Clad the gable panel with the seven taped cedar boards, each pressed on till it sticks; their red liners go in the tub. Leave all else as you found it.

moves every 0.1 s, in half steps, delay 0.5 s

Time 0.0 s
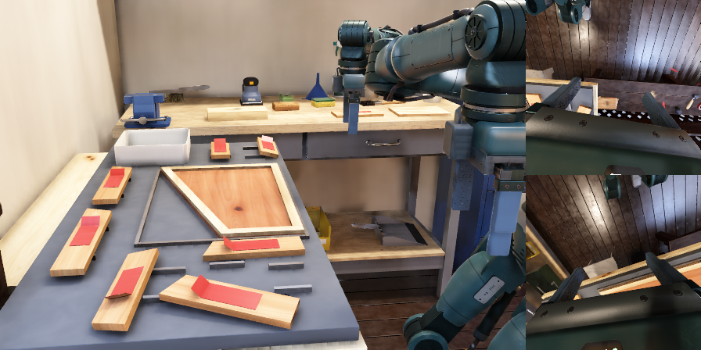C519 R553575548500600500497500400110e584532616 L563565382500600499496499400110e553528454

hold
L494506482490502502500
L482516454476506504500
L469522418458510508500
L457522386442514511500
L449510370430516511500
L443492365424516511500
L435468371422514513500
L433448379422514513500e506570480
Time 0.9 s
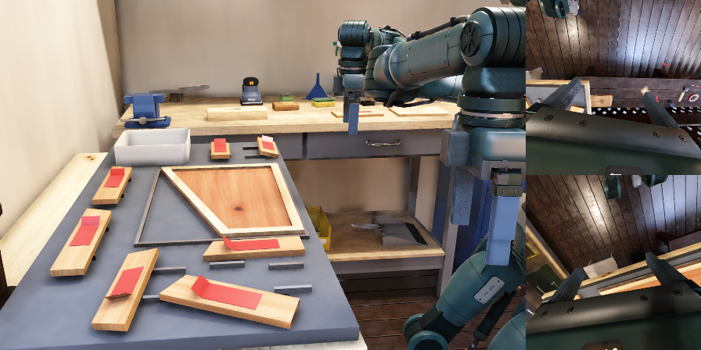C519 R553575548500600500497500400110e584532616 L559568372496598481492481402110e553533454

L427430393422514511500e508564474
L419414409422516511500
L407402429422518511500
L396396447422520509500
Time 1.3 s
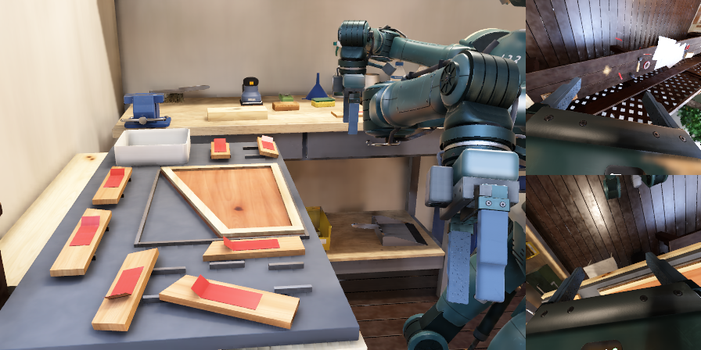C519 R553575548500600500497500400110e584532616 L547566344483574434486432428110e552548451

L384400471424524507500
L372408495426528503500
L364426517428532495500
L362450535430534489500
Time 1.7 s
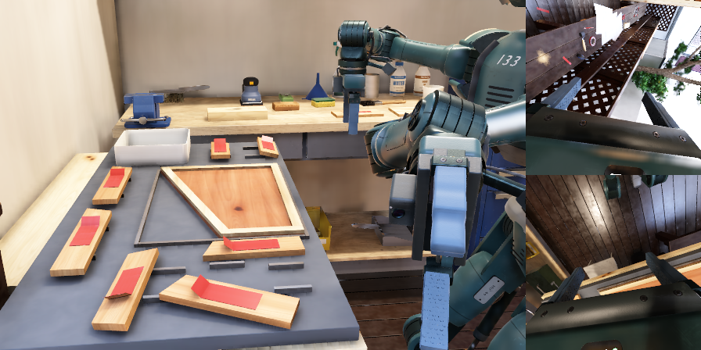C519 R553575548500600500497500400110e584532616 L526545323467517407488402486110e555563443

L372478545432534483500
L388504547434534475500
L416518543436536471500
L442526539440536469500
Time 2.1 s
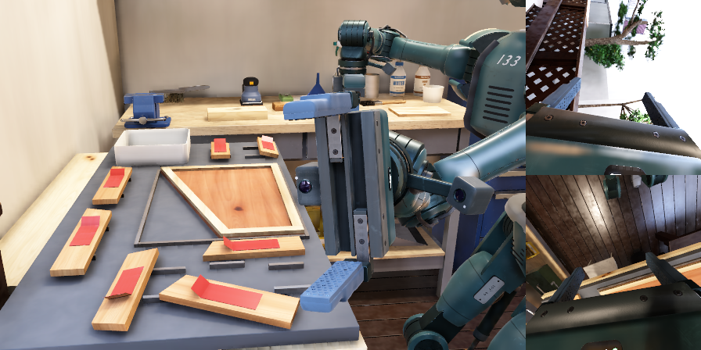C519 R553575548500600500497500400110e584532616 L501528323451473417491407535110e562576426

L466524540442538470500
L484516548444542468500
L499512560450548466500
L511514576456552462500
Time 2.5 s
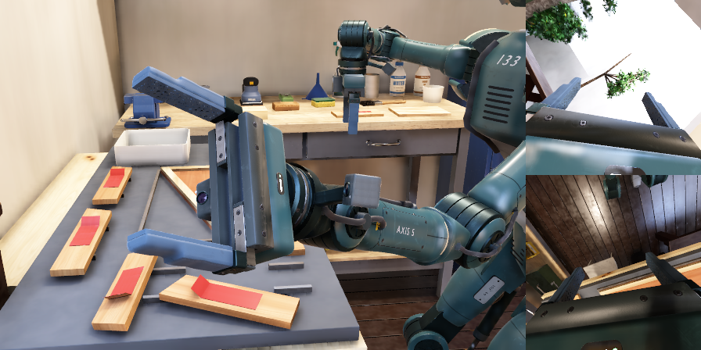C519 R552575548500600500497500400110e584532616 L476526334428449453494437577110e574576402

L519518594464556458500
L525524608470556454500
L535534616474554450500
L547544620476554446500
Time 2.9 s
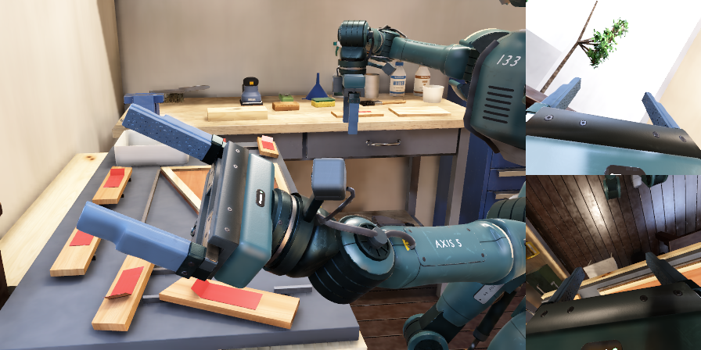C519 R553575548500600500497500400110e584532616 L472532348408461506516476596110e585566384

L559552623479550442500
L569558621479544438500
L583564615477540436500
L595566605473536434500
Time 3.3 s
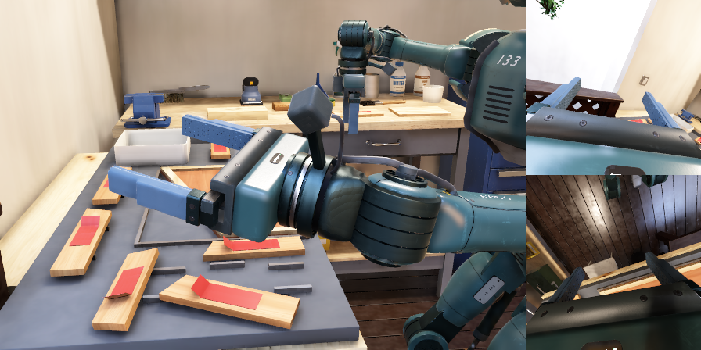C519 R553575548500600500497500400110e584532616 L478537368411494545545486588110e593555375

L607566595469530434500
L613562583463524438500
L611556567460518444500
L604546551460514452500
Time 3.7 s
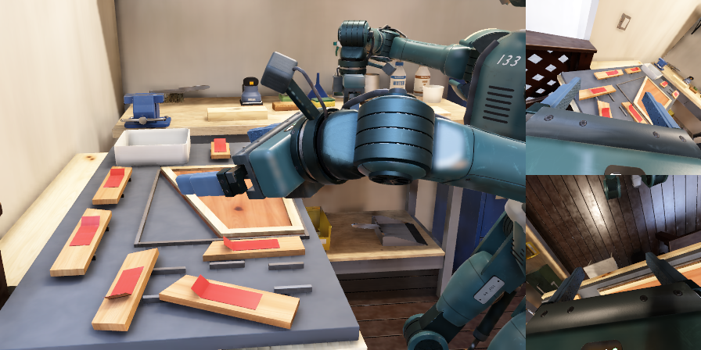C519 R553575548500600500497500400110e584532616 L496552397443545569565473571110e599548372

L586534535466510462500
L562524523476508474500
L538514512484506484500
L520508506490502490500
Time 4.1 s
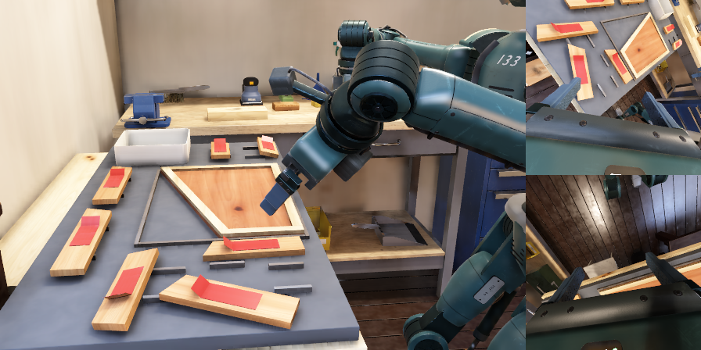C519 R553575548500600500497500400110e584532616 L521564413482580557562465570110e602545370

L508504504
hold
hold
hold
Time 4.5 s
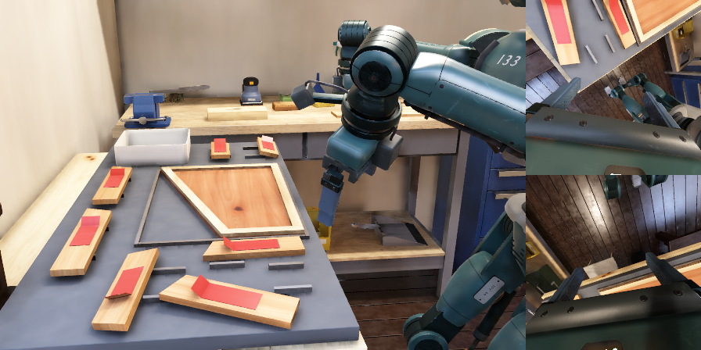C519 R553575548500600500497500400110e584532616 L533569416498590543560467572110e602544370

B503499501
B510496502
B519491504
B529487506
L498500502 B538483509
B545480510
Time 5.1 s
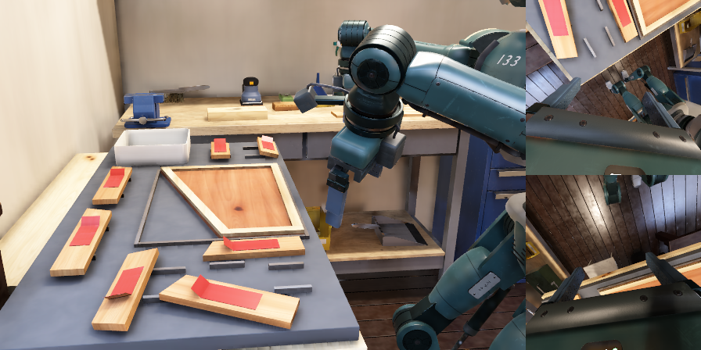C519 R553575548500600500497500400110e583532616 L534569417500591541560467573110e601544370

B550477511
B555475513
B558474514
B560474514
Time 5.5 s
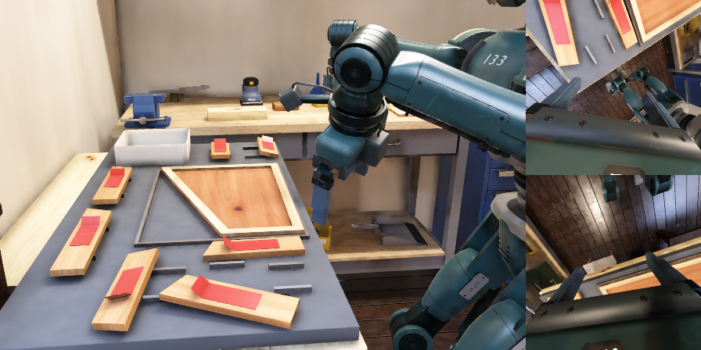C519 R542575551500600500498500400110e569532621 L526569420499591542559467574110e592544375

B560474513
B558474513
B555475512
B550478511
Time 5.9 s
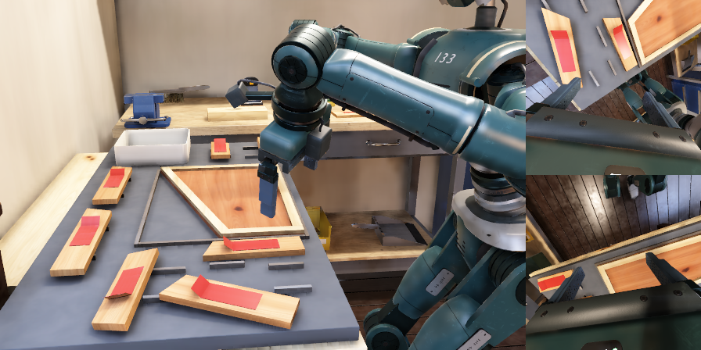C519 R518575559500600500502500400110e541532629 L506569427498591541556467576110e573544385

B544481510
B537484509
B529487507
B520491505
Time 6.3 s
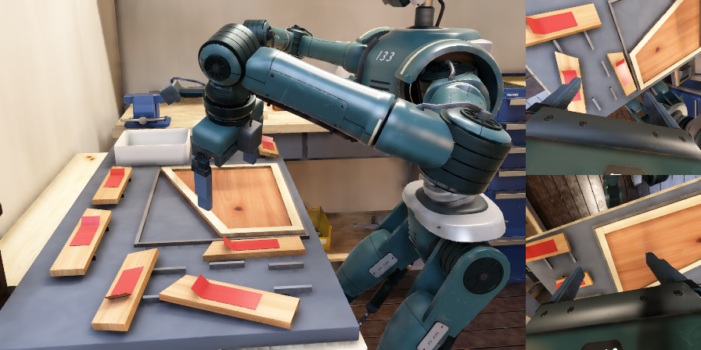C519 R489575566500600500506500400110e510532638 L483569434496591541553467578110e552544395

B510495502
hold
hold
hold
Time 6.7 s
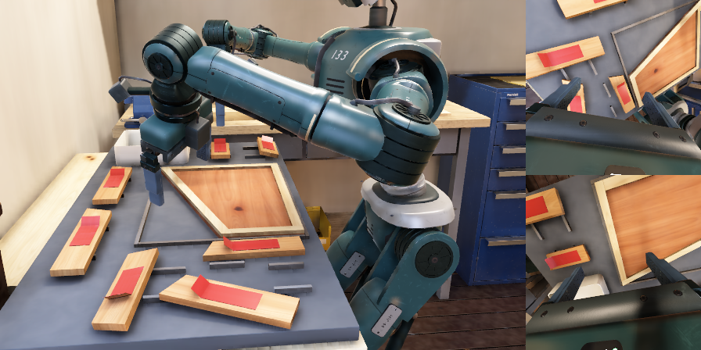C519 R469575570501600500509500400110e490532642 L466569438495591541550467580110e538544400

hold
hold
E498504
E494514
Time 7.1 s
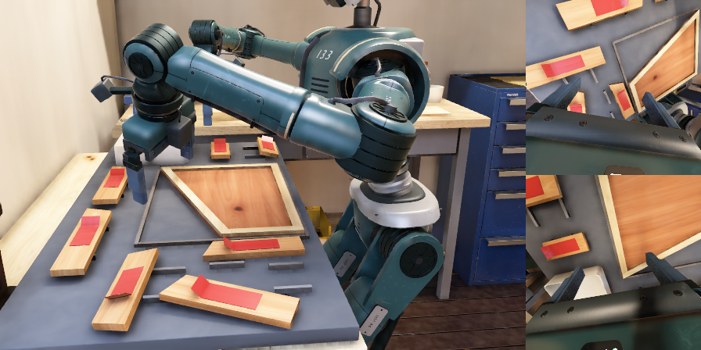C519 R465575571500600500509500400110e487532643 L463569439495591541550467580110e536544401

E491520
E492517
hold
hold
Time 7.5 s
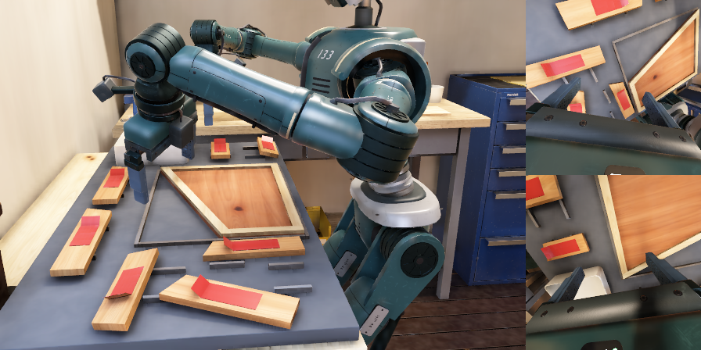C519 R465575571500600500509500400110e487532643 L463569439495591541550467580110e536544401

hold
hold
hold
hold
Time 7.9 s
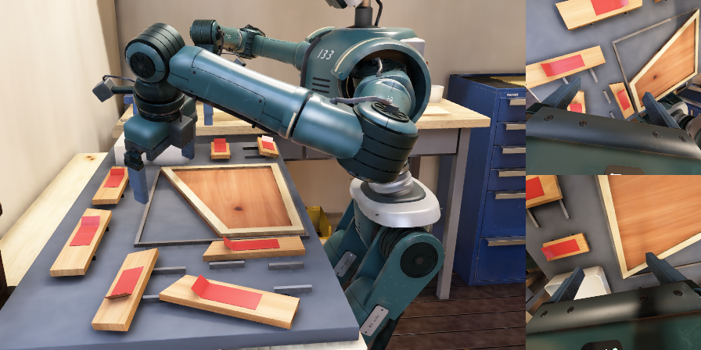C519 R465575571500600500509500400110e487532643 L463569439495591541550467580110e536544401

R501498506500520500462 L520502502504494496462
R500496516500542500500 L538504502509490493500
R502494524500564500500 L544502502511488493500
R501494530500582500500 L540502502511488495500
R501492534500592500500 L524502500506492497500
R500492536500596500500e528488523 L510502501
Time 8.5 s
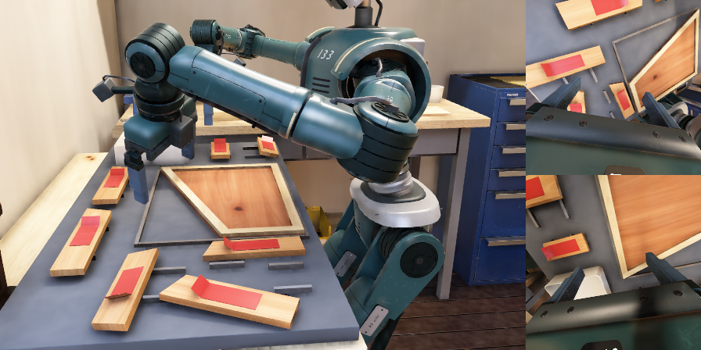C519 R465575572500600500503500400107e487532643 L465569439495591542548465580108e538544401

R500492536502598500500
R500492536502598498500
R500492536500598500500
R500492536500598500500
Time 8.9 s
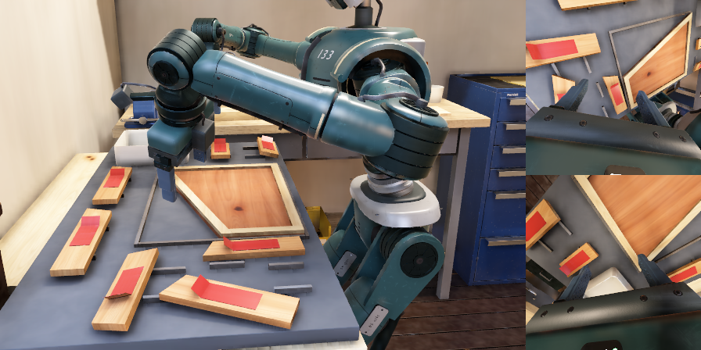C519 R465574577500600500455500410075e492532648 L473570439495588547540458582077e547542399

R502492536500598500500
R501494534500598500500
R501496534502598500500e526496517
R500502536502598500500e528498517
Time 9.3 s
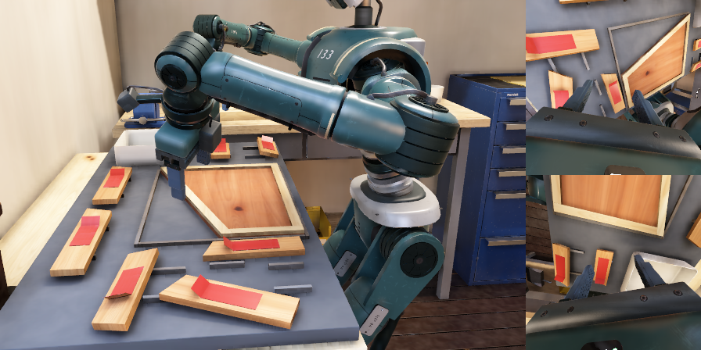C519 R465572585501600500407501465072e498531653 L473570439495588548540458581072e548542399

R500512536500598500500e528508517
R502520536500598500500e530510517
R503526534502598500500
R501528534502598500500
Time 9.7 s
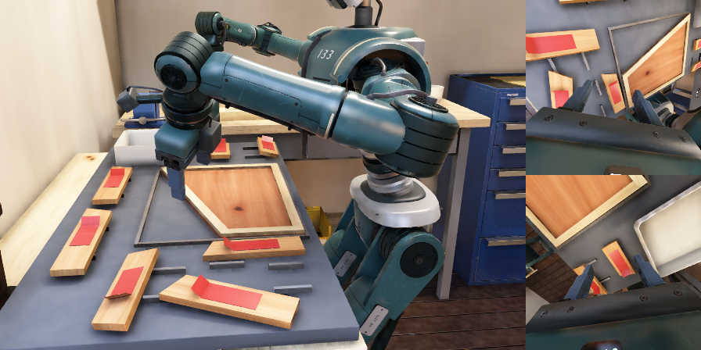C519 R465571594501600500412501547072e504531657 L473570439495588548540458581072e547542399

R500528536502598500500
R500530536502598500500
R501530534502598502500
R500530536502598502500
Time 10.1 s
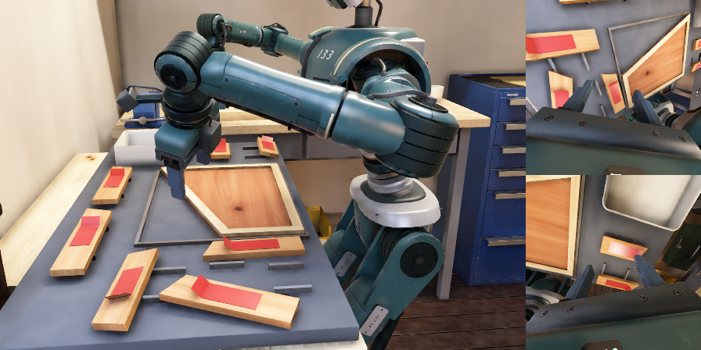C519 R466574601501600500459500591072e511533661 L473570439495588548540458581072e547542399

R500528536502596500500
R503528534500594500500
R501526532502588502500
R501522528502578500500
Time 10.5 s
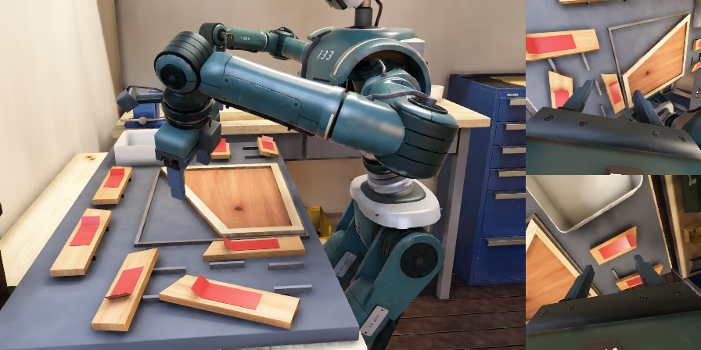C519 R466580609501600500532499595072e517536664 L473570439495588548540458581072e547542399

R500516520500558500500
R501510514500540500500
R501506508500522500500
R500504504500510500500
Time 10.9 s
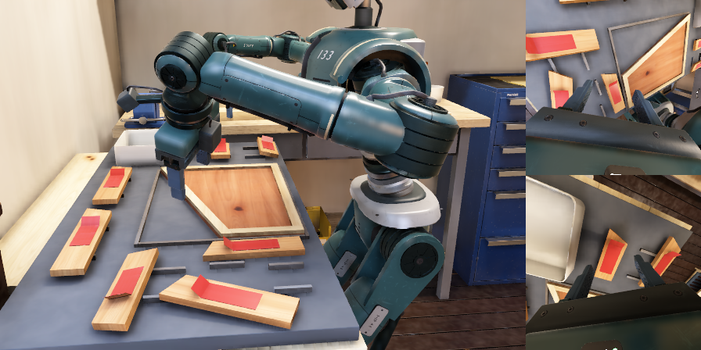C519 R466587617501600501587499549072e523539666 L473570439495588548540458581072e547542399

R500502502502504500500
R500500500
R500500498500500500500
hold
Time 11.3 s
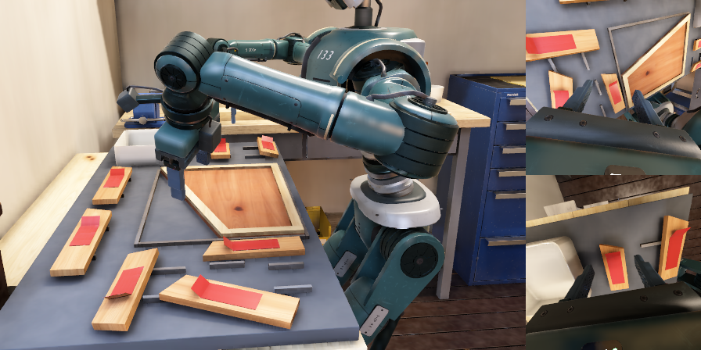C519 R466590621501600501599499511072e526540666 L473570439495588548540458581072e547542399

R500502500
R500516496498498500500
R499532494498498502500
R499548492498496502500
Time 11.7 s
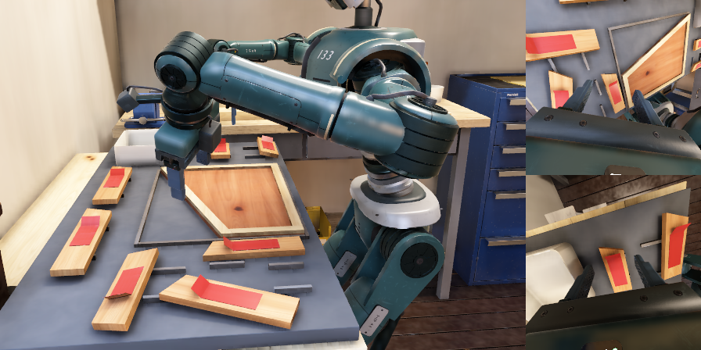C519 R466590621501600501600499508072e526540666 L473570439495588548540458581072e547542399

R499558490498496502500
R501554492
R501542494e494500501
R500526498500498500500e496498502
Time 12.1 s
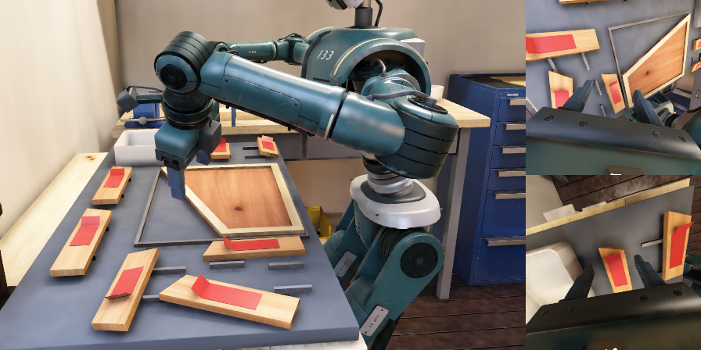C519 R466595620501600500600499509072e526540666 L473570439495588548540458581072e547542399

R500514500e498498502
R500506500
hold
hold
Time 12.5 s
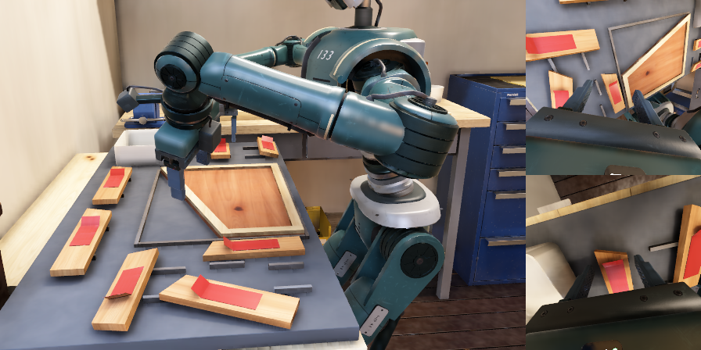C519 R466605619500600499599500510072e525541666 L473570439495588548540458581072e547542399

R500500500500500500460
R500500500500500500460
R500500500500500500460
R500500500500500500460
R500500500500500500460
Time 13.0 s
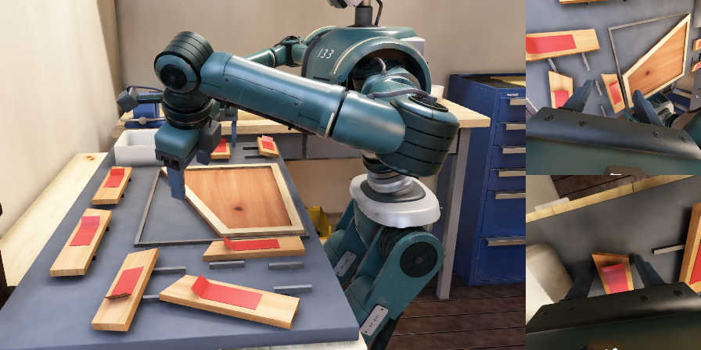C519 R466607619500600499599500511072e524541666 L473570439495588548540458581072e548542399

R500500500500500500490
R500500500500500500490
R500500500500500500490
hold
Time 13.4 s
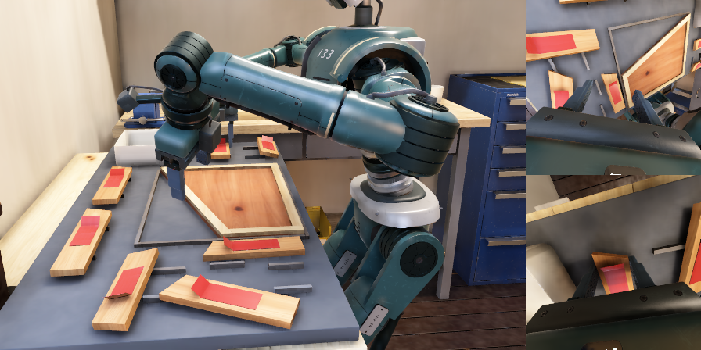C519 R466607619500600499599500511053e524541666 L473570439495588548540458581072e548542399

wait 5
R500482500
R498464498498500502500
R494448483493494507500
R489442467488484515500
R482446442481472526500
R474456419474462536500
R472460405470456541500
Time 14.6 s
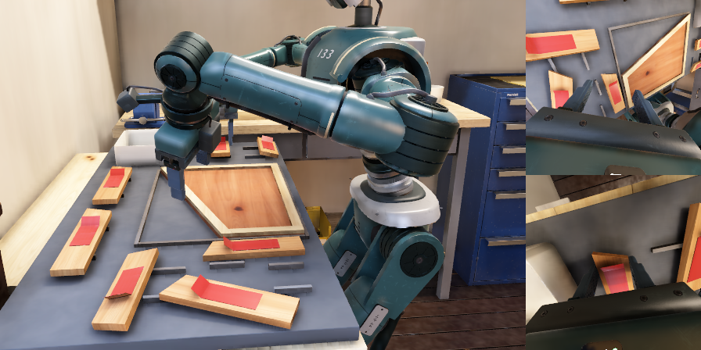C519 R466603619499600499599501511053e525540666 L473570439495588548540458581072e548542399

R472462399467454545500
R473460395465452547500 L497498508504500500500
R473458395465450545500 L494498519508500501500
R475458395467452545500 L485498549520500502500
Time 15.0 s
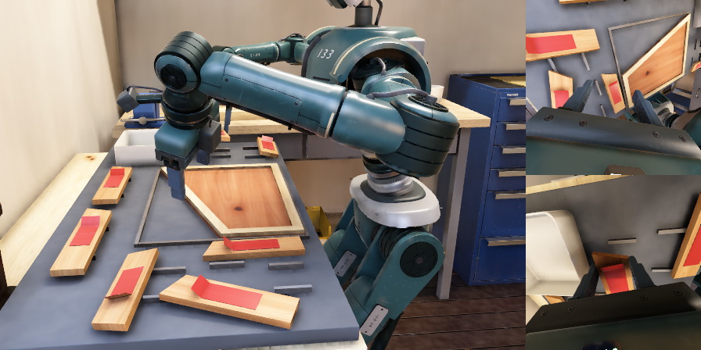C519 R462592606482597484593522529053e527540666 L473570439495588548540458581072e548542399

R476458397467452547500 L476494580532502505500
R478458397465452547500 L469490605544502506500
R480458399465452545500 L463488623552502507500
R482460406467456543500e438512476 L462488621552502507500
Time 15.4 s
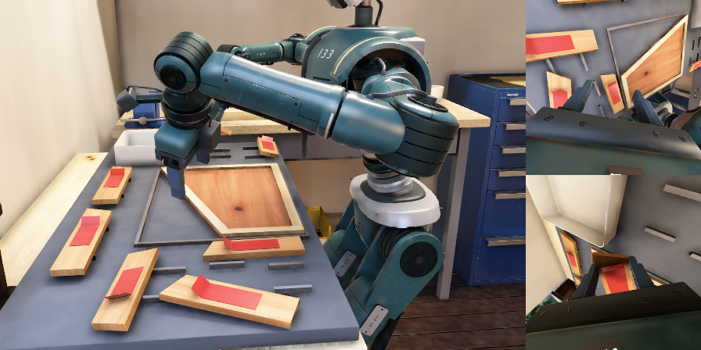C519 R455582581463577447560563550053e526540666 L472570443495585552540454579072e547542399

R483462410470458541500e437530469 L464488615549500509500
R485462410472456541500e430558459 L466488617549500509500
R489462408469454543500e427576446 L464488621551502509500
R489460412467456543500e430584435 L464488617552502507500
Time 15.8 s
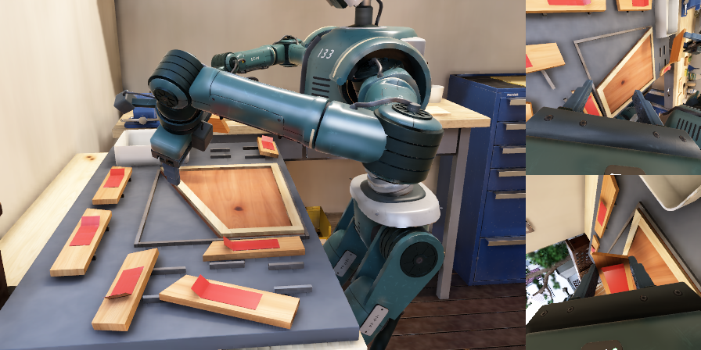C519 R451572559466546418515589544053e517542664 L466567467493562578543431559072e541546400

R490462421470460539500e437582425 L467488605546500507500
R495470435477468532500 L475490584538500506500
R497480455483478524500 L482492560528500505500
R499488474490486515500 L488496537518500504500
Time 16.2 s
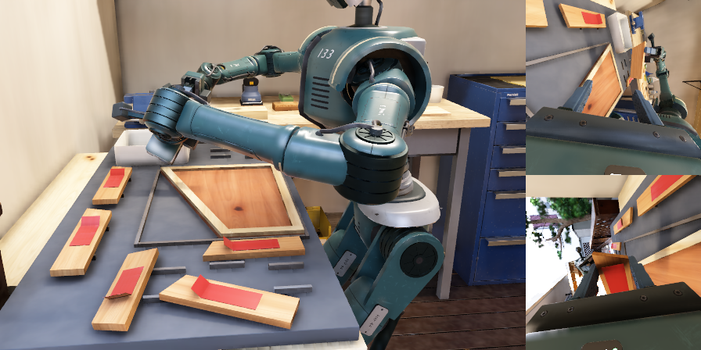C519 R448565541483521404479595525053e502553655 L460565490492533594546418533072e531556404

R499494486495492508500 L494498521
R499498492 L497498510504498500500
hold
hold
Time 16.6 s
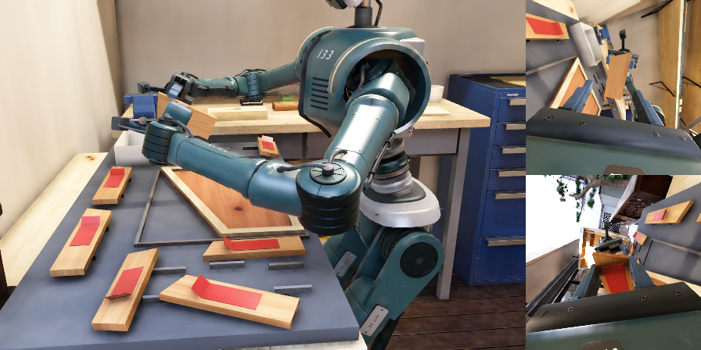C519 R446558527505502400453588499053e490567640 L455562509492504600549413508072e522568412

hold
L504500522500502502496
L505500549500504502500e474502515
L503500565500504502500e464502522
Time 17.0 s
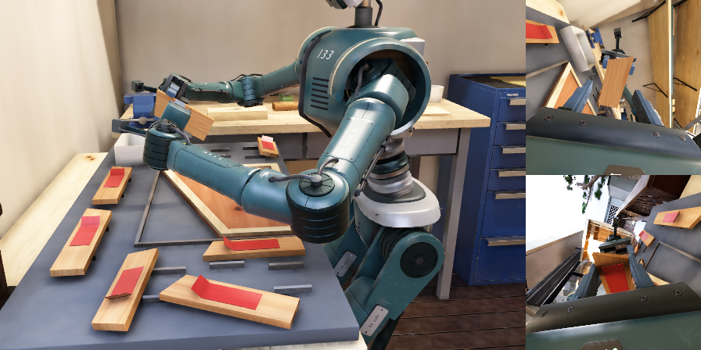C519 R446557525508500400450587495053e488568637 L454562512491500600549413504072e520571414

L503498569500504502500
L503500553
L501500532
L501500514
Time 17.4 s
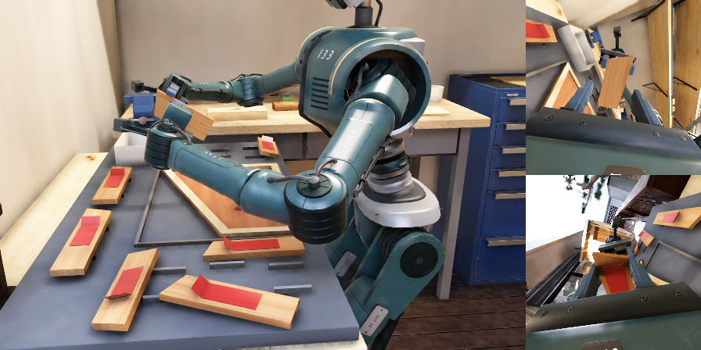C519 R446557525508500400450587496053e488568637 L455562517492500600550413503068e518571415

L500500504
hold
L500500500500500500460
L500500500500500500460
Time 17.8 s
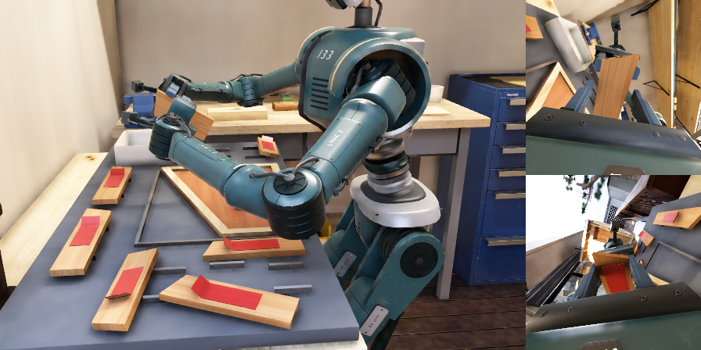C519 R445557525508500400450587496053e488568637 L455562528494500600551414503068e511572420

L500500500500500500460
L500500500500500500460
L500498500500500500490
L500498500500500500490
L500498500500500500490
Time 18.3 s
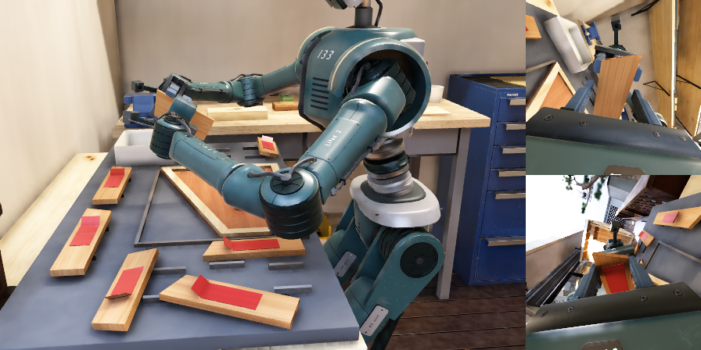C519 R445557525508500400450587496053e488568637 L455562529494500600551414503061e511572420

hold
hold
hold
hold
R500502500500500500510
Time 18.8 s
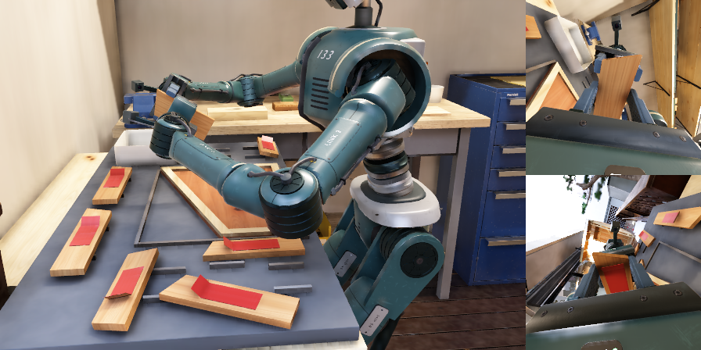C519 R446557525508499400450587495053e488568637 L455562529494500600550414503053e511572420

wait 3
R499498506
R499498514502498502500
R498500516
R499498512502496500500
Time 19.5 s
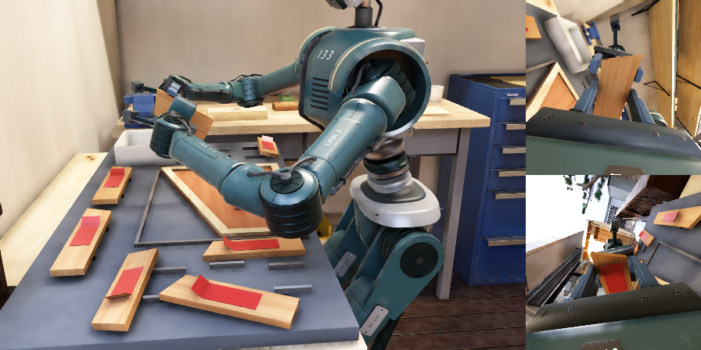C519 R446557525508499400450587495063e488568637 L455561529494500600551414503053e511572420

R499498506502496500500
hold
hold
R500500500500500500460
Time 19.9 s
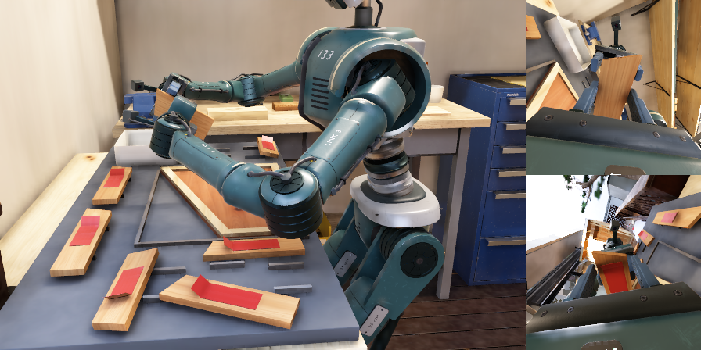C519 R445557527509500400450586496063e489568638 L455562529494500600551414503053e511572420

R500500500500500500460
R500500500500500500460
R500500500500500500460
R500500500500500500460
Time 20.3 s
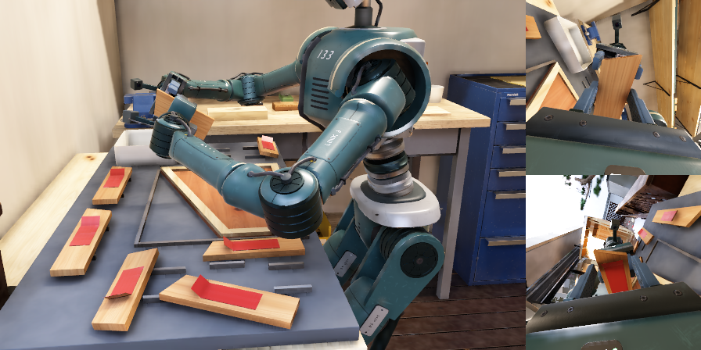C519 R445557528511501401450586495063e489567638 L455562529494500600551414503053e511572420

hold
hold
hold
R501502506
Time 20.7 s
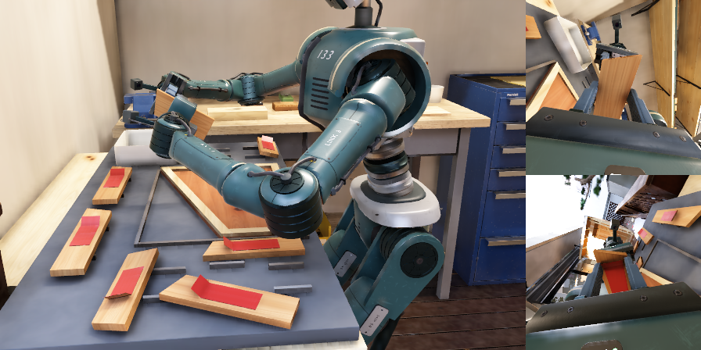C519 R445557528511501401450586495035e489567638 L455562529494500600550414503053e511572420

R503504514
R506506523
R511510527
R517514530
R523516530
R523516527
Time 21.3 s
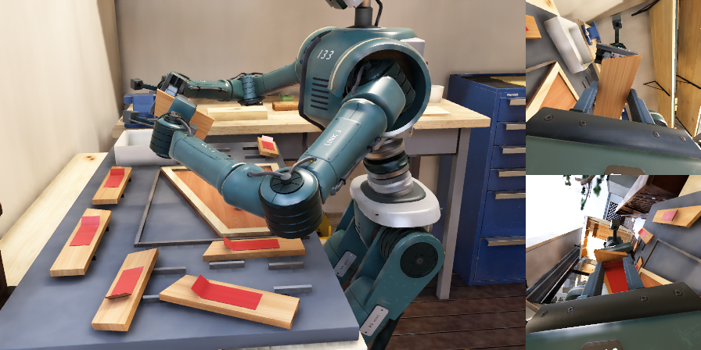C519 R445557528511501401450586495034e489567639 L456562529494500600550414503053e511572421

R522516524
R518514520
R517512514
R507504511
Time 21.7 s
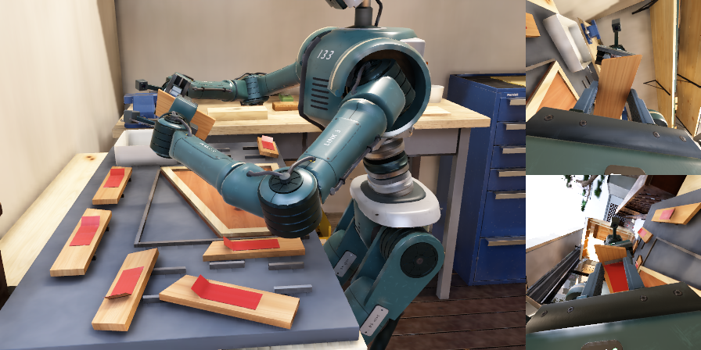C519 R448558534510500400450586495035e494568644 L456562529495500600551414503053e511572420

R505502507
hold
hold
hold
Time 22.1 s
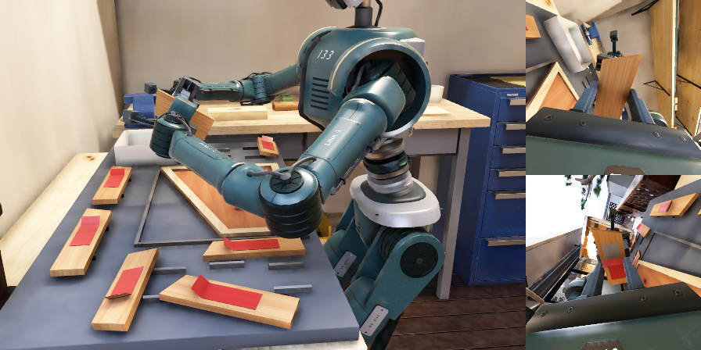C519 R452562538511501401450586496034e498568647 L455561529494500600551414503053e511572420

R493502525502500500500
R487502553504500500500 L502502500
R474506580510500501500 L507504495494498497500
R460510598518498502500 L514510483484496494500
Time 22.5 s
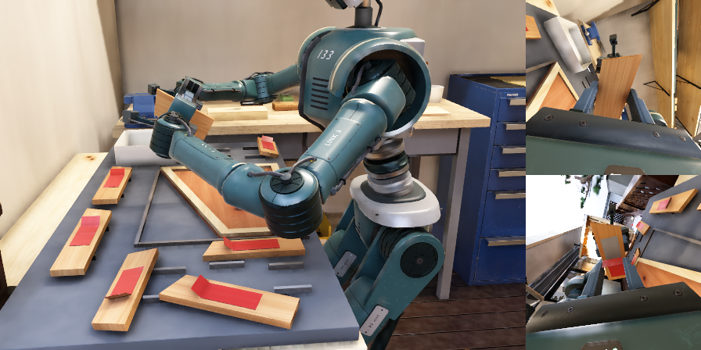C519 R453562539511501401450586495034e499568648 L455562529494500600551414503053e511572420

R447514607524498502500 L525520468469492489500
R440518611530500503500 L537528457455488483500
R438518610532500503500 L545532448448484481500
R438518610532500503500 L550534443444482478500
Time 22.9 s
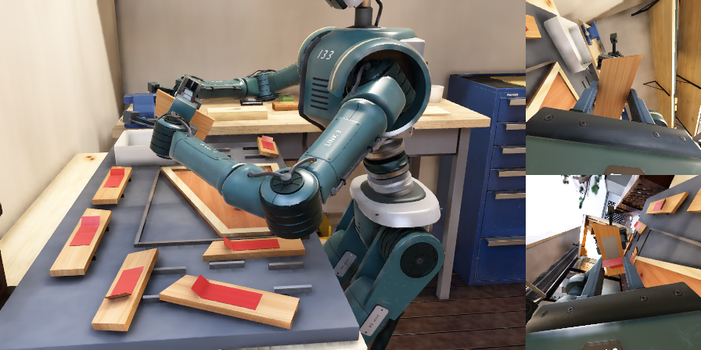C519 R449563553511507401449586501034e503565652 L456562528493503600549413506053e512571419

R439518608530500505500 L550536441444482476500
R439518608530500505500e462470478 L550540439442482476500
R444518599530500503500e460466474 L552544439442482476500
R451514585526500503500 L553548437442482476500
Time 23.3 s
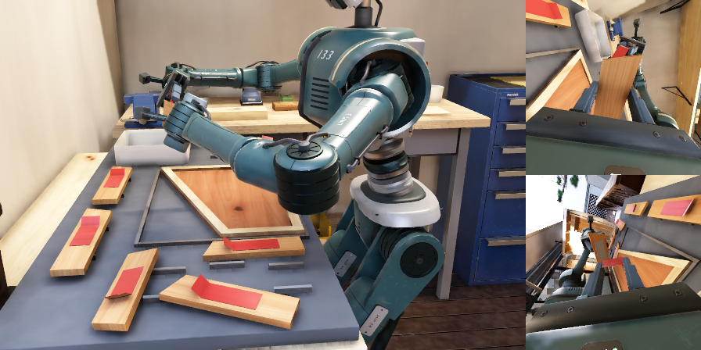C519 R438566574511526404448584516034e502558653 L464568519487534593539415536053e518554409

R461512566520500502500 L555552435442482474500
R471510547514500501500 L555552435442482474500
R481506530510500501500 L554548439444484476500
R488504519508500501500 L552544443448486479500
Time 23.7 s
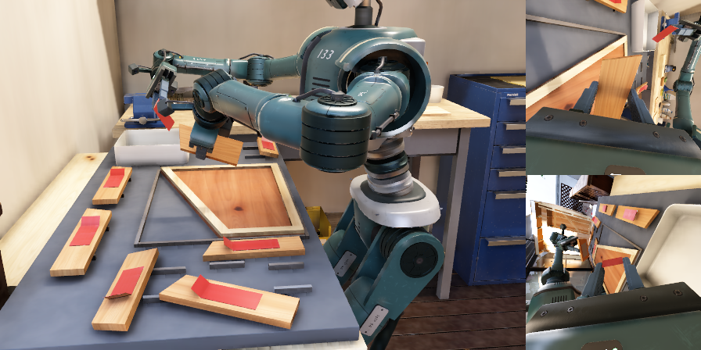C519 R424570600510548413445576535034e494552649 L476579504485577563517440578053e524540405

R493502509 L543536454458488482500e468484517
R496502504 L532526465467490487500e472486515
L520516478479494492500e481498510
L511508489490498495500
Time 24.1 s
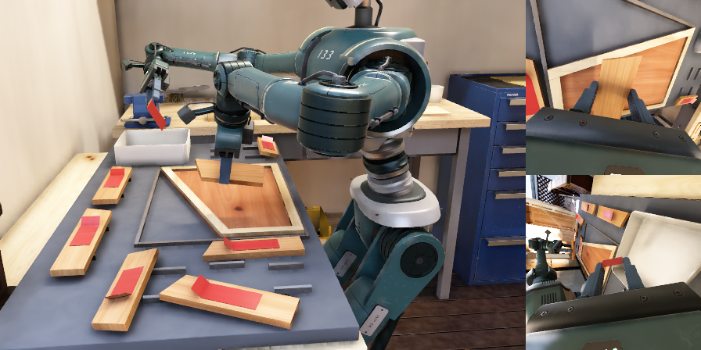C519 R419572610510555417445572542034e488548643 L486588490492596527501473596053e522536406

L506504497496500498500
hold
L500500502
hold
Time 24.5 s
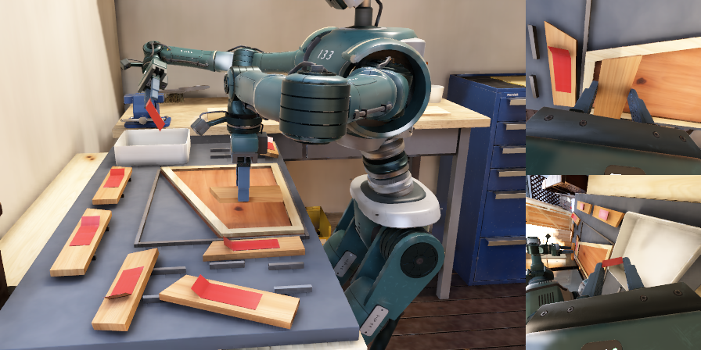C519 R418572611509557418444571543034e486548642 L493594482499600501492499600053e517535409

hold
hold
R502520500 L504512498500500498500
R502540500 L508526499500500496500
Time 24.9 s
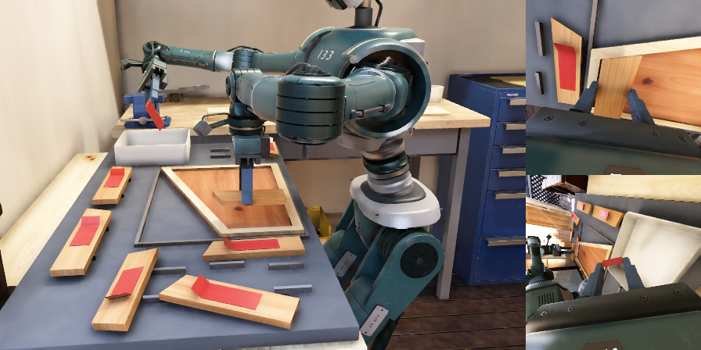C519 R418572611509557418444571543034e486548642 L494595481500600499492501600053e516535409

R500556500 L510536499500502496500
R500560500 L510538497500502496500
R500546500 L506534497
R500524500502500500522 L502526498
R500510500 L502518500
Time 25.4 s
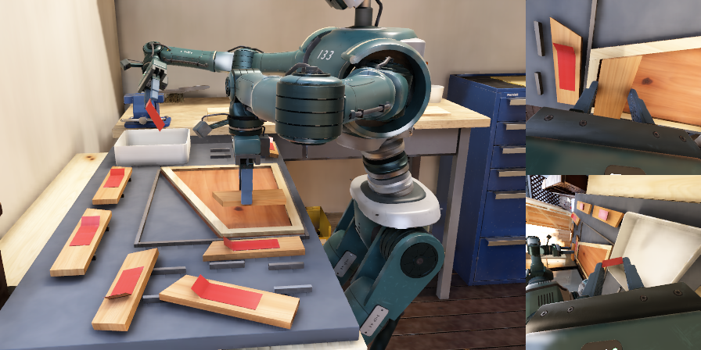C519 R418576611509557418444571543034e487549642 L495597481502600499492501600053e516536409

L502514500
L500508500
hold
hold
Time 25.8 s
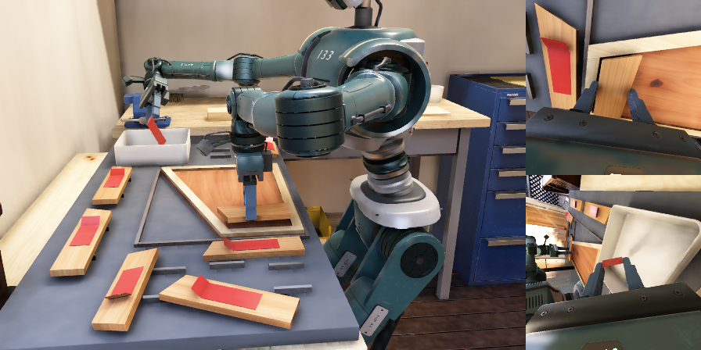C519 R418586611509557419444571543035e487553641 L496605481504600500493501600053e516540409

hold
hold
hold
hold
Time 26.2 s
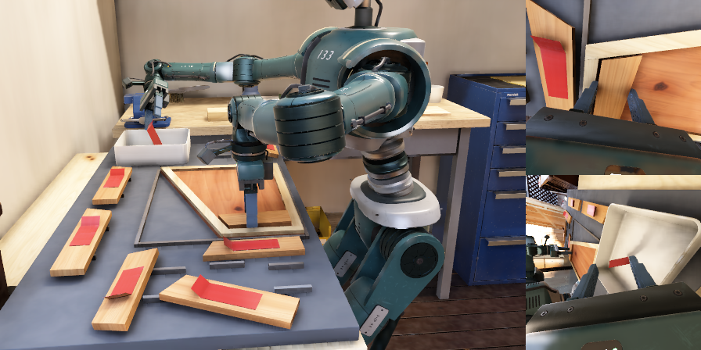C519 R418587611509558419444571544056e487553641 L496606481504600500493500600053e516541409

hold
hold
hold
R504478500500502500500 L500500498
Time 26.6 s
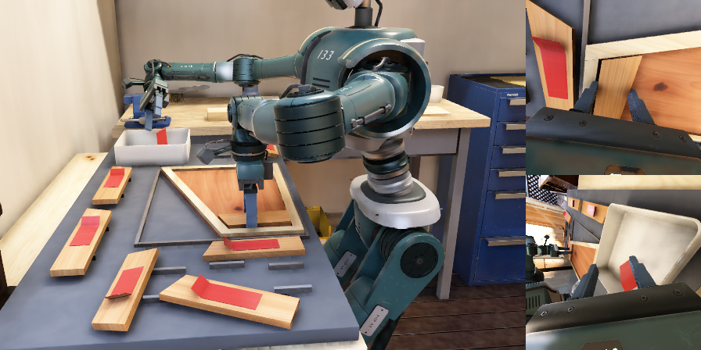C519 R418587611509558419444571544056e487553641 L496606481504600500493500600053e516541409

R512458503500506496516 L502500496500502500500
R531458509503520488500 L503500494
R553466511506532481500 L502500496
R571470515507540475500 L502500498
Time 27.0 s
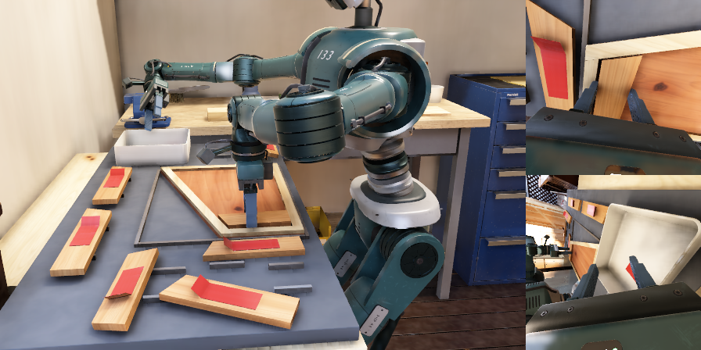C519 R418586611509558419444571544056e487553641 L496606481503600500493500600053e516541409

R585472519507548469500 L502500498
R596474522510556465500
R608476525510562461500
R616478526510564459500 L500500500498500500510
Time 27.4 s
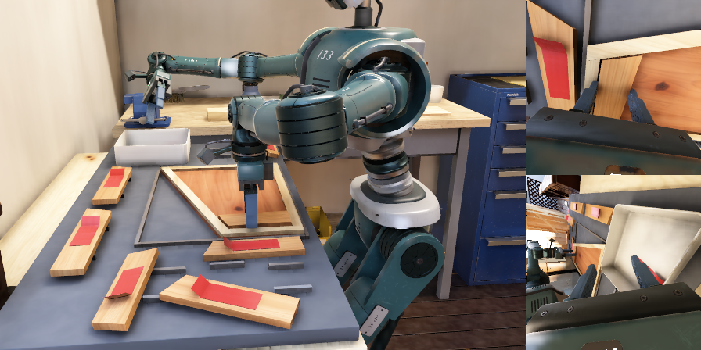C519 R423579612504559419454573551071e498551652 L497606480503600500494500600053e517541408

R616494528510564459500 L500500500498500500507
R614514528510564459500e637442498 L500500500500500500500
R614534528510562459500e630444483
R614548528510560459500e618440470
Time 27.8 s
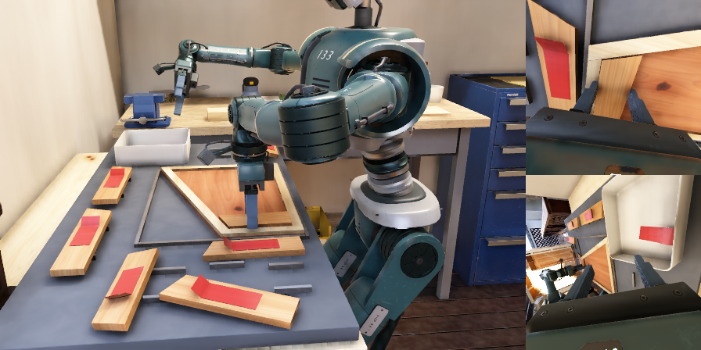C519 R442573616489565425495575566072e527542666 L497606480504600500494500600053e518541408

R612556528510560461500e605436458
R606554527510558463500e589438453 L498496500
R592544523509550467500e567446455 L500490500
R577536518509540473500 L500484500
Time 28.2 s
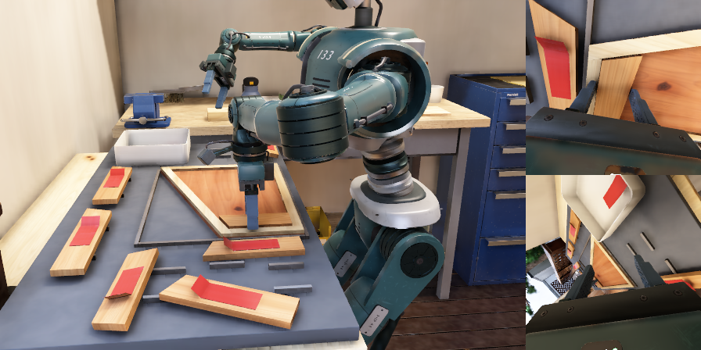C519 R467573622477576440549563560072e558529666 L497606480504600499494501600060e517541408

R555526514506528481500 L500488500
R537518510503520486500 L500492500500500502466
R523512506503512490500 L500496500500500504500
R514506503501506494500 L498498500500500504500
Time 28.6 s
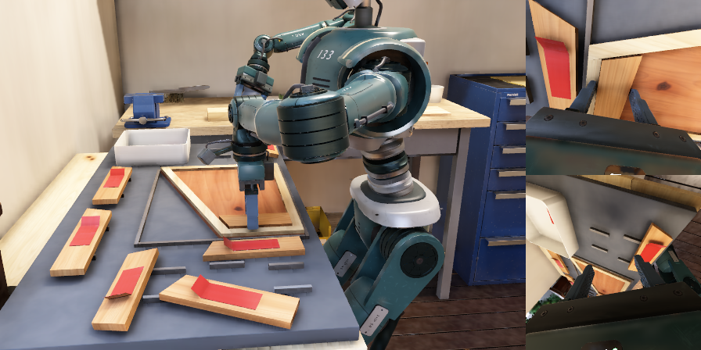C519 R491585627477587456586539533072e578516656 L497606480504600499494501600060e517540408

R506502501500502498500 L500504500
L500508500500500502500
L500518500
L500524500500500502500
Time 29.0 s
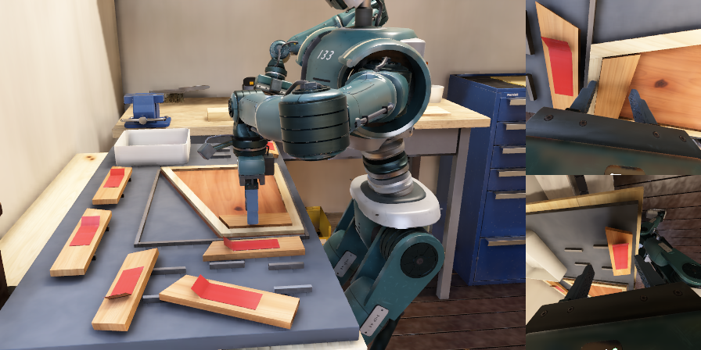C519 R503591630481592464596525514072e582510651 L497603480502600499494501600046e518539408

L500522500
L500528500
L500530500
hold
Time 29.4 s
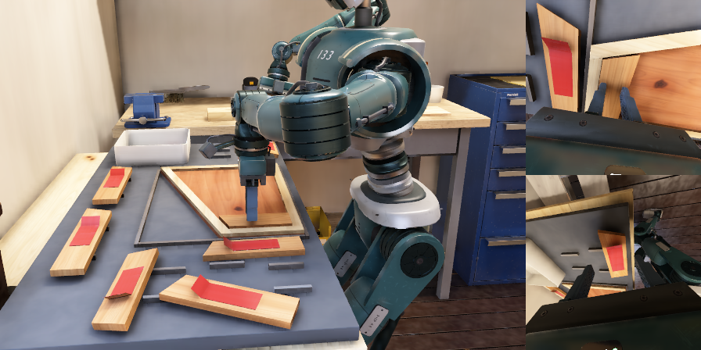C519 R504591630482592465596524513072e583509650 L497605480500600499494501600026e518540408

hold
hold
hold
hold
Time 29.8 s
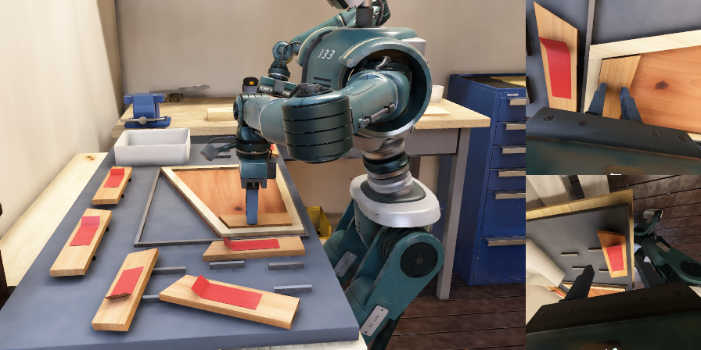C519 R504591630482592465596524514072e582509651 L497605480499600499494501600025e518541408

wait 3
R496498500
hold
R496500498
R496500498
hold
R496502500500500500490 L498528500
R496514502498504500500 L494512499e494498501
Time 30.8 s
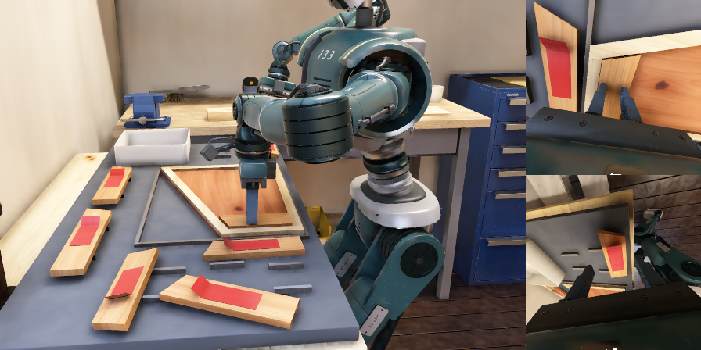C519 R504591630482592465596524514072e582509651 L497605480500600499494501600025e518541408

R496530504496506500500 L490494501e494488501
R494544501494506499500 L484468500
R492552497496506500500e470518523 L486446503500500502540
R493550491498504500500 L490450503502500500540
R493540487 L492466501500500500540
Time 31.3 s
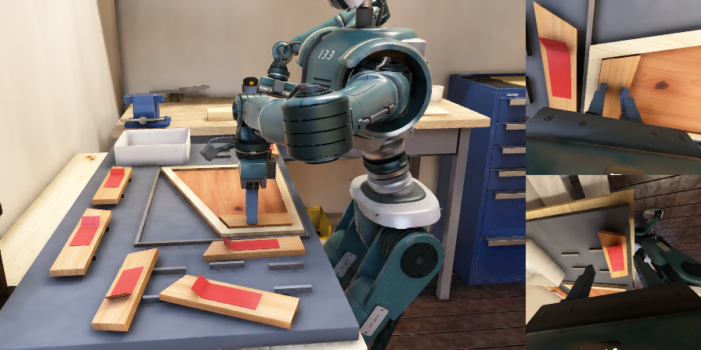C519 R503592630481591464596525512062e582510651 L497605480501600500494501600026e518540408

R495528489 L494482499500500500500
R497516494 L498494500
R498508498 L500498500
hold
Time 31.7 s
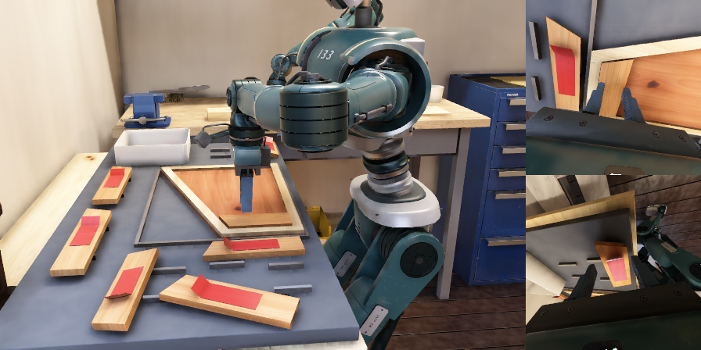C519 R502603629480590462597525507062e577513656 L493596480500600500494500600045e517536408

hold
R500500500500500500460
R500500500500500500460
R500500500500500500460
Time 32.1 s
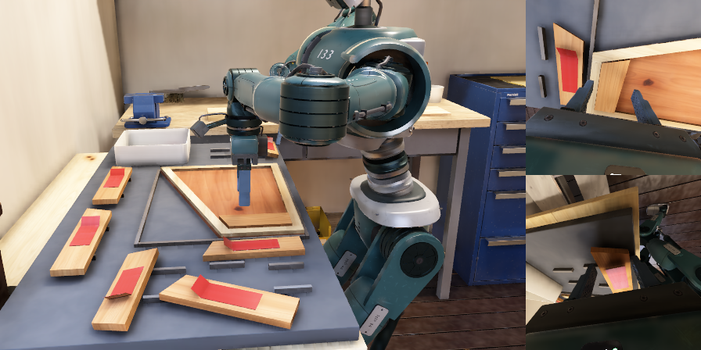C519 R501606628480590462597525508062e573513658 L493594480500600500494501600072e517535409

R500500500500500500490
R500500500500500500490
R500500500500500500490
hold
hold
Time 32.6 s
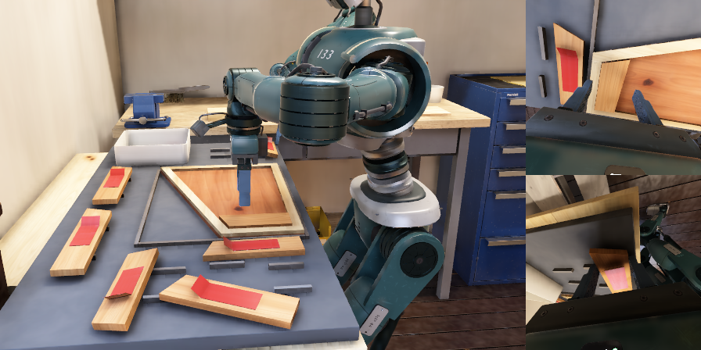C519 R501606628480590462597525507053e573513658 L493594480500600500494500600072e517535409

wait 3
R502502500
hold
R502502500
hold
hold
R500484500
R498464498
R490448483495494506500
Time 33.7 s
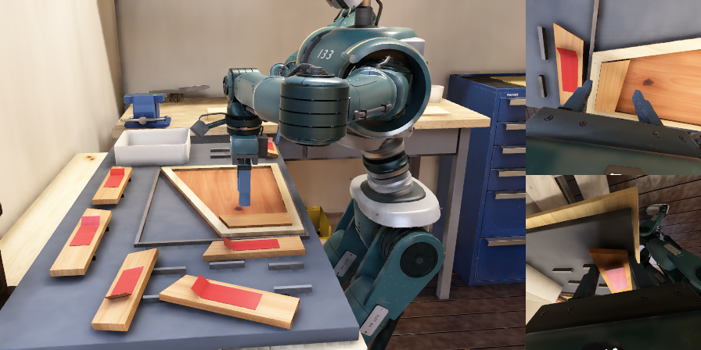C519 R501607628480590462597525508053e573513657 L493594480500600500494500600072e517535409

R478442462491484513500e522518496
R461444434485470525500
R445452408478460534500 L498498502502500500500
R438458395476456538500 L489494509510502505500
R437460389476452540500 L478488518519506508500
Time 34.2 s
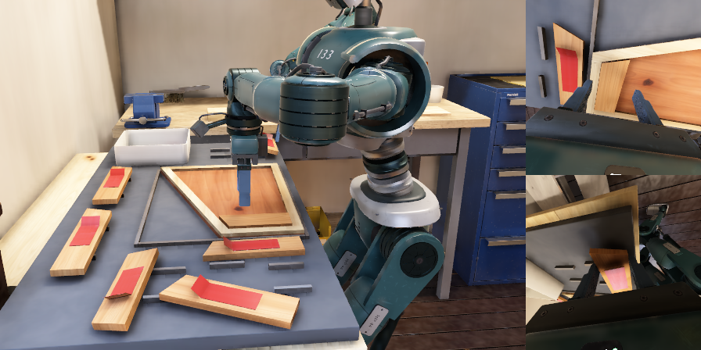C519 R500600627479590461596526509053e576512655 L493594480500600500494500600072e517535409

R437458387476452542500 L467478531535510514500
R437458389474452542500 L454468541548514519500
R439458389474450542500 L447462547554516522500
R439460391474452542500 L447460549556516522500
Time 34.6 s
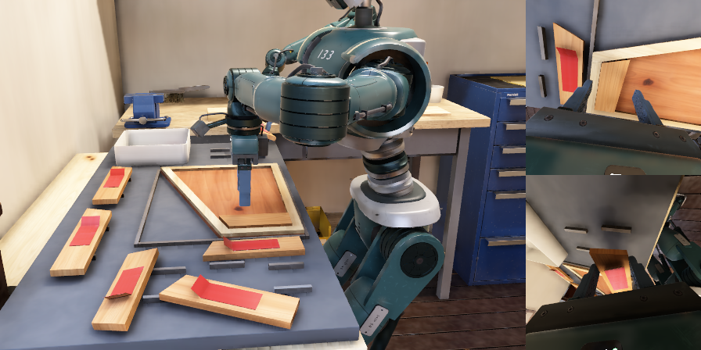C519 R491590611474580445585546526053e573522661 L492594480500600501494499600072e518535408

R441460391474452542500 L445458549558516524500
R441460391475452544500 L445456549558516524500
R443460392476452542500 L447454549558516524500
R443462394476452542500e357538443 L449454547558516524500e494524503
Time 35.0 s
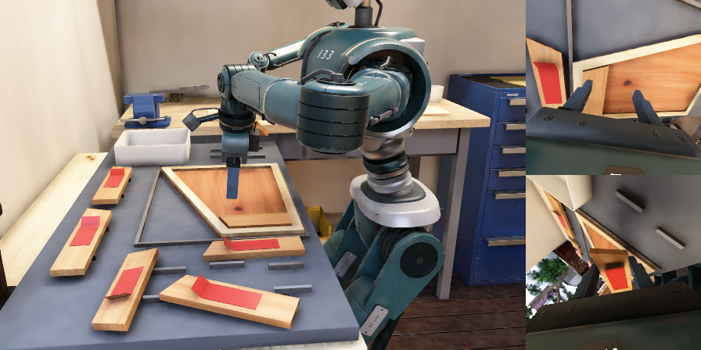C519 R477580587477559423552574541053e550535668 L484588488491595531504469595072e526538404

R445462394474452542500 L449454545558516522500
R446462396476454540500 L449454543558516522500
R451468405478456536500 L456458540554516522500
R456472417480462534500 L462462534546512521500
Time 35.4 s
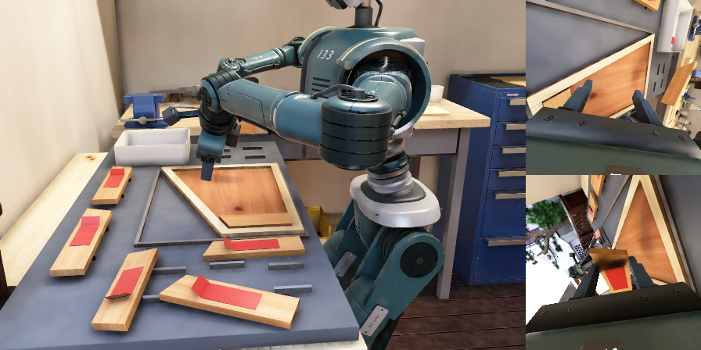C519 R464571563494538408510592537053e519545664 L473579500484570570522433571072e529543403

R467476434483470526500 L471468527537510516500
R479484454488478519500 L480476518527508511500
R487490474493488511500 L489486511517504508500
R493496487497496506500 L495494508
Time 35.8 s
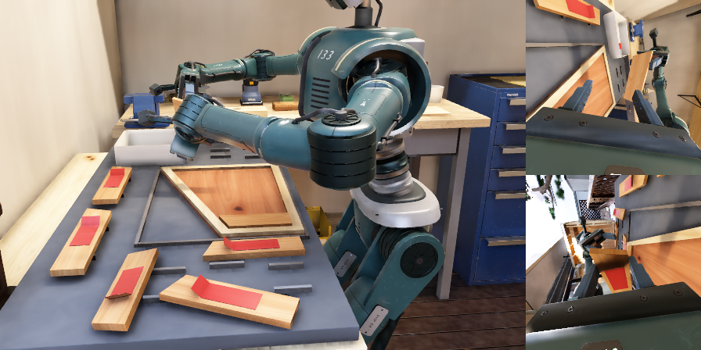C519 R451562538523521405466593513053e490554645 L460567511487524596541413528072e523554407

R496498496 L500498504502500500500
R500500500500500500500
R500500500
hold
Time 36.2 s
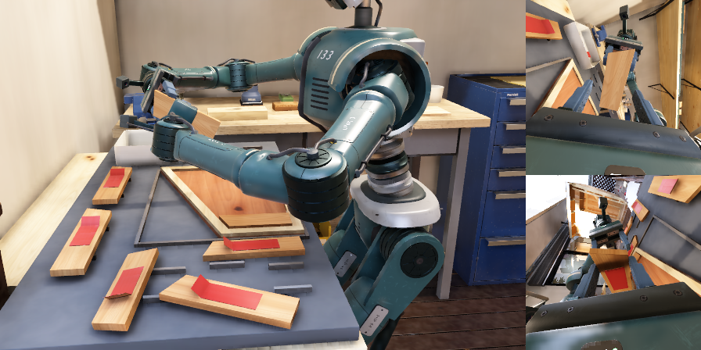C519 R445558527537517408452588497053e479556630 L456562516491503600549413507072e518564412

L500500500
hold
L500500504500502500496
L498502522500506500500
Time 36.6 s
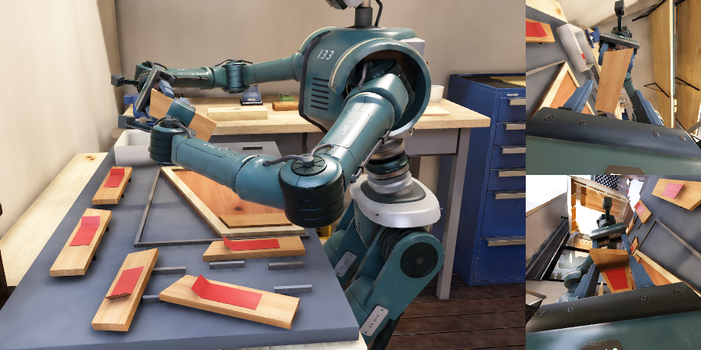C519 R445558526537517409450587496053e478556629 L455562516491500600550413505072e518564412

L496504542500508500500
L495506552500508500500
L495504548500506500500
L499502532
L498500516
hold
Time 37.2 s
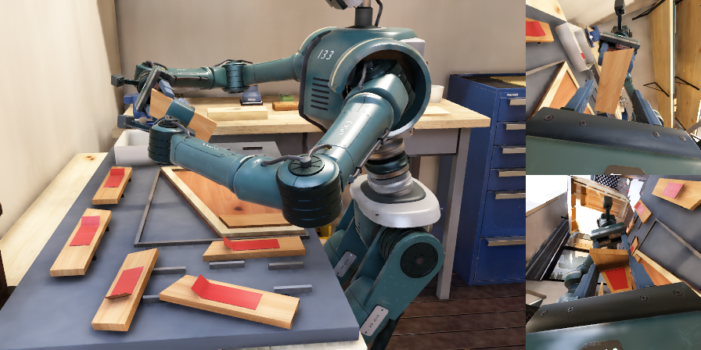C519 R445558526537517409450587496053e478556629 L455562519494500600550413503068e514565415

L500500500
L500500500500500500460
L500500500500500500460
L500500500500500500460
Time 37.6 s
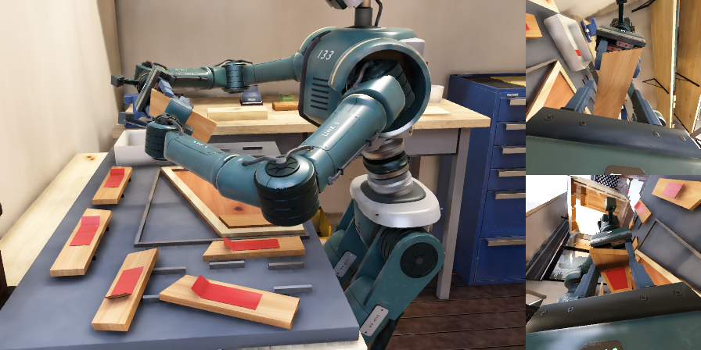C519 R445558526537517409451587496053e478556629 L455563528497500600550413502068e509567419

L500500500500500500460
L502500500500502500490
L500500500500502500490
L502500500502500500490
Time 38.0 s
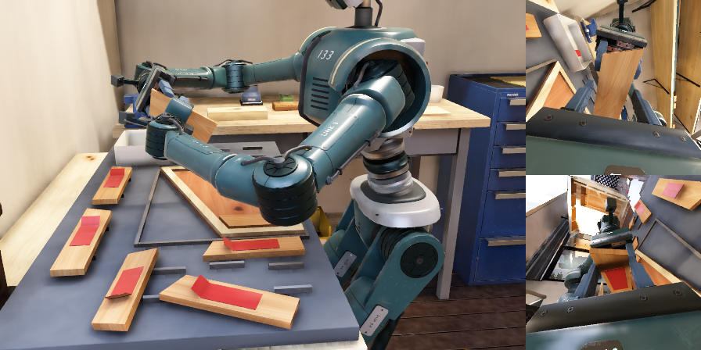C519 R445558526537517409451587496053e478556629 L454562528497500600550413502062e509567419

hold
L500498500
hold
hold
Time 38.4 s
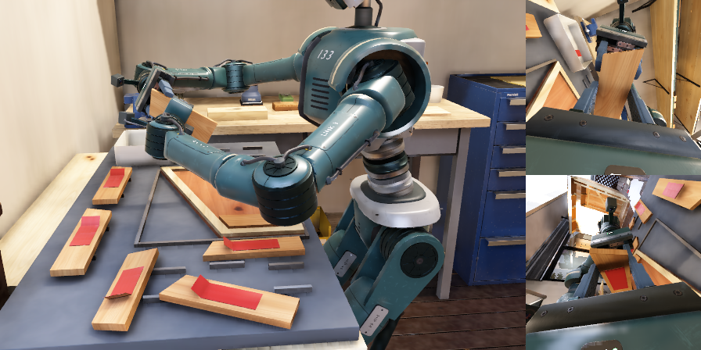C519 R445558526537517409451587496053e478556629 L454563528498501600550413502053e509567419

hold
hold
hold
hold
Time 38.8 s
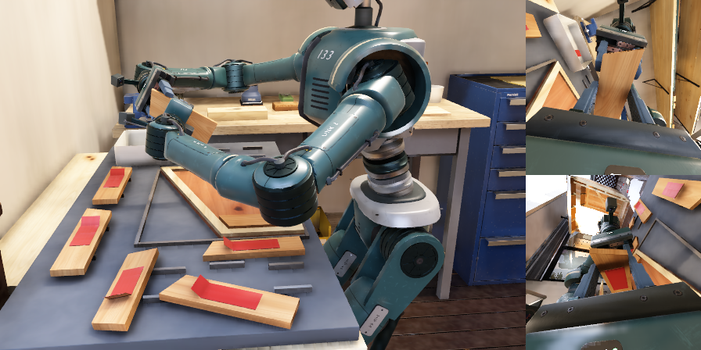C519 R445558526537517409451587496053e478556629 L454562528497500600550413502053e509567419

L502498500
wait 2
R500500500500500500510
hold
R500500500
hold
R500500502
R497498508498502500500
R494498516496506500500
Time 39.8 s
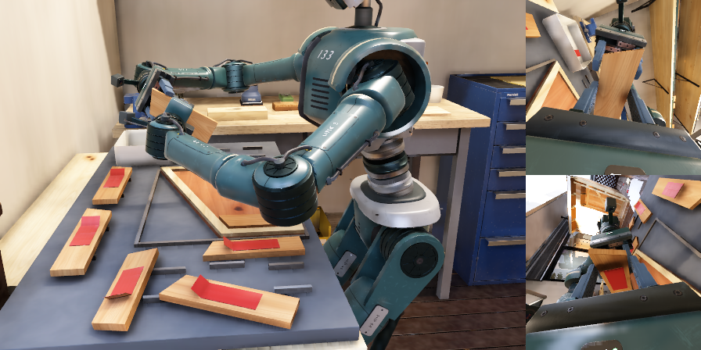C519 R445558526537517409451587496063e478556629 L455562528497500600550413501053e509567419

R499498514488520501500
R503500506480532500500
R506502501480534498500
R504502498484528498500
R504500496490516499500
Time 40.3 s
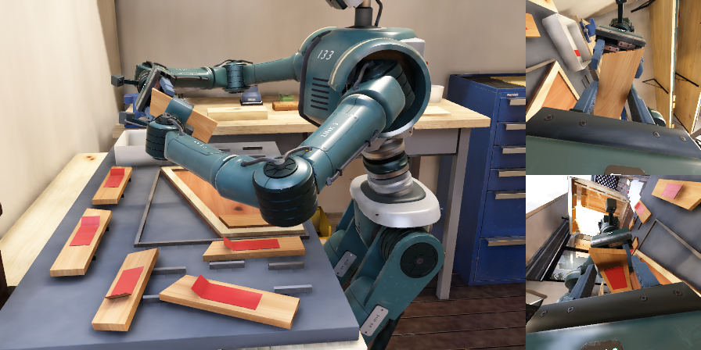C519 R444558528535516408451587496063e479556630 L455562528497500600550413501053e509567419

R503500494
hold
R500500498500500500460
R500500500500500500460
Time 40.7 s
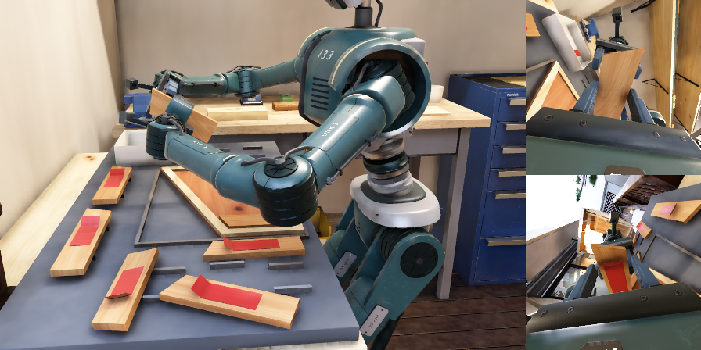C519 R445558529513503401450587496063e488563639 L455562528497500600550413501053e509567419

R500500500500500500460
R500500500500500500460
R500500500500500500460
R500500500500500500464
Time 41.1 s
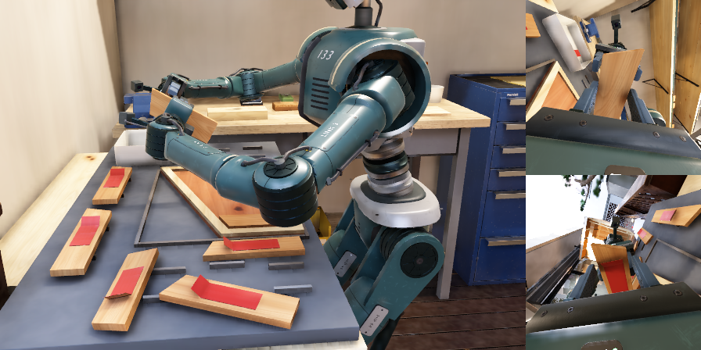C519 R445558528510501401450587496063e488564640 L455562528497500600550413501053e509567419

hold
hold
R501502506
R503502514
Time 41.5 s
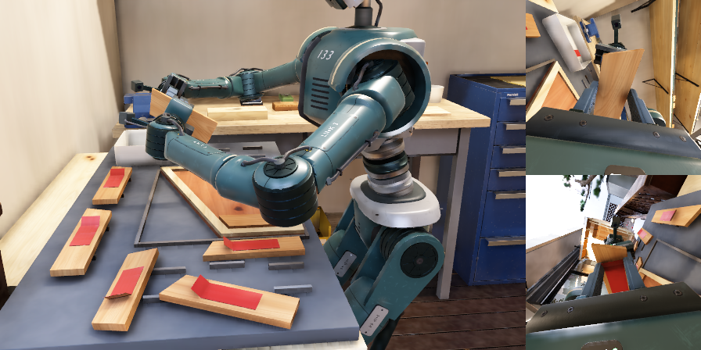C519 R445558528510501401450587496034e488564640 L455562528497500600550413501053e509567419

R508506523
R511510527
R517512528
R523516529
R525516527
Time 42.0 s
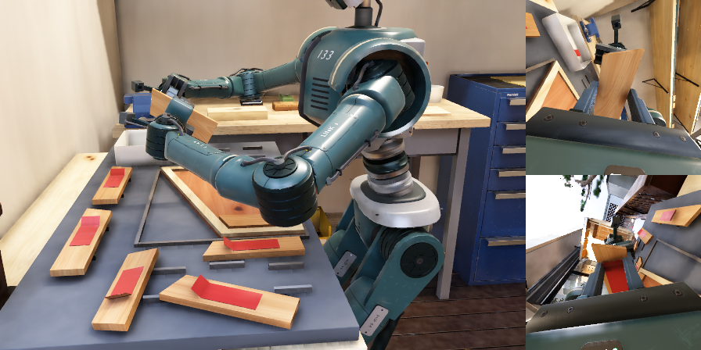C519 R446558529510501400450587496034e489564641 L455562529498500600550413501053e509567420

R524514525e520494520
R518512522e516492518
R516512516
R509506509 L500500500500500500500
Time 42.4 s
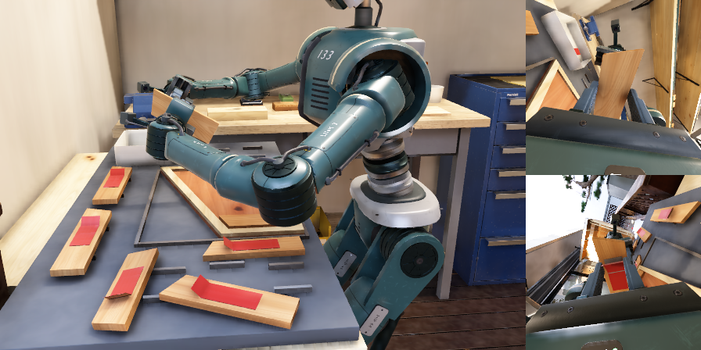C519 R449560535509501400450586496035e494564645 L455563529498500600549413501053e509567420

R506502505
hold
R502502502
hold
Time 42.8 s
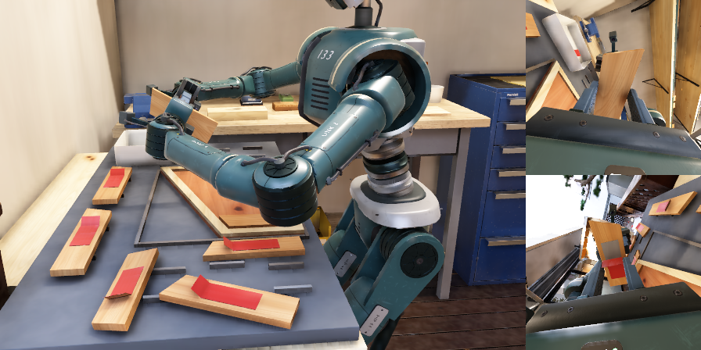C519 R452563539510501401450587496034e498564649 L455562528497500600550413501053e509567419

hold
hold
R494500523502500500500
R487500553506500501500 L500500498498500500500
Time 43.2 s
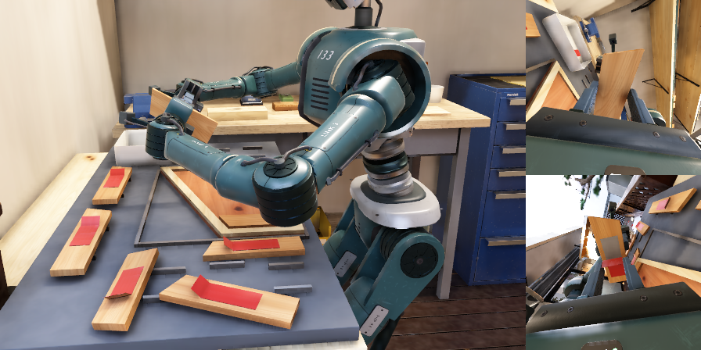C519 R453563539510501401450587496034e499564649 L455562528498500600550413501053e509567419

R474504580512500501500 L507506495492498497500
R460506598520500502500 L513512489484494494500
R449510609530500503500 L524522480469490489500
R442512613536500504500 L537530472455488483500
R440514614536500504500 L544536464448486481500
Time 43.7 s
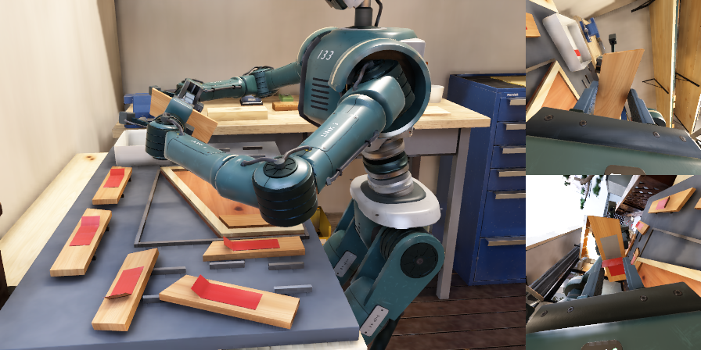C519 R452563543510502401450587497034e501562652 L455562528498500600550413501053e509567419

R440514613536500506500 L548540461444484478500
R440514613538500504500e469470485 L550542459442484478500
R440514613538500504500e462470478 L551544457442484478500
R441512609536500504500e459470472 L549548457442482478500
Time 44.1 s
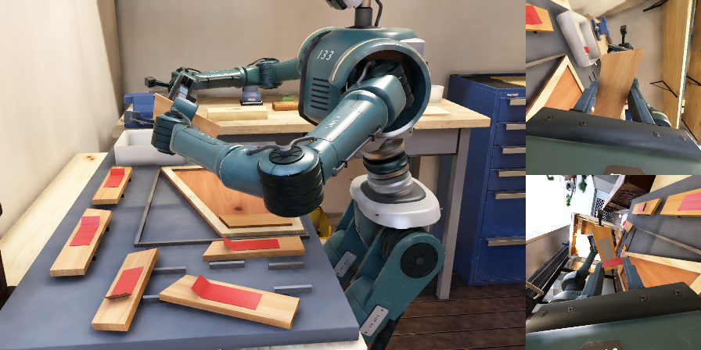C519 R442565568510524403448584515034e504555656 L460567524492524597542413525053e513554412

R445512601534500503500 L551552455442482478500e488440517
R455510582528500503500 L553554455442482476500
R463508565524500504500 L553556453442482478500
R473506546518498504500 L551554455444482478500
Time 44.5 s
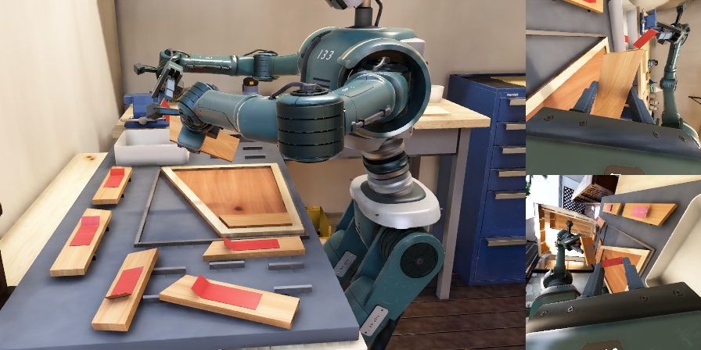C519 R429568594509549413446575537034e498549653 L471577514488564576525428565053e517534409

R483504530512498501500 L548548459448484481500
R488504517506500501500 L540538466457488484500
R493502509 L531528475469490489500e466478537
R498500504502500500500 L520516484481494492500
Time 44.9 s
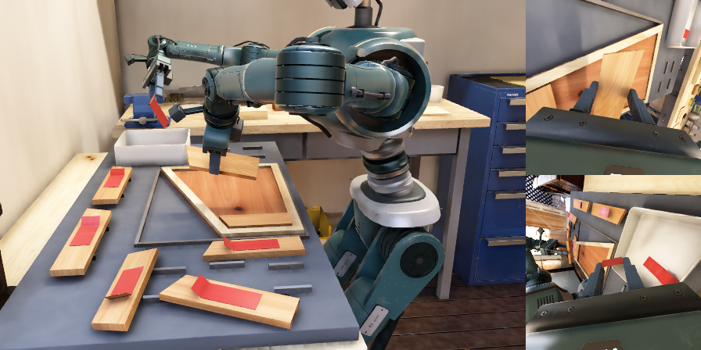C519 R420570611508565424445566551034e489543646 L481588505492590543508458590053e513523413

L511508493490498495500
L504504498496498498500
hold
hold
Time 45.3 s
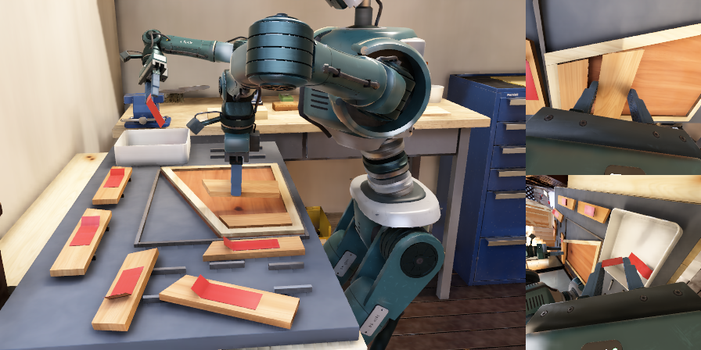C519 R416571618507570429444562555034e486541642 L491598495501600505495496600053e504517422

R500520500 L502512498498500498500
R498542498 L503522494
R498554500 L502526496498500498500
R500556498 L502526496
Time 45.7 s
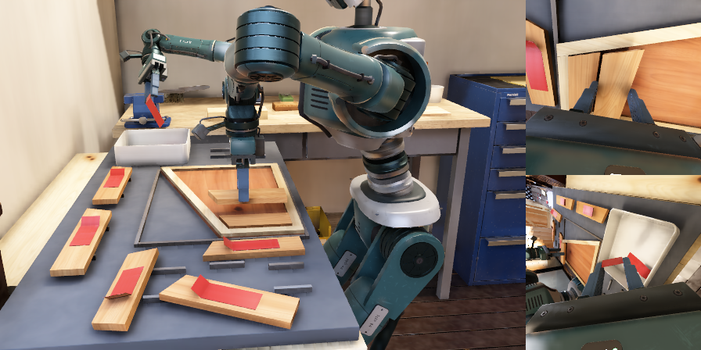C519 R416571618507571430444561556034e486541642 L492599494503600499493501600053e502516424

R500538500 L502520498
R500518500500500502522 L500512500500498500500
L500506500
hold
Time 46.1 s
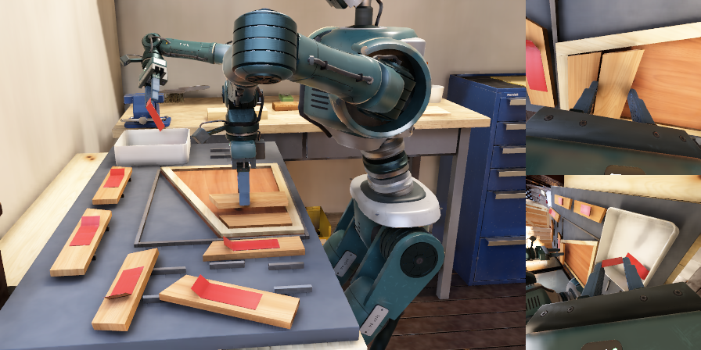C519 R416577618508571430444561556034e486544642 L493602493504600498493502600053e501518425

hold
L500502500
hold
hold
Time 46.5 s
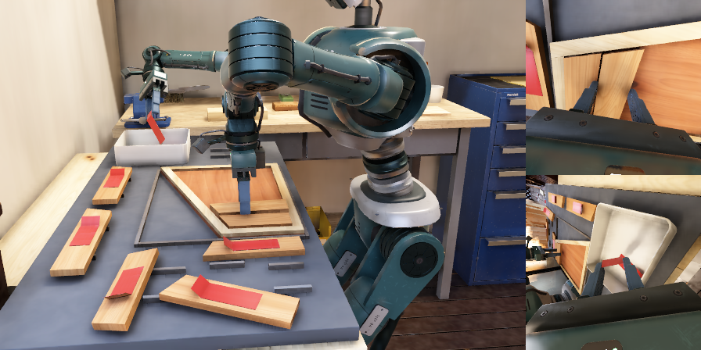C519 R416584618507570429444561555040e486547642 L493606493505600498492502600053e500520425

hold
hold
hold
hold
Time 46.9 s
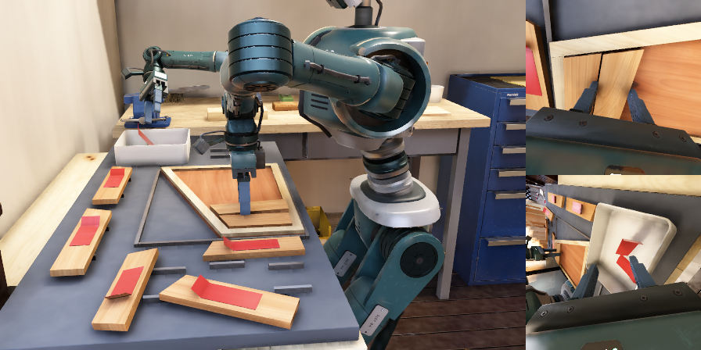C519 R416584618507570429444561555056e486547642 L493606493505600498492502600053e500520425

L500500500
L500498500
L498498500500500502500
L496498500500500504500
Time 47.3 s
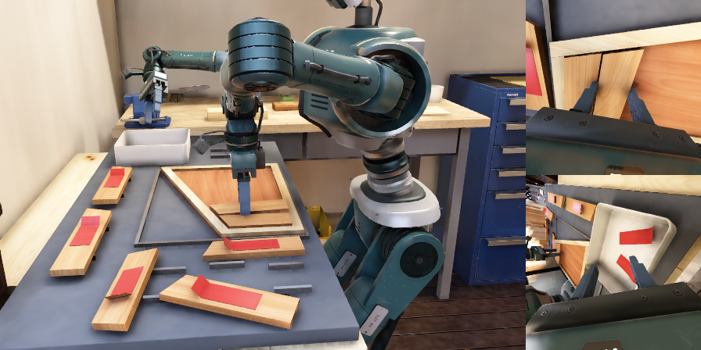C519 R416584618507570429444561556056e486546642 L493606493505600498492502600053e500520425

L496498500500500504500
L496500500500500504500
L498502500
L500504500
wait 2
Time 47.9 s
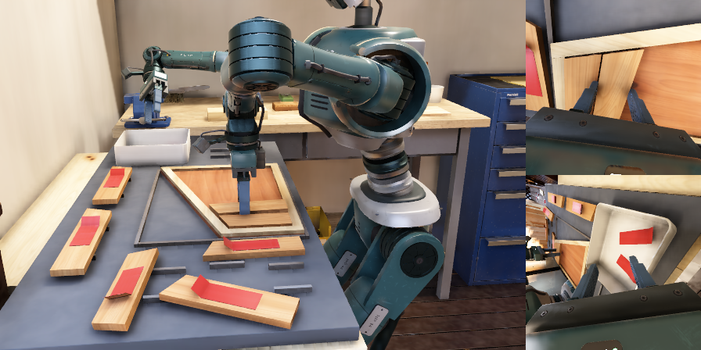C519 R416584618507570429444561556056e486546642 L492605493502600498492502600053e500520425

hold
hold
hold
R514484499502500498500 L500502500500502500500
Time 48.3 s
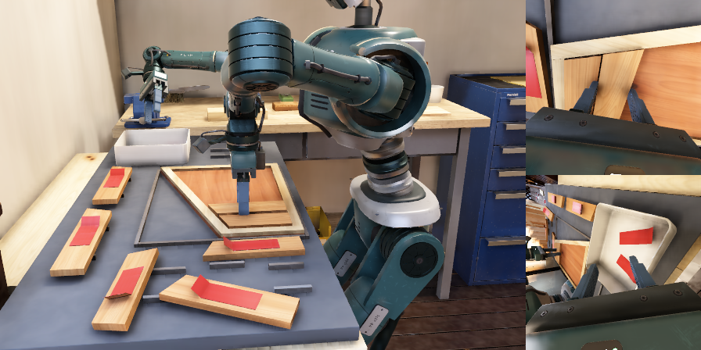C519 R416584618507570429444561555056e486546642 L492606493501600498492503600053e500520425

R530470497506502499516
R555468496512502501500 L502500500
R575472494514502501500
R589474493516504500500
R601474492518504500500
R605472491520504500500 L500500498500500500510
R591476491518502498500 L500500498500500500507
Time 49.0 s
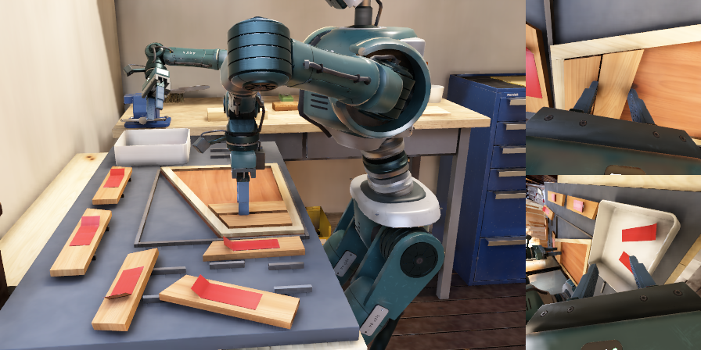C519 R421580617507573432444559558064e494545650 L492606493502600497493503600053e500520425

R571482493512502497500
R551488495508502499500
R534492497506500499500
R520494500
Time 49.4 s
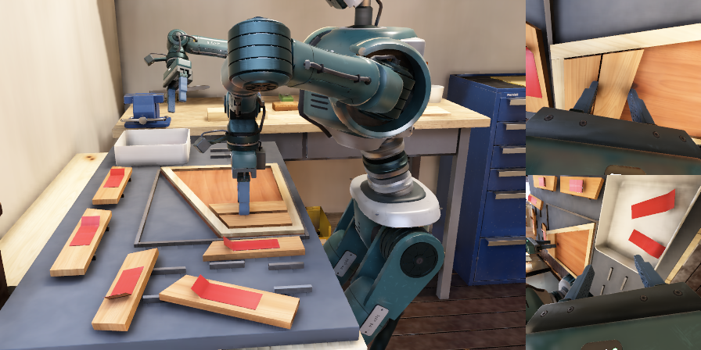C519 R442574615504582443446550567072e514542662 L493606493502600497493503600053e500520425

R510496499502500500500 L500502500496500500500
L500502502488502499500
L500504500484502498500
L500504496488500499500
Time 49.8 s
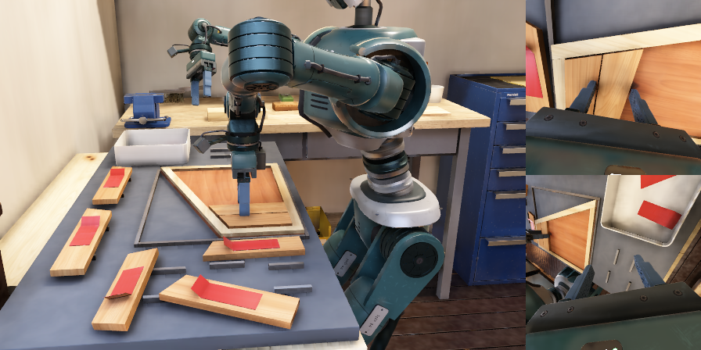C519 R457570614504587451447543573072e523540666 L493606492502600497493503600060e500520425

L501502494494500499500
hold
L500498500
L500496502
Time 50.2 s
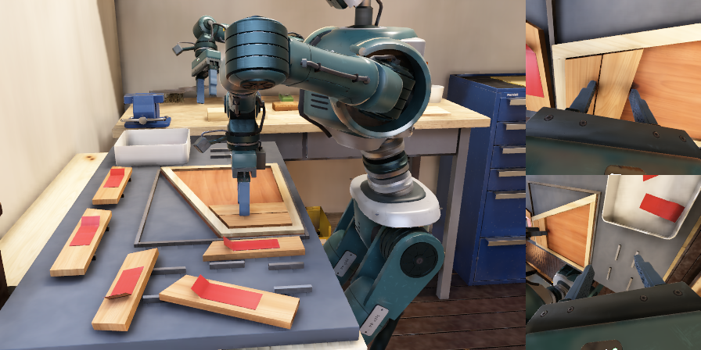C519 R458570614504588452447543574072e524540666 L492606492502599490494510599060e496519429

L500492502502500500500
L502488498506498501500
L507486489510498503500
L513492475508498503500e538496462
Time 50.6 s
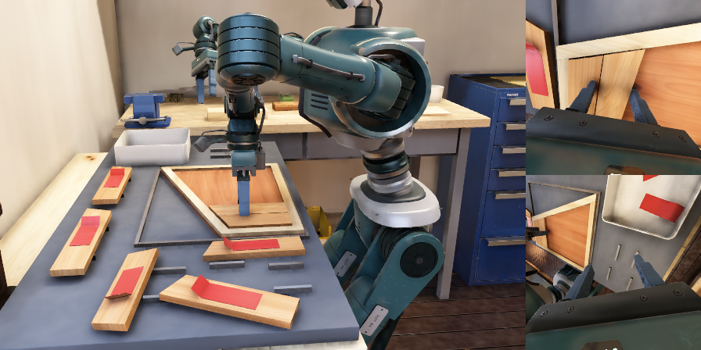C519 R458569614504588452447543573072e524540666 L493606491502599487494513599060e496518430

L513500467504498502500
L511508473
L506516484
L503524494500500500500
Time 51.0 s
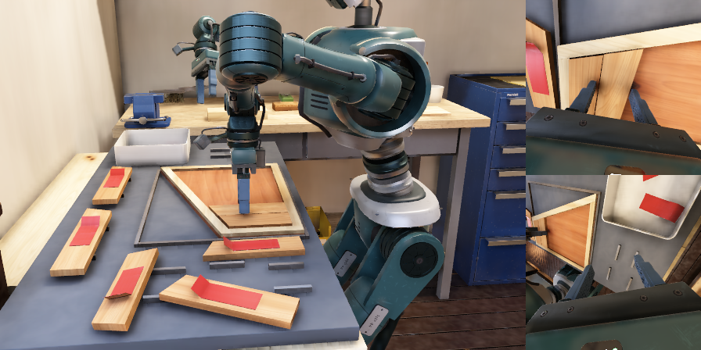C519 R458570614504588452447543573072e524540666 L493604491502600490493510599060e499518427

L500526496
L500530496
L500532496498500498500
L501532494500498498500
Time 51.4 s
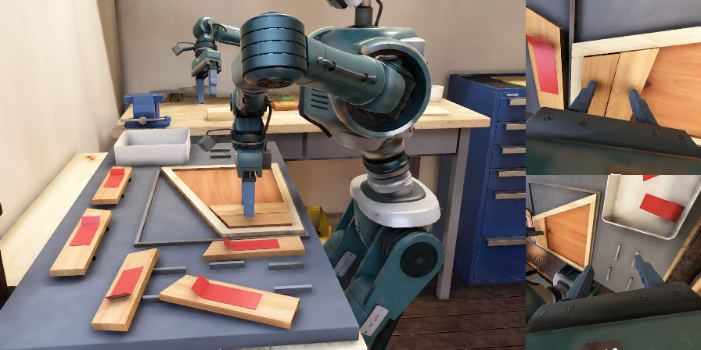C519 R458570614504588452447543573072e524540666 L495605486500600494492506600060e505519421

L501530494500498500500
L501530494500498500500
hold
hold
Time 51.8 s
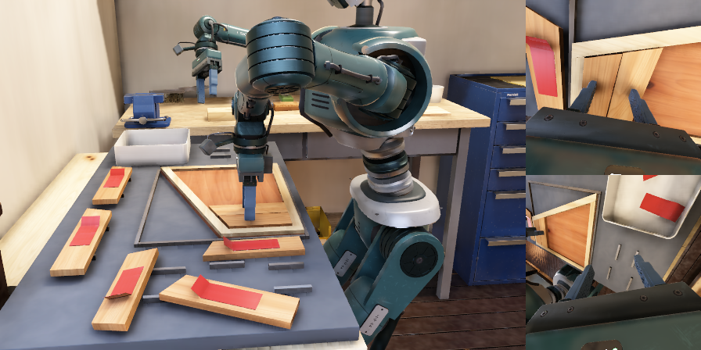C519 R458570614504588452447543573072e524540666 L495605486499600498493502600058e507520418

L501530494502498498500
hold
hold
hold
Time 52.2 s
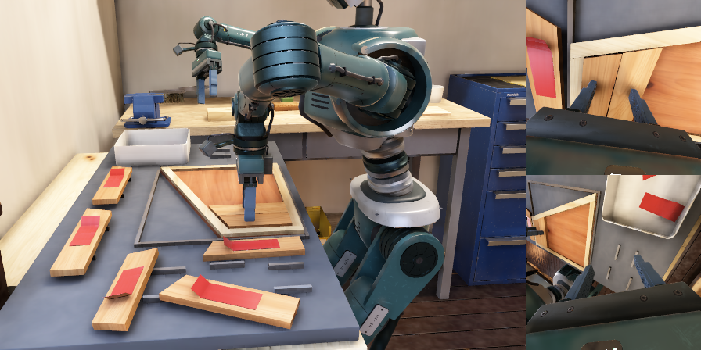C519 R458570614504588452447543573072e524540666 L495606486499600499493501600059e508521418

hold
hold
R494500495
L501530494
R496500496
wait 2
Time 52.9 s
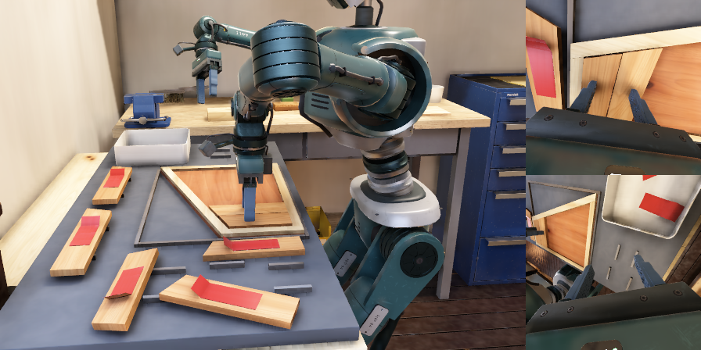C519 R458570614504588452447543573072e524540666 L495606486500600499493501600059e508521417

L498512496
L497490494
R498498498 L491460489e527480487
L490432483502500502512e544470480
L486428456500498500500
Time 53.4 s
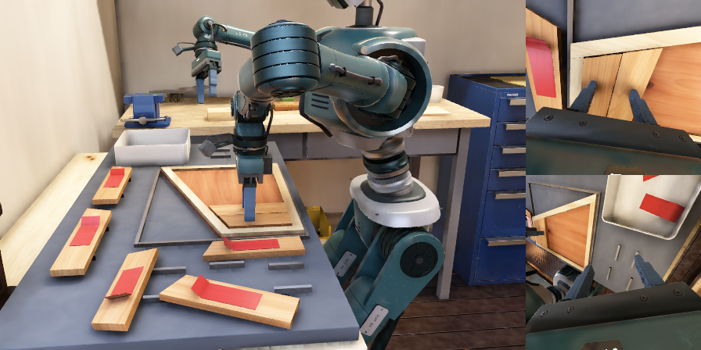C519 R458570614504588452447543573072e524540666 L495606486500600499492501600059e508521417

L485440428
L485468410500496500500
L487492406
L490512419498496500500
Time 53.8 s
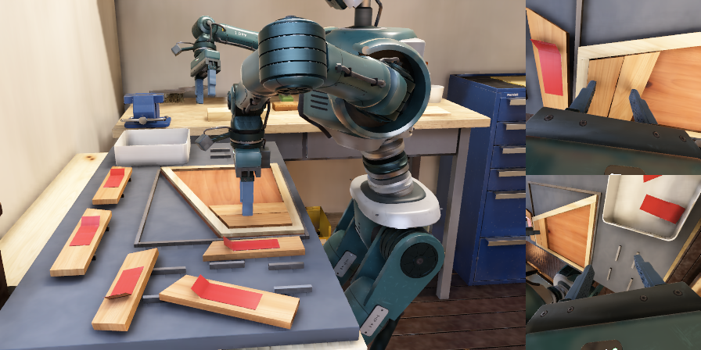C519 R458569613504588452447543573072e524540666 L494598483500600500492500600061e514518415

L491524435
L493522455498498498500
L497514472
L498510484
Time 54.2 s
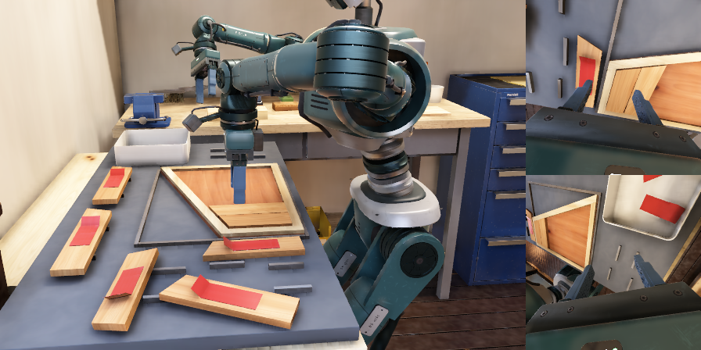C519 R458569613504588452447543573072e524540666 L489590464500600500489499599072e533524404

L499506492
hold
hold
hold
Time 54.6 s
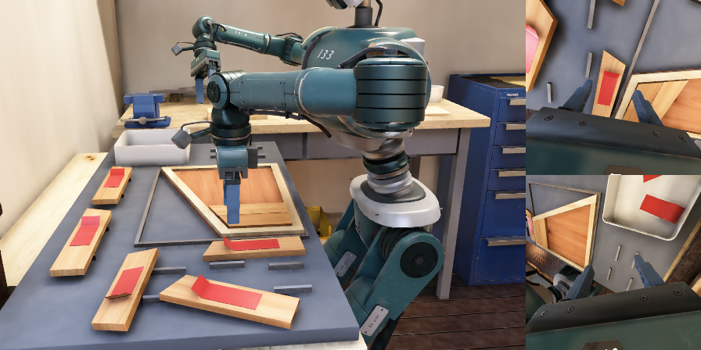C519 R458569613504588452447543573072e524540666 L488593455501600500488500599072e540529401

L498518500498500500476
L496538502498502498500
L496548502498502496500e480512502
L498550500498502498500e479520504
L498542498498502500500e486516503
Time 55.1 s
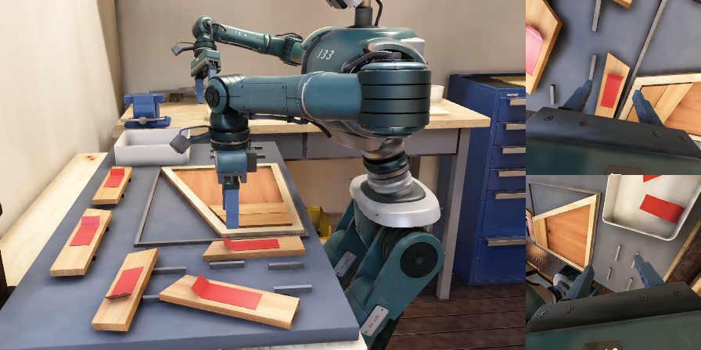C519 R458569613504588452447543573072e524540666 L488594454501600500488500599072e540530401

L500528498
L500516500
L500508500
L500504500
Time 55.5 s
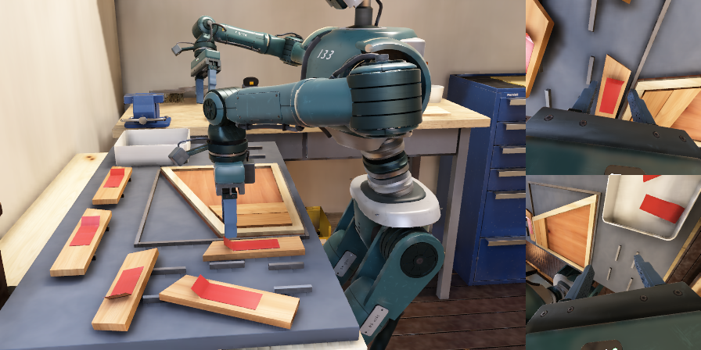C519 R458570613504588452447543573072e524540666 L487602455503600498489502599048e536532402

hold
hold
L500500500500500500460
L500500500500500500460
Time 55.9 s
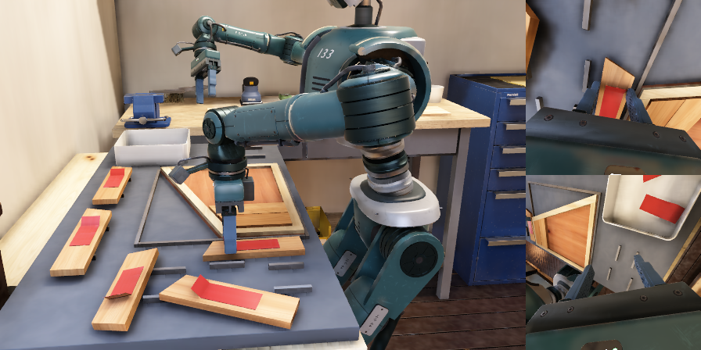C519 R458570613504588452447543573072e524540666 L487607455503600498490502599048e535533402

L500500500500500500460
L500500500500500500465
hold
hold
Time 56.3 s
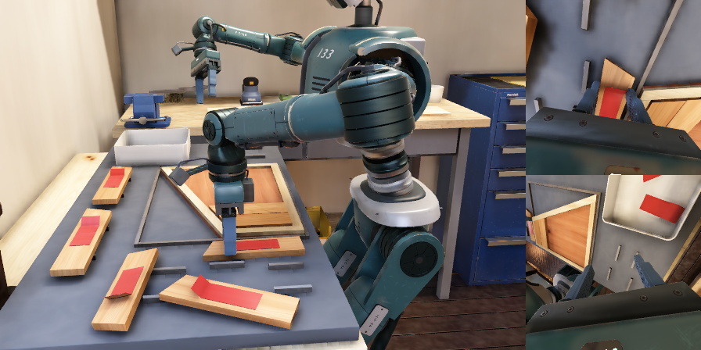C519 R458570613504588452447543573072e524540666 L487608455503600498490502599043e535534402

L501500494
L503498490
L501498490
hold
L500500498
L500500500500500500528
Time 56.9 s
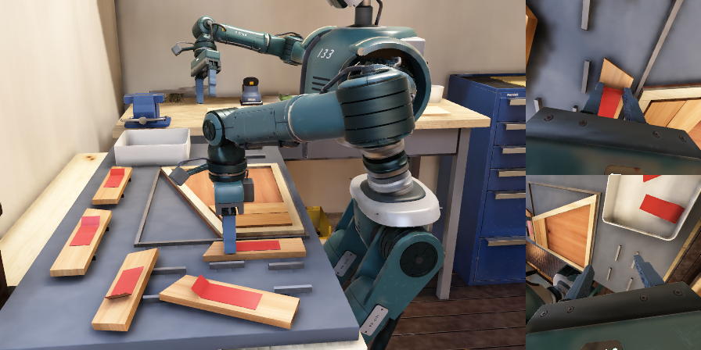C519 R458570613504588452447543573072e524540666 L487608455503600498490502599034e536534402

hold
L500500500
hold
hold
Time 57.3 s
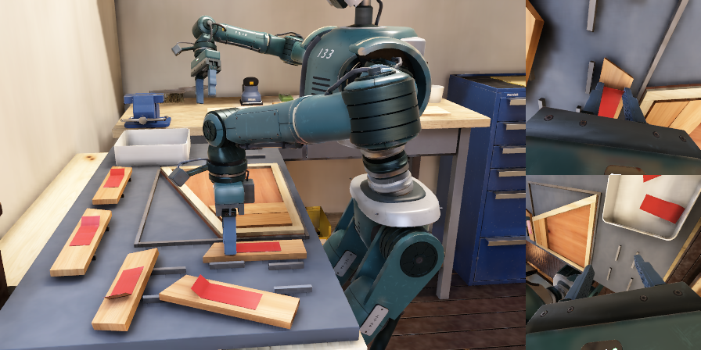C519 R458570613504588452447543573072e524540666 L487607453503600498490502599034e537534401

hold
hold
hold
hold
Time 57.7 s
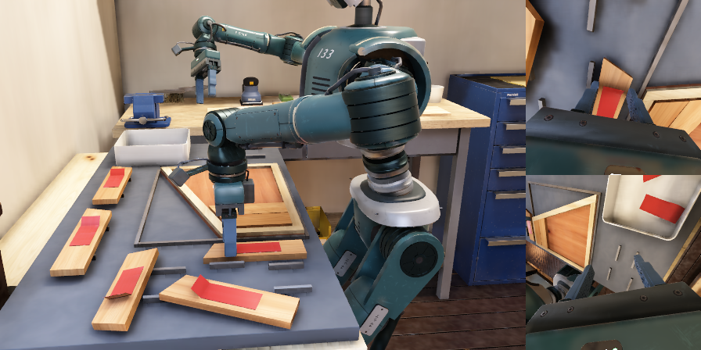C519 R458570613504588452447543573072e524540666 L487607453502600498490502599059e537534401

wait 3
L512496501501500494504
L526492503503502490500
L544492504504504484500
L556494506504504480500
L554500505506502481500
L546504505504502484500
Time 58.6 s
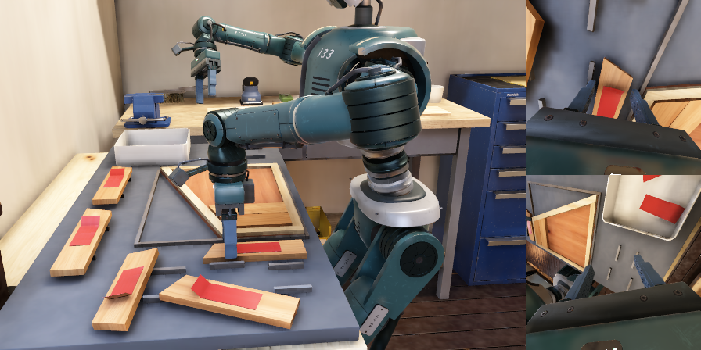C519 R458570613504588452447543573072e524540666 L489607453504600498490502599063e537534401

L530512503501502490500
L514518501
L504516500
L502510500
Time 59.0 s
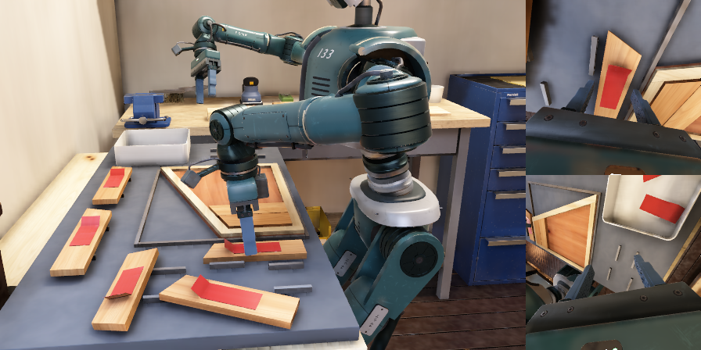C519 R458570613504588452447543573072e524540666 L499606454517599501492500600066e542536400

hold
L500502500
L500500500500500500460
L500500498500500500460
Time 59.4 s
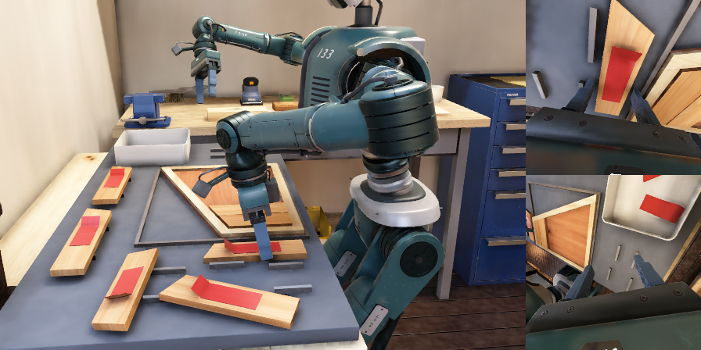C519 R458570613504588452447543573072e524540666 L503609454522598501493500600066e542537400

L500500500500500500460
L500500500500500500460
L500500500500500500490
L500500500500500500490
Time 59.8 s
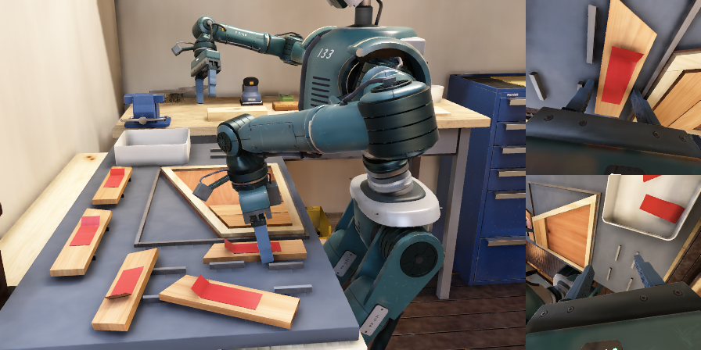C519 R458570613504588452447543573072e524540666 L504609454522598501493500600065e542537400

L500500500500500500490
hold
hold
hold
hold
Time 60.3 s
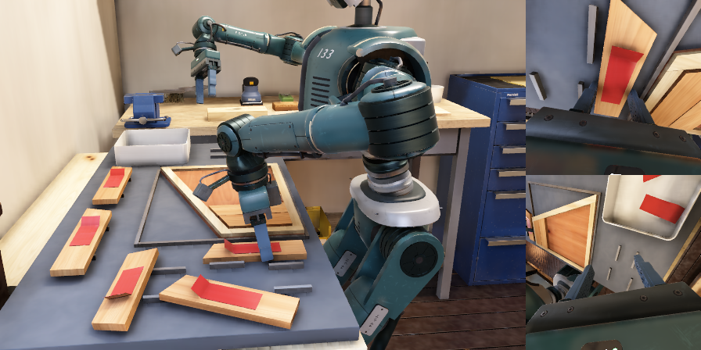C519 R458570613504588452447543573072e524540666 L504609454522598501493500600053e542537400

hold
L500482500
L498462504502500500500
L490448517510502503500
R500500498 L476442536521506508500
R499498488496500500500 L457446562537510514500
R497498474488500499500 L443452583548512521500
R490496441476498498500 L436456596556514524500
R485492408462498498500 L431456602560516526500
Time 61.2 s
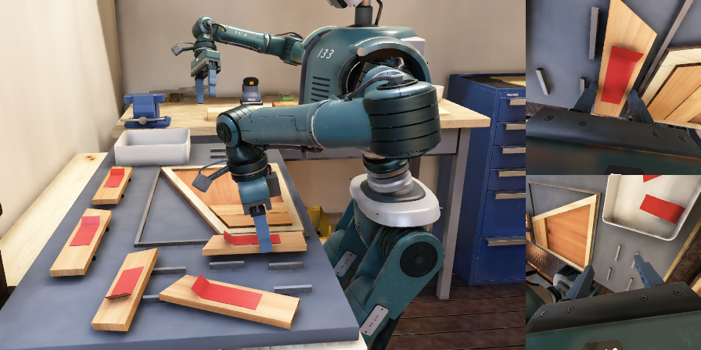C519 R458570613504588452447543573072e524540666 L503602456520598504494497600053e544536400

R482488384452500497500 L429456603562514526500
R483486370448500497500 L431456604562514526500
R482484365446498496500e454516481 L431454602562516526500
R479484367444498498500e452522477 L432454598562516526500e440518518
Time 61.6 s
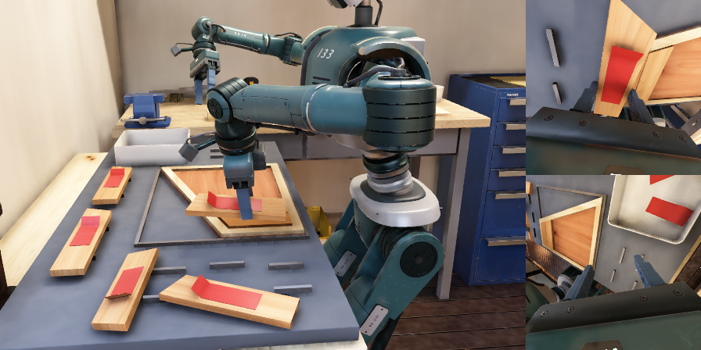C519 R457569606505583444447550569072e522540665 L492591473510593536505464593053e541534400

R479482369444500498500e445538468 L432454598562514526500
R481484373446500496500e444548462 L436454594558512524500
R482486386450500497500 L443460585554512522500
R484488404458500498500 L452466572546510521500
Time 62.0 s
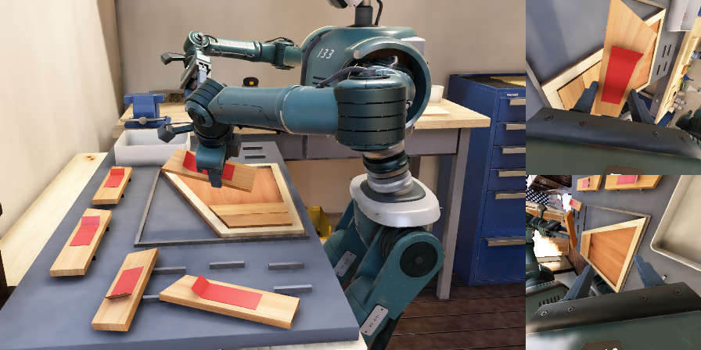C519 R452566575508551415448575540072e513544662 L476580499502563578526425560053e530536403

R489490429468500499500 L464474553535508516500
R493492453478502500500 L476482536525506511500
R497496472486502501500 L488490521516502506500
R499498486494500499500 L495496512508500503500
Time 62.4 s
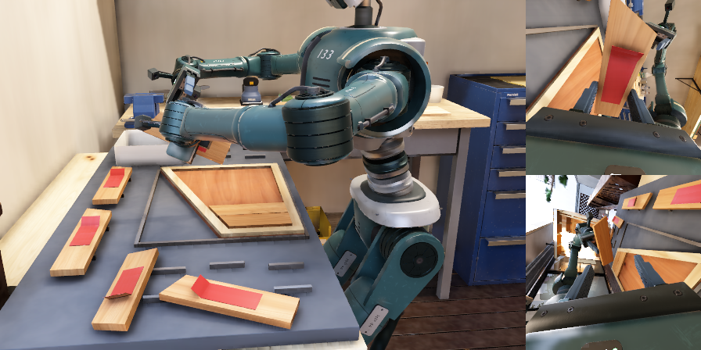C519 R448562552509519402450586512072e501553654 L465571516503530595542413526053e515545410

R498498496498500500500
hold
hold
hold
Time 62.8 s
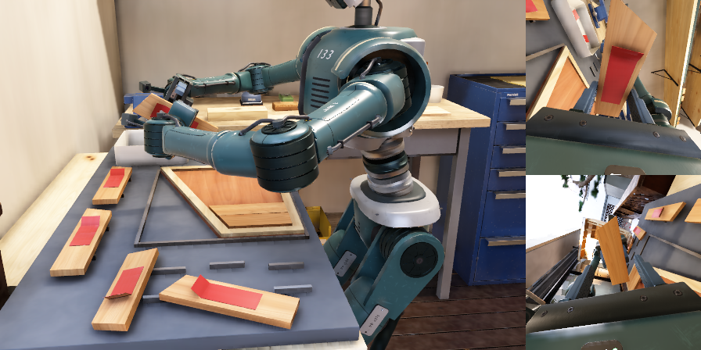C519 R446561540509501400450587496072e495562647 L459567525506510599549413505053e508554416

hold
hold
R504502502
hold
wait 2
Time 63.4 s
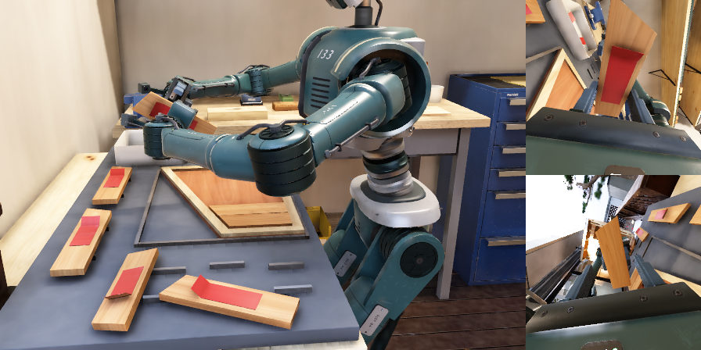C519 R446560539509500400450587495072e495562647 L459567526506508599550414504053e507555416

R508502479500496500496
R515504455502494500500
R518506438502494502500
R517504433502494502500
R513504449
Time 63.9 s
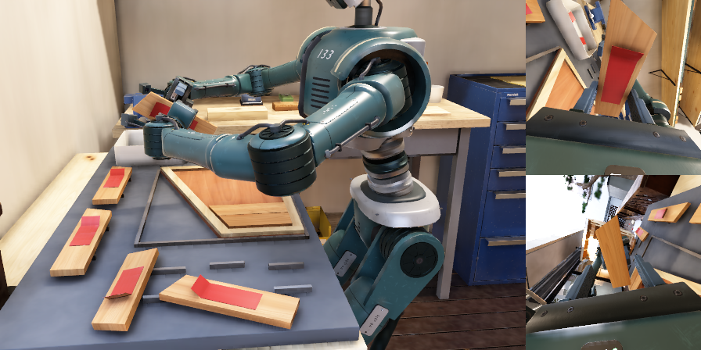C519 R446561540509500400450587495072e495562647 L459567526506508599550414504053e507555416

R507502471
R503500488
hold
hold
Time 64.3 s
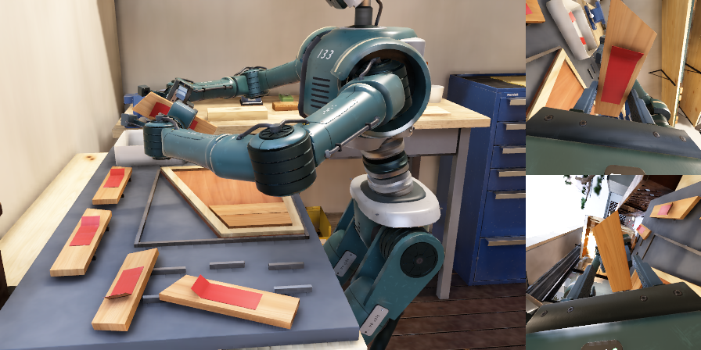C519 R450562527514501401450586494068e490564641 L459567526506509599550414505053e507555416

R500500500500500500460
R500500500500500500460
R500500500500500500460
R500500500500498500460
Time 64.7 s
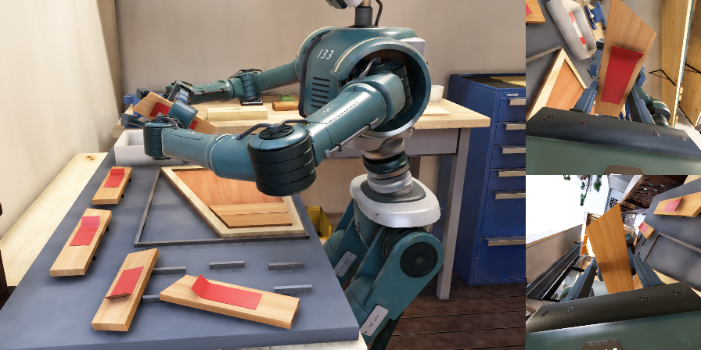C519 R451562523514501401450586494068e488564639 L459567526506508599550414504053e507555416

R500498500500498500490
R500498500500500500490
R500500500500500500490
hold
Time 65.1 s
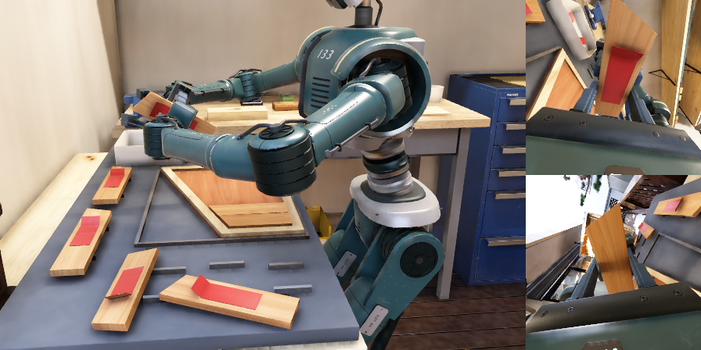C519 R451562523514501401450586494054e488564639 L459566526506508599550414504053e507555416

hold
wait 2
L500500500500502500510
hold
L500500500
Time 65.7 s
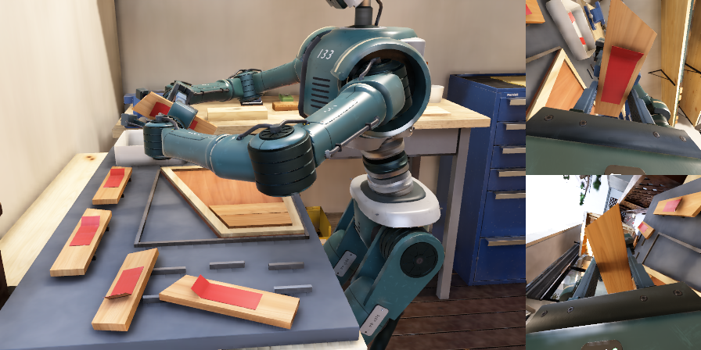C519 R451562523514501401450586494053e488564638 L459566526506508600550414504053e508555416

hold
L501498494
L500498484
L490492479502496500500
L474484481504490500500
L461476488508486501500
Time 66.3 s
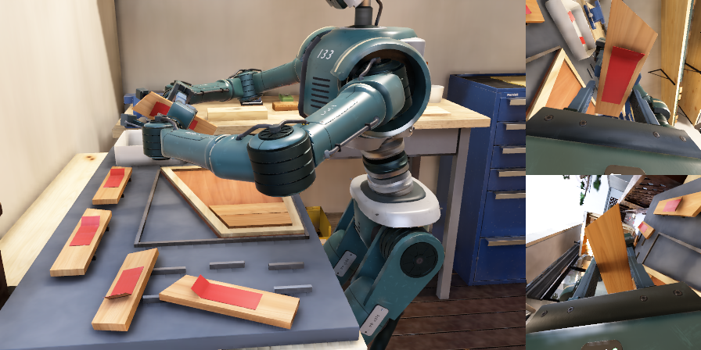C519 R451562523514501401450586494053e488564638 L459567526506508599550414504063e507555416

L453470491510482501500
L454472495510484501500
L466480503508488501500
L479488504504492500500
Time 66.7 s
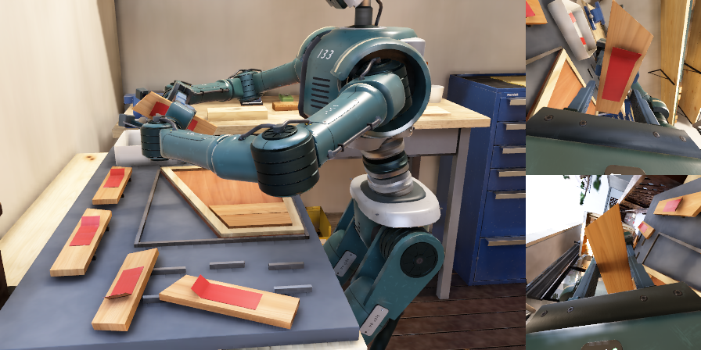C519 R451562523514501401450586494053e488564638 L457565522504507600550414504063e509554415

hold
L500498502
L500500502500500500460
L500500500500500500460
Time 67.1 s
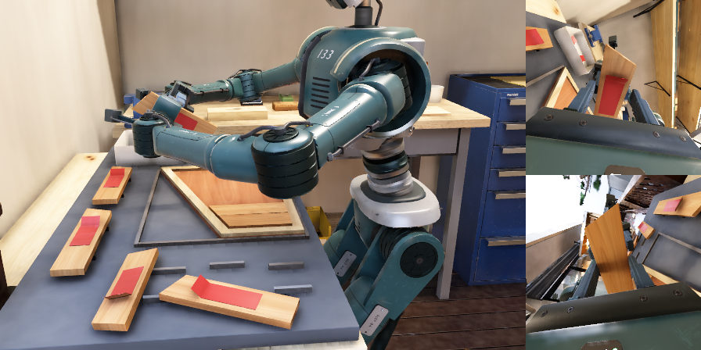C519 R451562523514501401450586494053e488564638 L446559522492500600550414504063e508556416

L500500500500500500460
L500500500500500500460
L500500500500500500461
hold
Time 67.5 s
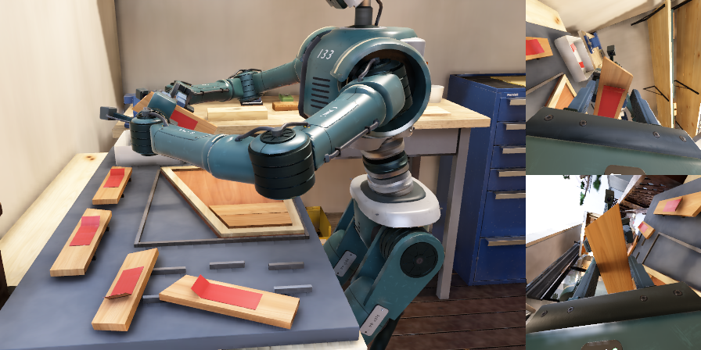C519 R451562523514501401450586494053e488564638 L445558522490500600550413505061e507556417

hold
hold
L503502492
L507504487
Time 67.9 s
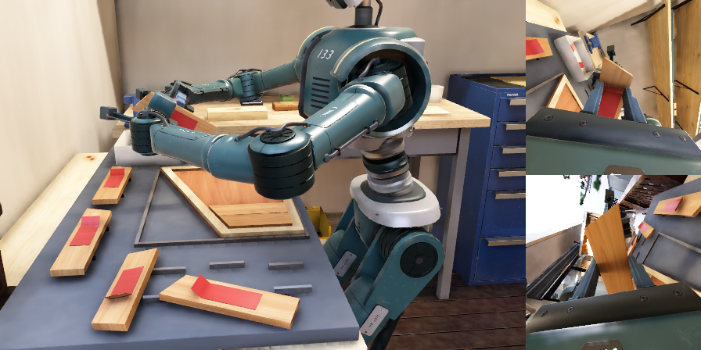C519 R451562523514501401450586494053e488564638 L445558522490500600550413505034e507556417

L512506481
L519510476
L525514474
R493496505 L529518477
L530518481
L528518483
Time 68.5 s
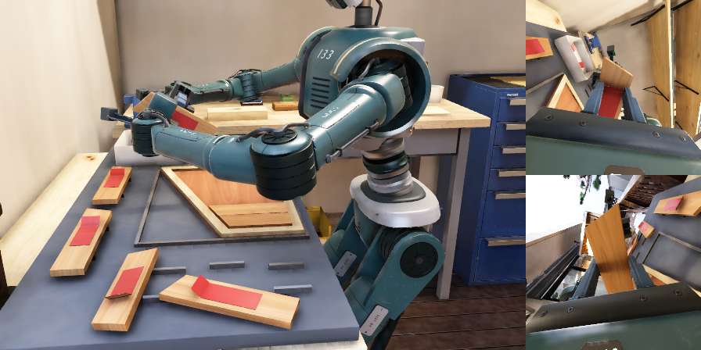C519 R451562523515502401450586494053e487564638 L447559520489499599550413505034e509556415

L524514484
L517510488
L511506493
L506504497
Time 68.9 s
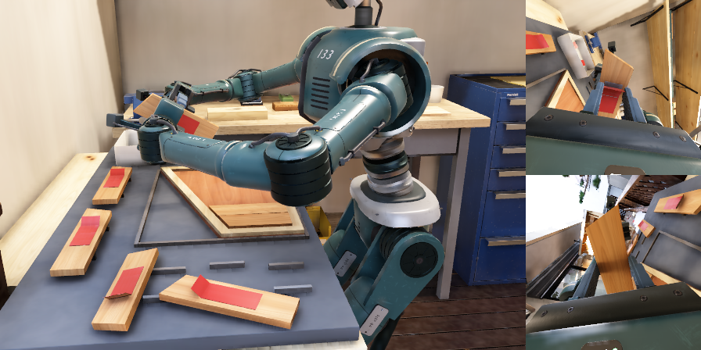C519 R451562523515502401450586494053e487564638 L451561515489499599550413504035e515557412

L502502496
hold
L500500500
hold
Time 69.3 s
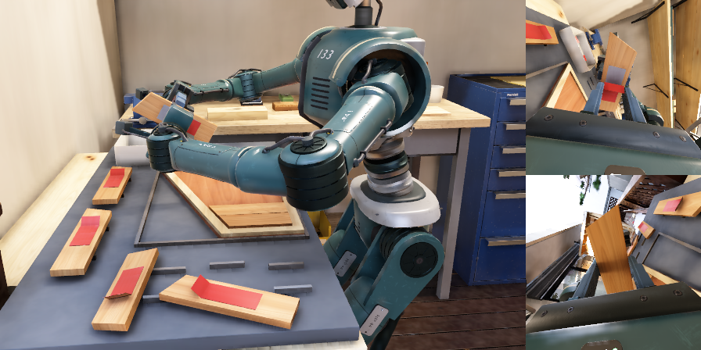C519 R451562523514501401450586494053e488564638 L455563513490499599550413504034e519557410

hold
L504500482
L506500460498500500500
R504502496504502500500 L513502433490500499500
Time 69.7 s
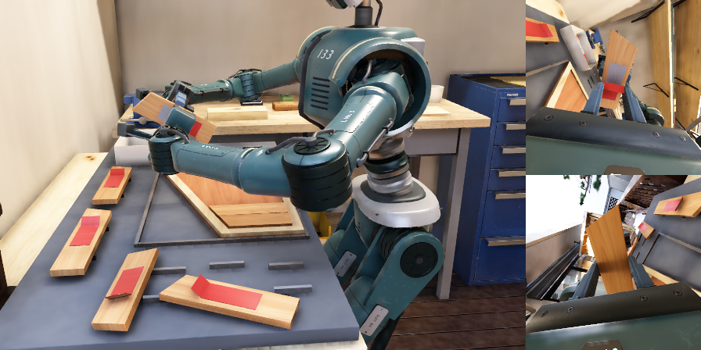C519 R451562523514501401450586494053e488564638 L455564512490499599550413504034e519557410

R509506493510504499500 L519504411478500498500
R520514486524508496500 L527508396462500494500
R530524479539514496500 L532510387451500491500
R534528477545516497500 L533512389449498491500
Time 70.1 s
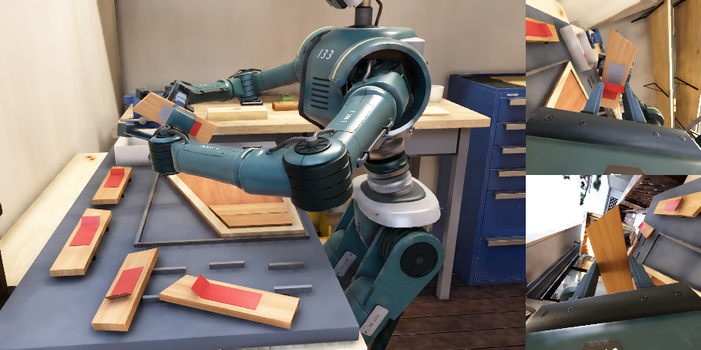C519 R451562523514501401450586494053e488564638 L456564510490500599550413505034e522556408

R534528477547516495500e477384486 L531512397449498491500e531482495
R536526478549518495500e477374470 L528510400451500491500e537474492
R536526478549518495500e479358448 L528510402453498491500e531470495
R536526480547516495500e486346418 L530508407453498491500
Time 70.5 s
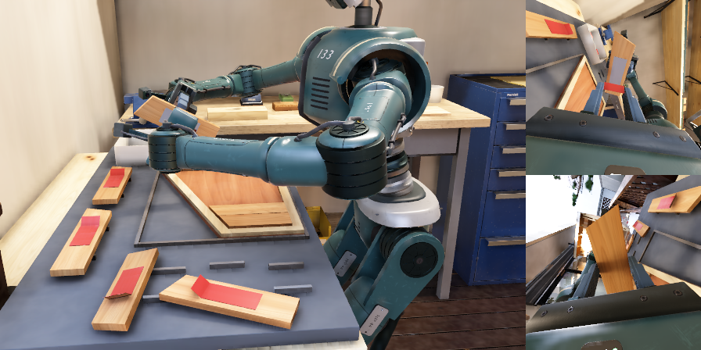C519 R455565520508519402452587513053e486554640 L461566486490526596547416528034e535546402

R538532478551518493500e500338385 L530510407455500491500
R542540478559522494500e514348359 L525508410457500492500
R544546480561524494500 L521506428464500494500
R546546481561524494500 L515502447474500495500
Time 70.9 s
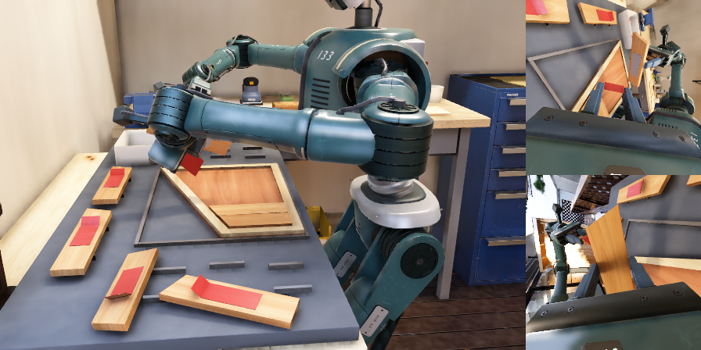C519 R462571515499548413458579544053e481527634 L466568466491557582544428554034e544541400

R546544481557522494500 L509502467482500496500
R544542482553520495500 L506502481490500499500
R540534486545516497500 L503500490496500500500
R533526487535512495500 L500500496498500500500
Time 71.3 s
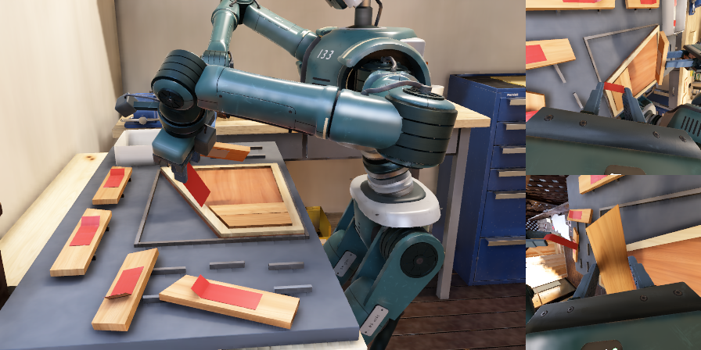C519 R471579511492580440469555578053e482496605 L471570446494581558540448576034e548539399

R523518492522508496500
R513512495514506497500 L500500502
R508506497508504499500
R504502498504500500500
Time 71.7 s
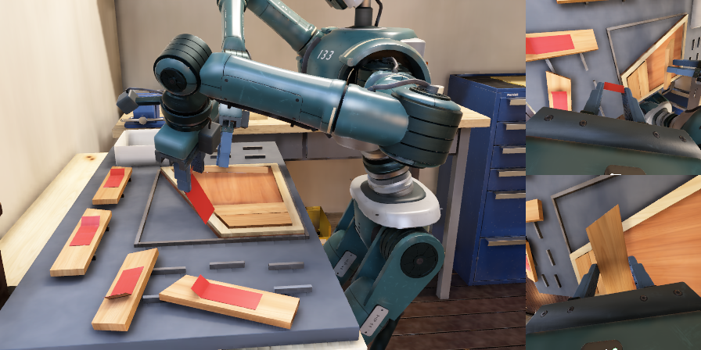C519 R482590507489598484487514598053e486491576 L473570439496587548540457581034e549539399

R502500498502500500500
R500500500
hold
hold
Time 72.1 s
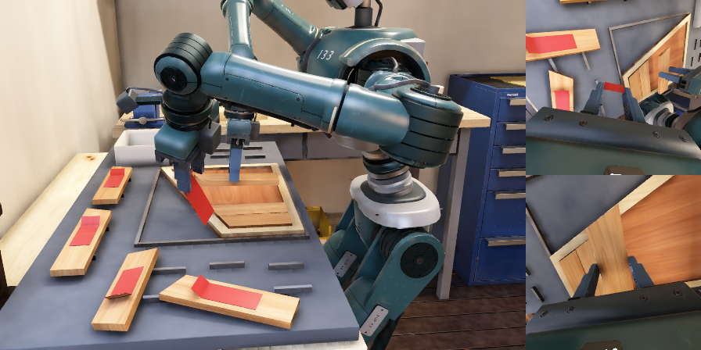C519 R485593505490600498492502600053e487493567 L473570439495588548540458581034e549539399

hold
R504514502500498498500
R507528507500496498500
R507532507500496498500
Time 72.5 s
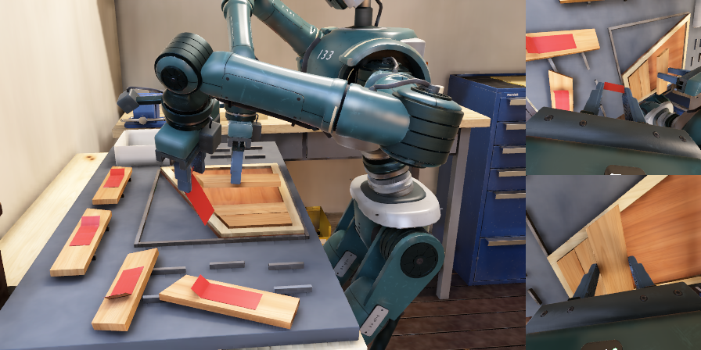C519 R486593505490600499492500600053e487494567 L473570439495588548540458581034e549539399

R505526507500498498500
R504516504500498498500
R502508502
hold
hold
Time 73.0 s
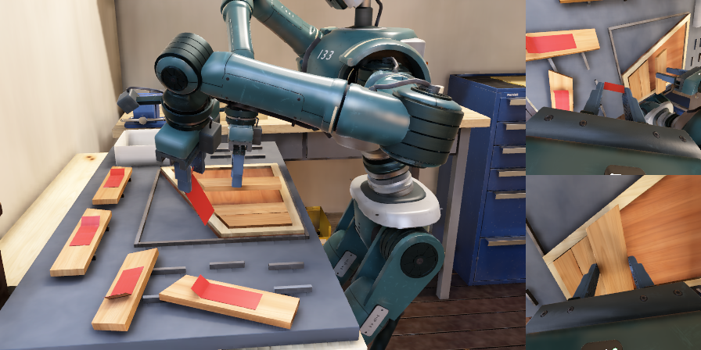C519 R487598506492600499490500599053e486496565 L473570439495588548540458581034e549539399

R500500500
hold
hold
R500508500
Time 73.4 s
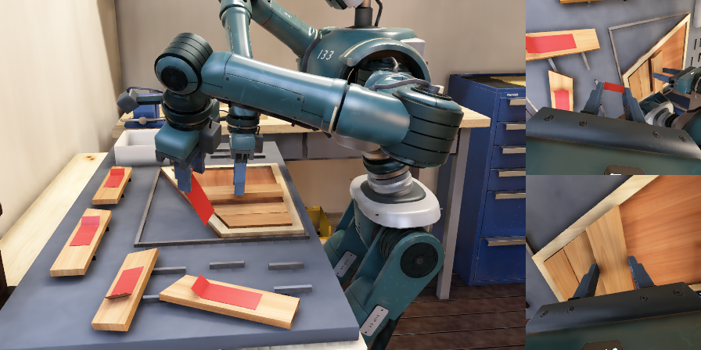C519 R487600507493600499489500599053e486497565 L473570439495588548540458581034e549539399

R502516502e490514497
R502518500e486520499
R500516500e486520499
R500512500
R500506500
hold
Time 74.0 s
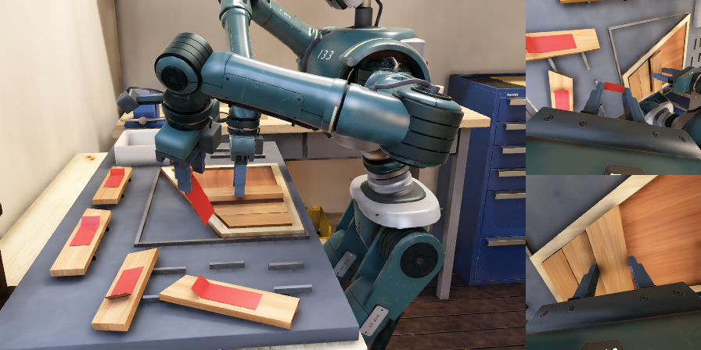C519 R488602507493600499489500599053e485498565 L473570439495588548540458581034e549539399

hold
R500500498
R502500496
R503502494
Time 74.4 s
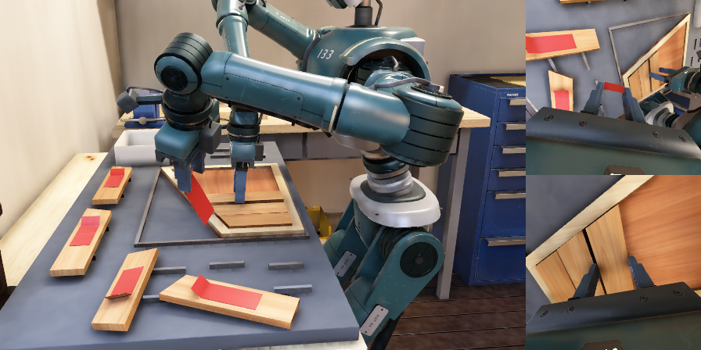C519 R488605507493600499489500599053e483501564 L473570439495588548540458581034e549539399

Re492514501
R500500498
R500500500500500498510
R500500500502500498507
R500500500500500500500
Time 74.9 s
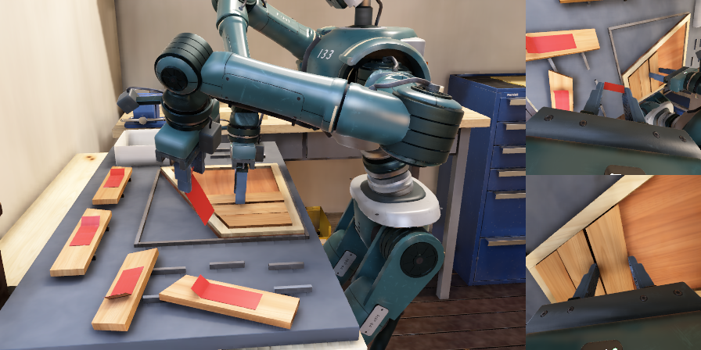C519 R488605506492600499489500599053e483501564 L473570439495588548540458581034e549539399

hold
hold
hold
hold
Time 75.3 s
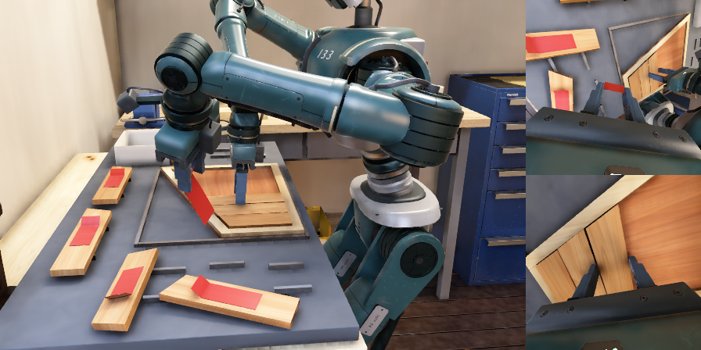C519 R488605506493600500489499599060e481503564 L473570439495588548540458581034e549539399

hold
R500500500496500500500
R500502498490500499500
R500504498484500498500
R500504498486500499500
R500502496
hold
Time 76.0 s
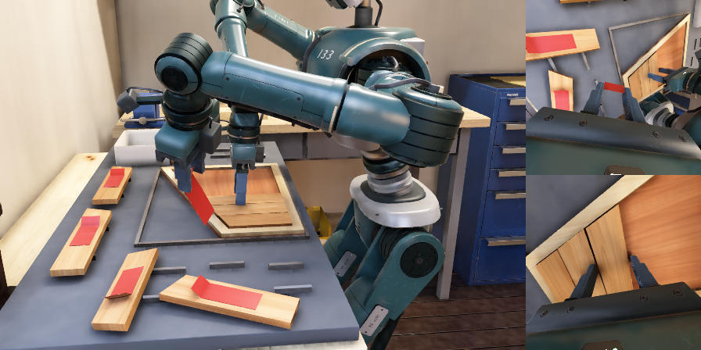C519 R488605506493600499489500599060e481503565 L473570439495588548540458581034e549539399

R502498498
R500496500
R500492502502500500500
R504488498506500499500
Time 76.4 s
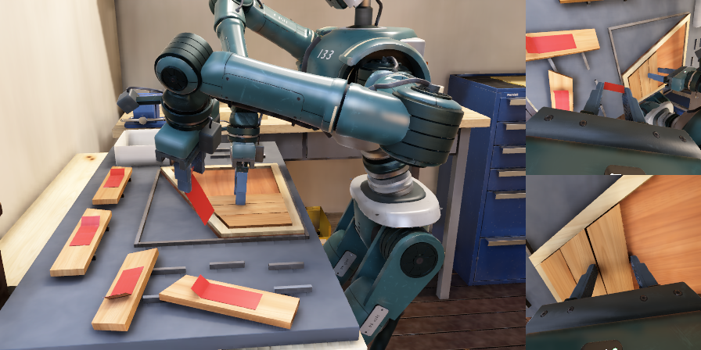C519 R488605505494599490489510599060e481502568 L473570439495588548540458581034e549539399

R511488491508500497500
R520492480507500493500
R525500472503500490500
R518510478501500492500
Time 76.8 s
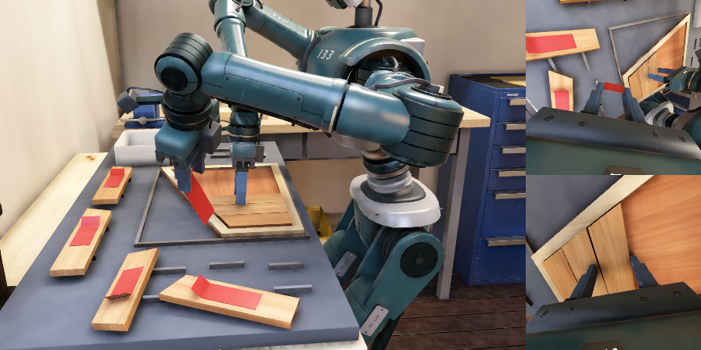C519 R488605505494599490489509599060e481502568 L473570439495588548540458581034e549539399

R509518489
R502524498500500498500
R502526502
R500532502
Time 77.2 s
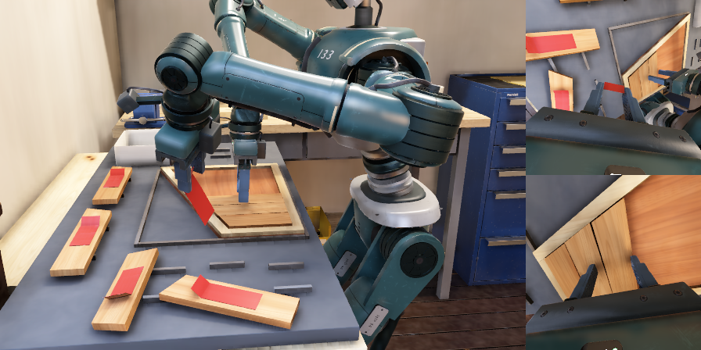C519 R492603501499600495489505599060e481504565 L473570439495588548540458581034e549539399

R500536502e490524497
R502536502500500500500e486530499
R502536502502500500500e488532495
R502534502500500500500e493524493
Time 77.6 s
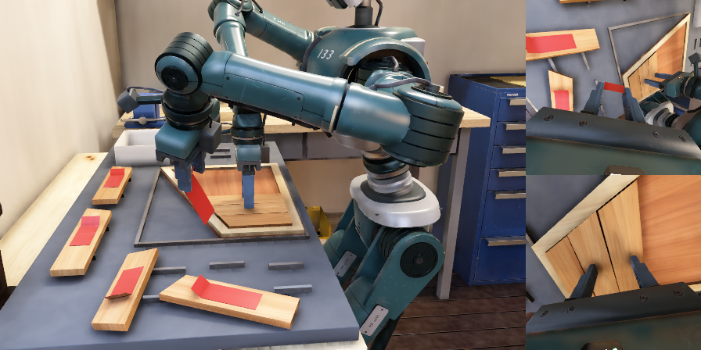C519 R493605500500600496489504599060e480506563 L474570439495588548540458581034e549539399

R500534502500500500500e495518493
Re499512490
hold
hold
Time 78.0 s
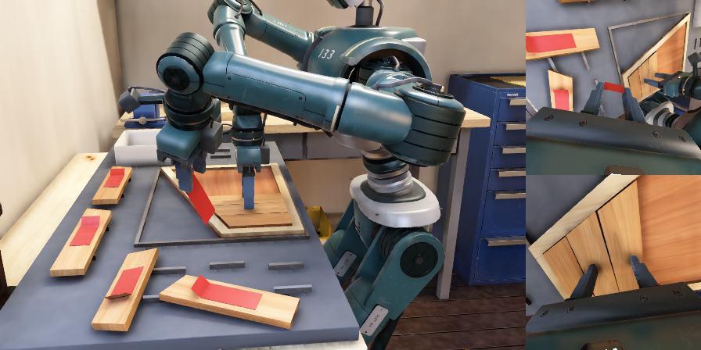C519 R493605500500600500489500599059e479509562 L474570439495588548540458581034e549539399

R502516502 L488500523502500500500
R500496504 L479500550
R499466508500498500500 L472500582504498502500
R494436517498498500512 L467498605505498507500
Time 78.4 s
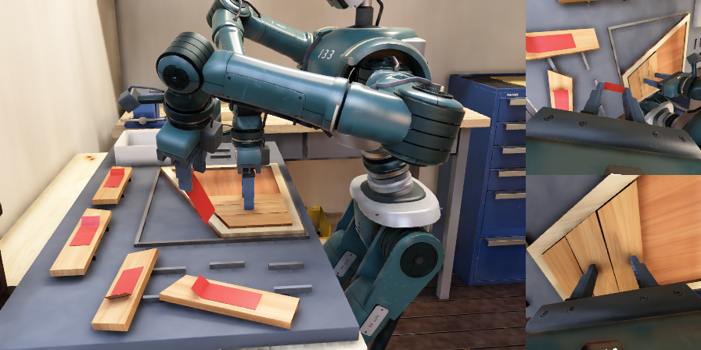C519 R493605500500600500489500599059e479509562 L474570439495588548540458581034e549539399

R487438545494496501500 L462498619505498507500
R477452572490492501500 L459500622505496507500e430490517
R468464593488488501500 L459500622505496507500
R467474609488488503500 L461500623505498507500
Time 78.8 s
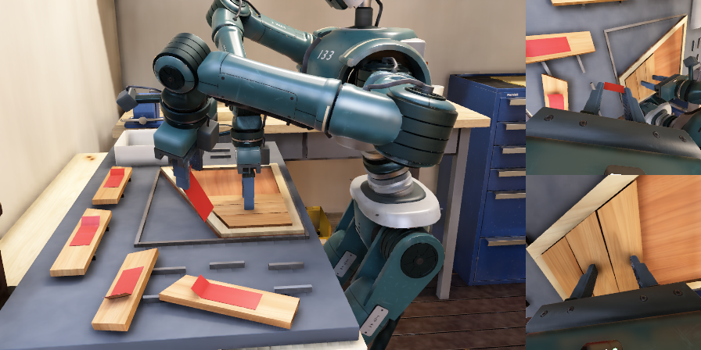C519 R493602501500600500489500599060e479508564 L470570450495587549539457581034e544539400

R466478615486488503500 L461502625506498505500
R464478617486486501500 L459500622506496505500
R464478617488486501500 L459500622505496507500e412488555
R464478615488488503500 L459500622505498507500e415486562
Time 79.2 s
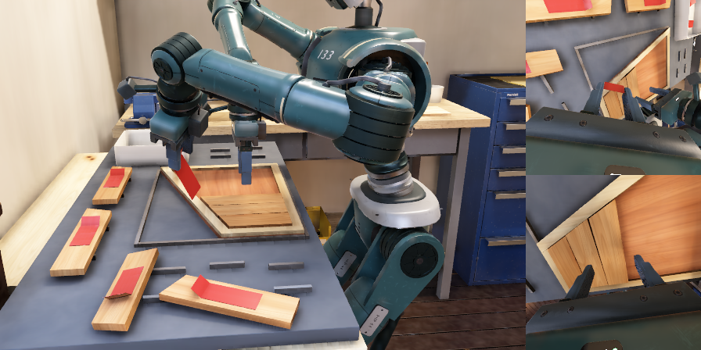C519 R489591512500600494485506599072e478500585 L463570473490585552540456580034e528537404

R464476615486488503500 L460498621507498507500e418492570
R464476615486486501500 L460498621507498507500e424492577
R464478615488486501500 L460500621505496507500
R464476615488488503500 L460500621505496507500
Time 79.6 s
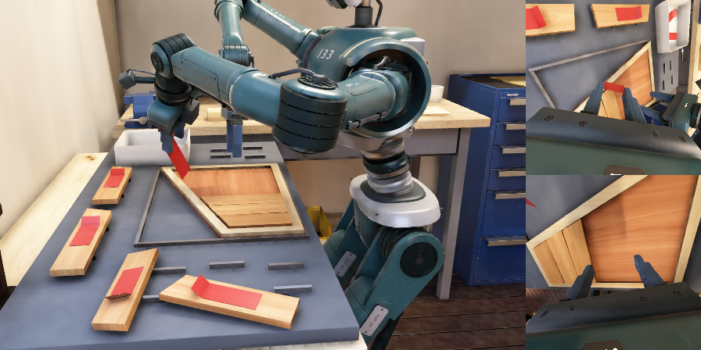C519 R482586538499599483474516595072e483502620 L456571500486583554540454580034e509536414

R464476617488488501500 L460498621505496507500
R464476617488486501500 L460500621505496507500
R464478613486488501500 L460500619505498507500
R465478609488488501500 L460500619505498507500
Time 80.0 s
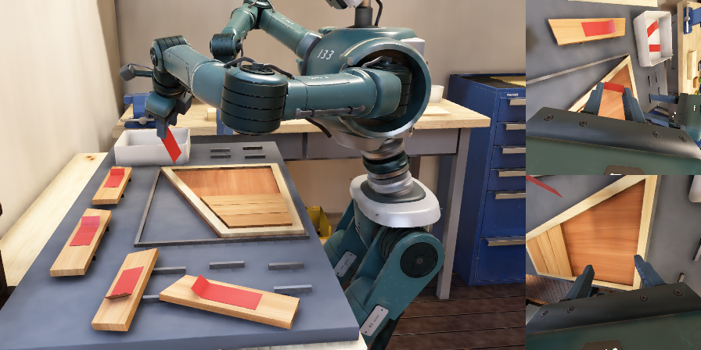C519 R474580563500596472465526590072e502515651 L448570527482580558540452578034e491534432

R468480597490490501500 L458500618503496506500
R473482584490492501500 L458502616503496506500
R479488564494494501500 L461502611505496507500
R485490545496494502500 L464500601
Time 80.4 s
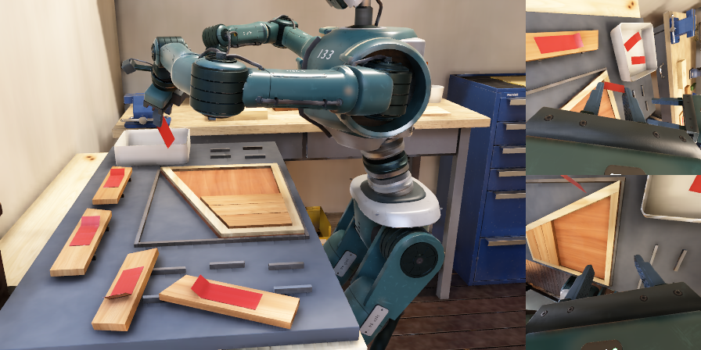C519 R467575588501592462455535582072e520530664 L440571555478576561541451577034e480534454

R491494527 L470500579504498504500
R494496516 L478502558
R497498506500500500500 L484500535502498502500
R498500502 L490500515
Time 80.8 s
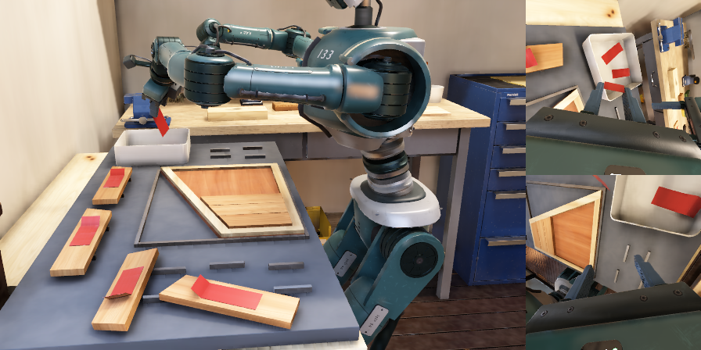C519 R461571608503589454449541576072e526535666 L432571581474573563541450576034e477535480

L494500503500498502500
R500500500
hold
L500500500
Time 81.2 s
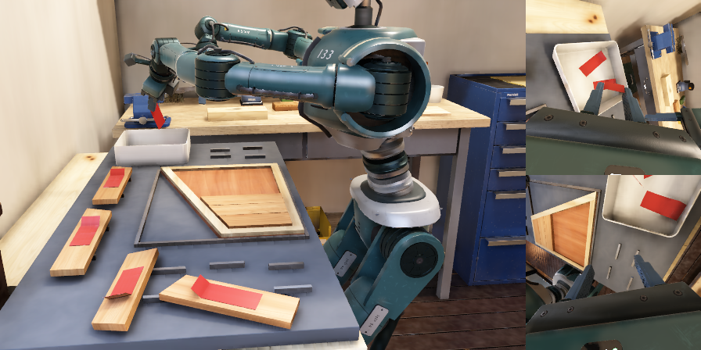C519 R459570614504588453447542574072e526535666 L428571598472571564542449575034e479536497

L500502500
L500516500
L500532500
L500550500
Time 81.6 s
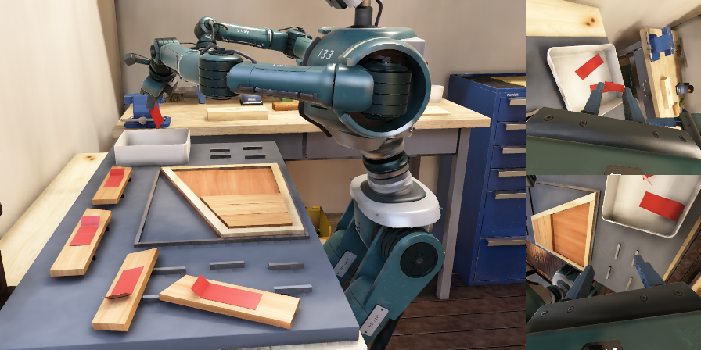C519 R459570614504588453447542574072e526535666 L427571600470571564541449576034e480536498

L500562500
L500558500
L500544500500500500522
L500524500
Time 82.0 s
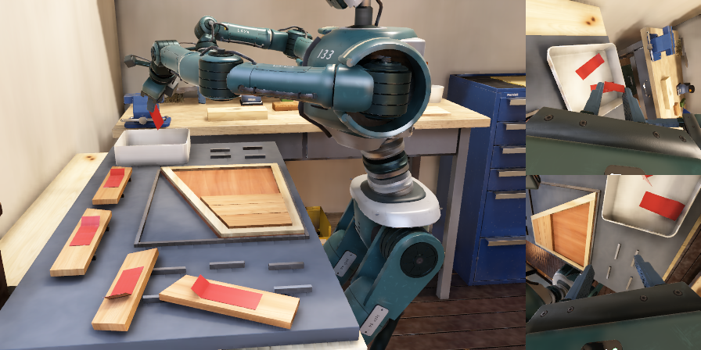C519 R459570614504588453447542574072e526535666 L427574600470571564541449576034e480538498

L502506498
L503492492
L506480483498500500518
L512472459496500498500
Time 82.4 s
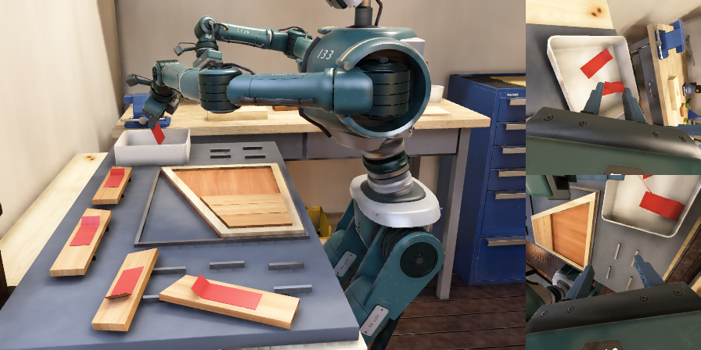C519 R459570614504588453447542574072e526535666 L427586600470571564541449575036e480544498

L521470432494500497500
L530476403490500495500e490462398
L536482385489502493500e497462389
L538486379489502493500
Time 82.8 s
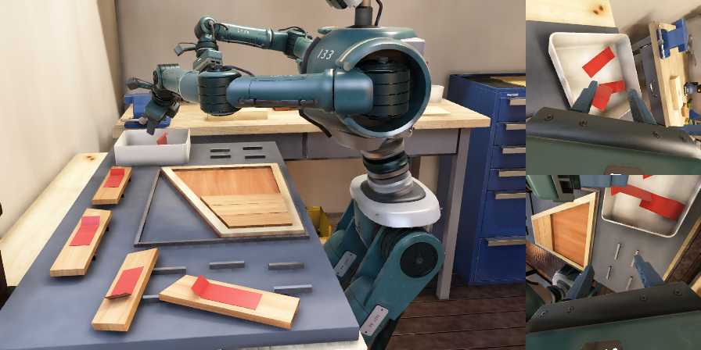C519 R459570614504588452447542574072e526535666 L428584597470571563541450576069e479543496

L538486379489500493500
L538486379489500493500
L538486379489500491500
L539486375489500491500
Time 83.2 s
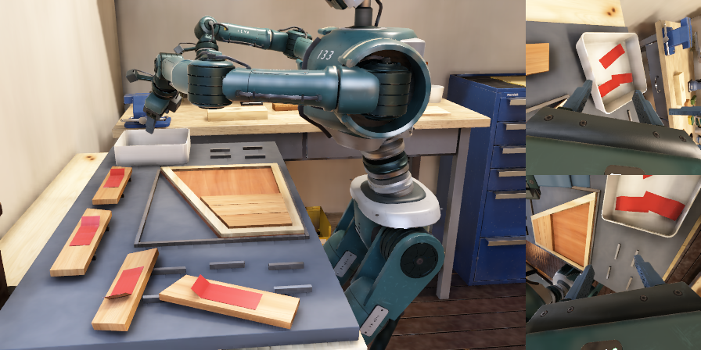C519 R459570614504588452447542574072e526535666 L433580578473576559540453579072e477536475

L539486375489500493500
L539488377489502493500
L539488377489502493500e559490416
L539490377487500493500e564486422
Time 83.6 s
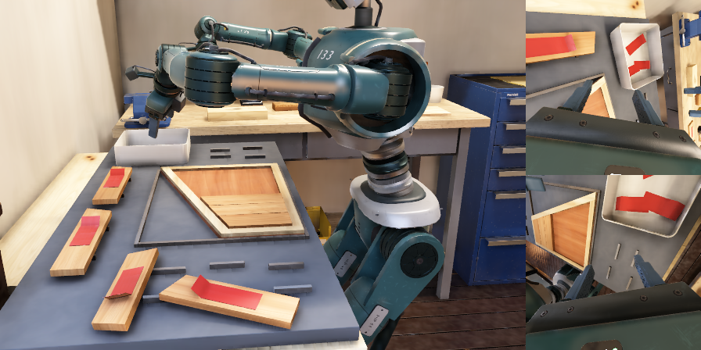C519 R459570614504588452447542574072e526535666 L442576547477583551537459583072e481531451

L541496376487500493500
L539506375489500491500
L539516375489500491500
L539524375487500493500
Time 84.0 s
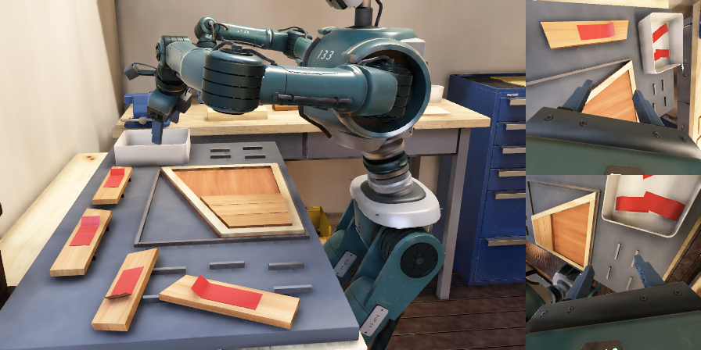C519 R459570614504588452447542574072e526535666 L450573520481588544536464586072e493529430

L539526377487500493500
L539528377489500493500
L539530375489500493500
L539528375487500493500e581510472
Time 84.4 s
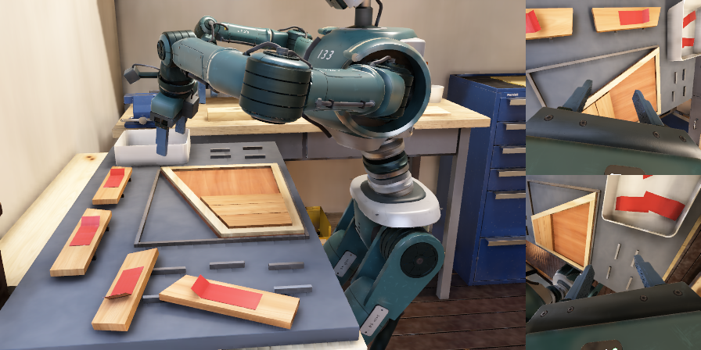C519 R459570614504588452447542574072e526535666 L457574496485591537534469589072e509531414

L539528377487500493500
L539528377489500493500
L539528377489500491500
L538526381487500493500
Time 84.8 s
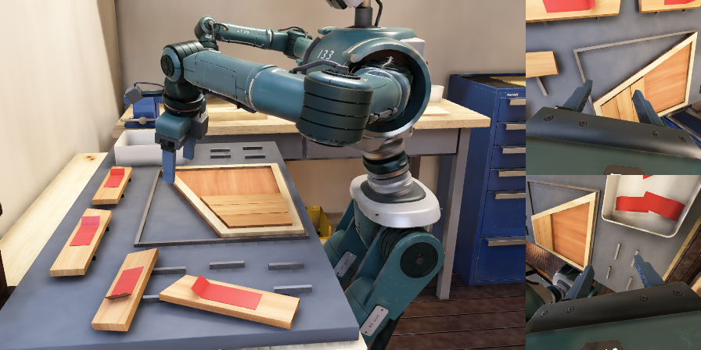C519 R459570614504588452447542574072e526535666 L465580469489595529533475591072e528535404

L535524389489500493500
L532520405490500495500
L526516422490500495500
L518512446
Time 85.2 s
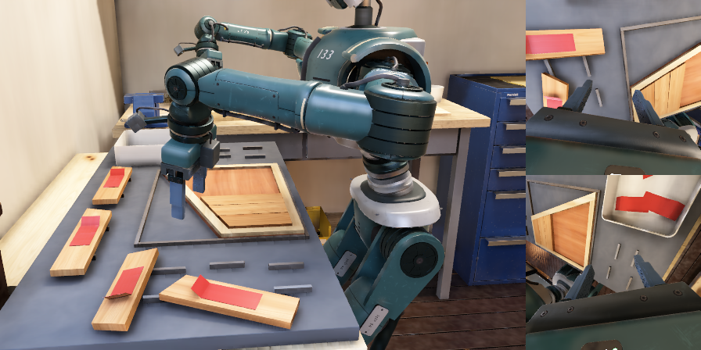C519 R459570614504588452447542574072e526535666 L473587439495598520532482593072e545538400

L510508465496500498500
L506504479
L503502490
hold
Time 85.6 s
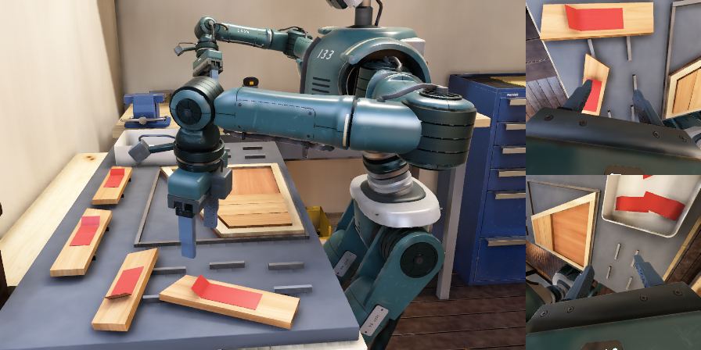C519 R459570614504588453447542574072e526535666 L479590421498599514531487594072e554540399

hold
hold
L498516500498500498500
L496534500
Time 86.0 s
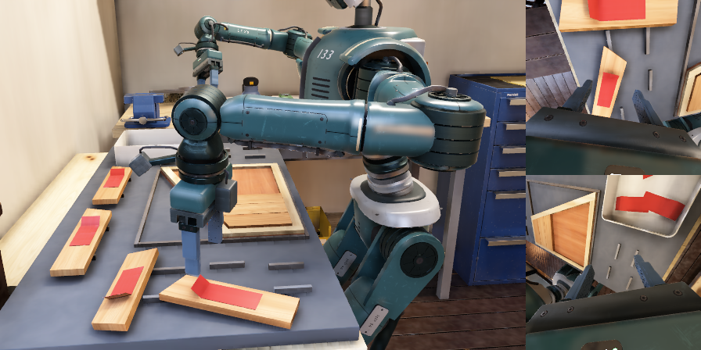C519 R459570614504588453447542574072e526535666 L480591415499599513531488594072e556540399

L494550499498502496500
L496558500496502496500
L498554502
L498540502
L498526502500502500500
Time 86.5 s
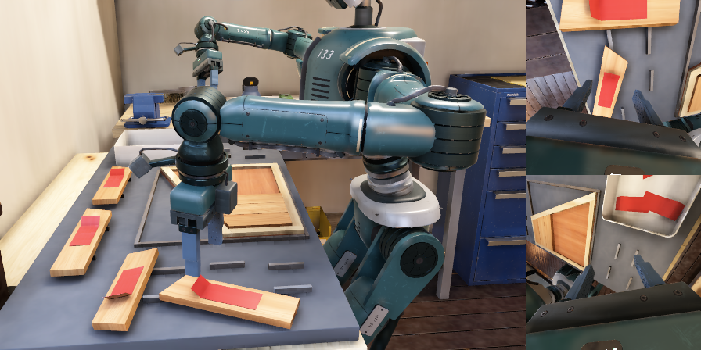C519 R459570614504588453447542574072e526535666 L480595415500599512531489594072e555540399

L500514502
hold
hold
L500500500500498500460
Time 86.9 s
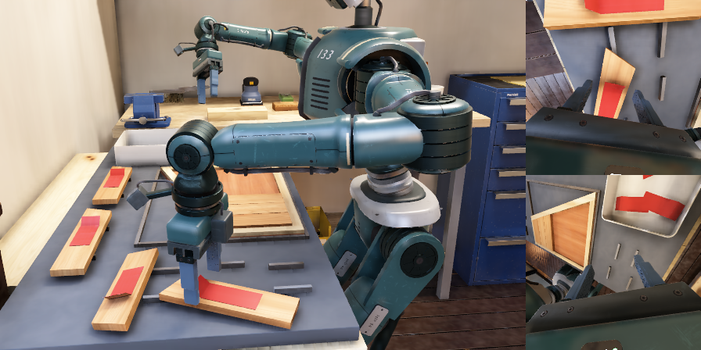C519 R459570614504588453447542574072e526535666 L479606415502599511532489594072e553541399

L500500500500500500460
L500500500500500500460
L500500500500500500460
L500500500500500500460
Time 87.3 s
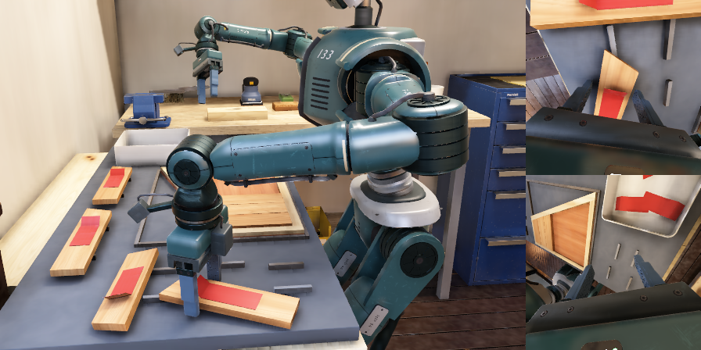C519 R459570614504588453447542574072e526535666 L479608416502599511533489594072e552541399

L500500500500500500490
L500500500500500500490
L500500500500500500490
hold
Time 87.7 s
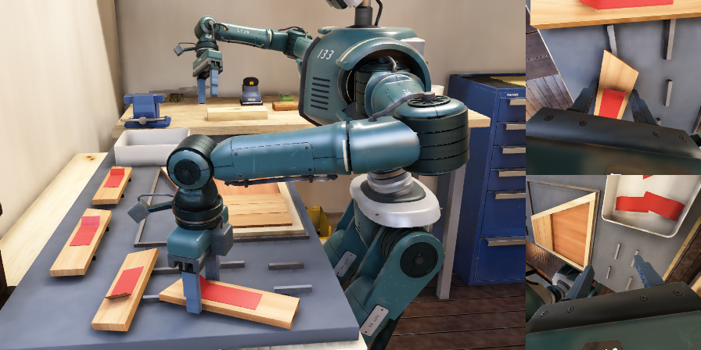C519 R459570614504588453447542574072e526535666 L479608416502599511532489594053e552541399

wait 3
L500482500
L500462504
L494448521508500501500
L486442543516500504500
L474446576528502505500
L465454603537502508500
Re500500498 L458460618543502508500e468492503
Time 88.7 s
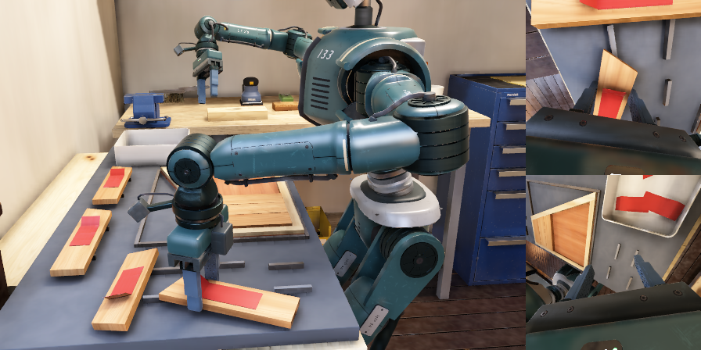C519 R459570614504588453447542574072e526535666 L479604416502599511532489594053e553541399

R498500496498500500500 L457460624547504509500e463492504
R496498481492500499500 L457458624547504511500e463496504
R492494461484500498500e492490497 L457460626549502511500e459502508
R485490428470498499500e483484494 L457458626549502511500e455502509
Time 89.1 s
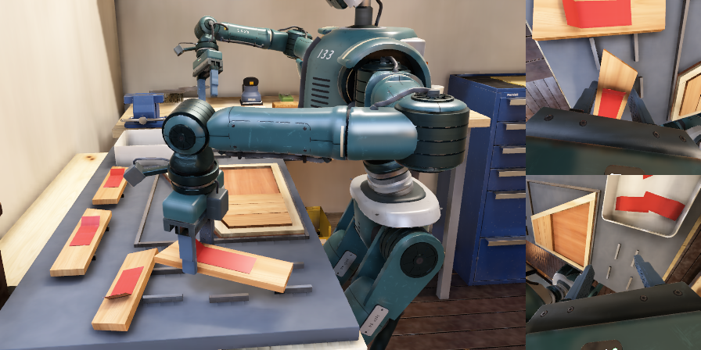C519 R459570614504588453447542574072e526535666 L474593431499596530534472590053e549540399

R480488399456498498500e469482489 L457458624547502511500
R476486379448498497500 L455458624547502511500
R473482371444500496500 L455458622547502509500
R473480369442500496500 L458456620549502509500
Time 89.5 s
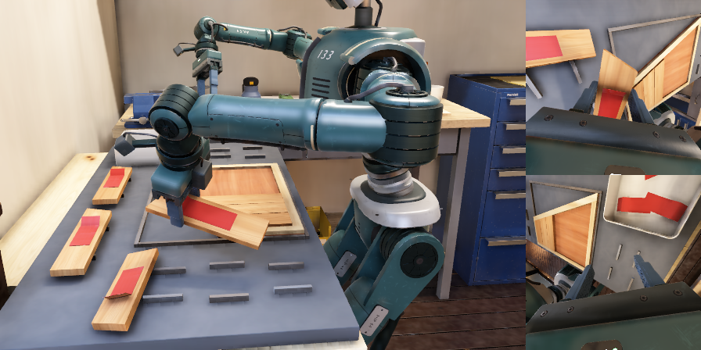C519 R458569610505585447448547571072e525534666 L466584459495579561537445574053e540539400

R473480371442500498500 L458456618547502511500
R472480377444500498500 L460458615545500511500
R473480387446500496500e432524461 L463462607543500508500
R478484403454500497500 L467468589537500508500e444544540
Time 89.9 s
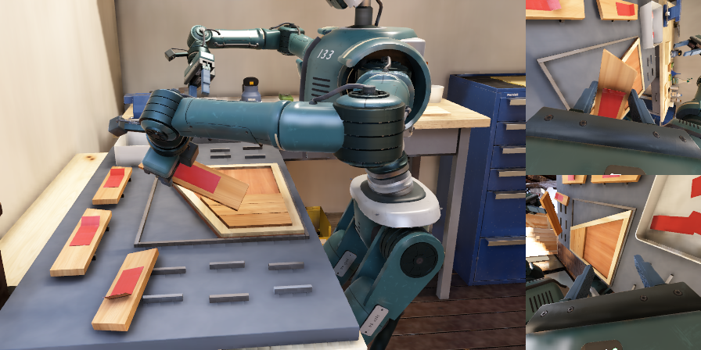C519 R453566584507560420448571548072e516531663 L457574487492552585542424550053e528541404

R484486422464500498500 L475474570529500507500
R489490447474500499500 L483482549520500504500
R493494467484500500500 L489490531512500503500
R496496481490502501500 L494494517508500503500
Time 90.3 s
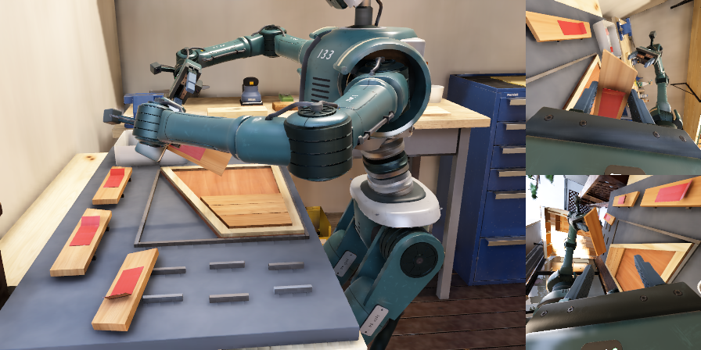C519 R447562561509527404449584519072e501534655 L451565509491523597547415524053e514550411

R497498490 L497496510504500500500
R500498496498500500500
hold
hold
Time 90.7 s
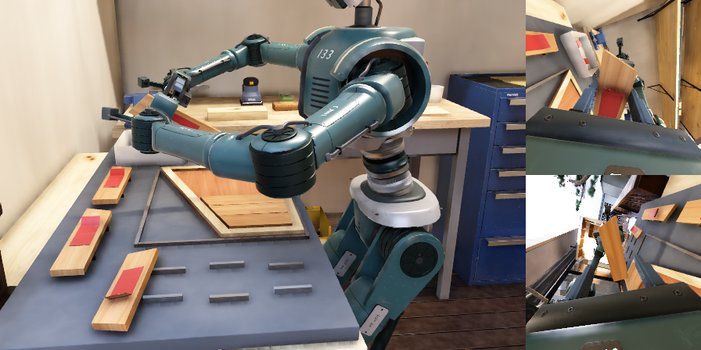C519 R444560546509503400451587498072e493540649 L446560523491503600549413507053e506557418

hold
hold
R500500480502498500496
R502500460
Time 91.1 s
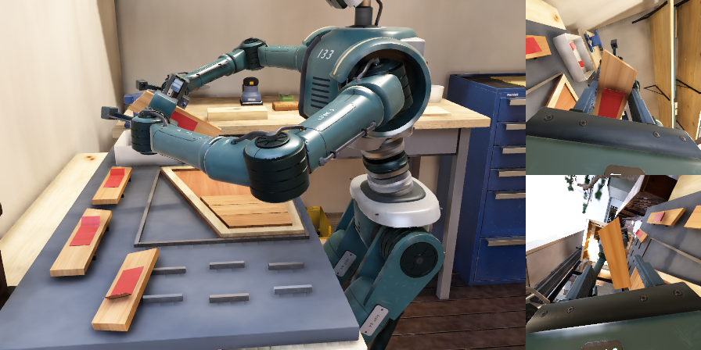C519 R443559544509499400450587495072e492541648 L445559525491501600550413505053e506558419

R504500440504496500500
R505500432504496500500
R504498442504496500500
R504500458
R501500474e486494484
R501500488
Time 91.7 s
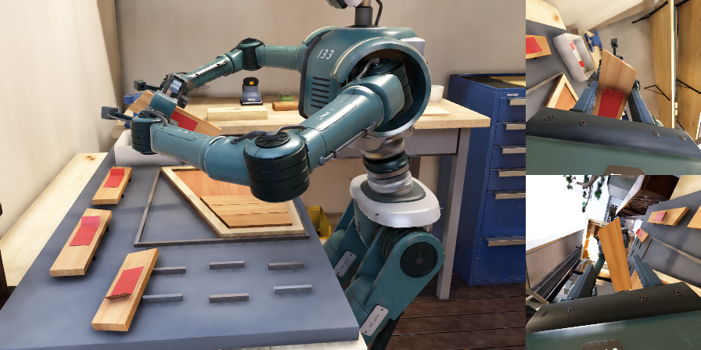C519 R444559538510501401451587496068e488541644 L445559525491501600550413505053e506558419

R500500496
hold
hold
R514508497
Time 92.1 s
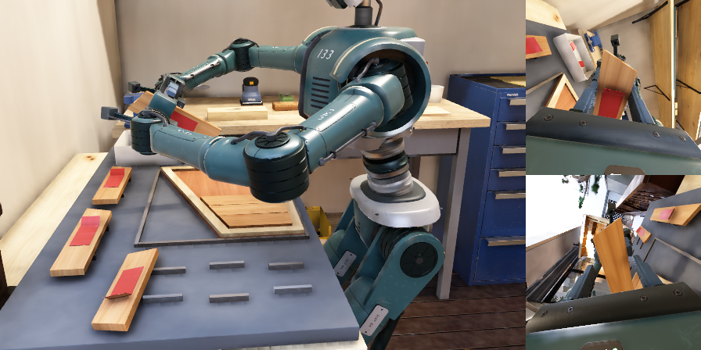C519 R444559526513503401451587496068e483540638 L445559525491501600550413505053e506558419

R529516493502498502500
R529516491
R519512488
R509506491
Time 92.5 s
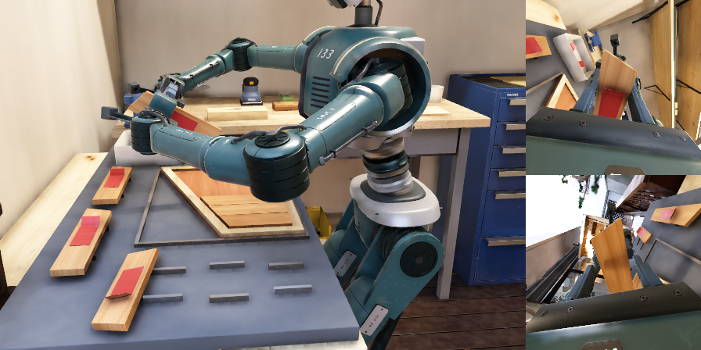C519 R445559525512503401450587496068e482540638 L445559525491501600550413505053e506558419

hold
hold
R500500498500500500460
R500500498500500500460
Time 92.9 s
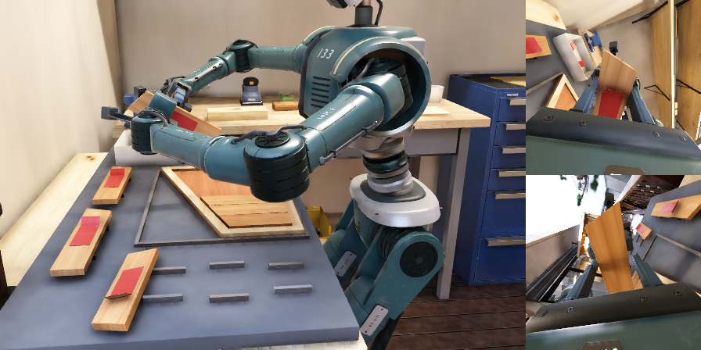C519 R450562523513504401450586497068e483542639 L445559525491501600550413505053e506558419

R500500500500500500460
R500500502500500500460
R500500502500500500490
R500500500500500500490
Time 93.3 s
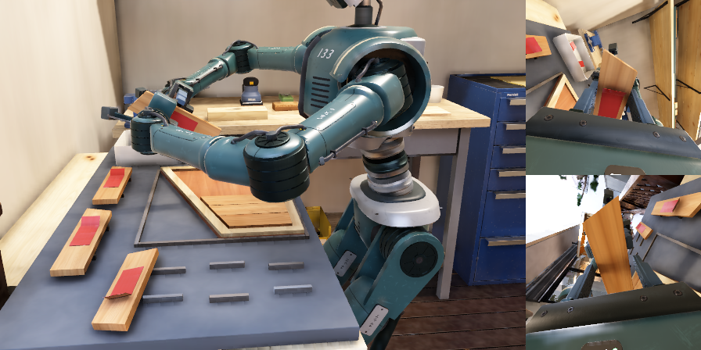C519 R450562522513504401450586497057e483542638 L445559525491501600550413505053e506558419

R500498500500500500490
L500500500
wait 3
L500502500500500500510
hold
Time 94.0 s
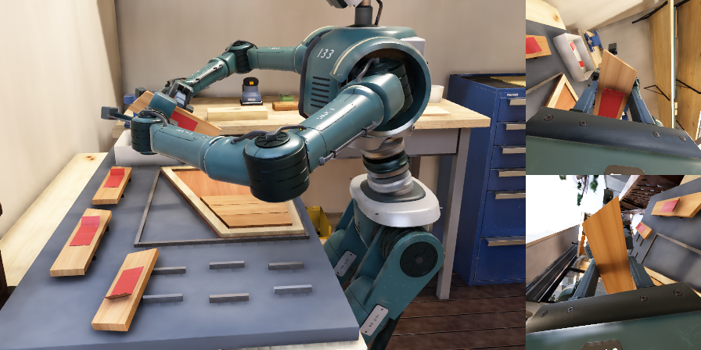C519 R450562522513504401450586497053e483542638 L445559525491500600550413505053e506558419

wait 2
L501498494
L501498486
L502498482
L499498486
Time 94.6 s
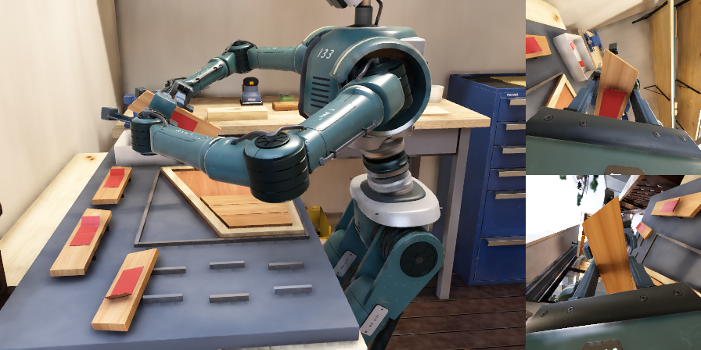C519 R450562522513504401450586497053e483542638 L445560525491500600550413505063e506558419

hold
L498498498
L500500500500500500460
L500500500500500500460
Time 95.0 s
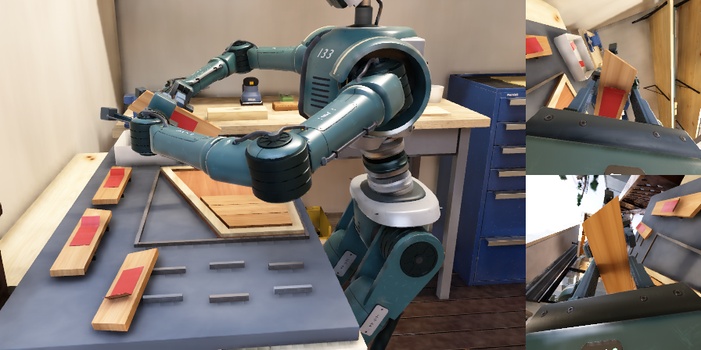C519 R450562522513504401450586497053e483542638 L446559523491500600550413505063e507557418

L500500500500500500460
L500500500500500500460
L500500500500500500460
L500500500500500500464
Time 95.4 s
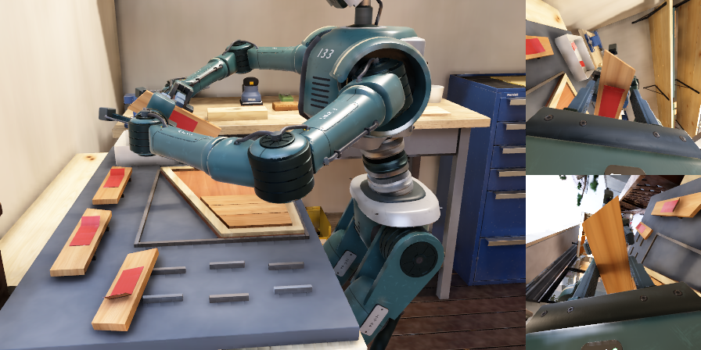C519 R450562522513504401450586497053e483542638 L445559522491500600550413505063e507557417

hold
hold
hold
L503502492
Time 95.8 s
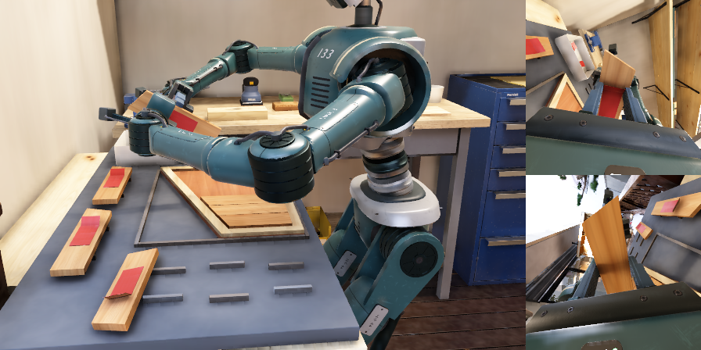C519 R450562522513504401450586497053e483542638 L445559522491500600550413505034e507557417

L505502486
R500500502 L512506479
L519510476
L525514476
L527516477
L528518479
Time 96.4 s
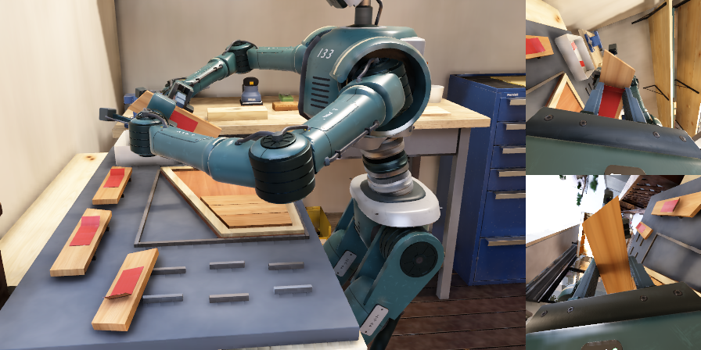C519 R451562522514504401450586497053e483542638 L446559521491500600549413505034e508557417

L526516481
L522514484
L517510490
L511506493
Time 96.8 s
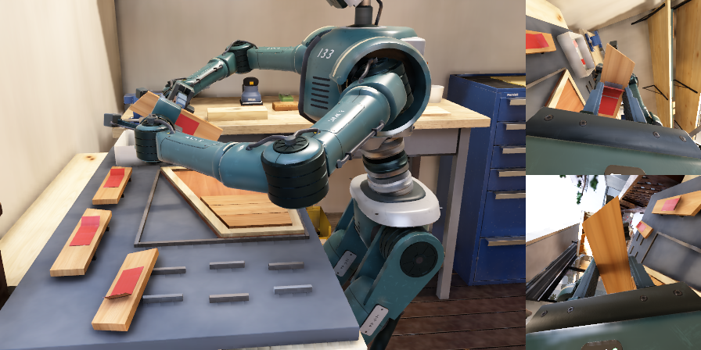C519 R451563522514504401449586496053e483542638 L450561516491499600549413504035e513558413

L507502495
hold
hold
L500502500
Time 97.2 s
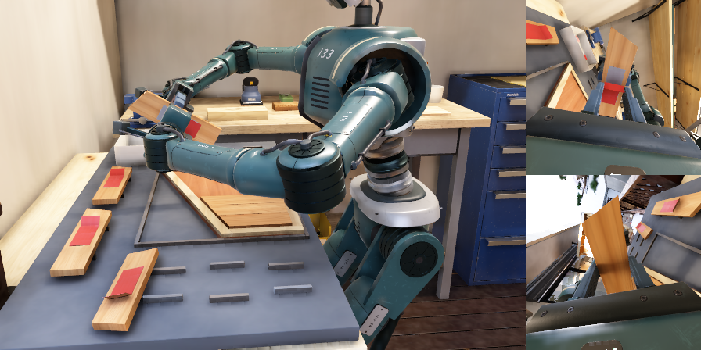C519 R450562522513504401450586497053e483542639 L455564513491500600550413505034e518559410

hold
L500500500
hold
R500500504
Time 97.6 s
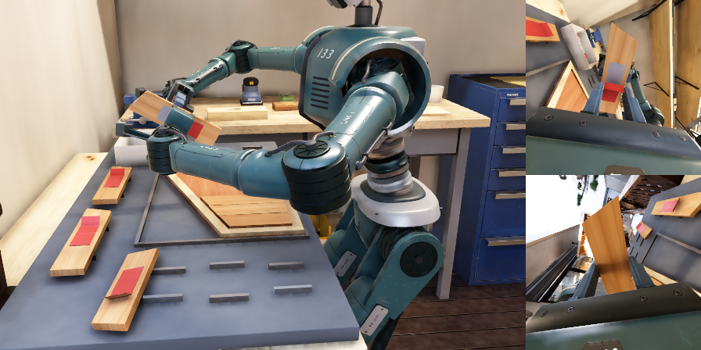C519 R450562522513504401450586497053e483542639 L455564512491500600550413504034e519558410

R498500518502500500500
R500502540508502499500 L500500502
R505506569521506496500 L497500510498500500500
R513514592535510494500e559434556 L490502521496498500500
R519518607549512493500e574428560 L477504546490494499500
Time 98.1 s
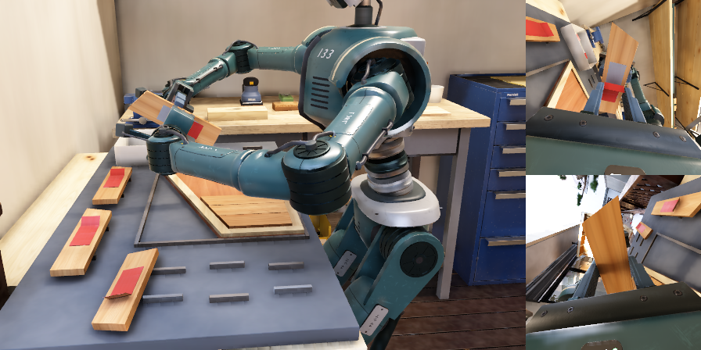C519 R450562523513504401450586497053e483542639 L455564512491500600550413504034e519559410

R524522615559514492500e585442557 L464506573484492498500
R526524621563516490500e585464551 L454508598482490498500
R528524623563516490500e578492544 L448508611480488498500
R528524623563516490500e569508537 L446508615478488498500
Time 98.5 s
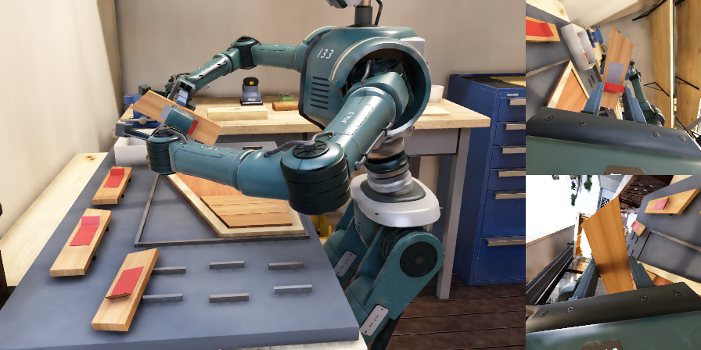C519 R451564534510515402452587508053e492534648 L455564514491501600550413505034e517559411

R527524627565518491500e555518528 L446508615476488498500
R527522629565518491500e546516521 L446508615476486498500
R527518629565518491500e533512513 L446506615478486498500
R528516621561516490500e523510508 L446506613478488498500
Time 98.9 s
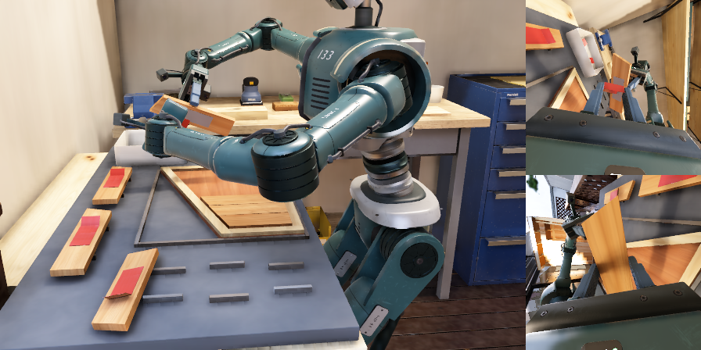C519 R457568559502555416460577549053e510526659 L447566531486513598548414518034e501553421

R525514613557514490500e516506506 L446508613476488498500
R522510597547512491500e514506505 L448508611478486498500
R518506578539510494500 L451506610478488496500
R512504556528506497500 L456506598480490496500
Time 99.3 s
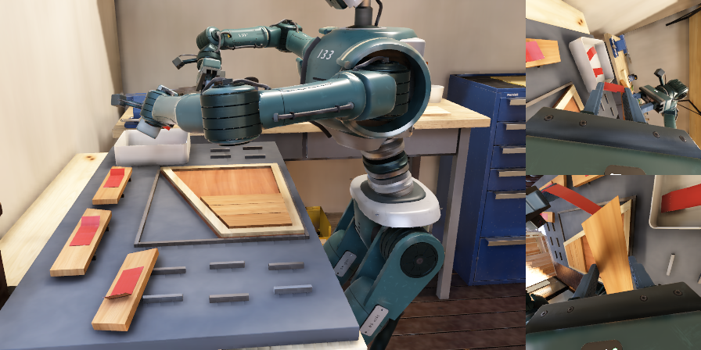C519 R463573587498587451474547584053e521530664 L436569557478531593545419538034e484535445

R508502535519504496500 L462506581484490498500
R506500519510502497500 L472504559488492499500
R503500510 L482502540492494499500
R502500504502500500500 L490502523496496500500
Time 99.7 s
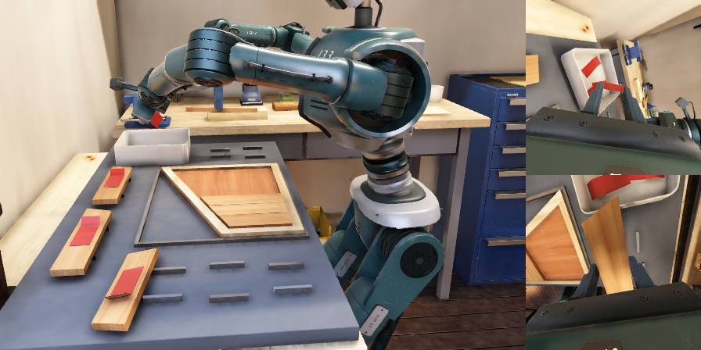C519 R469576612501600491487510599053e525532666 L423572584470549582539427557034e479521479

L495502510498498500500
L498502502
hold
hold
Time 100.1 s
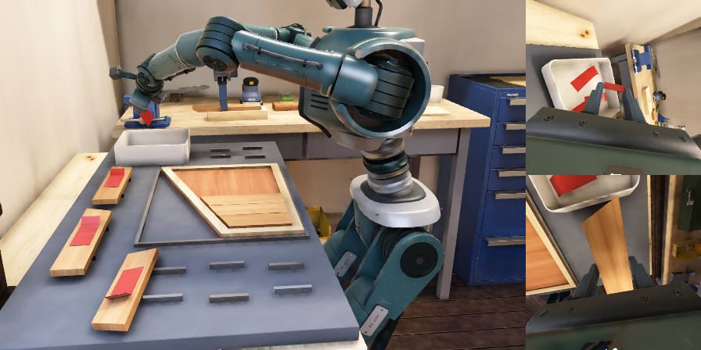C519 R470576617503600500488501599053e526533666 L417573598466557575535434566034e483523501

hold
R500500500 L500516500
L498534500e492530495
L498550500
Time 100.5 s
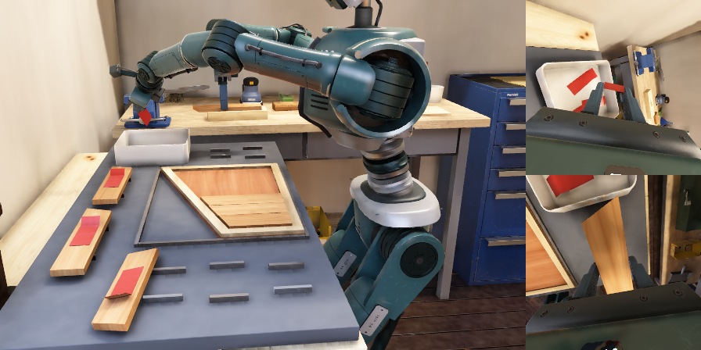C519 R470576617503600500489500599053e526533666 L416573600465557574534434567034e483524503

L498560498
L500552500
L500536500500500500522
L500520500
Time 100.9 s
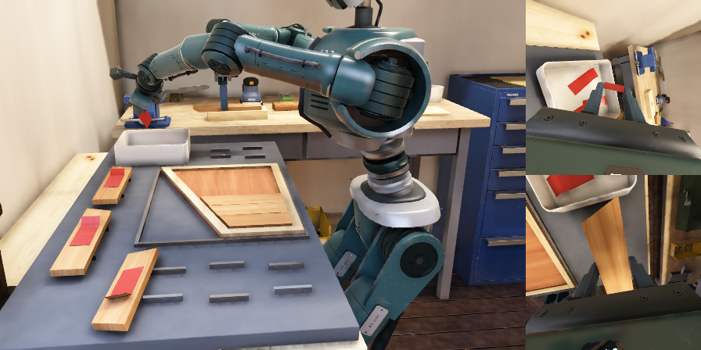C519 R471576617503600500489500599053e526533666 L416577600466557574534434567034e482527503

R501500494 L500504500
R505504474 L500484496
R507508450 L503470488498496498518
R508514418 L506462464497490494500
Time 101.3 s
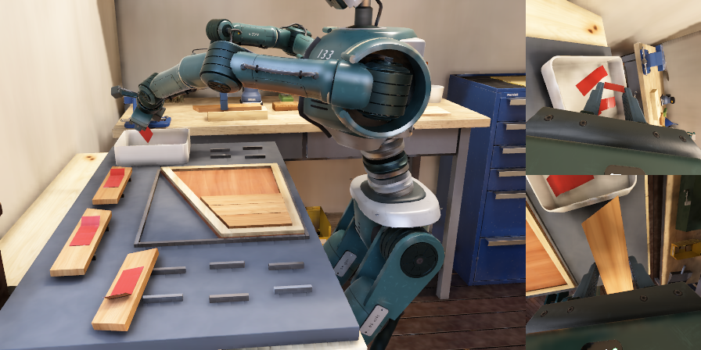C519 R471576617503600500489500599053e526533666 L416588600466557575534434567041e481534503

R513518395e433442463 L510460439497486488500
R514520381500500500500e419432447 L514468407496478481500
R514520379e411438431 L520480385494472477500
R515522377e408446416 L521486377492472477500
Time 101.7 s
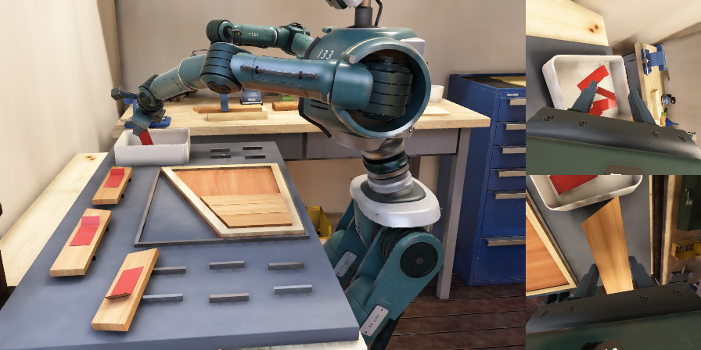C519 R471577612503600500489500599053e523530665 L416585599465558574533434567065e481531502

R515522375e407454402 L521488375492470477500
R515524375e412466393 L521488373492470475500
R515528377e421474383 L521486371491470475500
R515532377e428490374 L521488371491470475500
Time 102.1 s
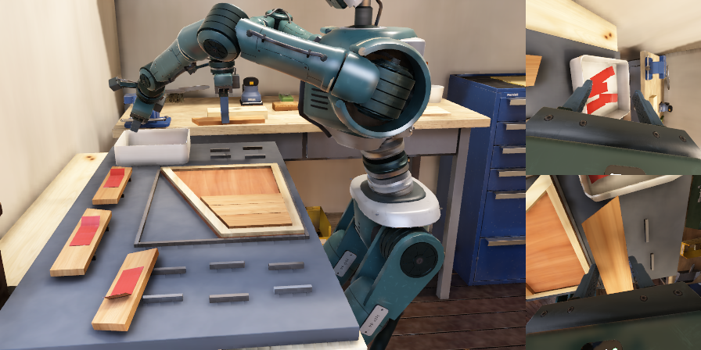C519 R474582587503600501488499599053e505517653 L419579579461565565513434574072e484510491

R512532379e439502373 L521488373492470475500
R512532383e453506375 L521488371492470475500e536466443
R511528391 L521490371491470475500e529482429
R509524408 L523492372491470475500e526496418
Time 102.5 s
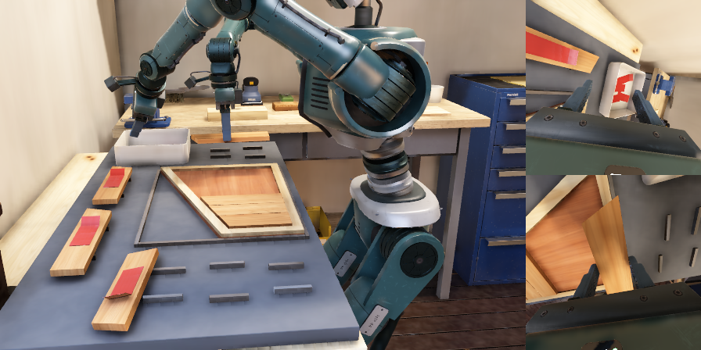C519 R478588556503600501488499599053e485508630 L423575547460578549480441578072e492494479

R508520426 L521496371491470475500e525504416
R505514446 L521506369491470475500e521514416
R502508464 L521520369490468477500e516524419
R500506478 L523528372490468477500e516532423
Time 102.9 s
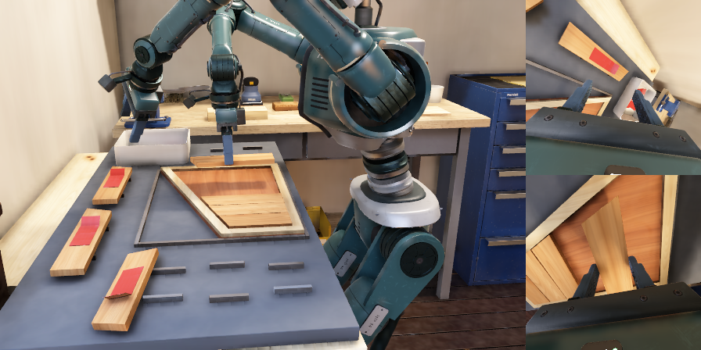C519 R480595534504600501488499599053e474509603 L427573522464586536455450574072e500486465

R501502488 L523530372491470475500e515538429
R500500496 L523532372492470475500e515542433
R500500500502500500500 L523534372492468475500e515550433
L525532372490468477500e515560431
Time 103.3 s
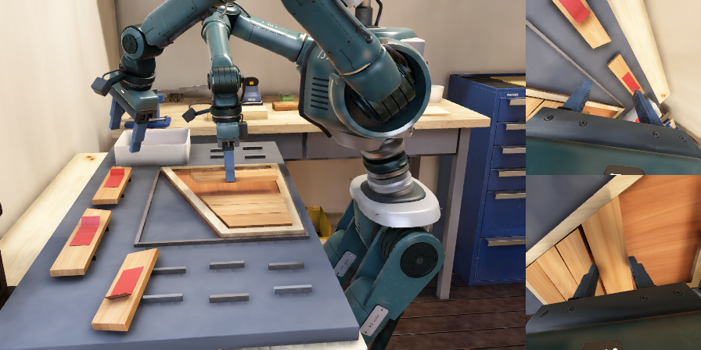C519 R482598522503600500488500599053e472512590 L432573494474594523431465563072e505489446

L527532372490470477500e515568435
L527532374490470477500e512572445
L527532374492468475500e511572455
L527530378492468477500e508566465
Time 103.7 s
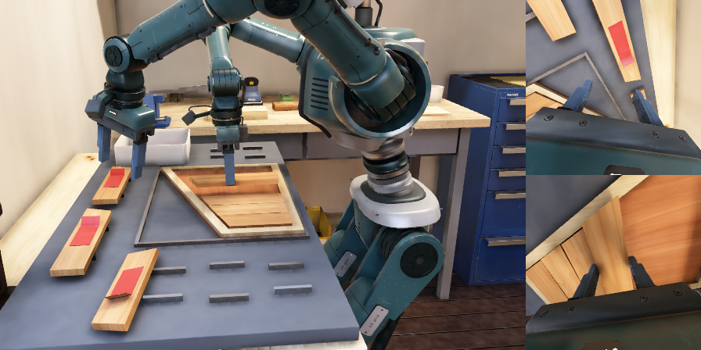C519 R482599520503600501488499599053e472512588 L437581462489599511411485544072e508498431

L526528382492470477500e505562474
L525524398492476481500e498552484
L520520418494480483500
L514514441495486489500
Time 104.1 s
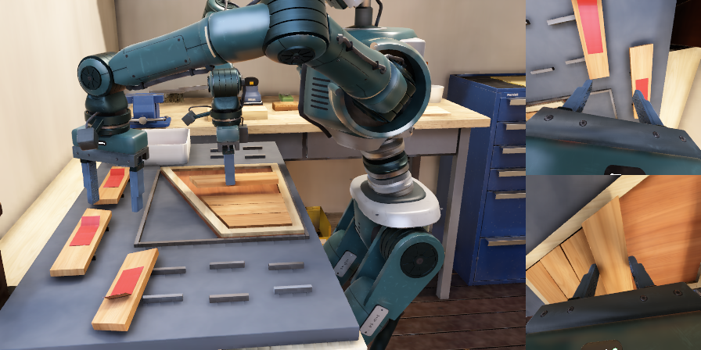C519 R482599520503600501489499599053e472512588 L442586438503600504403502525072e512514418

L508508463497490494500
L504504478498494496500
L501502490498498498500
L500502496
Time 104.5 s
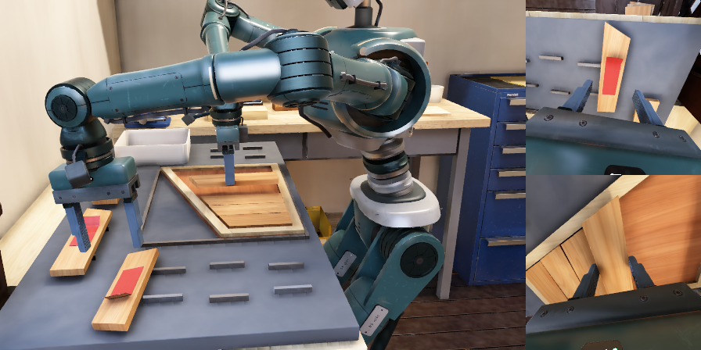C519 R482599520503600501489499599053e472512588 L446592414518598500402518504072e511525414

hold
hold
hold
R502512498
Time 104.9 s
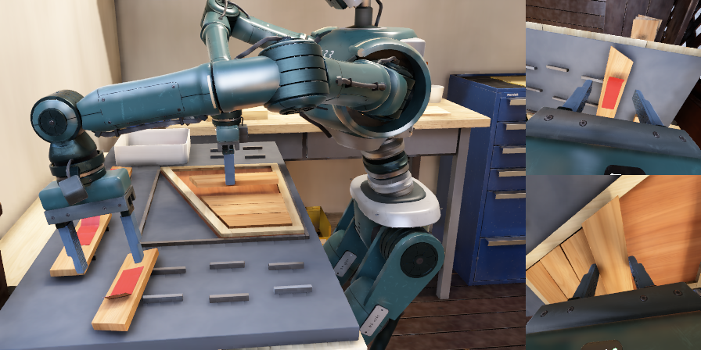C519 R482599520503600501489499599053e472512588 L447593410521598500402521501072e510526414

R504524498498502502500
R504526498
R502522500
R500514500
R500508500
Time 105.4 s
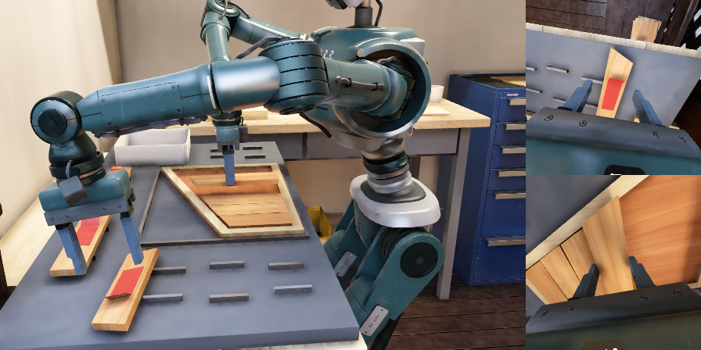C519 R482600520503600501489499599053e472513587 L447593410521598499402521500072e510526414

hold
hold
R500500500
hold
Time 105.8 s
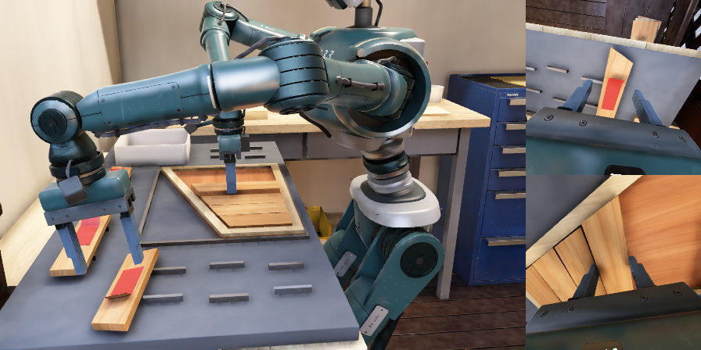C519 R482604520503600500489500599053e471515586 L447593410521598499402521501072e510526414

hold
R500500498
R502500496500498500500
R502500496
R502500496
hold
R500500500500500500510
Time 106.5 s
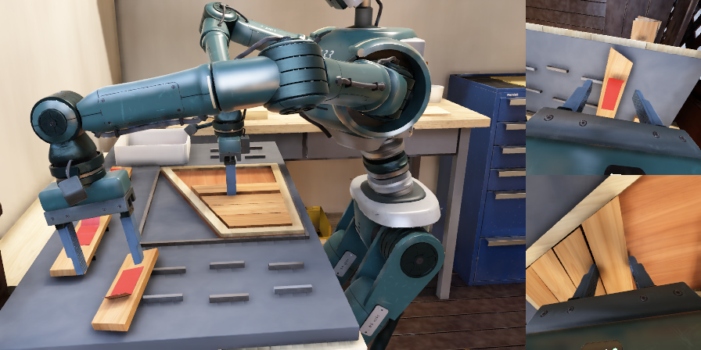C519 R482605520502600500489500599053e471515586 L447593410521598499402521501072e510526414

R500500500500500500507
hold
R500500500
hold
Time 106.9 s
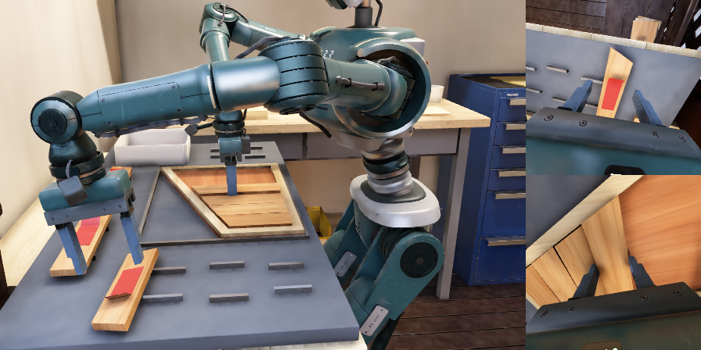C519 R483605519502600500489500599053e471515585 L447593410521598499402521501072e510526414

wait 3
R500500500496500500500
R500502498488500499500
R500504498484500496500
R500504496488500497500
R500502496494500499500
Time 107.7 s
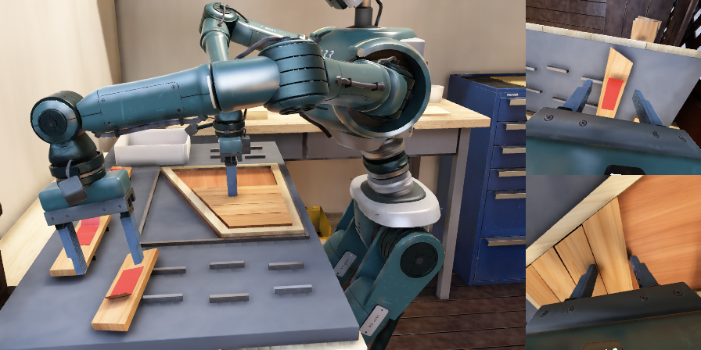C519 R483605519502600500489500599060e471515585 L447593410521598499402521501072e510526414

R500500496 L500500500
hold
R500496502
R500492504502500500500
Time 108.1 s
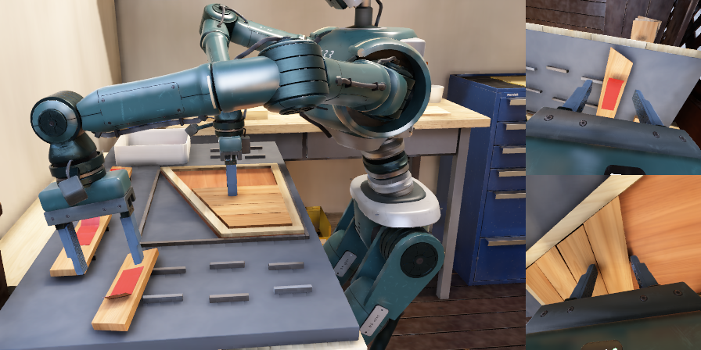C519 R483605518504599491489510599060e470517590 L447593410521598499402521501072e510526414

R504488498506500501500
R511486491508500503500
R522490480
R529496473502500504500
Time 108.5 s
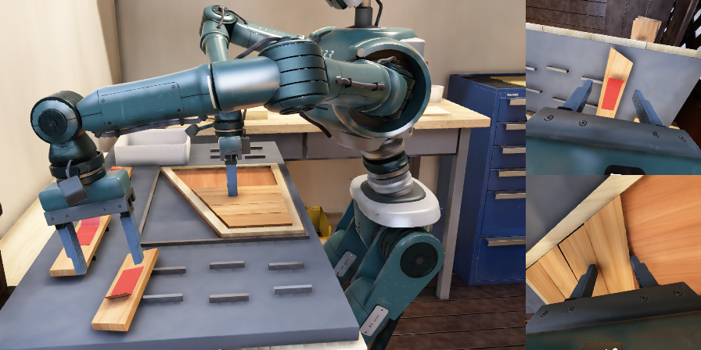C519 R483605518504599490489510599060e470517590 L447593410521598499402521500072e510526414

R525508476
R516516486500500502500
R504522496
R500524502
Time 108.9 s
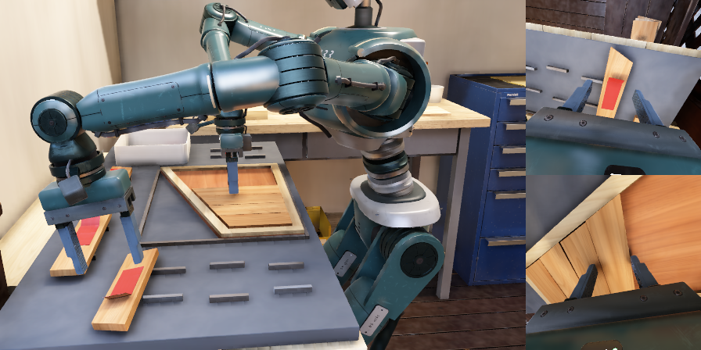C519 R485603517503600494489506599060e471514586 L447593410521598499402521501072e510526414

R500530502
R500534502
R500536502500500498500
R500534502502500498500
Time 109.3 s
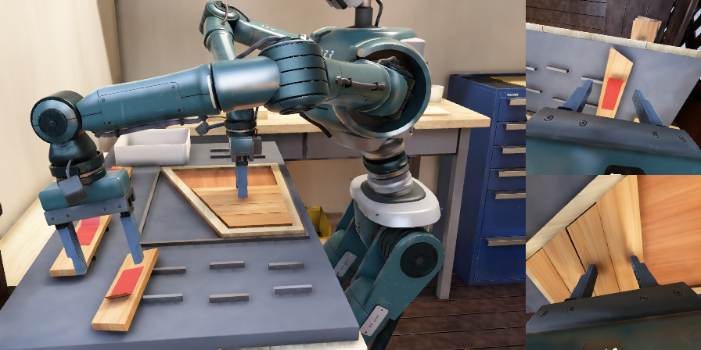C519 R489604513501600495489505599060e472514580 L447593410521598499402521501072e510526414

R500534502502500500500
R500532502500500500500
hold
hold
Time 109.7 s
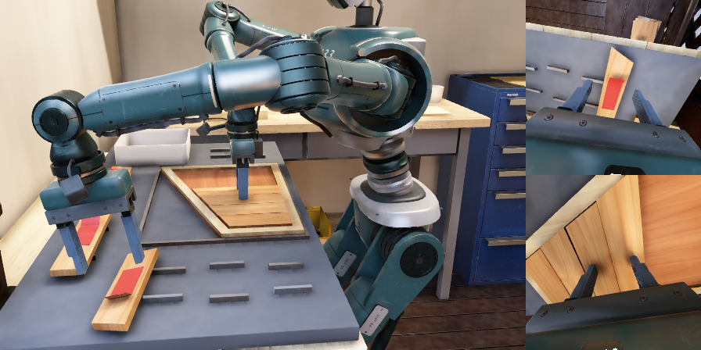C519 R489605513500600497488503599060e472515578 L448593410521598499402521501072e510526414

hold
R500516502 L496516502501500494500
R500496502 L494532503503502490500
R500470502 L495544506503502488500
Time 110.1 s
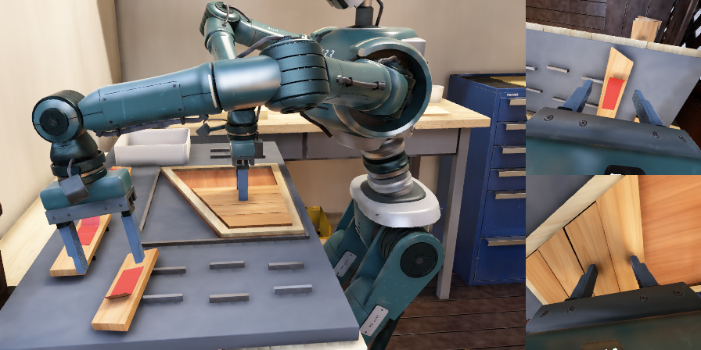C519 R489605513500600500489500599060e472515577 L447593410521598499402521501072e510526414

R500446500500500502512 L501550506503502490500
R502448500 L508548505
R500464500 L510540501
R498482500 L508526499
R500492500 L504516500e505514494
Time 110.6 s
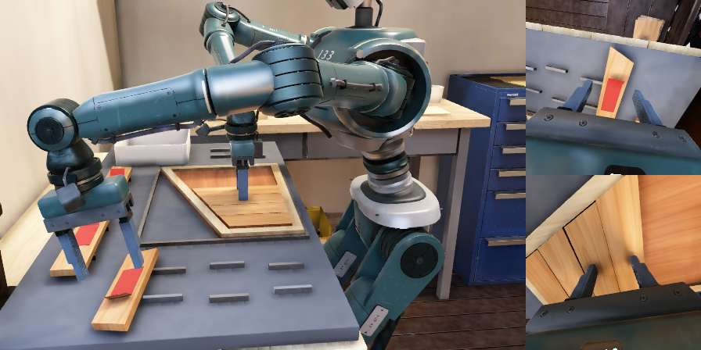C519 R489602513500600500489500599060e472513579 L447599410527596500404527502072e506529417

L502508500
hold
hold
L500500500500500500460
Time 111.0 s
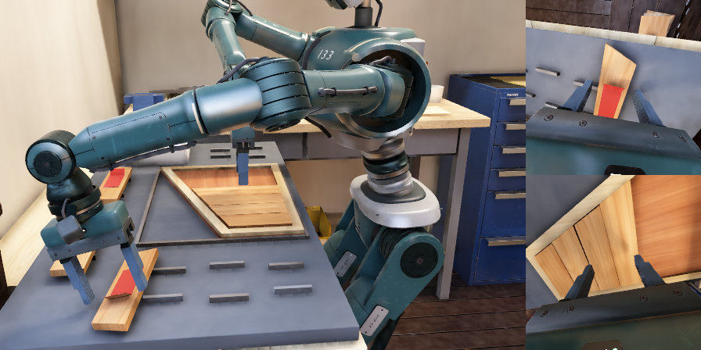C519 R489594513500600500488500599072e474509581 L448607411529596501404529502072e505533417

L500500500500500500460
L500500500500500500460
R500500500 L500500500500500500460
L500500500500500500460
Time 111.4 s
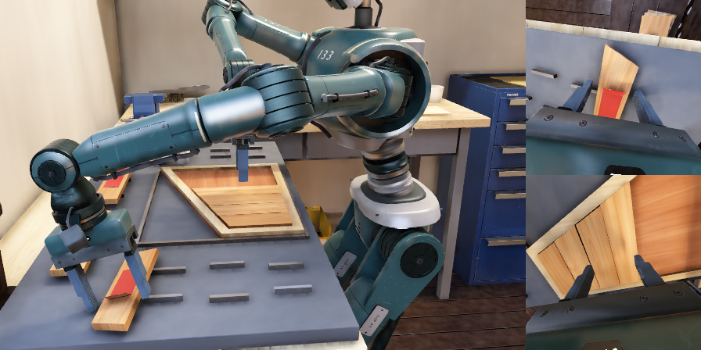C519 R489593513500600500488500599072e474509581 L449608411529596501404529502072e506534416

L500500500500500500490
L500500500500500500490
L500500500500500500490
hold
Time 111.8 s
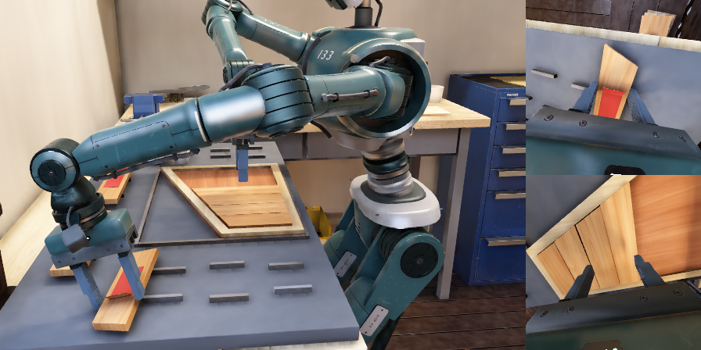C519 R489594513500600500488500599072e474509581 L449608411529596501404529502053e506534416

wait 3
L500484500
L500462502
L499440506502502502500
L499430514504504504500
L494434536511512515500
L492446559517522528500
R500500500 L487458585522532540500
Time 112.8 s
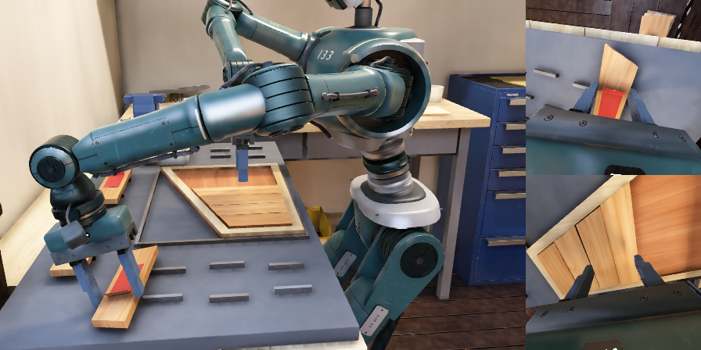C519 R489593513500600500488500599072e474509581 L449604411528596501404528502053e506532416

R498498502498500500500 L485468603527538549500
R487494507490498501500 L484472613531542551500
R476486516478494504500 L484470615531542553500
R459476528463490506500 L486470615531542553500e540516482
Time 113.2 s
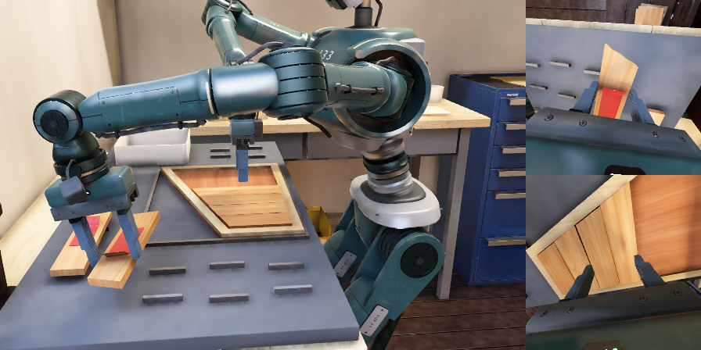C519 R489594513500600500488500599072e474509581 L447589421513599508402512517053e514527412

R444466536449488507500 L488468617531542553500
R436460540441486508500 L488468617531542553500
R433456541439484508500 L490468616531542553500
R435454544439484508500 L490468614531542553500
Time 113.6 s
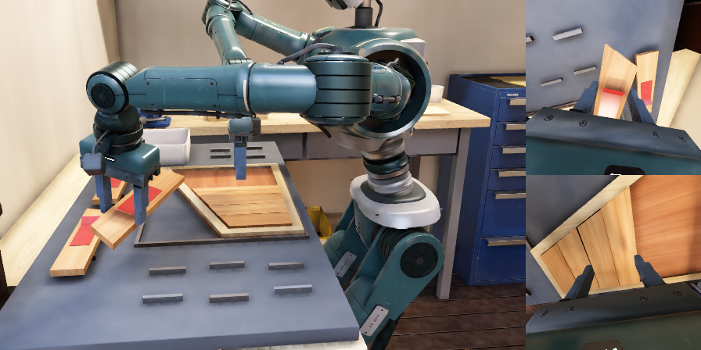C519 R486592515499600492486508599072e473509588 L445583443485595528413474541053e526530405

R435452546439484510500 L492468614531542553500
R435452548441486510500 L495468612529542551500
R435452548443486510500 L497468610529540551500
R435452546443484510500 L499468606529538551500
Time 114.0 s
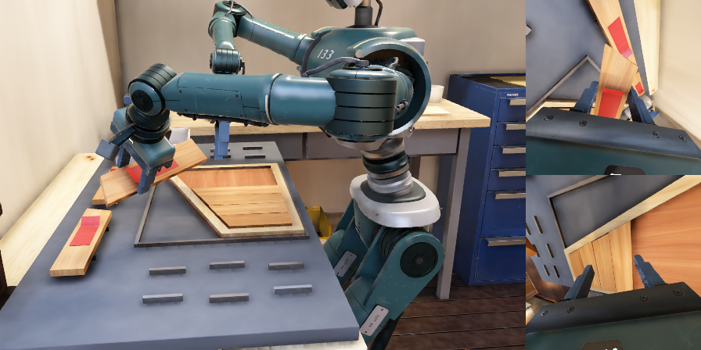C519 R473583523496587451475547585072e478518624 L444576469465573558447433553053e531534403

R437452548441484510500 L499470604527538549500
R443452546443486508500 L500472599525538547500
R447454543449486509500 L503474593526536545500
R458462536457490508500 L505480573520528536500
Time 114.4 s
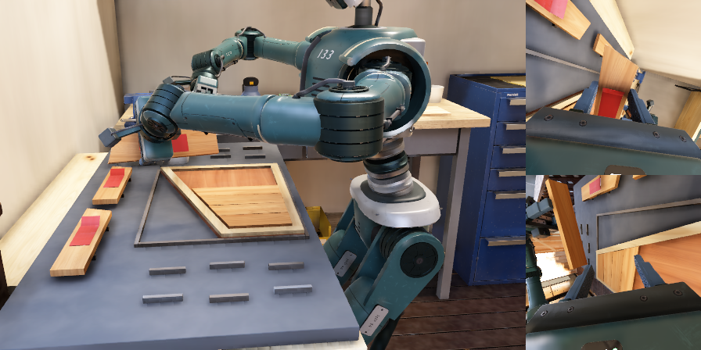C519 R457571535498551414461579547072e491538648 L444567497466537586500408540053e525541405

R469472525467492505500 L503486551515518526500
R482482514481494504500 L503490530509512515500e478518522
R491490507490498503500 L502496516503506508500
L501498508502502504500
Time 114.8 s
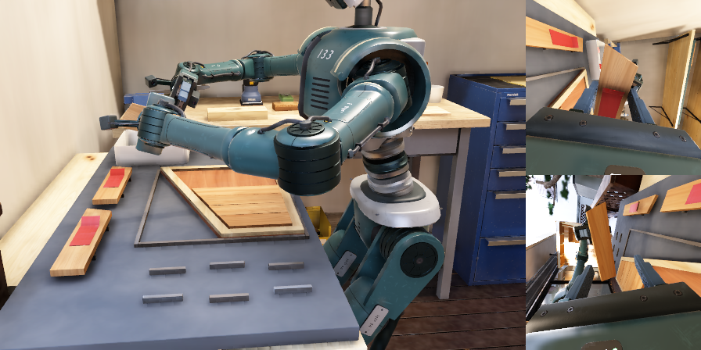C519 R444561546505513401452588509072e497554651 L445561518484508598539409514053e512556413

hold
hold
hold
hold
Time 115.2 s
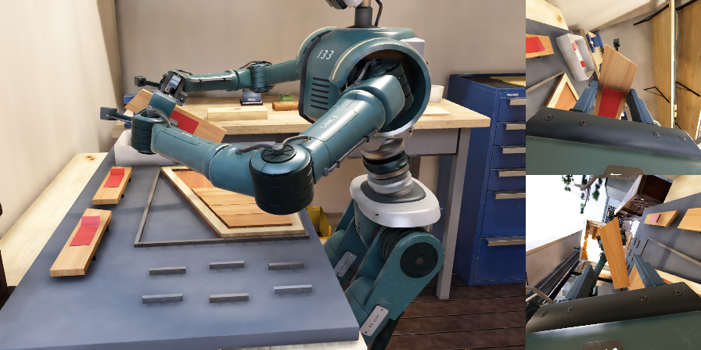C519 R441557549508500400450587496072e497560649 L445559524491501600549413505053e507562419

R502500480502498500496
R504500458
R507500436504498500500
R510500427504496500500e465492468
R509500431504496500500e465492466
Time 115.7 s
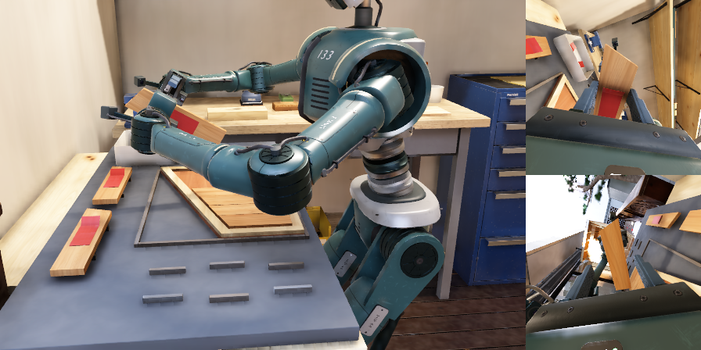C519 R441557549508500400450587496072e497560649 L445559524491500600550413505053e507562419

R506500442504498500500
R504502460
R502500476502500500500
R501500488
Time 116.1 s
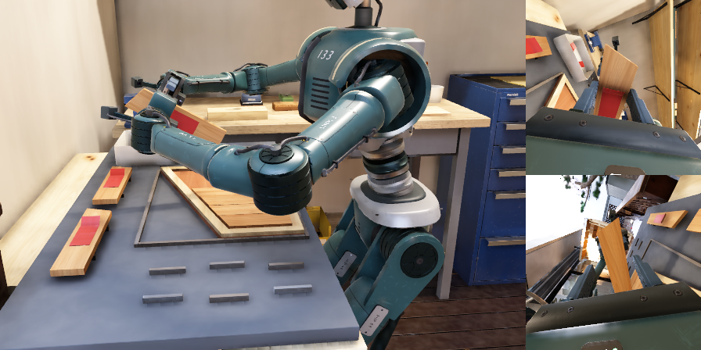C519 R442557536511502401450587497068e490560643 L445559524491501600550413505053e507562419

R501500494
hold
hold
hold
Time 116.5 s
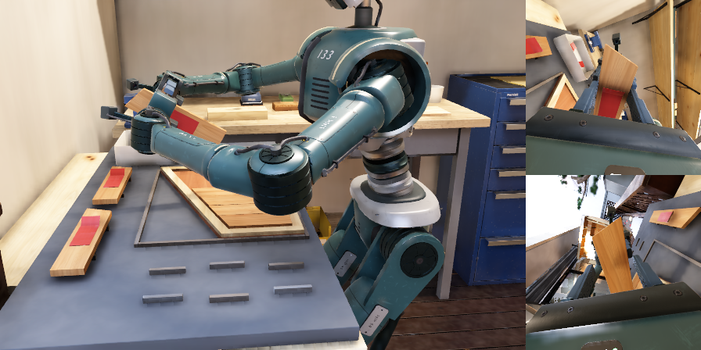C519 R443558526512504401450587498068e486559638 L445559524491501600550413505053e507562419

R516510500
R530520497
R535522494
R529518491
R517510492500502500500
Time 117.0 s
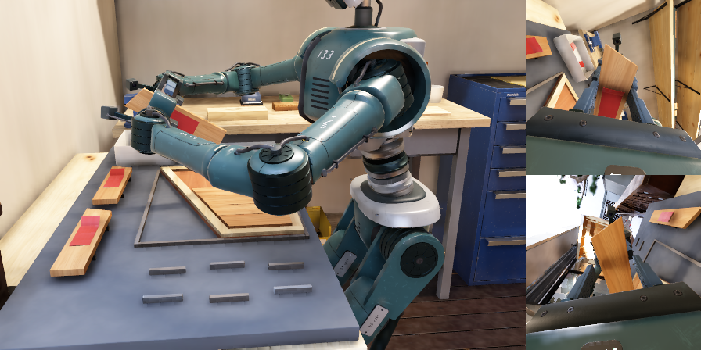C519 R443558526512505401450587498068e485559638 L445559524491501600550413505053e507562419

R507504495
hold
hold
R498500500500498500460
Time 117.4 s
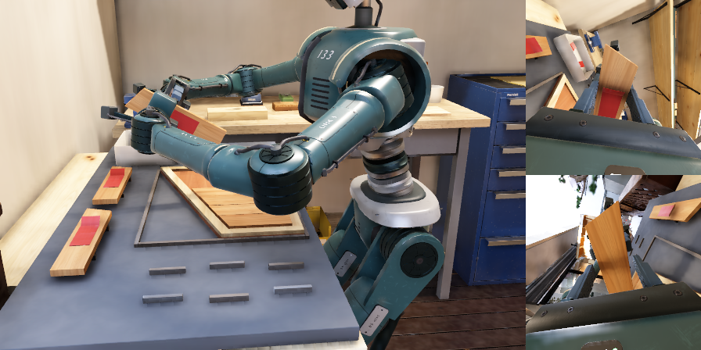C519 R449561525512505401450586498068e488562640 L445559524491501600550413505053e507562419

R498500500500500500460
R500498500500500500460
R500500500500500500460
R500500500500500500490
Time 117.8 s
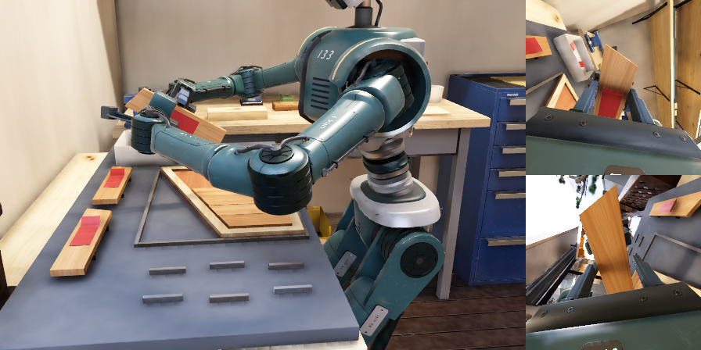C519 R451562524511505401450587499068e488562640 L445559524491501600550413505053e507562419

R500500500500500500490
R500500500500500500490
hold
hold
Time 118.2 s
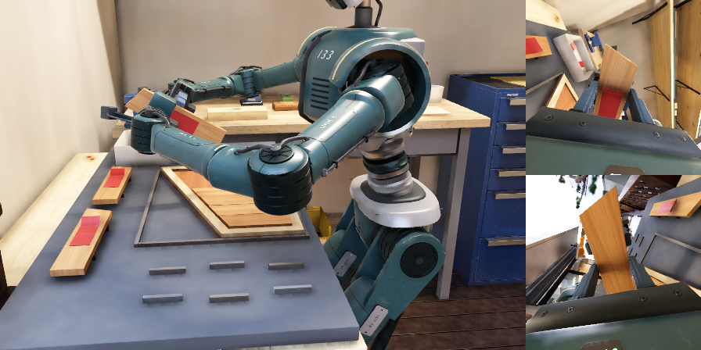C519 R451562524511505401450587498053e488562640 L445559524491500600550413505053e507562419

hold
hold
L500500500500502500510
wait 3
L500500496
L503500490
L503500490
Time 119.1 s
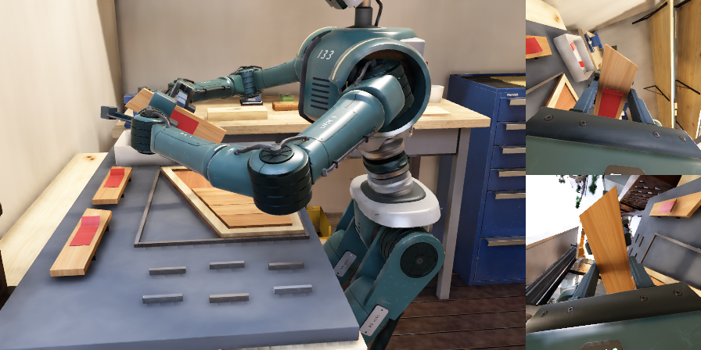C519 R451562523511505401450587499053e488562640 L445559524492501600550413505060e507562419

L503500494
hold
hold
L500502500500500500460
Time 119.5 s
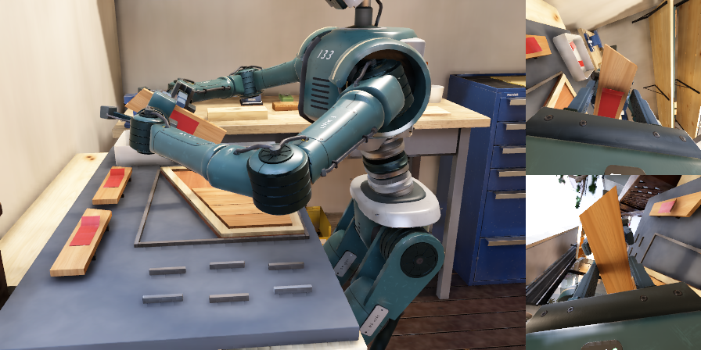C519 R451562524511505401450587498053e488562640 L446559523492501600550413505063e507562419

L500502500500500500460
L500500500500500500460
L500500500500500500460
L500500500500500500460
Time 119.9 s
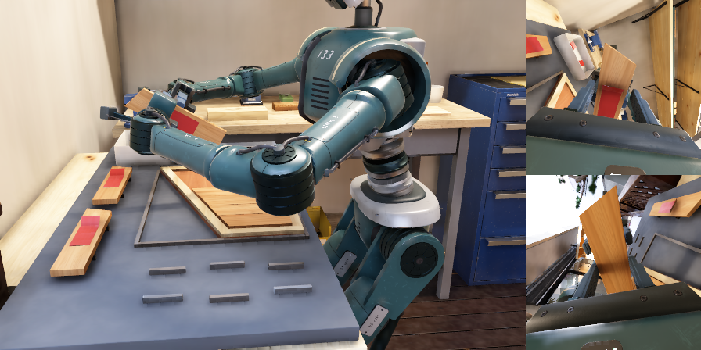C519 R451562523511505401450587498053e488562640 L446559522492500600550413505063e508562418

L502498500500500500465
hold
hold
L500500500
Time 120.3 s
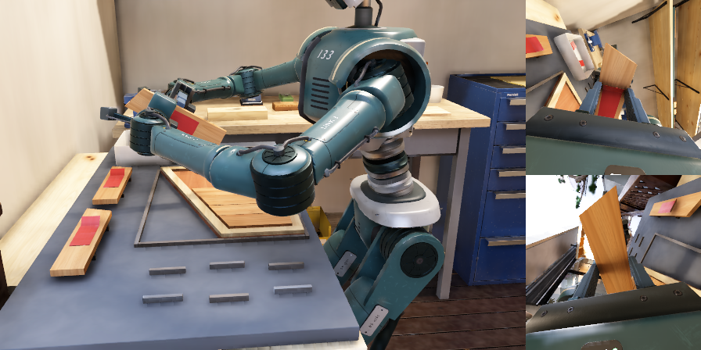C519 R451562523511504401450586498053e488562640 L446559522492500600550413505035e508562418

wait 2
L503500494
L507502487
L512504479
L518508478
L524512478
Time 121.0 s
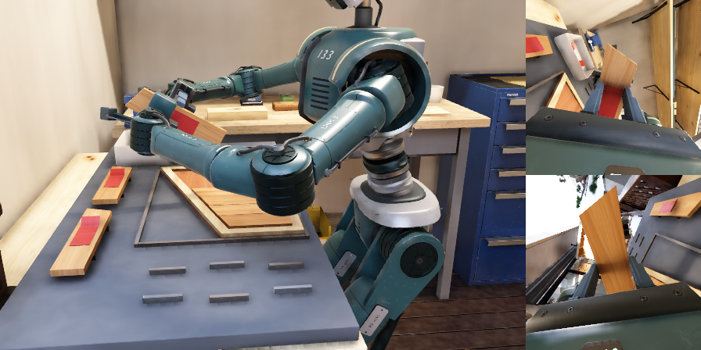C519 R451562523511504401450586498053e488562640 L446559522491501600550413505034e508562418

L528516479
L530516481
L528514483
L522512484
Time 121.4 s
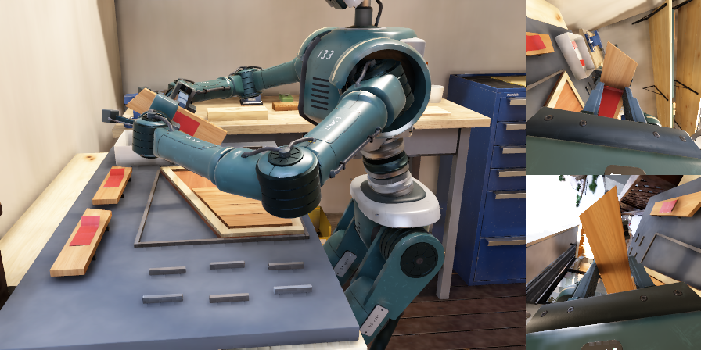C519 R451562523512504401449586498053e488562640 L448560518490500600549413505034e511563416

L515510487
L509506493
L506502497
hold
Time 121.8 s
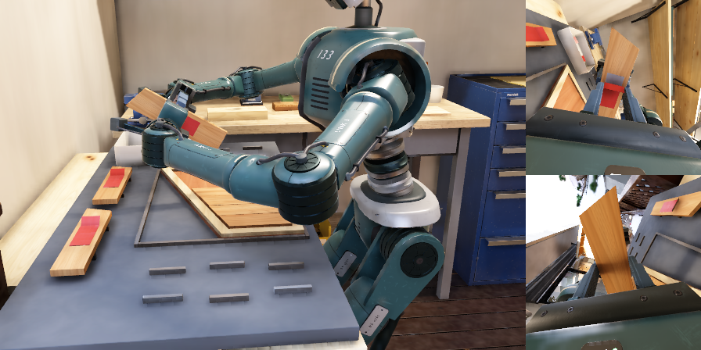C519 R451562523511504401450587498053e488562640 L454563514491500600549413504034e517563412

L500502498
L500502498
hold
hold
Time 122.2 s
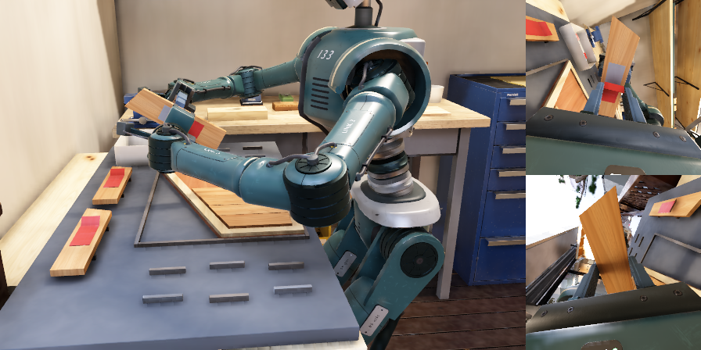C519 R451562524511505401450587499053e488562640 L456564513491500600550413504034e520563411

R500500520502500500500
R500502542508502499500 L500500502
R505506569521506496500 L497500510498500500500
R513512592535510494500 L492500521494498499500
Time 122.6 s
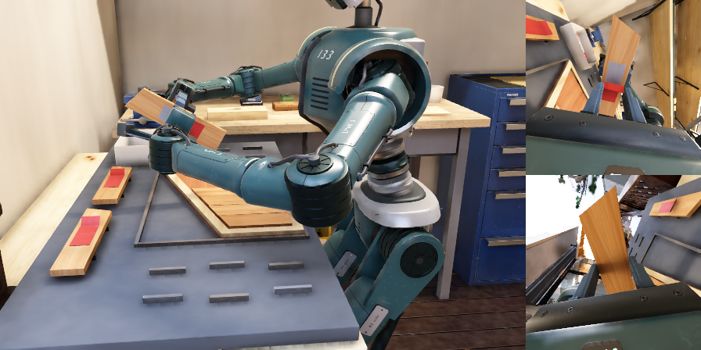C519 R451562523511505401450587499053e488562640 L456564513491500600550413504034e520563411

R519518609549512493500 L481504548490494499500
R524522615559514492500 L470506577486492499500
R526524619561516490500 L460506600480490498500
R526524623564516488500 L454506612478488498500e406436557
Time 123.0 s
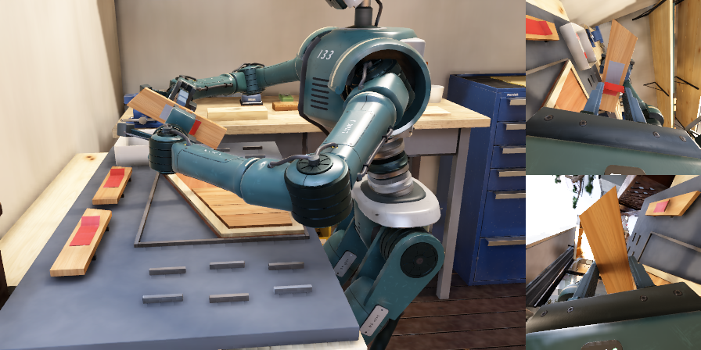C519 R451563532509512401451587507053e493557646 L456564513492501600550413505034e519563411

R526524623564516488500 L454506618478486498500e402414572
R528522623563516490500 L454508618476486498500
R527520625563516490500 L454506618476486498500
R529518628564516488500 L454504618476486498500
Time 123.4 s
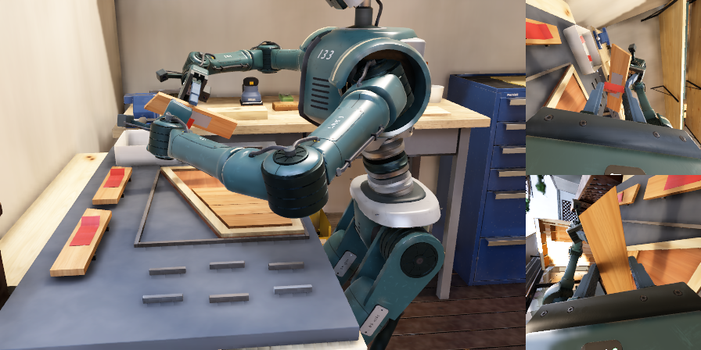C519 R456568557500551414460579546053e508542659 L450566529487512598548414517034e507560418

R528516621559514490500 L454506618476488498500
R525512611555512492500 L454506616476488498500
R521508593545512493500 L456504612478486498500
R517506572537510494500 L461504605478488498500
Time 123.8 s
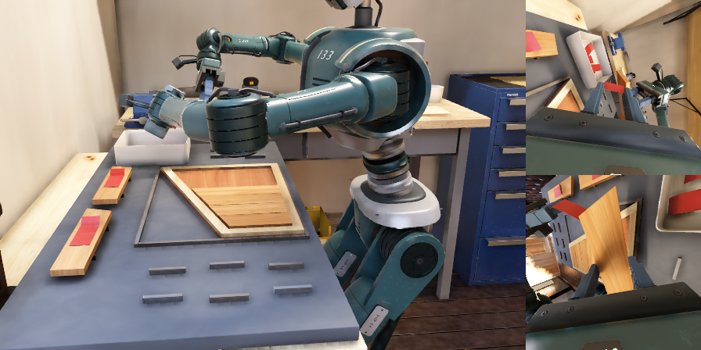C519 R463573588497588452475546585053e519538664 L440568559477532592544419539034e487539438

R513504550527506495500 L467504587482490498500
R507502531517502496500 L473504570486492499500
R504502519510502497500 L481502548490494499500
R503502508 L489500531494496499500
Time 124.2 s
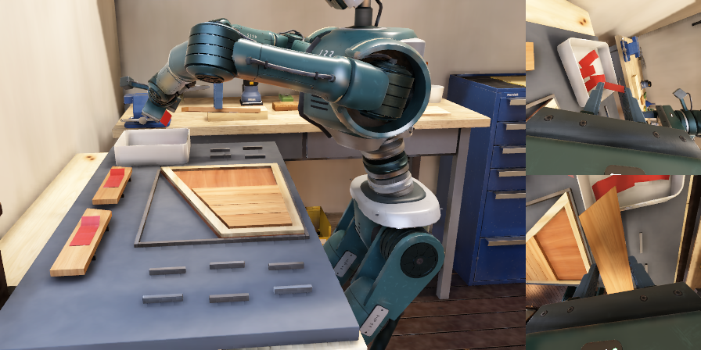C519 R468575609499599484486515598053e524538666 L431570581471546584539426554034e480518471

R502500502 L492500517
L495502508498498500500
L498502504
hold
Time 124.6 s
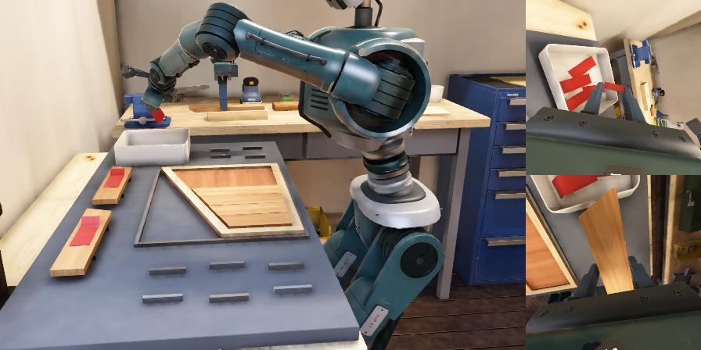C519 R470576617502600499489501599053e525538666 L425572597467556576535433565034e483516494

L502500500
hold
L500500498
L503506486
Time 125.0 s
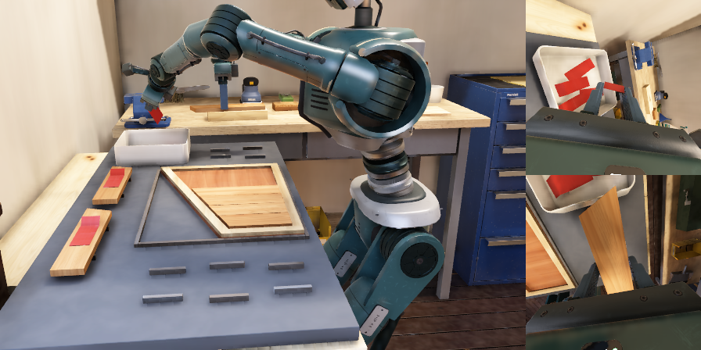C519 R471576617502600499489501599053e525538666 L425572599466557574535434567034e484516498

L505516472
L505534470
L504550476
L501558488
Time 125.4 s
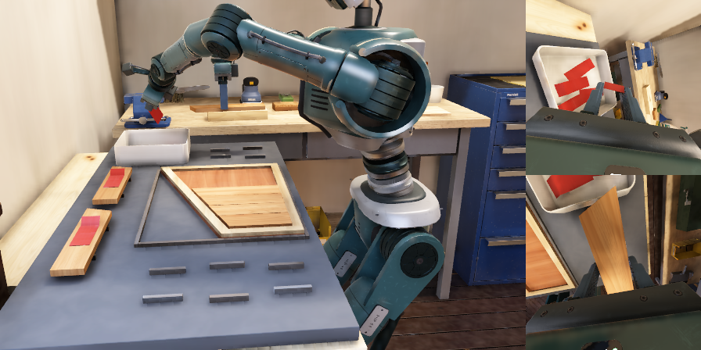C519 R471576617502600499489501599053e525538666 L425572599466557574534434567034e484516498

L500554496
L500538500
L500518500500500500522
L500500500
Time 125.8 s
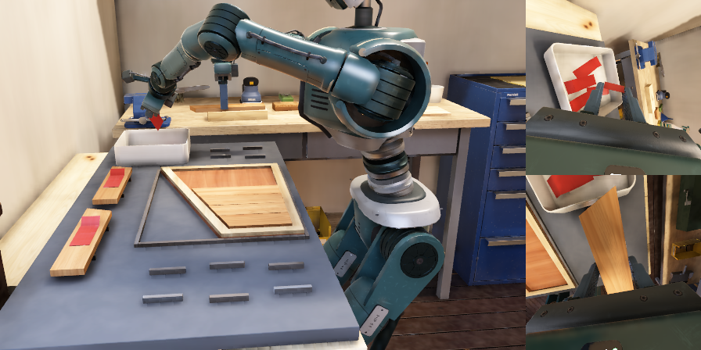C519 R471576617502600499489501599053e525538666 L426579593466557575534434567034e482517493

L500488498
R501502492 L506472484498500500500
R502504478 L514464465496502500520
R505508448e471488489 L521468436494502497500
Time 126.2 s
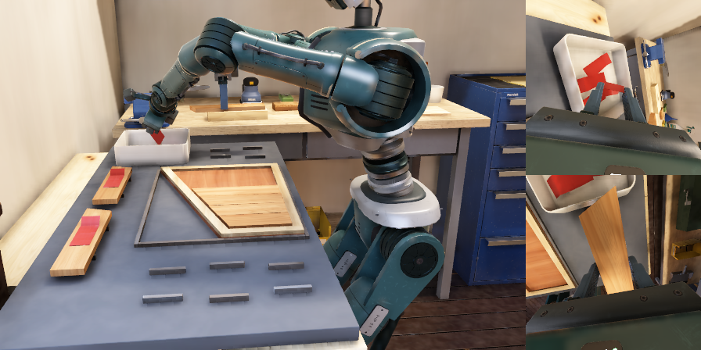C519 R470576617502600499489501599053e525538666 L426587593466557575534434566034e481523493

R506514418502500500500 L529478409492504495500
R509518396 L535486389492506495500
R510522382 L538492381490506495500
R511524376 L540494379490506495500
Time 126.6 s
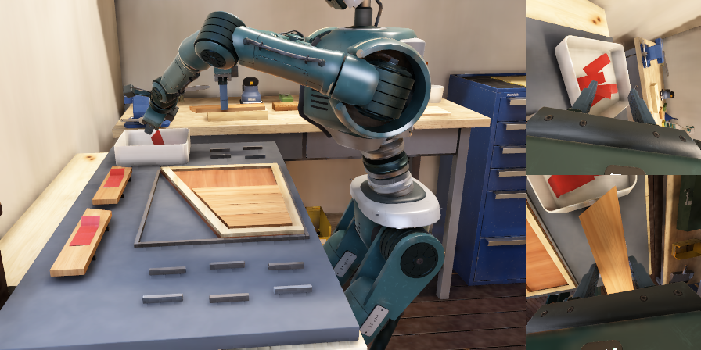C519 R471577614502600499490501599053e523538666 L428581587467559574535435568069e482517490

R513526377e401484430 L540494379491506493500
R510528378e404484416 L541496378489506493500
R510530378 L541496376488506495500
R510534380 L541496378490506495500
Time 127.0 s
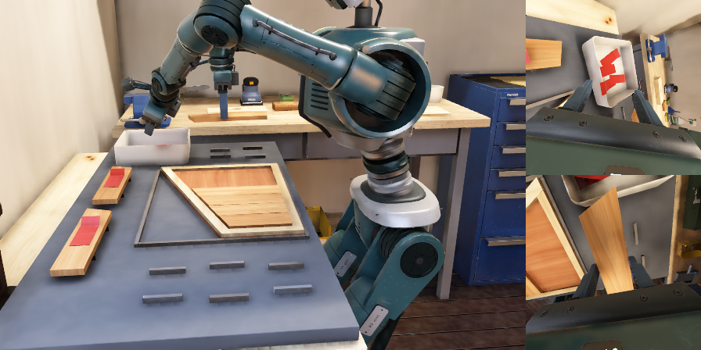C519 R472581593502600501489499599053e507535659 L434578566470564571535438570072e485506470

R510536384 L539496377488506495500
R509532394 L539496373489504493500
R505528408500500502500 L541494376489504493500e574524407
R506522426 L543496376489506493500e576550403
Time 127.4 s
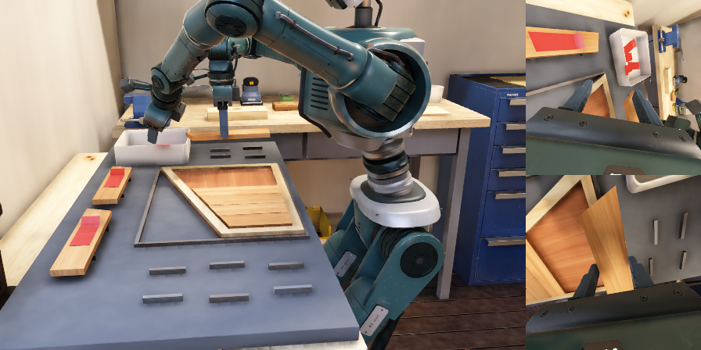C519 R475587566502600501489499599053e485532640 L443576539476570568535442573072e494502446

R504516444 L541496374491506493500e580572408
R502510464 L541498374488504495500e582574422
R500506480 L541496372488504495500
R501504490 L541496374489506493500
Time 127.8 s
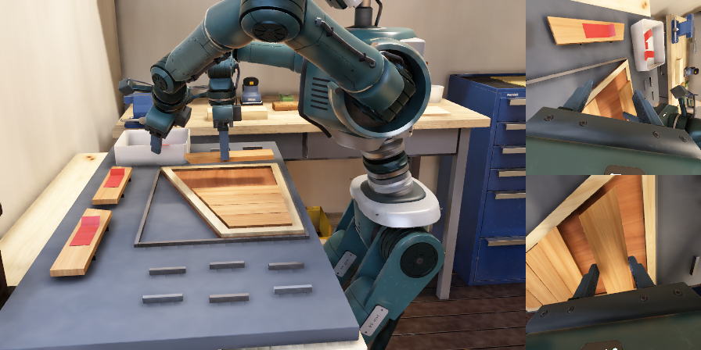C519 R477595541502600501489499599053e471535618 L452574509482576562536446576072e509505425

R500502496 L541496376489506493500
L541496374489504493500
L543496376489504493500
L540494387491506493500
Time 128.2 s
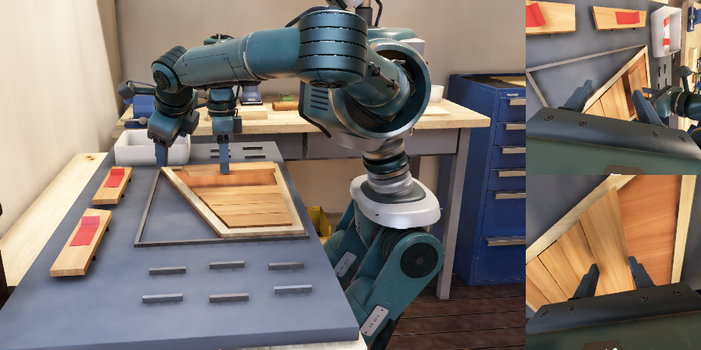C519 R477597534502600501489499599053e469536608 L459573485486580558537450578072e527519407

R500500500 L532496401490504495500
L524498424492502495500
L518498446494502495500
L511498467
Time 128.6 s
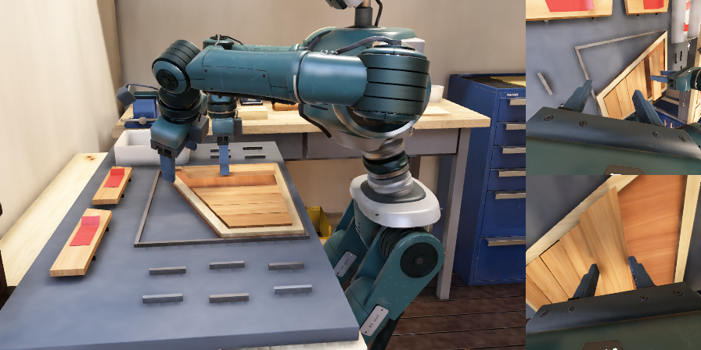C519 R478597533502600501489500599053e468536608 L468571458491585553538454580072e543529401

L506500484
L501500494
hold
hold
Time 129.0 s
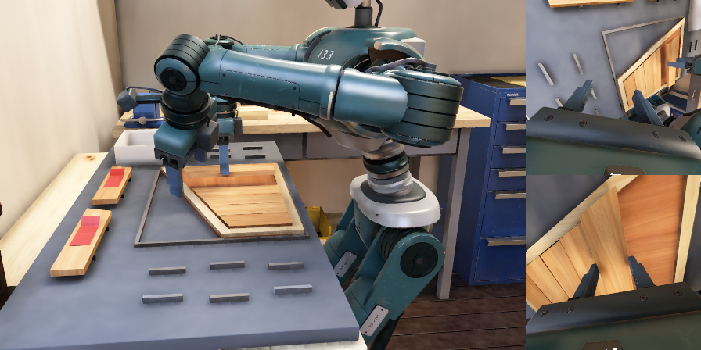C519 R477597533502600501489500599053e468536608 L473570440495587548539457581072e549533400

hold
R502514498
R506526499
R506528499
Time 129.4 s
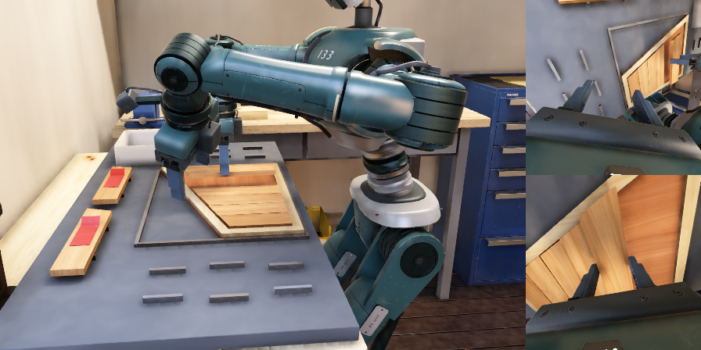C519 R477597533502600501489500599053e468536608 L473570439496588548539457581072e549534399

R502524498
R502520500
R500512500
R500506500
hold
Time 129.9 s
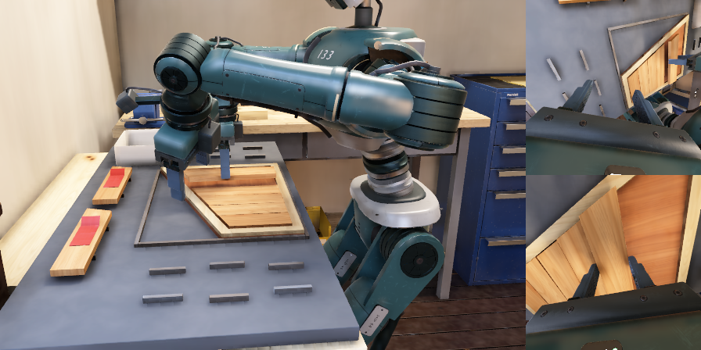C519 R478602533502600501489500599053e468539607 L473570439496588548539457581072e549534399

hold
hold
R502500498
R502500496
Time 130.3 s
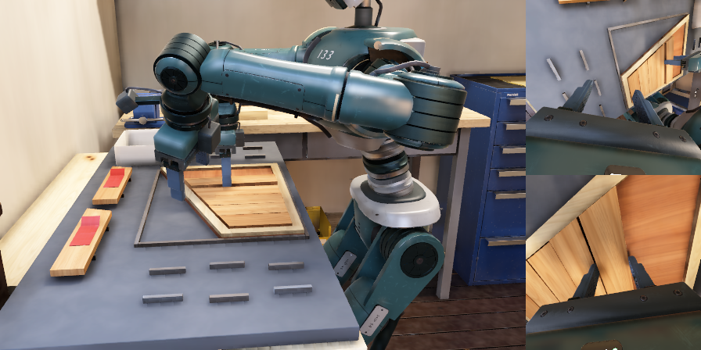C519 R479605533502600500489500599053e468540607 L473570439496588548539457581072e549534399

hold
hold
R500500500500498500510
R500500500500498500507
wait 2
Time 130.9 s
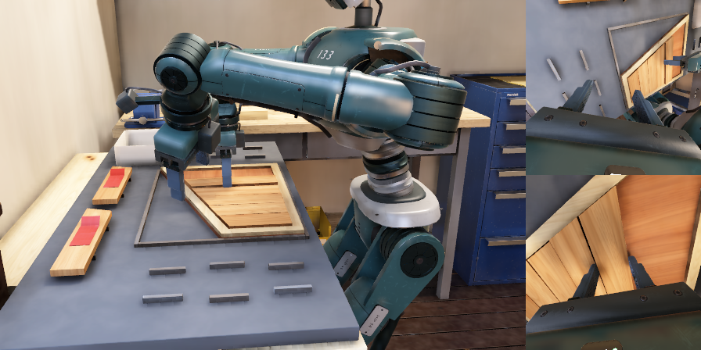C519 R479605532502600501489500599053e468541606 L473570439496588548539457581072e549534399

hold
hold
hold
R500500500498500500500
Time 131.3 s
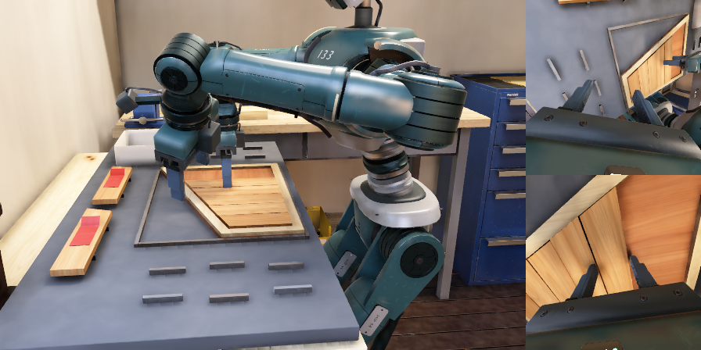C519 R479605532502600501488500599060e468541606 L473570439496588548539457581072e549534399

R500500500494500499500
R500502498488502499500
R500504498484502498500
R500504496488500499500
R501502494
R500500496498500500500
hold
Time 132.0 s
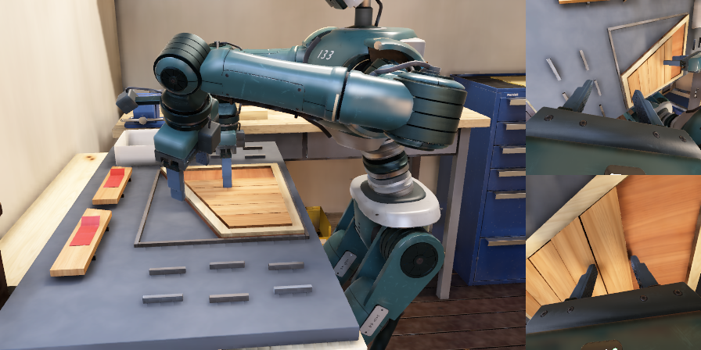C519 R479605532502600496489505599060e469542609 L473570439496588548539457581072e549534399

R500496502
R502492502504500500500
R506488499506500501500
R513486491506500501500
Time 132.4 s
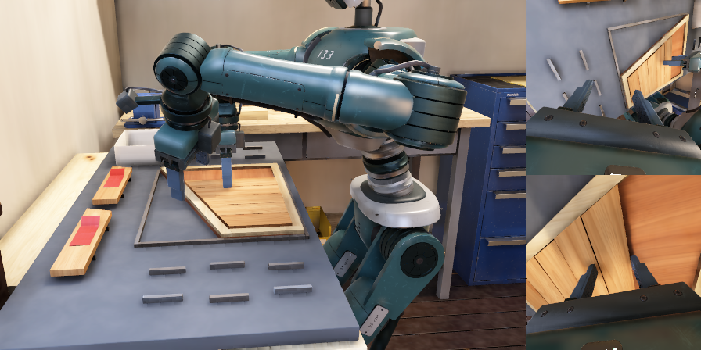C519 R479605531503599490489510599060e469543612 L473570439496588548539457581072e549534399

R522490480504500502500e494486465
R527498473e492492461
R522510478500498502500e495500469
R513518489
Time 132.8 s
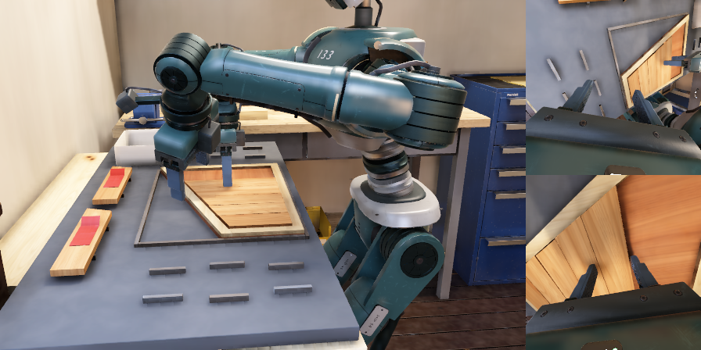C519 R480604531503600492489508599060e469542610 L473570439496588548539457581072e549534399

R504524496500500500500
R502526498
R502532500
R502536500
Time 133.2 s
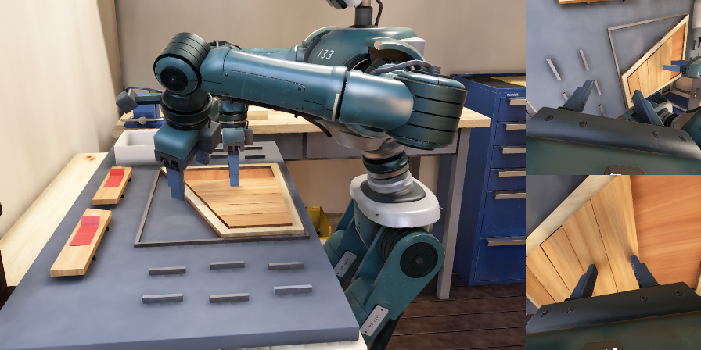C519 R484603527501600494489506599060e467540603 L473570439496588548539457581072e549533399

R502536500498500498500
R502536500500500498500
R502536498500500498500
R502534500500500498500
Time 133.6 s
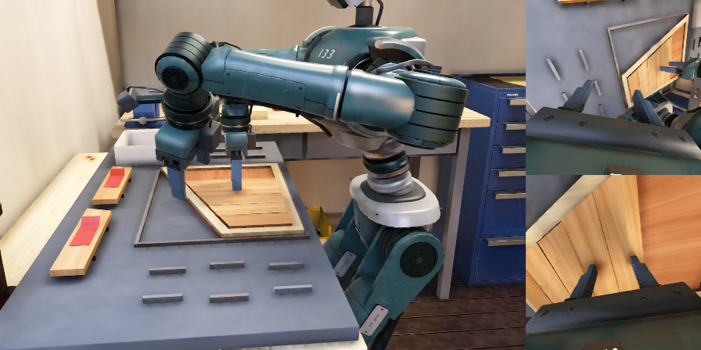C519 R485604526500600496488504599060e467540601 L473570439495588548539457581072e549533399

hold
hold
hold
R502516500
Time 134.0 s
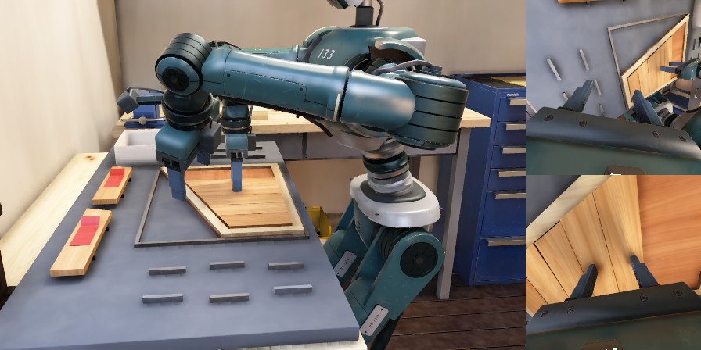C519 R485605526500600500488500599060e467540599 L473570439495588548539457582072e549534399

R500496500500502500500
R496464502500504500500
R483432504500510500512
R459426512500526500500
R432432517498540500500
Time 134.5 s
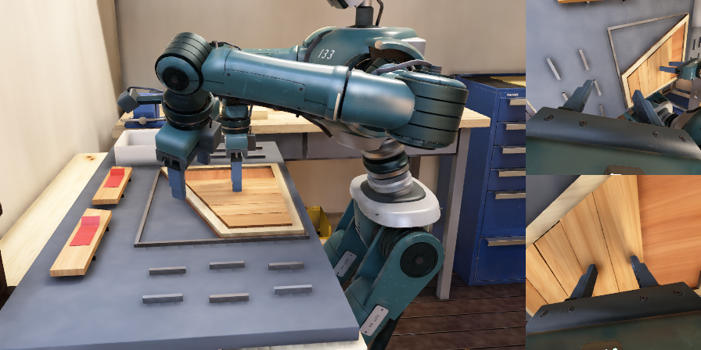C519 R485605526500600500488500599060e467540599 L473570439496588548539457582072e549534399

R409438523498554500500 L500502500
R397446528500562500500
R390452529500566500500
R388458529500566502500
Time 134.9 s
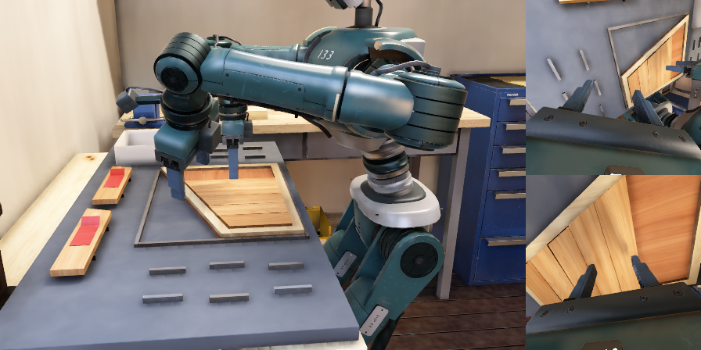C519 R480593528500600500499500600071e467534602 L473570439496588548539457581072e549534399

R388478531500566502500
R388502531500566500500
R388528531500568500500
R388544529500568502500
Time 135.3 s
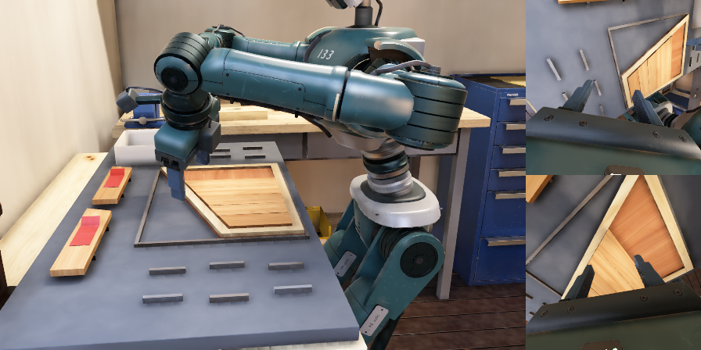C519 R455580534500600499548501588072e469529609 L473570439496588548539457581072e549534399

R395548525502562502500
R403544524502556502500
R424536518500546502500
R446526515500532502500
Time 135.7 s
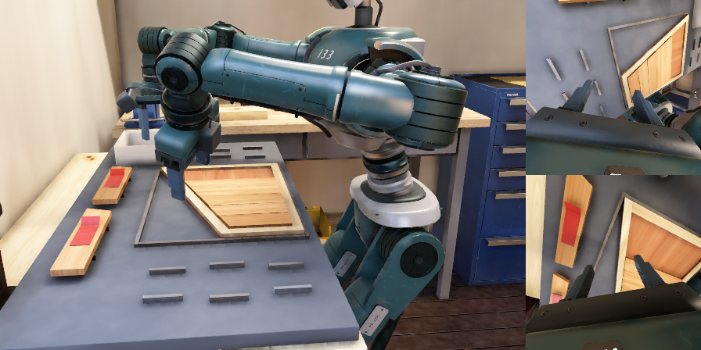C519 R434580540501600499582500558072e469529608 L473570439496588548539457582072e549534399

R467518509500518502500
R482510502500510502500
hold
hold
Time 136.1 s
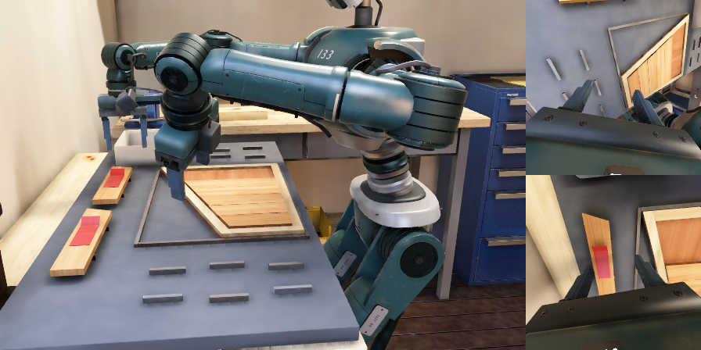C519 R413589546500600499598500518072e467534599 L473570439496588548539457582072e549534399

hold
hold
R500516498500498498500
R501534494500498496500
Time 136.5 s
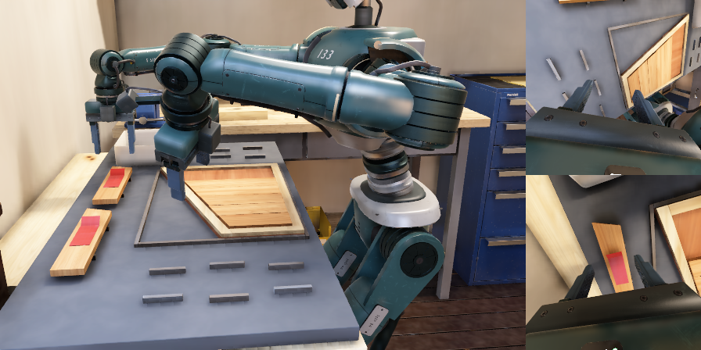C519 R408591547499600499600501508072e467536596 L473570439496588548539457581072e549534399

R501550492499496494500
R501556494499496494500
R502552496
R502540496
R500524500
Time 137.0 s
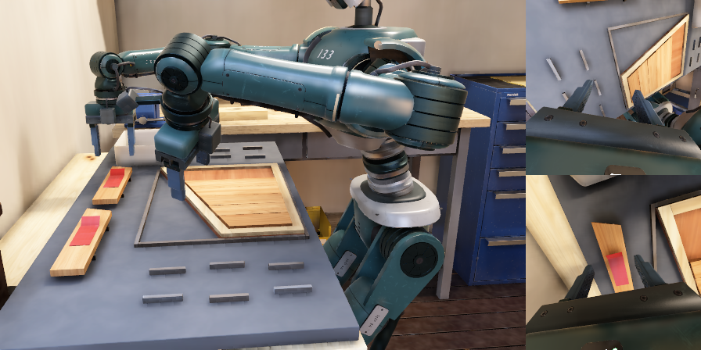C519 R409596546501600499600499510072e467538595 L473570439496588548539457581072e549534399

R500514500
hold
hold
R500500500500500500460
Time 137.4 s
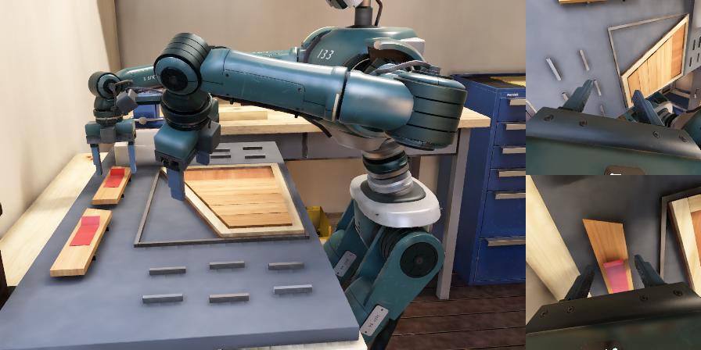C519 R409606545504600498599496511072e466543592 L473570439496588548539457581072e549534399

R500500500500500500460
R500500500500500500460
R500500500500500500460
R500500500500500500460
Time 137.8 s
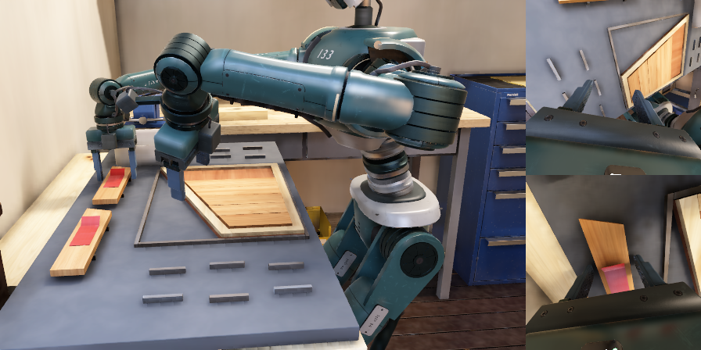C519 R409607545504600499599496511072e467544592 L473570439496588548539457581072e549534399

R500500500500500500490
R500500500500500500490
R500500500500500500490
hold
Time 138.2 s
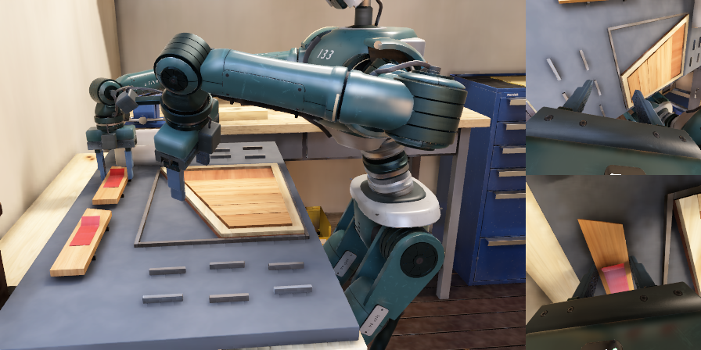C519 R409607545504600498599496511053e467544592 L473570439496588548539457581072e549534399

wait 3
R500482500
R500462500500498500500
R504448496495492506500
R511444493488484515500
R515446487479472526500
R522454482472462535500
R529462477468456541500e524494601
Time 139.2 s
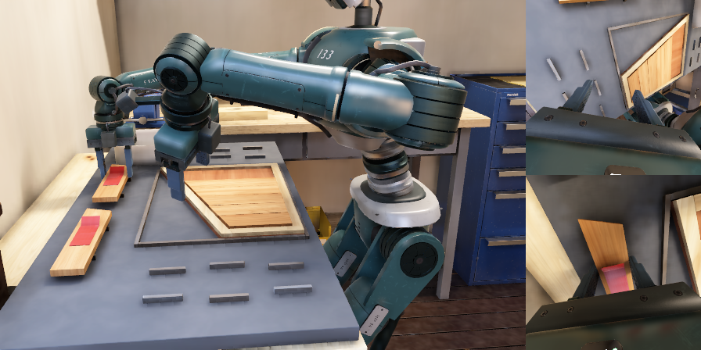C519 R409603545504600499599497511053e466542592 L473570439496588548539457581072e549534399

R533462473465454543500
R535462473465452545500
R535460473465452545500 L498498502
R537460474465452545500 L492498517508502501500
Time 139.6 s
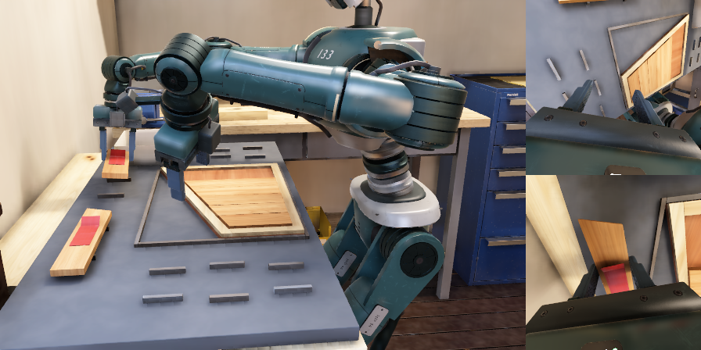C519 R412592543486598484594519530053e469537609 L473570439496588548539457581072e549534399

R539460474467452543500 L484494537518502504500
R539460474467452545500 L469488567532502505500
R541458476465454545500 L458482596546502507500e467480505
R540458478465454543500 L450476612555502510500
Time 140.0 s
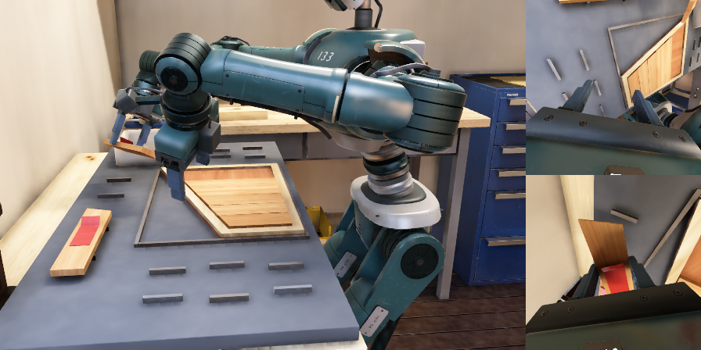C519 R419583537466580451565558549053e476540629 L473570439496588548539457581072e549534400

R542458478467454543500e527580511 L448474615557502510500
R544460478467454545500e527616491 L446474617559502510500
R546460481467452545500e525614476 L444472617561500510500
R544460484467456543500 L449474609557500510500
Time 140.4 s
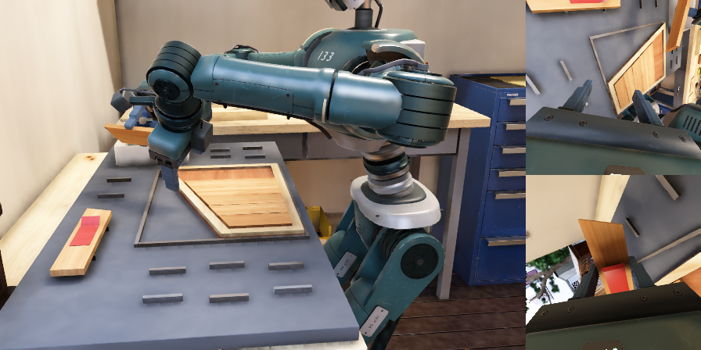C519 R429573531467548419517588545053e485548640 L466567457494570571542437565072e544532400

R542462484470460539500 L454476600553500509500
R531472489477468532500 L464480577543500508500
R523480492483476524500 L474486554532500505500
R517488494490486515500 L485490533518500504500
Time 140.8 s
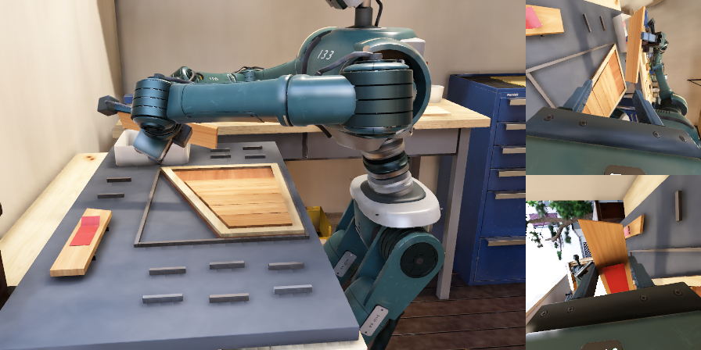C519 R439564527488518402474594520053e490568639 L455561483492532595546417532072e532531403

R510494497495494506500 L492494517510500503500
R504496498498498502500
L500500502
hold
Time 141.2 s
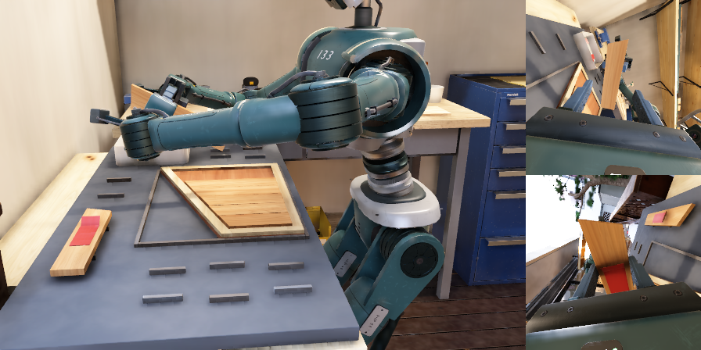C519 R445558525507501400452588498053e491580632 L449557498492503600549413507072e519537408

hold
hold
L498500520500500500496
L496500542498502498500
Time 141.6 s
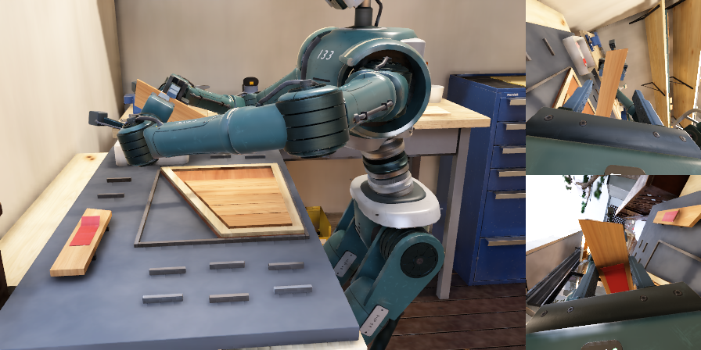C519 R446557525509500400451587496053e491581631 L448557500492500600550414504072e517539409

L493502566498504498500e464490522
L492500578498504500500e457492528
L490500575
L492500563498502500500
R500500500 L495502546
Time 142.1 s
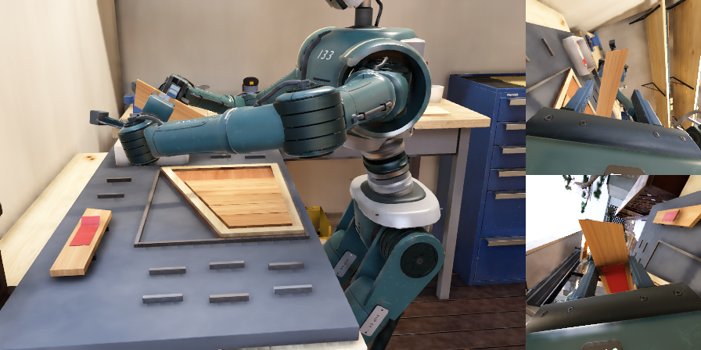C519 R446557525509500400451587496053e491581631 L447557506493501600549413504068e514539410

L497500530498500500500
L498500516
L499498508
hold
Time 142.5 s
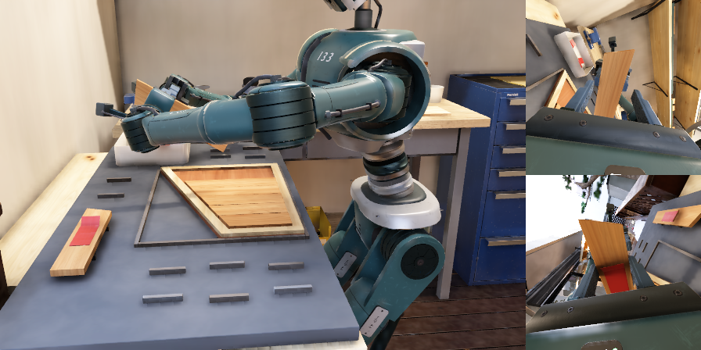C519 R446557525509500400451587496053e491581631 L446557520495502600550413505068e505538417

hold
hold
L516512504
L533522507500502500500
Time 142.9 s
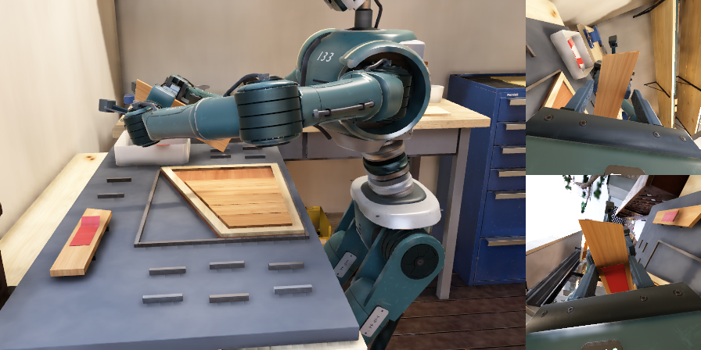C519 R446557525509500400451587496053e491581631 L446557524495503600550413505068e503538419

L541526510
L539526514
L525518515
L509508511
hold
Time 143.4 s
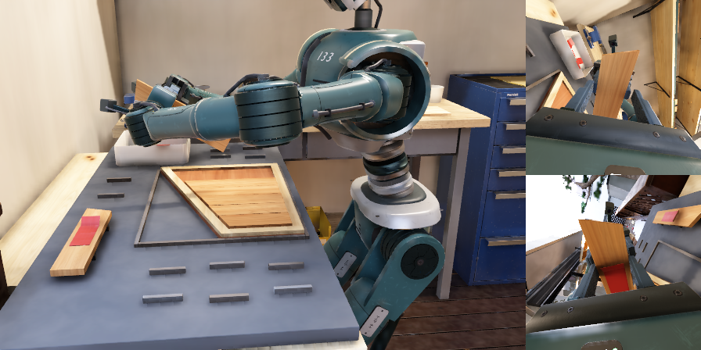C519 R446558525509500400451587496053e491581631 L448559525495503600549413505068e504540418

hold
L500500500500500500460
L500500500500500500460
L500500500500500500460
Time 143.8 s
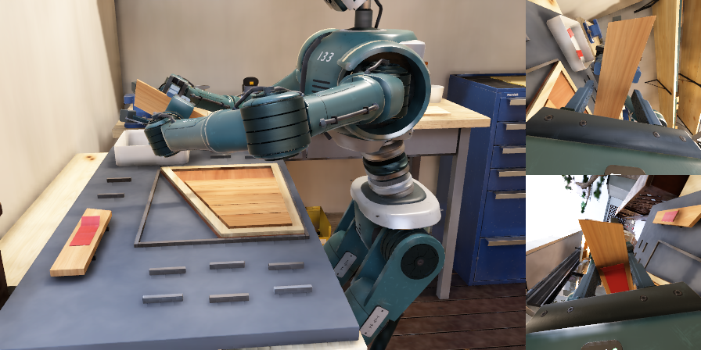C519 R446558525509500400451587496053e491581631 L455563528496503600550413505068e505542417

L500500500500500500460
L500500500500500500490
L500500500500500500490
L500500500500500500490
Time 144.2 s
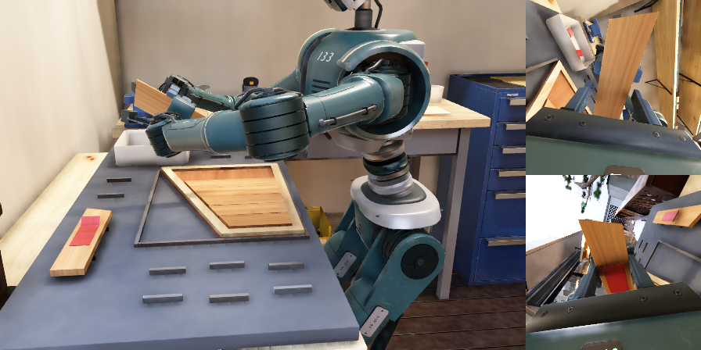C519 R446558525509500400451587496053e491581631 L455563528496503600550413505060e505543417

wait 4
R500500500500500500510
hold
hold
hold
R499500506
R499500514500498500500
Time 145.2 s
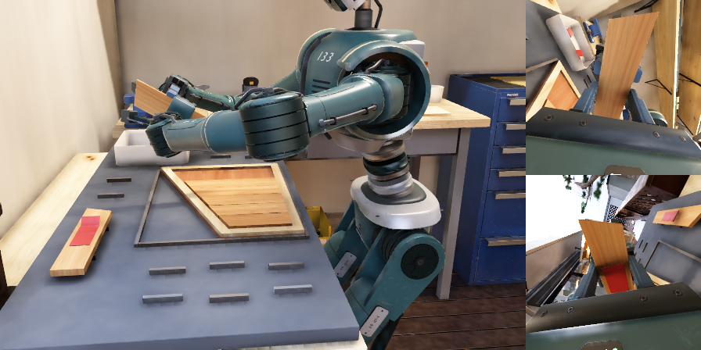C519 R446558525509500400451587496053e491581631 L455563528496503600550413505053e505543417

R498500518
R497498514502498502500
hold
R498498502
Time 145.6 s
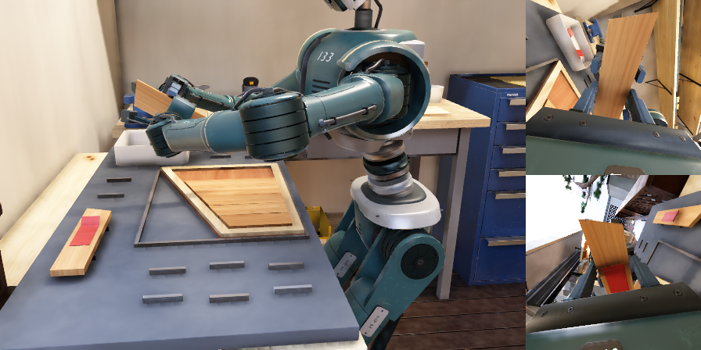C519 R446557525509500400451587496063e491581631 L455563528496503600550413505053e505543417

hold
R500500500500498500460
R500500500500498500460
R500500500500500500460
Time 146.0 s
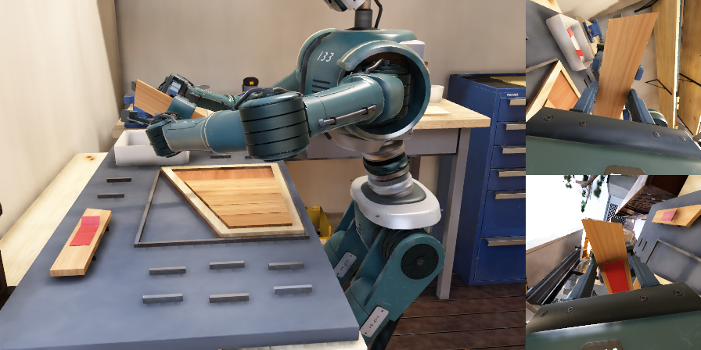C519 R445557528510501401450586496063e491581632 L455563528496503600550413505053e505542417

R500500500500502500460
R500500500500500500460
R502500500500500500464
hold
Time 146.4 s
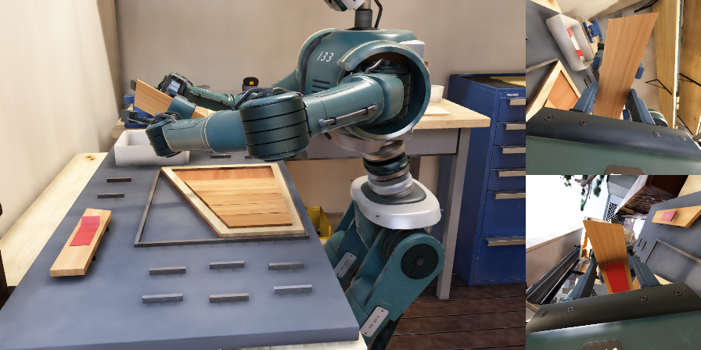C519 R445557528511501401450586495058e491581632 L455563528496503600550413505053e505542417

hold
R500500500
hold
hold
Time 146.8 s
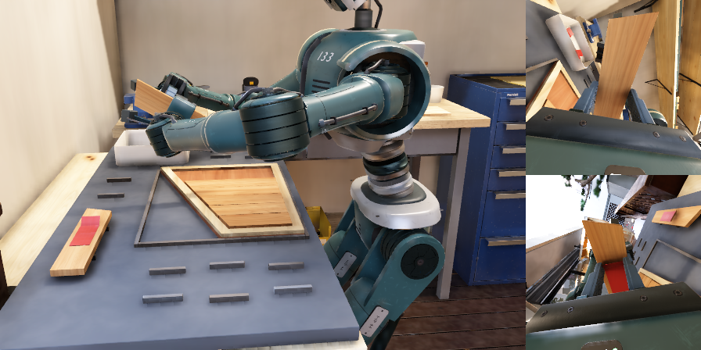C519 R445557528511501401450586496034e491581632 L455563528496503600550413505053e505542417

hold
R501500506
R505502515
R508506523
R513510527
R519514528 L497500494
R523514527
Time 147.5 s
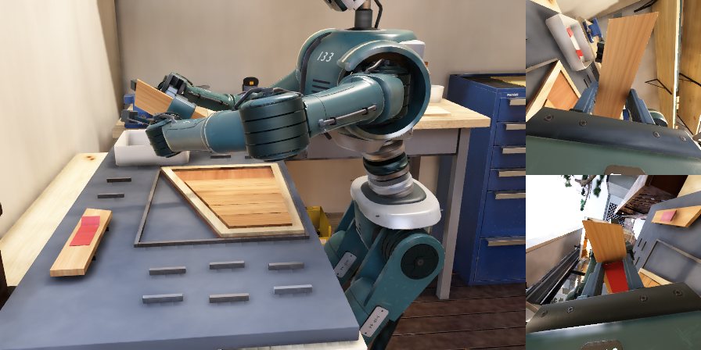C519 R445557528510501401450586496034e491581632 L455563528496503600550413505053e505543417

R524516525
R522514522
R518512520
R514508516
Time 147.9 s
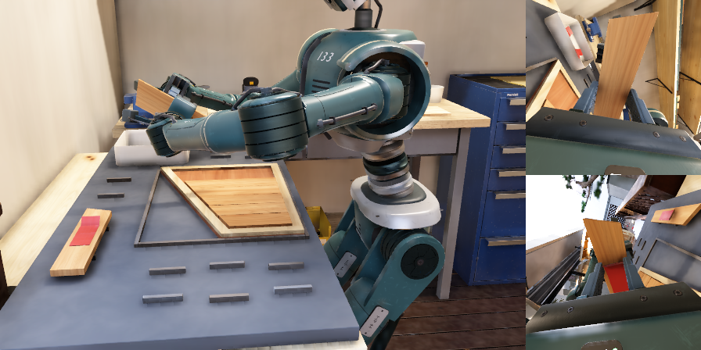C519 R447559533509500400450587496035e495581636 L456563528497503600550414504053e505543417

R507506511
R504504504
R502502502
hold
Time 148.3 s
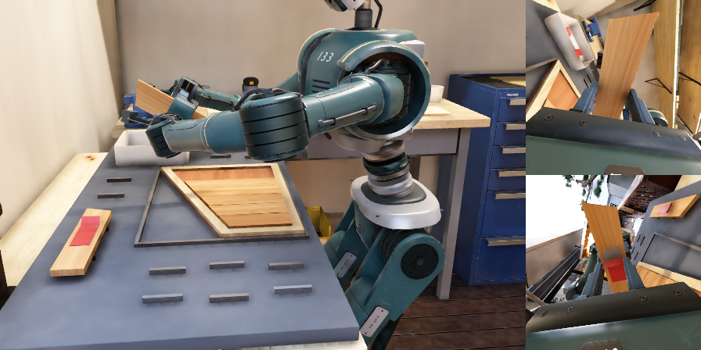C519 R451561537510501401450586496034e500582641 L455563528496503600550413505053e505543417

hold
hold
R496500524
R491500545502500500500
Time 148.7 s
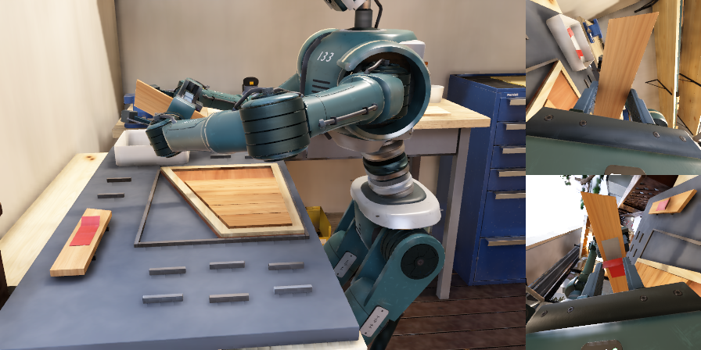C519 R453562539510501401450586496034e502582642 L455563528496503600550413505053e505543417

R493502533 Le504518498
R497502510 Le509536495
R500500500 L500502498500500498500e511544495
Le510546497
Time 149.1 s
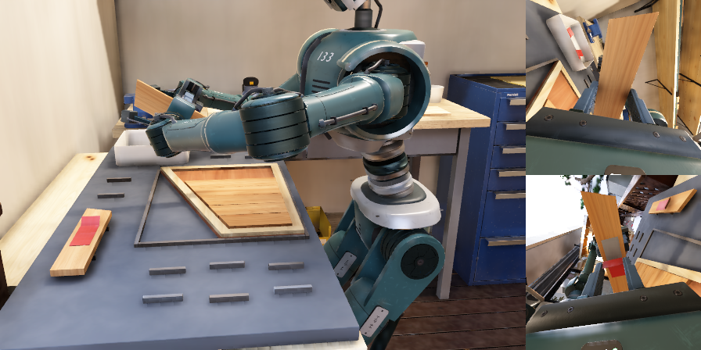C519 R453562541510501401450586496034e503582643 L455563528496503600550413505053e505543417

L500500500e510550501
Le510548503
Le510546505
L500502500e509548507
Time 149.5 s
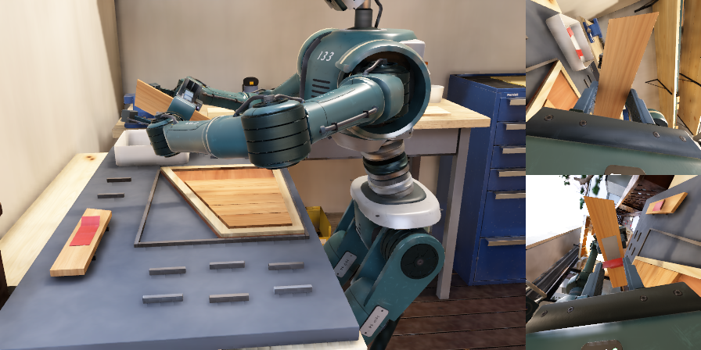C519 R452563546510502401450586496034e504581645 L455563528496503600550413505053e506549416

Le509550511
Le509552513
Le508552517
R495500510504500500500 L500502502498498498500e508546517
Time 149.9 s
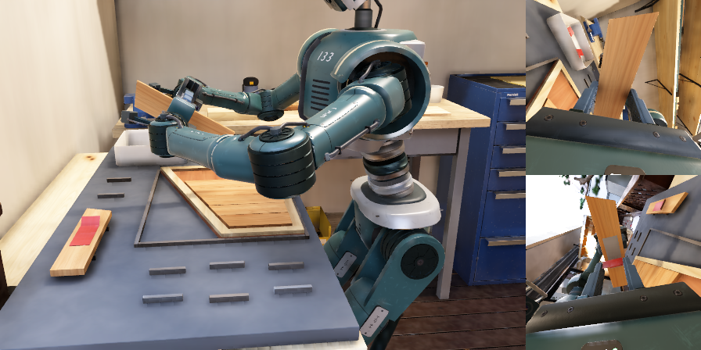C519 R452563546510502401450586496034e504580645 L455563528496503600549413505053e508559417

R479504552512500501500 L504506504492496495500e503514506
R462510593522500502500 L507512511483494494500
R450512612530500503500 L514520522467492489500
R444514613536500504500 L519526528455488483500
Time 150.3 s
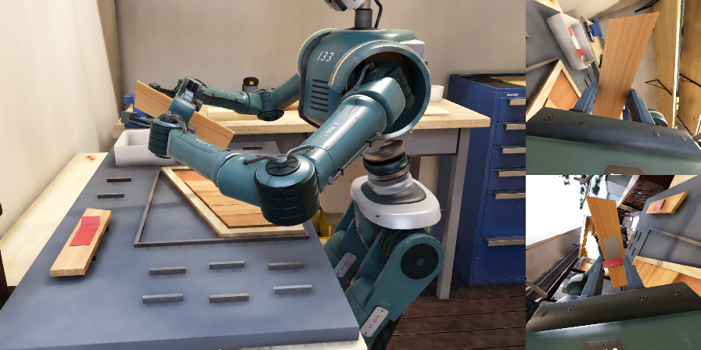C519 R452563546510502401450586496034e504581645 L455563528496503600550413505053e510570419

R442514615538500504500 L521530530450484481500
R440514615538500504500 L525532531446482478500
R440514616538500504500 L527534529442480476500
R442514613538500504500 L525538529442480476500
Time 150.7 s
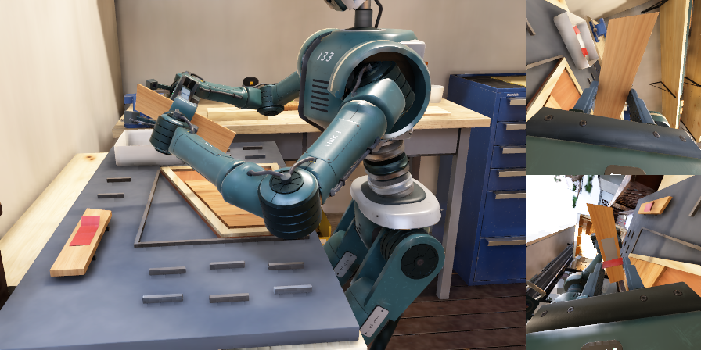C519 R446564560510514401449586507034e504573650 L457565530493514599546413515053e509566419

R445514607536500506500 L525542527442480478500
R448512597532500505500 L527546527442480478500
R457510582526500503500 L530548525444480478500
R467508563522500502500 L532550525444482476500
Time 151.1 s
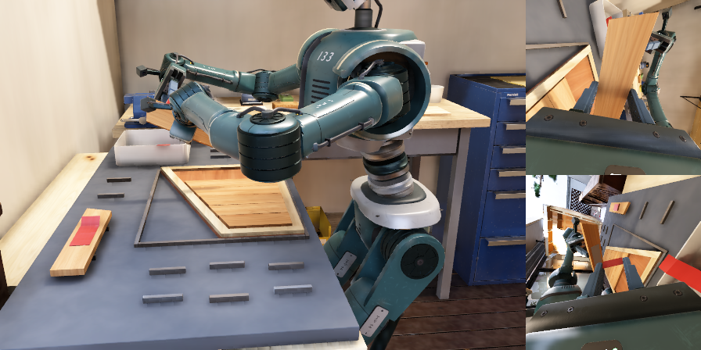C519 R434567585510541409446579530034e498563650 L462573536487553584530422554053e499541422

R476506542516500502500 L532546523448484479500
R483506526512500503500 L528540521454486481500
R490504515 L523530514463488486500
R495500508504500500500 L517520510475492489500
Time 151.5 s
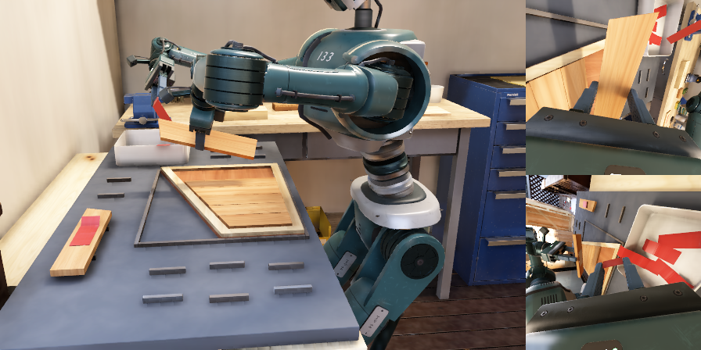C519 R421570610508563423445567549034e489554645 L469585542489589544508457590053e486525443

L510512505486494495500
L504506502492498497500
L502502502
R500502500
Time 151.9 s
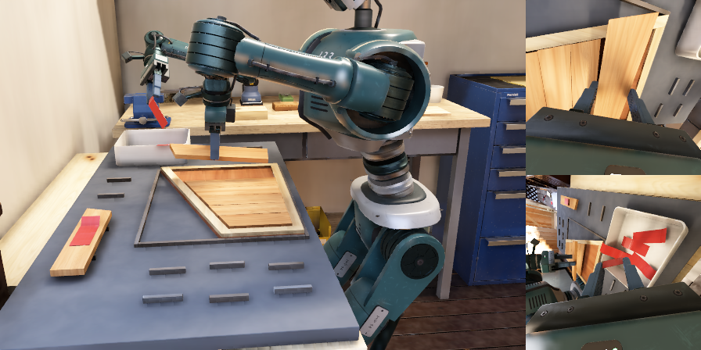C519 R418571617507570429444562555034e486549641 L474593545497599511495489599053e480520468

hold
hold
hold
R500520500 L500512500500500498500
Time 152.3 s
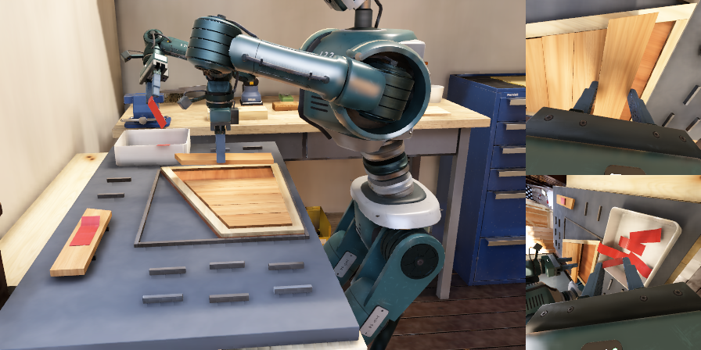C519 R417571618507571430444561556034e485548641 L476595546500600500491500600053e480520473

R500540500 L502526500
R500552500 L502536500498502496500
R500554500 L504538500
R500538500 L502532500
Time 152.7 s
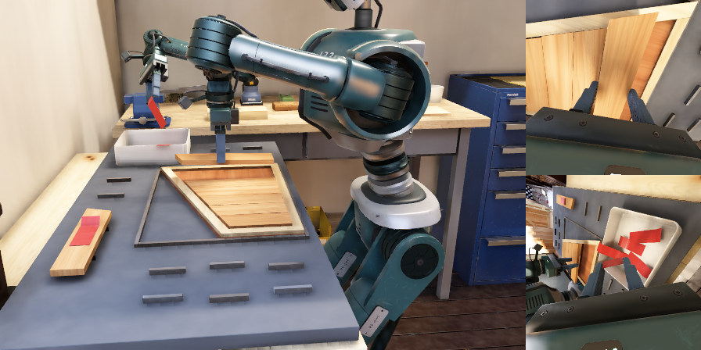C519 R417571618507571429444561555034e485549641 L476595546500600500492500600053e480520473

R500518500500500500522 L500522500
L500514500
L502506500
L500502500
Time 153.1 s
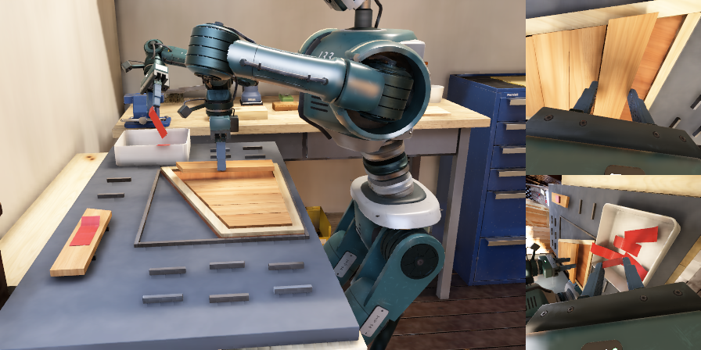C519 R418581618507570429444561555034e486553641 L477602546503600499492501600053e478525474

L500500500
hold
hold
hold
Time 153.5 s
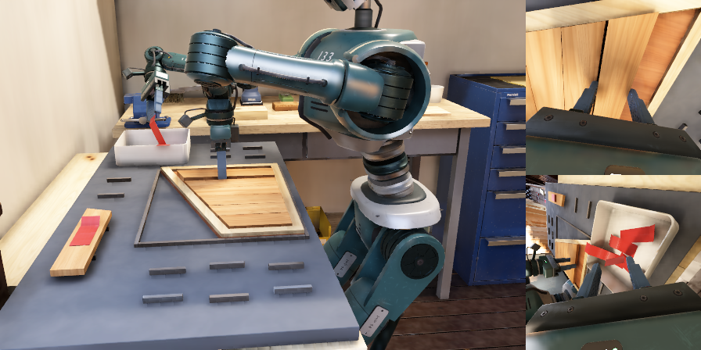C519 R418584618507570429444561555056e487554641 L477606546503600499492501600053e478526475

hold
hold
R507504489503488510496 L500500498
R517510476506474521500
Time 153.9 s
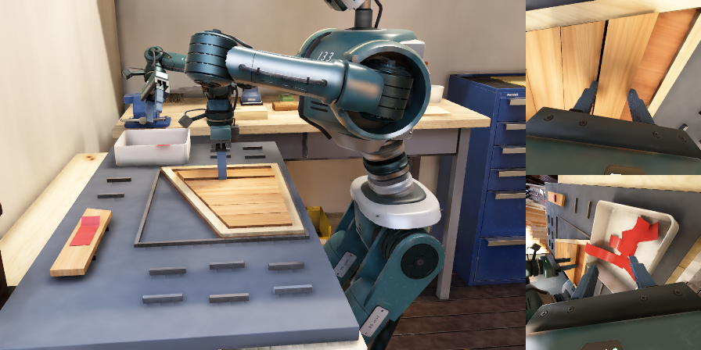C519 R417584618507570429444561555056e487554641 L477606546503600499492501600053e478526475

R524514464507464529500 L502500498
R526516458508458535500 L502500498
R529516455510454535500
R529516453510454535500 L500500500500500500510
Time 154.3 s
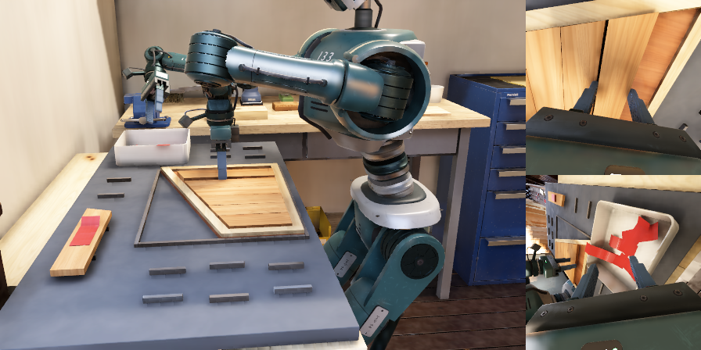C519 R418584617508571430440559554053e487555642 L477606546503600500492501600053e478526474

R527518454508456537500 L500500500500500500507
R524516458506458535500
R522512464507462529500
R517510470508468525500
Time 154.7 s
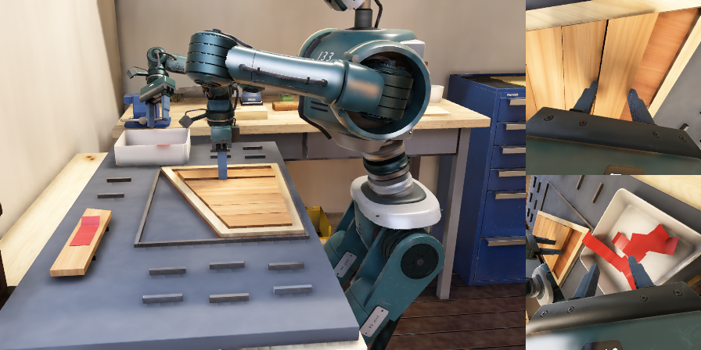C519 R424587608509578438414537534052e492558646 L477606546503600499492501600053e478526474

R514508477504478519500
R510506483503486512500 L500500500498500500500
R505504490501490506500 L500502500490500499500
R503502494502494504500 L500504498484500498500
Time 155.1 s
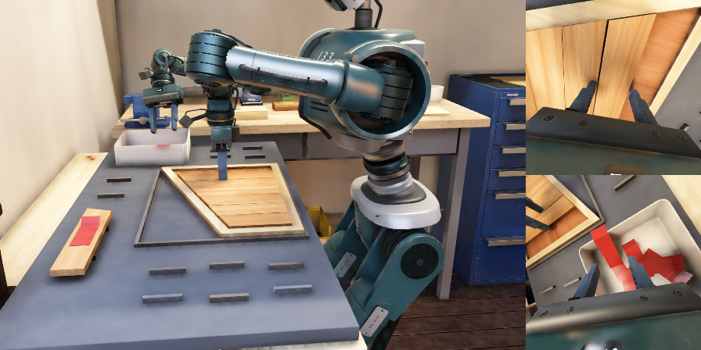C519 R429591598506584447401511506052e496561649 L477606546503600499492501600060e478526474

L500502496486500499500
R500500500 L501502494492500499500
L501502494
hold
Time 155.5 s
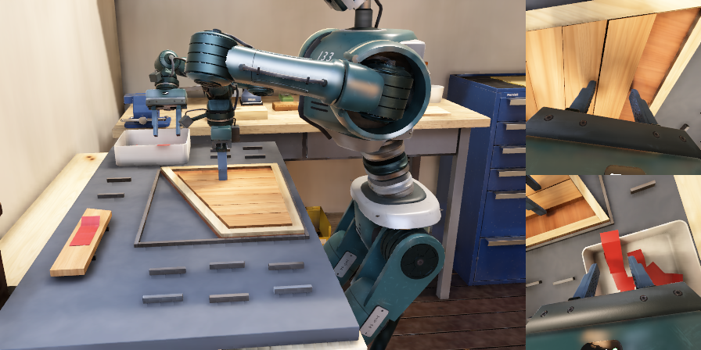C519 R431592594504586450400500493052e497561649 L477606546503600496493504600060e478526476

L500496500
L502492502502500500500
L504488502506500501500
L508486497508500501500
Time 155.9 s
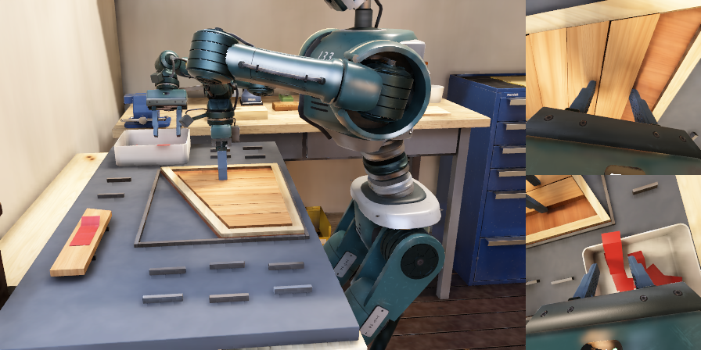C519 R432592594504587450400499492052e497562649 L477607545503599489493511599060e478526479

L516488484506500503500
L525494474504500504500e507478473
L523504474
L516514482500500502500
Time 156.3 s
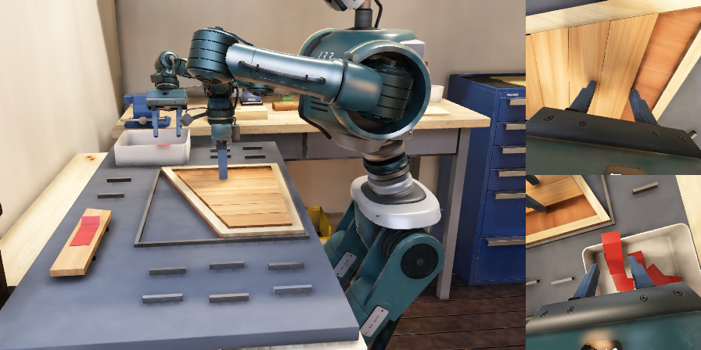C519 R432592594504587450400500492052e497562649 L478605545503600492493508599060e478525478

L507522491
L502526496
L500526498
L500532496
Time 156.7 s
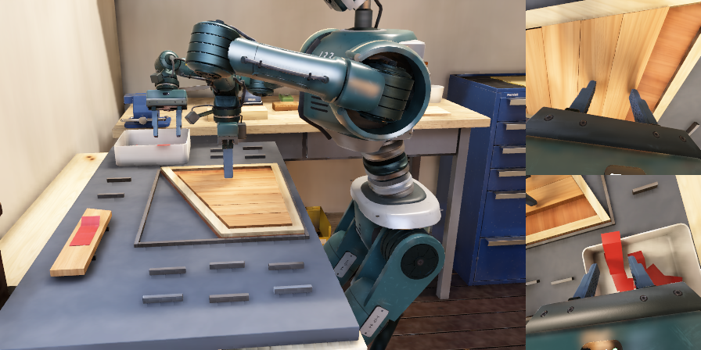C519 R432592594504587450400500492052e497562649 L482604540501600495492505600060e479522472

L500534496496500500500
L500534496498500500500
L500534496500500500500
L500534496502500500500
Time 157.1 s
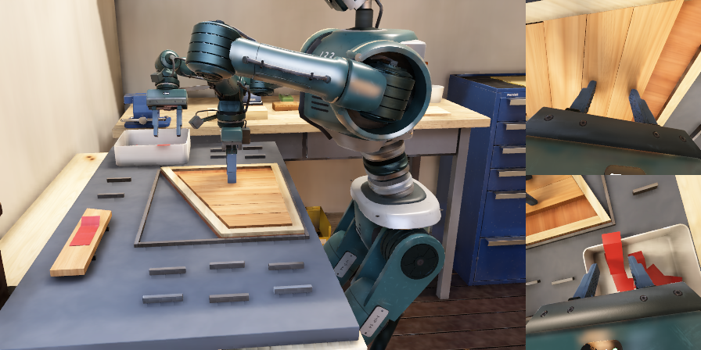C519 R432592594503587450400499492052e497562649 L483606539500600497492503600059e479523471

hold
L498534496502500500500
hold
hold
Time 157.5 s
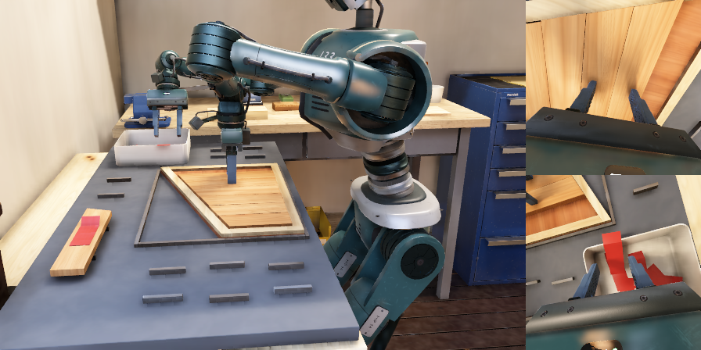C519 R432592594503587450400499492052e497562649 L483606539500600499492501600059e479523470

hold
hold
R494502499
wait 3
R495516491
R493532485
R494540483498500498500
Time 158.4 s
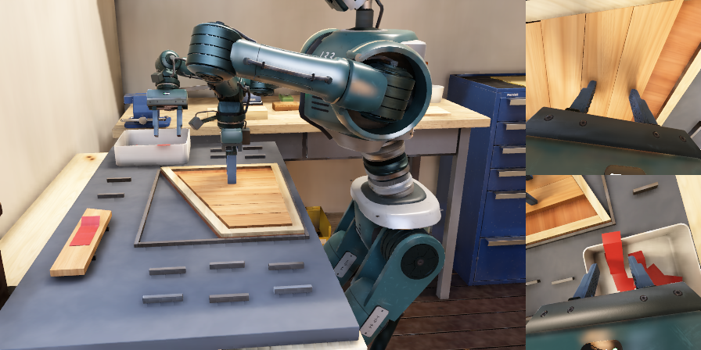C519 R431592594503587450400499492052e497562649 L483606539500600499492501600059e479523470

R494536483
R495528485
R499520490
R499514494
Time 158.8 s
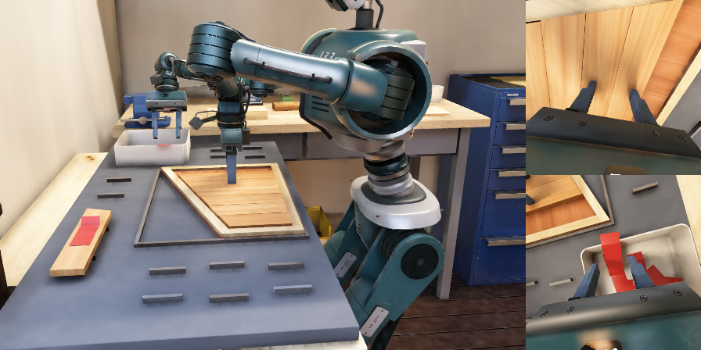C519 R431595592504587450400499492052e497563648 L483606539500600499492501600059e479523470

R498510496
hold
hold
R496502500500500500460
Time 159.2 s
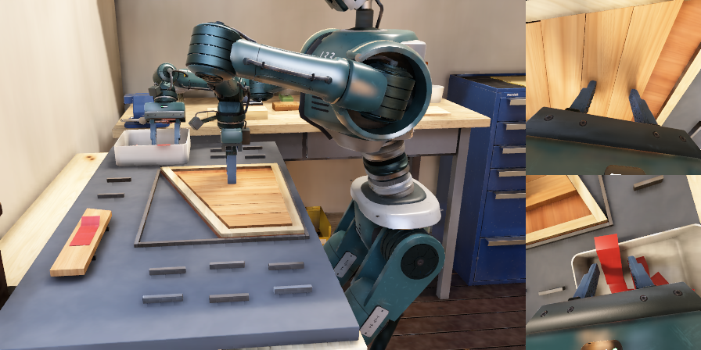C519 R431602589504586449400500492052e496566647 L483606539500600499492501600059e479523470

R496502500500500500460
R496502500500500498460
R498502500500500498460
hold
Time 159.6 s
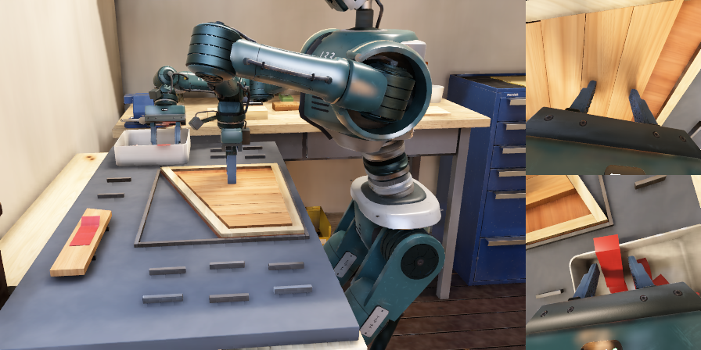C519 R431603589504586449400500492052e496566647 L483606539500600499492501600059e479523470

R498502500
hold
hold
R495502508 L500514496
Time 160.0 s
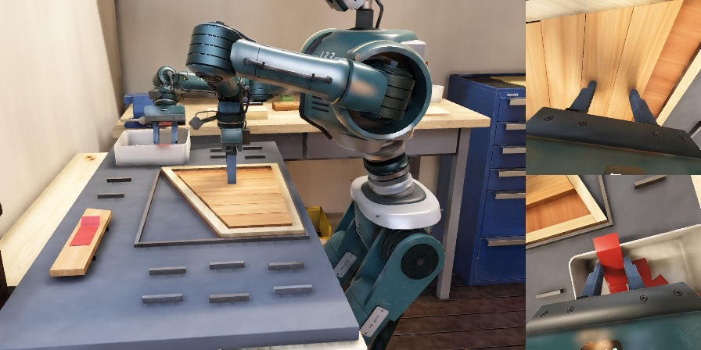C519 R431603589504586450400500492036e496566647 L483606539500600499492501600059e479523470

R496504520 L499490494
R497504530 L495456491504504500500
R498504536 L487426487504510500512
R496504540 L466426462500526502500
R496506540 L442438440500540502500
R497506534 L427444426500548500500
R497504526 L424446418498554500500
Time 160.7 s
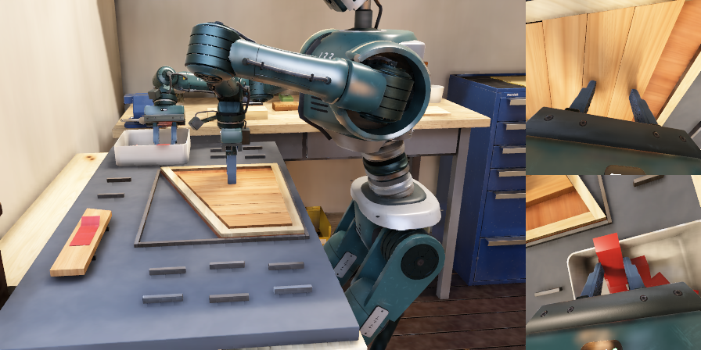C519 R430603592505586449400501492035e497566648 L483604538501600499493501600060e480521467

R498504516 L420448415498558502500
R499502508500500500517 L420454415498558502500
L420468415496558502500
L420488415496558500500
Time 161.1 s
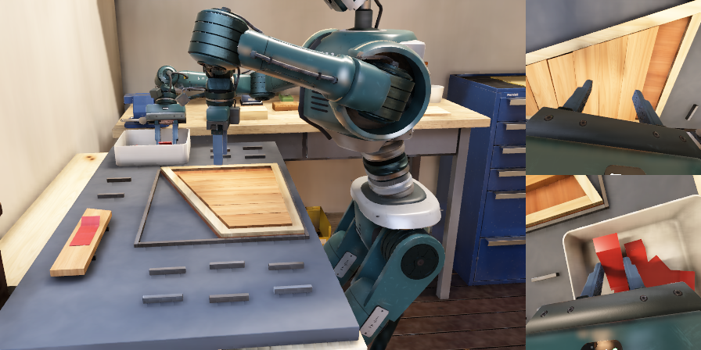C519 R429604601505586449400500492035e499565650 L471587527500600500520500598072e484517454

R500496500 L418514413498558500500
R500488502 L418536413498558502500
R499470506 L420544413498558502500
R499454508 L420546415498556502500
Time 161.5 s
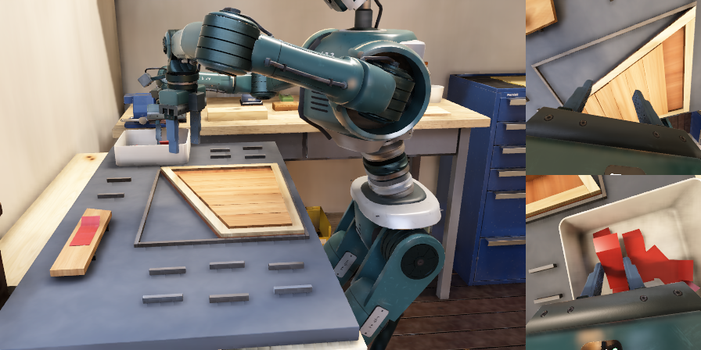C519 R429604603505586449400500492041e499564650 L455578511500600500555500583072e488519442

R499446510 L427542424498552502500
R499450510500500500520 L440536438498544502500
R499460508 L454526455498534502500
R500472504 L471518471498522502500
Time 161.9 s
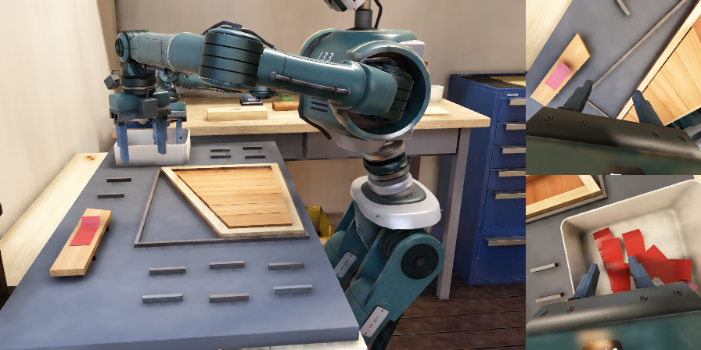C519 R429602604505586450400501492052e499563650 L437582493500600500586500552072e489526438

R500484502 L484510484498512502500
R500492502 L491504493500506502500
hold
hold
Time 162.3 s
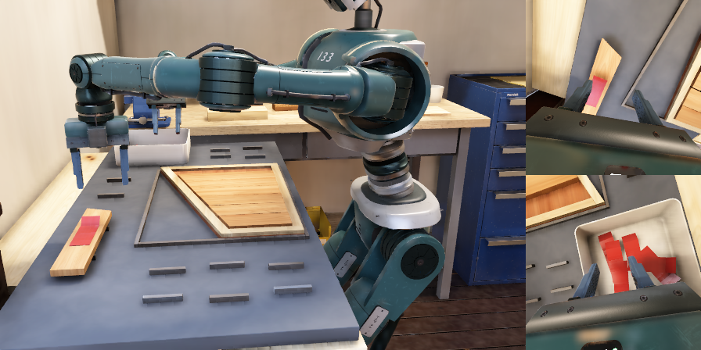C519 R429591606504586450400500492058e498560651 L421590478500600500598500519072e486532440

L500502500
hold
hold
hold
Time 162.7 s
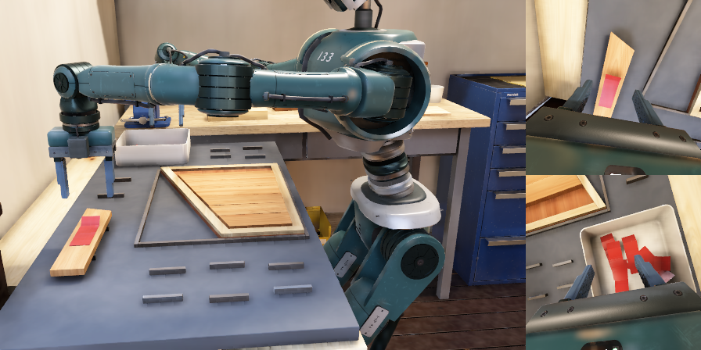C519 R429587606504586450400500492072e498559651 L418592475500600500600501510072e486533441

hold
hold
R504500500
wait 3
R500484500 L500516498498502500500
R500468500 L502534498
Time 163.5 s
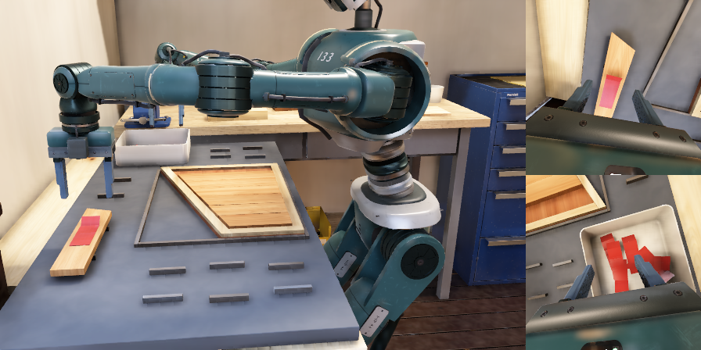C519 R429588606505586449400500492072e498559651 L418592475499600500600501510072e486533441

R500460498 L502550498498504500500
R500460500 L500558496498504500500e496516504
R500472500 L500556498e495516506
R500486500 L500542498498502500500e496522504
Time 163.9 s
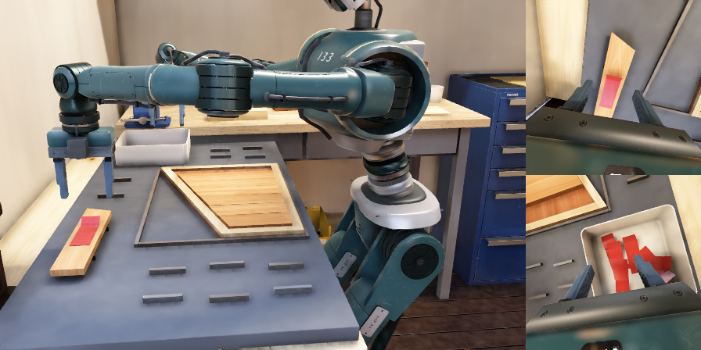C519 R430587606505586450400501492072e498558651 L418592475499600499600501510072e486534441

R500494500 L500526500e500514502
L500512500
L500506500
hold
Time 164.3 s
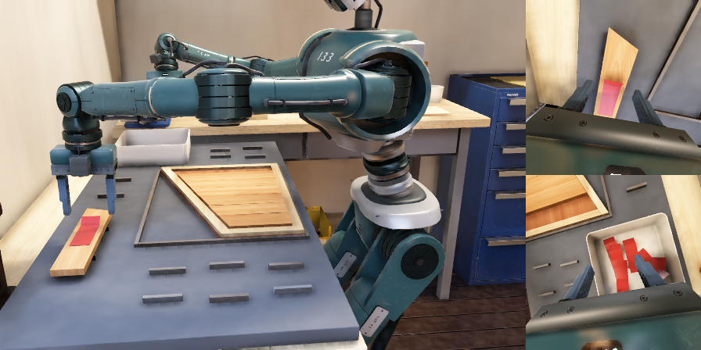C519 R430578606504586450400500492072e496556650 L418605474500600498600500507072e485538441

hold
L500500500500500500460
L500500500500500500460
L500500500500500500460
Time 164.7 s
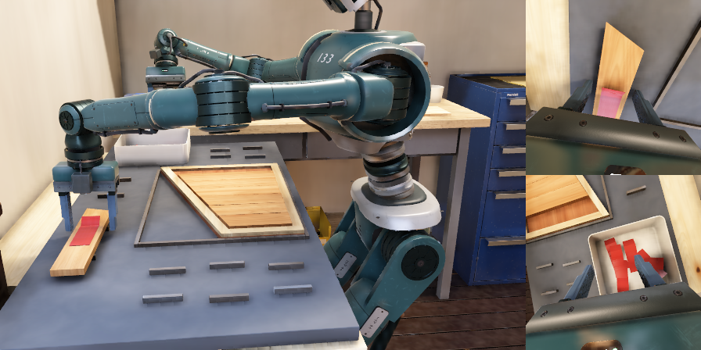C519 R430577606505586450400500492072e496556650 L418609474500600497600500506072e485540442

L500500500500500500460
L500500500500500500460
L500500500500500500490
L500500500500500500490
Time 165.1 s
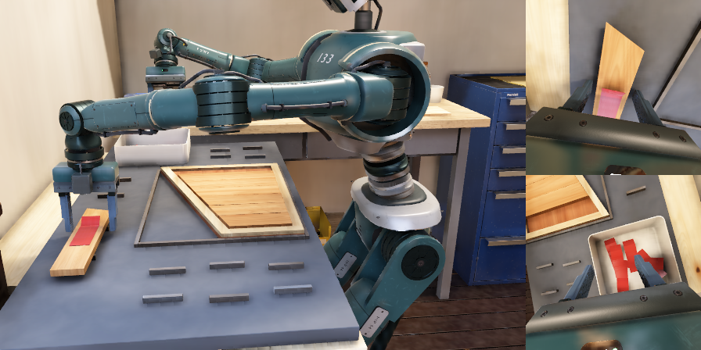C519 R429577606504586450400500492072e496556650 L418609474500600497600500506066e485540442

L500500500500500500490
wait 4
L500482500
L500460500
L502438504502498498500
L507426509506496497500
L514424522519490492500
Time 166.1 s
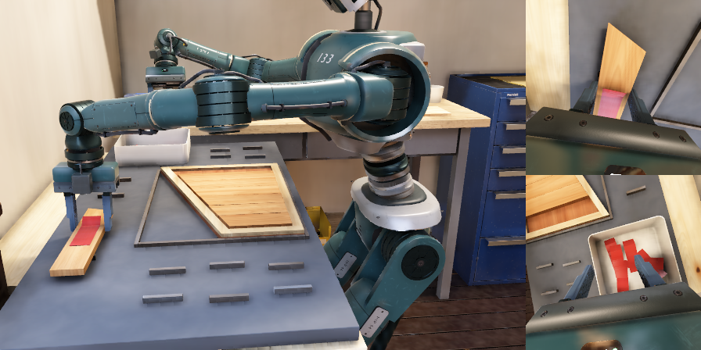C519 R430578606504586450400500492072e496556650 L418609474500600497600500506053e485540442

R500500498 L522432538531484487500
R500500496 L529442553542478482500
R501498490496502496500 L534446564551472477500
R507490475487508485500 L535448568555470475500
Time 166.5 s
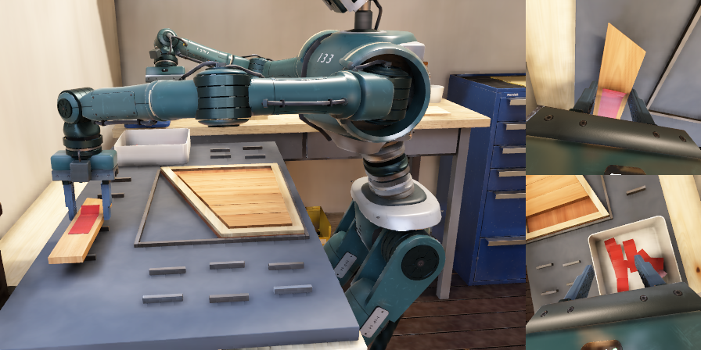C519 R429578606505586450400500492072e496556650 L419599475501600498600500507053e486534441

R511482453477514473500 L535448568557470476500
R513474431468520461500 L535450568557470478500
R515466417461526452500 L533454568557470478500
R515462411459528450500e493520485 L531460566557470476500
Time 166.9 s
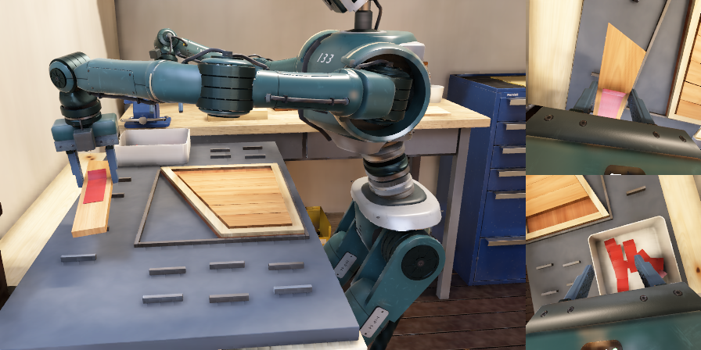C519 R430577605505586449400502493072e496556650 L425583486512595530596481522053e487534438

R515462411457528447500 L530466563557470476500
R513460413455528447500 L528470563557470478500
R511460413455528449500 L528472561557470478500
R510462419459526452500 L526474557552472479500e537550474
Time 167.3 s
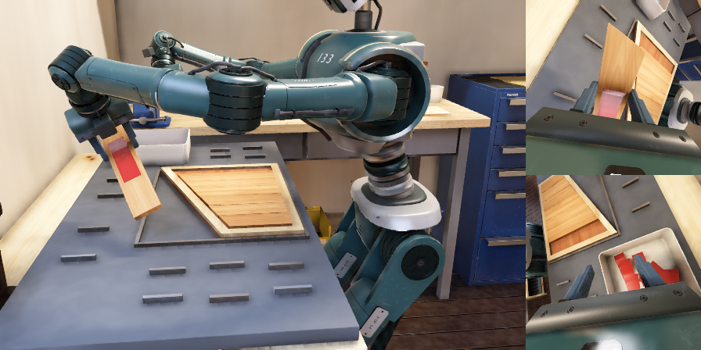C519 R432573594516572432403524502072e492559646 L432573499516575564585456529053e492540430

R508464426462524454500 L523478551548474481500
R506472442470520463500 L518482540540478484500
R504480458477514473500 L513488527529484489500
R501488474486510484500 L508492517517492494500
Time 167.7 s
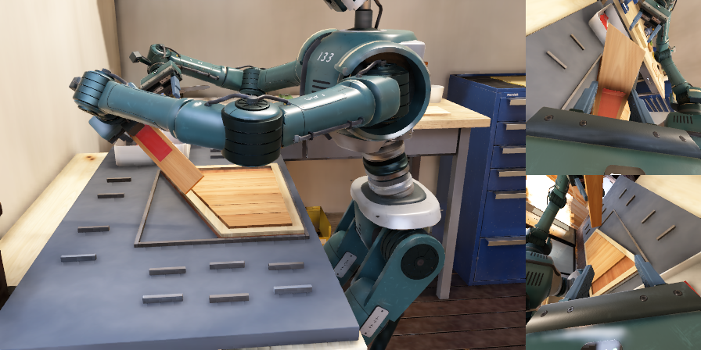C519 R435564574521536409422562507072e493566644 L439565513509538592567430523053e500552422

R499494486493506493500 L505496509508496497500
L502498504504498498500
hold
R500500500500500500500
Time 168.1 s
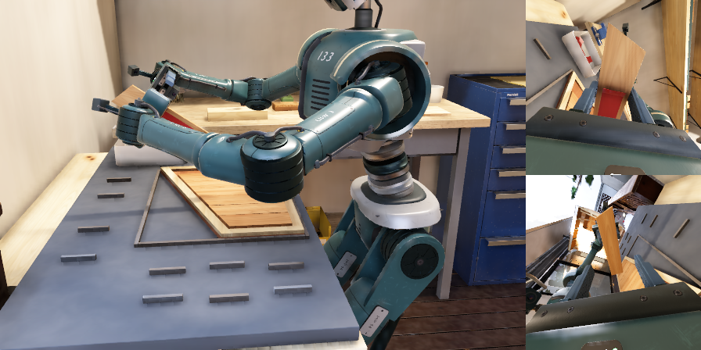C519 R436556558511504401447585497072e496573643 L445559524493504600551415507053e506561419

hold
hold
R502500480502498500496
R504500458
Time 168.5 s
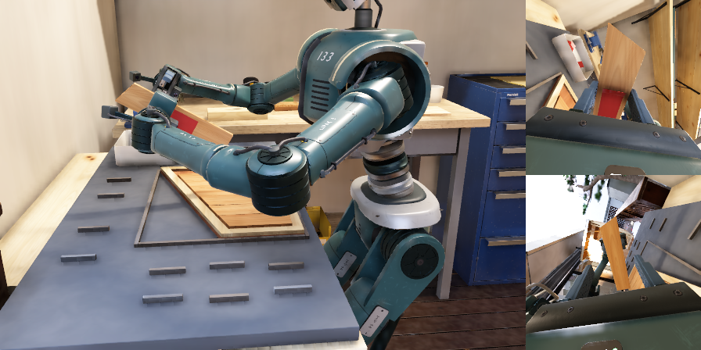C519 R436555557508500400450586496072e497575643 L445559525491500600550413504053e506563419

R505498434502496500500
R506498418504496500500
R507496412504496500500
R508498418
R505498436502498500500
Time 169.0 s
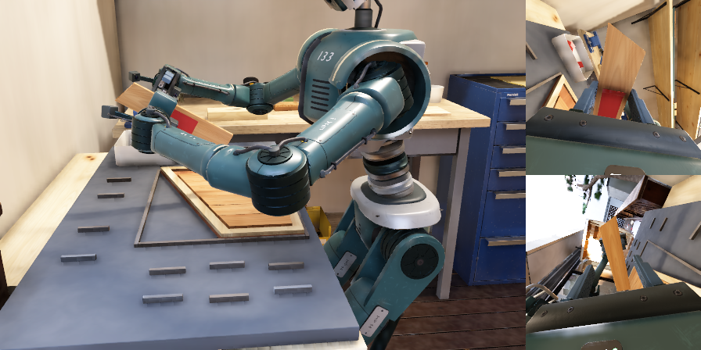C519 R437555552509501400450586496068e495575641 L445559525491500600550413504053e506563419

R503498452
R501500466
R502500478502498500500
R501498488
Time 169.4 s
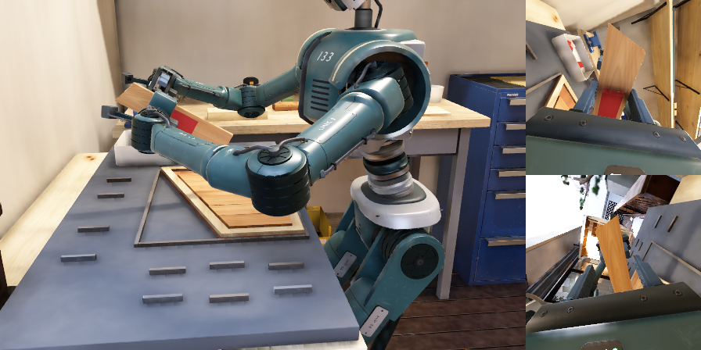C519 R438555534512503401450587496068e488576632 L445559525491500600550414504053e506563419

R501500494
hold
hold
hold
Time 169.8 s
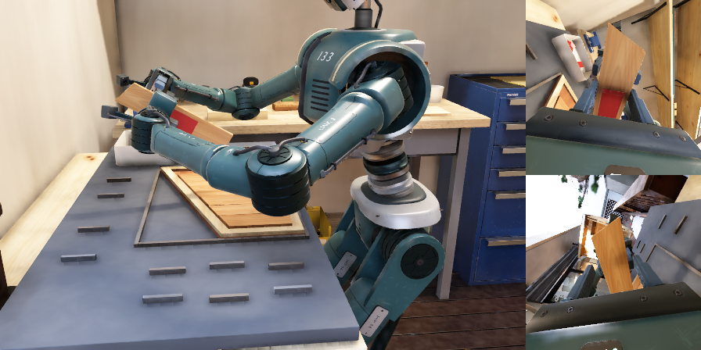C519 R438555525514504401450586497068e484575627 L445559525491500600550414504053e506563419

R518510502
R536522502
R546528501500502500500
R550530499
R537522494
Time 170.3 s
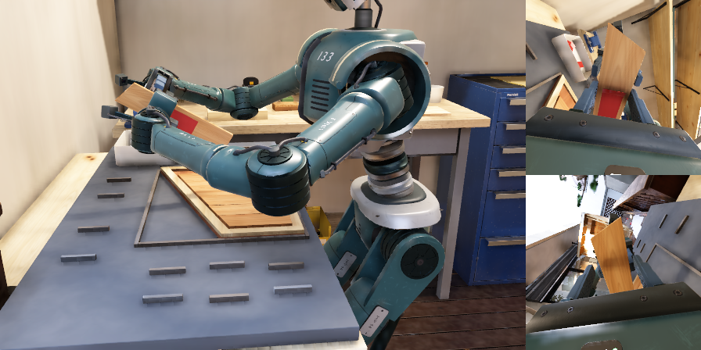C519 R438555525514504401450586497068e484575627 L445559525491500600550414504053e506563419

R519512490498500502500
hold
hold
R500498500
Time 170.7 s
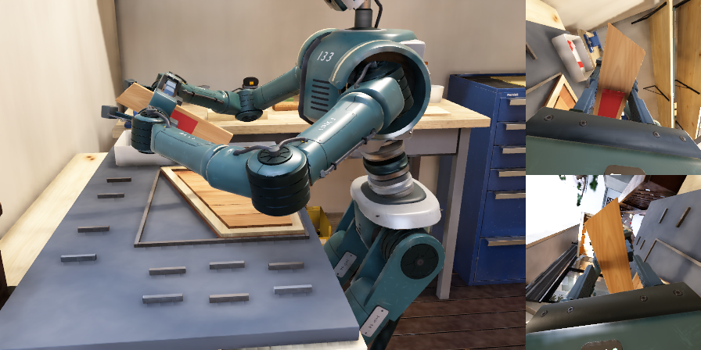C519 R446559525513504401450586497068e490579632 L445559525491500600550414504053e506563419

R500500500500500500460
R500500500500500500460
R500500500500500500460
R500500500500500500460
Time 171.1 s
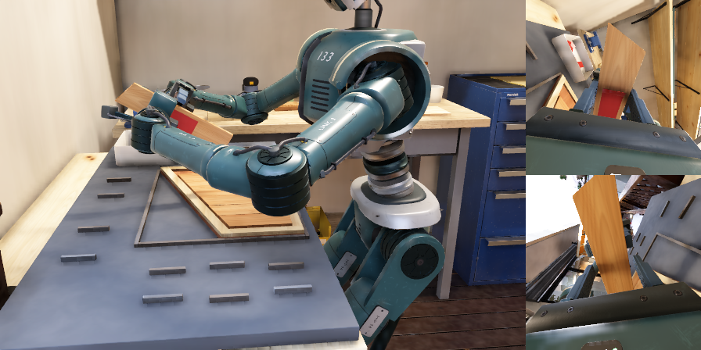C519 R450562523513504401449586496068e491580632 L445559525491500600550414504053e506563419

R500500500500500500490
R500500500500500500490
R500500500500500500490
hold
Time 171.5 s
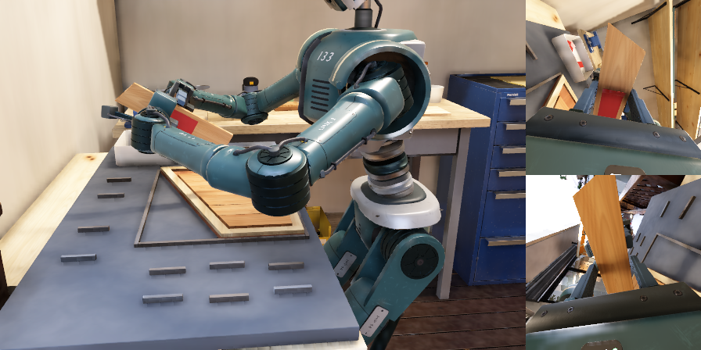C519 R450562523513504401449586497054e491580632 L445558525491500600550413504053e506563419

hold
hold
hold
L500500500500500500510
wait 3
L500500496
L501500486
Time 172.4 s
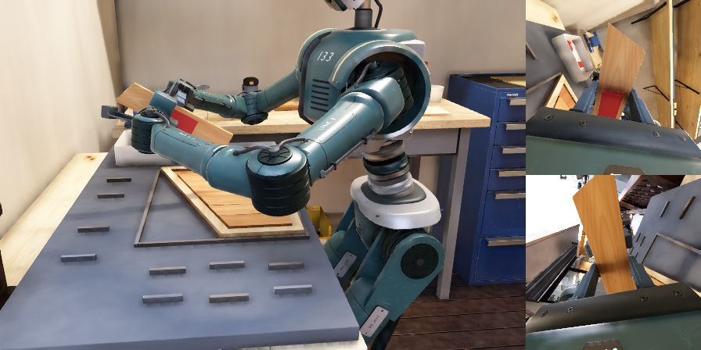C519 R450562523513504401449586497053e491580632 L445559525491500600550413504054e506563419

L502500482
L501498486
L499498494500498500500
hold
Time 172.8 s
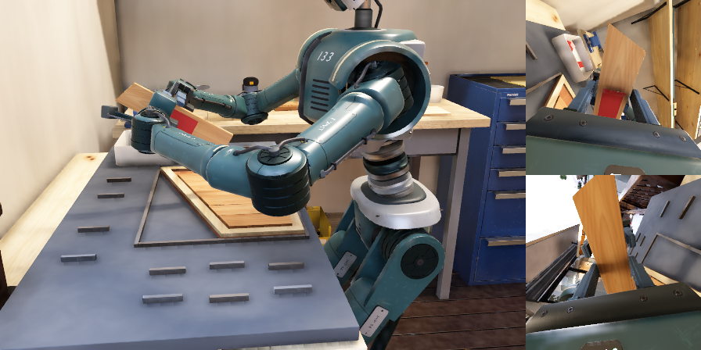C519 R450562523513504401449586497053e491580632 L445559524491500600550413504063e506563419

hold
L500500500500500500460
L500500500500500500460
L500500500500500500460
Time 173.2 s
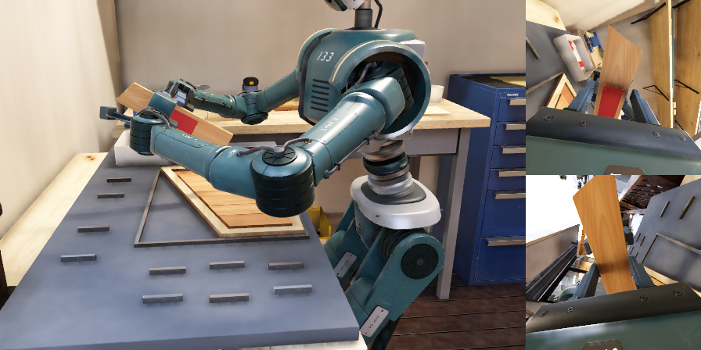C519 R450562523513504401449586497053e491580632 L445558522490500600550414505063e508563418

L500500500500500500460
L500500500500500500460
L502500500500500500465
hold
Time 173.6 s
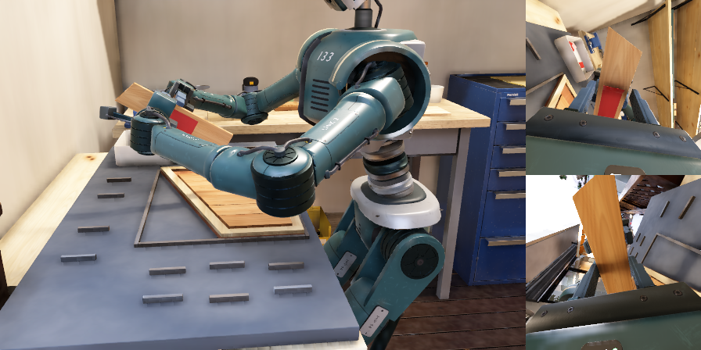C519 R450562523513504401449586497053e491580632 L445558522490500600550414505052e508563418

hold
L500500500
hold
hold
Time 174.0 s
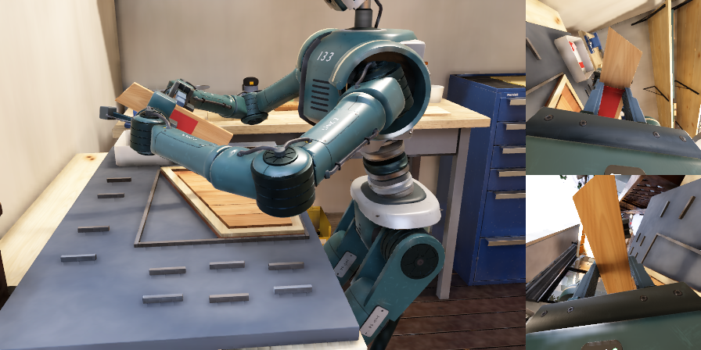C519 R450562523513504401449586496053e491580632 L445558522490500599550414505034e508563418

L503502494
L507502487
L512506479
L519510476
L525514476
R495496506500502498500 L528516479
L528518481
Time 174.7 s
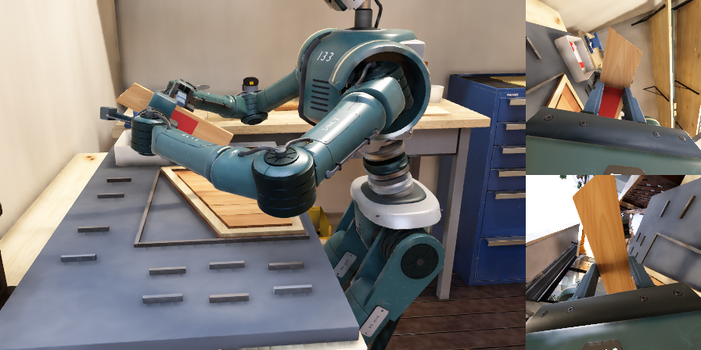C519 R451562523514504401449586496053e491580632 L446558521489500599550413505034e509563417

L526516483
R496498502 L522514484
L517510488498502502500
L509504493
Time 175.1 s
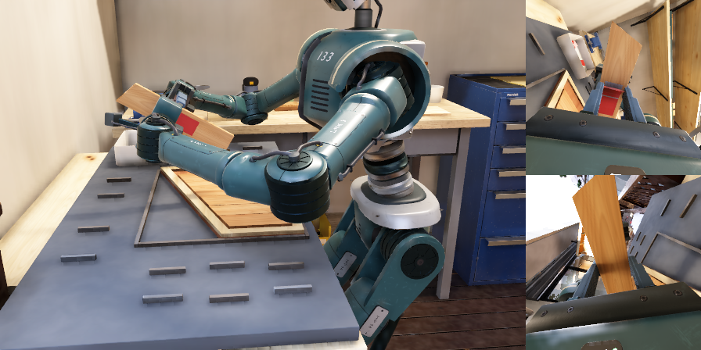C519 R451562523514504401449586496053e491580632 L450561516489499599549413504035e514564414

L504502496
L502502498
L502502498
hold
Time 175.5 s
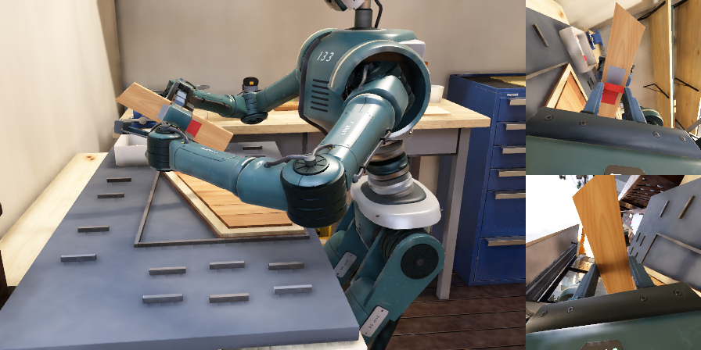C519 R450562523513504401449586497053e491580632 L455563513490500600550414505034e519564411

hold
hold
R500500520502500500500
R500502542508502499500 L500500502
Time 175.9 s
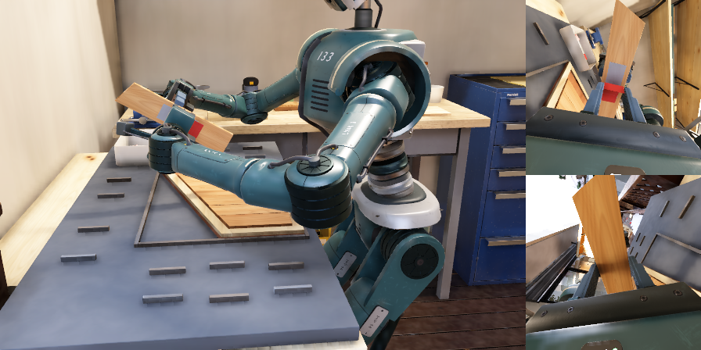C519 R450562523513504401449586497053e491580632 L455564512490500600550414505034e520564411

R505508569522506496500 L497500510498500500500
R511514592537510496500 L492502521496500500500
R517518608549514493500 L479504548490500499500
R524522615557516492500 L468508577484500498500
R526524621561516490500 L460510598480498498500
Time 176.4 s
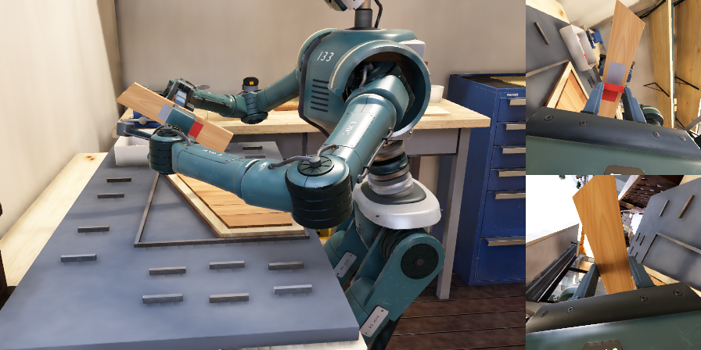C519 R450562526513506401449586498053e492578636 L455564512490500600550414504034e520564411

R526524623561516490500 L457510610478498496500e407454563
R528522623561516490500 L454510616476498496500e406438575
R528522623563516490500 L452510618476498498500e410432589
R527520625563518490500 L452510618476498498500e417432606
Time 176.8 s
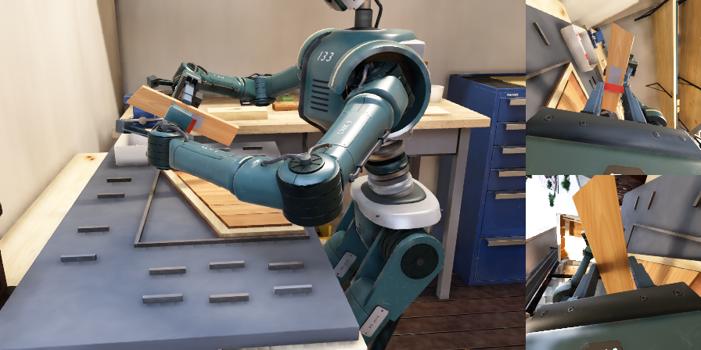C519 R453565547505535407455584529053e503562653 L452565520491505599550414509034e511563416

R529518626561518490500 L452510616476498498500
R528516621559514492500 L454510616476498498500
R527514611555514492500 L454510614476498498500
R523510593545512493500 L457510608476498498500
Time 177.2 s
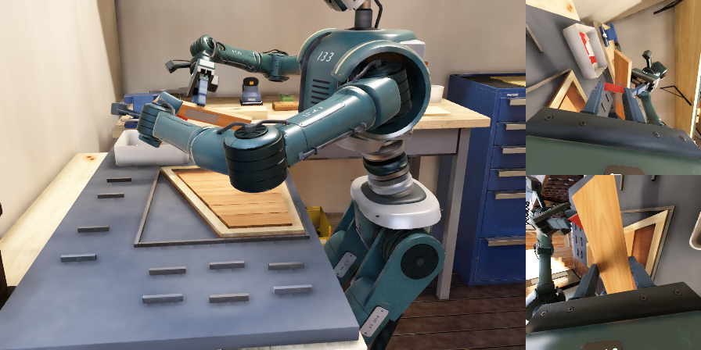C519 R460570574499574432467564570053e514549662 L444567545491522597548416524034e491551433

R517508572537508494500 L462510599478498498500
R511504549527506495500 L467508583482498498500
R507502533516504498500 L473506564486498497500
R504502519508502499500 L482504542490500497500
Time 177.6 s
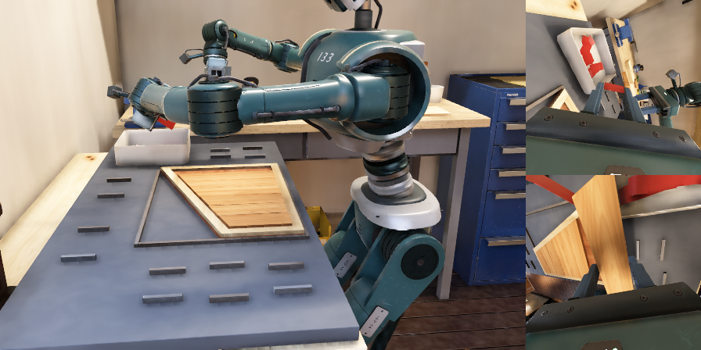C519 R466574601498596472481527594053e521544665 L434570571492540591547421539034e478539461

R503502508504500498500 L489502527494500499500
R502500502 L494502516
R500500500502500500500 L495502508
hold
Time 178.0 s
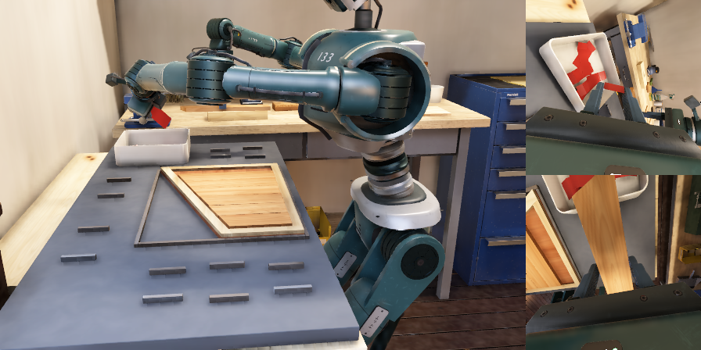C519 R470576615501600496489504599053e523543666 L426573591492554584546427551034e478536488

hold
hold
L500516498
L500534498498500500500
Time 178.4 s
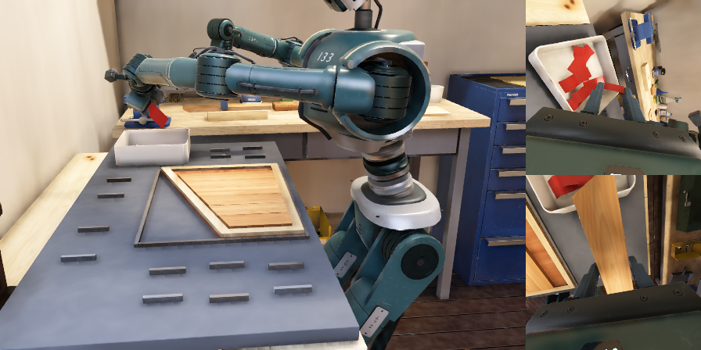C519 R470576617501600500489500599053e523543666 L424573597492557582546429554034e479537496

L498550500
L498558500
L498552498500498500500
L498536498500498500522
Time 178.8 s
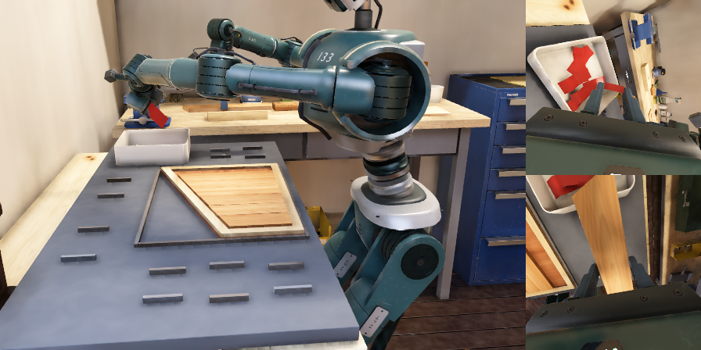C519 R470576617501600500489500599053e523543666 L424576597492557582546429554034e479538496

L500516500
hold
hold
L500496498
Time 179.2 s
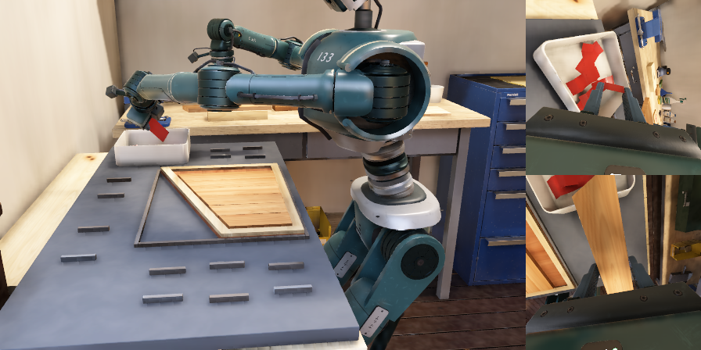C519 R470576617501600500489500599053e523543666 L424586596492557581545429554035e479544496

L502484496
R500500498 L503472488498500500540
R501502492 L512464465496500500540
R500504478 L521462436496500500540
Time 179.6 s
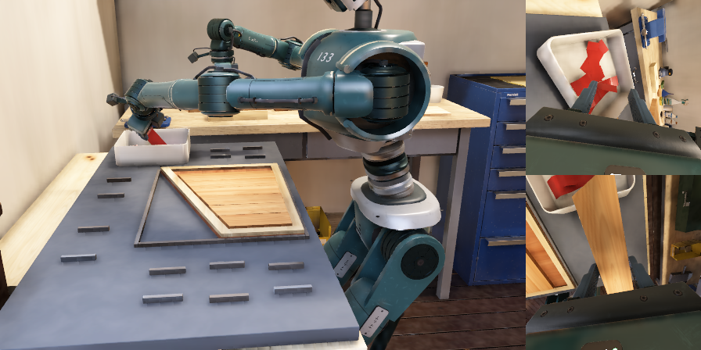C519 R470576617501600500489500599053e523543666 L424588597491557581545429555056e479545497

R499510448 L529472409494500497540
R498518419e436514475 L537484391492500497500
R496526397 L540490381490500497500
R496530385 L542492380488502497500e527452390
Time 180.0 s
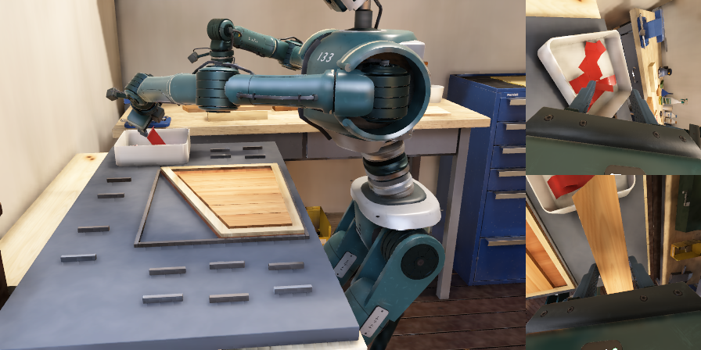C519 R470576616501600500489500599053e523544665 L426582591491559580545431556075e478540491

R498536379e406520436 L542492380490502497500e534456399
R498538381e411512431 L540494379490500499500e542466400
R497538387e419502427 L541494378488500499500e550474403
R497540395e431506425 L543492378488500497500e556482409
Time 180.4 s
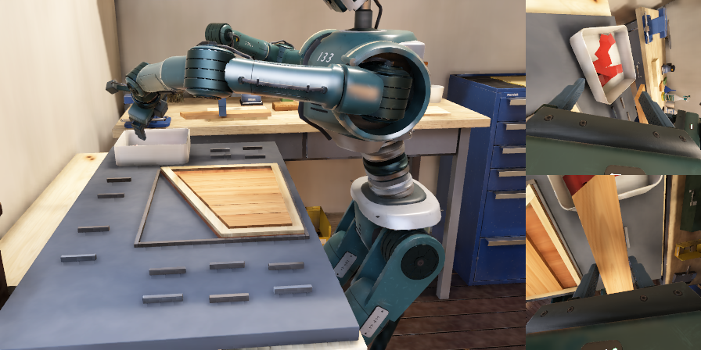C519 R470581597501600500489500599053e509547660 L433578566492564576543434561110e478529465

R497536407 L543492378488500497500e563484412
R498530425 L541494378490500497500e569490417
R499522448 L541494378490502497500
R500514464 L541494378488502497500
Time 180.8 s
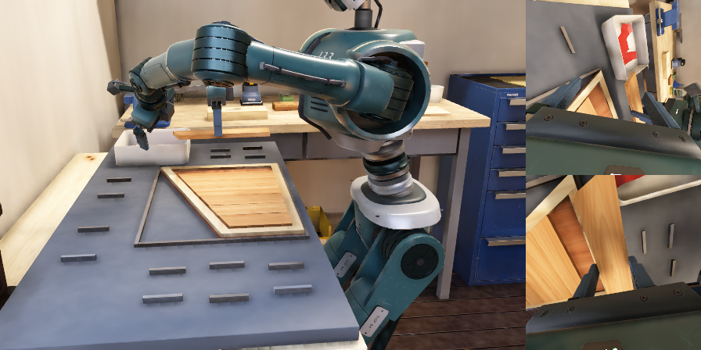C519 R469590571502600500489500599053e489550645 L442576539492570571543438566110e488521443

R500508478 L543494378488500497500
R499504488 L543494376488500497500
L541494376488500497500e584516448
L541494376488500497500e585514456
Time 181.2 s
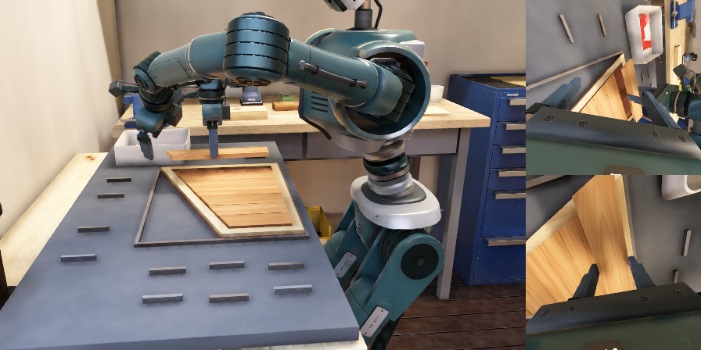C519 R469595557502600500489500599053e479553631 L449575516493575566542442570110e503519423

R500500500 L543494376488500497500
L543494376488500497500
L541494376488500497500
L540494379490500497500
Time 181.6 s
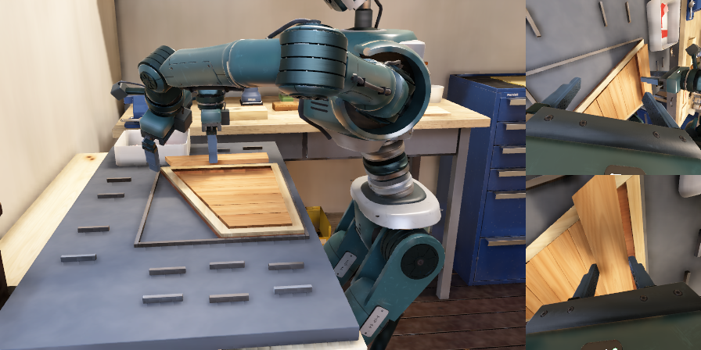C519 R468597554502600500489500599053e477554628 L459573485494580559541448575110e521522409

L537494393490500497500
L529494411490500497500
L521496436
L514498457496502498500
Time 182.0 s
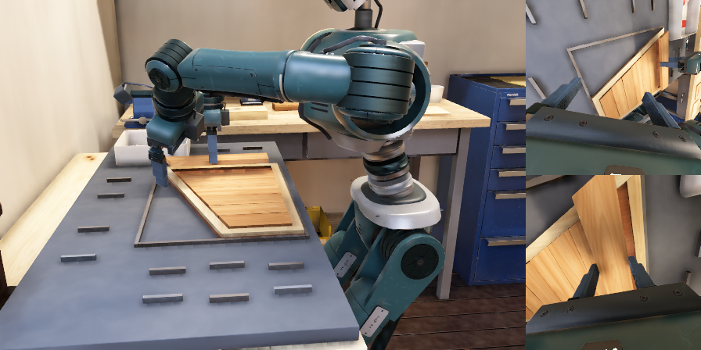C519 R468597554502600500489500599053e477554628 L466571462494584554540453579110e539528402

L509500475
L503500486
L501500494
hold
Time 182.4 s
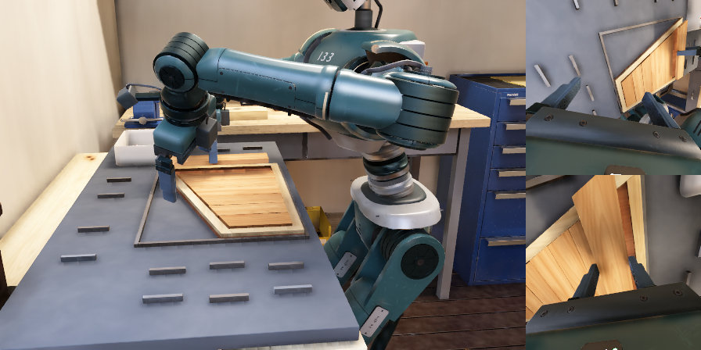C519 R468597554502600500489500599053e477554628 L473570442495587549539457581110e548534400

L500500500498500500500
hold
hold
R501508514
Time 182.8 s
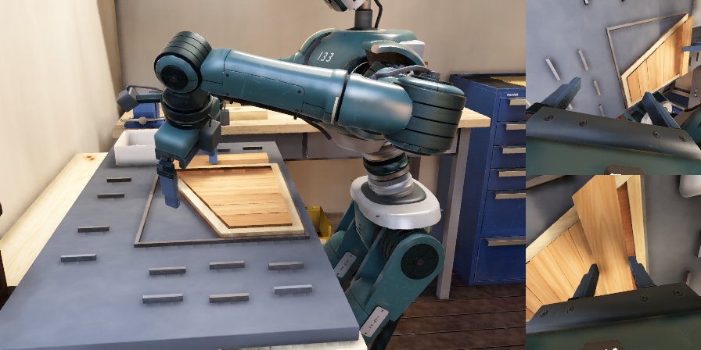C519 R468597554502600500489500599053e477554628 L473569439496587548540457581110e549535399

R503516526
R505520529498498502500
R504520524
R503520514500500500500
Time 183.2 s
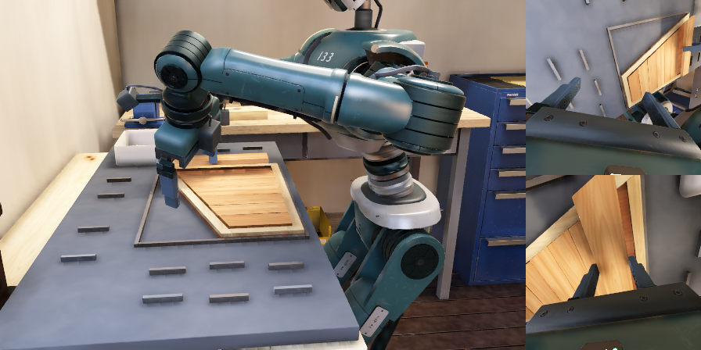C519 R468597554502600500489500599053e477554628 L473569439496588548540458581110e549535399

R504516504
R502510502
hold
R500502500
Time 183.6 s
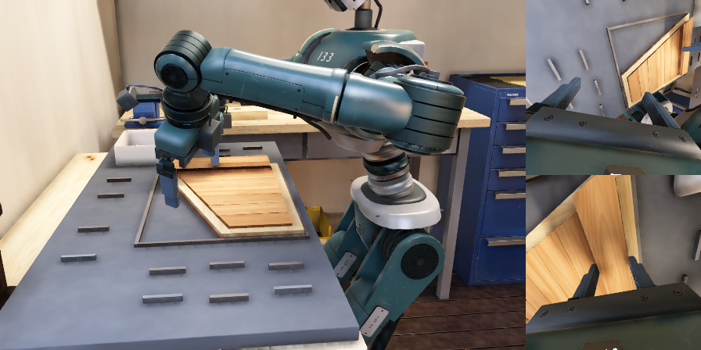C519 R469601559501600499488501599053e481556634 L473569439496588548540458581110e549535399

hold
hold
hold
R500498496
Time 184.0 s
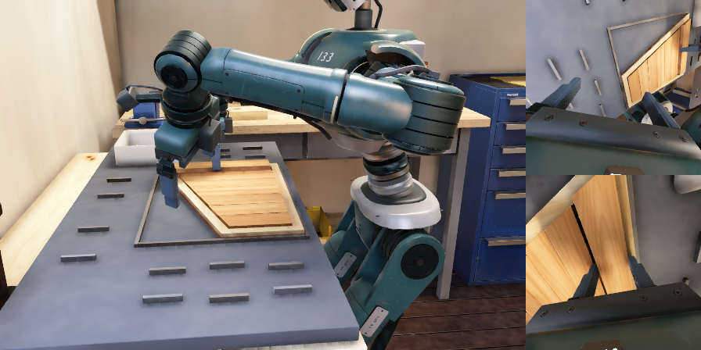C519 R470603560501600499489501599053e482557635 L473569439496588548540458581110e549535399

R501498492
R501500492
R501500492
R501500492
R500500496500500502500
R500502498500500504500
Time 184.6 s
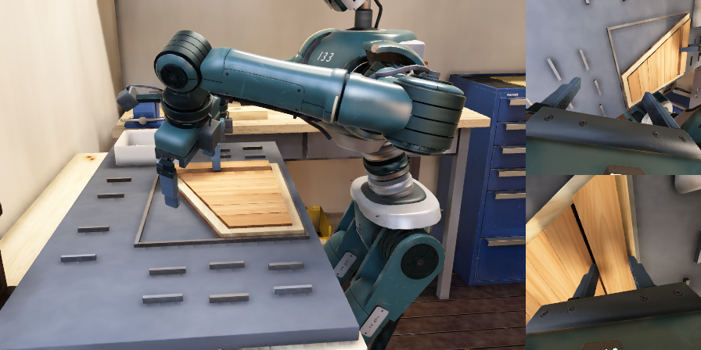C519 R470603560501600499489501599053e481557634 L473569439496588548540458581110e549535399

R502502498
R504502498
R506500499498500502500
R508500499
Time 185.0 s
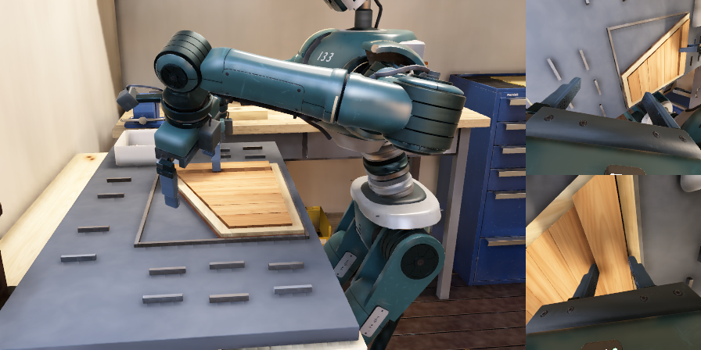C519 R470603558501600499488501599053e481557633 L473569439496588548540458581110e549535399

R508500499500500500500
R504502500500500498500
R502504500500500496500
R500504500
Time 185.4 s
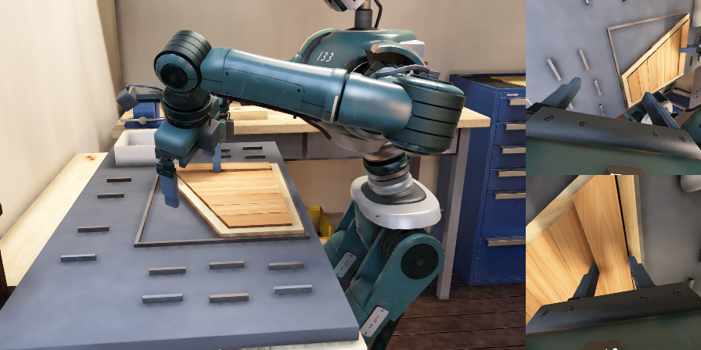C519 R470604558499600499488501599053e481557633 L473569439496588548540458581110e549535399

R500504498500500496500
hold
hold
hold
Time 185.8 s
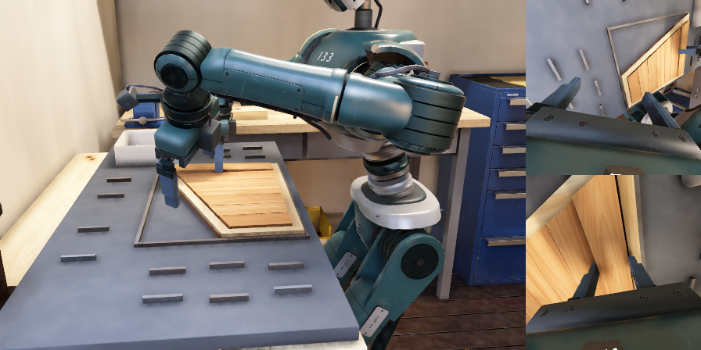C519 R471604558500600499488501599053e481558633 L473570439496588548540458581110e549535399

R502502500
hold
hold
hold
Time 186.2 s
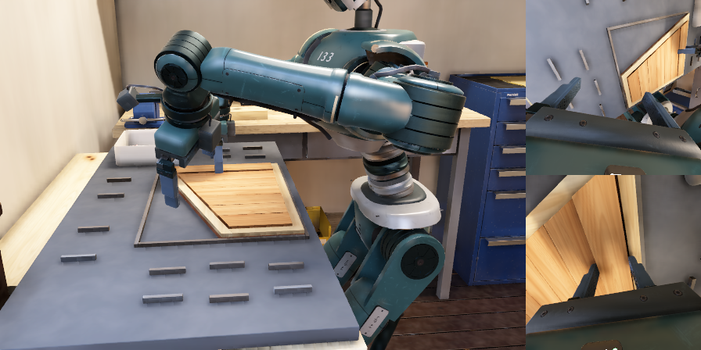C519 R471605558501600499488501599053e481558633 L473570439496588548540458581110e549535399

R500502498500500500510
R500502498500500500507
hold
R500502502
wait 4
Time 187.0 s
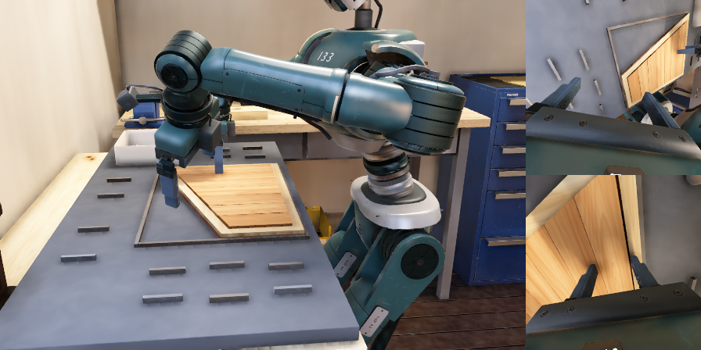C519 R471605558501600499488501599060e481558633 L473569439496588548540458581110e549535399

R500498500498500500500
R502492498494500499500
R507486493492502499500
R518488484494502499500
R525494476498500502500
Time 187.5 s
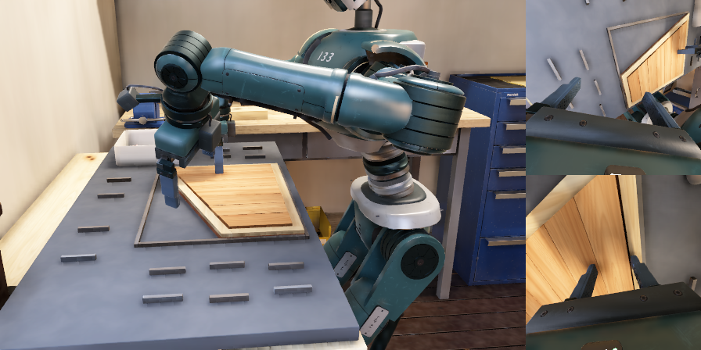C519 R471605558501600499488502599060e481558633 L473569439496588548540458581110e549535399

R522504478
R516512486
R509520493
R502526498
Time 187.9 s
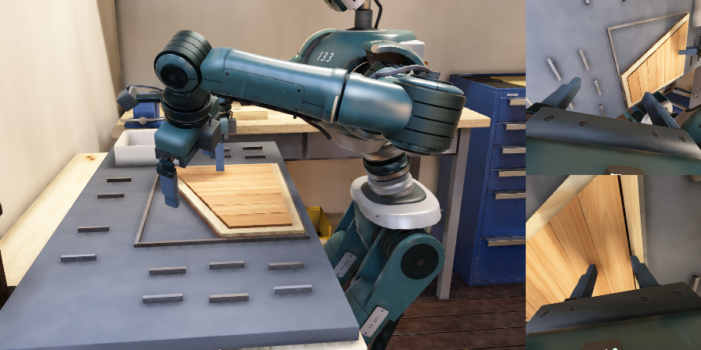C519 R473603556501600494489506599060e481558634 L473569439496588548540458581110e549535399

R502528500
R502534500
R502534500500500498500
R500534498500500498500
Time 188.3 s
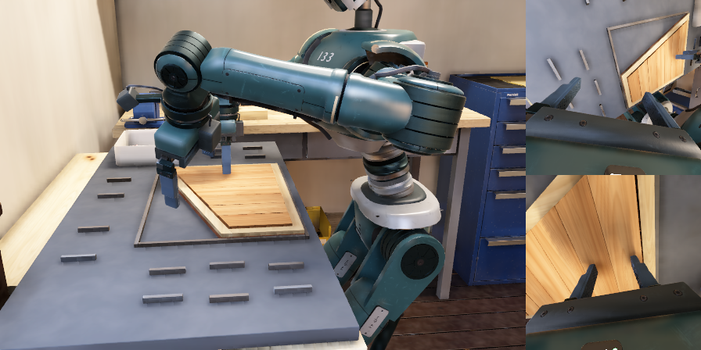C519 R477604553500600494489506599060e480560631 L473569439496588548540458581110e549535399

R500534498500500498500
R500532500500500498500
hold
hold
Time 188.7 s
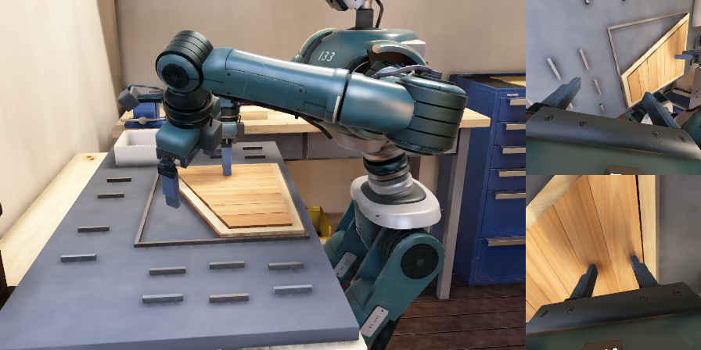C519 R477605553499600499489501599060e479560629 L474570439496588548540458581110e549535399

hold
R502514500 L496500500
R500494500
R499464506
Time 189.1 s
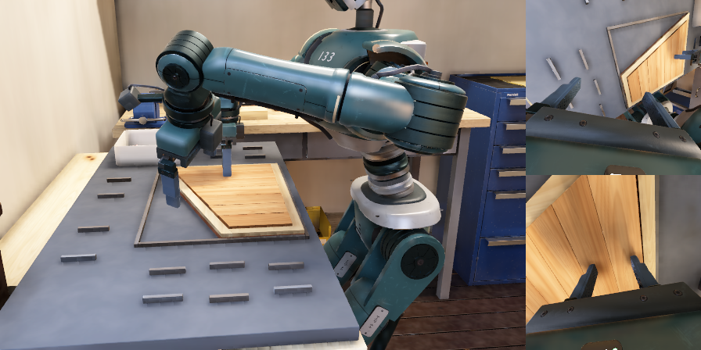C519 R477605553500600499489501599060e478560628 L474569439496588548540458581110e549535400

R496434518496498502540
R488432543490492503540
R477442568484486502540
R471452589480480502539
R469458603476478504500
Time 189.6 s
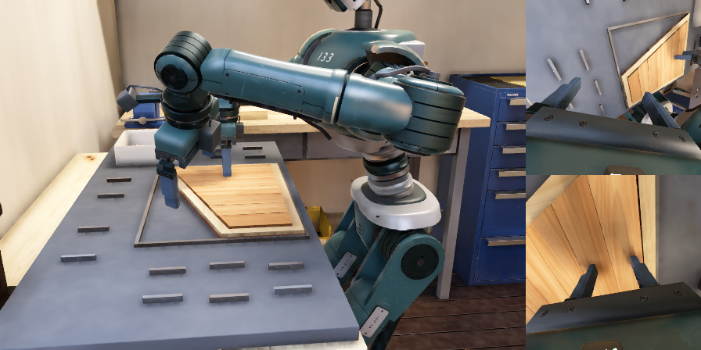C519 R477601553500600499489501599060e478558628 L473570439496588548540458581110e549535399

R467460607474476503500
R467460607476476504500
R467460607476478504500
R469460607476478504500
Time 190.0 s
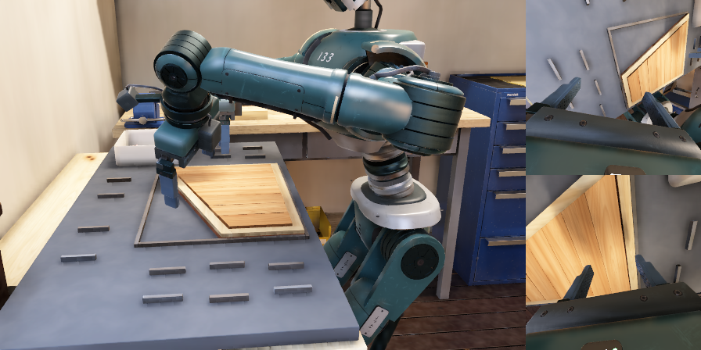C519 R473589564499599490481510598084e490552645 L473569439496588548540458581110e549535399

R472462600478478504500
R475468586481480504500
R479476564486484503500
R485484545490490501500
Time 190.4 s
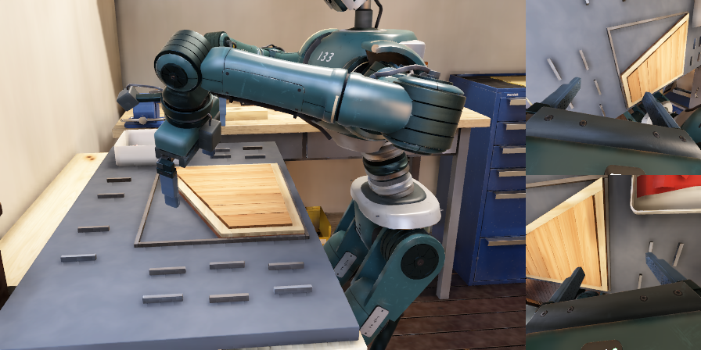C519 R465579591500595468462530588110e515546662 L473569439496588548540458581110e549535399

R493492525496494502500
R497496514
R497498506500500500500
hold
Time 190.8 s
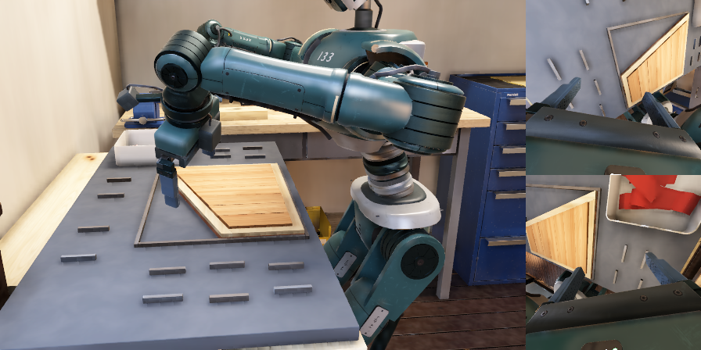C519 R460571610503589454449541576110e524543666 L473569439496588548540458581110e549535399

hold
hold
hold
hold
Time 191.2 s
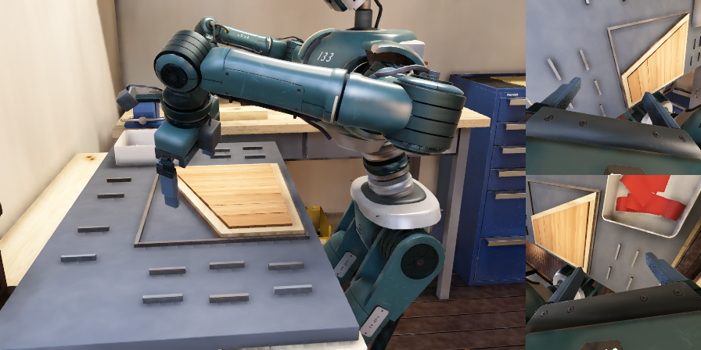C519 R459570614503588452447542573110e525543666 L473569439496588548540458581110e549535399

hold
hold
hold
hold
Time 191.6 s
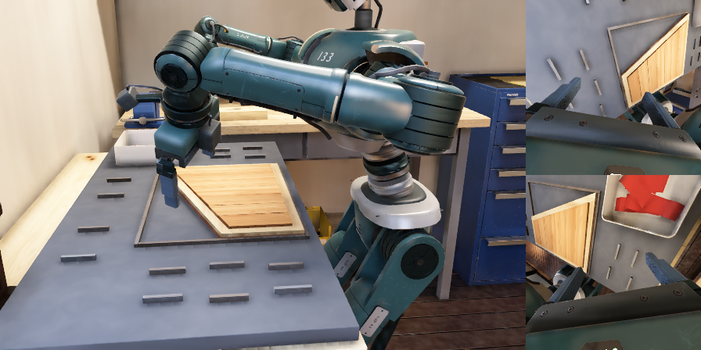C519 R459570614504588452447543573110e525543666 L473569439496588548540458581110e549535399

hold
hold
hold
hold
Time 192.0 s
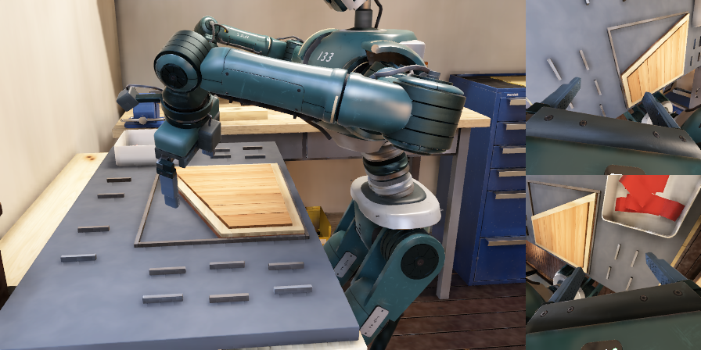C519 R459570614504588452447543573110e525543666 L473569439496588548540458581110e549535399

done
